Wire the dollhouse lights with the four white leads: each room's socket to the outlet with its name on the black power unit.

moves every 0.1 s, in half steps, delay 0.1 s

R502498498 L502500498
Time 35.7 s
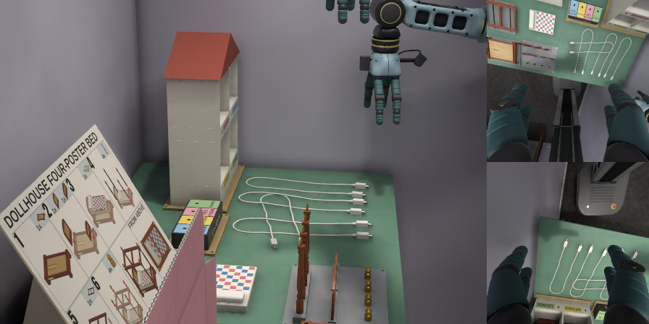C519 R577623685500600500506500400112t519434631i519566631m481566631r481434631e654573687 L545554606500600500494500600112t519566631i519434631m481434631r481566631e568501533

B501500503
B504500510
B509499519
B513499529
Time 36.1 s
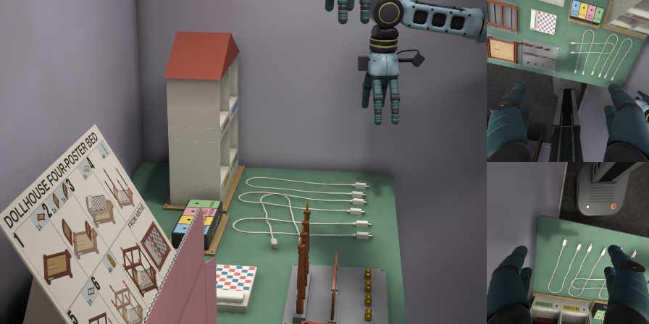C519 R575623684500600500508500400112t519434631i519566631m481566631r481434631e652573687 L545554604500600500492500600112t519566631i519434631m481434631r481566631e569501532

B517499538
B521500547
B525499555
L503498496 B528499563
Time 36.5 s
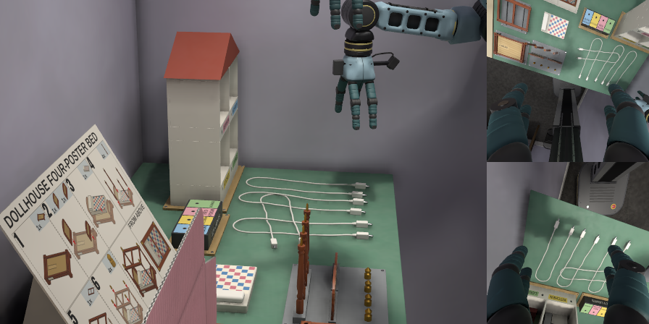C519 R558623674500600500520500402112t519434631i519566631m481566631r481434631e637573687 L538554592500600500480500598112t519566631i519434631m481434631r481566631e571501524

B531500569
B533500574
B535500577
B536500580
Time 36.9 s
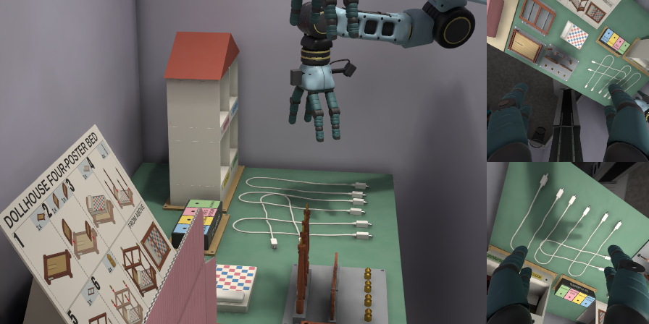C519 R534623653500600500540500408112t519434631i519566631m481566631r481434631e609573682 L531554568500600500460500592112t519566631i519434631m481434631r481566631e577501509

B536500582
B536500583
B537500582
B536500580
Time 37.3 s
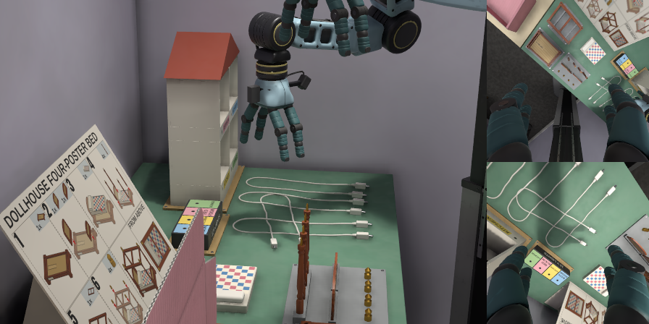C519 R511623622500600500561500421112t519434631i519566631m481566631r481434631e578573669 L529554539500600500439500579112t519566631i519434631m481434631r481566631e588501494

B534500576
B532500572
B530499567
B527499561
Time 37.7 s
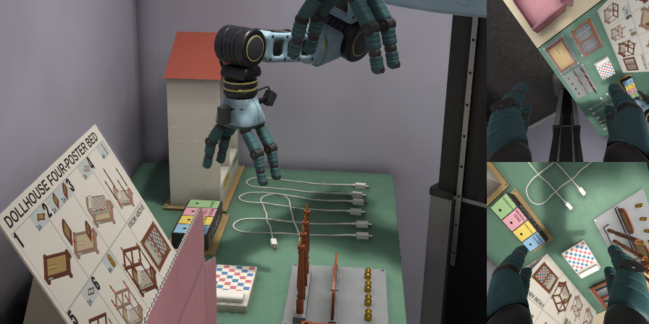C519 R497623587500600500578500438112t519434631i519566631m481566631r481434631e547573645 L535554510500600500422500562112t519566631i519434631m481434631r481566631e605501479

B523499553
B520500545
B516500536
B512499527
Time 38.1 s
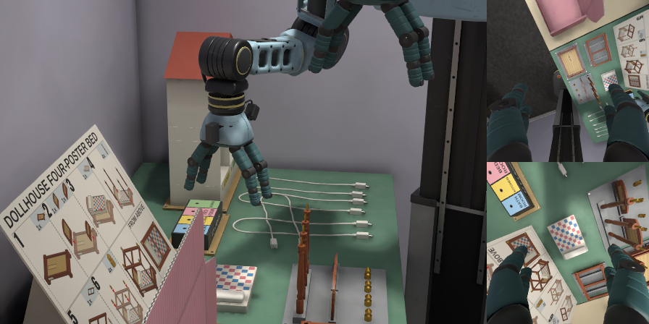C519 R493623567500600500586500448112t519434631i519566631m481566631r481434631e537573633 L540554496500600500414500552112t519566631i519434631m481434631r481566631e613501475

B508499517
B504500508
hold
hold
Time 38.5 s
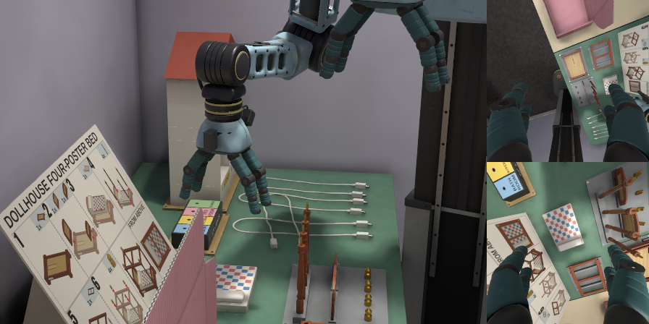C519 R492623560500600500588500452112t519434631i519566631m481566631r481434631e532573626 L543554492500600500412500548112t519566631i519434631m481434631r481566631e617501473

hold
hold
hold
hold
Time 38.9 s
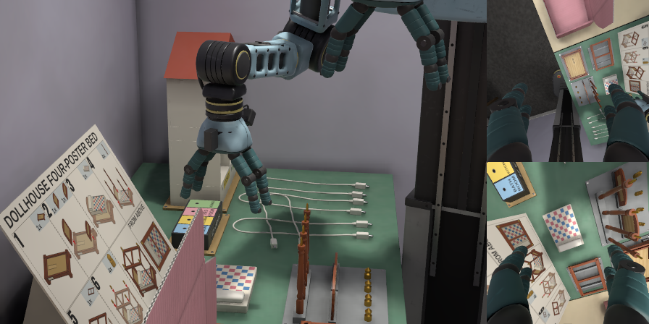C519 R493623561500600500588500452112t519434631i519566631m481566631r481434631e532573626 L543554492500600500412500548112t519566631i519434631m481434631r481566631e617501473

hold
hold
hold
R501496494498498502500
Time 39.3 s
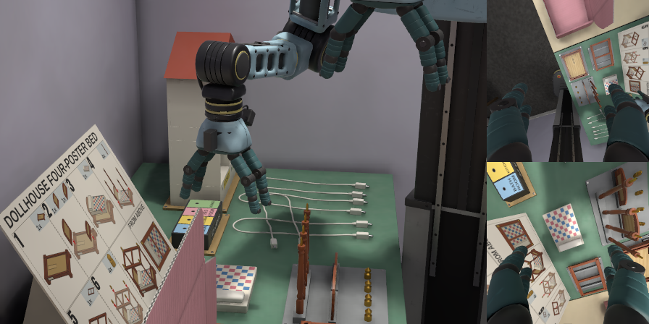C519 R493623561500600500588500452112t519434631i519566631m481566631r481434631e532573626 L543554492500600500412500548112t519566631i519434631m481434631r481566631e617501473

R500492478493494503500e480500497
R498484451487486508500e460500496
R498474423480476511500e434496494
R504462399473466514500e410490490
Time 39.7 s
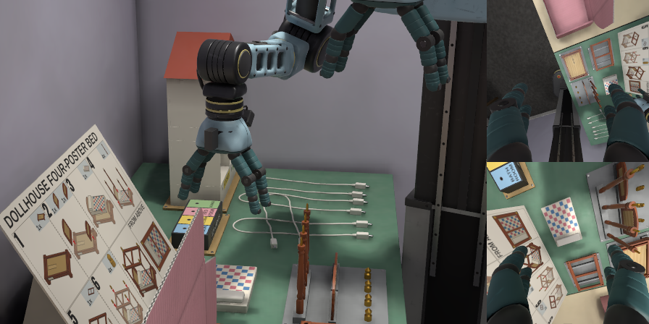C519 R492621554497600494591500458112t519434631i519566631m481566631r481434631e527573626 L543554492500600500412500548112t519566631i519434631m481434631r481566631e617501473

R516454385469456515500e388480488
R533452384468450513500e371466486
R547456398470446511500e357448483
R556468426477444506500e349428482
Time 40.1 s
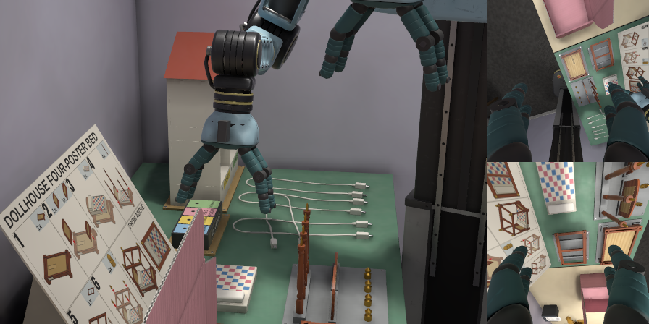C519 R494614537492597479598503479112t519434631i519566631m481566631r481434631e513570624 L543554492500600500412500548112t519566631i519434631m481434631r481566631e617501473

R559482463485446504500e349404484
R550498504496452497500e357382485
R533512548507464495500e370360489
R507522586517476493500e389344497
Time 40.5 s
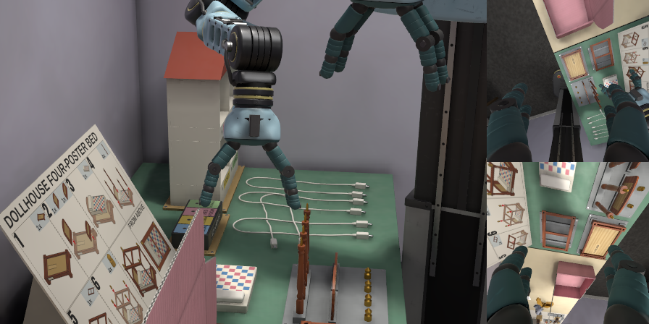C519 R503612530497595470600505508112t519434631i519566631m481566631r481434631e489557621 L543554492500600500412500548112t519566631i519434631m481434631r481566631e617501473

R480524614523492494500e413336500
R457520633527506494500e438334510
R441510641529518495500
R435500640527528496500
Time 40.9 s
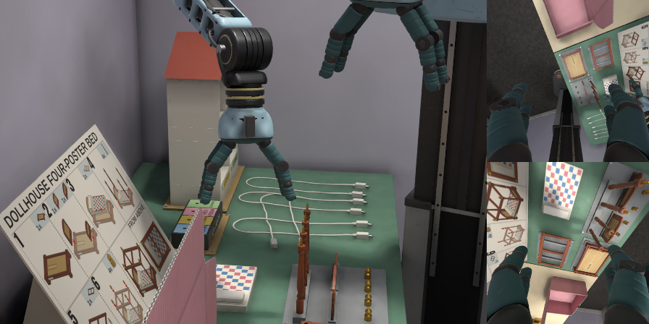C519 R500616548501598482599501513112t519434631i519566631m481566631r481434631e473532621 L543554492500600500412500548112t519566631i519434631m481434631r481566631e617501473

R437490628525534498500e497370520
R446484611520534499500e509396520
R456482588514530500500e515420521
R470484564510524502500e514442516
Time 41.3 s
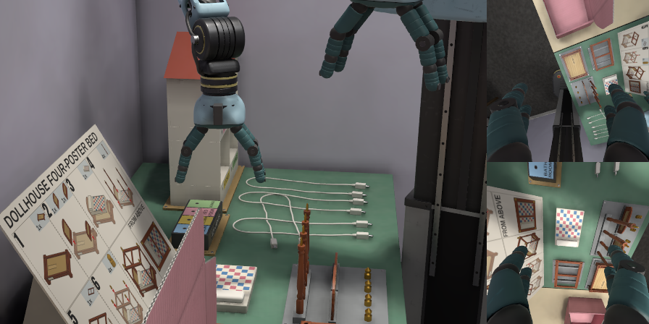C519 R490614568501600494600499495112t519434631i519566631m481566631r481434631e471509624 L543554492500600500412500548112t519566631i519434631m481434631r481566631e617501473

R482490540506516501500e509468507
R493494519504508501500e504486503
Re502500502
hold
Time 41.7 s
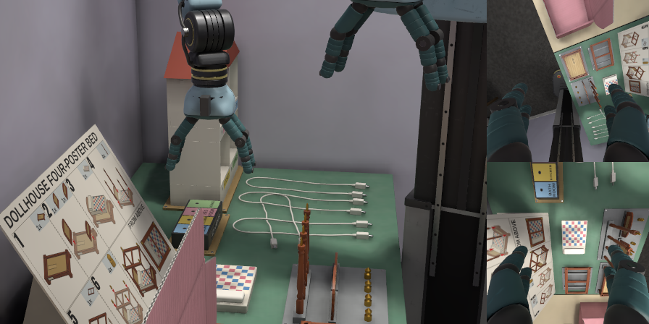C519 R486613574500600497599499486112t519434631i519566631m481566631r481434631e473502626 L543554492500600500412500548112t519566631i519434631m481434631r481566631e617501473

hold
hold
R506496503502500500500t500504500i500495500m500495500r500504500
R513500508504498503500t500512500i500488500m500488500r500512500
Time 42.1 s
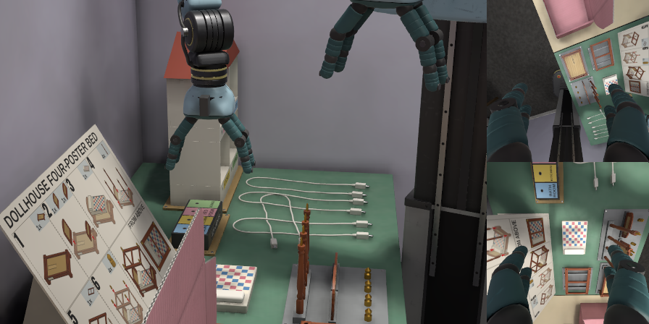C519 R486613575500600498599500486112t519434631i519566631m481566631r481434631e473502626 L543554492500600500412500548112t519566631i519434631m481434631r481566631e617501473

R530524529501494504500t500512500
R548552552497490506500t500511500i500489500m500489500r500511500
R562576579491486507500t500511500i500489500m500489500r500511500
R570586594485486504500t500511500i500489500m500489500r500511500
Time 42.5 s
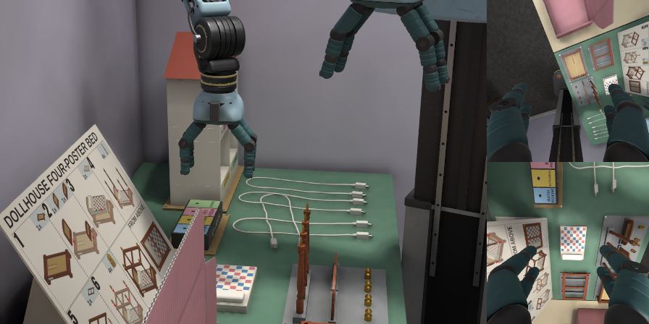C519 R491618580498600498599502490087t519449631i519552631m481552631r481447631e473504626 L543554492500600500412500548112t519566631i519434631m481434631r481566631e617501473

R574588605482486501500t500511500i500489500m500489500r500511500
R576588609480486499500t500511500i500489500m500489500r500510500
R577588612478486499500t500511500i500489500m500489500r500511500
R574590609478488497500t500512500i500489500m500489500r500511500
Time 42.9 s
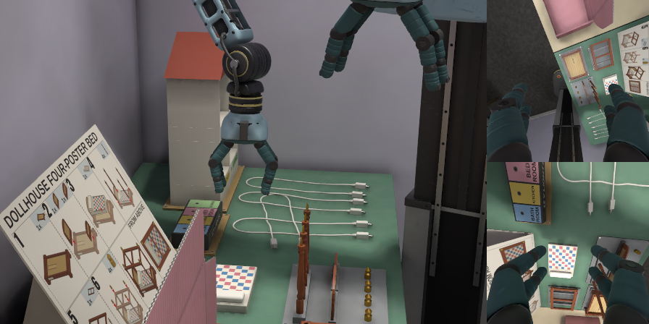C519 R503635598497599486600503498057t519465632i519538632m481538632r481462632e473514627 L543554492500600500412500548112t519566631i519434631m481434631r481566631e617501473

R569592602478490497500t500512500i500488500m500488500r500511500
R561592589483492495500t500506499i500488499m500488499r500512499
R546582566486496496500t500505499i500494499m500494499r500506499
R532566542t500502500i500495500m500495500r500506500
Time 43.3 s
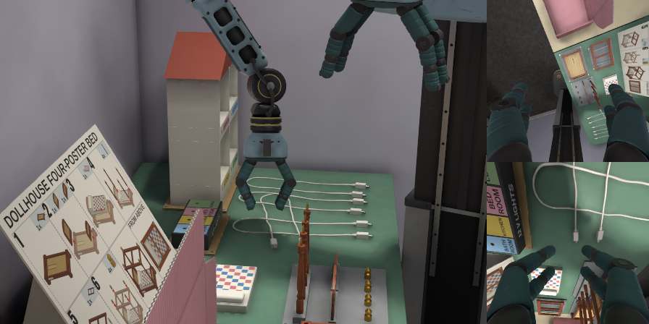C519 R513650613500597475600500502034t519475631i519525631m481525631r481474631e476530628 L543554492500600500412500548112t519566631i519434631m481434631r481566631e617501473

R517542519t500507499i500490498m500490498r500509498
R507524507t500501500i500498500m500498500r500502500
hold
hold
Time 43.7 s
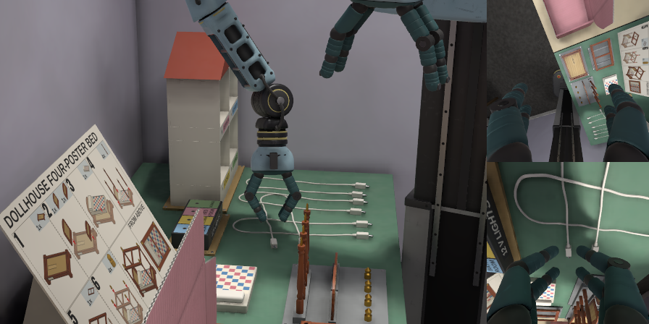C519 R514656616501597474600500502025t519479631i519520630m481520630r481479630e478535629 L543554492500600500412500548112t519566631i519434631m481434631r481566631e617501473

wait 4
R504498501
hold
R504498501
hold
hold
Rt500481500i500517500m500499500r500502500
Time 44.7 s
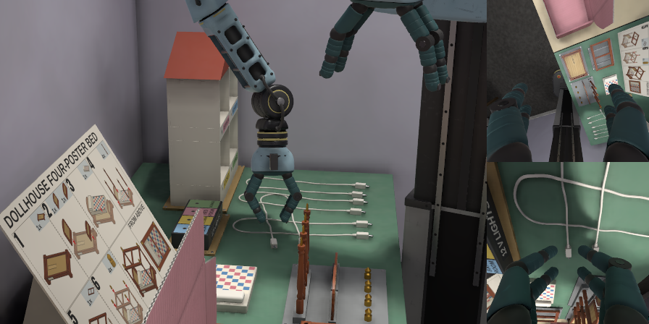C519 R515656616501597474600500502028t519478631i519522631m481522631r481477631e478535629 L543554492500600500412500548112t519566631i519434631m481434631r481566631e617501473

Rt500465500i500522501
Rt500469500i500522500
Rt500471496i500522498
Rt500471490i500522496
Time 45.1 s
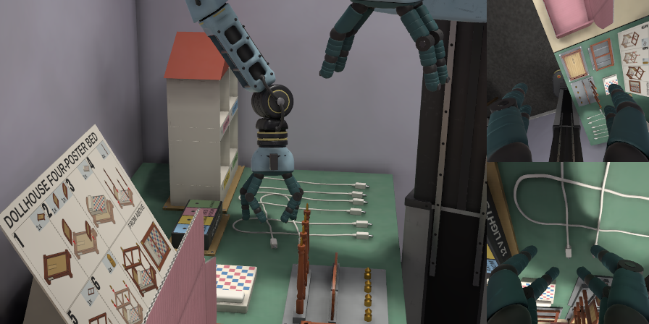C519 R515656616501597474600500502083t519445631i519543632m481521631r481479631e478535629 L543554492500600500412500548112t519566631i519434631m481434631r481566631e617501473

Rt500474489i500522494
Rt500480489i500518495
Rt500486491i500513496
Ri500509497
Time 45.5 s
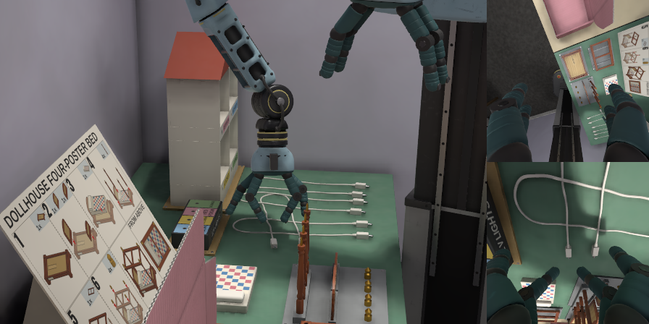C519 R515656616501597474600500502112t519414619i519568626m481521631r481479631e478535629 L543554492500600500412500548112t519566631i519434631m481434631r481566631e617501473

Ri500508497
Ri500507498
Ri500506498
Ri500506498
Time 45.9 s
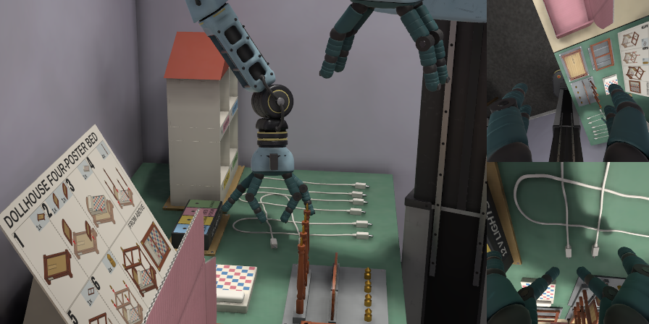C519 R515656616501597474600500502112t519408615i519577623m481521631r481479631e478535629 L543554492500600500412500548112t519566631i519434631m481434631r481566631e617501473

Ri500506497
R504502501i500506497
R504506503500498500500i500506496
R504520503500496500500i500506496
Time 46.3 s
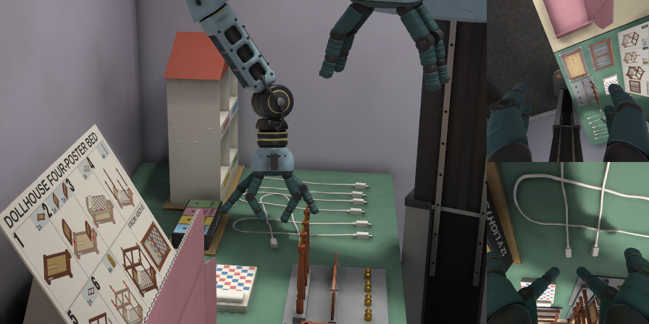C519 R515656616501597474600500502112t519408615i519584620m481521631r481479631e478535629 L543554492500600500412500548112t519566631i519434631m481434631r481566631e617501473

R504540503500492500500i500505497
R502554502i500504497
R502556502i500504497
R502544502500498502500i500503498
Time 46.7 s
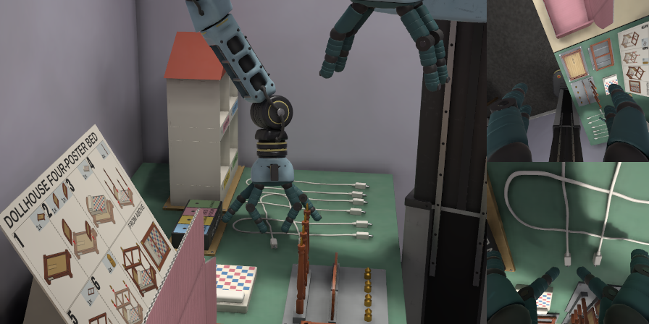C519 R515662616502597474600500506112t519408615i519590616m481521631r481479631e480540628 L543554492500600500412500548112t519566631i519434631m481434631r481566631e617501473

R504526503
hold
R502504500
hold
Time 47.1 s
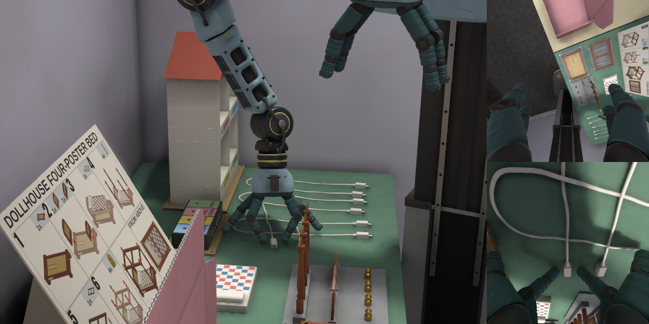C519 R515667616501596474600500506112t519408615i519593615m481521631r481479631e483545628 L543554492500600500412500548112t519566631i519434631m481434631r481566631e617501473

hold
hold
Rm500492500r500508500
Rm500489501r500511501
Rm500489500r500511500
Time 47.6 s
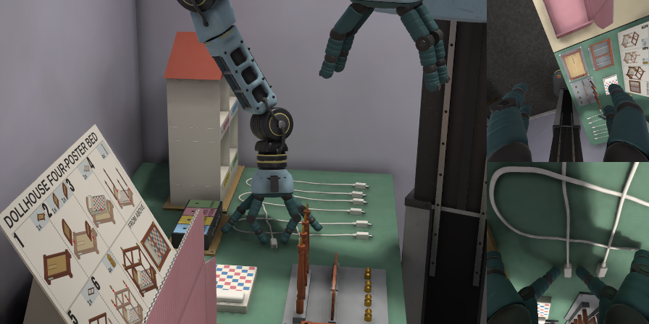C519 R515667616501597474600500506112t519408615i519593615m481518631r481483631e483545628 L543554492500600500412500548112t519566631i519434631m481434631r481566631e617501473

Rm500492500
Rm500493499r500507499
Rm500489498r500510498
Rm500485495r500514496
Rm500483493r500517494
Rm500480492r500519492
Rm500480491r500520491
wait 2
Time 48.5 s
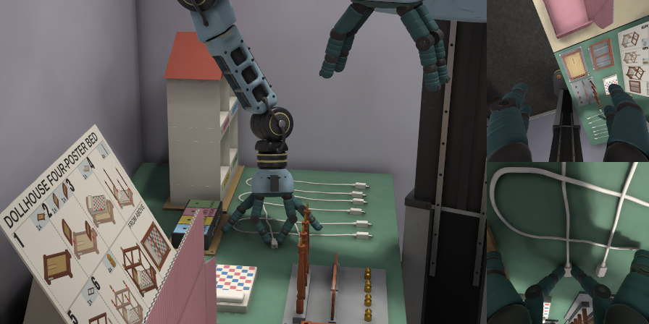C519 R515667616501596474600500506112t519408615i519593615m481511633r481489633e483545628 L543554492500600500412500548112t519566631i519434631m481434631r481566631e617501473

R502492500
R502484500
R502464500
R502450502502500498500
R504454503
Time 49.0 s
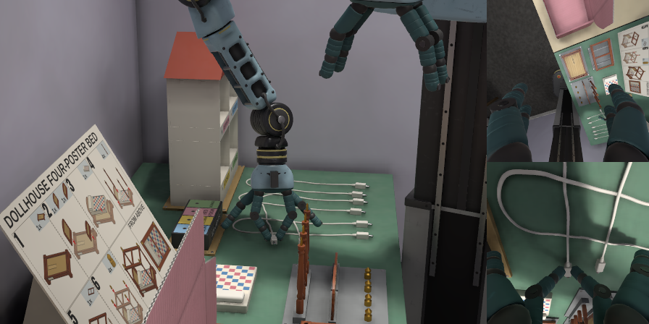C519 R514663616501597474600500506112t519408615i519593615m481511633r481489633e481541628 L543554492500600500412500548112t519566631i519434631m481434631r481566631e617501473

R504468501
hold
hold
R502498500
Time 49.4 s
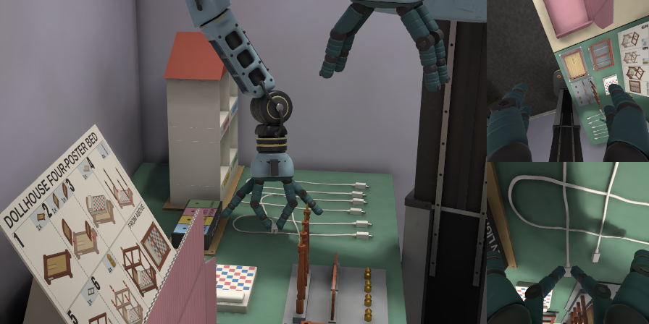C519 R515659616502597475600500506112t519408615i519593615m481511633r481489633e479538628 L543554492500600500412500548112t519566631i519434631m481434631r481566631e617501473

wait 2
Rt500513510i500491508m500495497r500506497
Rt500524515i500482513m500493495r500507495
Rt500525513i500486510m500492495r500508495
Rt500528510i500486508m500488494r500511494
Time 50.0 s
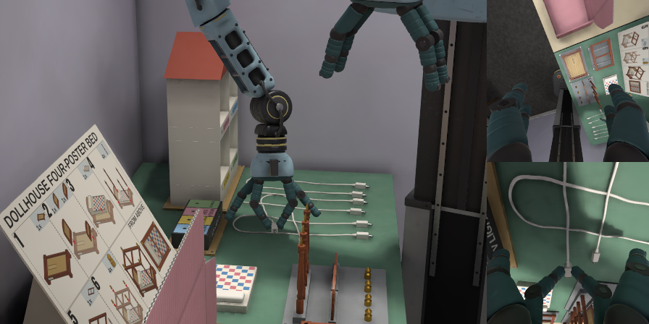C519 R515659616502597475600500506112t519420624i519585621m481512632r481488632e479537628 L543554492500600500412500548112t519566631i519434631m481434631r481566631e617501473

Rt500541507i500478510m500484493r500515493
Rt500541503i500478509m500482492r500518492
Rt500538498i500477507m500483493r500517493
Rt500527496i500477505m500483494r500517494
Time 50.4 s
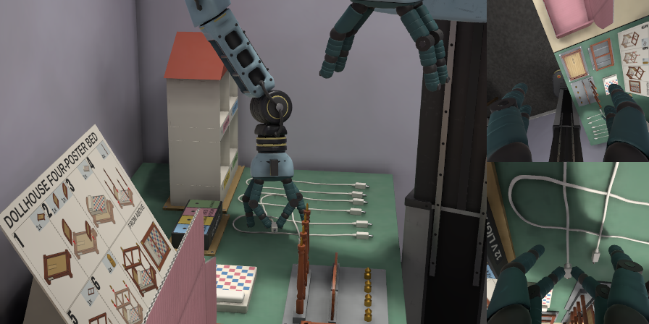C519 R515659616502597475600500506082t519465635i519563633m481511631r481489631e479537628 L543554492500600500412500548112t519566631i519434631m481434631r481566631e617501473

Ri500477503m500484494r500516495
Ri500477501
Ri500477499m500482493r500517493
hold
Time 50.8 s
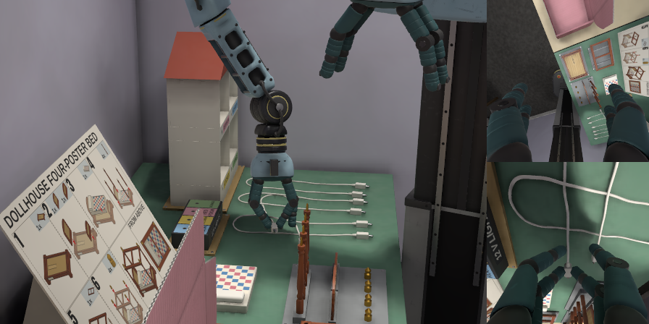C519 R515659616502597475600500506029t519491631i519537638m481511632r481489633e479537628 L543554492500600500412500548112t519566631i519434631m481434631r481566631e617501473

hold
R502490500t500506499i500476494m500497498r500504498
R500474502t500506500
R493442503500498502500t500505500m500497498
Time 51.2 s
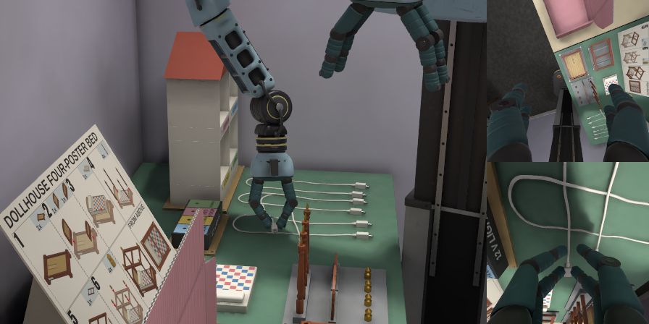C519 R515658616502597475600500506008t519493631i519517636m481512633r481488633e479537628 L543554492500600500412500548112t519566631i519434631m481434631r481566631e617501473

R485410506500496502500t500501499m500495498
R469390505507490507500t500515492i500471484m500474487r500525487
R454386507515484510500t500527481i500456464m500457469r500542469
R444400505528480517500t500535472i500450447m500450453r500549453
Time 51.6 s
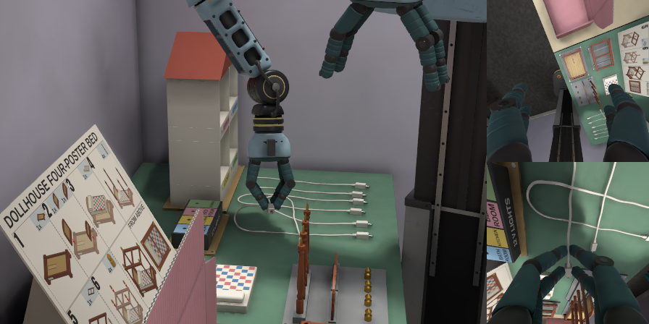C519 R512646617501597476600501509000t518494632i519507634m481512632r481489632e475526629 L543554492500600500412500548112t519566631i519434631m481434631r481566631e617501473

R443416503539478520500
R445434501549478522500
R447448502555480523500i500451449
R451458502559482522500
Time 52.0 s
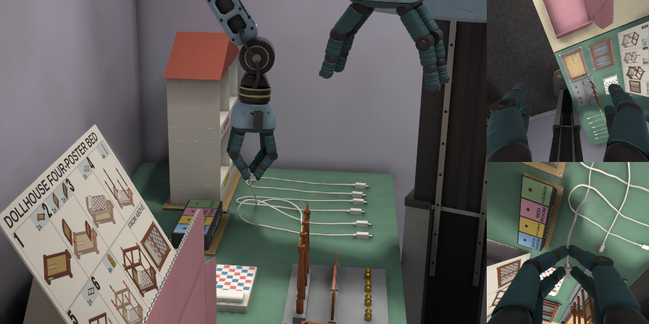C519 R501631618491600498597510522000t519496631i519506633m481511632r481490632e473507627 L543554492500600500412500548112t519566631i519434631m481434631r481566631e617501473

R453466503562482520500
R457474503564484518500
R457480501566486519500
R458488499566488519500
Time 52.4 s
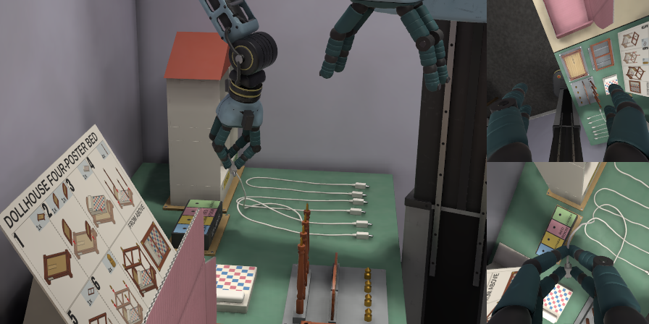C519 R493626619479594526593511534000t519496631i519506633m481511632r481490632e472508626 L543554492500600500412500548112t519566631i519434631m481434631r481566631e617501473

R458494497566490519500
R458502495566492519500
R460510496566494519500
R460518494566496521500
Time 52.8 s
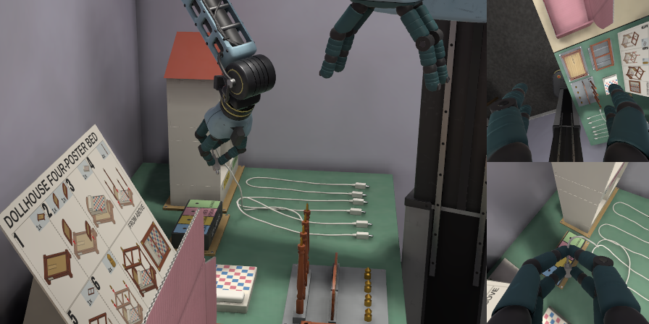C519 R485624619468577556590506543000t519496631i519506633m481511632r481490632e473522625 L543554492500600500412500548112t519566631i519434631m481434631r481566631e617501473

R462528494563498522500e532630454
R465542492559498524500
R469552493555500525500t500532474
R475564494547500522500
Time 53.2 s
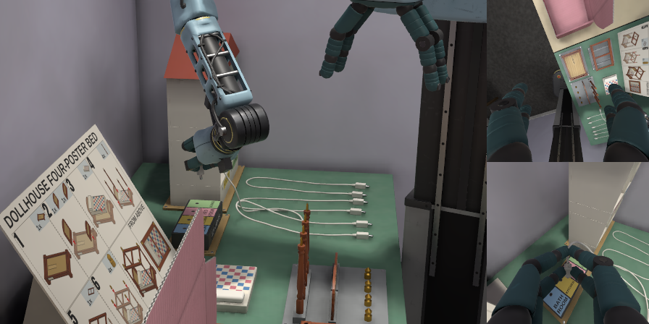C519 R478628619461548578589500545000t518496630i519505633m481511632r481490632e477543620 L543554492500600500412500548112t519566631i519434631m481434631r481566631e617501473

R481568495538500518500
R488566496524498512500
R492558497513498508500
R498544498
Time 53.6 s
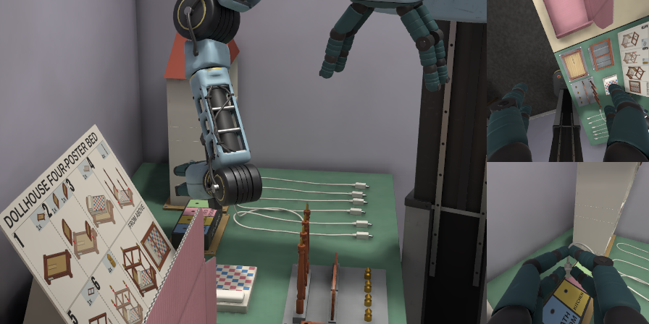C519 R474638619458524587590498544000t518497630i519505633m481511632r481490632e486560609 L543554492500600500412500548112t519566631i519434631m481434631r481566631e617501473

R500528498
R502516500
hold
hold
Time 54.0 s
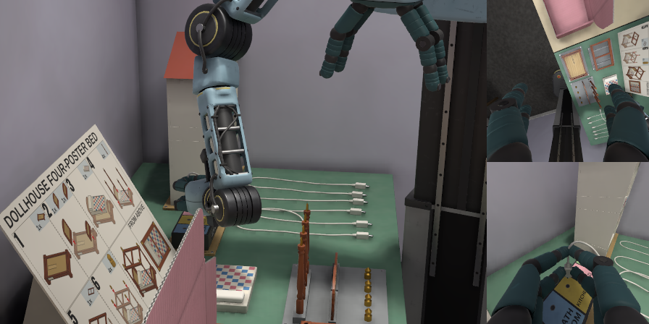C519 R474644618457521588590498544000t518497630i519505633m481511632r481490632e490565605 L543554492500600500412500548112t519566631i519434631m481434631r481566631e617501473

hold
hold
R502506498496500499500
R502512498494498499500
R502518498492498499500
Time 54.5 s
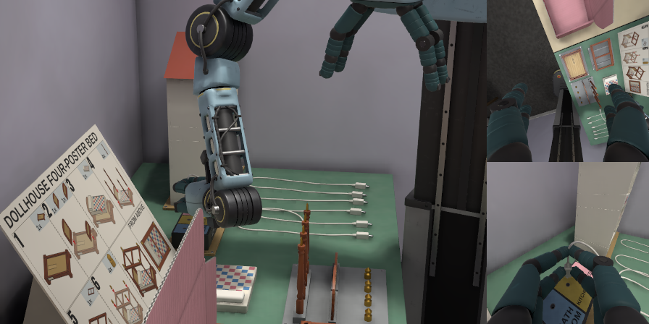C519 R474645618457523587590498545000t518497630i519505633m481511632r481490632e490565605 L543554492500600500412500548112t519566631i519434631m481434631r481566631e617501473

R502520498
R502518498494500499500
R504518499
R504514501
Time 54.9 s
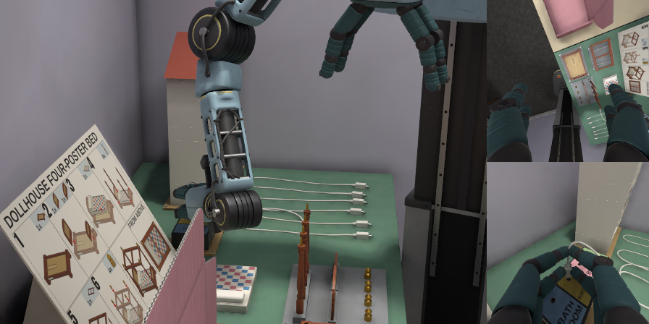C519 R474648618457526586589499545000t518497630i519505633m481511632r481490632e491566604 L543554492500600500412500548112t519566631i519434631m481434631r481566631e617501473

R504512501
R502510500
R500512500
R500512500
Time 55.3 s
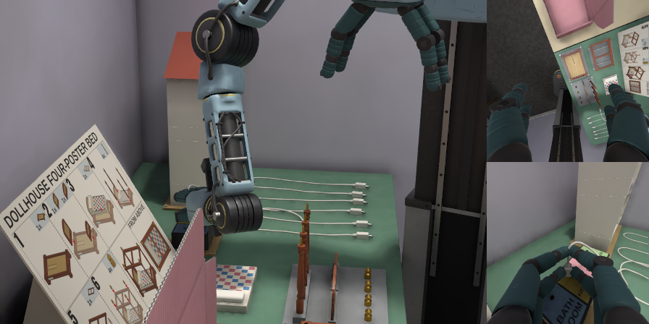C519 R474650618457526586589500545000t518497630i519506633m481511632r481490632e493567603 L543554492500600500412500548112t519566631i519434631m481434631r481566631e617501473

R500514502
R500516502
R498518502
R497518504
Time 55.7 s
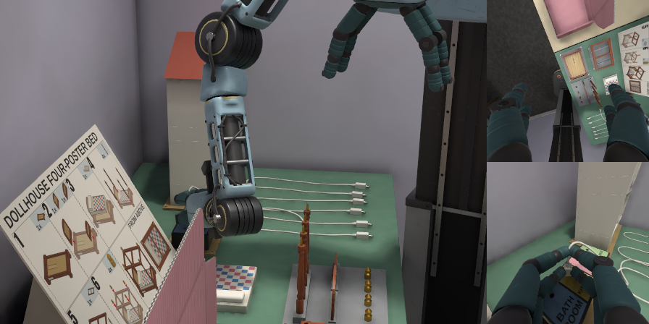C519 R474651617457525586589500545000t518497629i519506633m481511632r481490632e494568602 L544554491500600500412500548112t519566631i519434631m481434631r481566631e617501473

R497518504
Rt500531476
hold
R497512506
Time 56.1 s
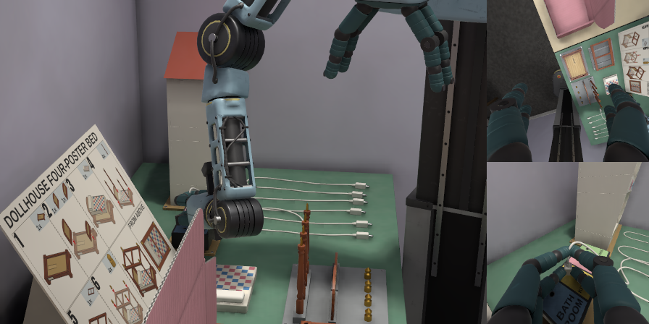C519 R474651617457525586589500545000t518498629i519506633m481511632r481490632e494568602 L544554491500600500412500548112t519566631i519434631m481434631r481566631e617501473

R499508506
R499504506
R499500504
R499500504
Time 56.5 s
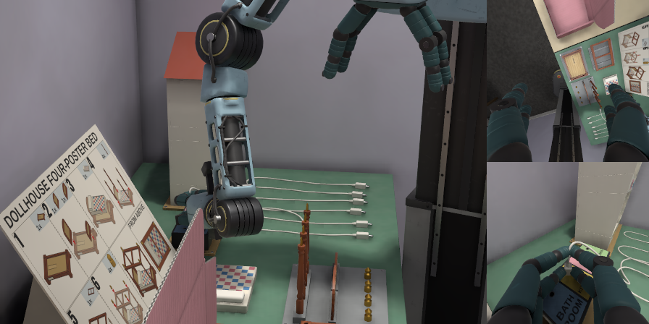C519 R474651617457526586589500545000t519498629i519506633m481511632r481490632e494568602 L543554492500600500412500548112t519566631i519434631m481434631r481566631e617501473

hold
hold
hold
Rt500518489i500461467m500462473r500537473
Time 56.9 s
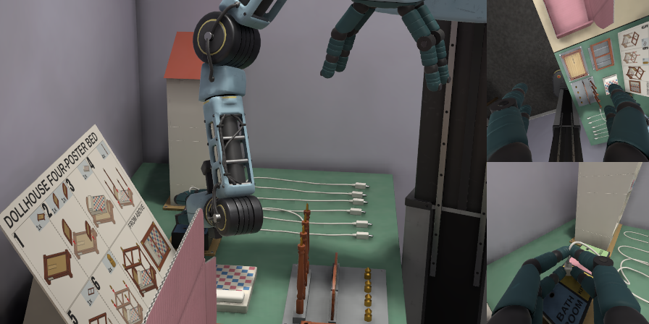C519 R474651618457526586589499545000t518498629i519506633m481511632r481490632e493567603 L543554492500600500412500548112t519566631i519434631m481434631r481566631e617501473

Rt500487502i500493493m500498497r500503496
Ri500509499m500511500r500490499
Ri500509499m500510499r500491498
Ri500511501m500512500r500489500
Rm500502500r500497501
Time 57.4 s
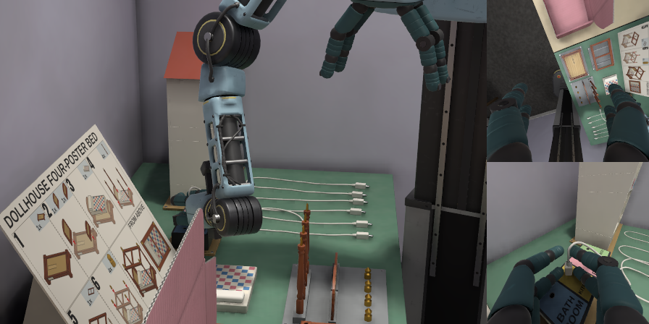C519 R474651618457527586589499545008t518486631i519510631m481518631r481484630e494568603 L543554492500600500412500548112t519566631i519434631m481434631r481566631e617501473

Rm500497500r500501501
Rm500494500r500504501
hold
hold
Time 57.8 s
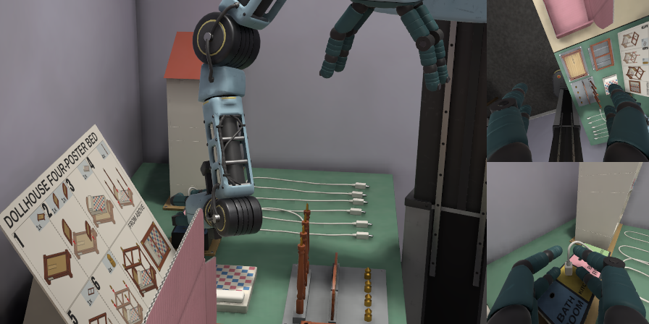C519 R474651618457527586589500545014t518485631i519515631m481519631r481481631e494568603 L543554492500600500412500548112t519566631i519434631m481434631r481566631e617501473

hold
R502498502
R504494503
R504488503
R504482503500498500500
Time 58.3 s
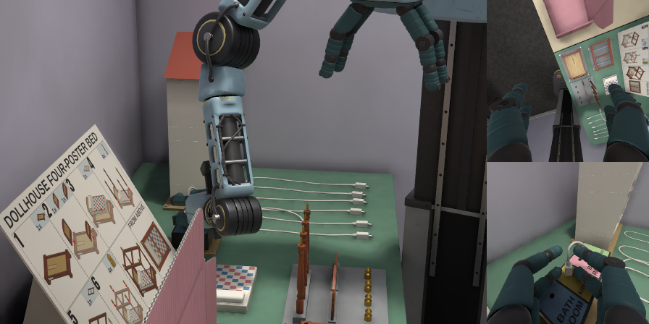C519 R474651618457527586589499545015t518485631i519515631m481517631r481483631e493567603 L543554492500600500412500548112t519566631i519434631m481434631r481566631e617501473

R501476504
R501474504
R501476504
R504482503
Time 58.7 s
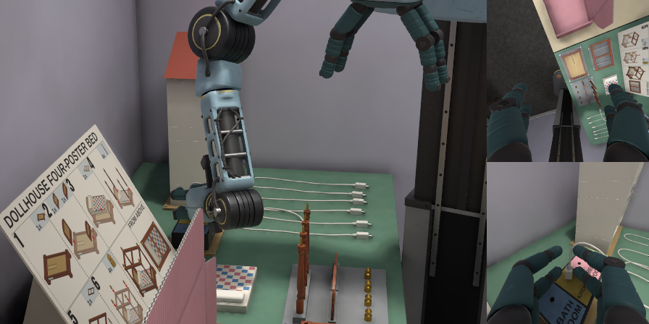C519 R474648618456527586589499546015t518485631i519515631m481517631r481483631e491565605 L543554492500600500412500548112t519566631i519434631m481434631r481566631e617501473

R504488503
hold
hold
hold
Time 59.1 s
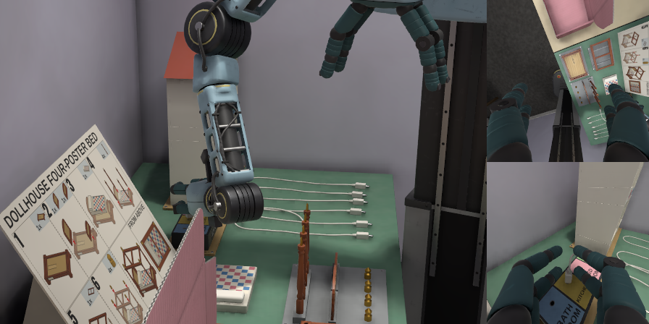C519 R474646619456527586589499546015t518485631i519515631m481517631r481483631e490564607 L543554492500600500412500548112t519566631i519434631m481434631r481566631e617501473

Rm500492500r500507500
Rm500481493r500519493
R502498500m500483493r500517493
hold
hold
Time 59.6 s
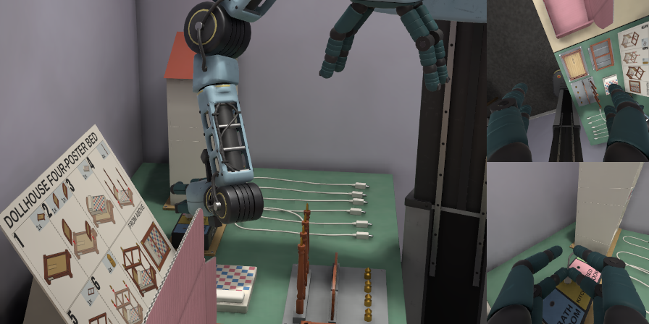C519 R474646619456527586589499546015t518485631i519515631m481506629r481494629e490564607 L543554492500600500412500548112t519566631i519434631m481434631r481566631e617501473

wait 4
R502498502502502500500
R501498504
R501500506
R501500506
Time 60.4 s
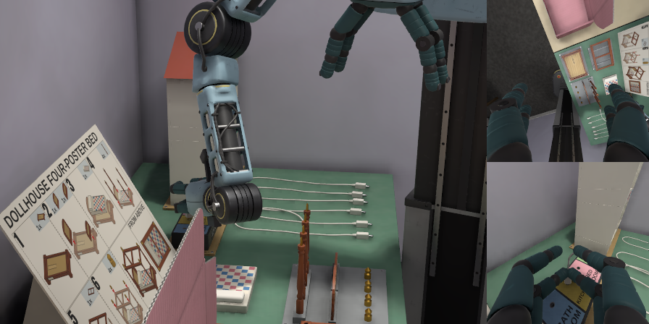C519 R474646619457526586589499545015t518485631i519515631m481505628r481495628e490564606 L543554492500600500412500548112t519566631i519434631m481434631r481566631e617501473

R501502506
R501502504
R502506502
R502508500
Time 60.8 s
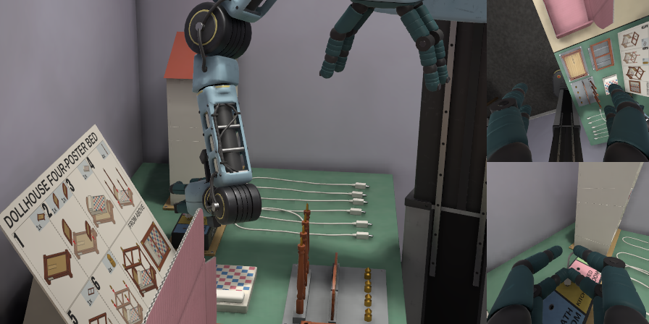C519 R474646620457526586589499545015t518485631i519515631m481505628r481495628e490564606 L543554492500600500412500548112t519566631i519434631m481434631r481566631e617501473

R500510500
R500514500
R500518502498500500500r500509495
R500520502r500512493
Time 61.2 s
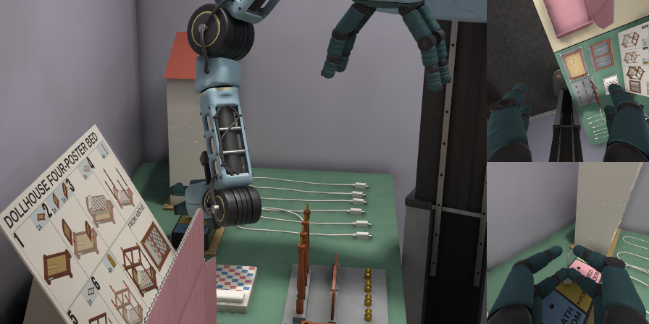C519 R473647619457525587589499545015t518485631i519515631m481505628r481494628e491565606 L543554492500600500412500548112t519566631i519434631m481434631r481566631e617501473

R499522504m500492496
R497522506m500489494
Rm500485492
R499518506m500483491
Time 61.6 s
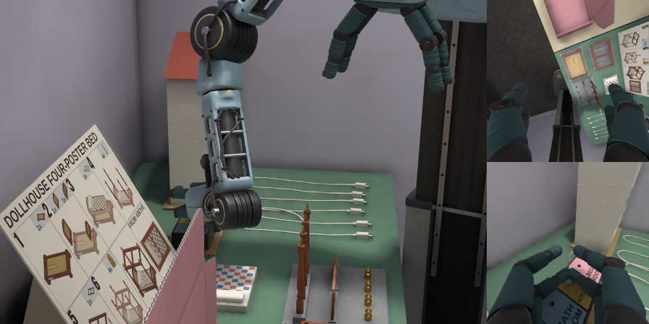C519 R474648619457525587589500545015t518485631i519515631m481505627r481496626e492566605 L544554491500600500412500548112t519566631i519434631m481434631r481566631e617501473

R499512506m500483490r500511495
R499504506m500482489
R497498508m500482489
R499494508m500485492
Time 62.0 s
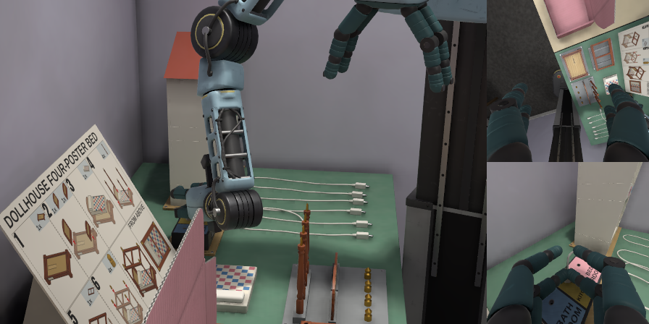C519 R474648619457526586589500545015t518485631i519515631m481504626r481495626e492566605 L543554491500600500412500548112t519566631i519434631m481434631r481566631e617501473

Rm500491496
R499494506m500493497
Rm500494497
Rm500494497
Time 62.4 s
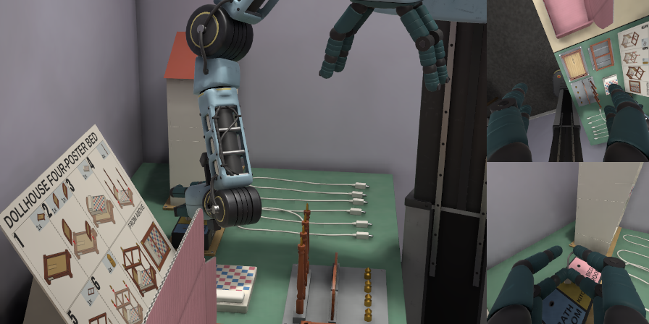C519 R474648619457527586589499545015t518485631i519515631m481505627r481495627e491565606 L543554492500600500412500548112t519566631i519434631m481434631r481566631e617501473

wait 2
Rt500492500i500507500m500518504r500481505
hold
Ri500506500m500517503r500480504
Rt500498500m500508501r500490501
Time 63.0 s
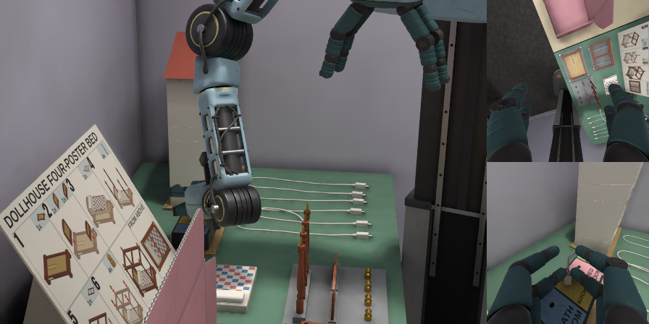C519 R473647620457526586589499545027t518478631i519521631m481518631r481483631e490565606 L543554492500600500412500548112t519566631i519434631m481434631r481566631e617501473

Rm500503500r500496500
hold
hold
hold
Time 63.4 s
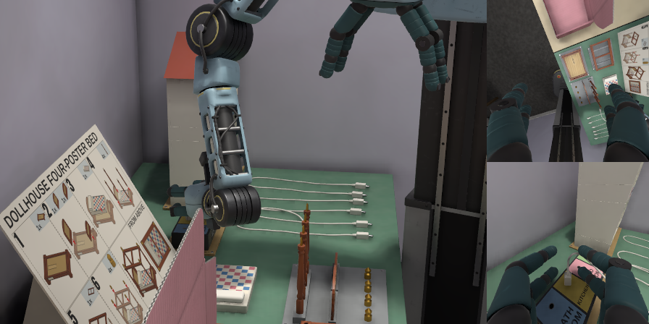C519 R473647620457526586589499545029t518477631i519523631m481523631r481477631e491565606 L543554492500600500412500548112t519566631i519434631m481434631r481566631e617501473

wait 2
R504498499
R505496495
R510490485
R519478473
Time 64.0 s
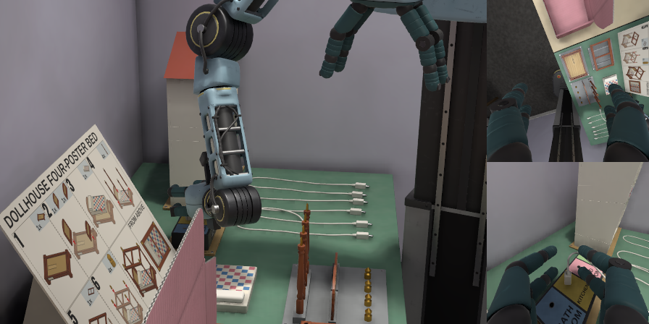C519 R474647619457526586589499545030t518477631i519523631m481523631r481477631e491565606 L543554492500600500412500548112t519566631i519434631m481434631r481566631e617501473

R533466459496500497500
R551452449492500497500
R562448451481500493500
R571448463465500488500
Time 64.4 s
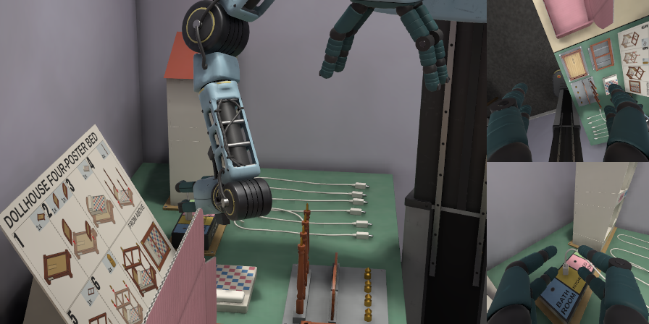C519 R479642612457529585589499545030t518477631i519523631m481523631r481477631e489563606 L543554492500600500412500548112t519566631i519434631m481434631r481566631e617501473

R571456477452500484500
R568464491442502485500
R567472500437504486500
R566480506435508488500
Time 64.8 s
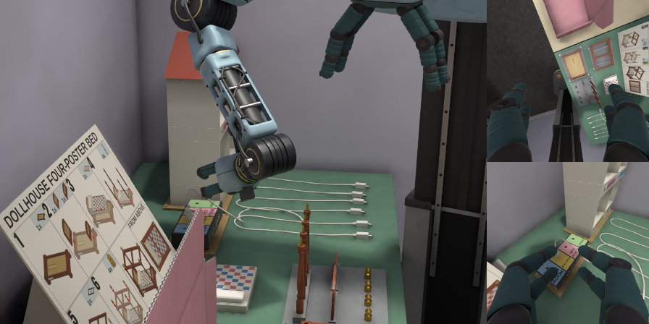C519 R490636608460554574589504545030t518477631i519523631m481523631r481477631e483555614 L543554492500600500412500548112t519566631i519434631m481434631r481566631e617501473

R565486510433510487500
R563492512431514487500
R563496514431516487500
R562500518431518487500
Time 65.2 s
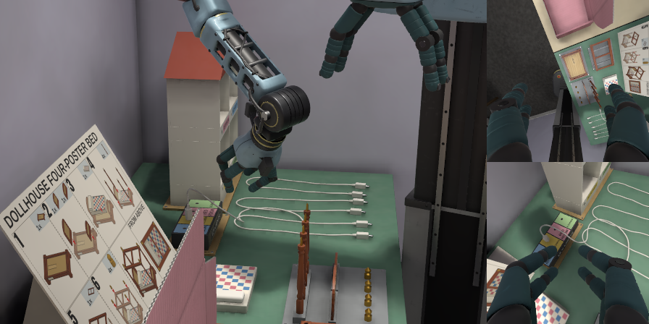C519 R500634609467580550592514537030t518477631i519523631m481523631r481477631e479542623 L543554492500600500412500548112t519566631i519434631m481434631r481566631e617501473

R564504520431520485500
R564510520432522483500
R566514521432524479500
R566520521435526477500
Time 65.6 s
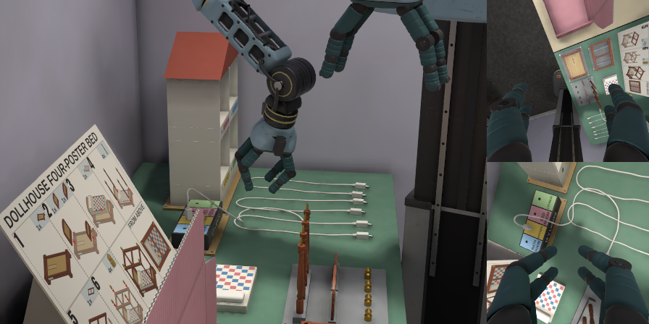C519 R510636611479597514597519517030t518477631i519523631m481523631r481477631e476528629 L543554492500600500412500548112t519566631i519434631m481434631r481566631e617501473

R569526523437528476500
R573536526439530474500
R577550526448532473500
R579568525463532478500
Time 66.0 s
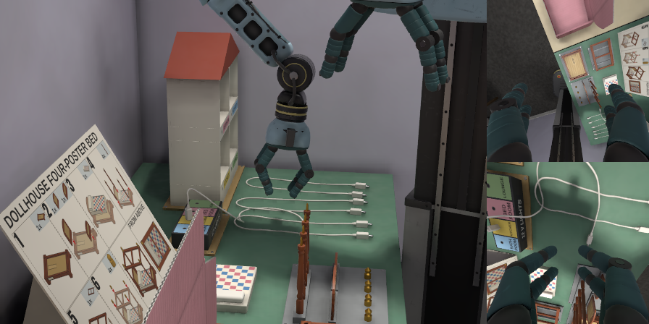C519 R520641613490599486599510499030t518477631i519523631m481523631r481477631e477528631 L543554492500600500412500548112t519566631i519434631m481434631r481566631e617501473

R568574521478526482500
R546570513491516491500
R525554508
R512534502
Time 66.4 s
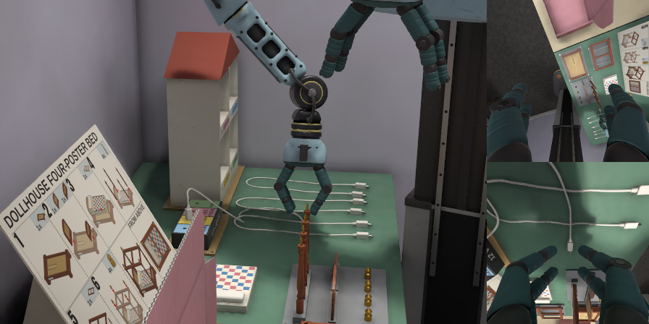C519 R530653616496597475599500484030t518477631i519523631m481523631r481477631e485538635 L543554492500600500412500548112t519566631i519434631m481434631r481566631e617501473

hold
hold
hold
hold
hold
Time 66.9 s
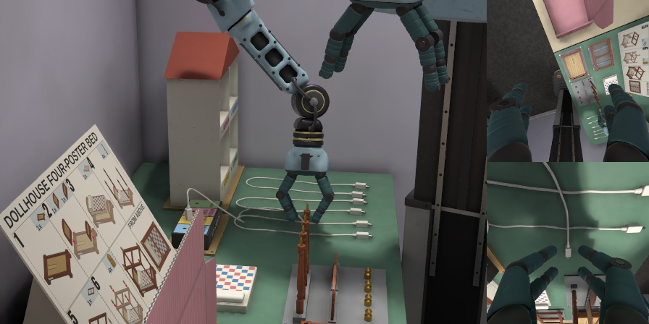C519 R530656616496597475599500484030t518477631i519523631m481523631r481477631e487542635 L543554492500600500412500548112t519566631i519434631m481434631r481566631e617501473

Rt500482500i500518500m500498500r500502500
Rt500465500i500522501
Rt500469500i500522500
Rt500471495i500522498
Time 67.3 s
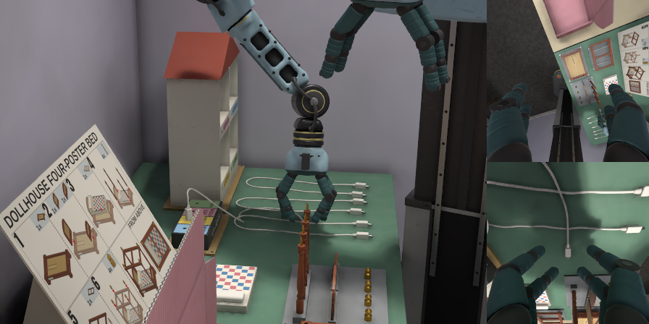C519 R530656616496597475599500484078t518447632i519541632m481522631r481478631e487542635 L543554492500600500412500548112t519566631i519434631m481434631r481566631e617501473

Rt500470489i500522496
Rt500474489i500522494
Rt500480490i500518495
Rt500487492i500513496
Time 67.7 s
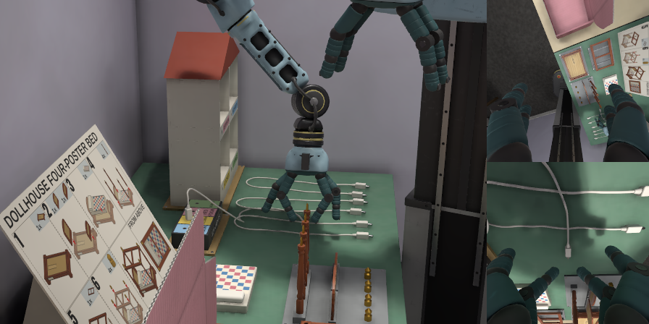C519 R530656616496597475599500484112t518418622i519564628m481521631r481479631e487542635 L543554492500600500412500548112t519566631i519434631m481434631r481566631e617501473

Ri500510497
Ri500509497
Ri500508497
Ri500508496
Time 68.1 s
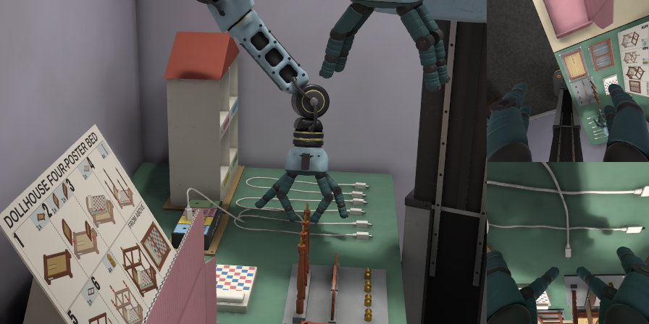C519 R530656616496597475599500484112t518408615i519578624m481521631r481479631e487542635 L543554492500600500412500548112t519566631i519434631m481434631r481566631e617501473

Ri500508496
Ri500507496
R502504502i500506496
R504508503i500506496
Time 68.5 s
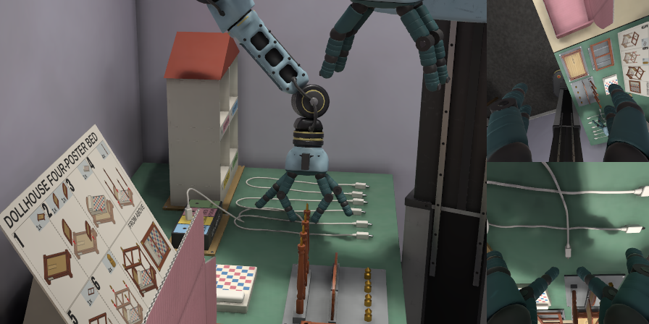C519 R530656616496597475599500484112t518408615i519586619m481521631r481479631e487542635 L543554492500600500412500548112t519566631i519434631m481434631r481566631e617501473

R503522505i500505497
R505542505i500504497
R503554505
R504556503e524540492
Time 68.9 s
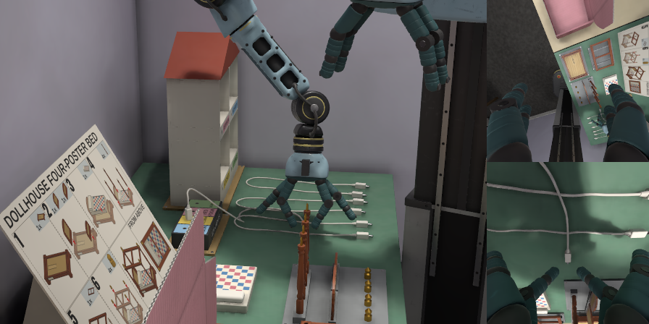C519 R530660617496597475599500484112t518408615i519591616m481521631r481479631e488544636 L543554492500600500412500548112t519566631i519434631m481434631r481566631e617501473

R502544500
R502528500
R502512502500500500500
hold
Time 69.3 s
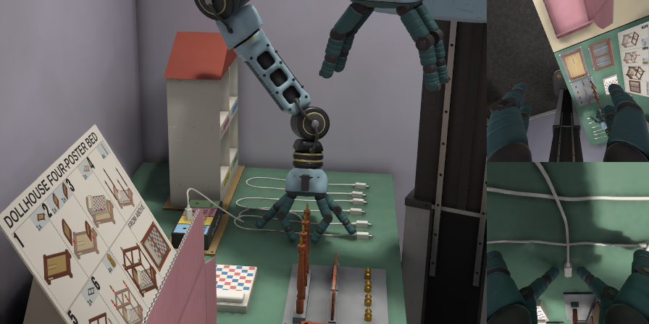C519 R530667617496597475599500484112t518408615i519592615m481521631r481479631e492550635 L543554492500600500412500548112t519566631i519434631m481434631r481566631e617501473

hold
R504500501
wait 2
Rm500493500r500508500
Rm500489501r500511501
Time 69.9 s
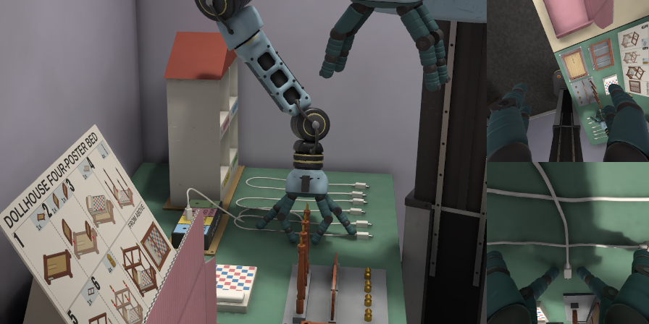C519 R531667617496597475599500484112t518408615i519592615m481521631r481479631e492550634 L543554492500600500412500548112t519566631i519434631m481434631r481566631e617501473

Rm500489500r500511500
Rm500492500r500508500
Rm500493499r500510499
Rm500490498r500514497
Rm500486496r500515496
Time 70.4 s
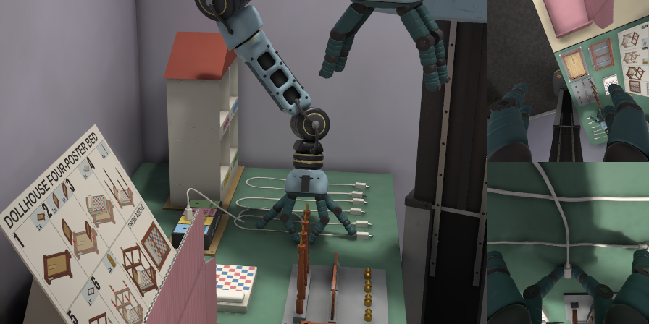C519 R530667617496597474599500484112t518408615i519592615m481512632r481488633e492550635 L543554492500600500412500548112t519566631i519434631m481434631r481566631e617501473

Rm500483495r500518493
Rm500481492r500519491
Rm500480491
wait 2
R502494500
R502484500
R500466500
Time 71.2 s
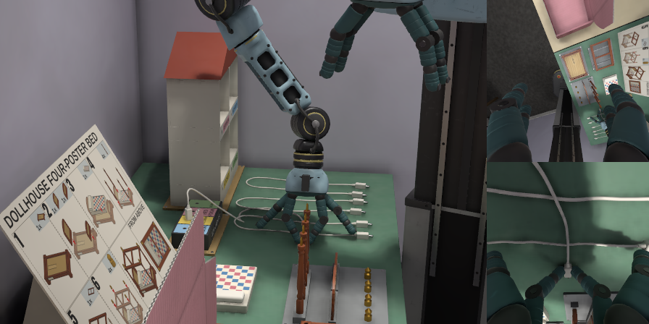C519 R531666617496597474599500484112t518408615i519592615m481511633r481489633e492549635 L543554492500600500412500548112t519566631i519434631m481434631r481566631e617501473

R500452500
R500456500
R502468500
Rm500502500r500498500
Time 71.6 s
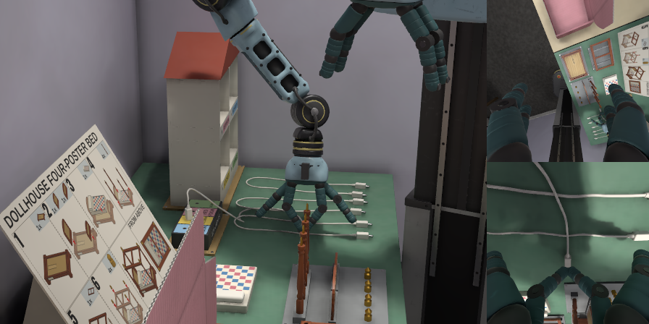C519 R530660617496597475599500484112t518408615i519592615m481505631r481494631e488545635 L543554492500600500412500548112t519566631i519434631m481434631r481566631e617501473

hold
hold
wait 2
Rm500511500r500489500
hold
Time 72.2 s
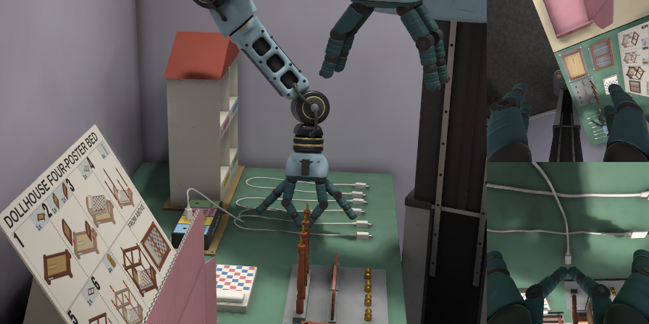C519 R530659617496597475599500484112t518408615i519592615m481508631r481492631e488544635 L543554492500600500412500548112t519566631i519434631m481434631r481566631e617501473

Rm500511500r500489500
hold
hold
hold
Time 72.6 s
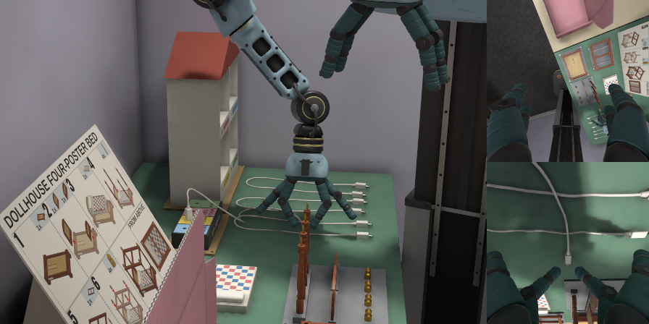C519 R530659617496597475599500484112t518408615i519592615m481519631r481480631e488544635 L543554492500600500412500548112t519566631i519434631m481434631r481566631e617501473

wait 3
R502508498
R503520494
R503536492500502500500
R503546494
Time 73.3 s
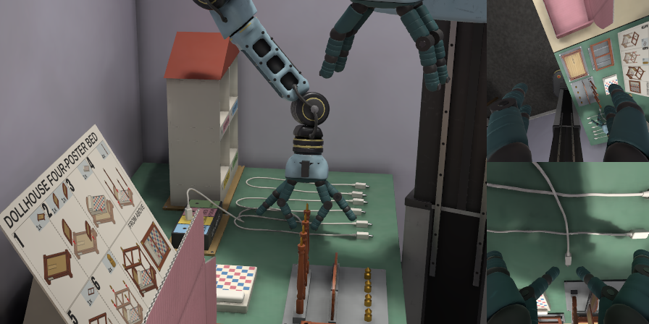C519 R530660617496597474599500484112t518408615i519592615m481521631r481479631e489545635 L543554492500600500412500548112t519566631i519434631m481434631r481566631e617501473

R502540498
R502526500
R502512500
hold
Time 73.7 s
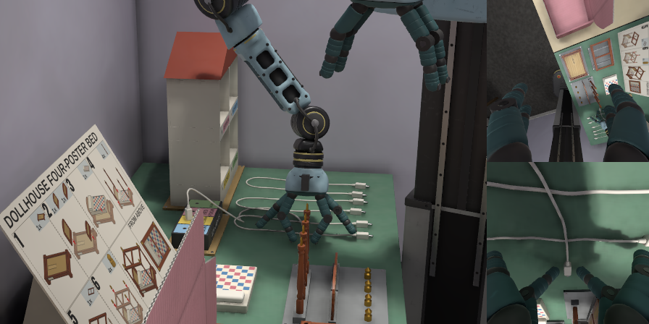C519 R530667616496597474599500483112t518408615i519592615m481521631r481479631e492549635 L543554492500600500412500548112t519566631i519434631m481434631r481566631e617501473

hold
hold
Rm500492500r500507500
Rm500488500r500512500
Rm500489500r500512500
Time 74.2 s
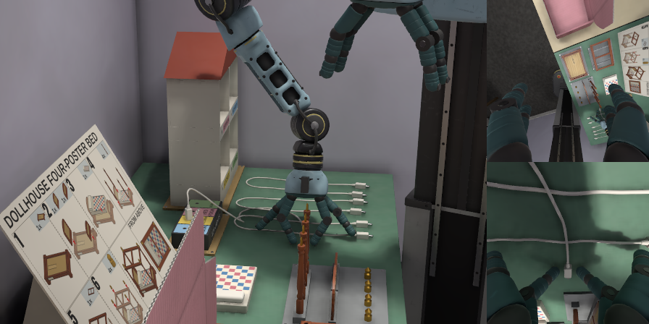C519 R530667616496597475599500483112t518408615i519592615m481519632r481480631e492550634 L543554492500600500412500548112t519566631i519434631m481434631r481566631e617501473

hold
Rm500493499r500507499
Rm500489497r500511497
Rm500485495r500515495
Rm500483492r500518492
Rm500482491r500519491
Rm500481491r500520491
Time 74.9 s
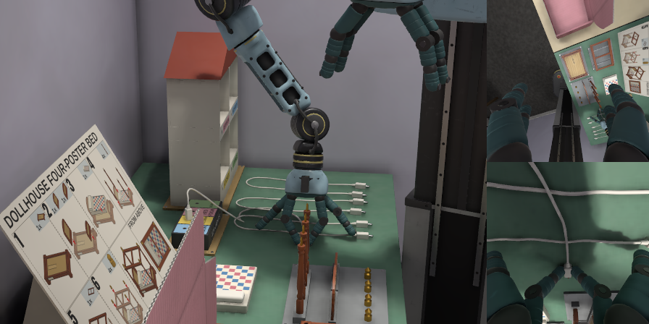C519 R530667616496597475599500483112t518408615i519592615m481511633r481489633e492550635 L543554492500600500412500548112t519566631i519434631m481434631r481566631e617501473

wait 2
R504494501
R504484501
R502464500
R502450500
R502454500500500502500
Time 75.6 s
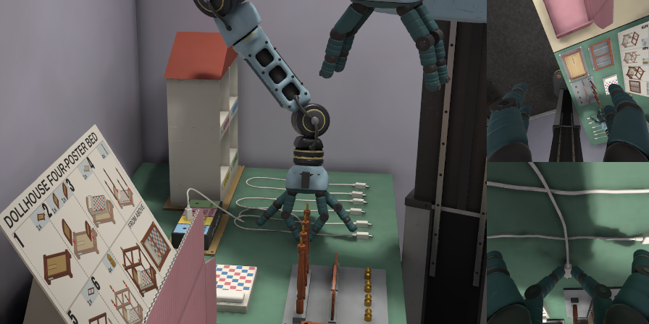C519 R530664616496597475599500483112t518408615i519592615m481511633r481489633e491548635 L543554492500600500412500548112t519566631i519434631m481434631r481566631e617501473

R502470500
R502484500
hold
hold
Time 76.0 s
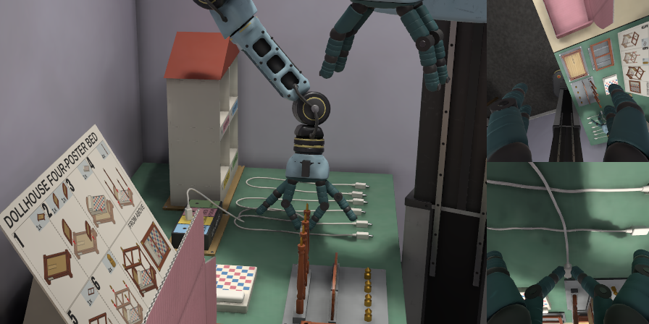C519 R530659616495597475599500483112t518408615i519592615m481511633r481489633e488544635 L543554492500600500412500548112t519566631i519434631m481434631r481566631e617501473

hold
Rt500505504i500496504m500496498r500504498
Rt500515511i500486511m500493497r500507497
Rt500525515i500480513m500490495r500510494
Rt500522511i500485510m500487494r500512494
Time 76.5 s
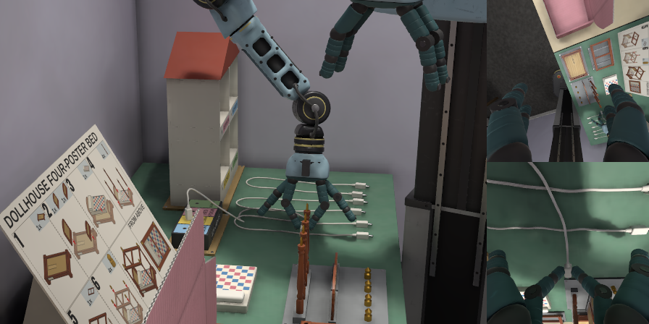C519 R530659616495597475599500483112t518414620i519587619m481512633r481488633e488544635 L543554492500600500412500548112t519566631i519434631m481434631r481566631e617501473

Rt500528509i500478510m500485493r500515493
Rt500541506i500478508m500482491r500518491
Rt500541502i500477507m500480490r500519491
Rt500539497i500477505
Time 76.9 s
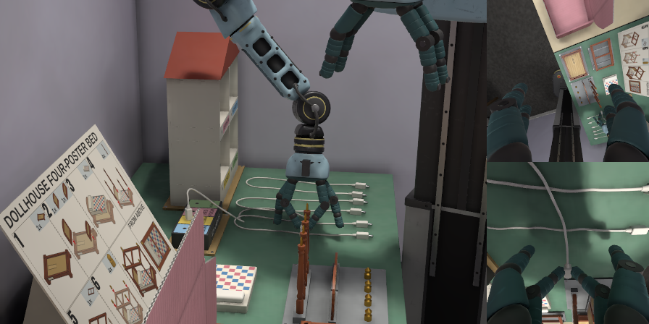C519 R530659616495597475599500483096t518451635i519563633m481511632r481488632e488544635 L543554492500600500412500548112t519566631i519434631m481434631r481566631e617501473

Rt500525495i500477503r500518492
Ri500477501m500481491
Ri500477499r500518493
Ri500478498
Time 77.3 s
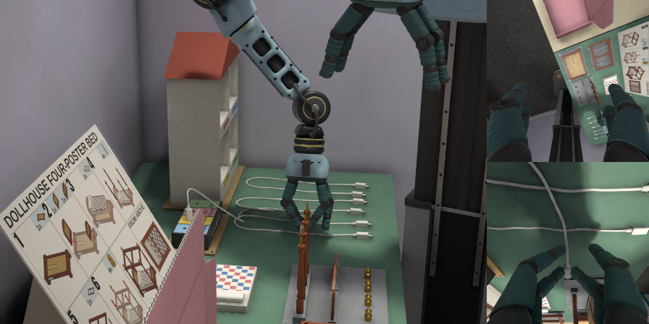C519 R530659616495597475599500483030t518490631i519536637m481511632r481488632e488544635 L543554492500600500412500548112t519566631i519434631m481434631r481566631e617501473

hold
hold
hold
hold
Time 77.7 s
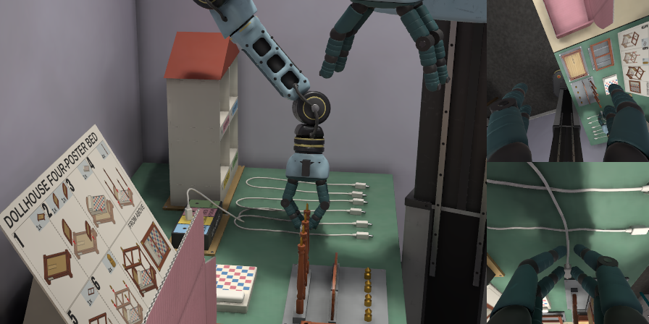C519 R530659616495597475599500483008t518492631i519516636m481511632r481488632e488544635 L543554492500600500412500548112t519566631i519434631m481434631r481566631e617501473

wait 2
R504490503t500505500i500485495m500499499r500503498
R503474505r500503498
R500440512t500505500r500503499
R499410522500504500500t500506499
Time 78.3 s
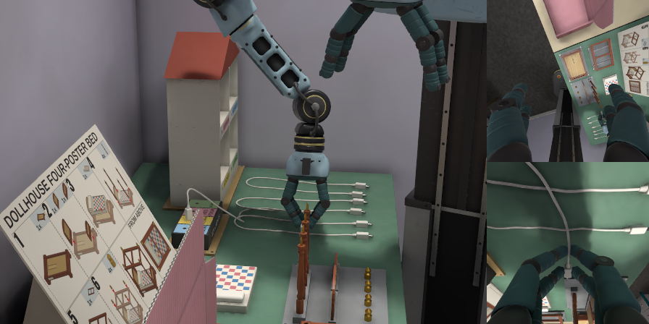C519 R531656616495597475599500483000t518494632i519507634m481513632r481488632e487542635 L543554492500600500412500548112t519566631i519434631m481434631r481566631e617501473

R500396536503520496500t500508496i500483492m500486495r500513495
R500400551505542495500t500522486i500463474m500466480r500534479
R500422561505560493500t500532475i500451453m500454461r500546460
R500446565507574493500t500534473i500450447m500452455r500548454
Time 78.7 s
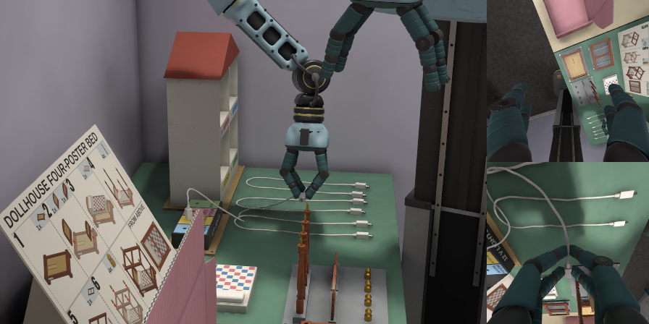C519 R530643621495597477597499474000t518496631i519506633m481511631r481489632e482533635 L543554492500600500412500548112t519566631i519434631m481434631r481566631e617501473

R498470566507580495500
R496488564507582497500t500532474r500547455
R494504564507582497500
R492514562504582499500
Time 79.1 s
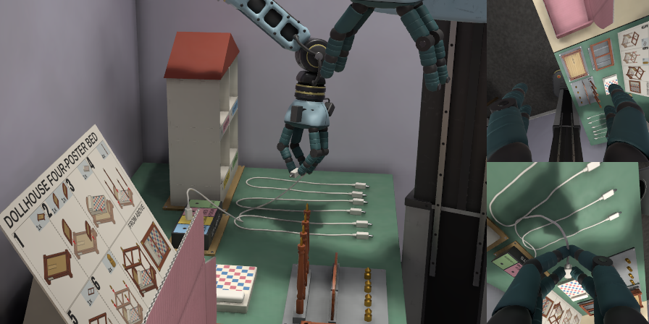C519 R529636631490598484577498437000t518497630i519506633m481510631r481490631e481529636 L543554492500600500412500548112t519566631i519434631m481434631r481566631e617501473

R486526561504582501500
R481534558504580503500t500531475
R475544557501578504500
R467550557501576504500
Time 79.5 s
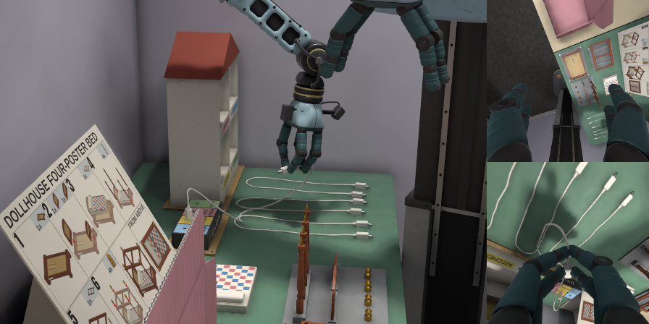C519 R527639641485598492541499409000t518498630i519506633m481510631r481490631e483531638 L543554492500600500412500548112t519566631i519434631m481434631r481566631e617501473

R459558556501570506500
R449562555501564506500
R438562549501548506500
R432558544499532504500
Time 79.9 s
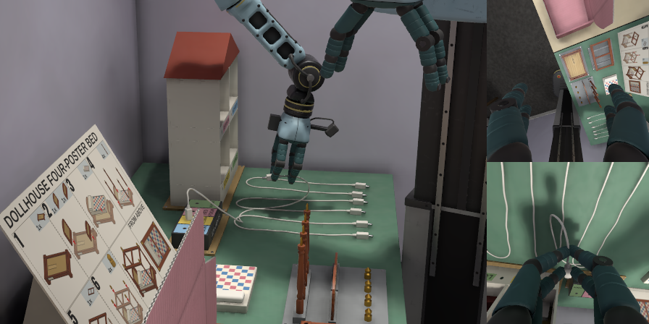C519 R520649651480598499502500400000t518498629i519506633m481510631r481490631e486534640 L543554492500600500412500548112t519566631i519434631m481434631r481566631e617501473

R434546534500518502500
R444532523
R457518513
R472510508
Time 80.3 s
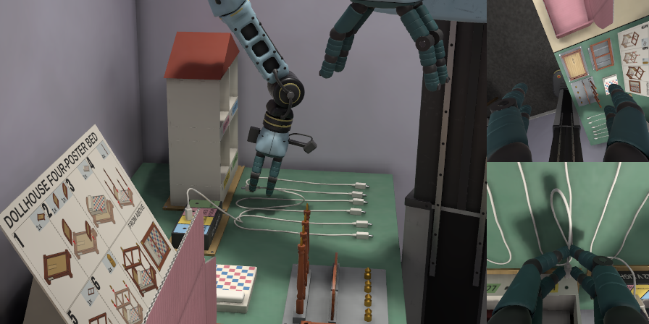C519 R509657657479598502487499401000t518498629i519506633m481510631r481490631e488537640 L543554492500600500412500548112t519566631i519434631m481434631r481566631e617501473

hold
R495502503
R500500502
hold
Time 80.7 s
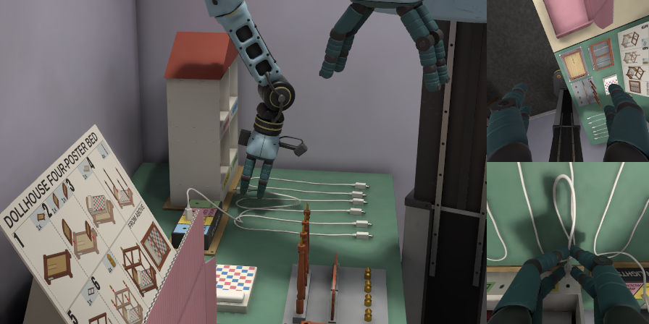C519 R505659658479598502486499401000t518498629i519506633m481510631r481490631e487537639 L543554492500600500412500548112t519566631i519434631m481434631r481566631e617501473

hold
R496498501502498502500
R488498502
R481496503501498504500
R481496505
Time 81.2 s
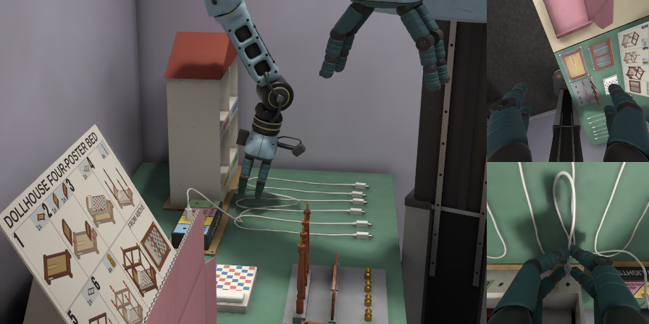C519 R504659658478597503487500401000t518498629i519506633m481510631r481490631e487537639 L543554492500600500412500548112t519566631i519434631m481434631r481566631e617501473

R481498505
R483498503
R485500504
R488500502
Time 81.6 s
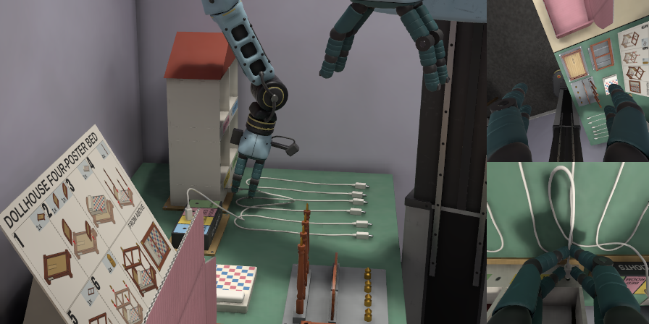C519 R500658658477597503488500401000t518498629i519506633m481510631r481490631e486536639 L543554492500600500412500548112t519566631i519434631m481434631r481566631e617501473

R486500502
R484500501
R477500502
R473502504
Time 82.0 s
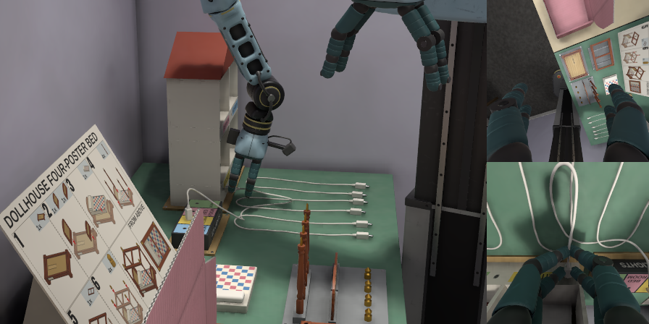C519 R499658659477597503487500401000t518498629i519506633m481510631r481490631e486535639 L543554492500600500412500548112t519566631i519434631m481434631r481566631e617501473

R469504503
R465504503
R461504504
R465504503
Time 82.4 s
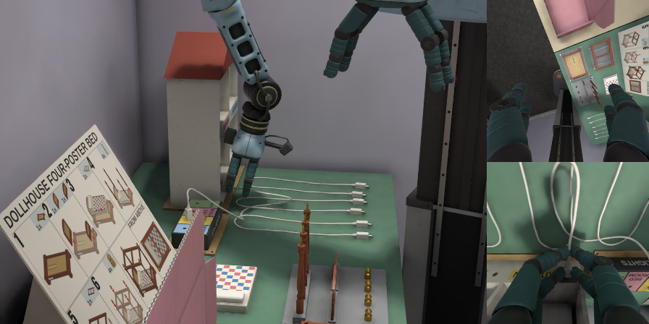C519 R497658659478597503487500401000t518498629i519506633m481510631r481490631e485535638 L544554492500600500412500548112t519566631i519434631m481434631r481566631e617501473

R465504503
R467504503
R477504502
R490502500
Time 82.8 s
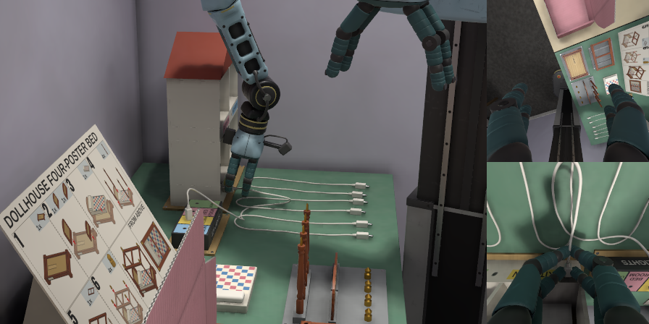C519 R497658659478598503487500401000t519498629i519506633m481510631r481490631e485535638 L544554492500600500412500548112t519566631i519434631m481434631r481566631e617501473

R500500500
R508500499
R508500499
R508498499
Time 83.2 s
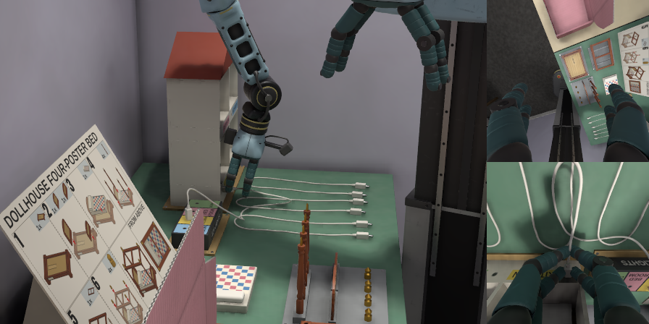C519 R498658659477597503488500401000t519498629i519506633m481510631r481490631e486535638 L543554492500600500412500548112t519566631i519434631m481434631r481566631e617501473

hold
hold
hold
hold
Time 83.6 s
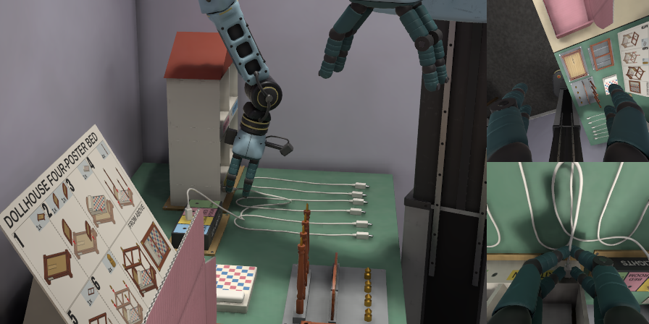C519 R498658659477597503488500401000t518498629i519506633m481510631r481490631e486535638 L542554492500600500412500548112t519566631i519434631m481434631r481566631e617501473

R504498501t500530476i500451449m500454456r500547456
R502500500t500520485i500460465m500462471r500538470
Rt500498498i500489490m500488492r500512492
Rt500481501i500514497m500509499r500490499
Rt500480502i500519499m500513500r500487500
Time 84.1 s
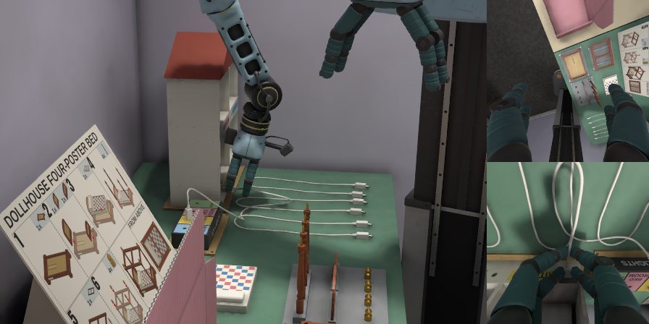C519 R498658659477597503488500401000t519494629i519506631m481511631r481488631e486535639 L543554492500600500412500548112t519566631i519434631m481434631r481566631e617501473

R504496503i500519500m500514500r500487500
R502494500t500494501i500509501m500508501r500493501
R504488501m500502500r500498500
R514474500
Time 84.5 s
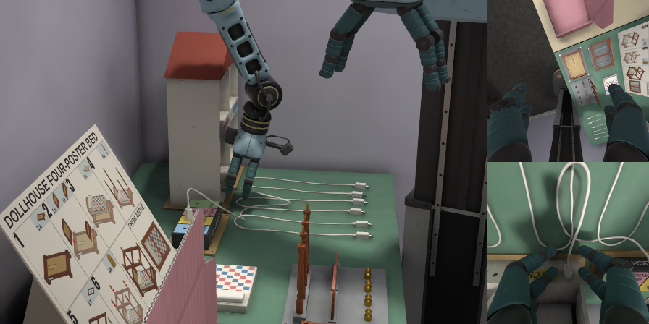C519 R498658659477597503488500401031t519477631i519523631m481524631r481476631e486535639 L543554492500600500412500548112t519566631i519434631m481434631r481566631e617501473

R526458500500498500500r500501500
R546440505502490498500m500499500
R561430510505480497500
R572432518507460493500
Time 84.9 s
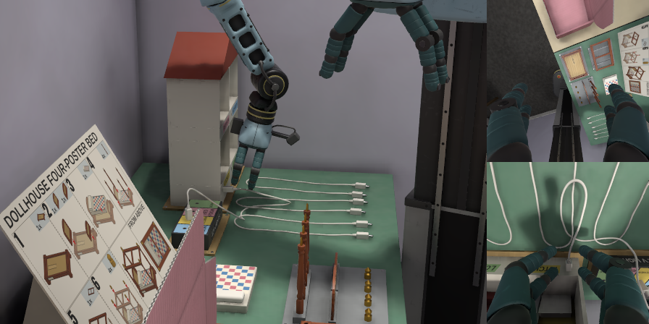C519 R504649659478597503492501400031t519477631i519523631m481523631r481477631e483530638 L543554492500600500412500548112t519566631i519434631m481434631r481566631e617501473

R576442520510440489500
R573454526510426485500
R569464527510418485500
R563472526510414485500
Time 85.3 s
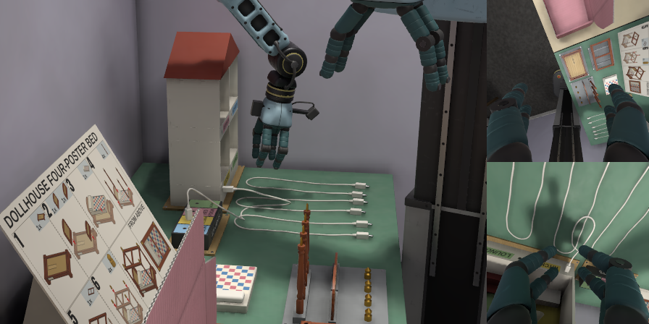C519 R514642663482598502523506403030t519477631i519523631m481523631r481477631e483528638 L543554492500600500412500548112t519566631i519434631m481434631r481566631e617501473

R561476526508412485500
R557482525506412485500
R555484525506412485500e506510503
R551488522504412486500
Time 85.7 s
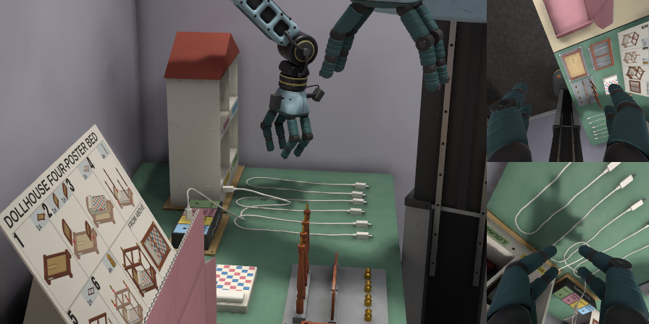C519 R523638667490600500567506426030t519477631i519523631m481523631r481477631e484528639 L543554492500600500412500548112t519566631i519434631m481434631r481566631e617501473

R547490522502410486500
R545494521500410486500
R546498519498410486500
R546500515496410487500
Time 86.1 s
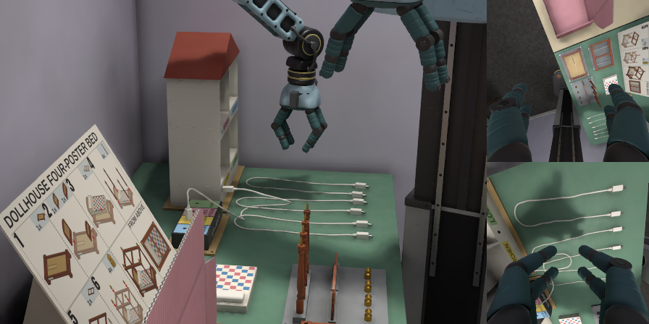C519 R531637670499600498595501468030t519477631i519523631m481523631r481477631e485530640 L543554492500600500412500548112t519566631i519434631m481434631r481566631e617501473

R544502515496410489500
R544506513494410489500
R543508511492410489500
R545512509490410488500
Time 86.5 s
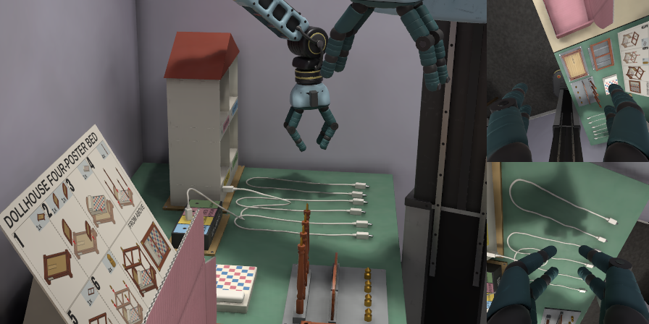C519 R538637672507600497598494519030t519477631i519523631m481523631r481477631e487532641 L543554492500600500412500548112t519566631i519434631m481434631r481566631e617501473

R545514507487410490500
R546518505485412490500
R548522506483412489500
R550528504482412489500
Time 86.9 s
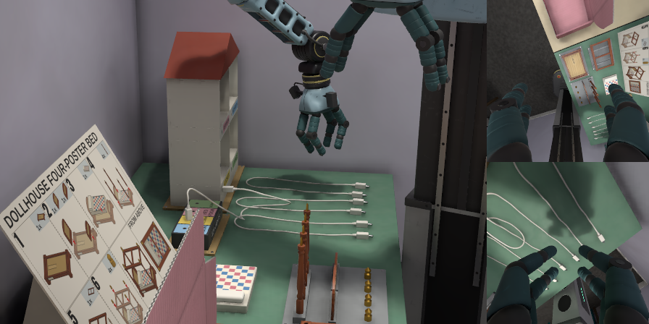C519 R545640674515599495576492565030t519477631i519523631m481523631r481477631e490535643 L543554492500600500412500548112t519566631i519434631m481434631r481566631e617501473

R552534504481414491500
R554548505483426493500
R554560505485440494500
R542564503490462496500
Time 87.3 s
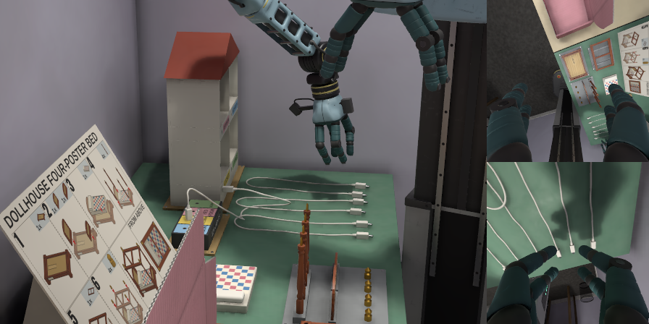C519 R554646674523597494539497592030t519477631i519523631m481523631r481477631e495541644 L543554492500600500412500548112t519566631i519434631m481434631r481566631e617501473

R530558503
R516542501498492500500
R508524501
hold
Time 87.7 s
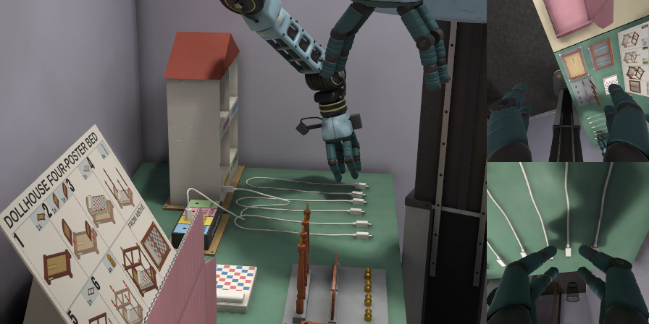C519 R558655675525597493526500596030t519477631i519523631m481523631r481477631e503549644 L543554492500600500412500548112t519566631i519434631m481434631r481566631e617501473

hold
hold
hold
Rt500481500i500517500m500498500r500502500
Rt500466500i500522501
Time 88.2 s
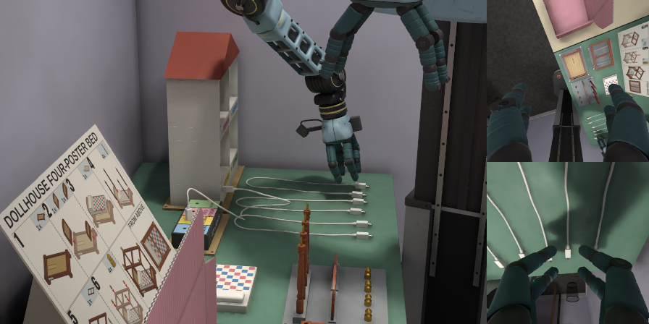C519 R558656675525597493526500596032t519476631i519524631m481523631r481477631e503549644 L543554492500600500412500548112t519566631i519434631m481434631r481566631e617501473

Rt500469499i500522500
Rt500471495i500522498
Rt500471490i500522496
Rt500475490i500522494
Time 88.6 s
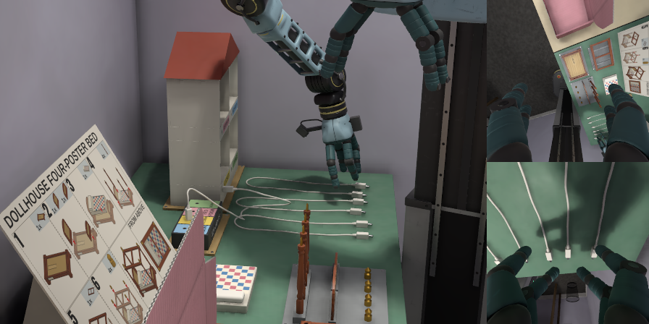C519 R558656675525597493526500596099t518435629i519551631m481521631r481479631e503549644 L543554492500600500412500548112t519566631i519434631m481434631r481566631e617501473

Rt500481490i500518494
Rt500487491i500514495
Rt500492494i500510497
Rt500496497i500507498
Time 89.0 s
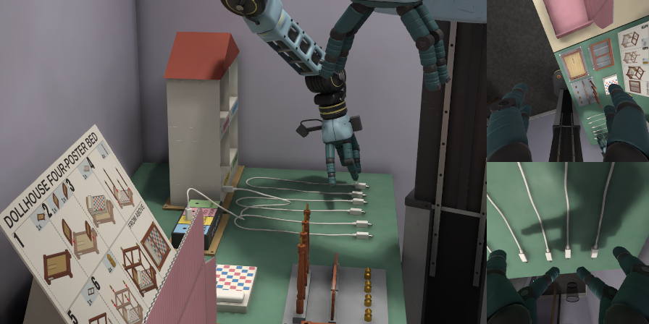C519 R558656675525597493526500596112t518409616i519573625m481521631r481479631e503549644 L543554492500600500412500548112t519566631i519434631m481434631r481566631e617501473

Ri500507497
Ri500507497
Ri500506497
Ri500506497
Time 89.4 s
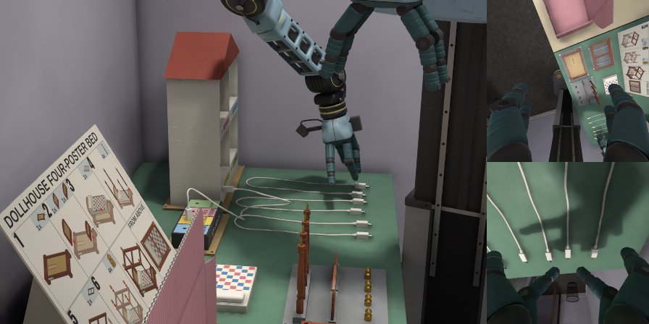C519 R558656675525597493526500596112t518408615i519581622m481521631r481479631e503549644 L543554492500600500412500548112t519566631i519434631m481434631r481566631e617501473

R502504500i500506497
R502508500i500505497
R502522500i500505497
R502542500i500505496
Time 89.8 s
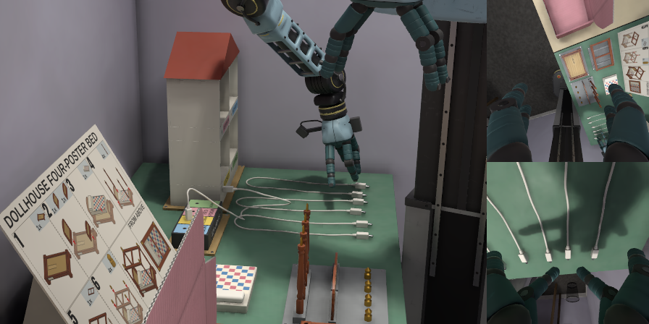C519 R558657675525597493527500596112t518408615i519587619m481521631r481479631e503549644 L543554492500600500412500548112t519566631i519434631m481434631r481566631e617501473

R502554500i500505497
R502556500
R502544500
R502528500
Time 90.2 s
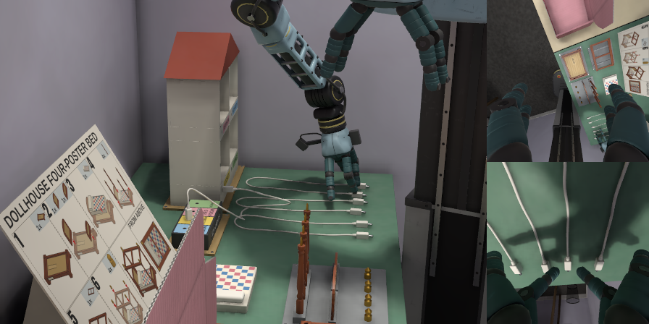C519 R558665675525596493527500596112t518408615i519592615m481521631r481479631e508554643 L543554492500600500412500548112t519566631i519434631m481434631r481566631e617501473

R500514500
hold
hold
R502500500
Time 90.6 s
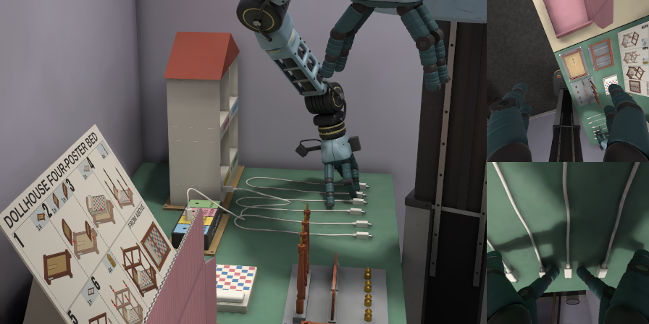C519 R558668675525597493526500596112t518408615i519592615m481521631r481479631e511557642 L543554492500600500412500548112t519566631i519434631m481434631r481566631e617501473

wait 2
Rm500490501r500511501
hold
Rm500489500r500511500
Rr500513498
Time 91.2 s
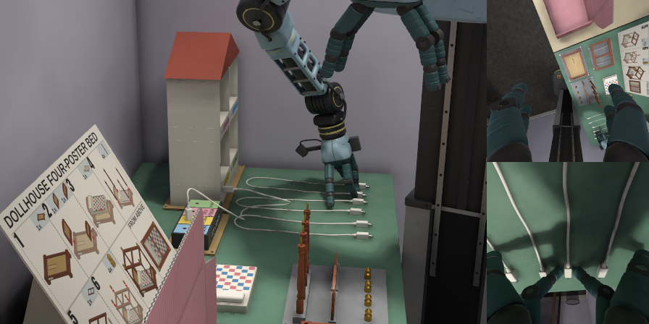C519 R558667675525597493526500596112t518408615i519592615m481513632r481487632e511557642 L543554492500600500412500548112t519566631i519434631m481434631r481566631e617501473

Rm500492498r500514497
Rm500488497r500515496
Rm500484495r500517493
Rr500518491
Rm500484494r500516492
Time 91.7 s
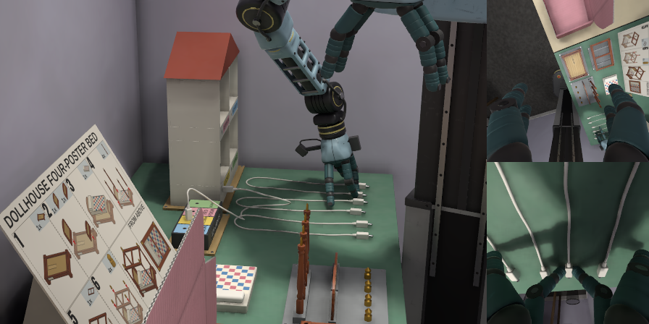C519 R558667675525597493527500596112t518408615i519592615m481513633r481490633e511556642 L543554492500600500412500548112t519566631i519434631m481434631r481566631e617501473

hold
Rr500515492
Rr500515493
hold
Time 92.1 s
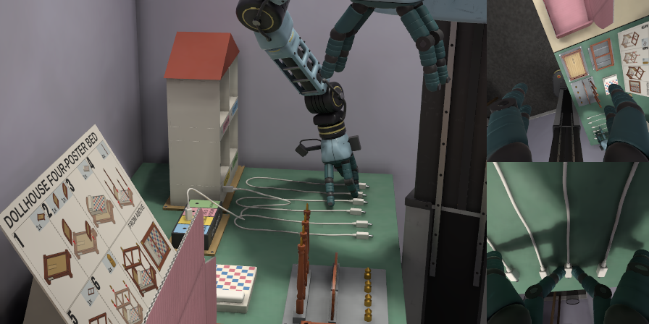C519 R558667675525597493526500596112t518408615i519592615m481512633r481489633e511556642 L543554492500600500412500548112t519566631i519434631m481434631r481566631e617501473

hold
R502494500
R502484500
R502466500
R502452500500500502500
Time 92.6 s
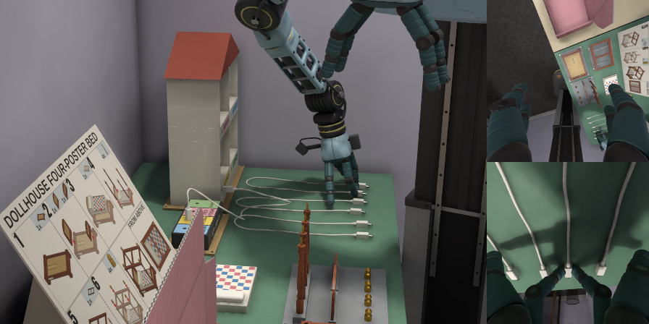C519 R558666675525597493526500596112t518408615i519592615m481512633r481489633e510556642 L543554492500600500412500548112t519566631i519434631m481434631r481566631e617501473

R502456498
R502468500
hold
hold
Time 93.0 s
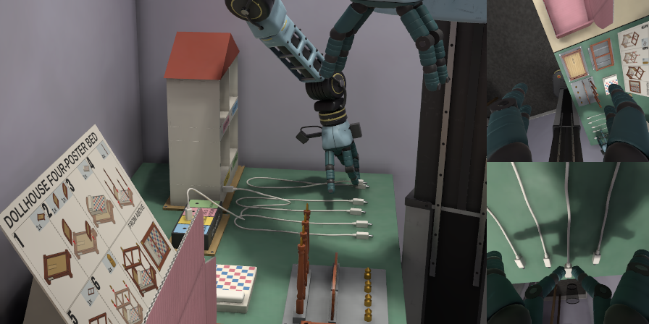C519 R558659675524597494526500596112t518408615i519592615m481512633r481489633e506551644 L543554492500600500412500548112t519566631i519434631m481434631r481566631e617501473

hold
hold
Rt500508507i500496503m500495498r500504498
Rt500520514i500490508m500491496r500506497
Rt500525514i500483512m500489494r500508495
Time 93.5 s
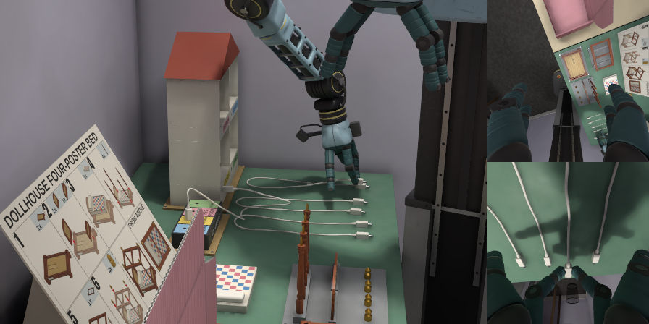C519 R558659675524597493526500596112t518412619i519590617m481512633r481488633e505551644 L543554492500600500412500548112t519566631i519434631m481434631r481566631e617501473

Rt500524510m500487493r500511494
Rt500535509i500479511m500485493r500514493
Rt500541505i500478510m500483492r500518492
Rt500541499i500477508m500481491r500519492
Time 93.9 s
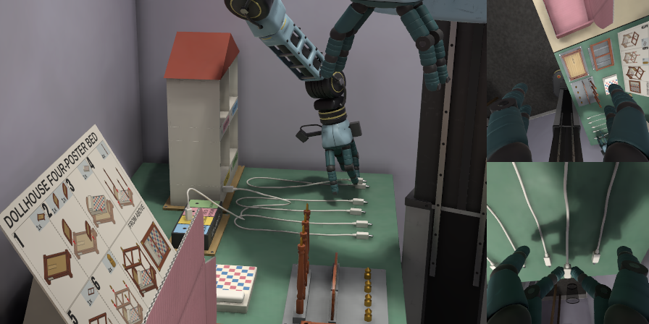C519 R558659675524597493526500596112t518443633i519574628m481511631r481488632e505551644 L543554492500600500412500548112t519566631i519434631m481434631r481566631e617501473

Rt500534495i500477506m500482492r500518493
Ri500477504
Ri500476502m500482493
Ri500476500
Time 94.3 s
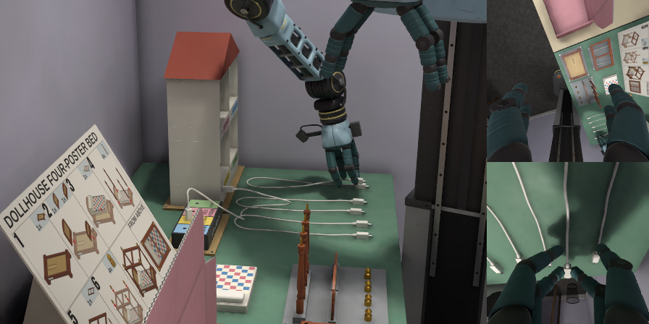C519 R558659675524597493526500596041t519489632i519546637m481511631r481488632e505551644 L543554492500600500412500548112t519566631i519434631m481434631r481566631e617501473

Ri500479499r500519492
hold
hold
hold
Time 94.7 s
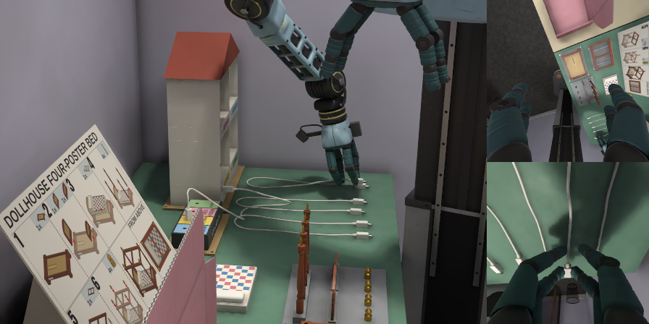C519 R558659675524597493526500596014t519492631i519521637m481511632r481488632e505551644 L543554492500600500412500548112t519566631i519434631m481434631r481566631e617501473

R502490498t500505500i500480494m500497499r500503499
R499474496i500481494
R486444486502502502500t500505500e452464496
R470418473503504505500m500495498
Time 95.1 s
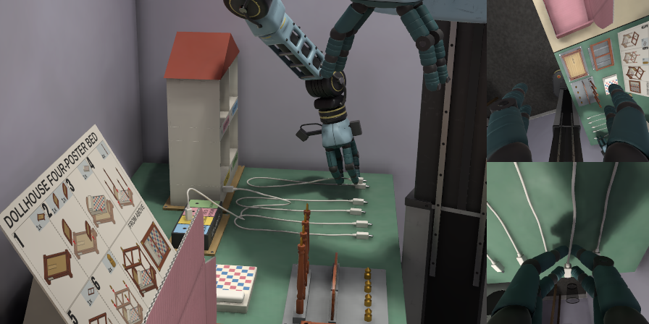C519 R558658675524597493527500596000t519494631i519508634m481512633r481488633e504550644 L543554492500600500412500548112t519566631i519434631m481434631r481566631e617501473

R450404458512508512500t500514492i500472484m500474487r500525487
R436406443519514521500t500527481i500456464m500458469r500542470
R427418436526518528500t500534472i500449446m500450452r500550453
R423430435529520533500
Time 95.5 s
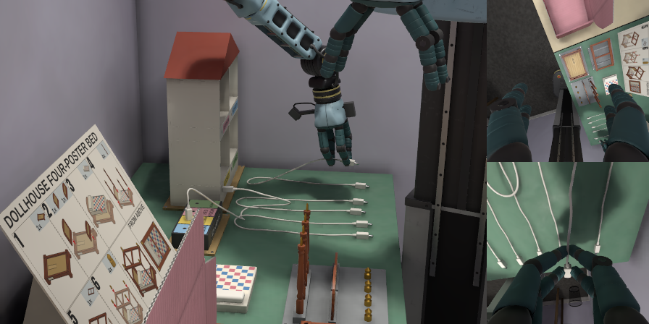C519 R551644669519598498530496595000t519496631i519506633m481510632r481489632e492539642 L543554492500600500412500548112t519566631i519434631m481434631r481566631e617501473

R421442437531520535500t500531474
R421450439532522540500t500531475
R418456442532522542500
R418462444532522543500
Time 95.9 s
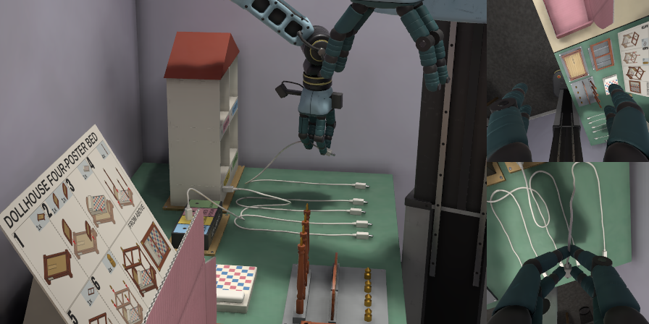C519 R537634659500599514543487590000t518498629i519506634m481510632r481490632e482529637 L543554492500600500412500548112t519566631i519434631m481434631r481566631e617501473

R415468448532520543500
R415472450531520545500
R414478454531518547500
R414482456531518549500
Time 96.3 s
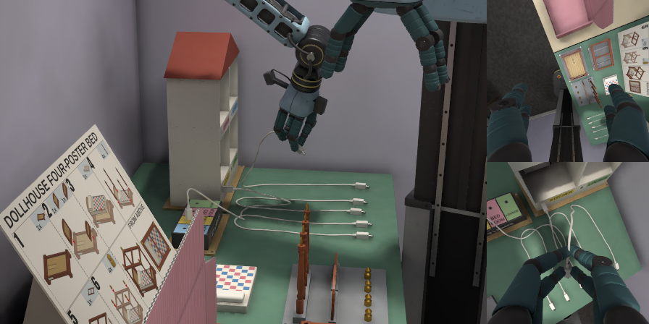C519 R523628650480592532556484581000t518498629i519506634m481510632r481490632e478526633 L543554492500600500412500548112t519566631i519434631m481434631r481566631e617501473

R413488460531516549500
R413494462531516549500
R410500467530512551500
R410508469530512551500
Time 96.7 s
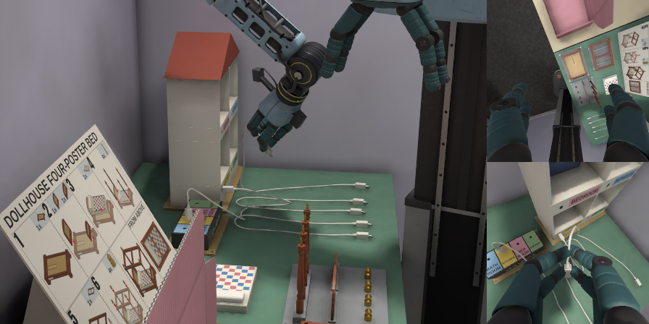C519 R508626644461577550568488573000t518498629i519506634m481510632r481490632e478529632 L543554492500600500412500548112t519566631i519434631m481434631r481566631e617501473

R411516476531508549500
R412524480533506548500
R415536486534502544500
R420548491534500542500
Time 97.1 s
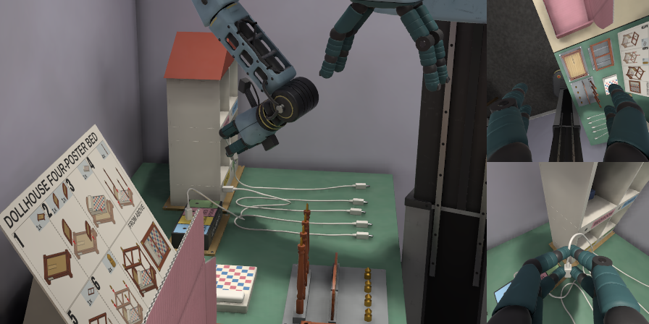C519 R491628640444551565574496567000t518498629i519506634m481510632r481490632e482542629 L543554492500600500412500548112t519566631i519434631m481434631r481566631e617501473

R434560496531500535500
R448566498528498529500
R465564501521498520500
R482556501512498512500
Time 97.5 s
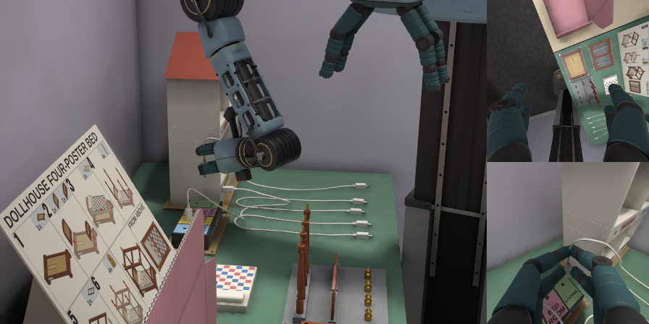C519 R479637639437527573575498566000t518498629i519506634m481510632r481490632e490556624 L543554492500600500412500548112t519566631i519434631m481434631r481566631e617501473

R491542503505498507500
R498528502
R502516502
R502508500
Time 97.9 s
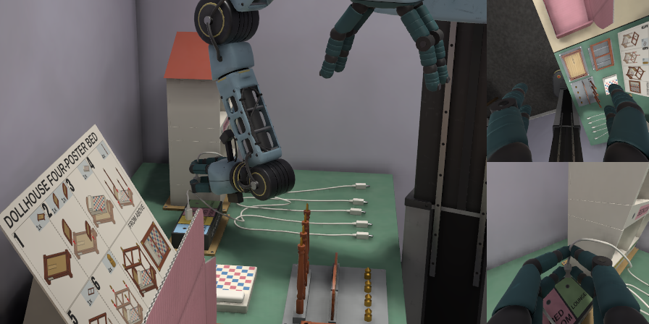C519 R477643639435522573575498566000t518498629i519506634m481510632r481490632e494561622 L543554492500600500412500548112t519566631i519434631m481434631r481566631e617501473

hold
R502500500
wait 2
R502506500
R502512500498500498500
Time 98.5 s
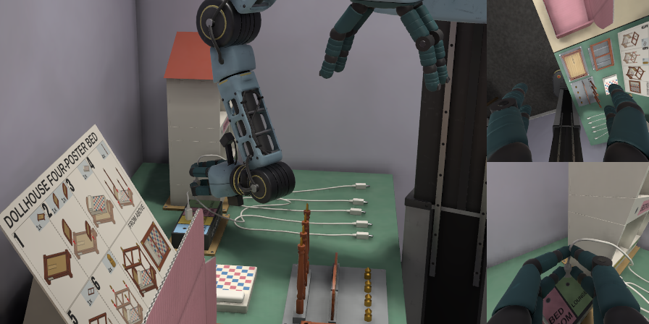C519 R477645639435522573575499567000t518498629i519506634m481510632r481490632e494562621 L543554492500600500412500548112t519566631i519434631m481434631r481566631e617501473

R502518500497500495500
R502520500
R502520500
R502518500
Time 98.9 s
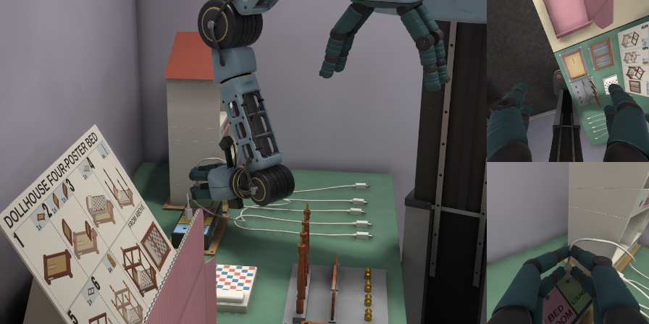C519 R477648639436524573575498567000t518498629i519506634m481510632r481490632e496563621 L543554492500600500412500548112t519566631i519434631m481434631r481566631e617501473

R502514500
R502512500
R502510500
R502512500
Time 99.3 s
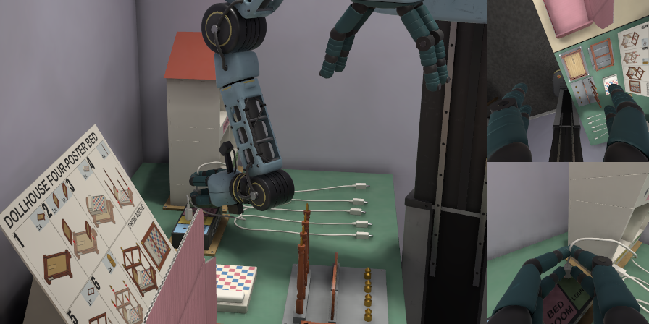C519 R477650639436524573575498567000t518498629i519506634m481510632r481490632e497565620 L543554492500600500412500548112t519566631i519434631m481434631r481566631e617501473

R500514502
R500514502
R500516502t500530476
R500516502
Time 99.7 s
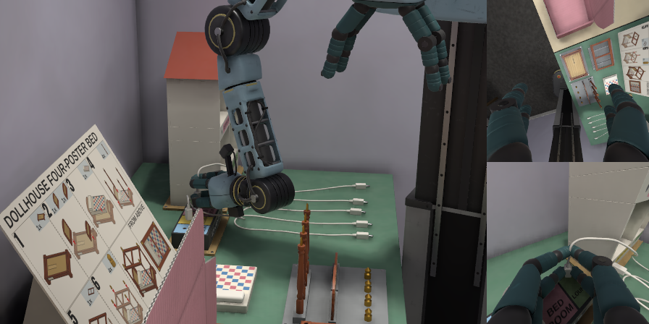C519 R477651639436524573575498567000t518498629i519506634m481510632r481490632e498566619 L543554492500600500412500548112t519566631i519434631m481434631r481566631e617501473

R500514502
R500514502
hold
hold
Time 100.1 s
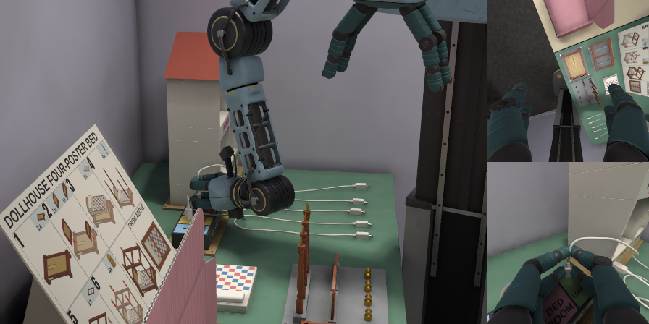C519 R477652639435523573574498567000t518498629i519506634m481510632r481490632e499567618 L544554492500600500412500548112t519566631i519434631m481434631r481566631e617501473

R500510502
R500506502
R500502502
R502498502
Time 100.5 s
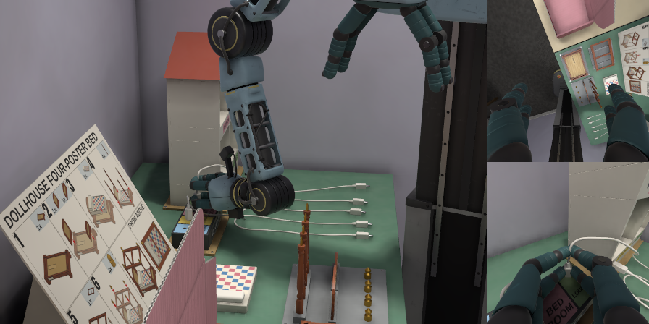C519 R477652639435523573574498567000t518498629i519506634m481510632r481490632e498566618 L543554492500600500412500548112t519566631i519434631m481434631r481566631e617501473

hold
hold
hold
hold
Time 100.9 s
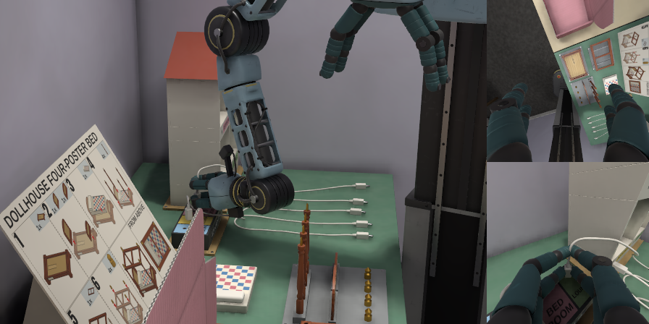C519 R477651639436524573574498567000t518498629i519506634m481510632r481490632e498566619 L543554492500600500412500548112t519566631i519434631m481434631r481566631e617501473

R502498500t500527480i500453454m500454459r500545460
R502496500t500510492i500472478m500472481r500527481
Rt500487500i500504495m500501496r500499496
Rt500480502i500517498m500512499r500488499
Rt500481502i500520499m500513499r500486500
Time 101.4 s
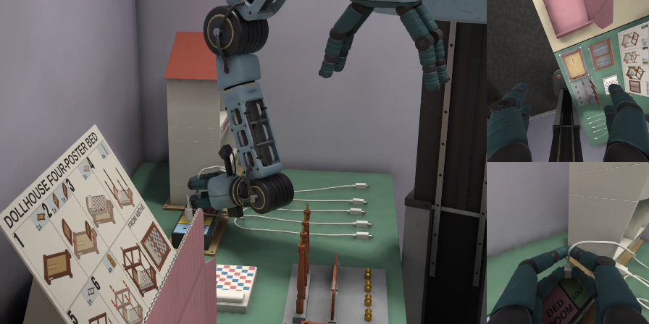C519 R477651639436525573574498567006t518487629i519509630m481514630r481486630e498566619 L542554492500600500412500548112t519566631i519434631m481434631r481566631e617501473

R506498499t500489502i500515501m500512500r500487501
R506498499i500506500m500505500r500495500
R510496500t500500501m500500501r500499500
R523488496t500501500
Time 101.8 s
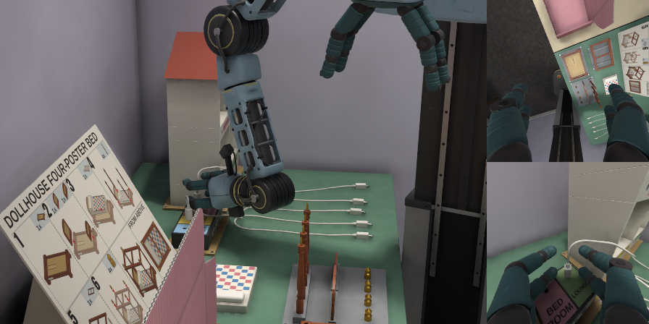C519 R478651639436524573574498567031t518476631i519523631m481524631r481476631e498565619 L543554492500600500412500548112t519566631i519434631m481434631r481566631e617501473

R539476494m500499500
R563464496495500495500
R583454503489500490500
R596450517482500483500r500501500
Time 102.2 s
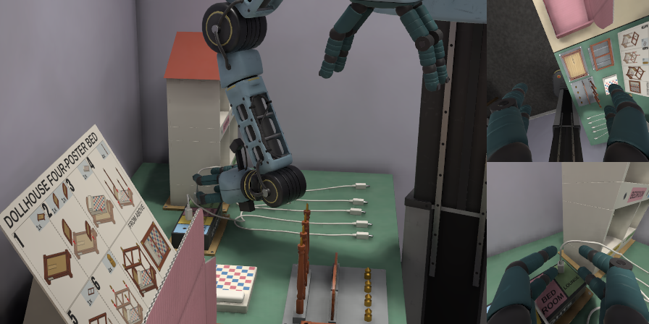C519 R484647638436527572574498567030t518477631i519523631m481523631r481476631e497564621 L543554492500600500412500548112t519566631i519434631m481434631r481566631e617501473

R603452529475502478500
R601458538474500470500
R596462546474498461500
R591468549477494456500
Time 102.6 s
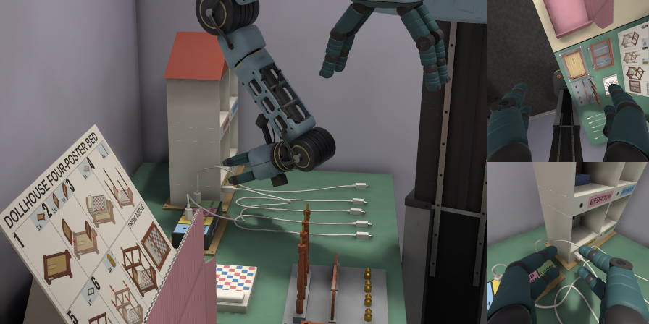C519 R500640642441544567574497568030t518477631i519523631m481523631r481477631e493557628 L543554492500600500412500548112t519566631i519434631m481434631r481566631e617501473

R589474551477492452500
R587480552480490450500
R585484554480486450500
R582486556480484448500
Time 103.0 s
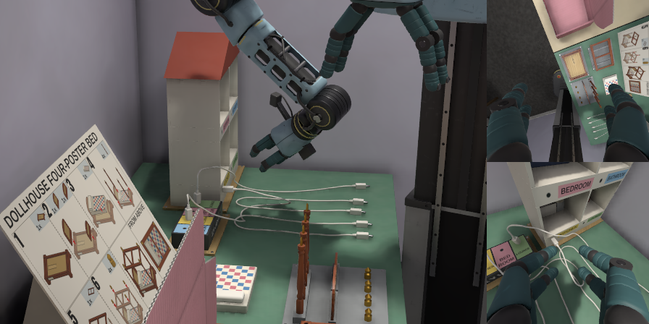C519 R514637650452567557568486572030t518477631i519523631m481523631r481477631e489548634 L543554492500600500412500548112t519566631i519434631m481434631r481566631e617501473

R580490557478482448500
R578494557478480448500
R576500559478476448500
R574502558478474450500
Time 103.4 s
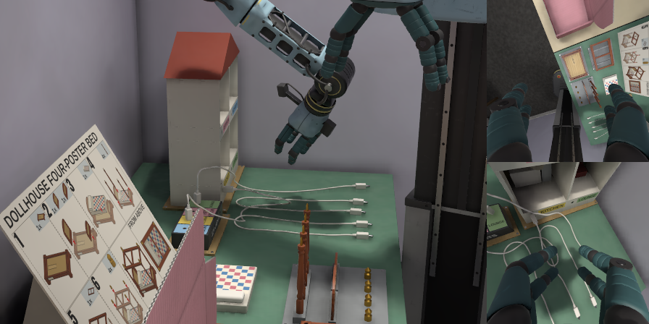C519 R529636660471586542552477583030t518477631i519523631m481523631r481477631e487539637 L543554492500600500412500548112t519566631i519434631m481434631r481566631e617501473

R574506558476474450500
R574510558473472451500
R573514560473470451500
R574518558471470453500
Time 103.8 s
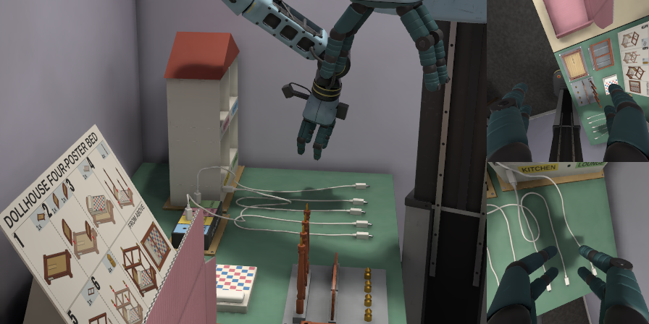C519 R541638669491596525531479593030t518477631i519523631m481523631r481477631e488538640 L543554492500600500412500548112t519566631i519434631m481434631r481566631e617501473

R574524558471470455500
R574530558468470457500
R573538560470470459500
R570550558471474463500
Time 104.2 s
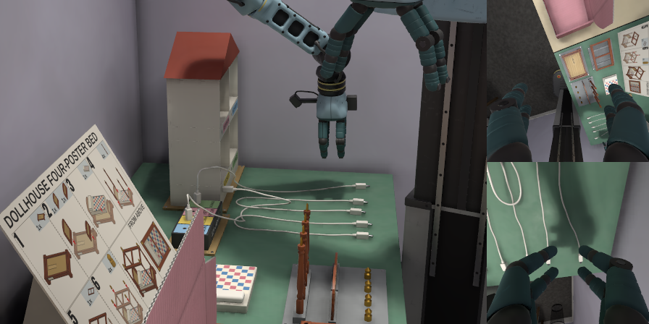C519 R551642677510599510513488598030t518477631i519523631m481523631r481477631e492540642 L543554492500600500412500548112t519566631i519434631m481434631r481566631e617501473

R562560554476478470500
R546564540485486479500
R530558527
R515542510
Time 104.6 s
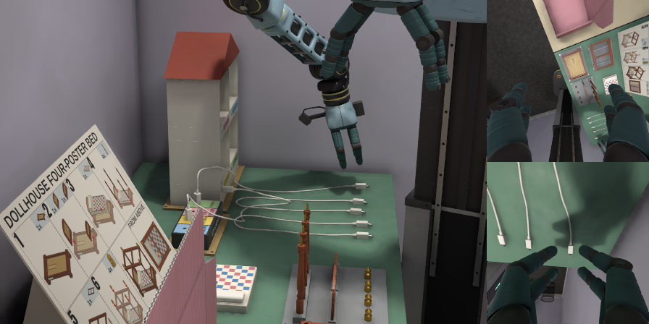C519 R561652685525597500500500600030t518477631i519523631m481523631r481477631e504549645 L543554492500600500412500548112t519566631i519434631m481434631r481566631e617501473

R508524503
hold
hold
hold
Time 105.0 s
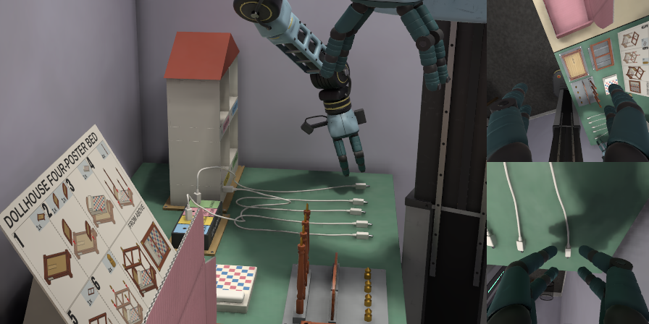C519 R562656686526596500500500600030t518477631i519523631m481523631r481477631e509552644 L543554492500600500412500548112t519566631i519434631m481434631r481566631e617501473

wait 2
Rt500490500i500509500m500498500r500502500
Rt500472500i500522501
Rt500471501
Rt500471498i500522499
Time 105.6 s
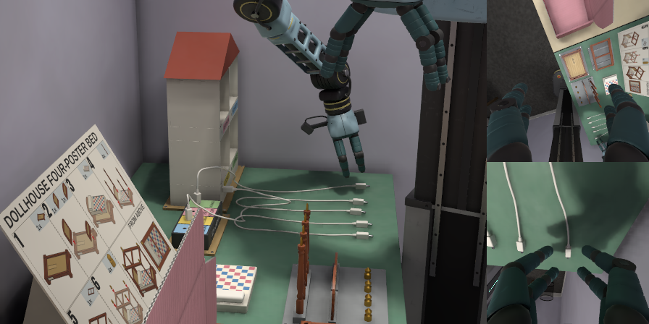C519 R562656686526597500500500600061t518459632i519536632m481522631r481479631e509552644 L543554492500600500412500548112t519566631i519434631m481434631r481566631e617501473

Rt500471493i500522497
Rt500471489i500522495
R502500500t500476489i500520494
Rt500482490i500515495
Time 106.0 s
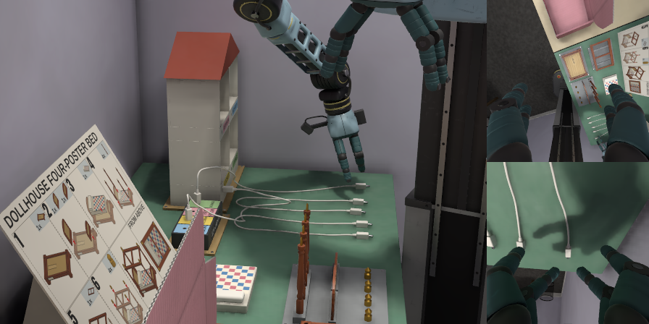C519 R562656686526597500500500600112t518422624i519561629m481521631r481479631e509552644 L543554492500600500412500548112t519566631i519434631m481434631r481566631e617501473

Rt500489493i500511497
Ri500508497
Ri500508497
Ri500507497
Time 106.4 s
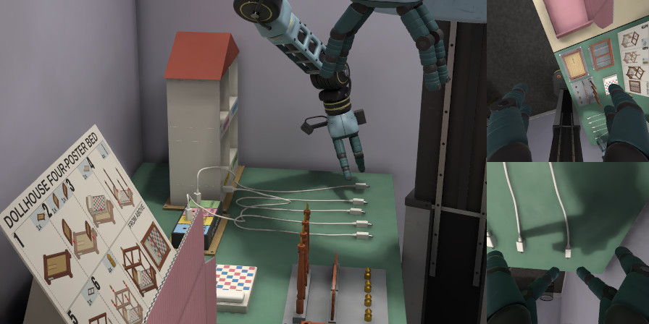C519 R562656686526597500500500600112t518408615i519575624m481521631r481479631e509552644 L543554492500600500412500548112t519566631i519434631m481434631r481566631e617501473

Ri500506498
Ri500506497
R502502500i500506497
R500508500i500506497
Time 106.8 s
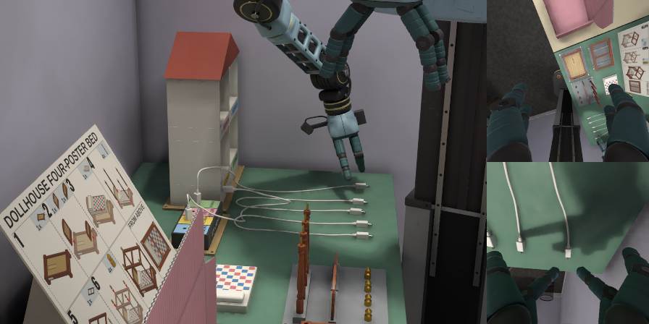C519 R562656686526597500500500600112t518408615i519582622m481521631r481479631e509552644 L543554492500600500412500548112t519566631i519434631m481434631r481566631e617501473

R500522502500504500500i500506497
R500542502500508500500i500506496
R502554502
R502556500
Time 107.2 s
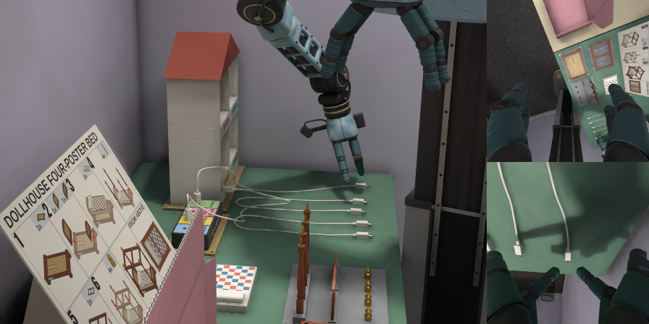C519 R562660686526596499503500600112t518408615i519590617m481521631r481479631e513556644 L543554492500600500412500548112t519566631i519434631m481434631r481566631e617501473

R502544500502502502500
R500528500i500501499
R500514500
hold
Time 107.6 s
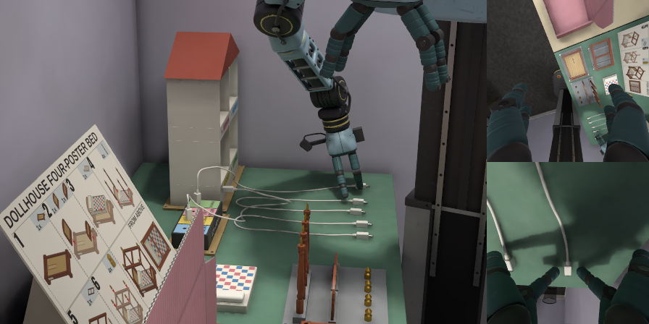C519 R562667687526597499504500600112t518408615i519592616m481521631r481479631e519559642 L543554492500600500412500548112t519566631i519434631m481434631r481566631e617501473

R502502500500500500500
hold
hold
R502500500
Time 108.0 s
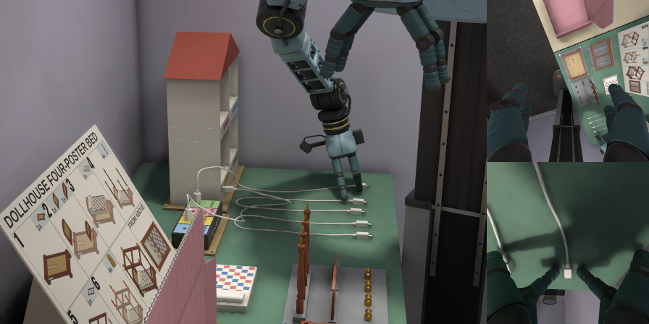C519 R562668687526597499504500600112t518408615i519592615m481521631r481479631e519560642 L543554492500600500412500548112t519566631i519434631m481434631r481566631e617501473

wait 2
Rm500492501r500508501
Rm500489501r500510501
Rm500489500r500511500
Rm500489500
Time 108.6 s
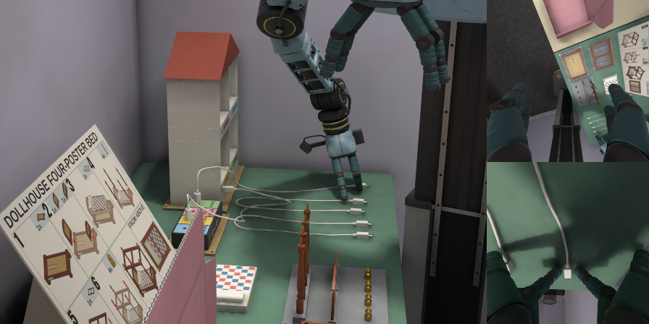C519 R562667687526597499504500600112t518408615i519592615m481516632r481484631e519560642 L543554492500600500412500548112t519566631i519434631m481434631r481566631e617501473

Rm500488499r500507499
Rm500487498r500510498
Rm500484495r500514497
Rm500482492r500516495
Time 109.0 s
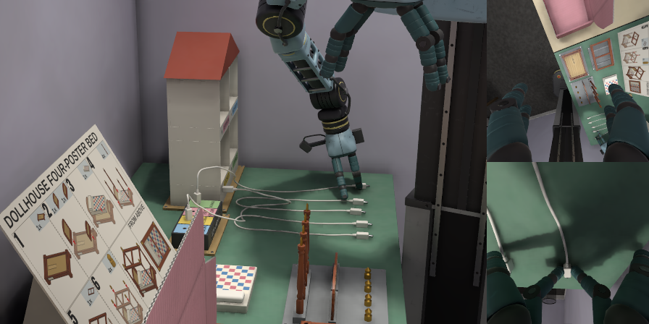C519 R562667687526597499504500600112t518408615i519592615m481511634r481487633e519559642 L543554492500600500412500548112t519566631i519434631m481434631r481566631e617501473

Rm500484492r500519492
Rm500486493r500520491
Rm500487494
Rm500486493r500520491
hold
Rm500484493
R502498500m500482492r500519491
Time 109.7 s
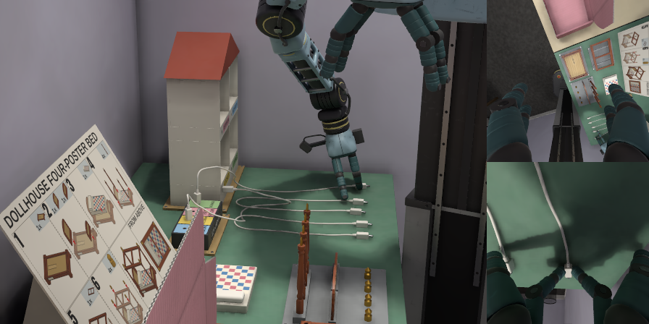C519 R562667686526597499504500600112t518408615i519592615m481512633r481490633e519560642 L543554492500600500412500548112t519566631i519434631m481434631r481566631e617501473

R502492500
R502476500
R502456502
R502452500
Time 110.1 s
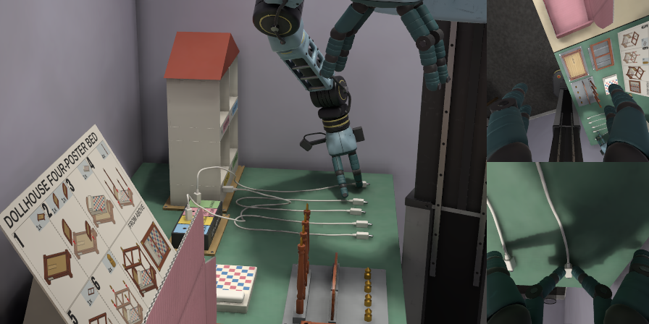C519 R562665687526597499504500600112t518408615i519592615m481512633r481490633e518559643 L543554492500600500412500548112t519566631i519434631m481434631r481566631e617501473

R502462500e469482503
R502478498
hold
hold
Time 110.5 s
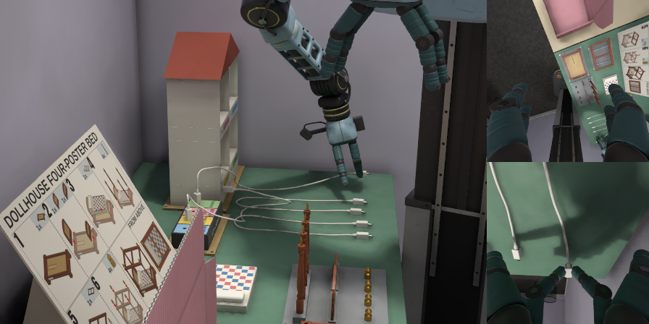C519 R562659687526597499504500600112t518408615i519592615m481512633r481490633e512555643 L543554492500600500412500548112t519566631i519434631m481434631r481566631e617501473

R502498500
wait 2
Rt500509507i500491507m500493497r500504497
Rt500521514i500483512m500489495r500505496
Rt500521512m500486493
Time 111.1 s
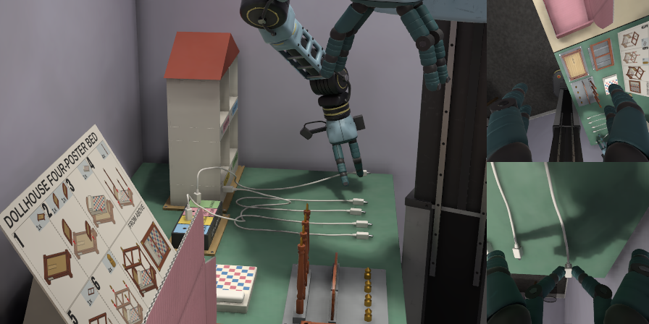C519 R562659687526597499504500600112t518413619i519588619m481512633r481488633e512555643 L543554492500600500412500548112t519566631i519434631m481434631r481566631e617501473

Rt500524510i500482510m500484492r500510494
Rt500537509i500478510m500482492r500515493
Rt500541505i500478508m500482491r500519492
Rt500541499i500477506m500482492r500518493
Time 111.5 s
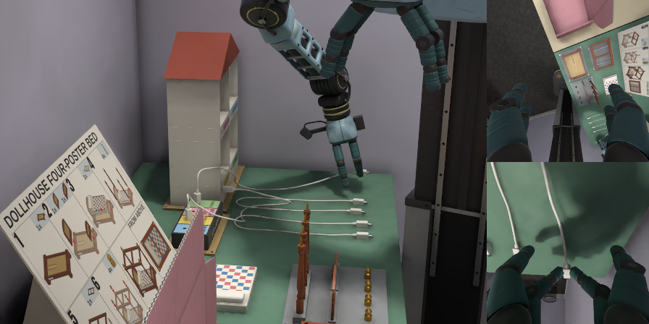C519 R562659687526597499504500600098t518451635i519565632m481509631r481486631e512555643 L543554492500600500412500548112t519566631i519434631m481434631r481566631e617501473

Rt500533496i500477505m500483493
Ri500477503
Rt500510498i500477501
Ri500477499
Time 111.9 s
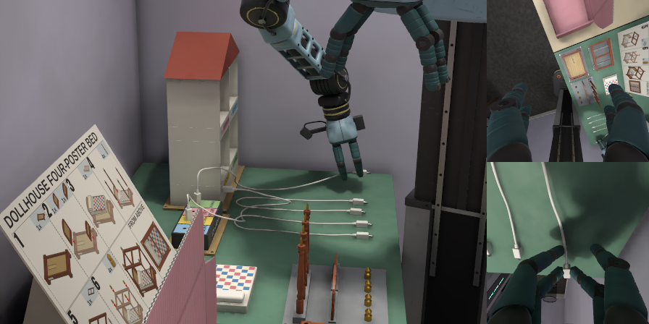C519 R562659687526597499504500600032t518490632i519538638m481510632r481487632e512555643 L543554492500600500412500548112t519566631i519434631m481434631r481566631e617501473

hold
R502498500500500502500
hold
hold
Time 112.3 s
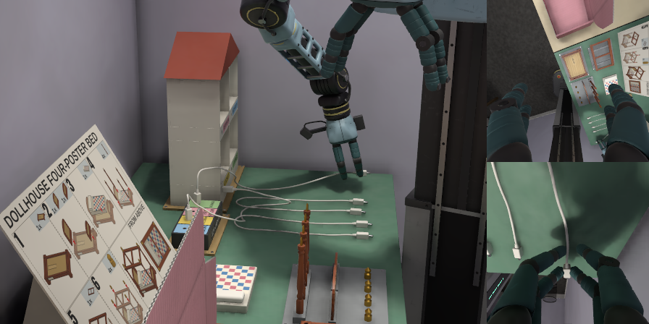C519 R562659687525597499504500600012t518492632i519520637m481510632r481487632e512555644 L543554492500600500412500548112t519566631i519434631m481434631r481566631e617501473

R502500500
R502496500t500506499i500481494m500498499r500502499
R502486500
R498460500t500506500
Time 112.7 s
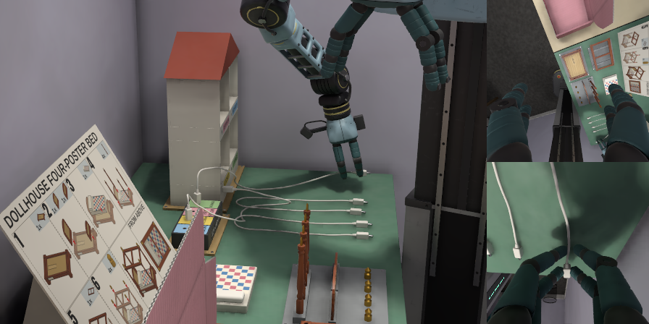C519 R562659687525597499504500600000t518494631i519510634m481511632r481486632e512555644 L543554492500600500412500548112t519566631i519434631m481434631r481566631e617501473

R490424498t500502500i500493497
R482404501504512501500t500515492i500473485m500476488r500524489
R473406504514536504500t500527481i500456465m500459470r500541471
R469422505521558507500t500534471i500450447m500451453r500549455
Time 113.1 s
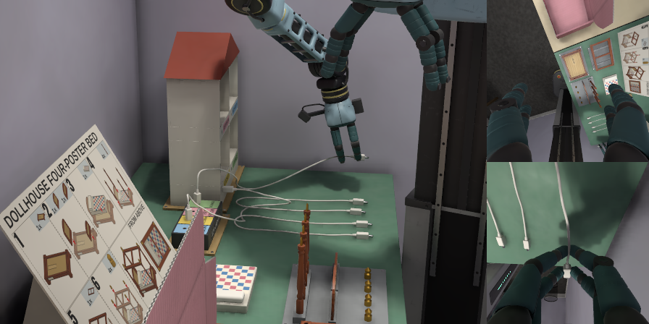C519 R560647687525597500507498600000t518496631i519506633m481510632r481488631e504549645 L543554492500600500412500548112t519566631i519434631m481434631r481566631e617501473

R468440507524574512500t500533473
R470456507526582514500
R474468510526584516500t501531475r500547456
R474476508523586518500
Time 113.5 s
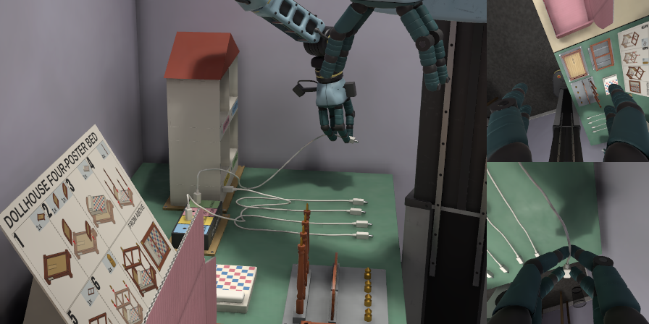C519 R554638688519598505546487588000t518498630i519506633m481509632r481488631e497541645 L543554492500600500412500548112t519566631i519434631m481434631r481566631e617501473

R476482508523586518500
R477486506523586520500
R479492507521586522500
R479496505519586523500
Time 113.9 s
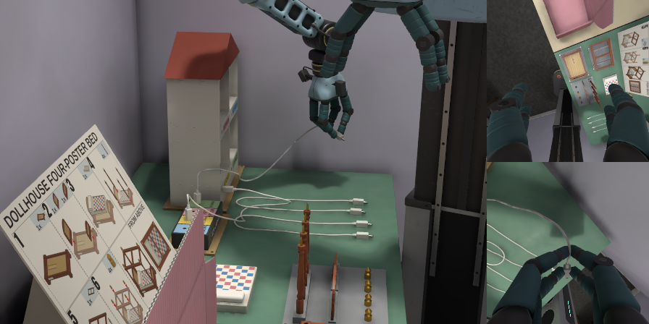C519 R550635690513599510583484553000t518498630i519506633m481509632r481488631e494537645 L543554492500600500412500548112t519566631i519434631m481434631r481566631e617501473

R481498503519586523500
R480502501516586525500
R480506499516586525500
R478510499514586527500
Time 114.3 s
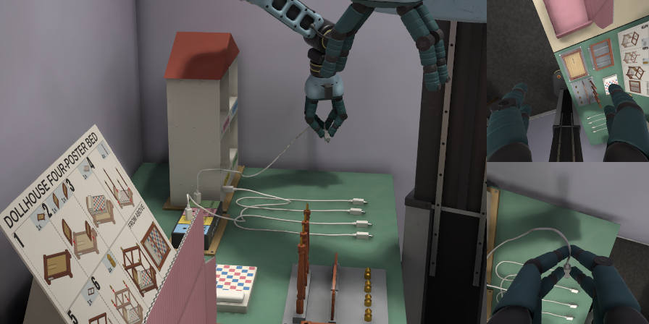C519 R546635690506599516600493506000t518498630i519506633m481509632r481488631e493535645 L543554492500600500412500548112t519566631i519434631m481434631r481566631e617501473

R478514497512586528500
R477516494511584530500
R475520492509584532500
R473524492509582532500
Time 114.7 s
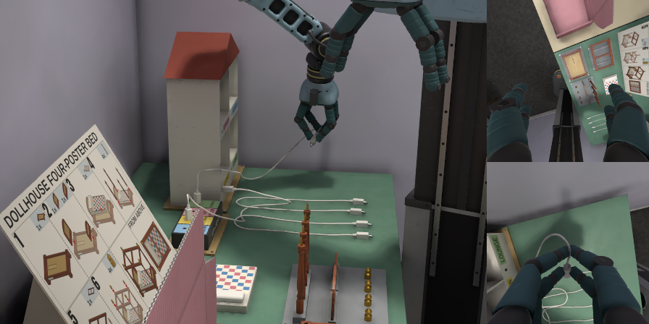C519 R542637690499598522591510459000t518498630i519506633m481509632r481488631e493535645 L543554492500600500412500548112t519566631i519434631m481434631r481566631e617501473

R471528491507582533500
R467530491505582533500e501510496
R463534492505580535500
R457538491503578535500
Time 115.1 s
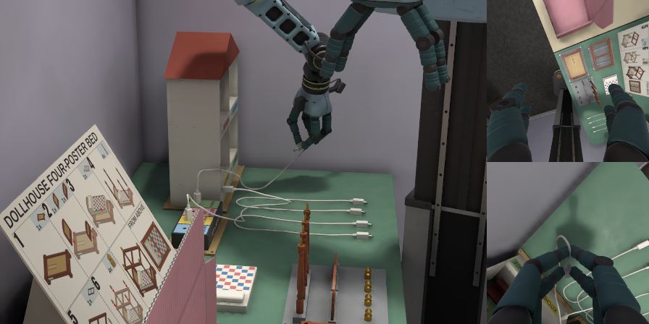C519 R536642688493596527559526424000t518498630i519506633m481509632r481488631e493536645 L543554492500600500412500548112t519566631i519434631m481434631r481566631e617501473

R453540490502578537500
R449544492500574536500
R440546495498572536500
R433548500497558530500
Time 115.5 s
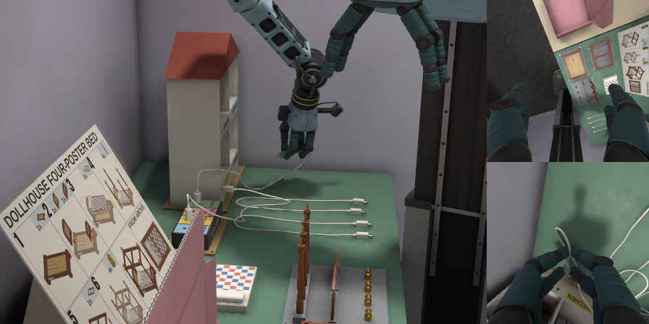C519 R528648687487593533515535408000t518498630i519506633m481509632r481488631e494537645 L543554492500600500412500548112t519566631i519434631m481434631r481566631e617501473

R424548504499542522500
R426542508500524512500
R434532510
R450522508
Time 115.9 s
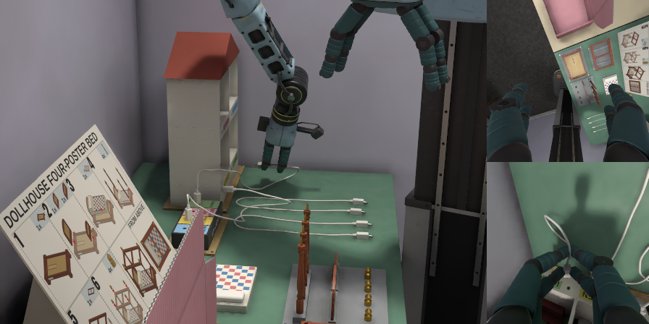C519 R516656688484592536489534407000t518498630i519506633m481509632r481488631e495540644 L543554492500600500412500548112t519566631i519434631m481434631r481566631e617501473

R467512507
R481506505500500502500
hold
hold
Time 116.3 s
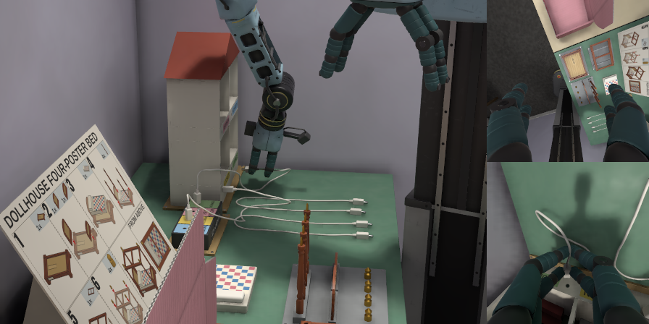C519 R510658689484592536488534407000t518498630i519506633m481509632r481488631e494540643 L543554492500600500412500548112t519566631i519434631m481434631r481566631e617501473

hold
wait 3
R493500503500498502500
R487500504501496504500
R481498503
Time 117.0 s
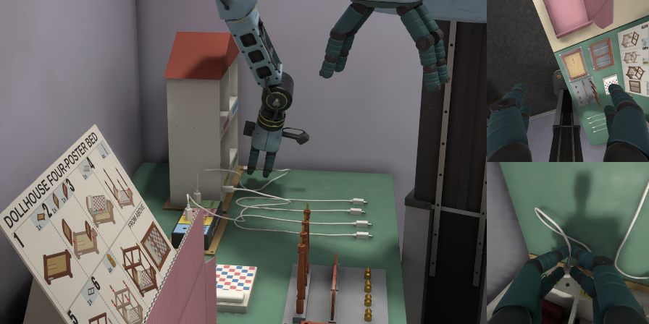C519 R509659689483592536488534407000t518498630i519506633m481509632r481488631e494540643 L543554492500600500412500548112t519566631i519434631m481434631r481566631e617501473

R481498503501496504500
R481498503
R483500503
R484500501
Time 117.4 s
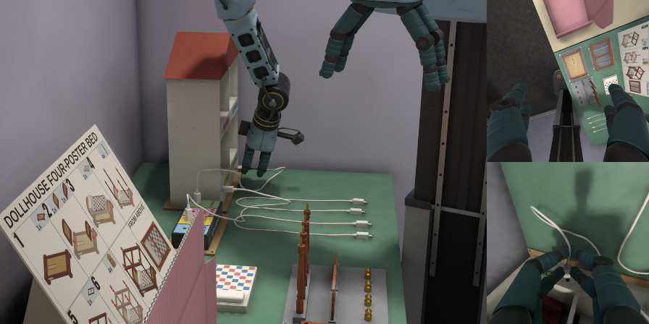C519 R505658689480591536490535407000t519498630i519506633m481509632r481488631e494540643 L543554492500600500412500548112t519566631i519434631m481434631r481566631e617501473

R486500502
R486500502
R481500503
R475502504
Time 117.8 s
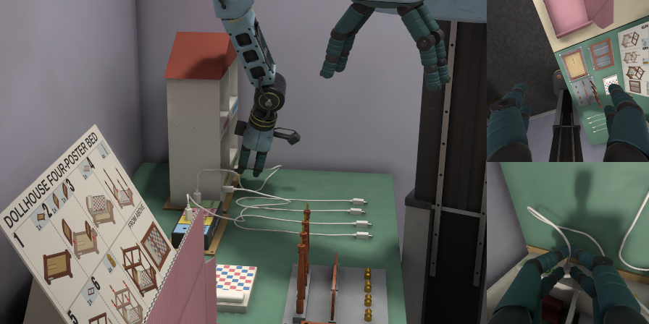C519 R503658689480591536490535407000t519498630i519506633m481509632r481488631e494540643 L543554492500600500412500548112t519566631i519434631m481434631r481566631e617501473

R469502505
R465504505500500502500
R461504506
R463504506
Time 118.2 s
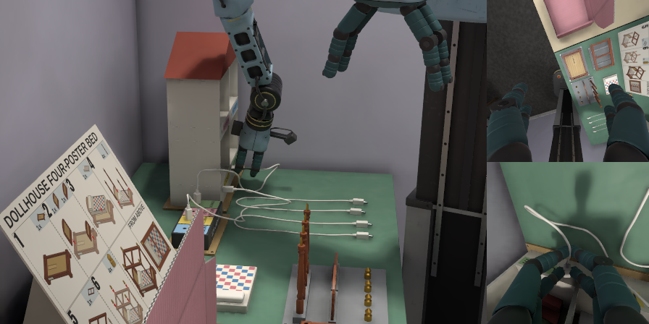C519 R502659690481591536489534407000t519498630i519506633m481509632r481489631e493540643 L544554492500600500412500548112t519566631i519434631m481434631r481566631e617501473

R461502506
hold
R465504507
R479502505
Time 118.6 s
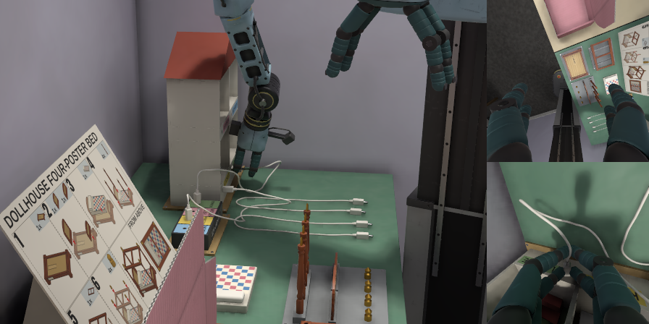C519 R501659690481591536489534407000t519498629i519506633m481509632r481489631e493540643 L544554492500600500412500548112t519566631i519434631m481434631r481566631e617501473

R491500503
R502500502
R510498502
R510498500
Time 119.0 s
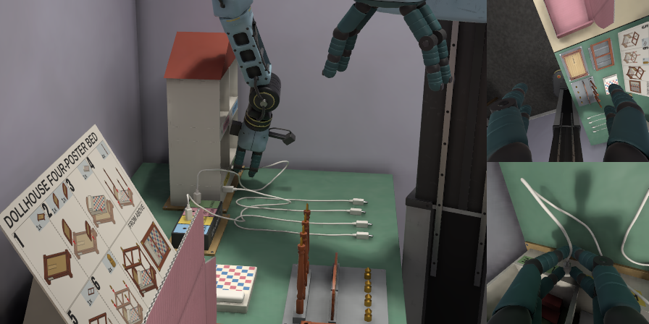C519 R501659690480591536489534407000t519498629i519506633m481509632r481489631e493540643 L543554492500600500412500548112t519566631i519434631m481434631r481566631e617501473

R510498500
hold
hold
R506498499t500530475i500451448m500453454r500547457
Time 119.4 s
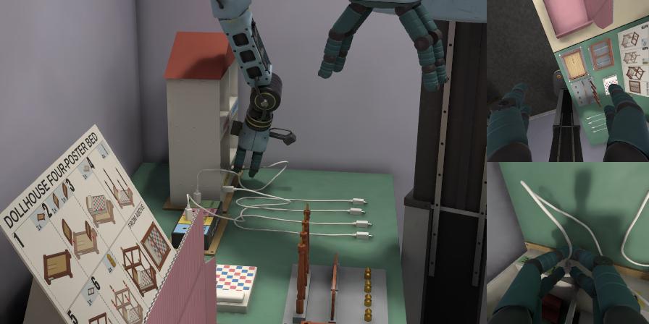C519 R501659690480591536490534407000t519498630i519506633m481509632r481489631e493540643 L542554492500600500412500548112t519566631i519434631m481434631r481566631e617501473

R504498501t500520485i500460466m500462470r500538472
Rt500498497i500489489m500488491r500513492
Rt500481502i500514498m500511499r500491500
Rt500480502i500517499m500514499r500488500
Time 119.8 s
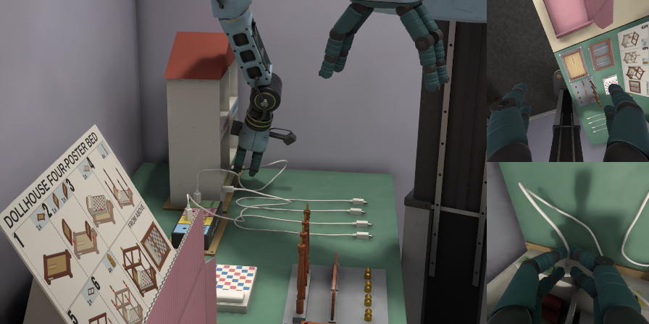C519 R501659690480591536489534407000t519494629i519506631m481511631r481488631e493540643 L543554492500600500412500548112t519566631i519434631m481434631r481566631e617501473

Rt500485502m500514500r500487500
R502496498m500508501r500493501
R501492496t500499500m500502500r500498500
R507478491i500502500m500499500
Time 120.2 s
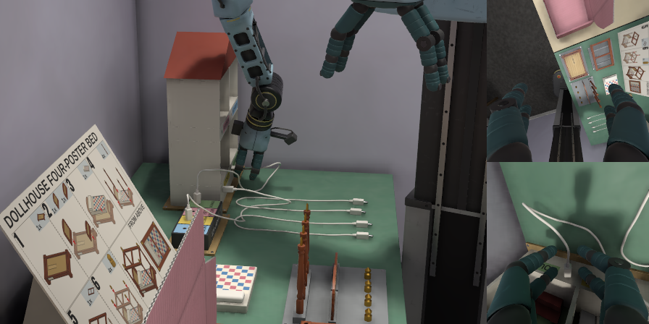C519 R502658690480591536489534407029t519477631i519522631m481524631r481476631e493540643 L543554492500600500412500548112t519566631i519434631m481434631r481566631e617501473

R517462482500498500500r500501500
R537444471501494496500
R551434461501486492500
R561434459501468484500
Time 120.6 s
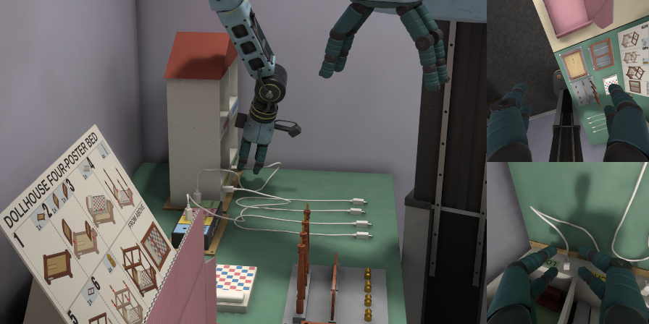C519 R506651686480591536493535407030t519477631i519523631m481523631r481477631e488534642 L543554492500600500412500548112t519566631i519434631m481434631r481566631e617501473

R563442461502452474500
R560452467501438468500
R557460473502430464500
R554466476500424464500
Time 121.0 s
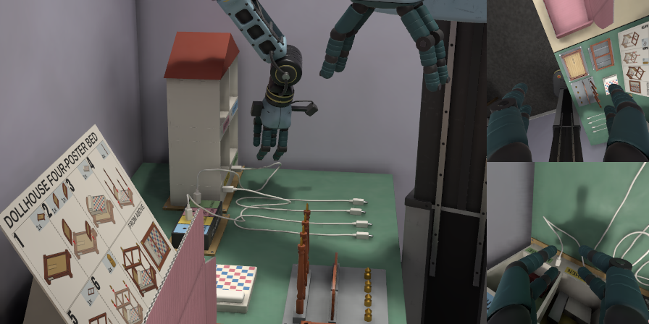C519 R516642680485594532527535410030t519477631i519523631m481523631r481477631e485529640 L543554492500600500412500548112t519566631i519434631m481434631r481566631e617501473

R550472478498422463500
R548478479495422465500
R544482479495422465500
R542484478493420467500
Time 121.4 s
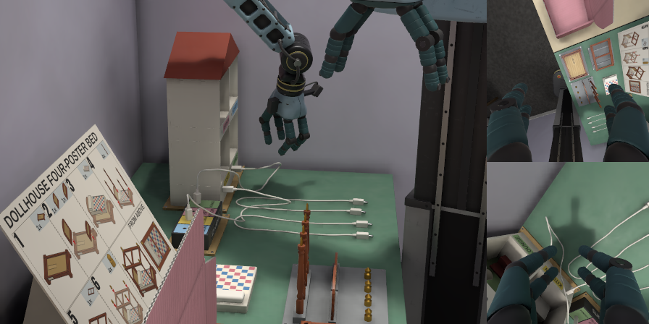C519 R522638676491596526564525428030t519477631i519523631m481523631r481477631e483528639 L543554492500600500412500548112t519566631i519434631m481434631r481566631e617501473

R540488478493420468500
R538490478491418470500
R538494478489418470500
R536496475488418472500
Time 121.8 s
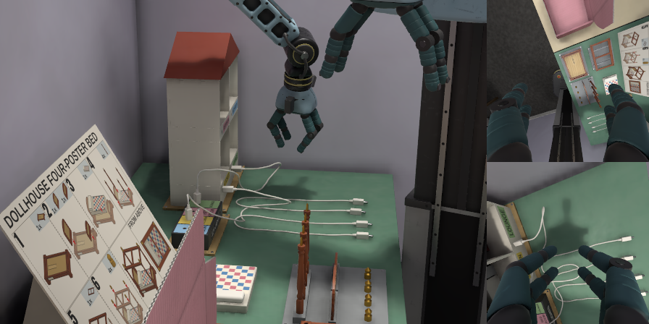C519 R529636672498598520593509464030t519477631i519523631m481523631r481477631e483527639 L543554492500600500412500548112t519566631i519434631m481434631r481566631e617501473

R534500475486418473500
R535502473486418475500
R535506471483418477500
R535508469481418479500
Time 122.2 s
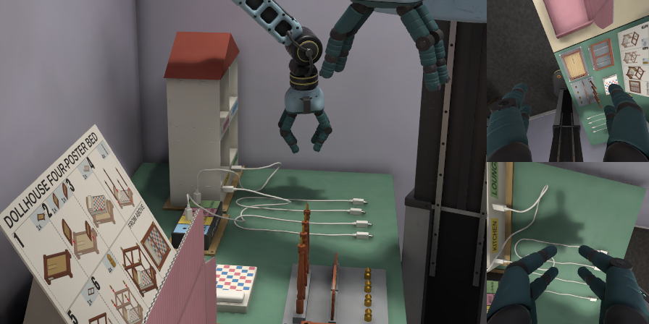C519 R534636668506599513599493510030t519477631i519523631m481523631r481477631e483528638 L543554492500600500412500548112t519566631i519434631m481434631r481566631e617501473

R537510469479416478500
R538514467479416480500
R538516467477416482500
R538520466476418484500e507524497
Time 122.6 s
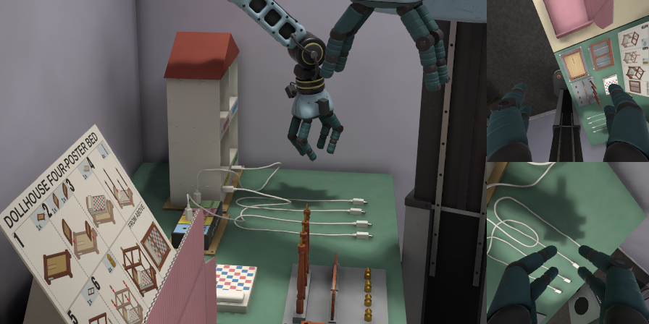C519 R540638663513599506582486555030t519477631i519523631m481523631r481477631e484529639 L543554492500600500412500548112t519566631i519434631m481434631r481566631e617501473

R540524464474418484500
R542530462472420485500
R545536461472422487500
R547548461475432490500
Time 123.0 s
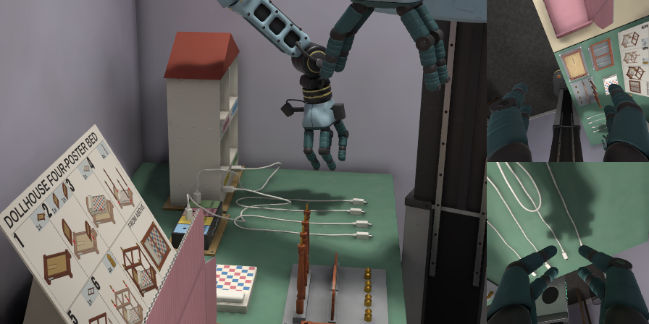C519 R547643657521598500547490588030t519477631i519523631m481523631r481477631e485534638 L543554492500600500412500548112t519566631i519434631m481434631r481566631e617501473

R546558463479444493500
R537562473486464496500
R525556484
R513540492
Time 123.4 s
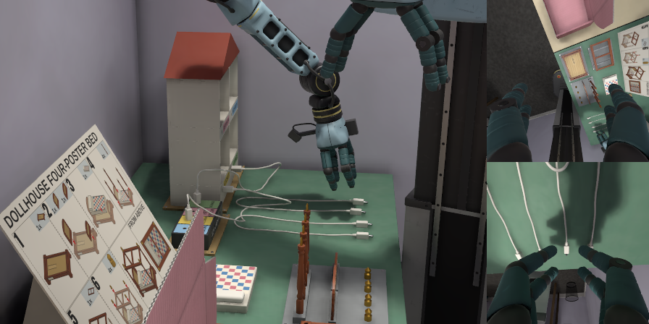C519 R554653651525597495518500598030t519477631i519523631m481523631r481477631e491543639 L543554492500600500412500548112t519566631i519434631m481434631r481566631e617501473

R507522497
hold
hold
hold
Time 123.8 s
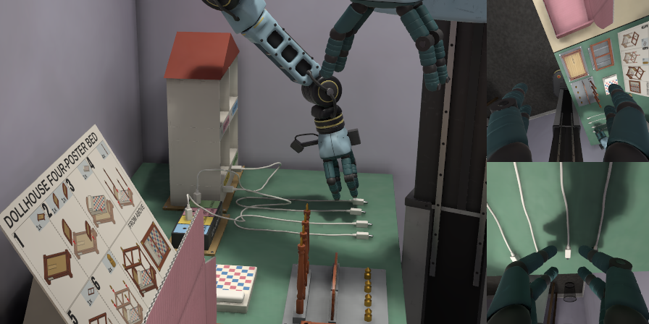C519 R554656650526597495518500598030t519477631i519523631m481523631r481477631e492545639 L543554492500600500412500548112t519566631i519434631m481434631r481566631e617501473

Rt500489500i500510500m500498500r500502500
Rt500471500i500522501
R502500502t500471501i500521501
Rt500471498i500522499
Rt500471492i500522496
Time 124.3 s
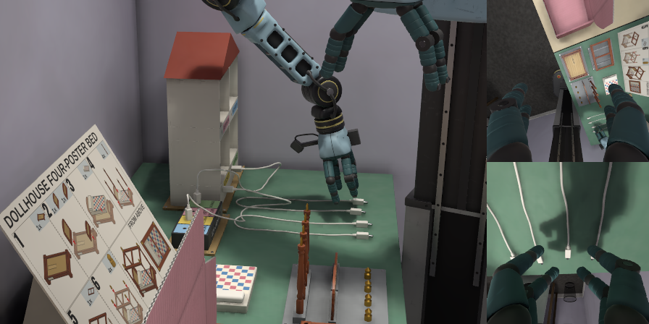C519 R554656650526597496518500598070t519453632i519539632m481521631r481479631e492545639 L543554492500600500412500548112t519566631i519434631m481434631r481566631e617501473

Rt500472489i500522495
Rt500477489i500520494
Rt500484491i500515495
Rt500489493i500511496
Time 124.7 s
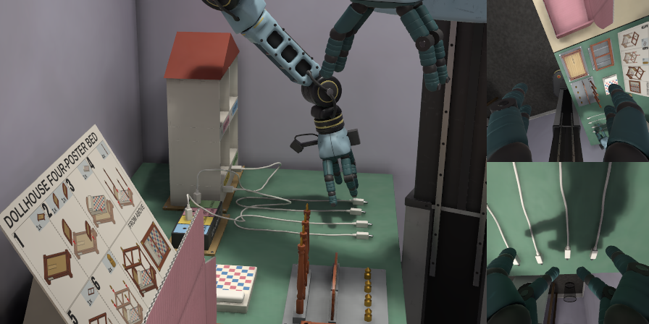C519 R554656650526597496518500598112t519419622i519564628m481521631r481479631e492545639 L543554492500600500412500548112t519566631i519434631m481434631r481566631e617501473

Ri500508497
Ri500507498
Ri500506498
Ri500506498
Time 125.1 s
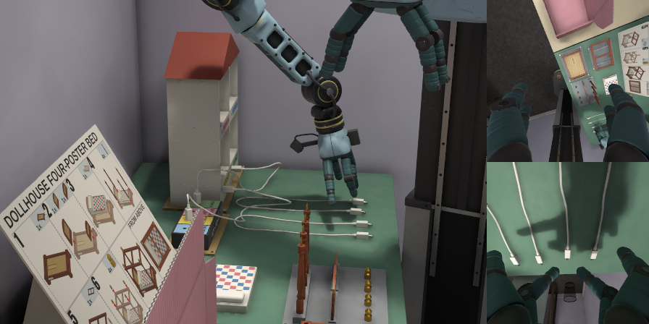C519 R554656650526597496518500598112t519408615i519576624m481521631r481479631e492545639 L543554492500600500412500548112t519566631i519434631m481434631r481566631e617501473

Ri500506497
R504502501i500506497
R504508501i500506497
R504522501500504500500i500506497
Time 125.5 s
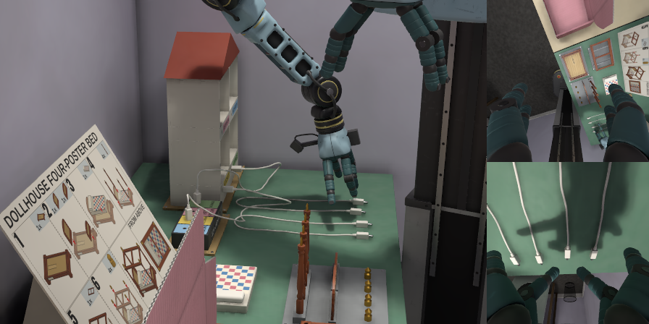C519 R554656650526597496518500598112t519408615i519583621m481521631r481479631e492545639 L543554492500600500412500548112t519566631i519434631m481434631r481566631e617501473

R504542501500506500500i500506496
R504554499500508500500i500505496
R504556501
R504544501
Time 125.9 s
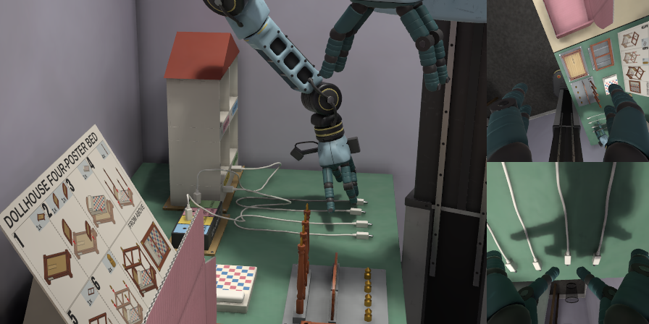C519 R554661650526597495520500598112t519408615i519590616m481521631r481479631e495549639 L543554492500600500412500548112t519566631i519434631m481434631r481566631e617501473

R502528500
R502514500
hold
R502502500
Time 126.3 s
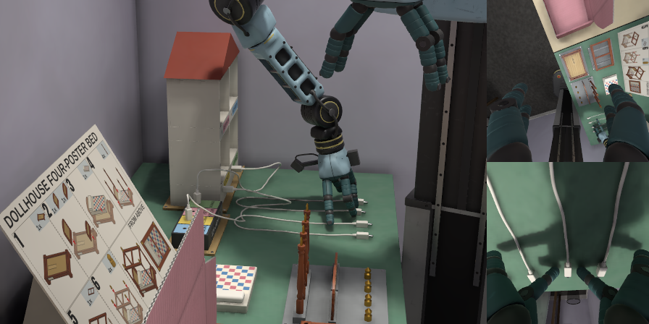C519 R554667650526597494522500598112t519408615i519592615m481521631r481479631e499552638 L543554492500600500412500548112t519566631i519434631m481434631r481566631e617501473

hold
hold
Rm500489501r500511500
hold
Rm500489500r500511500
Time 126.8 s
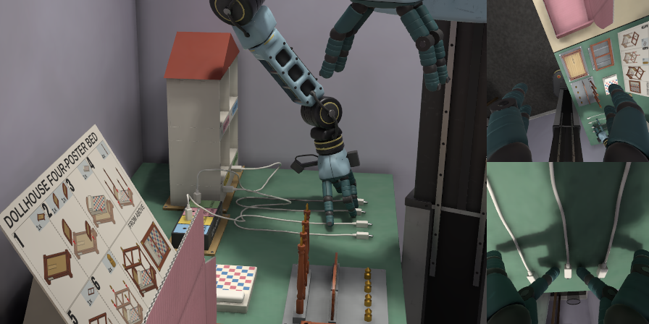C519 R554668650526597495522500598112t519408615i519592615m481517632r481484631e499552638 L543554492500600500412500548112t519566631i519434631m481434631r481566631e617501473

Rm500488499r500507500
Rm500487498r500509499
Rm500485496r500513497
Rm500482493r500516495
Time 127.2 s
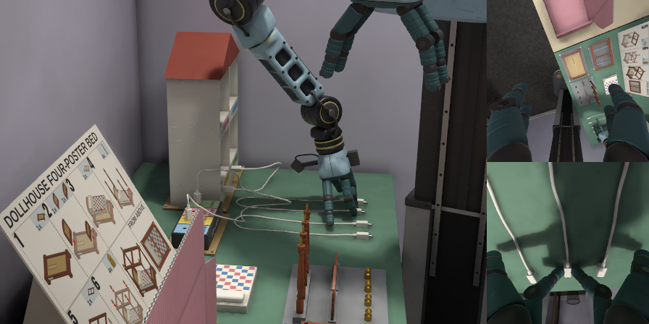C519 R554667651526597495522499598112t519408615i519592615m481512633r481487633e499552638 L543554492500600500412500548112t519566631i519434631m481434631r481566631e617501473

Rm500481491r500519492
Rm500482492r500520491
Rm500483492
hold
Rm500484492
Rr500520491
hold
R502498500
R502492500
R502476500
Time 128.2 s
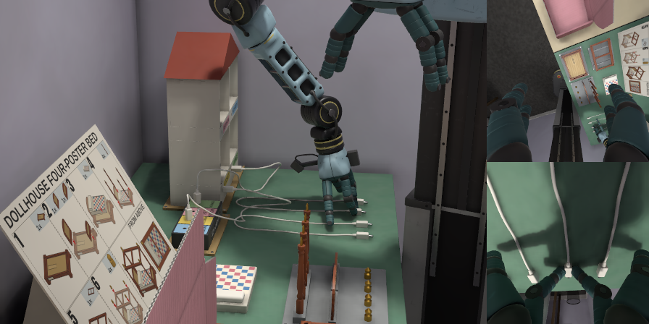C519 R554667650526597495522500598112t519408615i519592615m481512633r481490633e499552638 L543554492500600500412500548112t519566631i519434631m481434631r481566631e617501473

R502456500498500502500
R502452500
R502462500
R504478501
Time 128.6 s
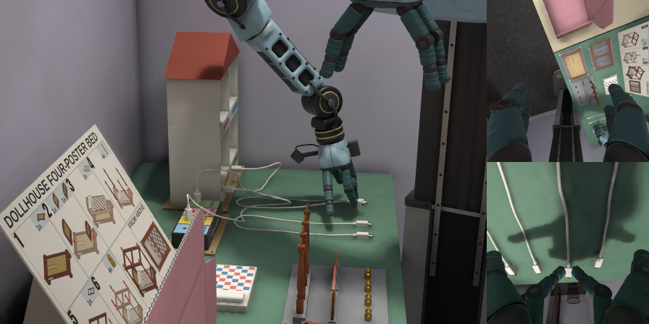C519 R554661650525597494522501598112t519408615i519592615m481512633r481490633e496549639 L543554492500600500412500548112t519566631i519434631m481434631r481566631e617501473

R502490502
hold
hold
hold
Rt500509508i500490508m500493497r500504497
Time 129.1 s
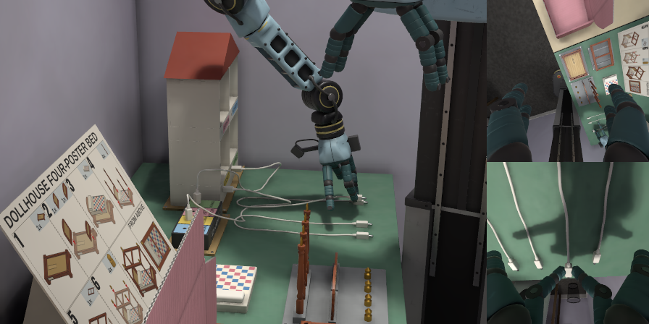C519 R554659650525597494522501598112t519408615i519592615m481512633r481490633e495547639 L543554492500600500412500548112t519566631i519434631m481434631r481566631e617501473

Rt500521514i500481513m500489494r500505496
Rt500522513m500487494
Rt500521510i500482510m500485493r500510495
Rt500536509i500478509m500483492r500515493
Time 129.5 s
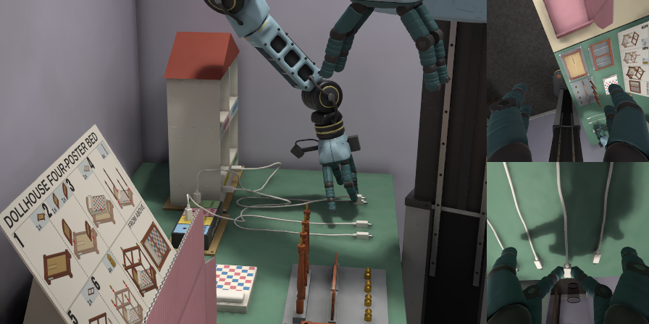C519 R554659650525597494522501598112t519426627i519578625m481511632r481487632e495547639 L543554492500600500412500548112t519566631i519434631m481434631r481566631e617501473

Rt500541506i500478508m500482491r500519492
Rt500541501i500477506m500481491
Rt500534495i500477504r500518493
Ri500477502m500482492
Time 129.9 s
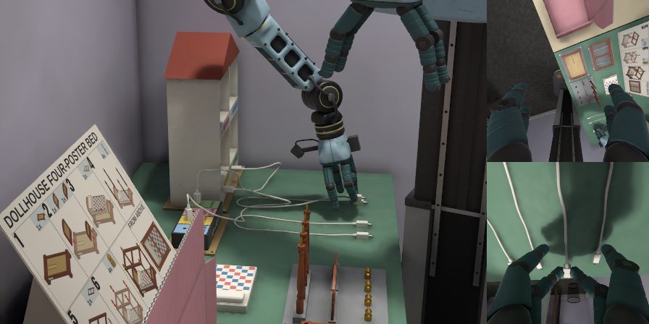C519 R554659650525597494522501598068t519470636i519554635m481510631r481487632e495547639 L543554492500600500412500548112t519566631i519434631m481434631r481566631e617501473

Ri500477500
Ri500477498r500518493
hold
hold
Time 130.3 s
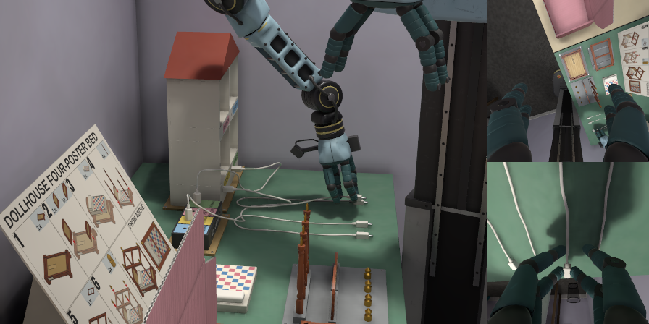C519 R554659650525597494522501598019t519491631i519527637m481510632r481487632e495547639 L543554492500600500412500548112t519566631i519434631m481434631r481566631e617501473

R502490500t500506500i500480496m500499500r500503499
R500474500i500482496
R486442496t500506500i500485496m500498499
R469412493500500502500t500507497i500484493m500487495r500513495
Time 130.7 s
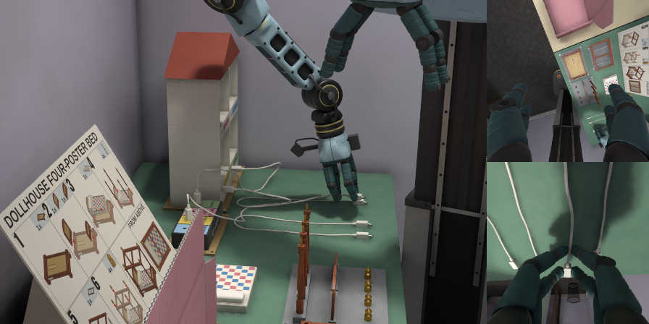C519 R554658650525597494522501598000t519495632i519508634m481512632r481487632e494546639 L543554492500600500412500548112t519566631i519434631m481434631r481566631e617501473

R444394485501498506500t500521487i500465476m500466480r500534480
R422392480502496512500t500532475i500452455m500453460r500547461
R409406475502496525500t500534471i500450447m500451452r500549453
R405422475504496537500t500533473
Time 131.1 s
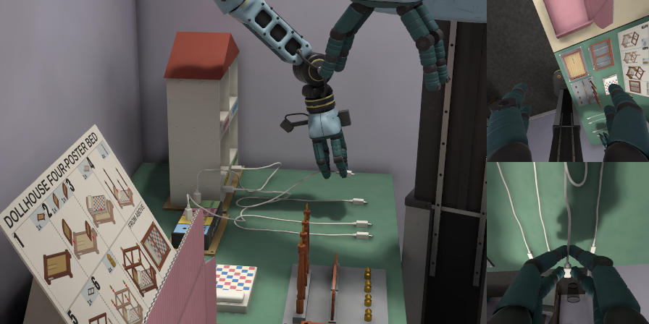C519 R546643649522597495521500598000t519497631i519506633m481510632r481489632e484534637 L543554492500600500412500548112t519566631i519434631m481434631r481566631e617501473

R405436475505496545500
R407448475508496552500
R411456476507496556500
R413464476509496558500
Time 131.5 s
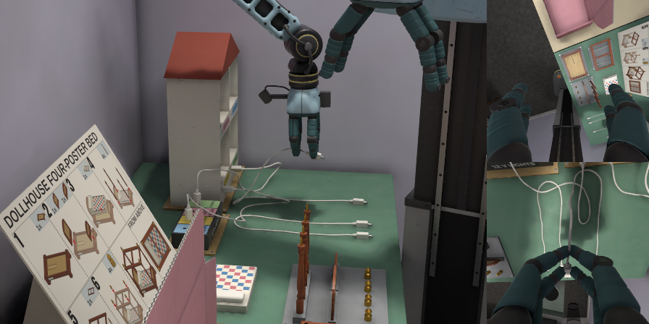C519 R530631644501600498518502598000t519498630i519506633m481510632r481489632e477523633 L543554492500600500412500548112t519566631i519434631m481434631r481566631e617501473

R414470478509496558500
R416476479511496558500
R419482477511498560500
R421488475511498560500
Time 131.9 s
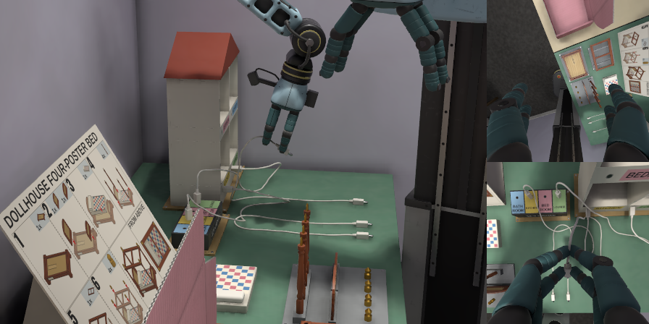C519 R515626640470595503515502599000t519498630i519506633m481510632r481489632e476522632 L543554492500600500412500548112t519566631i519434631m481434631r481566631e617501473

R423494478511498560500
R425500478512498563500
R427506478512498563500
R428512478512498563500
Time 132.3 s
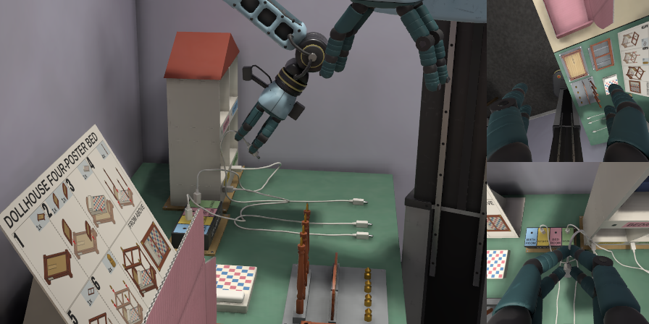C519 R501624637440580508514501599000t519498630i519506633m481510632r481489632e479528634 L543554492500600500412500548112t519566631i519434631m481434631r481566631e617501473

R430518479510500562500
R431528477510500562500
R434540479509500560500
R440550480509500556500
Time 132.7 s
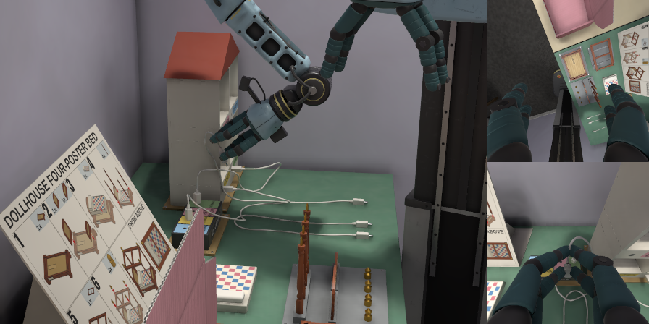C519 R487628633415551512513499599000t519498630i519506633m481510632r481489632e487543635 L543554492500600500412500548112t519566631i519434631m481434631r481566631e617501473

R452560484508500550500e557594475
R464566486508502540500e560590469
R475564490504502527500
R485558494
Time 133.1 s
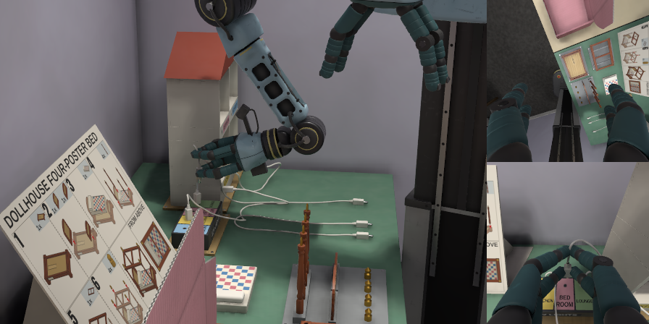C519 R479635631405527513513498599000t519498630i519506633m481510632r481489632e494554632 L543554492500600500412500548112t519566631i519434631m481434631r481566631e617501473

R492544497
R498530500500500500500
R502516500
hold
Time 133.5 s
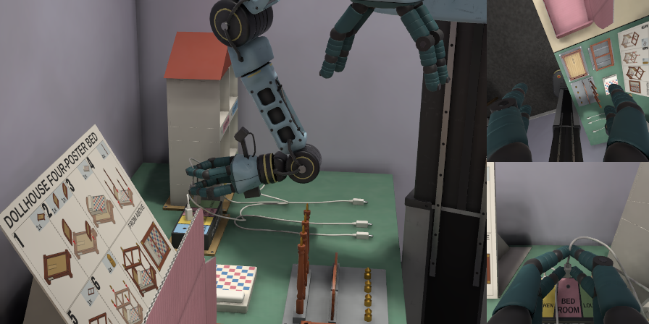C519 R476644630403521514514498599000t519498630i519506633m481510632r481489632e501562628 L543554492500600500412500548112t519566631i519434631m481434631r481566631e617501473

hold
hold
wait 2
R502506502501500496500
R504514503501500494500
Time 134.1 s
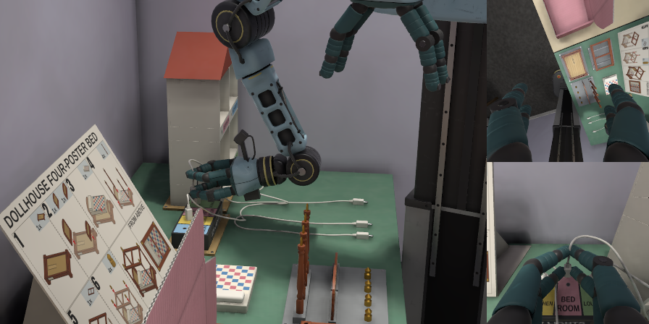C519 R476644630403522514514498599000t519498630i519506633m481510632r481489632e501562628 L543554492500600500412500548112t519566631i519434631m481434631r481566631e617501473

R504518503499500492500
R504520501499500492500
R502518500
R502518500501500496500
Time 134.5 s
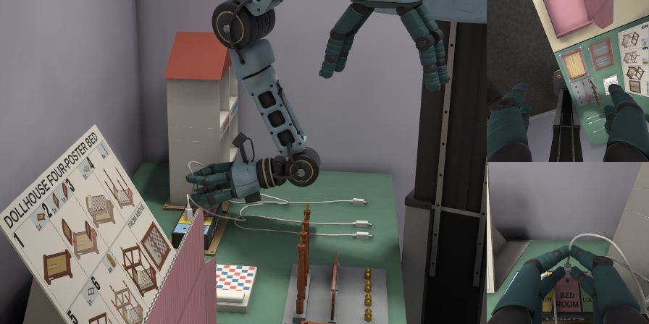C519 R476647630404525514514497599000t519498630i519506633m481510632r481489632e501563628 L543554492500600500412500548112t519566631i519434631m481434631r481566631e617501473

R502514500
R502512500
R502510500
R502510500
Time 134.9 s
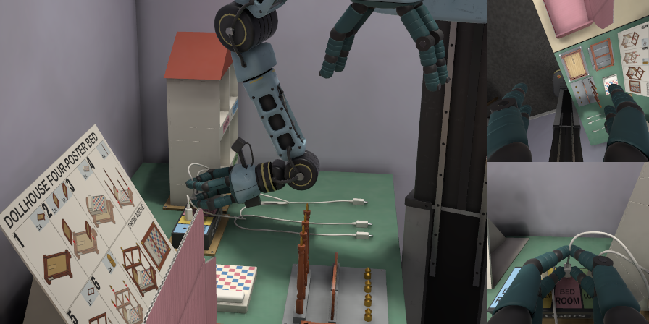C519 R476650630405527514514497599000t519498630i519506633m481510632r481489632e503564627 L543554492500600500412500548112t519566631i519434631m481434631r481566631e617501473

R502512502
R502514502
R500514502
R500514502m500452453
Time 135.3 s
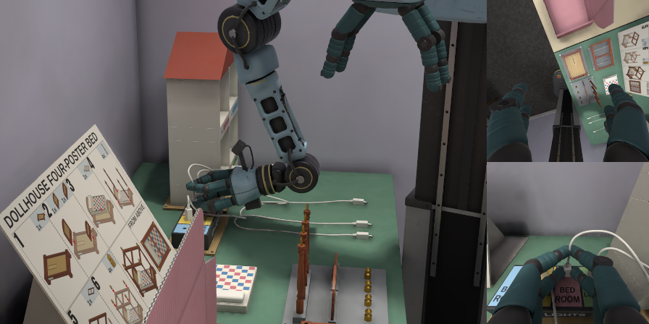C519 R476651630405526514514497599000t519498630i519506633m481510632r481489632e503565627 L543554492500600500412500548112t519566631i519434631m481434631r481566631e617501473

R500512502
R502512500
Rr500548454
hold
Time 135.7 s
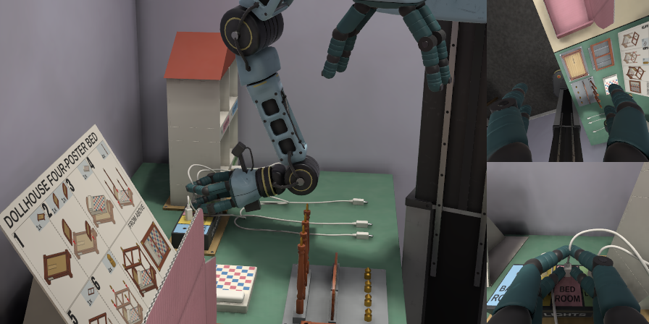C519 R476652630404526514514497599000t519498630i519506633m481510632r481489632e504566626 L543554492500600500412500548112t519566631i519434631m481434631r481566631e617501473

R502508502
R502504500
R502500500
R502498500
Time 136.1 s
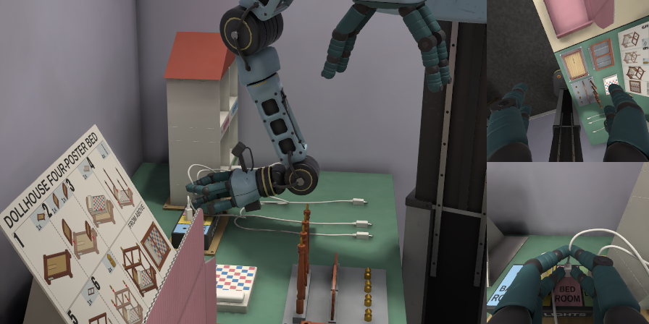C519 R476652630405526514514497599000t519498630i519506633m481510632r481489632e504566626 L543554492500600500412500548112t519566631i519434631m481434631r481566631e617501473

R504496501
hold
hold
R504498501
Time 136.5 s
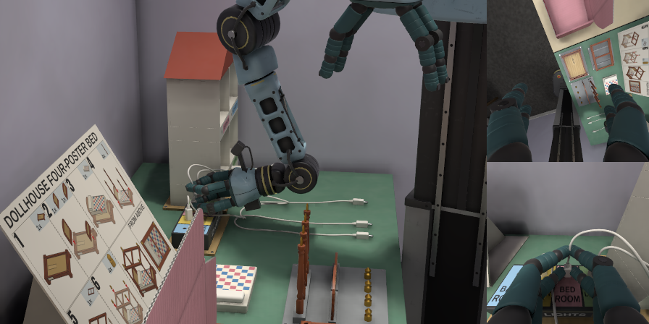C519 R476651630405527514514497599000t519498630i519506633m481510632r481489632e503565627 L542554492500600500412500548112t519566631i519434631m481434631r481566631e617501473

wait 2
Rt499528478i500454454m500454459r500545460
R502498500t499510492i500473479m500472481r500528482
Rt500488500i500504496m500501497r500500497
Rt500480501i500517498m500513499r500488499
Rt500481502i500519499m500514499r500487499
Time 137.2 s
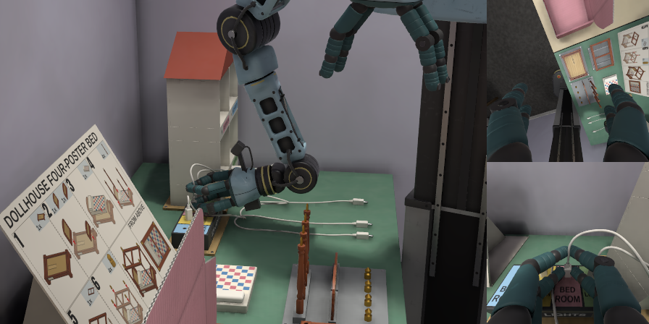C519 R476651630405527514514497599000t519494629i519506631m481511631r481488631e503565627 L543554492500600500412500548112t519566631i519434631m481434631r481566631e617501473

Rt500489501i500514501m500512500r500488500
Rm500505500r500495500
Ri500501501m500500501r500499501
Rt500503499i500495499m500494499r500505499
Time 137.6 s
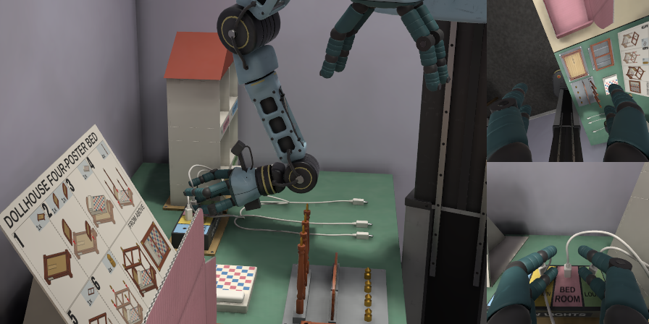C519 R476651630405527514514497599030t519477631i519523631m481524631r481476631e503565627 L543554492500600500412500548112t519566631i519434631m481434631r481566631e617501473

Rt500509498i500486496m500485496r500514496
Rt500514496i500478492m500478492r500522492
Rt500497501i500505501m500504501r500496501
R504498501m500511503r500489503
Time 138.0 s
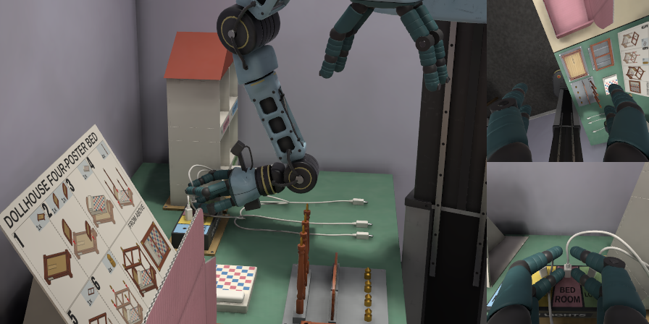C519 R476651630405527514514497599005t519487628i519508627m481512628r481488628e503565627 L543554492500600500412500548112t519566631i519434631m481434631r481566631e617501473

R508496501t500491503m500513503r500487504
R518490501m500506502r500494502
R533480499m500502501
R557468501500500500500
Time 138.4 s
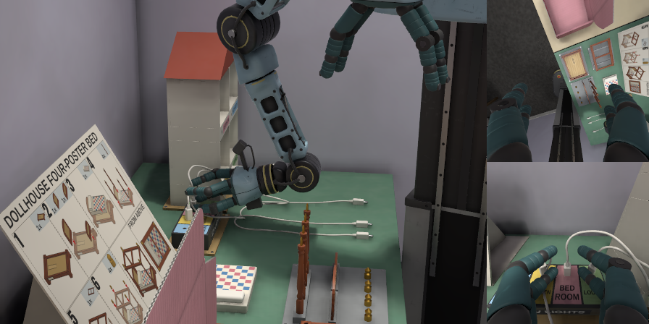C519 R478651630405527514514497599029t519477631i519522631m481523631r481477631e503565627 L543554492500600500412500548112t519566631i519434631m481434631r481566631e617501473

R580456505499500496500m500499500r500501500
R597450511498500486500
R602448518496500473500
R601452526494500461500
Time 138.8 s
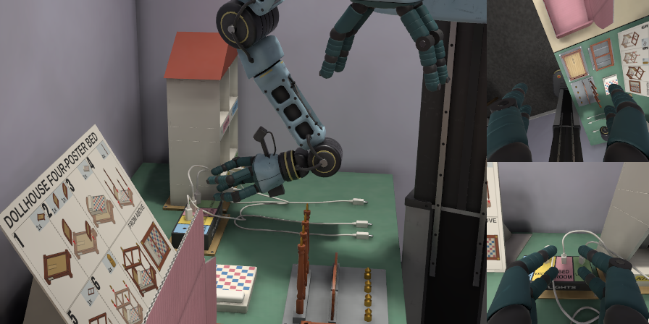C519 R490644630406532514514497599029t519477631i519523631m481523631r481477631e503562630 L543554492500600500412500548112t519566631i519434631m481434631r481566631e617501473

R594458531491500452500
R588464534490500448500
R581470535491500444500
R579476539491500442500
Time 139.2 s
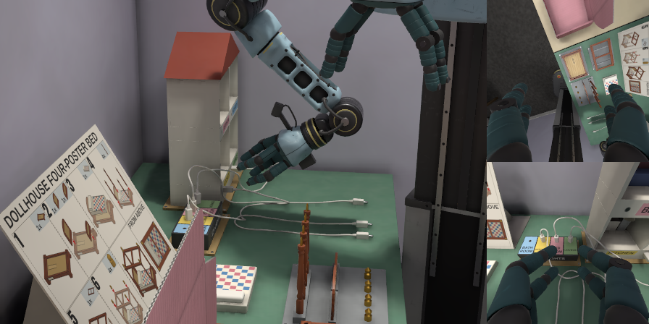C519 R507638636421560511513498599029t519477631i519523631m481523631r481477631e496552637 L543554492500600500412500548112t519566631i519434631m481434631r481566631e617501473

R575482538489502442500
R573488540489502440500
R571492540489502440500
R571496540489502440500
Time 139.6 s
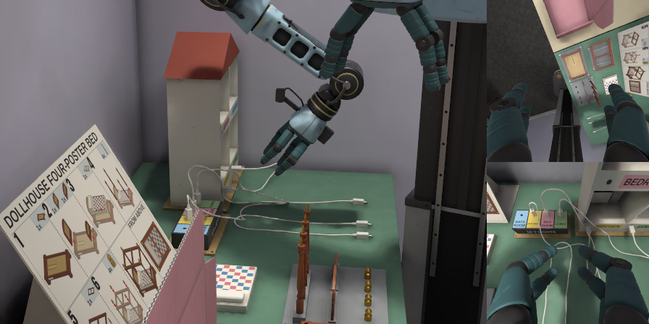C519 R518636641441581508513499599029t519477631i519523631m481523631r481477631e492545638 L543554492500600500412500548112t519566631i519434631m481434631r481566631e617501473

R572500542490502438500
R572504544490502438500
R572508544490502438500
R572512544490504438500
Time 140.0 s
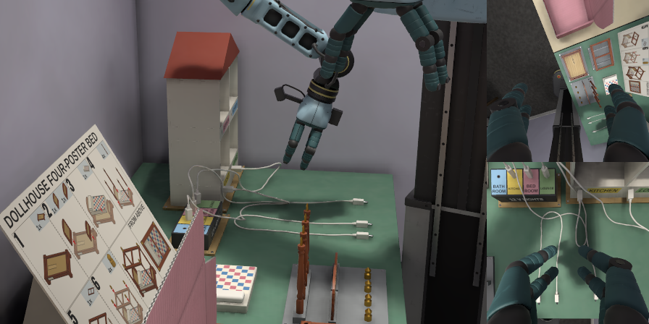C519 R529637647472596503514501599029t519477631i519523631m481523631r481477631e486537638 L543554492500600500412500548112t519566631i519434631m481434631r481566631e617501473

R574518546490504438500
R577524549492504438500
R581534551491502440500
R583548554494502450500
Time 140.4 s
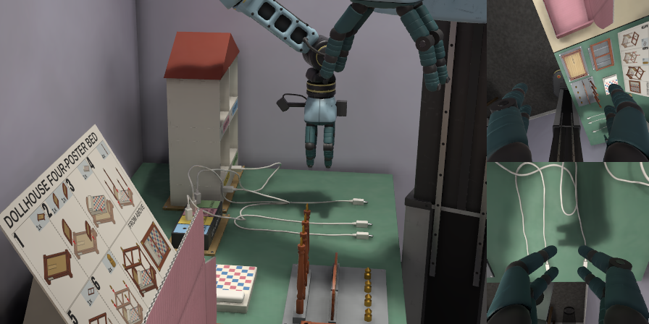C519 R544641655510599497517502599029t519477631i519523631m481523631r481477631e485535638 L543554492500600500412500548112t519566631i519434631m481434631r481566631e617501473

R585566554497502465500
R574574546501502480500
R554572531
R530556517
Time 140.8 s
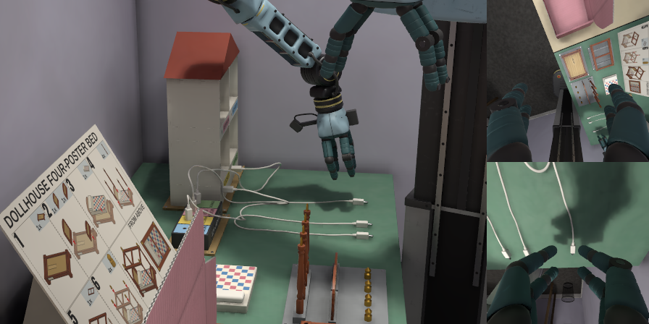C519 R556651663525597495518500598029t519477631i519523631m481523631r481477631e494545641 L543554492500600500412500548112t519566631i519434631m481434631r481566631e617501473

R513536506
hold
R502508500
hold
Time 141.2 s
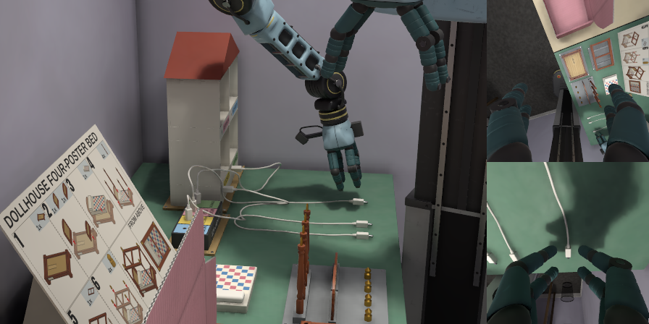C519 R558656664526597496518500598029t519477631i519523631m481523631r481477631e497548641 L543554492500600500412500548112t519566631i519434631m481434631r481566631e617501473

hold
hold
Rt500490500i500509501m500498500r500501500
Rt500473500i500522501
Rt500470501i500521501r500501500
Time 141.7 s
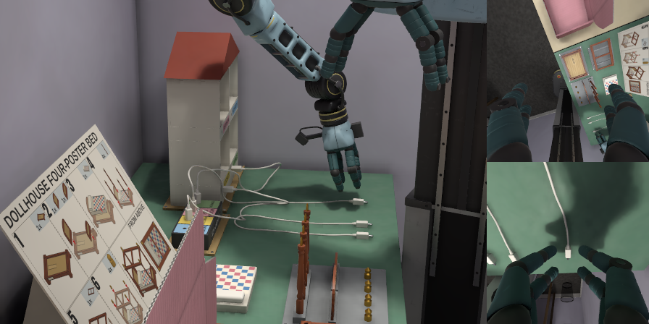C519 R558656664526597496518500598033t519475631i519524631m481522631r481478631e497548641 L543554492500600500412500548112t519566631i519434631m481434631r481566631e617501473

Rt500471498i500522499
Rt500470493i500522497
Rt500471489i500522495
Rt500476488i500521494
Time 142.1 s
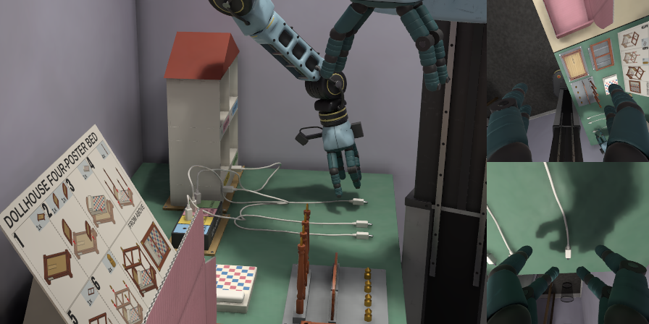C519 R558656664526597496518500598098t519436630i519551631m481521631r481478631e497548641 L543554492500600500412500548112t519566631i519434631m481434631r481566631e617501473

Rt500482489i500516495
Ri500512496
Ri500510497
Ri500509497
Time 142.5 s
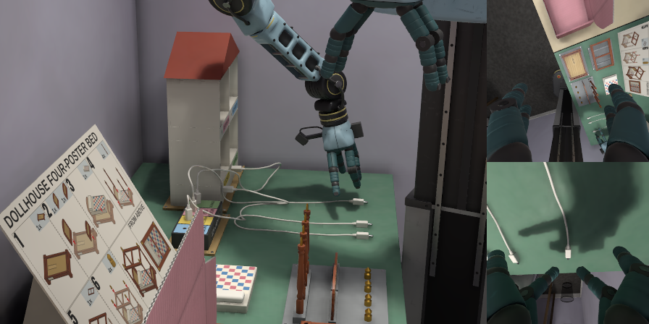C519 R558656664525597496518500598112t519408616i519573625m481521631r481478631e497548641 L543554492500600500412500548112t519566631i519434631m481434631r481566631e617501473

Ri500508496
Ri500508496
Ri500508495
R502502500i500507496
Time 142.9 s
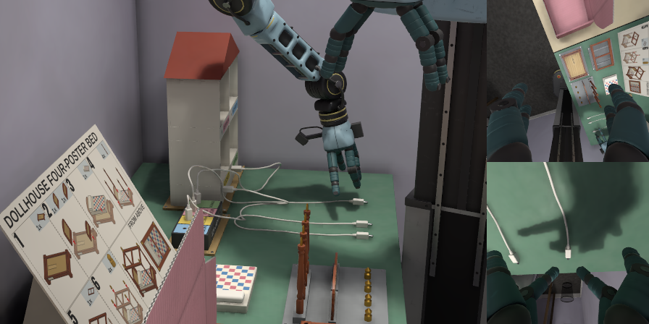C519 R558656664525597496518500598112t519408615i519582622m481521631r481478631e497548641 L543554492500600500412500548112t519566631i519434631m481434631r481566631e617501473

R502508500i500507495
R502522500
R502540502
R500552502
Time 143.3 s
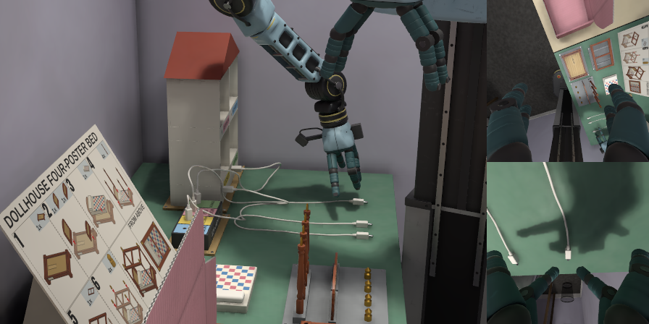C519 R558657664526597496518500598112t519408615i519591616m481521631r481478631e498549641 L543554492500600500412500548112t519566631i519434631m481434631r481566631e617501473

R502554500
R502544500
R502528500500502502500
hold
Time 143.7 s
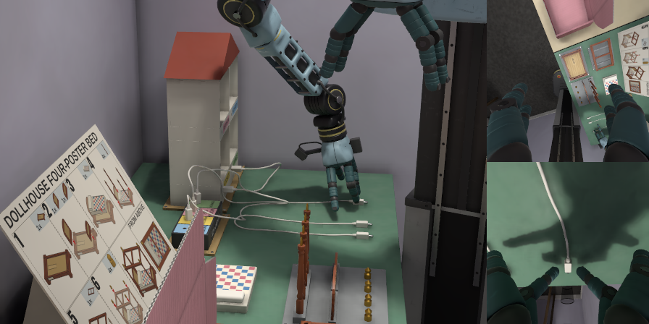C519 R557666664526597495518500598112t519408615i519592615m481521631r481478631e503554640 L543554492500600500412500548112t519566631i519434631m481434631r481566631e617501473

hold
R502502500500500500500
hold
R502500500
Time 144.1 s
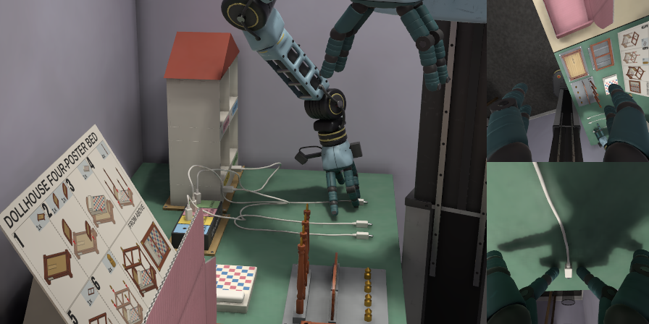C519 R557667664525597495519500598112t519408615i519592615m481521631r481478631e504555639 L543554492500600500412500548112t519566631i519434631m481434631r481566631e617501473

hold
Rm500492500r500508500
Rm500488500r500512500
Rm500489500r500512500
hold
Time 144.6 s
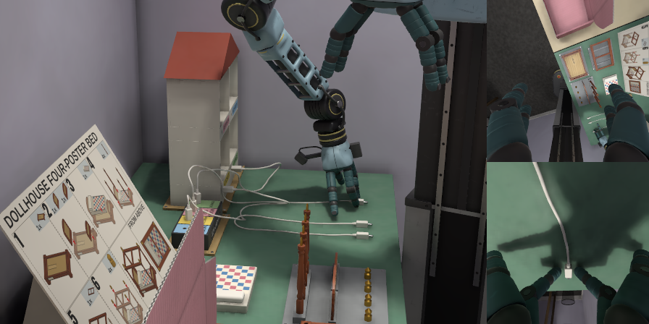C519 R557667664525597495519500598112t519408615i519592615m481515632r481484631e504555639 L543554492500600500412500548112t519566631i519434631m481434631r481566631e617501473

Rm500493499r500508499
Rm500489497r500512497
Rm500486495r500515495
Rm500483493r500518493
Rm500481491r500520491
Rm500480491
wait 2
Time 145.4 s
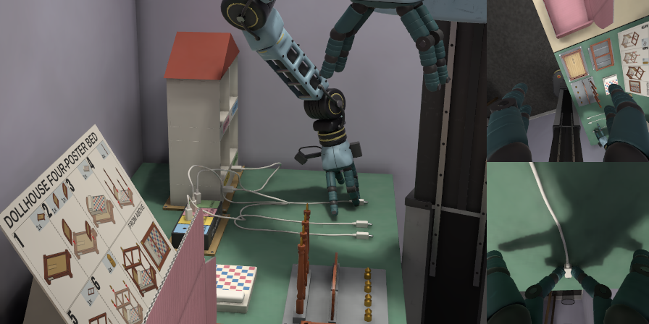C519 R557667664525597495519500598112t519408615i519592615m481511633r481489633e504555640 L543554492500600500412500548112t519566631i519434631m481434631r481566631e617501473

R502494502
R502484502
R504466503
R504452501
R504454501
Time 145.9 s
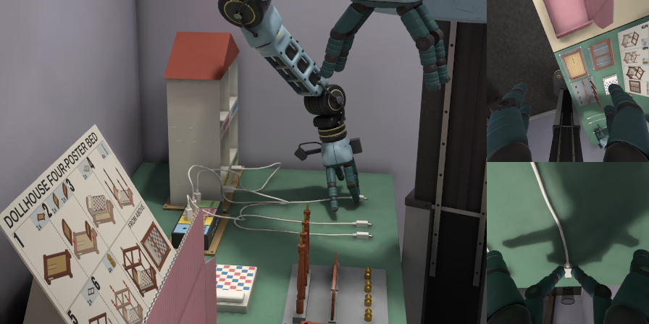C519 R557664664525597495519500598112t519408615i519592615m481511633r481489633e502553640 L543554492500600500412500548112t519566631i519434631m481434631r481566631e617501473

R502468500
hold
hold
hold
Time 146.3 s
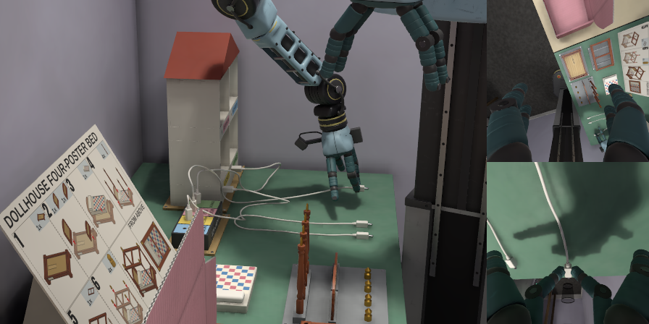C519 R557659664525597495519500598112t519408615i519592615m481511633r481489633e499550641 L543554492500600500412500548112t519566631i519434631m481434631r481566631e617501473

hold
Rt500505504i500496504m500496498r500504498
Rt500515511i500485511m500493497r500507496
Rt500525515i500480513m500489494r500508495
Rt500521510i500488507m500487493r500511494
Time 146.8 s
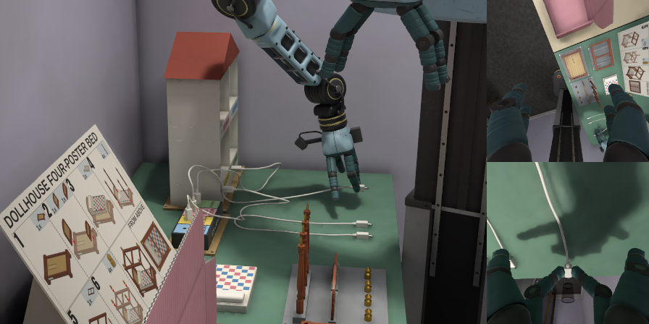C519 R557659664525597495519500598112t519418623i519584622m481512633r481488632e499550641 L543554492500600500412500548112t519566631i519434631m481434631r481566631e617501473

Rt500528509i500480510m500485493r500514493
Rt500541507i500478509m500482492r500518492
Rt500541502i500477507r500519492
Rt500539497i500477506r500518493
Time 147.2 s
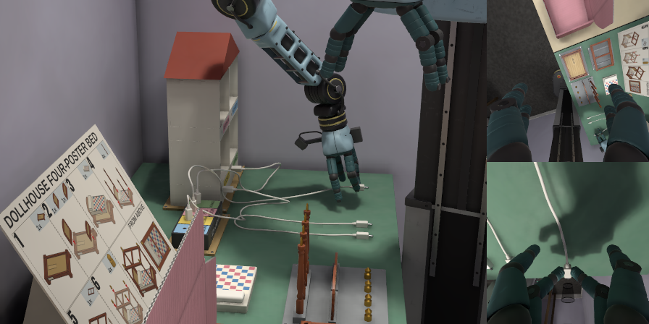C519 R557659664525597495519500598085t519460636i519561634m481511631r481488632e499550641 L543554492500600500412500548112t519566631i519434631m481434631r481566631e617501473

Rt500525495i500477503m500482493
Ri500477501m500483493
Ri500477500m500482493
Ri500478498m500481492
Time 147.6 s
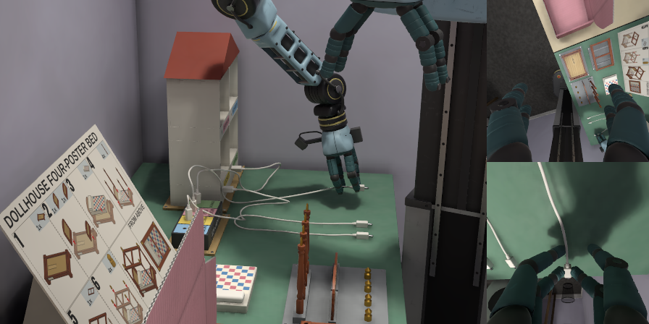C519 R557659664525597495519500598027t519491631i519534637m481511632r481488632e499550641 L543554492500600500412500548112t519566631i519434631m481434631r481566631e617501473

hold
hold
R502490500t500505500i500481495m500497499r500503499
R500474500i500483495
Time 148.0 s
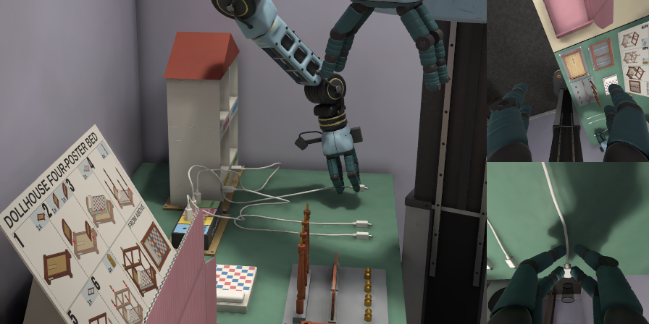C519 R557659664525597495519500598008t519492631i519516636m481511632r481488632e499550641 L543554492500600500412500548112t519566631i519434631m481434631r481566631e617501473

R494438497t500505500
R486408496502504500500t500505499m500495498
R477396494512522504500t500515492i500473485m500475487r500525488
R470404495523546506500t500527481i500457465m500458469r500542470
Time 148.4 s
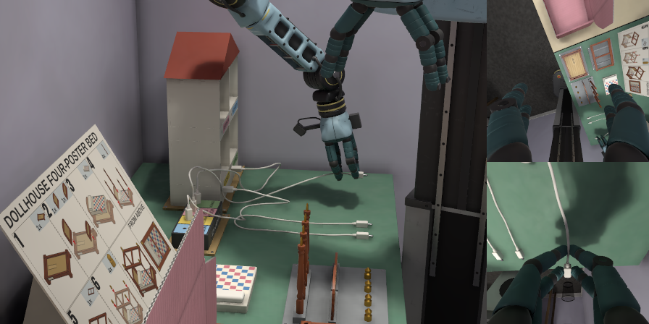C519 R555647664525597496522498598000t519495632i519506634m481511632r481488632e492541641 L543554492500600500412500548112t519566631i519434631m481434631r481566631e617501473

R468420495531564511500t500535471i500450446m500450452r500550453
R470434497536576514500t500533473
R472444498538580516500
R474454498535582520500
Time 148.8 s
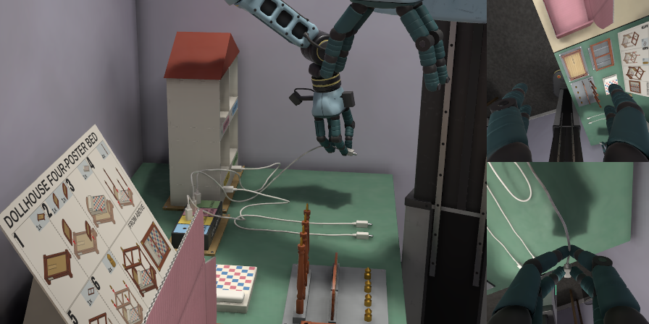C519 R550636663519598505552485584000t519498630i519506633m481510632r481489632e486534640 L543554492500600500412500548112t519566631i519434631m481434631r481566631e617501473

R476460496535584522500
R477464494534584526500
R477468492532584529500
R477470492531582531500
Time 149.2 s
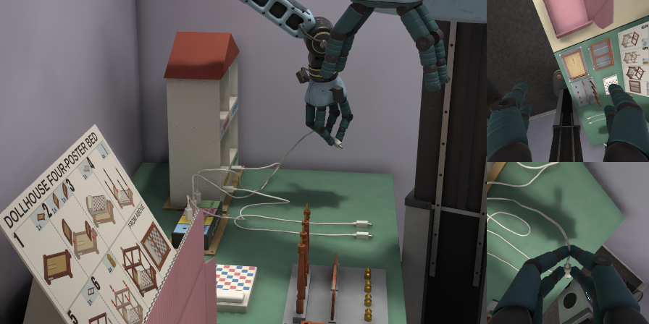C519 R545629663512598517586481547000t519498630i519506633m481510632r481489632e482528637 L543554492500600500412500548112t519566631i519434631m481434631r481566631e617501473

R479474491529582533500
R479476491529582537500
R480480489526582539500
R478484486524580542500
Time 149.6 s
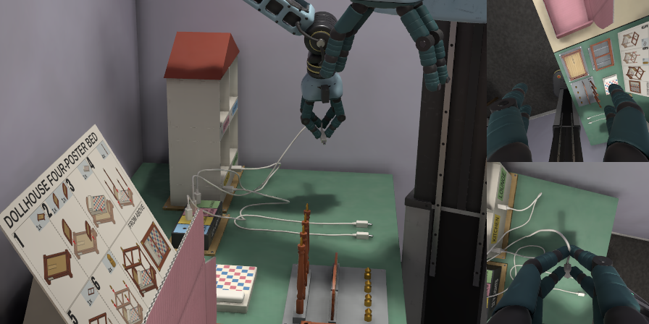C519 R541625661505595530600495500000t519498630i519506633m481510632r481489632e480525636 L543554492500600500412500548112t519566631i519434631m481434631r481566631e617501473

R476488486523578544500
R474490484521578546500
R470492483520576550500
R468494483518576551500
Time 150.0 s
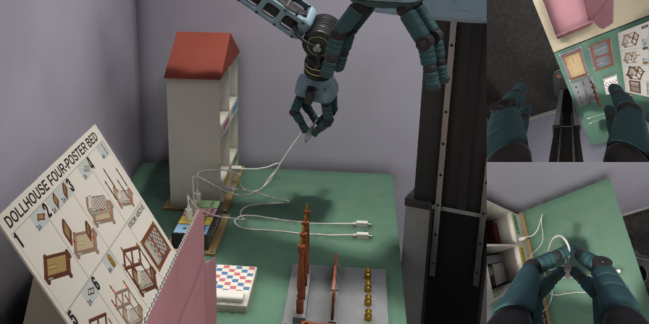C519 R537623659498591542588522457000t519498630i519506633m481510632r481489632e479525635 L543554492500600500412500548112t519566631i519434631m481434631r481566631e617501473

R464500482516574555500
R462502484515572557500
R456504485513570559500
R450508484513568559500
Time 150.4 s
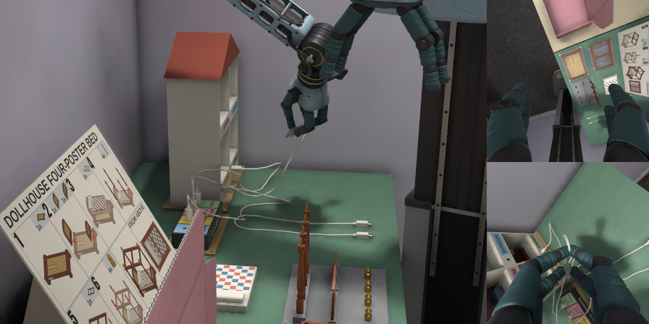C519 R530622656491585553552549430000t519498630i519506633m481510632r481489632e478526634 L543554492500600500412500548112t519566631i519434631m481434631r481566631e617501473

R441510487511564558500
R435512490509558556500
R425514498507544546500
R420514506505530533500t500531475
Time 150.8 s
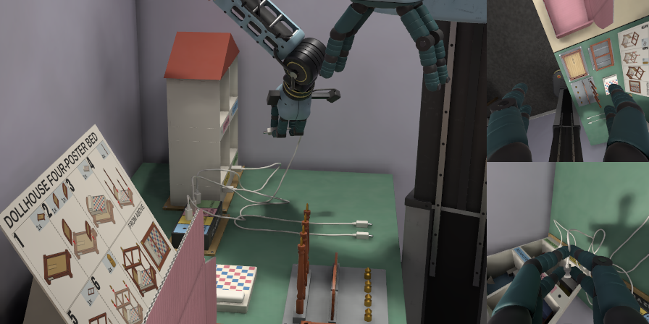C519 R520624655485577562507564423000t519498630i519506633m481510632r481489632e478526632 L543554492500600500412500548112t519566631i519434631m481434631r481566631e617501473

R423514510501518518500
R435512512500508510500
R454508511
R472504508
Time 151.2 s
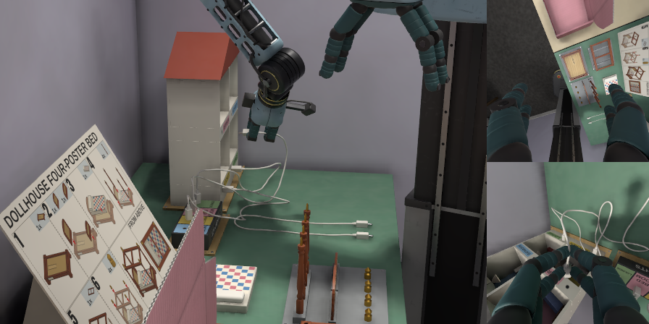C519 R508626656483574565491564424000t518498630i519506633m481510632r481489632e475523630 L543554492500600500412500548112t519566631i519434631m481434631r481566631e617501473

hold
R495500503
hold
hold
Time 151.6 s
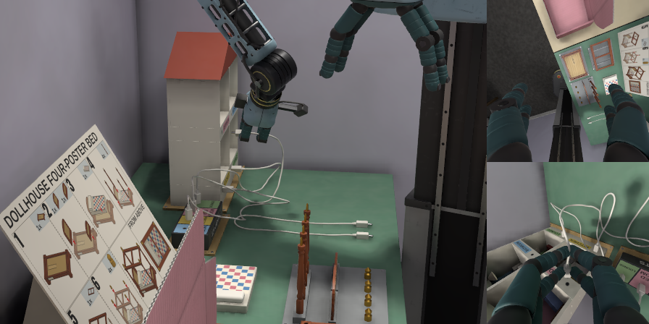C519 R505627657483574565491564424000t518498630i519506633m481510632r481489632e475521629 L543554492500600500412500548112t519566631i519434631m481434631r481566631e617501473

hold
R496500501500498502500
R489500502499496504500
R483500503
R481500503499496504500
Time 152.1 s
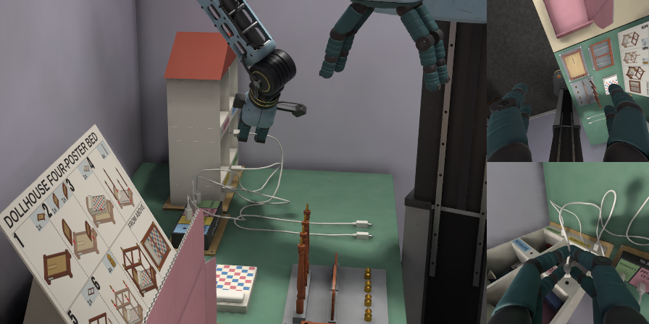C519 R503627657481574564492564424000t518498630i519506633m481510632r481489632e475521629 L543554492500600500412500548112t519566631i519434631m481434631r481566631e617501473

R481500503
R483498503
R485498504
R487498504
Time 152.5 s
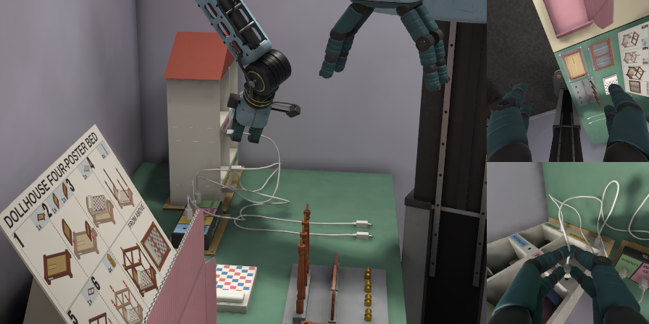C519 R500627657480574564492564423000t518498630i519506633m481510632r481489632e474520629 L543554492500600500412500548112t519566631i519434631m481434631r481566631e617501473

R486500502
R481502503
R477504502
R473504504
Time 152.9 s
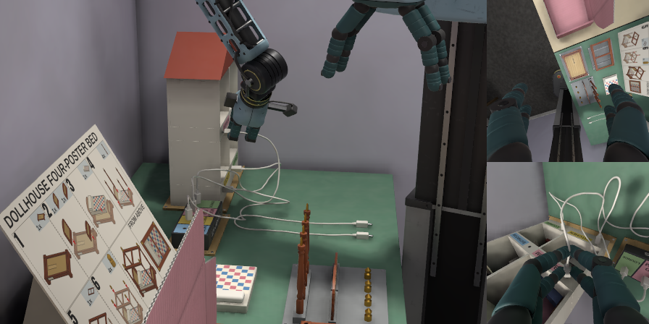C519 R499627658480574564492564424000t518498630i519506633m481510632r481489632e474519628 L543554492500600500412500548112t519566631i519434631m481434631r481566631e617501473

R469506505
R465506507
R467506507
R467506505
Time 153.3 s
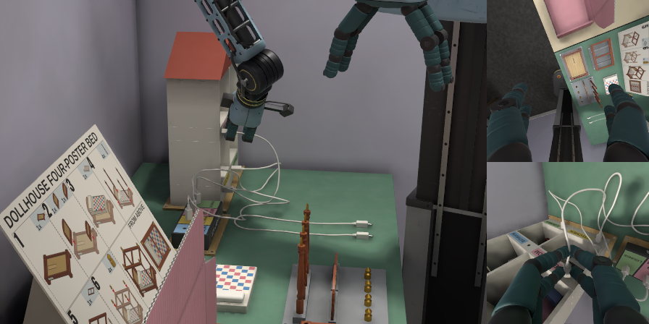C519 R497627658481574564491564424000t519498630i519506633m481509632r481489632e473518628 L544554492500600500412500548112t519566631i519434631m481434631r481566631e617501473

R467506505502498502500
R469506505
R477504504
R488502502
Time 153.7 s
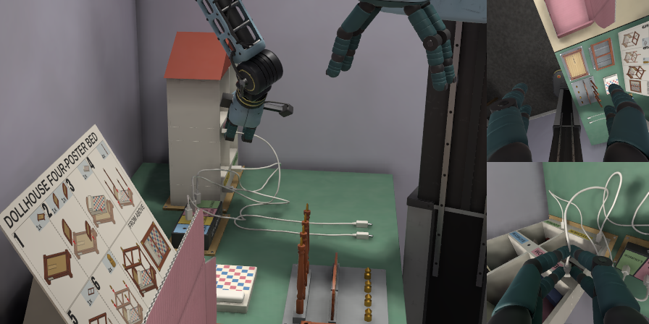C519 R497627658481574565491564424000t519498629i519506633m481509632r481489632e473518628 L545554492500600500412500548112t519566631i519434631m481434631r481566631e617501473

R496500501
R504500501
R504500501
R504500501
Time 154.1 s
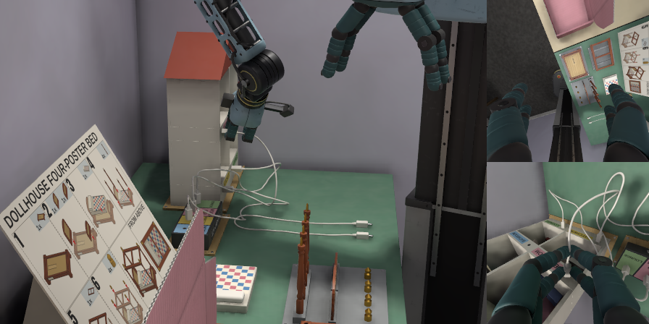C519 R497627658480574565491564424000t519498629i519506633m481509632r481489632e473519628 L543554492500600500412500548112t519566631i519434631m481434631r481566631e617501473

hold
hold
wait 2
Rt500527479i500453454m500455459r500546459
R504498501t500510492i500473479m500473481r500528481
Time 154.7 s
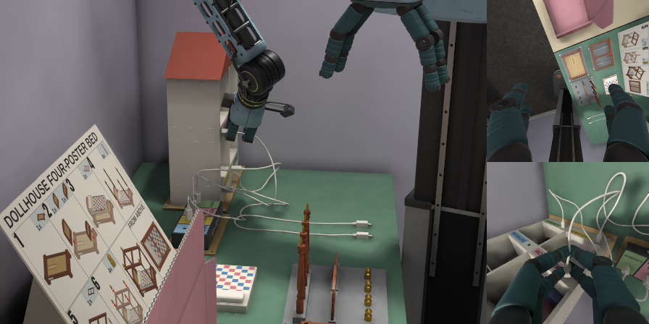C519 R497627658479573565491564424000t519498629i519506633m481509632r481489632e474519628 L543554492500600500412500548112t519566631i519434631m481434631r481566631e617501473

Rt500488500i500504495m500501496r500500496
Rt500481502i500517498m500513499r500489499
Rt500482503i500519500m500514500r500487500
Rt500489501i500514501m500512500r500488500
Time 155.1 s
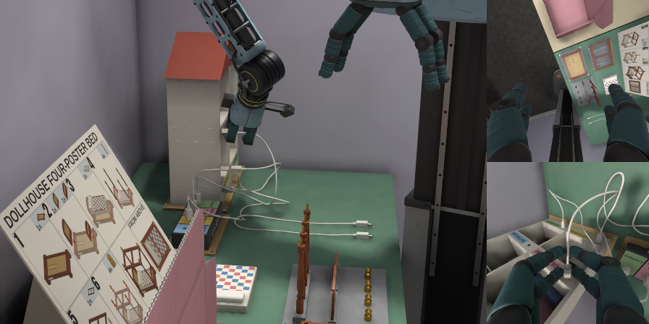C519 R498627658479574565491564424020t519480631i519517631m481519631r481481631e474519628 L543554492500600500412500548112t519566631i519434631m481434631r481566631e617501473

Rm500505500r500495500
Rm500501500r500499500
Rr500501500
Rt500501500
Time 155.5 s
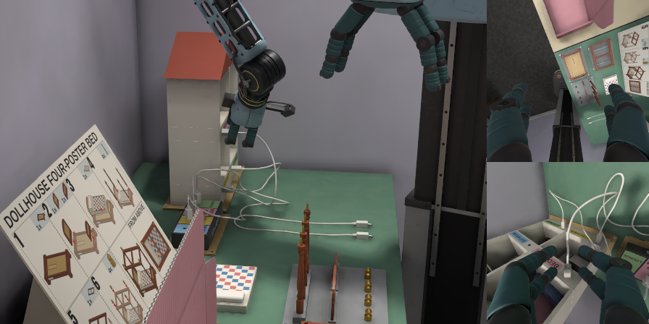C519 R498627658479573565491564424030t519477631i519523631m481524631r481476631e474519628 L543554492500600500412500548112t519566631i519434631m481434631r481566631e617501473

Rm500499500r500501500
hold
R504498499
R503496496
R508490489
R518480478
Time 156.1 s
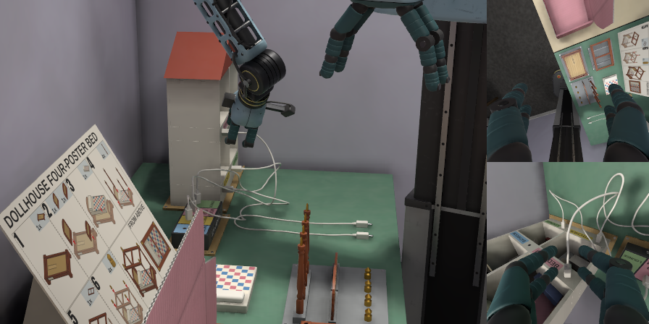C519 R498626658479573565491564424029t519478631i519523631m481523631r481477631e474519628 L543554492500600500412500548112t519566631i519434631m481434631r481566631e617501473

R534472467501496494500
R551470458500488486500
R564474455498474471500
R569482460495462457500
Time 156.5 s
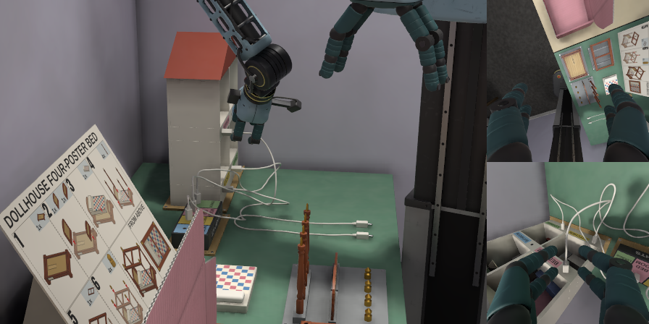C519 R502623653480574564495565424029t519478631i519523631m481523631r481477631e473518627 L543554492500600500412500548112t519566631i519434631m481434631r481566631e617501473

R566490470494450448500
R561496475491444444500
R558500479489440442500
R556504481489438444500
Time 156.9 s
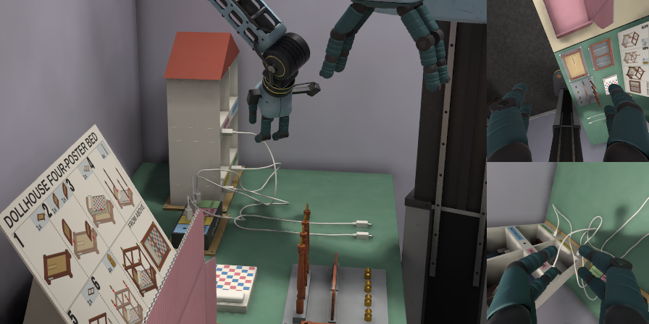C519 R512621647485580558530559425029t519478631i519523631m481523631r481477631e473518628 L543554492500600500412500548112t519566631i519434631m481434631r481566631e617501473

R553506482486436445500
R551510482486434447500
R548512481484434449500
R546516481482432450500
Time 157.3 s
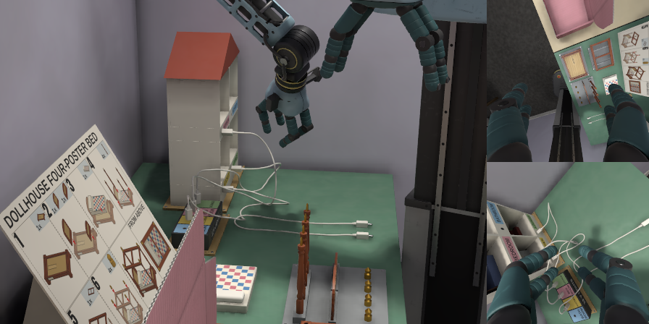C519 R521622643493587548571538441029t519478631i519523631m481523631r481477631e474519628 L543554492500600500412500548112t519566631i519434631m481434631r481566631e617501473

R546518481479430452500
R544520481479430454500
R542522480476428458500
R542526478476428462500
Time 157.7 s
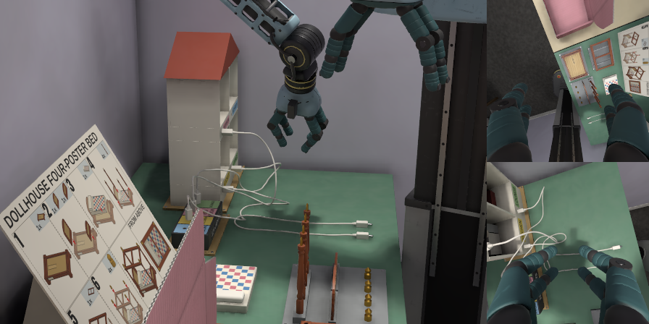C519 R529625639502593536597507476029t519478631i519523631m481523631r481477631e475521630 L543554492500600500412500548112t519566631i519434631m481434631r481566631e617501473

R542528478473426463500
R540530476473426465500
R541532474471426467500
R539534472470426471500
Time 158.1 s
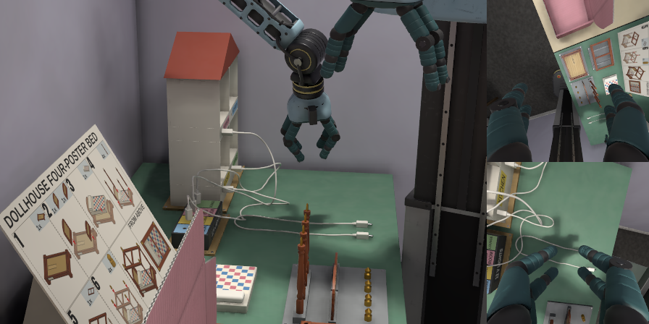C519 R535630636509596526598488513029t519478631i519523631m481523631r481477631e476524632 L543554492500600500412500548112t519566631i519434631m481434631r481566631e617501473

R541536472468424473500
R541538470468424475500
R541542470465424478500
R542544468465424480500e520544503
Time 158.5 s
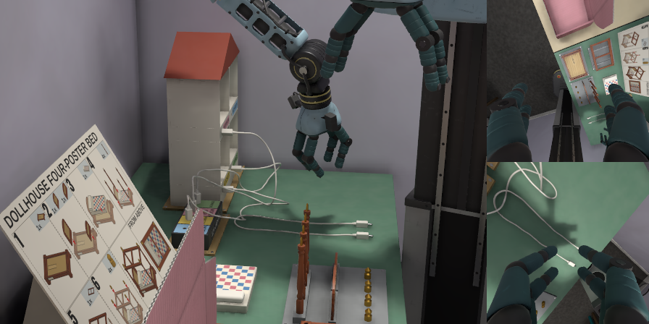C519 R541636631516598515581478555029t519478631i519523631m481523631r481477631e479529634 L543554492500600500412500548112t519566631i519434631m481434631r481566631e617501473

R542546466464424482500e520548499
R542548464464424486500
R540552464465426488500
R538558467471430493500
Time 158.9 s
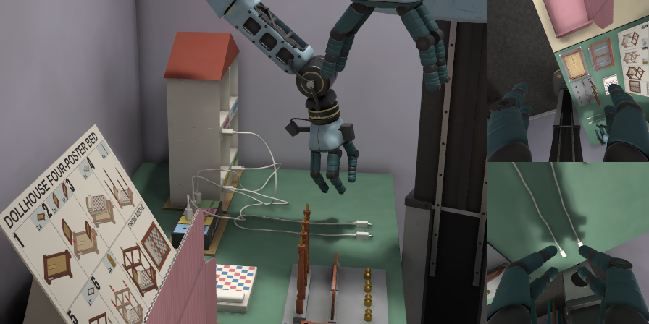C519 R548643625523597503548486587029t519478631i519523631m481523631r481477631e482536634 L543554492500600500412500548112t519566631i519434631m481434631r481566631e617501473

R533556473476440496500
R524552479484458499500
R514540488492474501500
R507526495
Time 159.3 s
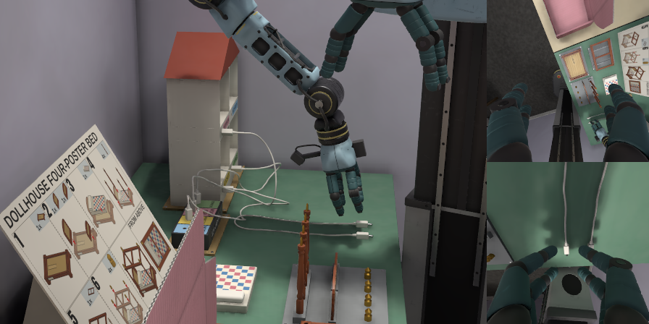C519 R553653620526597498514499599029t519478631i519523631m481523631r481477631e487545633 L543554492500600500412500548112t519566631i519434631m481434631r481566631e617501473

hold
hold
hold
hold
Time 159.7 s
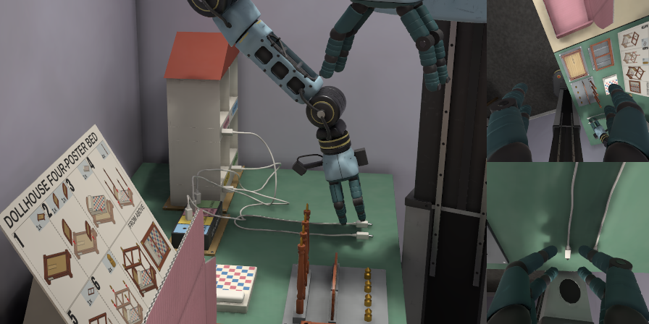C519 R553656620526597498509500600029t519478631i519523631m481523631r481477631e488548632 L543554492500600500412500548112t519566631i519434631m481434631r481566631e617501473

Rt500480500i500518500m500498500r500502500
Rt500466500i500522501
Rt500469500i500522500
Rt500472496i500522498
Rt500471491i500522496
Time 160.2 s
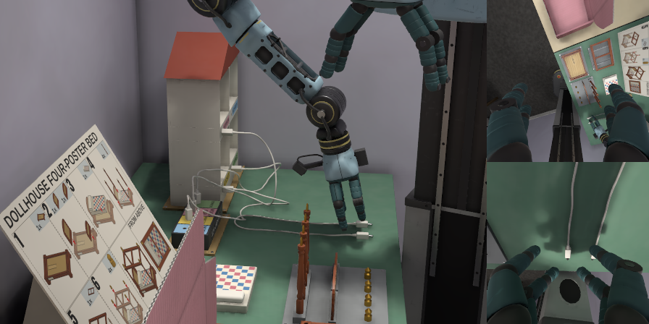C519 R554656620526597498509500600078t519448632i519542632m481521631r481478631e488548632 L543554492500600500412500548112t519566631i519434631m481434631r481566631e617501473

Rt500475489i500522494
Rt500480489i500517495
Rt500486491i500513496
Ri500509497
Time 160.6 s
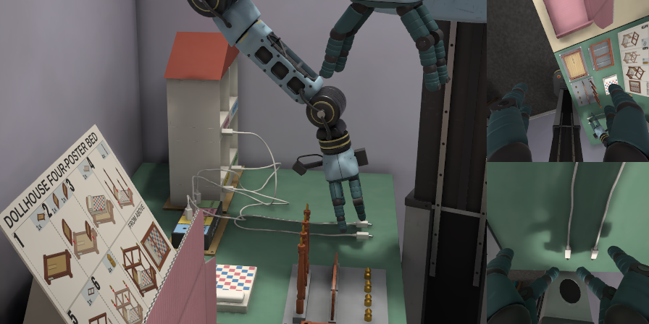C519 R554656620526597498509500600112t519417620i519566627m481521631r481479631e488548632 L543554492500600500412500548112t519566631i519434631m481434631r481566631e617501473

Ri500508497
Ri500507497
Ri500507498
Ri500506498
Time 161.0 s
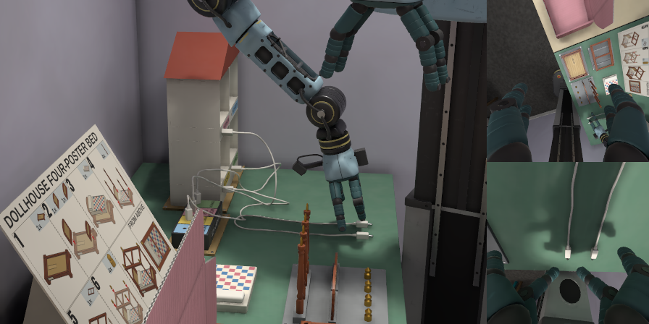C519 R554656620526597498509500600112t519408615i519577623m481521631r481479631e488548632 L543554492500600500412500548112t519566631i519434631m481434631r481566631e617501473

Ri500506497
R502502500i500507496
R504508501500502500500i500507496
R504522501500504500500i500506496
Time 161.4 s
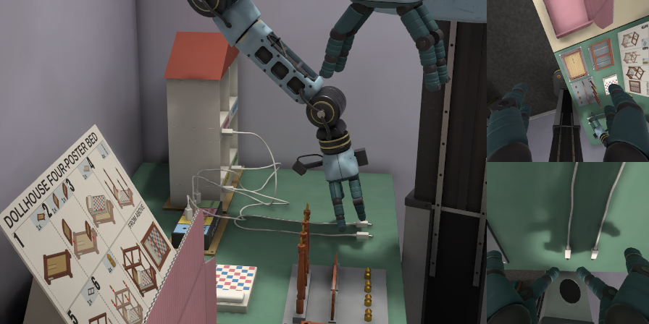C519 R553656620526597498509500600112t519408615i519584620m481521631r481479631e488548632 L543554492500600500412500548112t519566631i519434631m481434631r481566631e617501473

R504542503500508500500i500505496
R502554502500508500500
R504556503
R502544500
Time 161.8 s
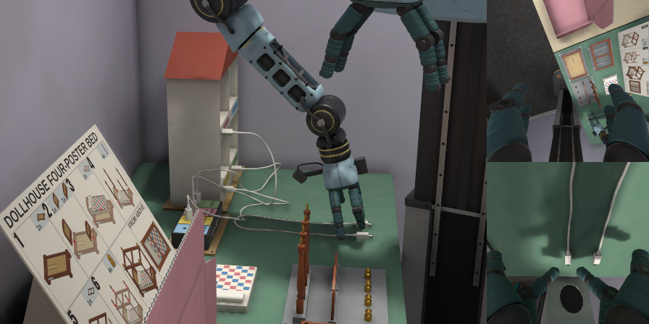C519 R554662620526597497512500599112t519408615i519591616m481521631r481479631e491551632 L543554492500600500412500548112t519566631i519434631m481434631r481566631e617501473

R502528500500502500500
hold
hold
hold
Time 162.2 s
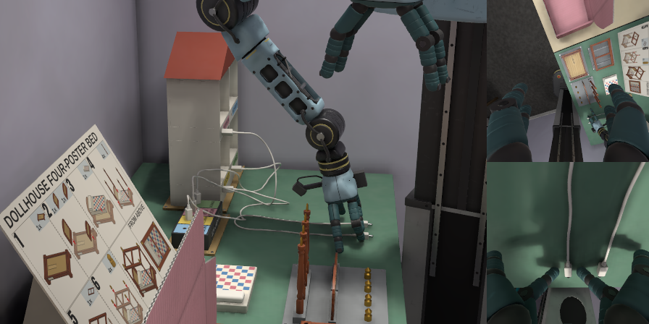C519 R554667620526596496514500599112t519408615i519592615m481521631r481479631e494554631 L543554492500600500412500548112t519566631i519434631m481434631r481566631e617501473

hold
Rm500490501r500510501
hold
Rm500489500r500511500
hold
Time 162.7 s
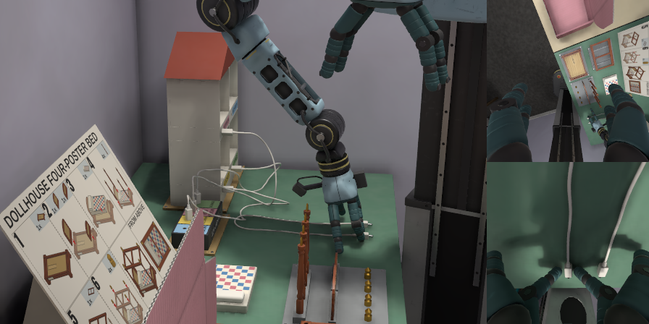C519 R554667620526596496514500599112t519408615i519592615m481514632r481486632e494554631 L543554492500600500412500548112t519566631i519434631m481434631r481566631e617501473

Rm500493499r500508499
Rm500489497r500511497
Rm500485496r500515496
Rm500483494r500517494
Rm500482492r500519492
Rm500480491r500520491
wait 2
R502496502
R502486502
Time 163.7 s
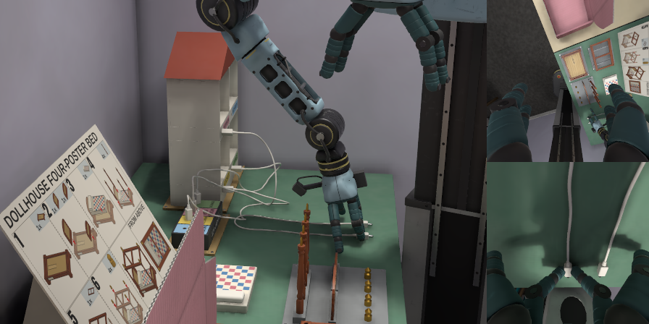C519 R554667620526596496514500599112t519408615i519592615m481511633r481489633e493554631 L543554492500600500412500548112t519566631i519434631m481434631r481566631e617501473

R502466502
R502450502500498502500
R502454502
R502470502
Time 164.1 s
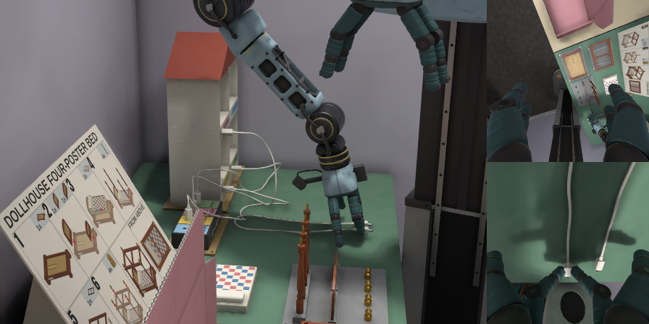C519 R554663620526597496514500599112t519408615i519592615m481511633r481489633e492552632 L543554492500600500412500548112t519566631i519434631m481434631r481566631e617501473

R502486500
R502494500
hold
hold
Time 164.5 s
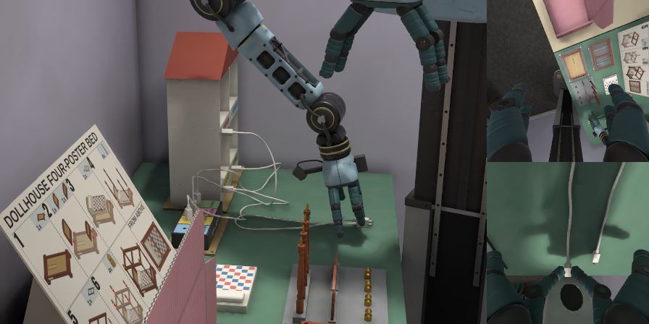C519 R554659620525597497513500599112t519408615i519592615m481511633r481489633e490549633 L543554492500600500412500548112t519566631i519434631m481434631r481566631e617501473

hold
Rt500514511i500491508m500495497r500506497
Rt500525516i500481513m500493495r500507495
Rt500525513m500492495
Rt500528510i500483510m500488494r500510495
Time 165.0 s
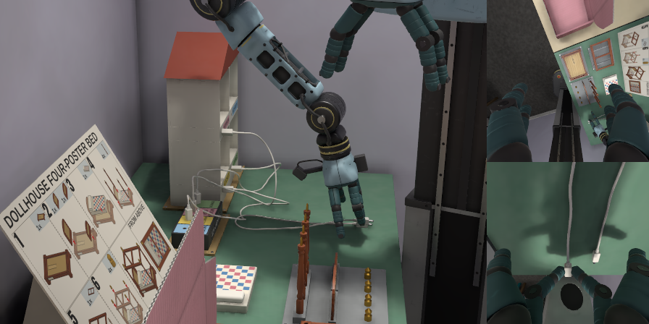C519 R554659620525597497513500599112t519421625i519584621m481512632r481488633e490549633 L543554492500600500412500548112t519566631i519434631m481434631r481566631e617501473

Rt500541507i500478509m500484493r500514493
Rt500541503i500478508m500482493r500518493
Rt500540496i500477506m500483493
Rt500526495i500477504m500483494r500517494
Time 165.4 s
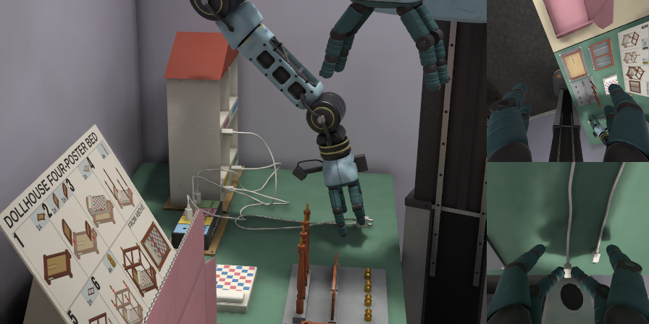C519 R554659620525597496513500599069t519472636i519557634m481511631r481488632e490549633 L543554492500600500412500548112t519566631i519434631m481434631r481566631e617501473

Ri500477502
Ri500477501r500518493
Ri500477499m500481492r500519492
hold
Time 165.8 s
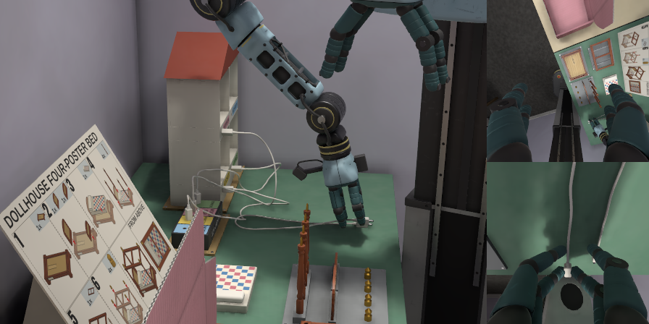C519 R554659620525597496513500599026t519491631i519534638m481511632r481488632e490549633 L543554492500600500412500548112t519566631i519434631m481434631r481566631e617501473

hold
R502490500t500505500i500479494m500496499r500504499
R500476502
R486444502t500506499
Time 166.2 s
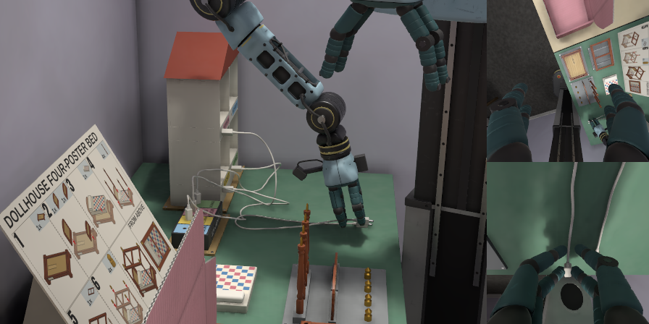C519 R554659620525597496513500599006t519493631i519515636m481512633r481488633e490549633 L543554492500600500412500548112t519566631i519434631m481434631r481566631e617501473

R468416499501500504500t500507497i500484493m500485494r500515494
R448402496502500514500t500521487i500464476m500465478r500535478
R432404493504500527500t500531476i500452455m500452459r500548459
R420414491506500539500t500534472i500450447m500450451r500550451
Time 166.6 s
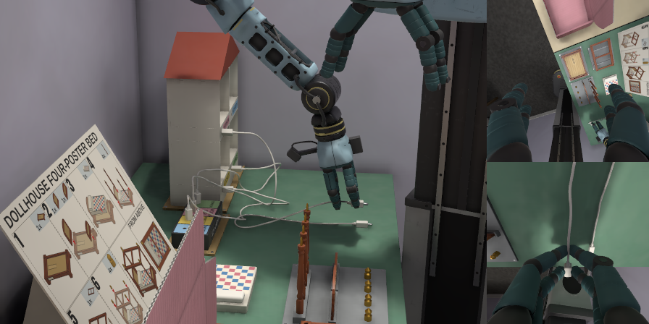C519 R549648620523597497513500599000t519496631i519506633m481511633r481489633e484540633 L543554492500600500412500548112t519566631i519434631m481434631r481566631e617501473

R416428491507500548500t500532474r500549452
R414440490506500552500
R412450490506500554500
R412458490508500554500
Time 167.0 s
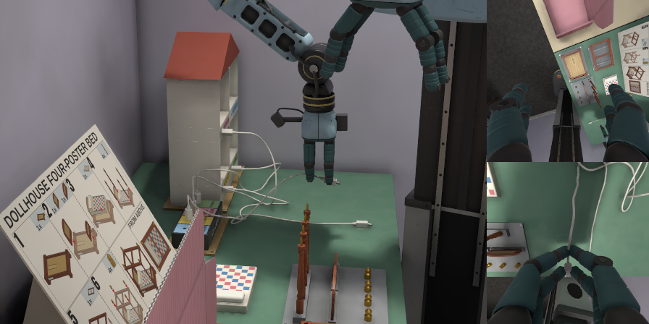C519 R533634618497600501513500599000t519498630i519506633m481511632r481490632e478530632 L543554492500600500412500548112t519566631i519434631m481434631r481566631e617501473

R413464488507500556500
R413470488509500556500
R413476488507500556500
R413482486509500556500
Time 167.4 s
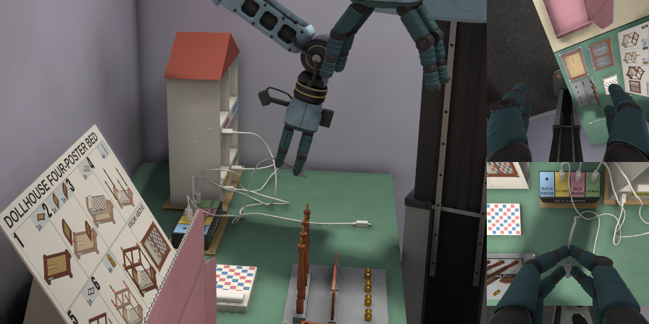C519 R520629616471596504513499599000t519498630i519506633m481511632r481490632e478530632 L543554492500600500412500548112t519566631i519434631m481434631r481566631e617501473

R413486486507500558500
R415492486509500558500
R415498486509500558500
R415504486509500556500
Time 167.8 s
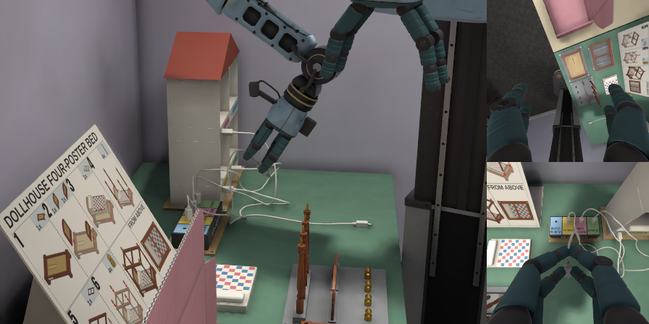C519 R505626614444582508513499599000t519498630i519506633m481511632r481490632e480534632 L543554492500600500412500548112t519566631i519434631m481434631r481566631e617501473

R415510486509500556500
R417518487507500556500
R421526487507500556500
R425536488507500556500
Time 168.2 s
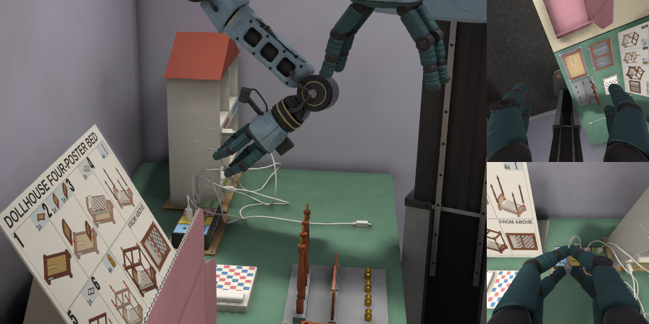C519 R490627612422561512513498599000t519498630i519506633m481511632r481490632e483542631 L543554492500600500412500548112t519566631i519434631m481434631r481566631e617501473

R431546489508500552500
R443556491507500546500
R455562493506500539500
R470560495504500529500
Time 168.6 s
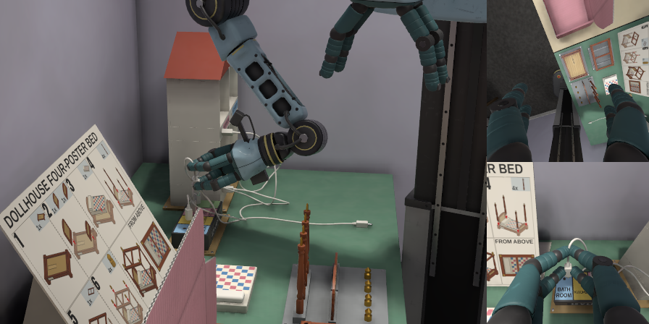C519 R477635610406532514514498599000t519498630i519506633m481511632r481490632e492557626 L543554492500600500412500548112t519566631i519434631m481434631r481566631e617501473

R484552497503500517500
R494538499501500508500
R498526500
R502514500
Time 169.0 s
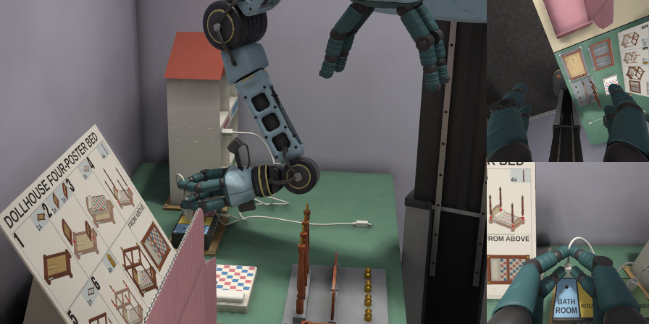C519 R473643609403522514514498599000t519498630i519506633m481511632r481490632e498564623 L543554492500600500412500548112t519566631i519434631m481434631r481566631e617501473

hold
hold
R502500500
hold
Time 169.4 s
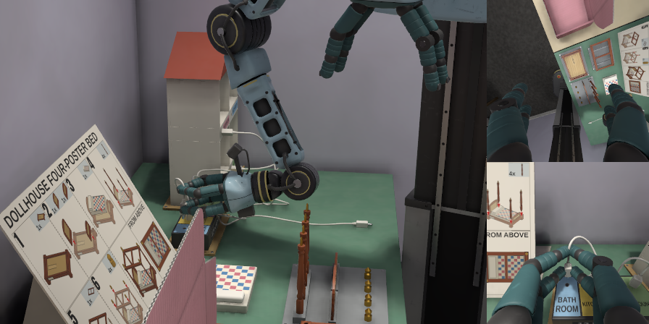C519 R473645609403521514514498599000t519498630i519506633m481511632r481490632e499565622 L543554492500600500412500548112t519566631i519434631m481434631r481566631e617501473

hold
R504506501500500498500
R504514499501500494500
R504518499501500494500
R504518499501500494500
R504518499
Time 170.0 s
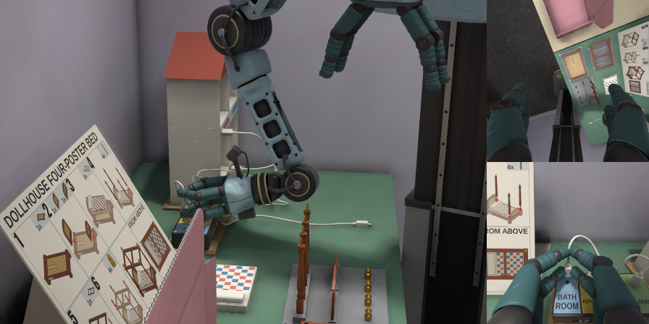C519 R473646609404523514514498599000t519498630i519506633m481511632r481490632e499565622 L543554492500600500412500548112t519566631i519434631m481434631r481566631e617501473

R502518500
R502514500
R502512500
R502510500500500498500
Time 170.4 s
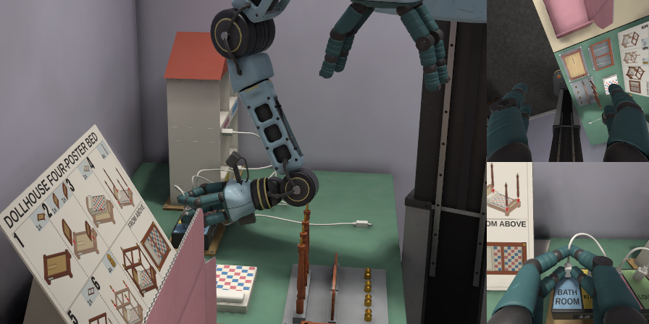C519 R473650609404525514514497599000t519498630i519506633m481510632r481490632e501567621 L543554492500600500412500548112t519566631i519434631m481434631r481566631e617501473

R502512502
R500512502
R500514502
R500516502
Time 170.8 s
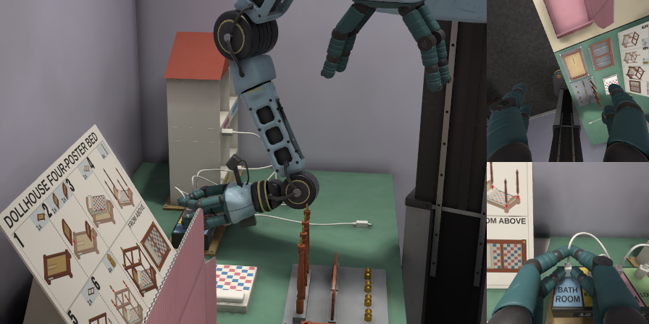C519 R474651609404525514514497599000t519498629i519506633m481510632r481490632e502567620 L543554492500600500412500548112t519566631i519434631m481434631r481566631e617501473

R500518502
hold
R497518504
hold
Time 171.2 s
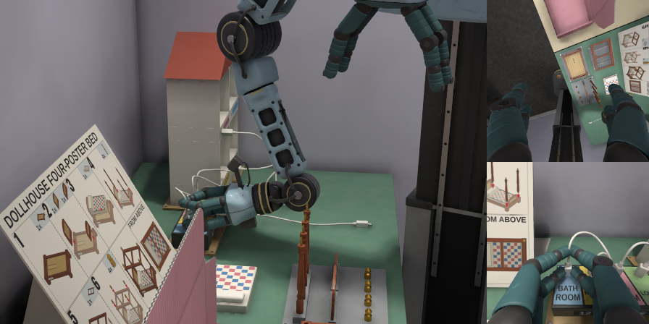C519 R474651609404524514514497599000t519498629i519506633m481510632r481490632e503568619 L544554492500600500412500548112t519566631i519434631m481434631r481566631e617501473

hold
R497512504
R498508502
R498504502
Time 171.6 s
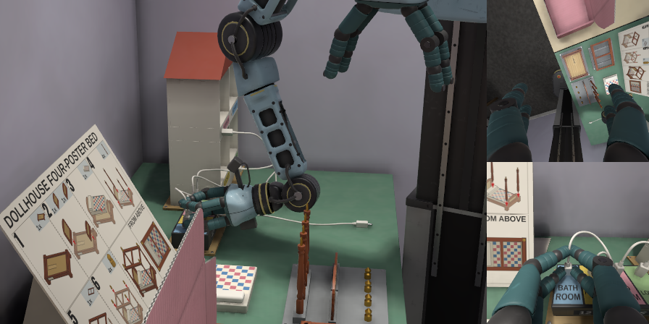C519 R474651609404524514514497599000t519498629i519506633m481510632r481490632e503568619 L544554491500600500412500548112t519566631i519434631m481434631r481566631e617501473

R498500502
hold
hold
hold
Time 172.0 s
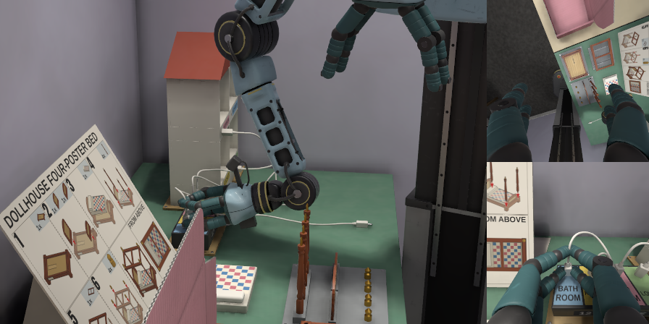C519 R474651609404525514514497599000t519498629i519506633m481510632r481490632e502568620 L543554492500600500412500548112t519566631i519434631m481434631r481566631e617501473

hold
Rt499503497i500474482m500477487r500523487
Rt500487502i500509499m500511500r500490499
Ri500509499m500511499r500491498
Rt500492501i500510499m500511499r500491498
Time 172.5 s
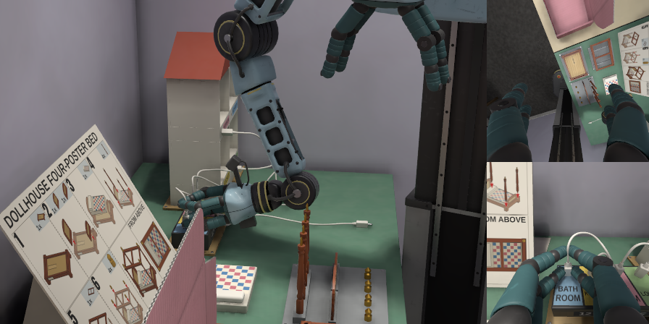C519 R474651609404526514514497599000t519490630i519507631m481514632r481487631e502568620 L543554492500600500412500548112t519566631i519434631m481434631r481566631e617501473

Rm500505500r500494500
Rm500498500r500500501
Rm500496500r500502501
Ri500501500r500503500
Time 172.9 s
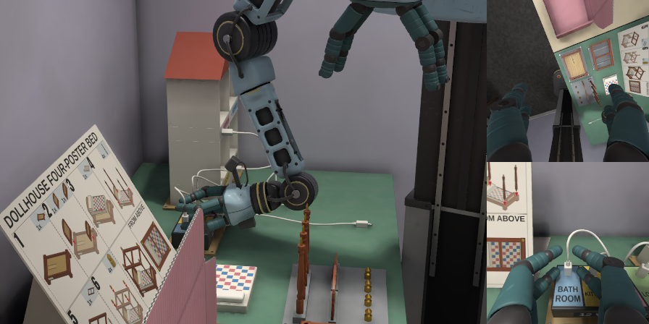C519 R473652609404526514514497599014t519485631i519514631m481521632r481480631e502568620 L543554492500600500412500548112t519566631i519434631m481434631r481566631e617501473

Rr500502500
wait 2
R502498500
R502494500500500502500
R502488502
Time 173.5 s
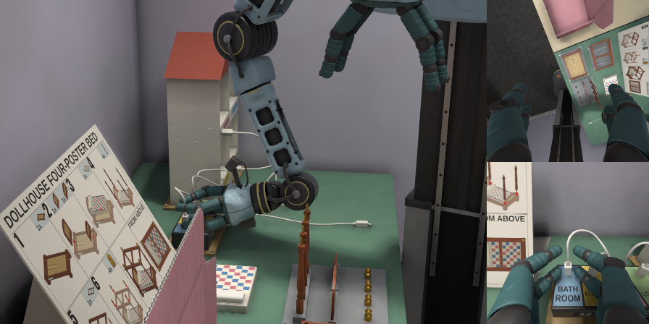C519 R473651609404526514514497599014t519485631i519515631m481517631r481483631e502568620 L543554492500600500412500548112t519566631i519434631m481434631r481566631e617501473

R500484502
R500478502
R498476502
R498478502
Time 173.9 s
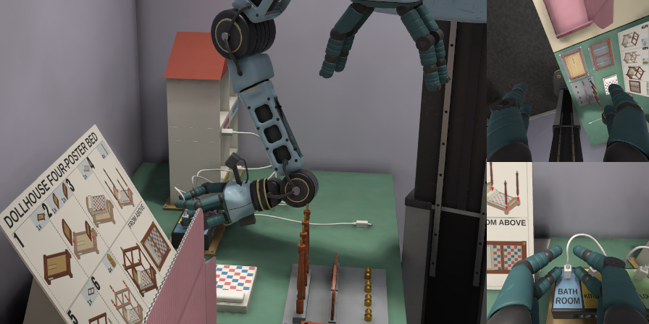C519 R473649609404525514514497599014t519485631i519515631m481517631r481483631e500566621 L543554492500600500412500548112t519566631i519434631m481434631r481566631e617501473

R498482502
hold
hold
R502496500
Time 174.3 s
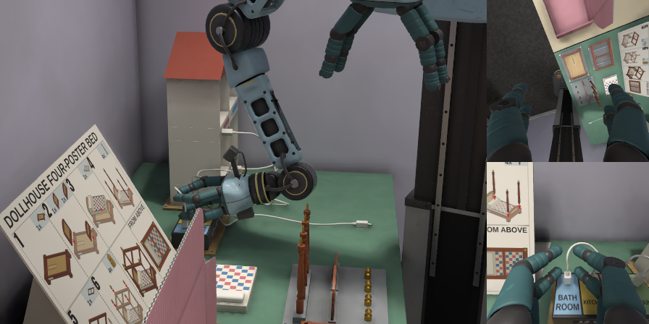C519 R473646609404525514514497599014t519485631i519515631m481517631r481483631e498564622 L543554492500600500412500548112t519566631i519434631m481434631r481566631e617501473

hold
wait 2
Rm500492499r500508500
Rm500481492r500519493
Rm500482493
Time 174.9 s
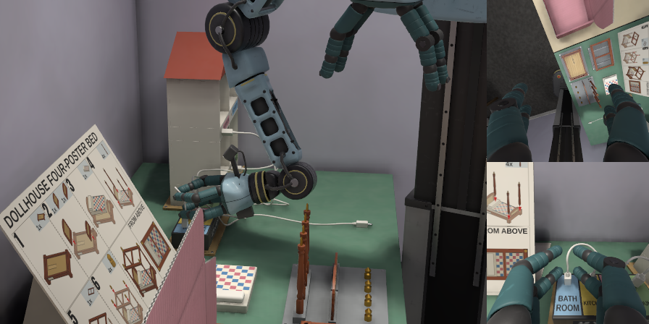C519 R473646609404525514514497599014t519485631i519515631m481510630r481490630e498564622 L543554492500600500412500548112t519566631i519434631m481434631r481566631e617501473

Rr500513493
Rm500481489r500518490
Rr500519489
hold
Rm500482490
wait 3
R502498502
R500498502
hold
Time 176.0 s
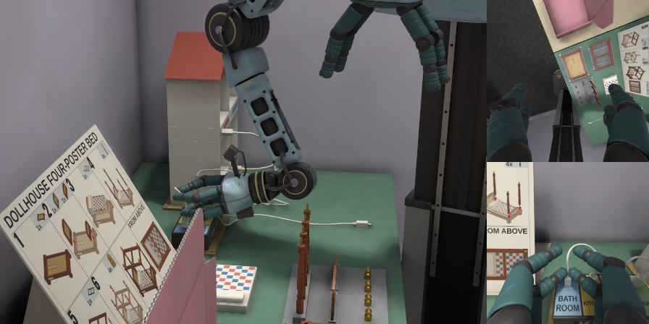C519 R472646609404525514514497599014t519485631i519515631m481508629r481492629e498564622 L543554492500600500412500548112t519566631i519434631m481434631r481566631e617501473

R500500502
R500502500
R500506500
R500508500
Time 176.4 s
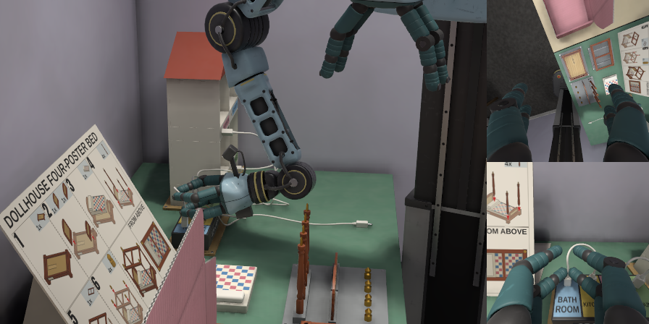C519 R472646609404525514514497599014t519485631i519515631m481508629r481492629e498564622 L543554492500600500412500548112t519566631i519434631m481434631r481566631e617501473

R502512502
R502516502500500498500
R500520502
R500522502
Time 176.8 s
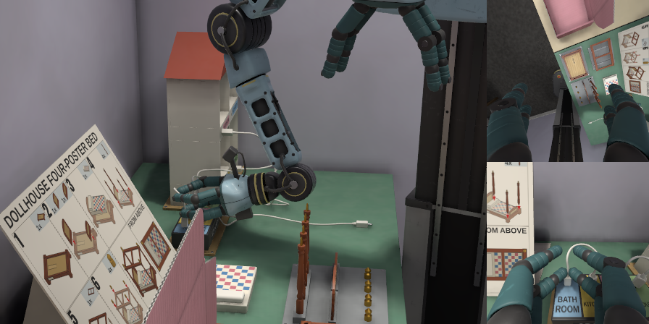C519 R472647609404524514514497599014t519485631i519515631m481508629r481492629e499565622 L543554492500600500412500548112t519566631i519434631m481434631r481566631e617501473

R498520502
R500520502
hold
hold
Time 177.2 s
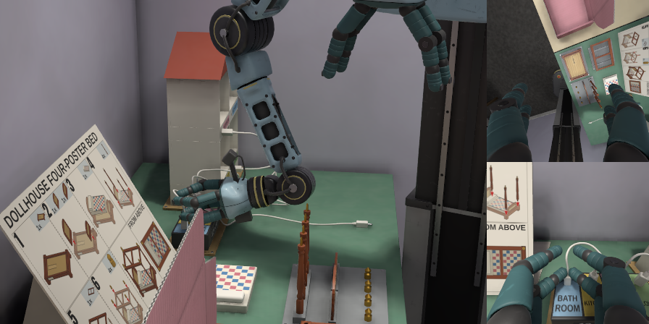C519 R472648609404524514514497599014t519485631i519515631m481508629r481492629e500566621 L544554492500600500412500548112t519566631i519434631m481434631r481566631e617501473

R502512502
R502504500
R502498500
R502494500
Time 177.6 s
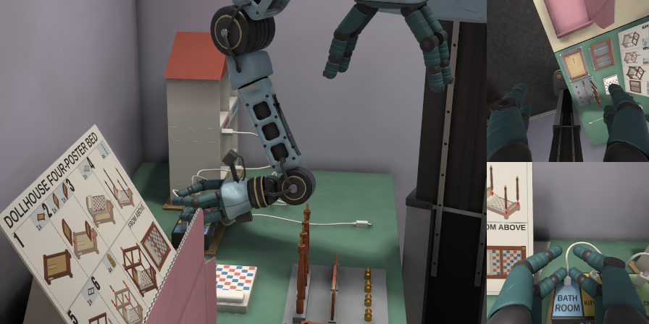C519 R472648609404524514514497599014t519485631i519515631m481508629r481492629e499566621 L544554492500600500412500548112t519566631i519434631m481434631r481566631e617501473

hold
hold
R504498501
hold
hold
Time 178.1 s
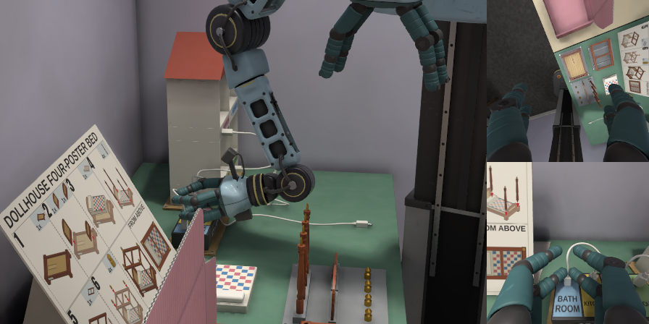C519 R472648609404526514514497599014t519485631i519515631m481508629r481492629e498565622 L543554492500600500412500548112t519566631i519434631m481434631r481566631e617501473

Rt500494500i500506500m500503500r500498499
Rt500492500i500508500m500519502r500481502
Rt500494500m500521502r500479502
Rm500515502r500485502
Rm500503501r500497501
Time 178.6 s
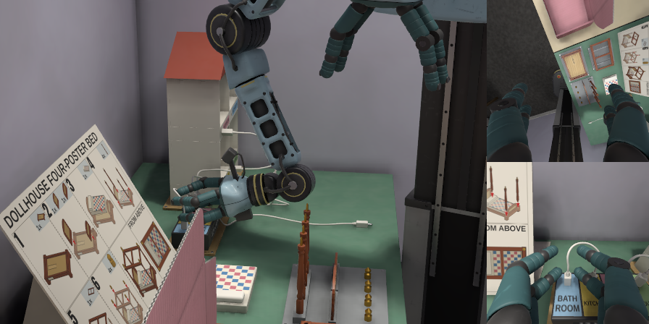C519 R472648609404526514514497599028t519478631i519522631m481521630r481479631e499565622 L543554492500600500412500548112t519566631i519434631m481434631r481566631e617501473

Rm500498500r500502500
Rm500497500r500503500
Rm500498500
R504498501
R506496501
R510494500
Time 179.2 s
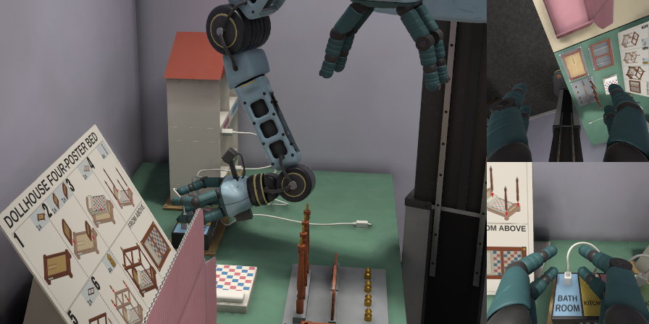C519 R472647609404526514514497599030t519477631i519523631m481523631r481477631e499565622 L543554492500600500412500548112t519566631i519434631m481434631r481566631e617501473

R524486500
R545476499
R571462501500500498500
R593454503499500492500
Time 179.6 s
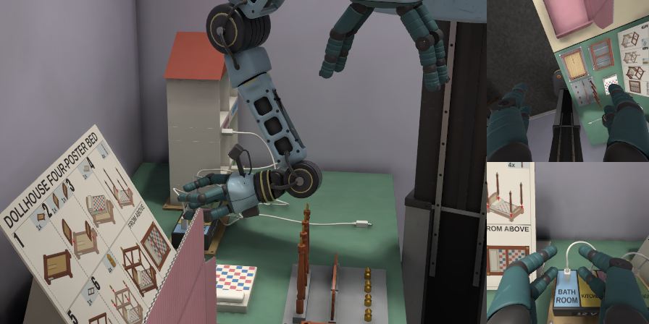C519 R476645609404526514514497599030t519477631i519523631m481523631r481477631e499564623 L543554492500600500412500548112t519566631i519434631m481434631r481566631e617501473

R602452508497500479500
R605454517495500467500
R598460522493500454500
R591468525492500448500
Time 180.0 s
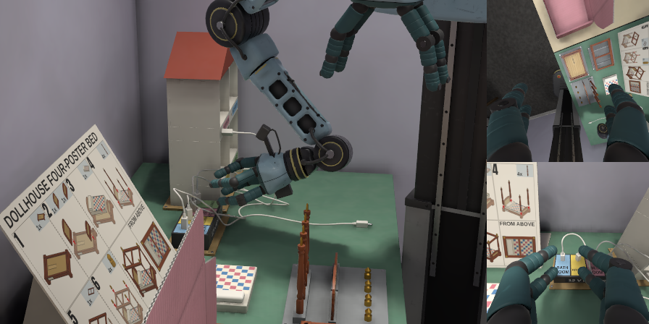C519 R492638610409538514513497599030t519477631i519523631m481523631r481477631e498562627 L543554492500600500412500548112t519566631i519434631m481434631r481566631e617501473

R585474526491500444500
R583480527491500442500
R579484527491502442500
R576490528491502440500
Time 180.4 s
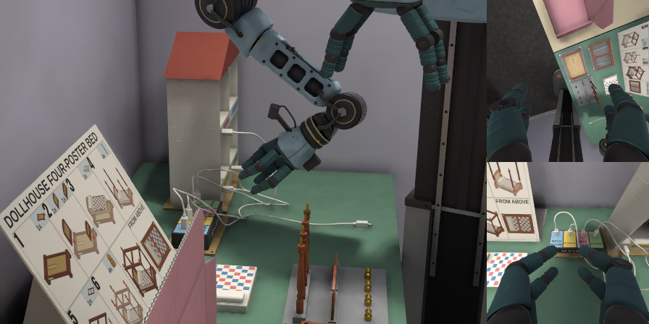C519 R506635614425566511512498599030t519477631i519523631m481523631r481477631e493553632 L543554492500600500412500548112t519566631i519434631m481434631r481566631e617501473

R575494528491500440500
R572498530492500438500
R572502532492500438500
R572506532490502438500
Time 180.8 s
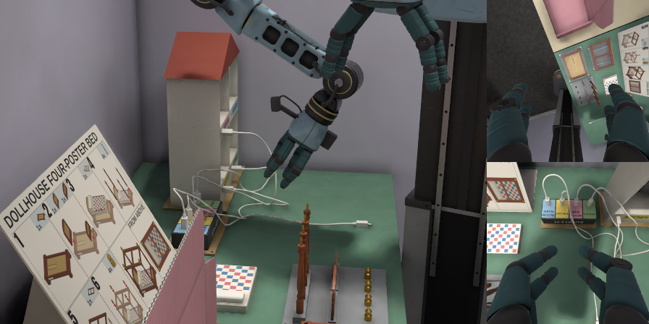C519 R519634619452587507512498599030t519477631i519523631m481523631r481477631e487544634 L543554492500600500412500548112t519566631i519434631m481434631r481566631e617501473

R574510532490502438500
R574514532490500436500
R576520534492500436500
R577524537492500438500
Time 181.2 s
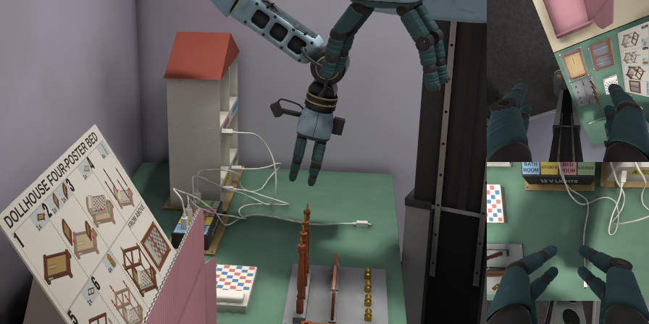C519 R531637623485599502512500599030t519477631i519523631m481523631r481477631e482536634 L543554492500600500412500548112t519566631i519434631m481434631r481566631e617501473

R581532537491500440500
R585542540491500444500
R587560540495500457500
R585574538496500471500
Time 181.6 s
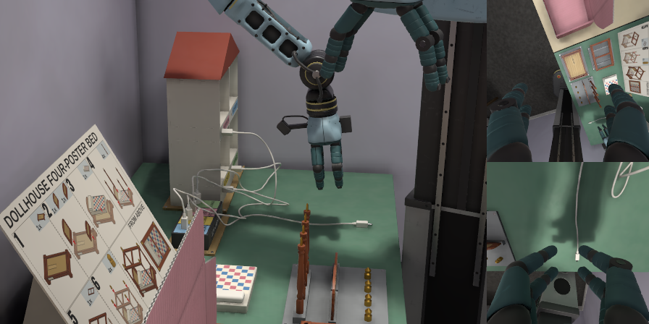C519 R545642629517599498512500599030t519477631i519523631m481523631r481477631e481534634 L543554492500600500412500548112t519566631i519434631m481434631r481566631e617501473

R566576529
R544566517
R521544507
R508526503
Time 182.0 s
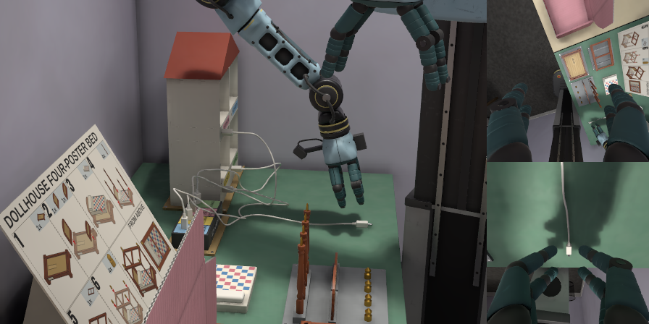C519 R555654634526596496512501599030t519477631i519523631m481523631r481477631e490545636 L543554492500600500412500548112t519566631i519434631m481434631r481566631e617501473

hold
R502504500
hold
hold
Rt500481500i500518500m500498500r500502500
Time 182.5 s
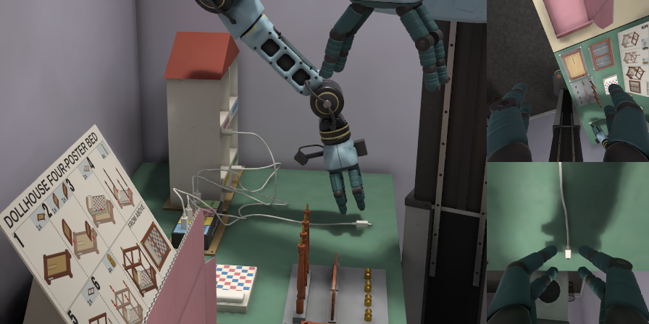C519 R555656634526597497512500599030t519477631i519523631m481523631r481477631e490546636 L543554492500600500412500548112t519566631i519434631m481434631r481566631e617501473

Rt500465500i500522501
Rt500469500i500522500
Rt500471496i500522498
Rt500471490i500522496
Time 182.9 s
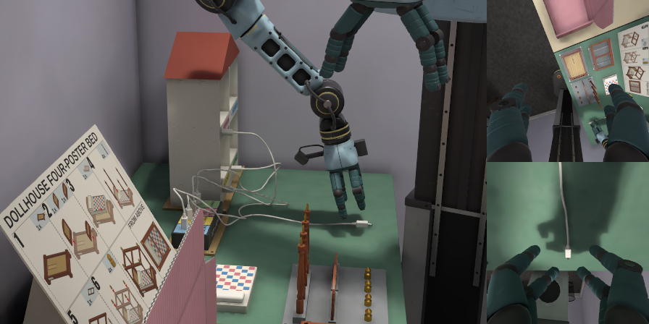C519 R555656634526597497512500599078t519448632i519542632m481522631r481478631e490546636 L543554492500600500412500548112t519566631i519434631m481434631r481566631e617501473

Rt500474488i500522494
Rt500479488i500517495
Rt500487492i500513496
Ri500509497
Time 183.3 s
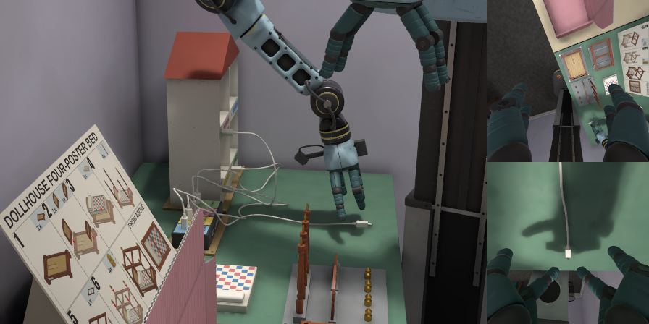C519 R555656634526597497512500599112t519413618i519568626m481521631r481479631e490546636 L543554492500600500412500548112t519566631i519434631m481434631r481566631e617501473

Ri500508497
Ri500507497
Ri500506498
Ri500506498
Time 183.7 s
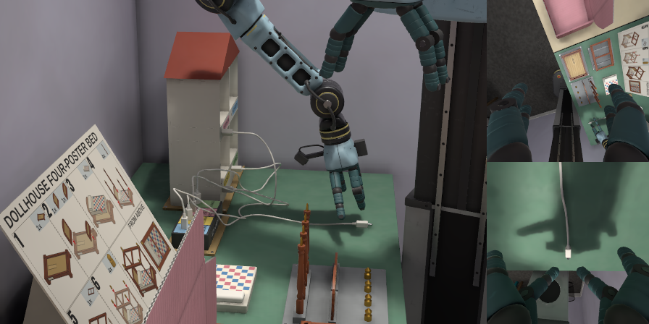C519 R555656634526597497512500599112t519408615i519577623m481521631r481479631e490546636 L543554492500600500412500548112t519566631i519434631m481434631r481566631e617501473

Ri500506498
R502502500i500506497
R502508500500502500500i500507496
R502522502i500507495
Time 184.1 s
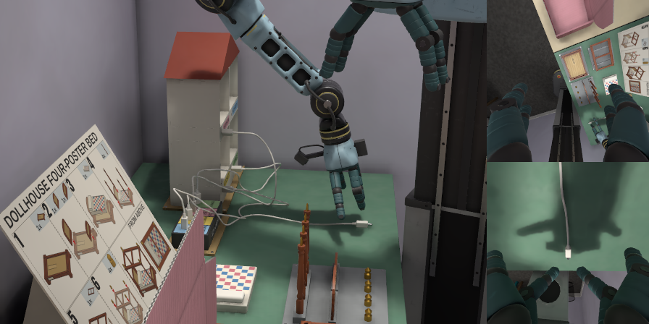C519 R555656634526597497512500599112t519408615i519584621m481521631r481479631e490546636 L543554492500600500412500548112t519566631i519434631m481434631r481566631e617501473

R502542502502504502500i500506496
R502556502
R504556503
R504544503
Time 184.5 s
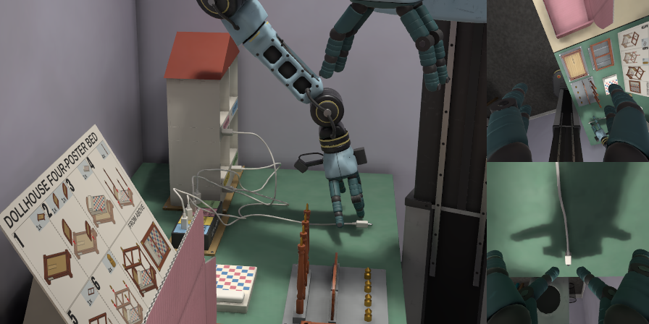C519 R555662634525597497514500599112t519408615i519592616m481521631r481479631e493550636 L543554492500600500412500548112t519566631i519434631m481434631r481566631e617501473

R502528502500500500500
hold
hold
hold
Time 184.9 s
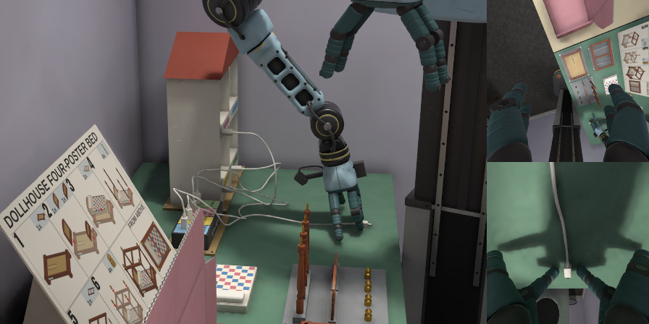C519 R555667634525597497514500599112t519408615i519592615m481521631r481479631e496553635 L543554492500600500412500548112t519566631i519434631m481434631r481566631e617501473

hold
hold
R502498500
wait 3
Rm500493500r500507500
Rm500489501r500511501
Rm500489500r500511500
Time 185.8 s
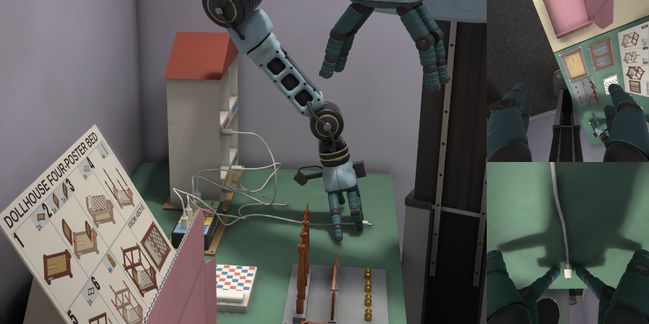C519 R555667634525597497514500599112t519408615i519592615m481516631r481484631e496553635 L543554492500600500412500548112t519566631i519434631m481434631r481566631e617501473

Rm500492500r500508500
Rm500493499r500507499
Rm500489498r500510498
Rm500486496r500514496
Rm500483494r500517494
Rm500481491r500520491
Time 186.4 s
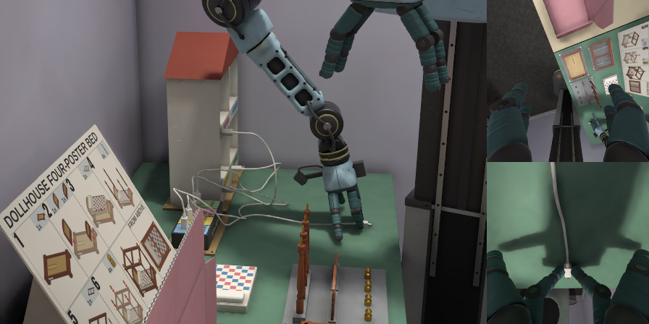C519 R555667634526597497514500599112t519408615i519592615m481511633r481489633e496553635 L543554492500600500412500548112t519566631i519434631m481434631r481566631e617501473

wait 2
R504494501
R504484501
R504466503
R504452503
R504454503
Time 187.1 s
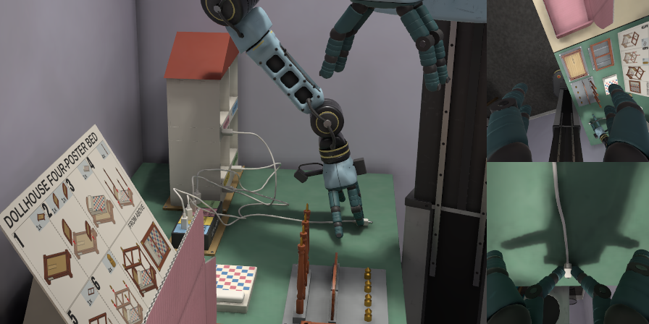C519 R555665634525597497514500599112t519408615i519592615m481511633r481489633e495552635 L543554492500600500412500548112t519566631i519434631m481434631r481566631e617501473

R504468501
hold
hold
hold
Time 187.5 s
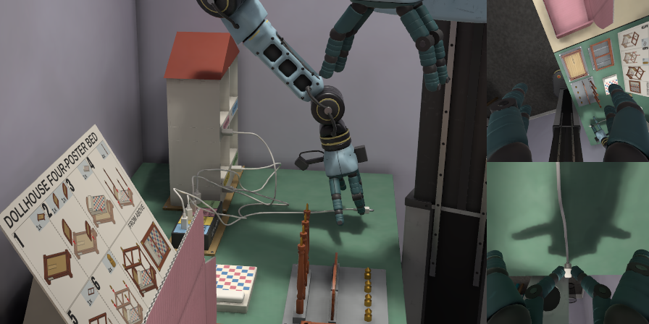C519 R555659634525597497514500599112t519408615i519592615m481511633r481489633e492548636 L543554492500600500412500548112t519566631i519434631m481434631r481566631e617501473

hold
Rt500509507i500494505m500495497r500505497
Rt500520513i500487510m500493495r500507495
Rt500523513m500491495r500508495
Rt500525510i500484510m500488494r500512494
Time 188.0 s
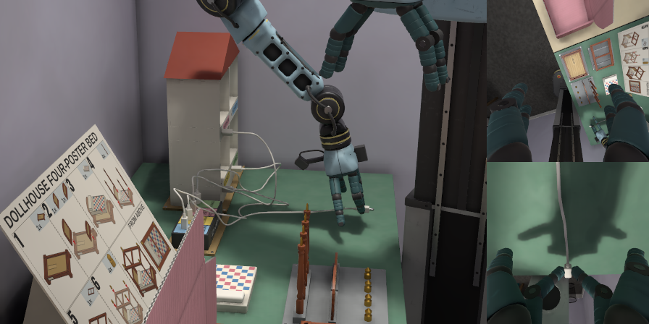C519 R555659634525597497514500599112t519426627i519583623m481512632r481488632e492548636 L543554492500600500412500548112t519566631i519434631m481434631r481566631e617501473

Rt500538509i500479511m500484493r500515493
Rt500541505i500478510m500482492r500518492
Rt500541499i500477508m500482493r500518493
Rt500532495i500477506m500483493r500517494
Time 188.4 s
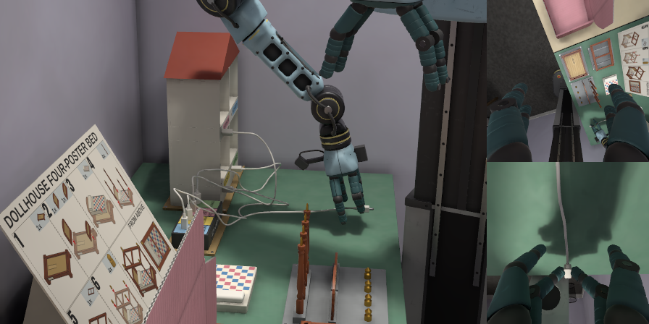C519 R555659634525597497514500599080t519467636i519563633m481511631r481488631e492548636 L543554492500600500412500548112t519566631i519434631m481434631r481566631e617501473

Ri500476504
Ri500476502m500482493
Ri500476500r500518492
hold
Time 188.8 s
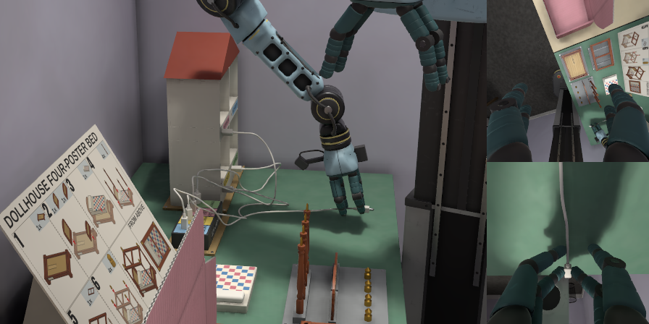C519 R556659634525597497514500599027t519491631i519535639m481511632r481488632e492548636 L543554492500600500412500548112t519566631i519434631m481434631r481566631e617501473

hold
R502490500t500505500i500474493m500497499r500503499
R502474502i500477493
R496442512t500505500
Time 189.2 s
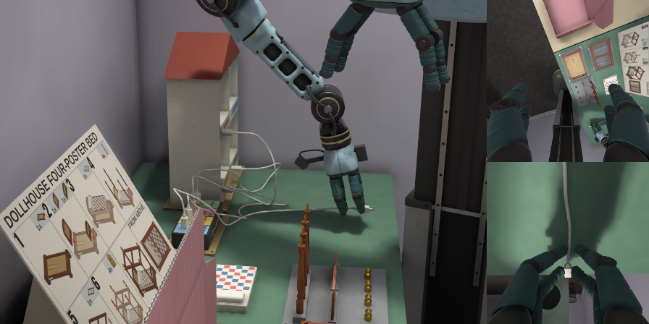C519 R555658634525597497514500599002t519494631i519512636m481512633r481488633e492548636 L543554492500600500412500548112t519566631i519434631m481434631r481566631e617501473

R490412523500504500500i500491496m500495498r500504498
R482402538508520503500t500514492i500472484m500474487r500525487
R478406547515542506500t500527482i500456465m500457469r500542470
R477422553521560509500t500534472i500450446m500450452r500550453
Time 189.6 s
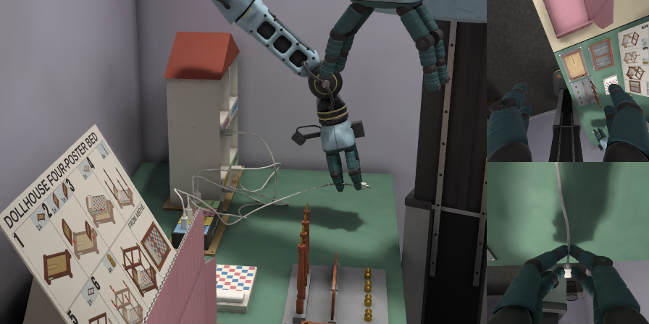C519 R553645638525597497519498598000t519496631i519506633m481511632r481489632e487539637 L543554492500600500412500548112t519566631i519434631m481434631r481566631e617501473

R479434557524572512500
R481446558526578514500
R481454556526582514500t500531475
R481462554524582516500
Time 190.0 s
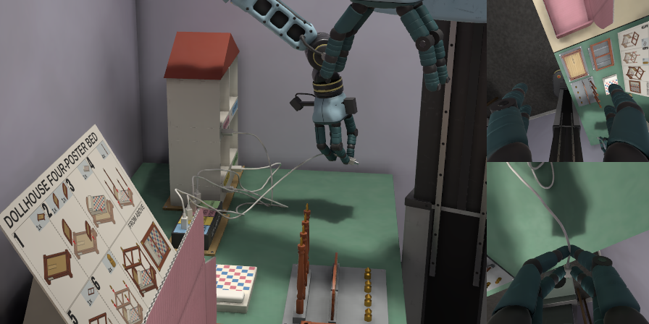C519 R549634647518598502556488582000t519498629i519506633m481510632r481490632e483531638 L543554492500600500412500548112t519566631i519434631m481434631r481566631e617501473

R481466554523582518500
R484470552521582520500
R486472550521584522500
R486474548519584521500
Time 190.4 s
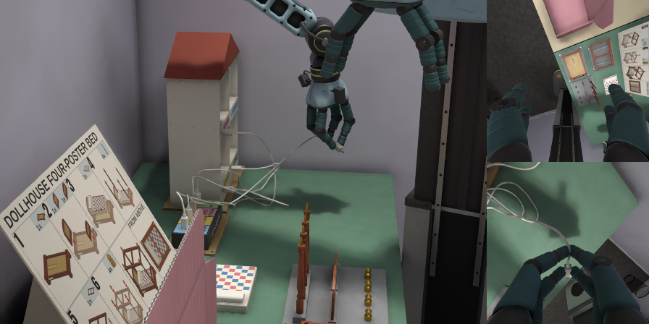C519 R546629656511599508588486546000t519498629i519506633m481510632r481490632e482527638 L543554492500600500412500548112t519566631i519434631m481434631r481566631e617501473

R487476546519584523500
R485480544516584525500
R485482542514584527500
R484484540512584528500
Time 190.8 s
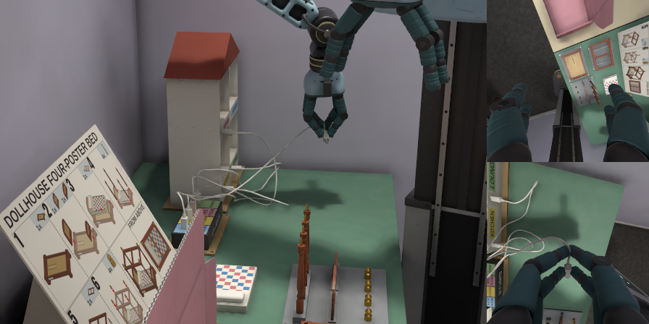C519 R543625663504599515600496499000t519498629i519506633m481510632r481490632e482525638 L543554492500600500412500548112t519566631i519434631m481434631r481566631e617501473

R484486540512582528500e500506498
R482488538509582530500e500506498
R480492537509582532500
R476494537507582533500
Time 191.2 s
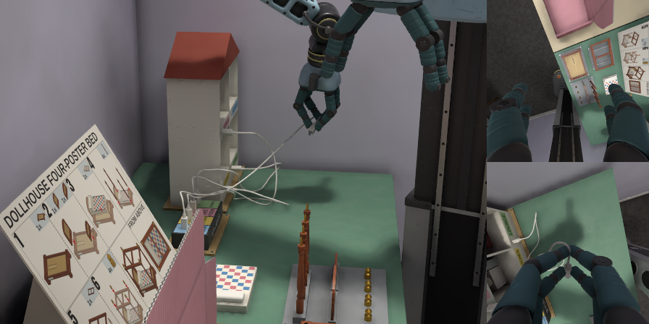C519 R539623669496598521588513454000t519498629i519506633m481510632r481490632e482525639 L543554492500600500412500548112t519566631i519434631m481434631r481566631e617501473

R474496536505580533500
R470498536503580535500
R468500535503578535500
R462502534500578536500
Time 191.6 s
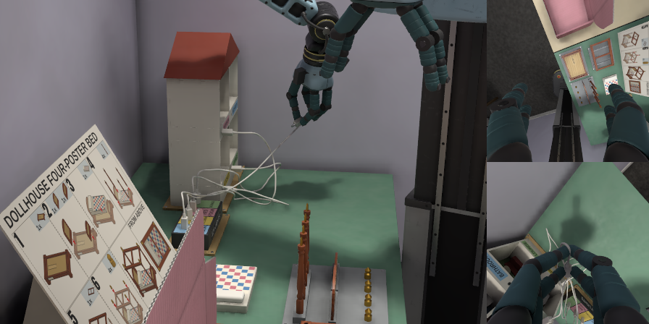C519 R534622676489596527555529421000t519498629i519506633m481510632r481490632e483525639 L543554492500600500412500548112t519566631i519434631m481434631r481566631e617501473

R456504536500576536500
R448506536498572538500
R439510537496566536500
R431512540498552528500
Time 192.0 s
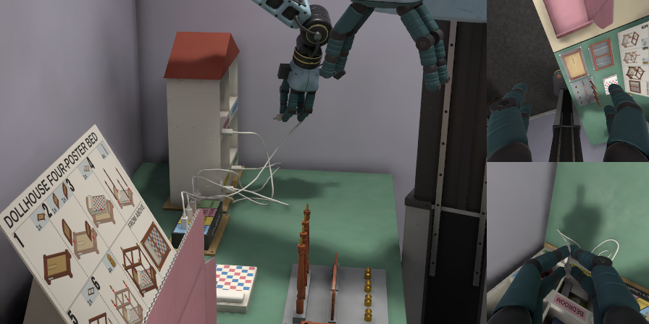C519 R525624682481592533506535407000t519498629i519506633m481510632r481490632e482525639 L543554492500600500412500548112t519566631i519434631m481434631r481566631e617501473

R425514541497534520500
R430514535498518510500
R441512527
R459508516
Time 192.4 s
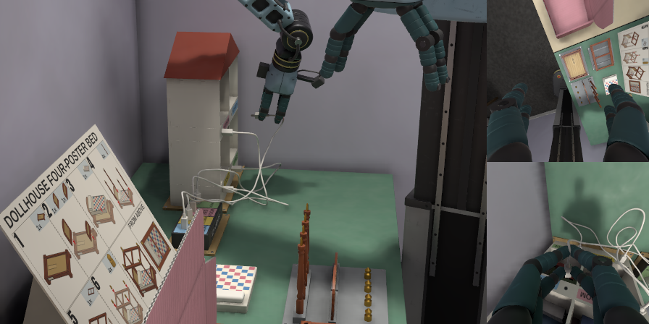C519 R514626688479591535489534406000t519498629i519506633m481510632r481490632e481523637 L543554492500600500412500548112t519566631i519434631m481434631r481566631e617501473

R474504510
R487502504
hold
hold
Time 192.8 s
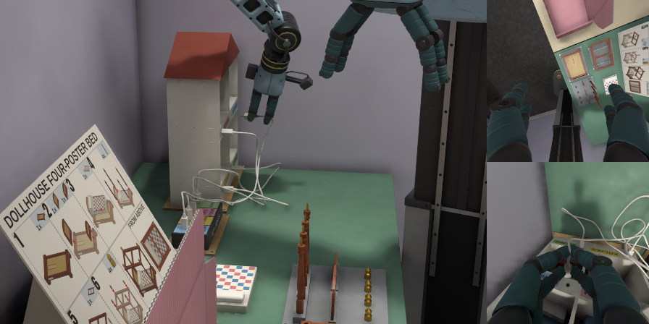C519 R509627689479591535489534406000t519498629i519506633m481510632r481490632e480522636 L543554492500600500412500548112t519566631i519434631m481434631r481566631e617501473

hold
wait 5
R495500503501498504500
R487498504503496507500
R483498503503496509500
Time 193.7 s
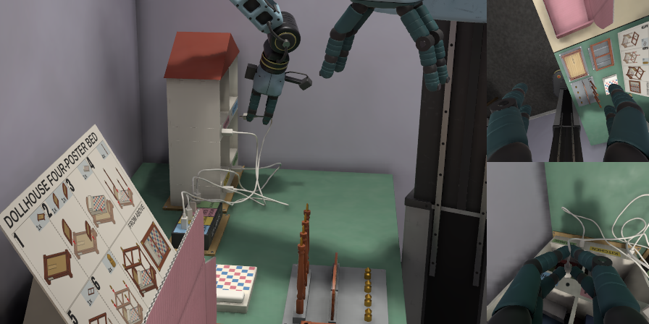C519 R509627689478591536489534407000t519498629i519506633m481510632r481490632e479522636 L543554492500600500412500548112t519566631i519434631m481434631r481566631e617501473

R481498503503496509500
R483500503501496506500
R483500503
R485500504
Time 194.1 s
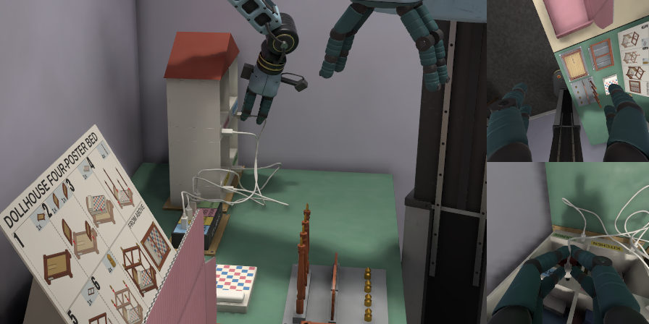C519 R505627690474589536490535407000t519498629i519506633m481510632r481490632e479522636 L543554492500600500412500548112t519566631i519434631m481434631r481566631e617501473

R485498504
R483500503
R479502503
R475504504
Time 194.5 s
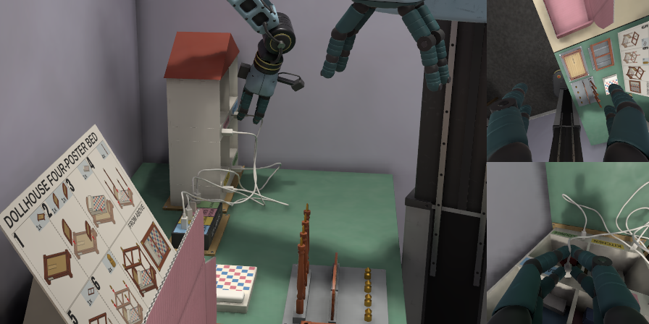C519 R503626690474589536490535407000t519498629i519506633m481510632r481490632e479522635 L543554492500600500412500548112t519566631i519434631m481434631r481566631e617501473

R469504503
R465506505
R461506506
R465506507
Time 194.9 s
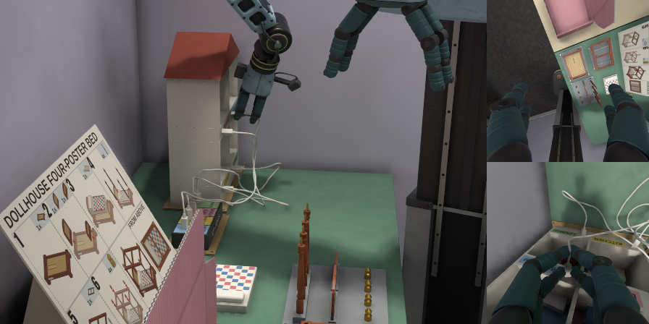C519 R502626690474590536489535407000t519498629i519506633m481510632r481490632e478521635 L544554492500600500412500548112t519566631i519434631m481434631r481566631e617501473

R463506506
Rt499530476
hold
R475504504
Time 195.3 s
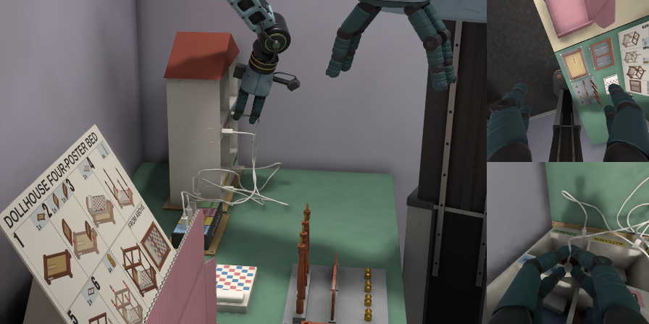C519 R501626690475590536489535407000t519499629i519506633m481510632r481490632e478521635 L545554492500600500412500548112t519566631i519434631m481434631r481566631e616501473

R485502504
R495502503
R504500503
R504500501
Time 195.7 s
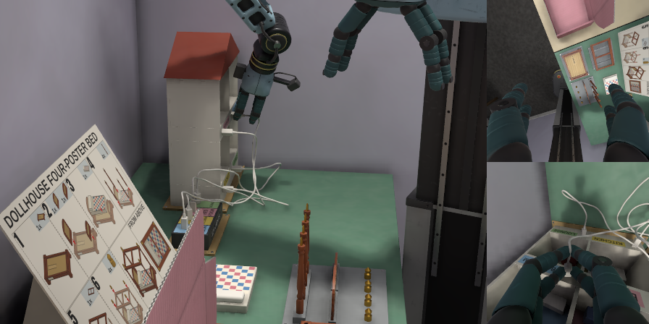C519 R502626690474589536490535407000t519499629i519506634m481510632r481490632e478521635 L543554492500600500412500548112t519566631i519434631m481434631r481566631e617501473

R504500501
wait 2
R506498501t500529477i500450448m500452454r500548455
R508498501t500514490i500464470m500464474r500535475
Rt500481503i500497494m500501497r500498498
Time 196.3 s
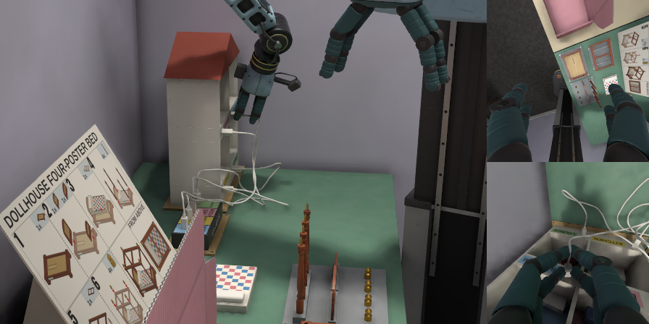C519 R502626690473589536490535407000t519499629i519506634m481510632r481490632e479522635 L543554492500600500412500548112t519566631i519434631m481434631r481566631e617501473

Rt500459504i500540499m500538500r500462500
Rt500456502i500552498m500544498r500455498
R506496499t500468499i500547498m500539497
R502496498t500485498i500522497m500517497r500483498
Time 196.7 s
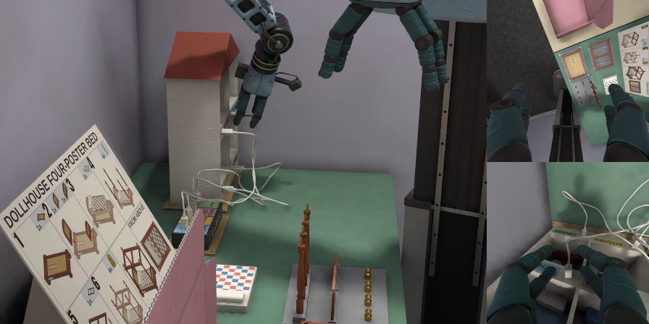C519 R502626690473589536490535407053t519463633i519532634m481536633r481464633e479522635 L542554492500600500412500548112t519566631i519434631m481434631r481566631e617501473

R498492498i500506499m500505499
R505482493502500502500r500500501
R518466487501498506500r500501500
R537452482500498514500m500499501
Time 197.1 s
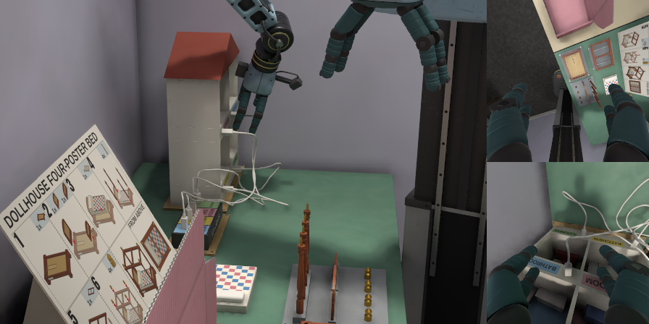C519 R502625690473589536490535407089t519448631i519553631m481553631r481447631e478521635 L543554492500600500412500548112t519566631i519434631m481434631r481566631e617501473

R552442480498496524500m500499500
R565448484492492535500e531536531
R575456490485488542500
R582470495473486540500
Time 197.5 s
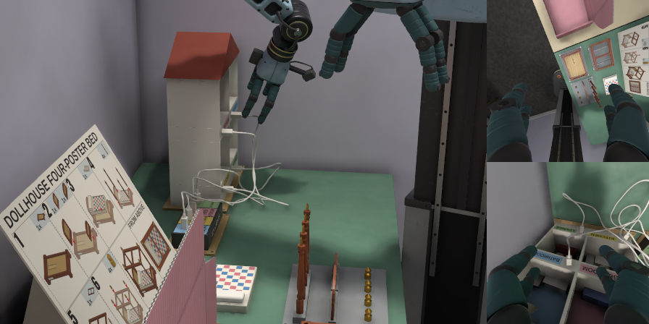C519 R510616687460585534488532406089t519448631i519553631m481552631r481448631e482524638 L543554492500600500412500548112t519566631i519434631m481434631r481566631e617501473

R587478502465486529500
R582484507461490504500
R572488507461492480500e533522519
R560486507468496460500e502502500
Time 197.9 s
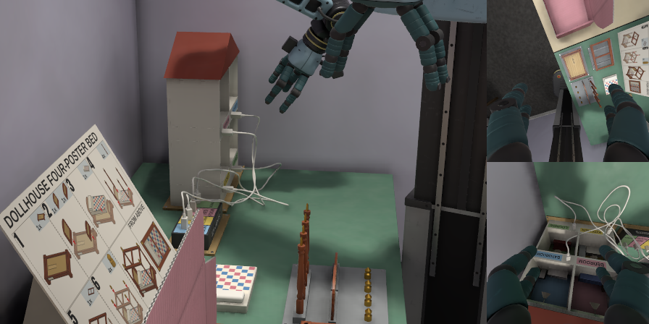C519 R523612686448584515491512401089t519448631i519553631m481552631r481448631e493531646 L543554492500600500412500548112t519566631i519434631m481434631r481566631e617501473

R550484504477496454500e483490489
R541482498486498459500e480484489
R537482496493500470500
R527486496497500483500
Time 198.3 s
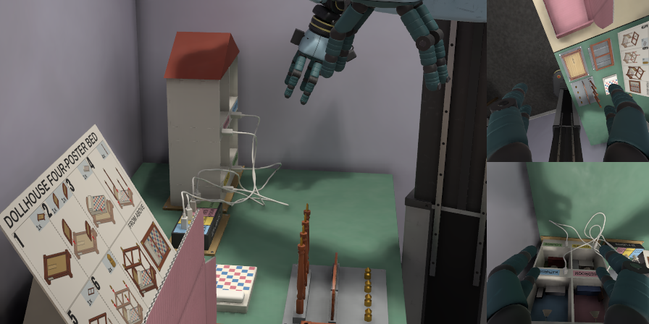C519 R530611687466594503495501400089t519448631i519553631m481552631r481448631e491531645 L543554492500600500412500548112t519566631i519434631m481434631r481566631e617501473

R519490497499500492500
hold
hold
hold
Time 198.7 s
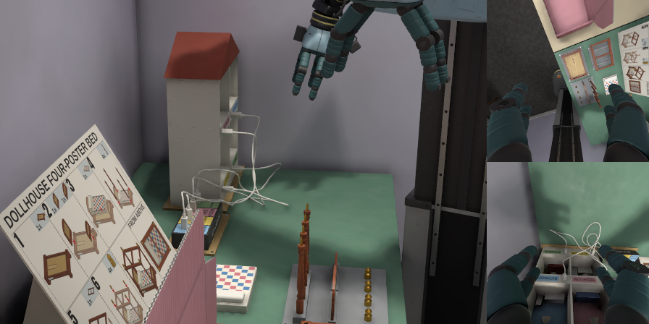C519 R534609686474596502495500400089t519448631i519553631m481552631r481448631e490529645 L543554492500600500412500548112t519566631i519434631m481434631r481566631e617501473

hold
hold
hold
hold
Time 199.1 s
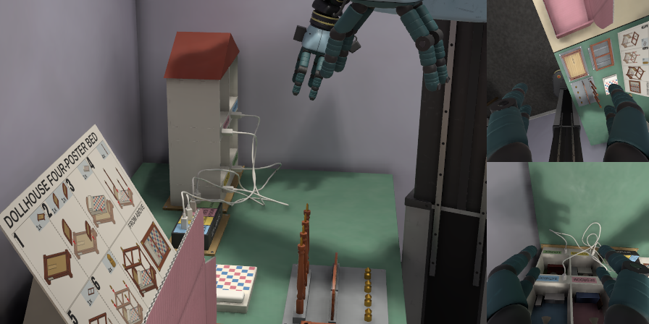C519 R534609686474596502495500400089t519448631i519553631m481552631r481448631e490529645 L543554492500600500412500548112t519566631i519434631m481434631r481566631e617501473

hold
hold
hold
hold
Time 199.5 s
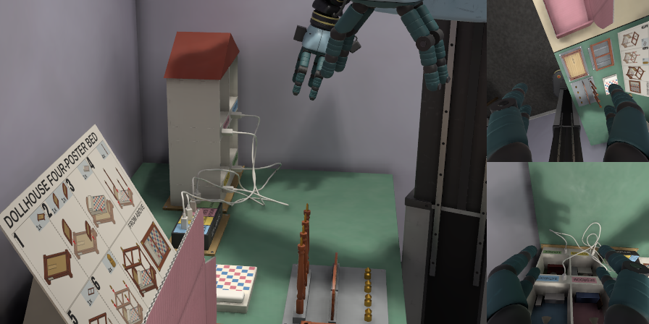C519 R534609686474596502495500400089t519448631i519553631m481552631r481448631e490529645 L543554492500600500412500548112t519566631i519434631m481434631r481566631e617501473

hold
hold
hold
hold
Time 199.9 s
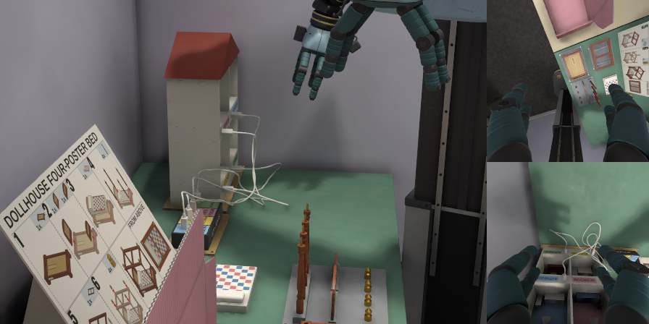C519 R534609686474596502495500400089t519448631i519553631m481552631r481448631e490529645 L543554492500600500412500548112t519566631i519434631m481434631r481566631e617501473

done
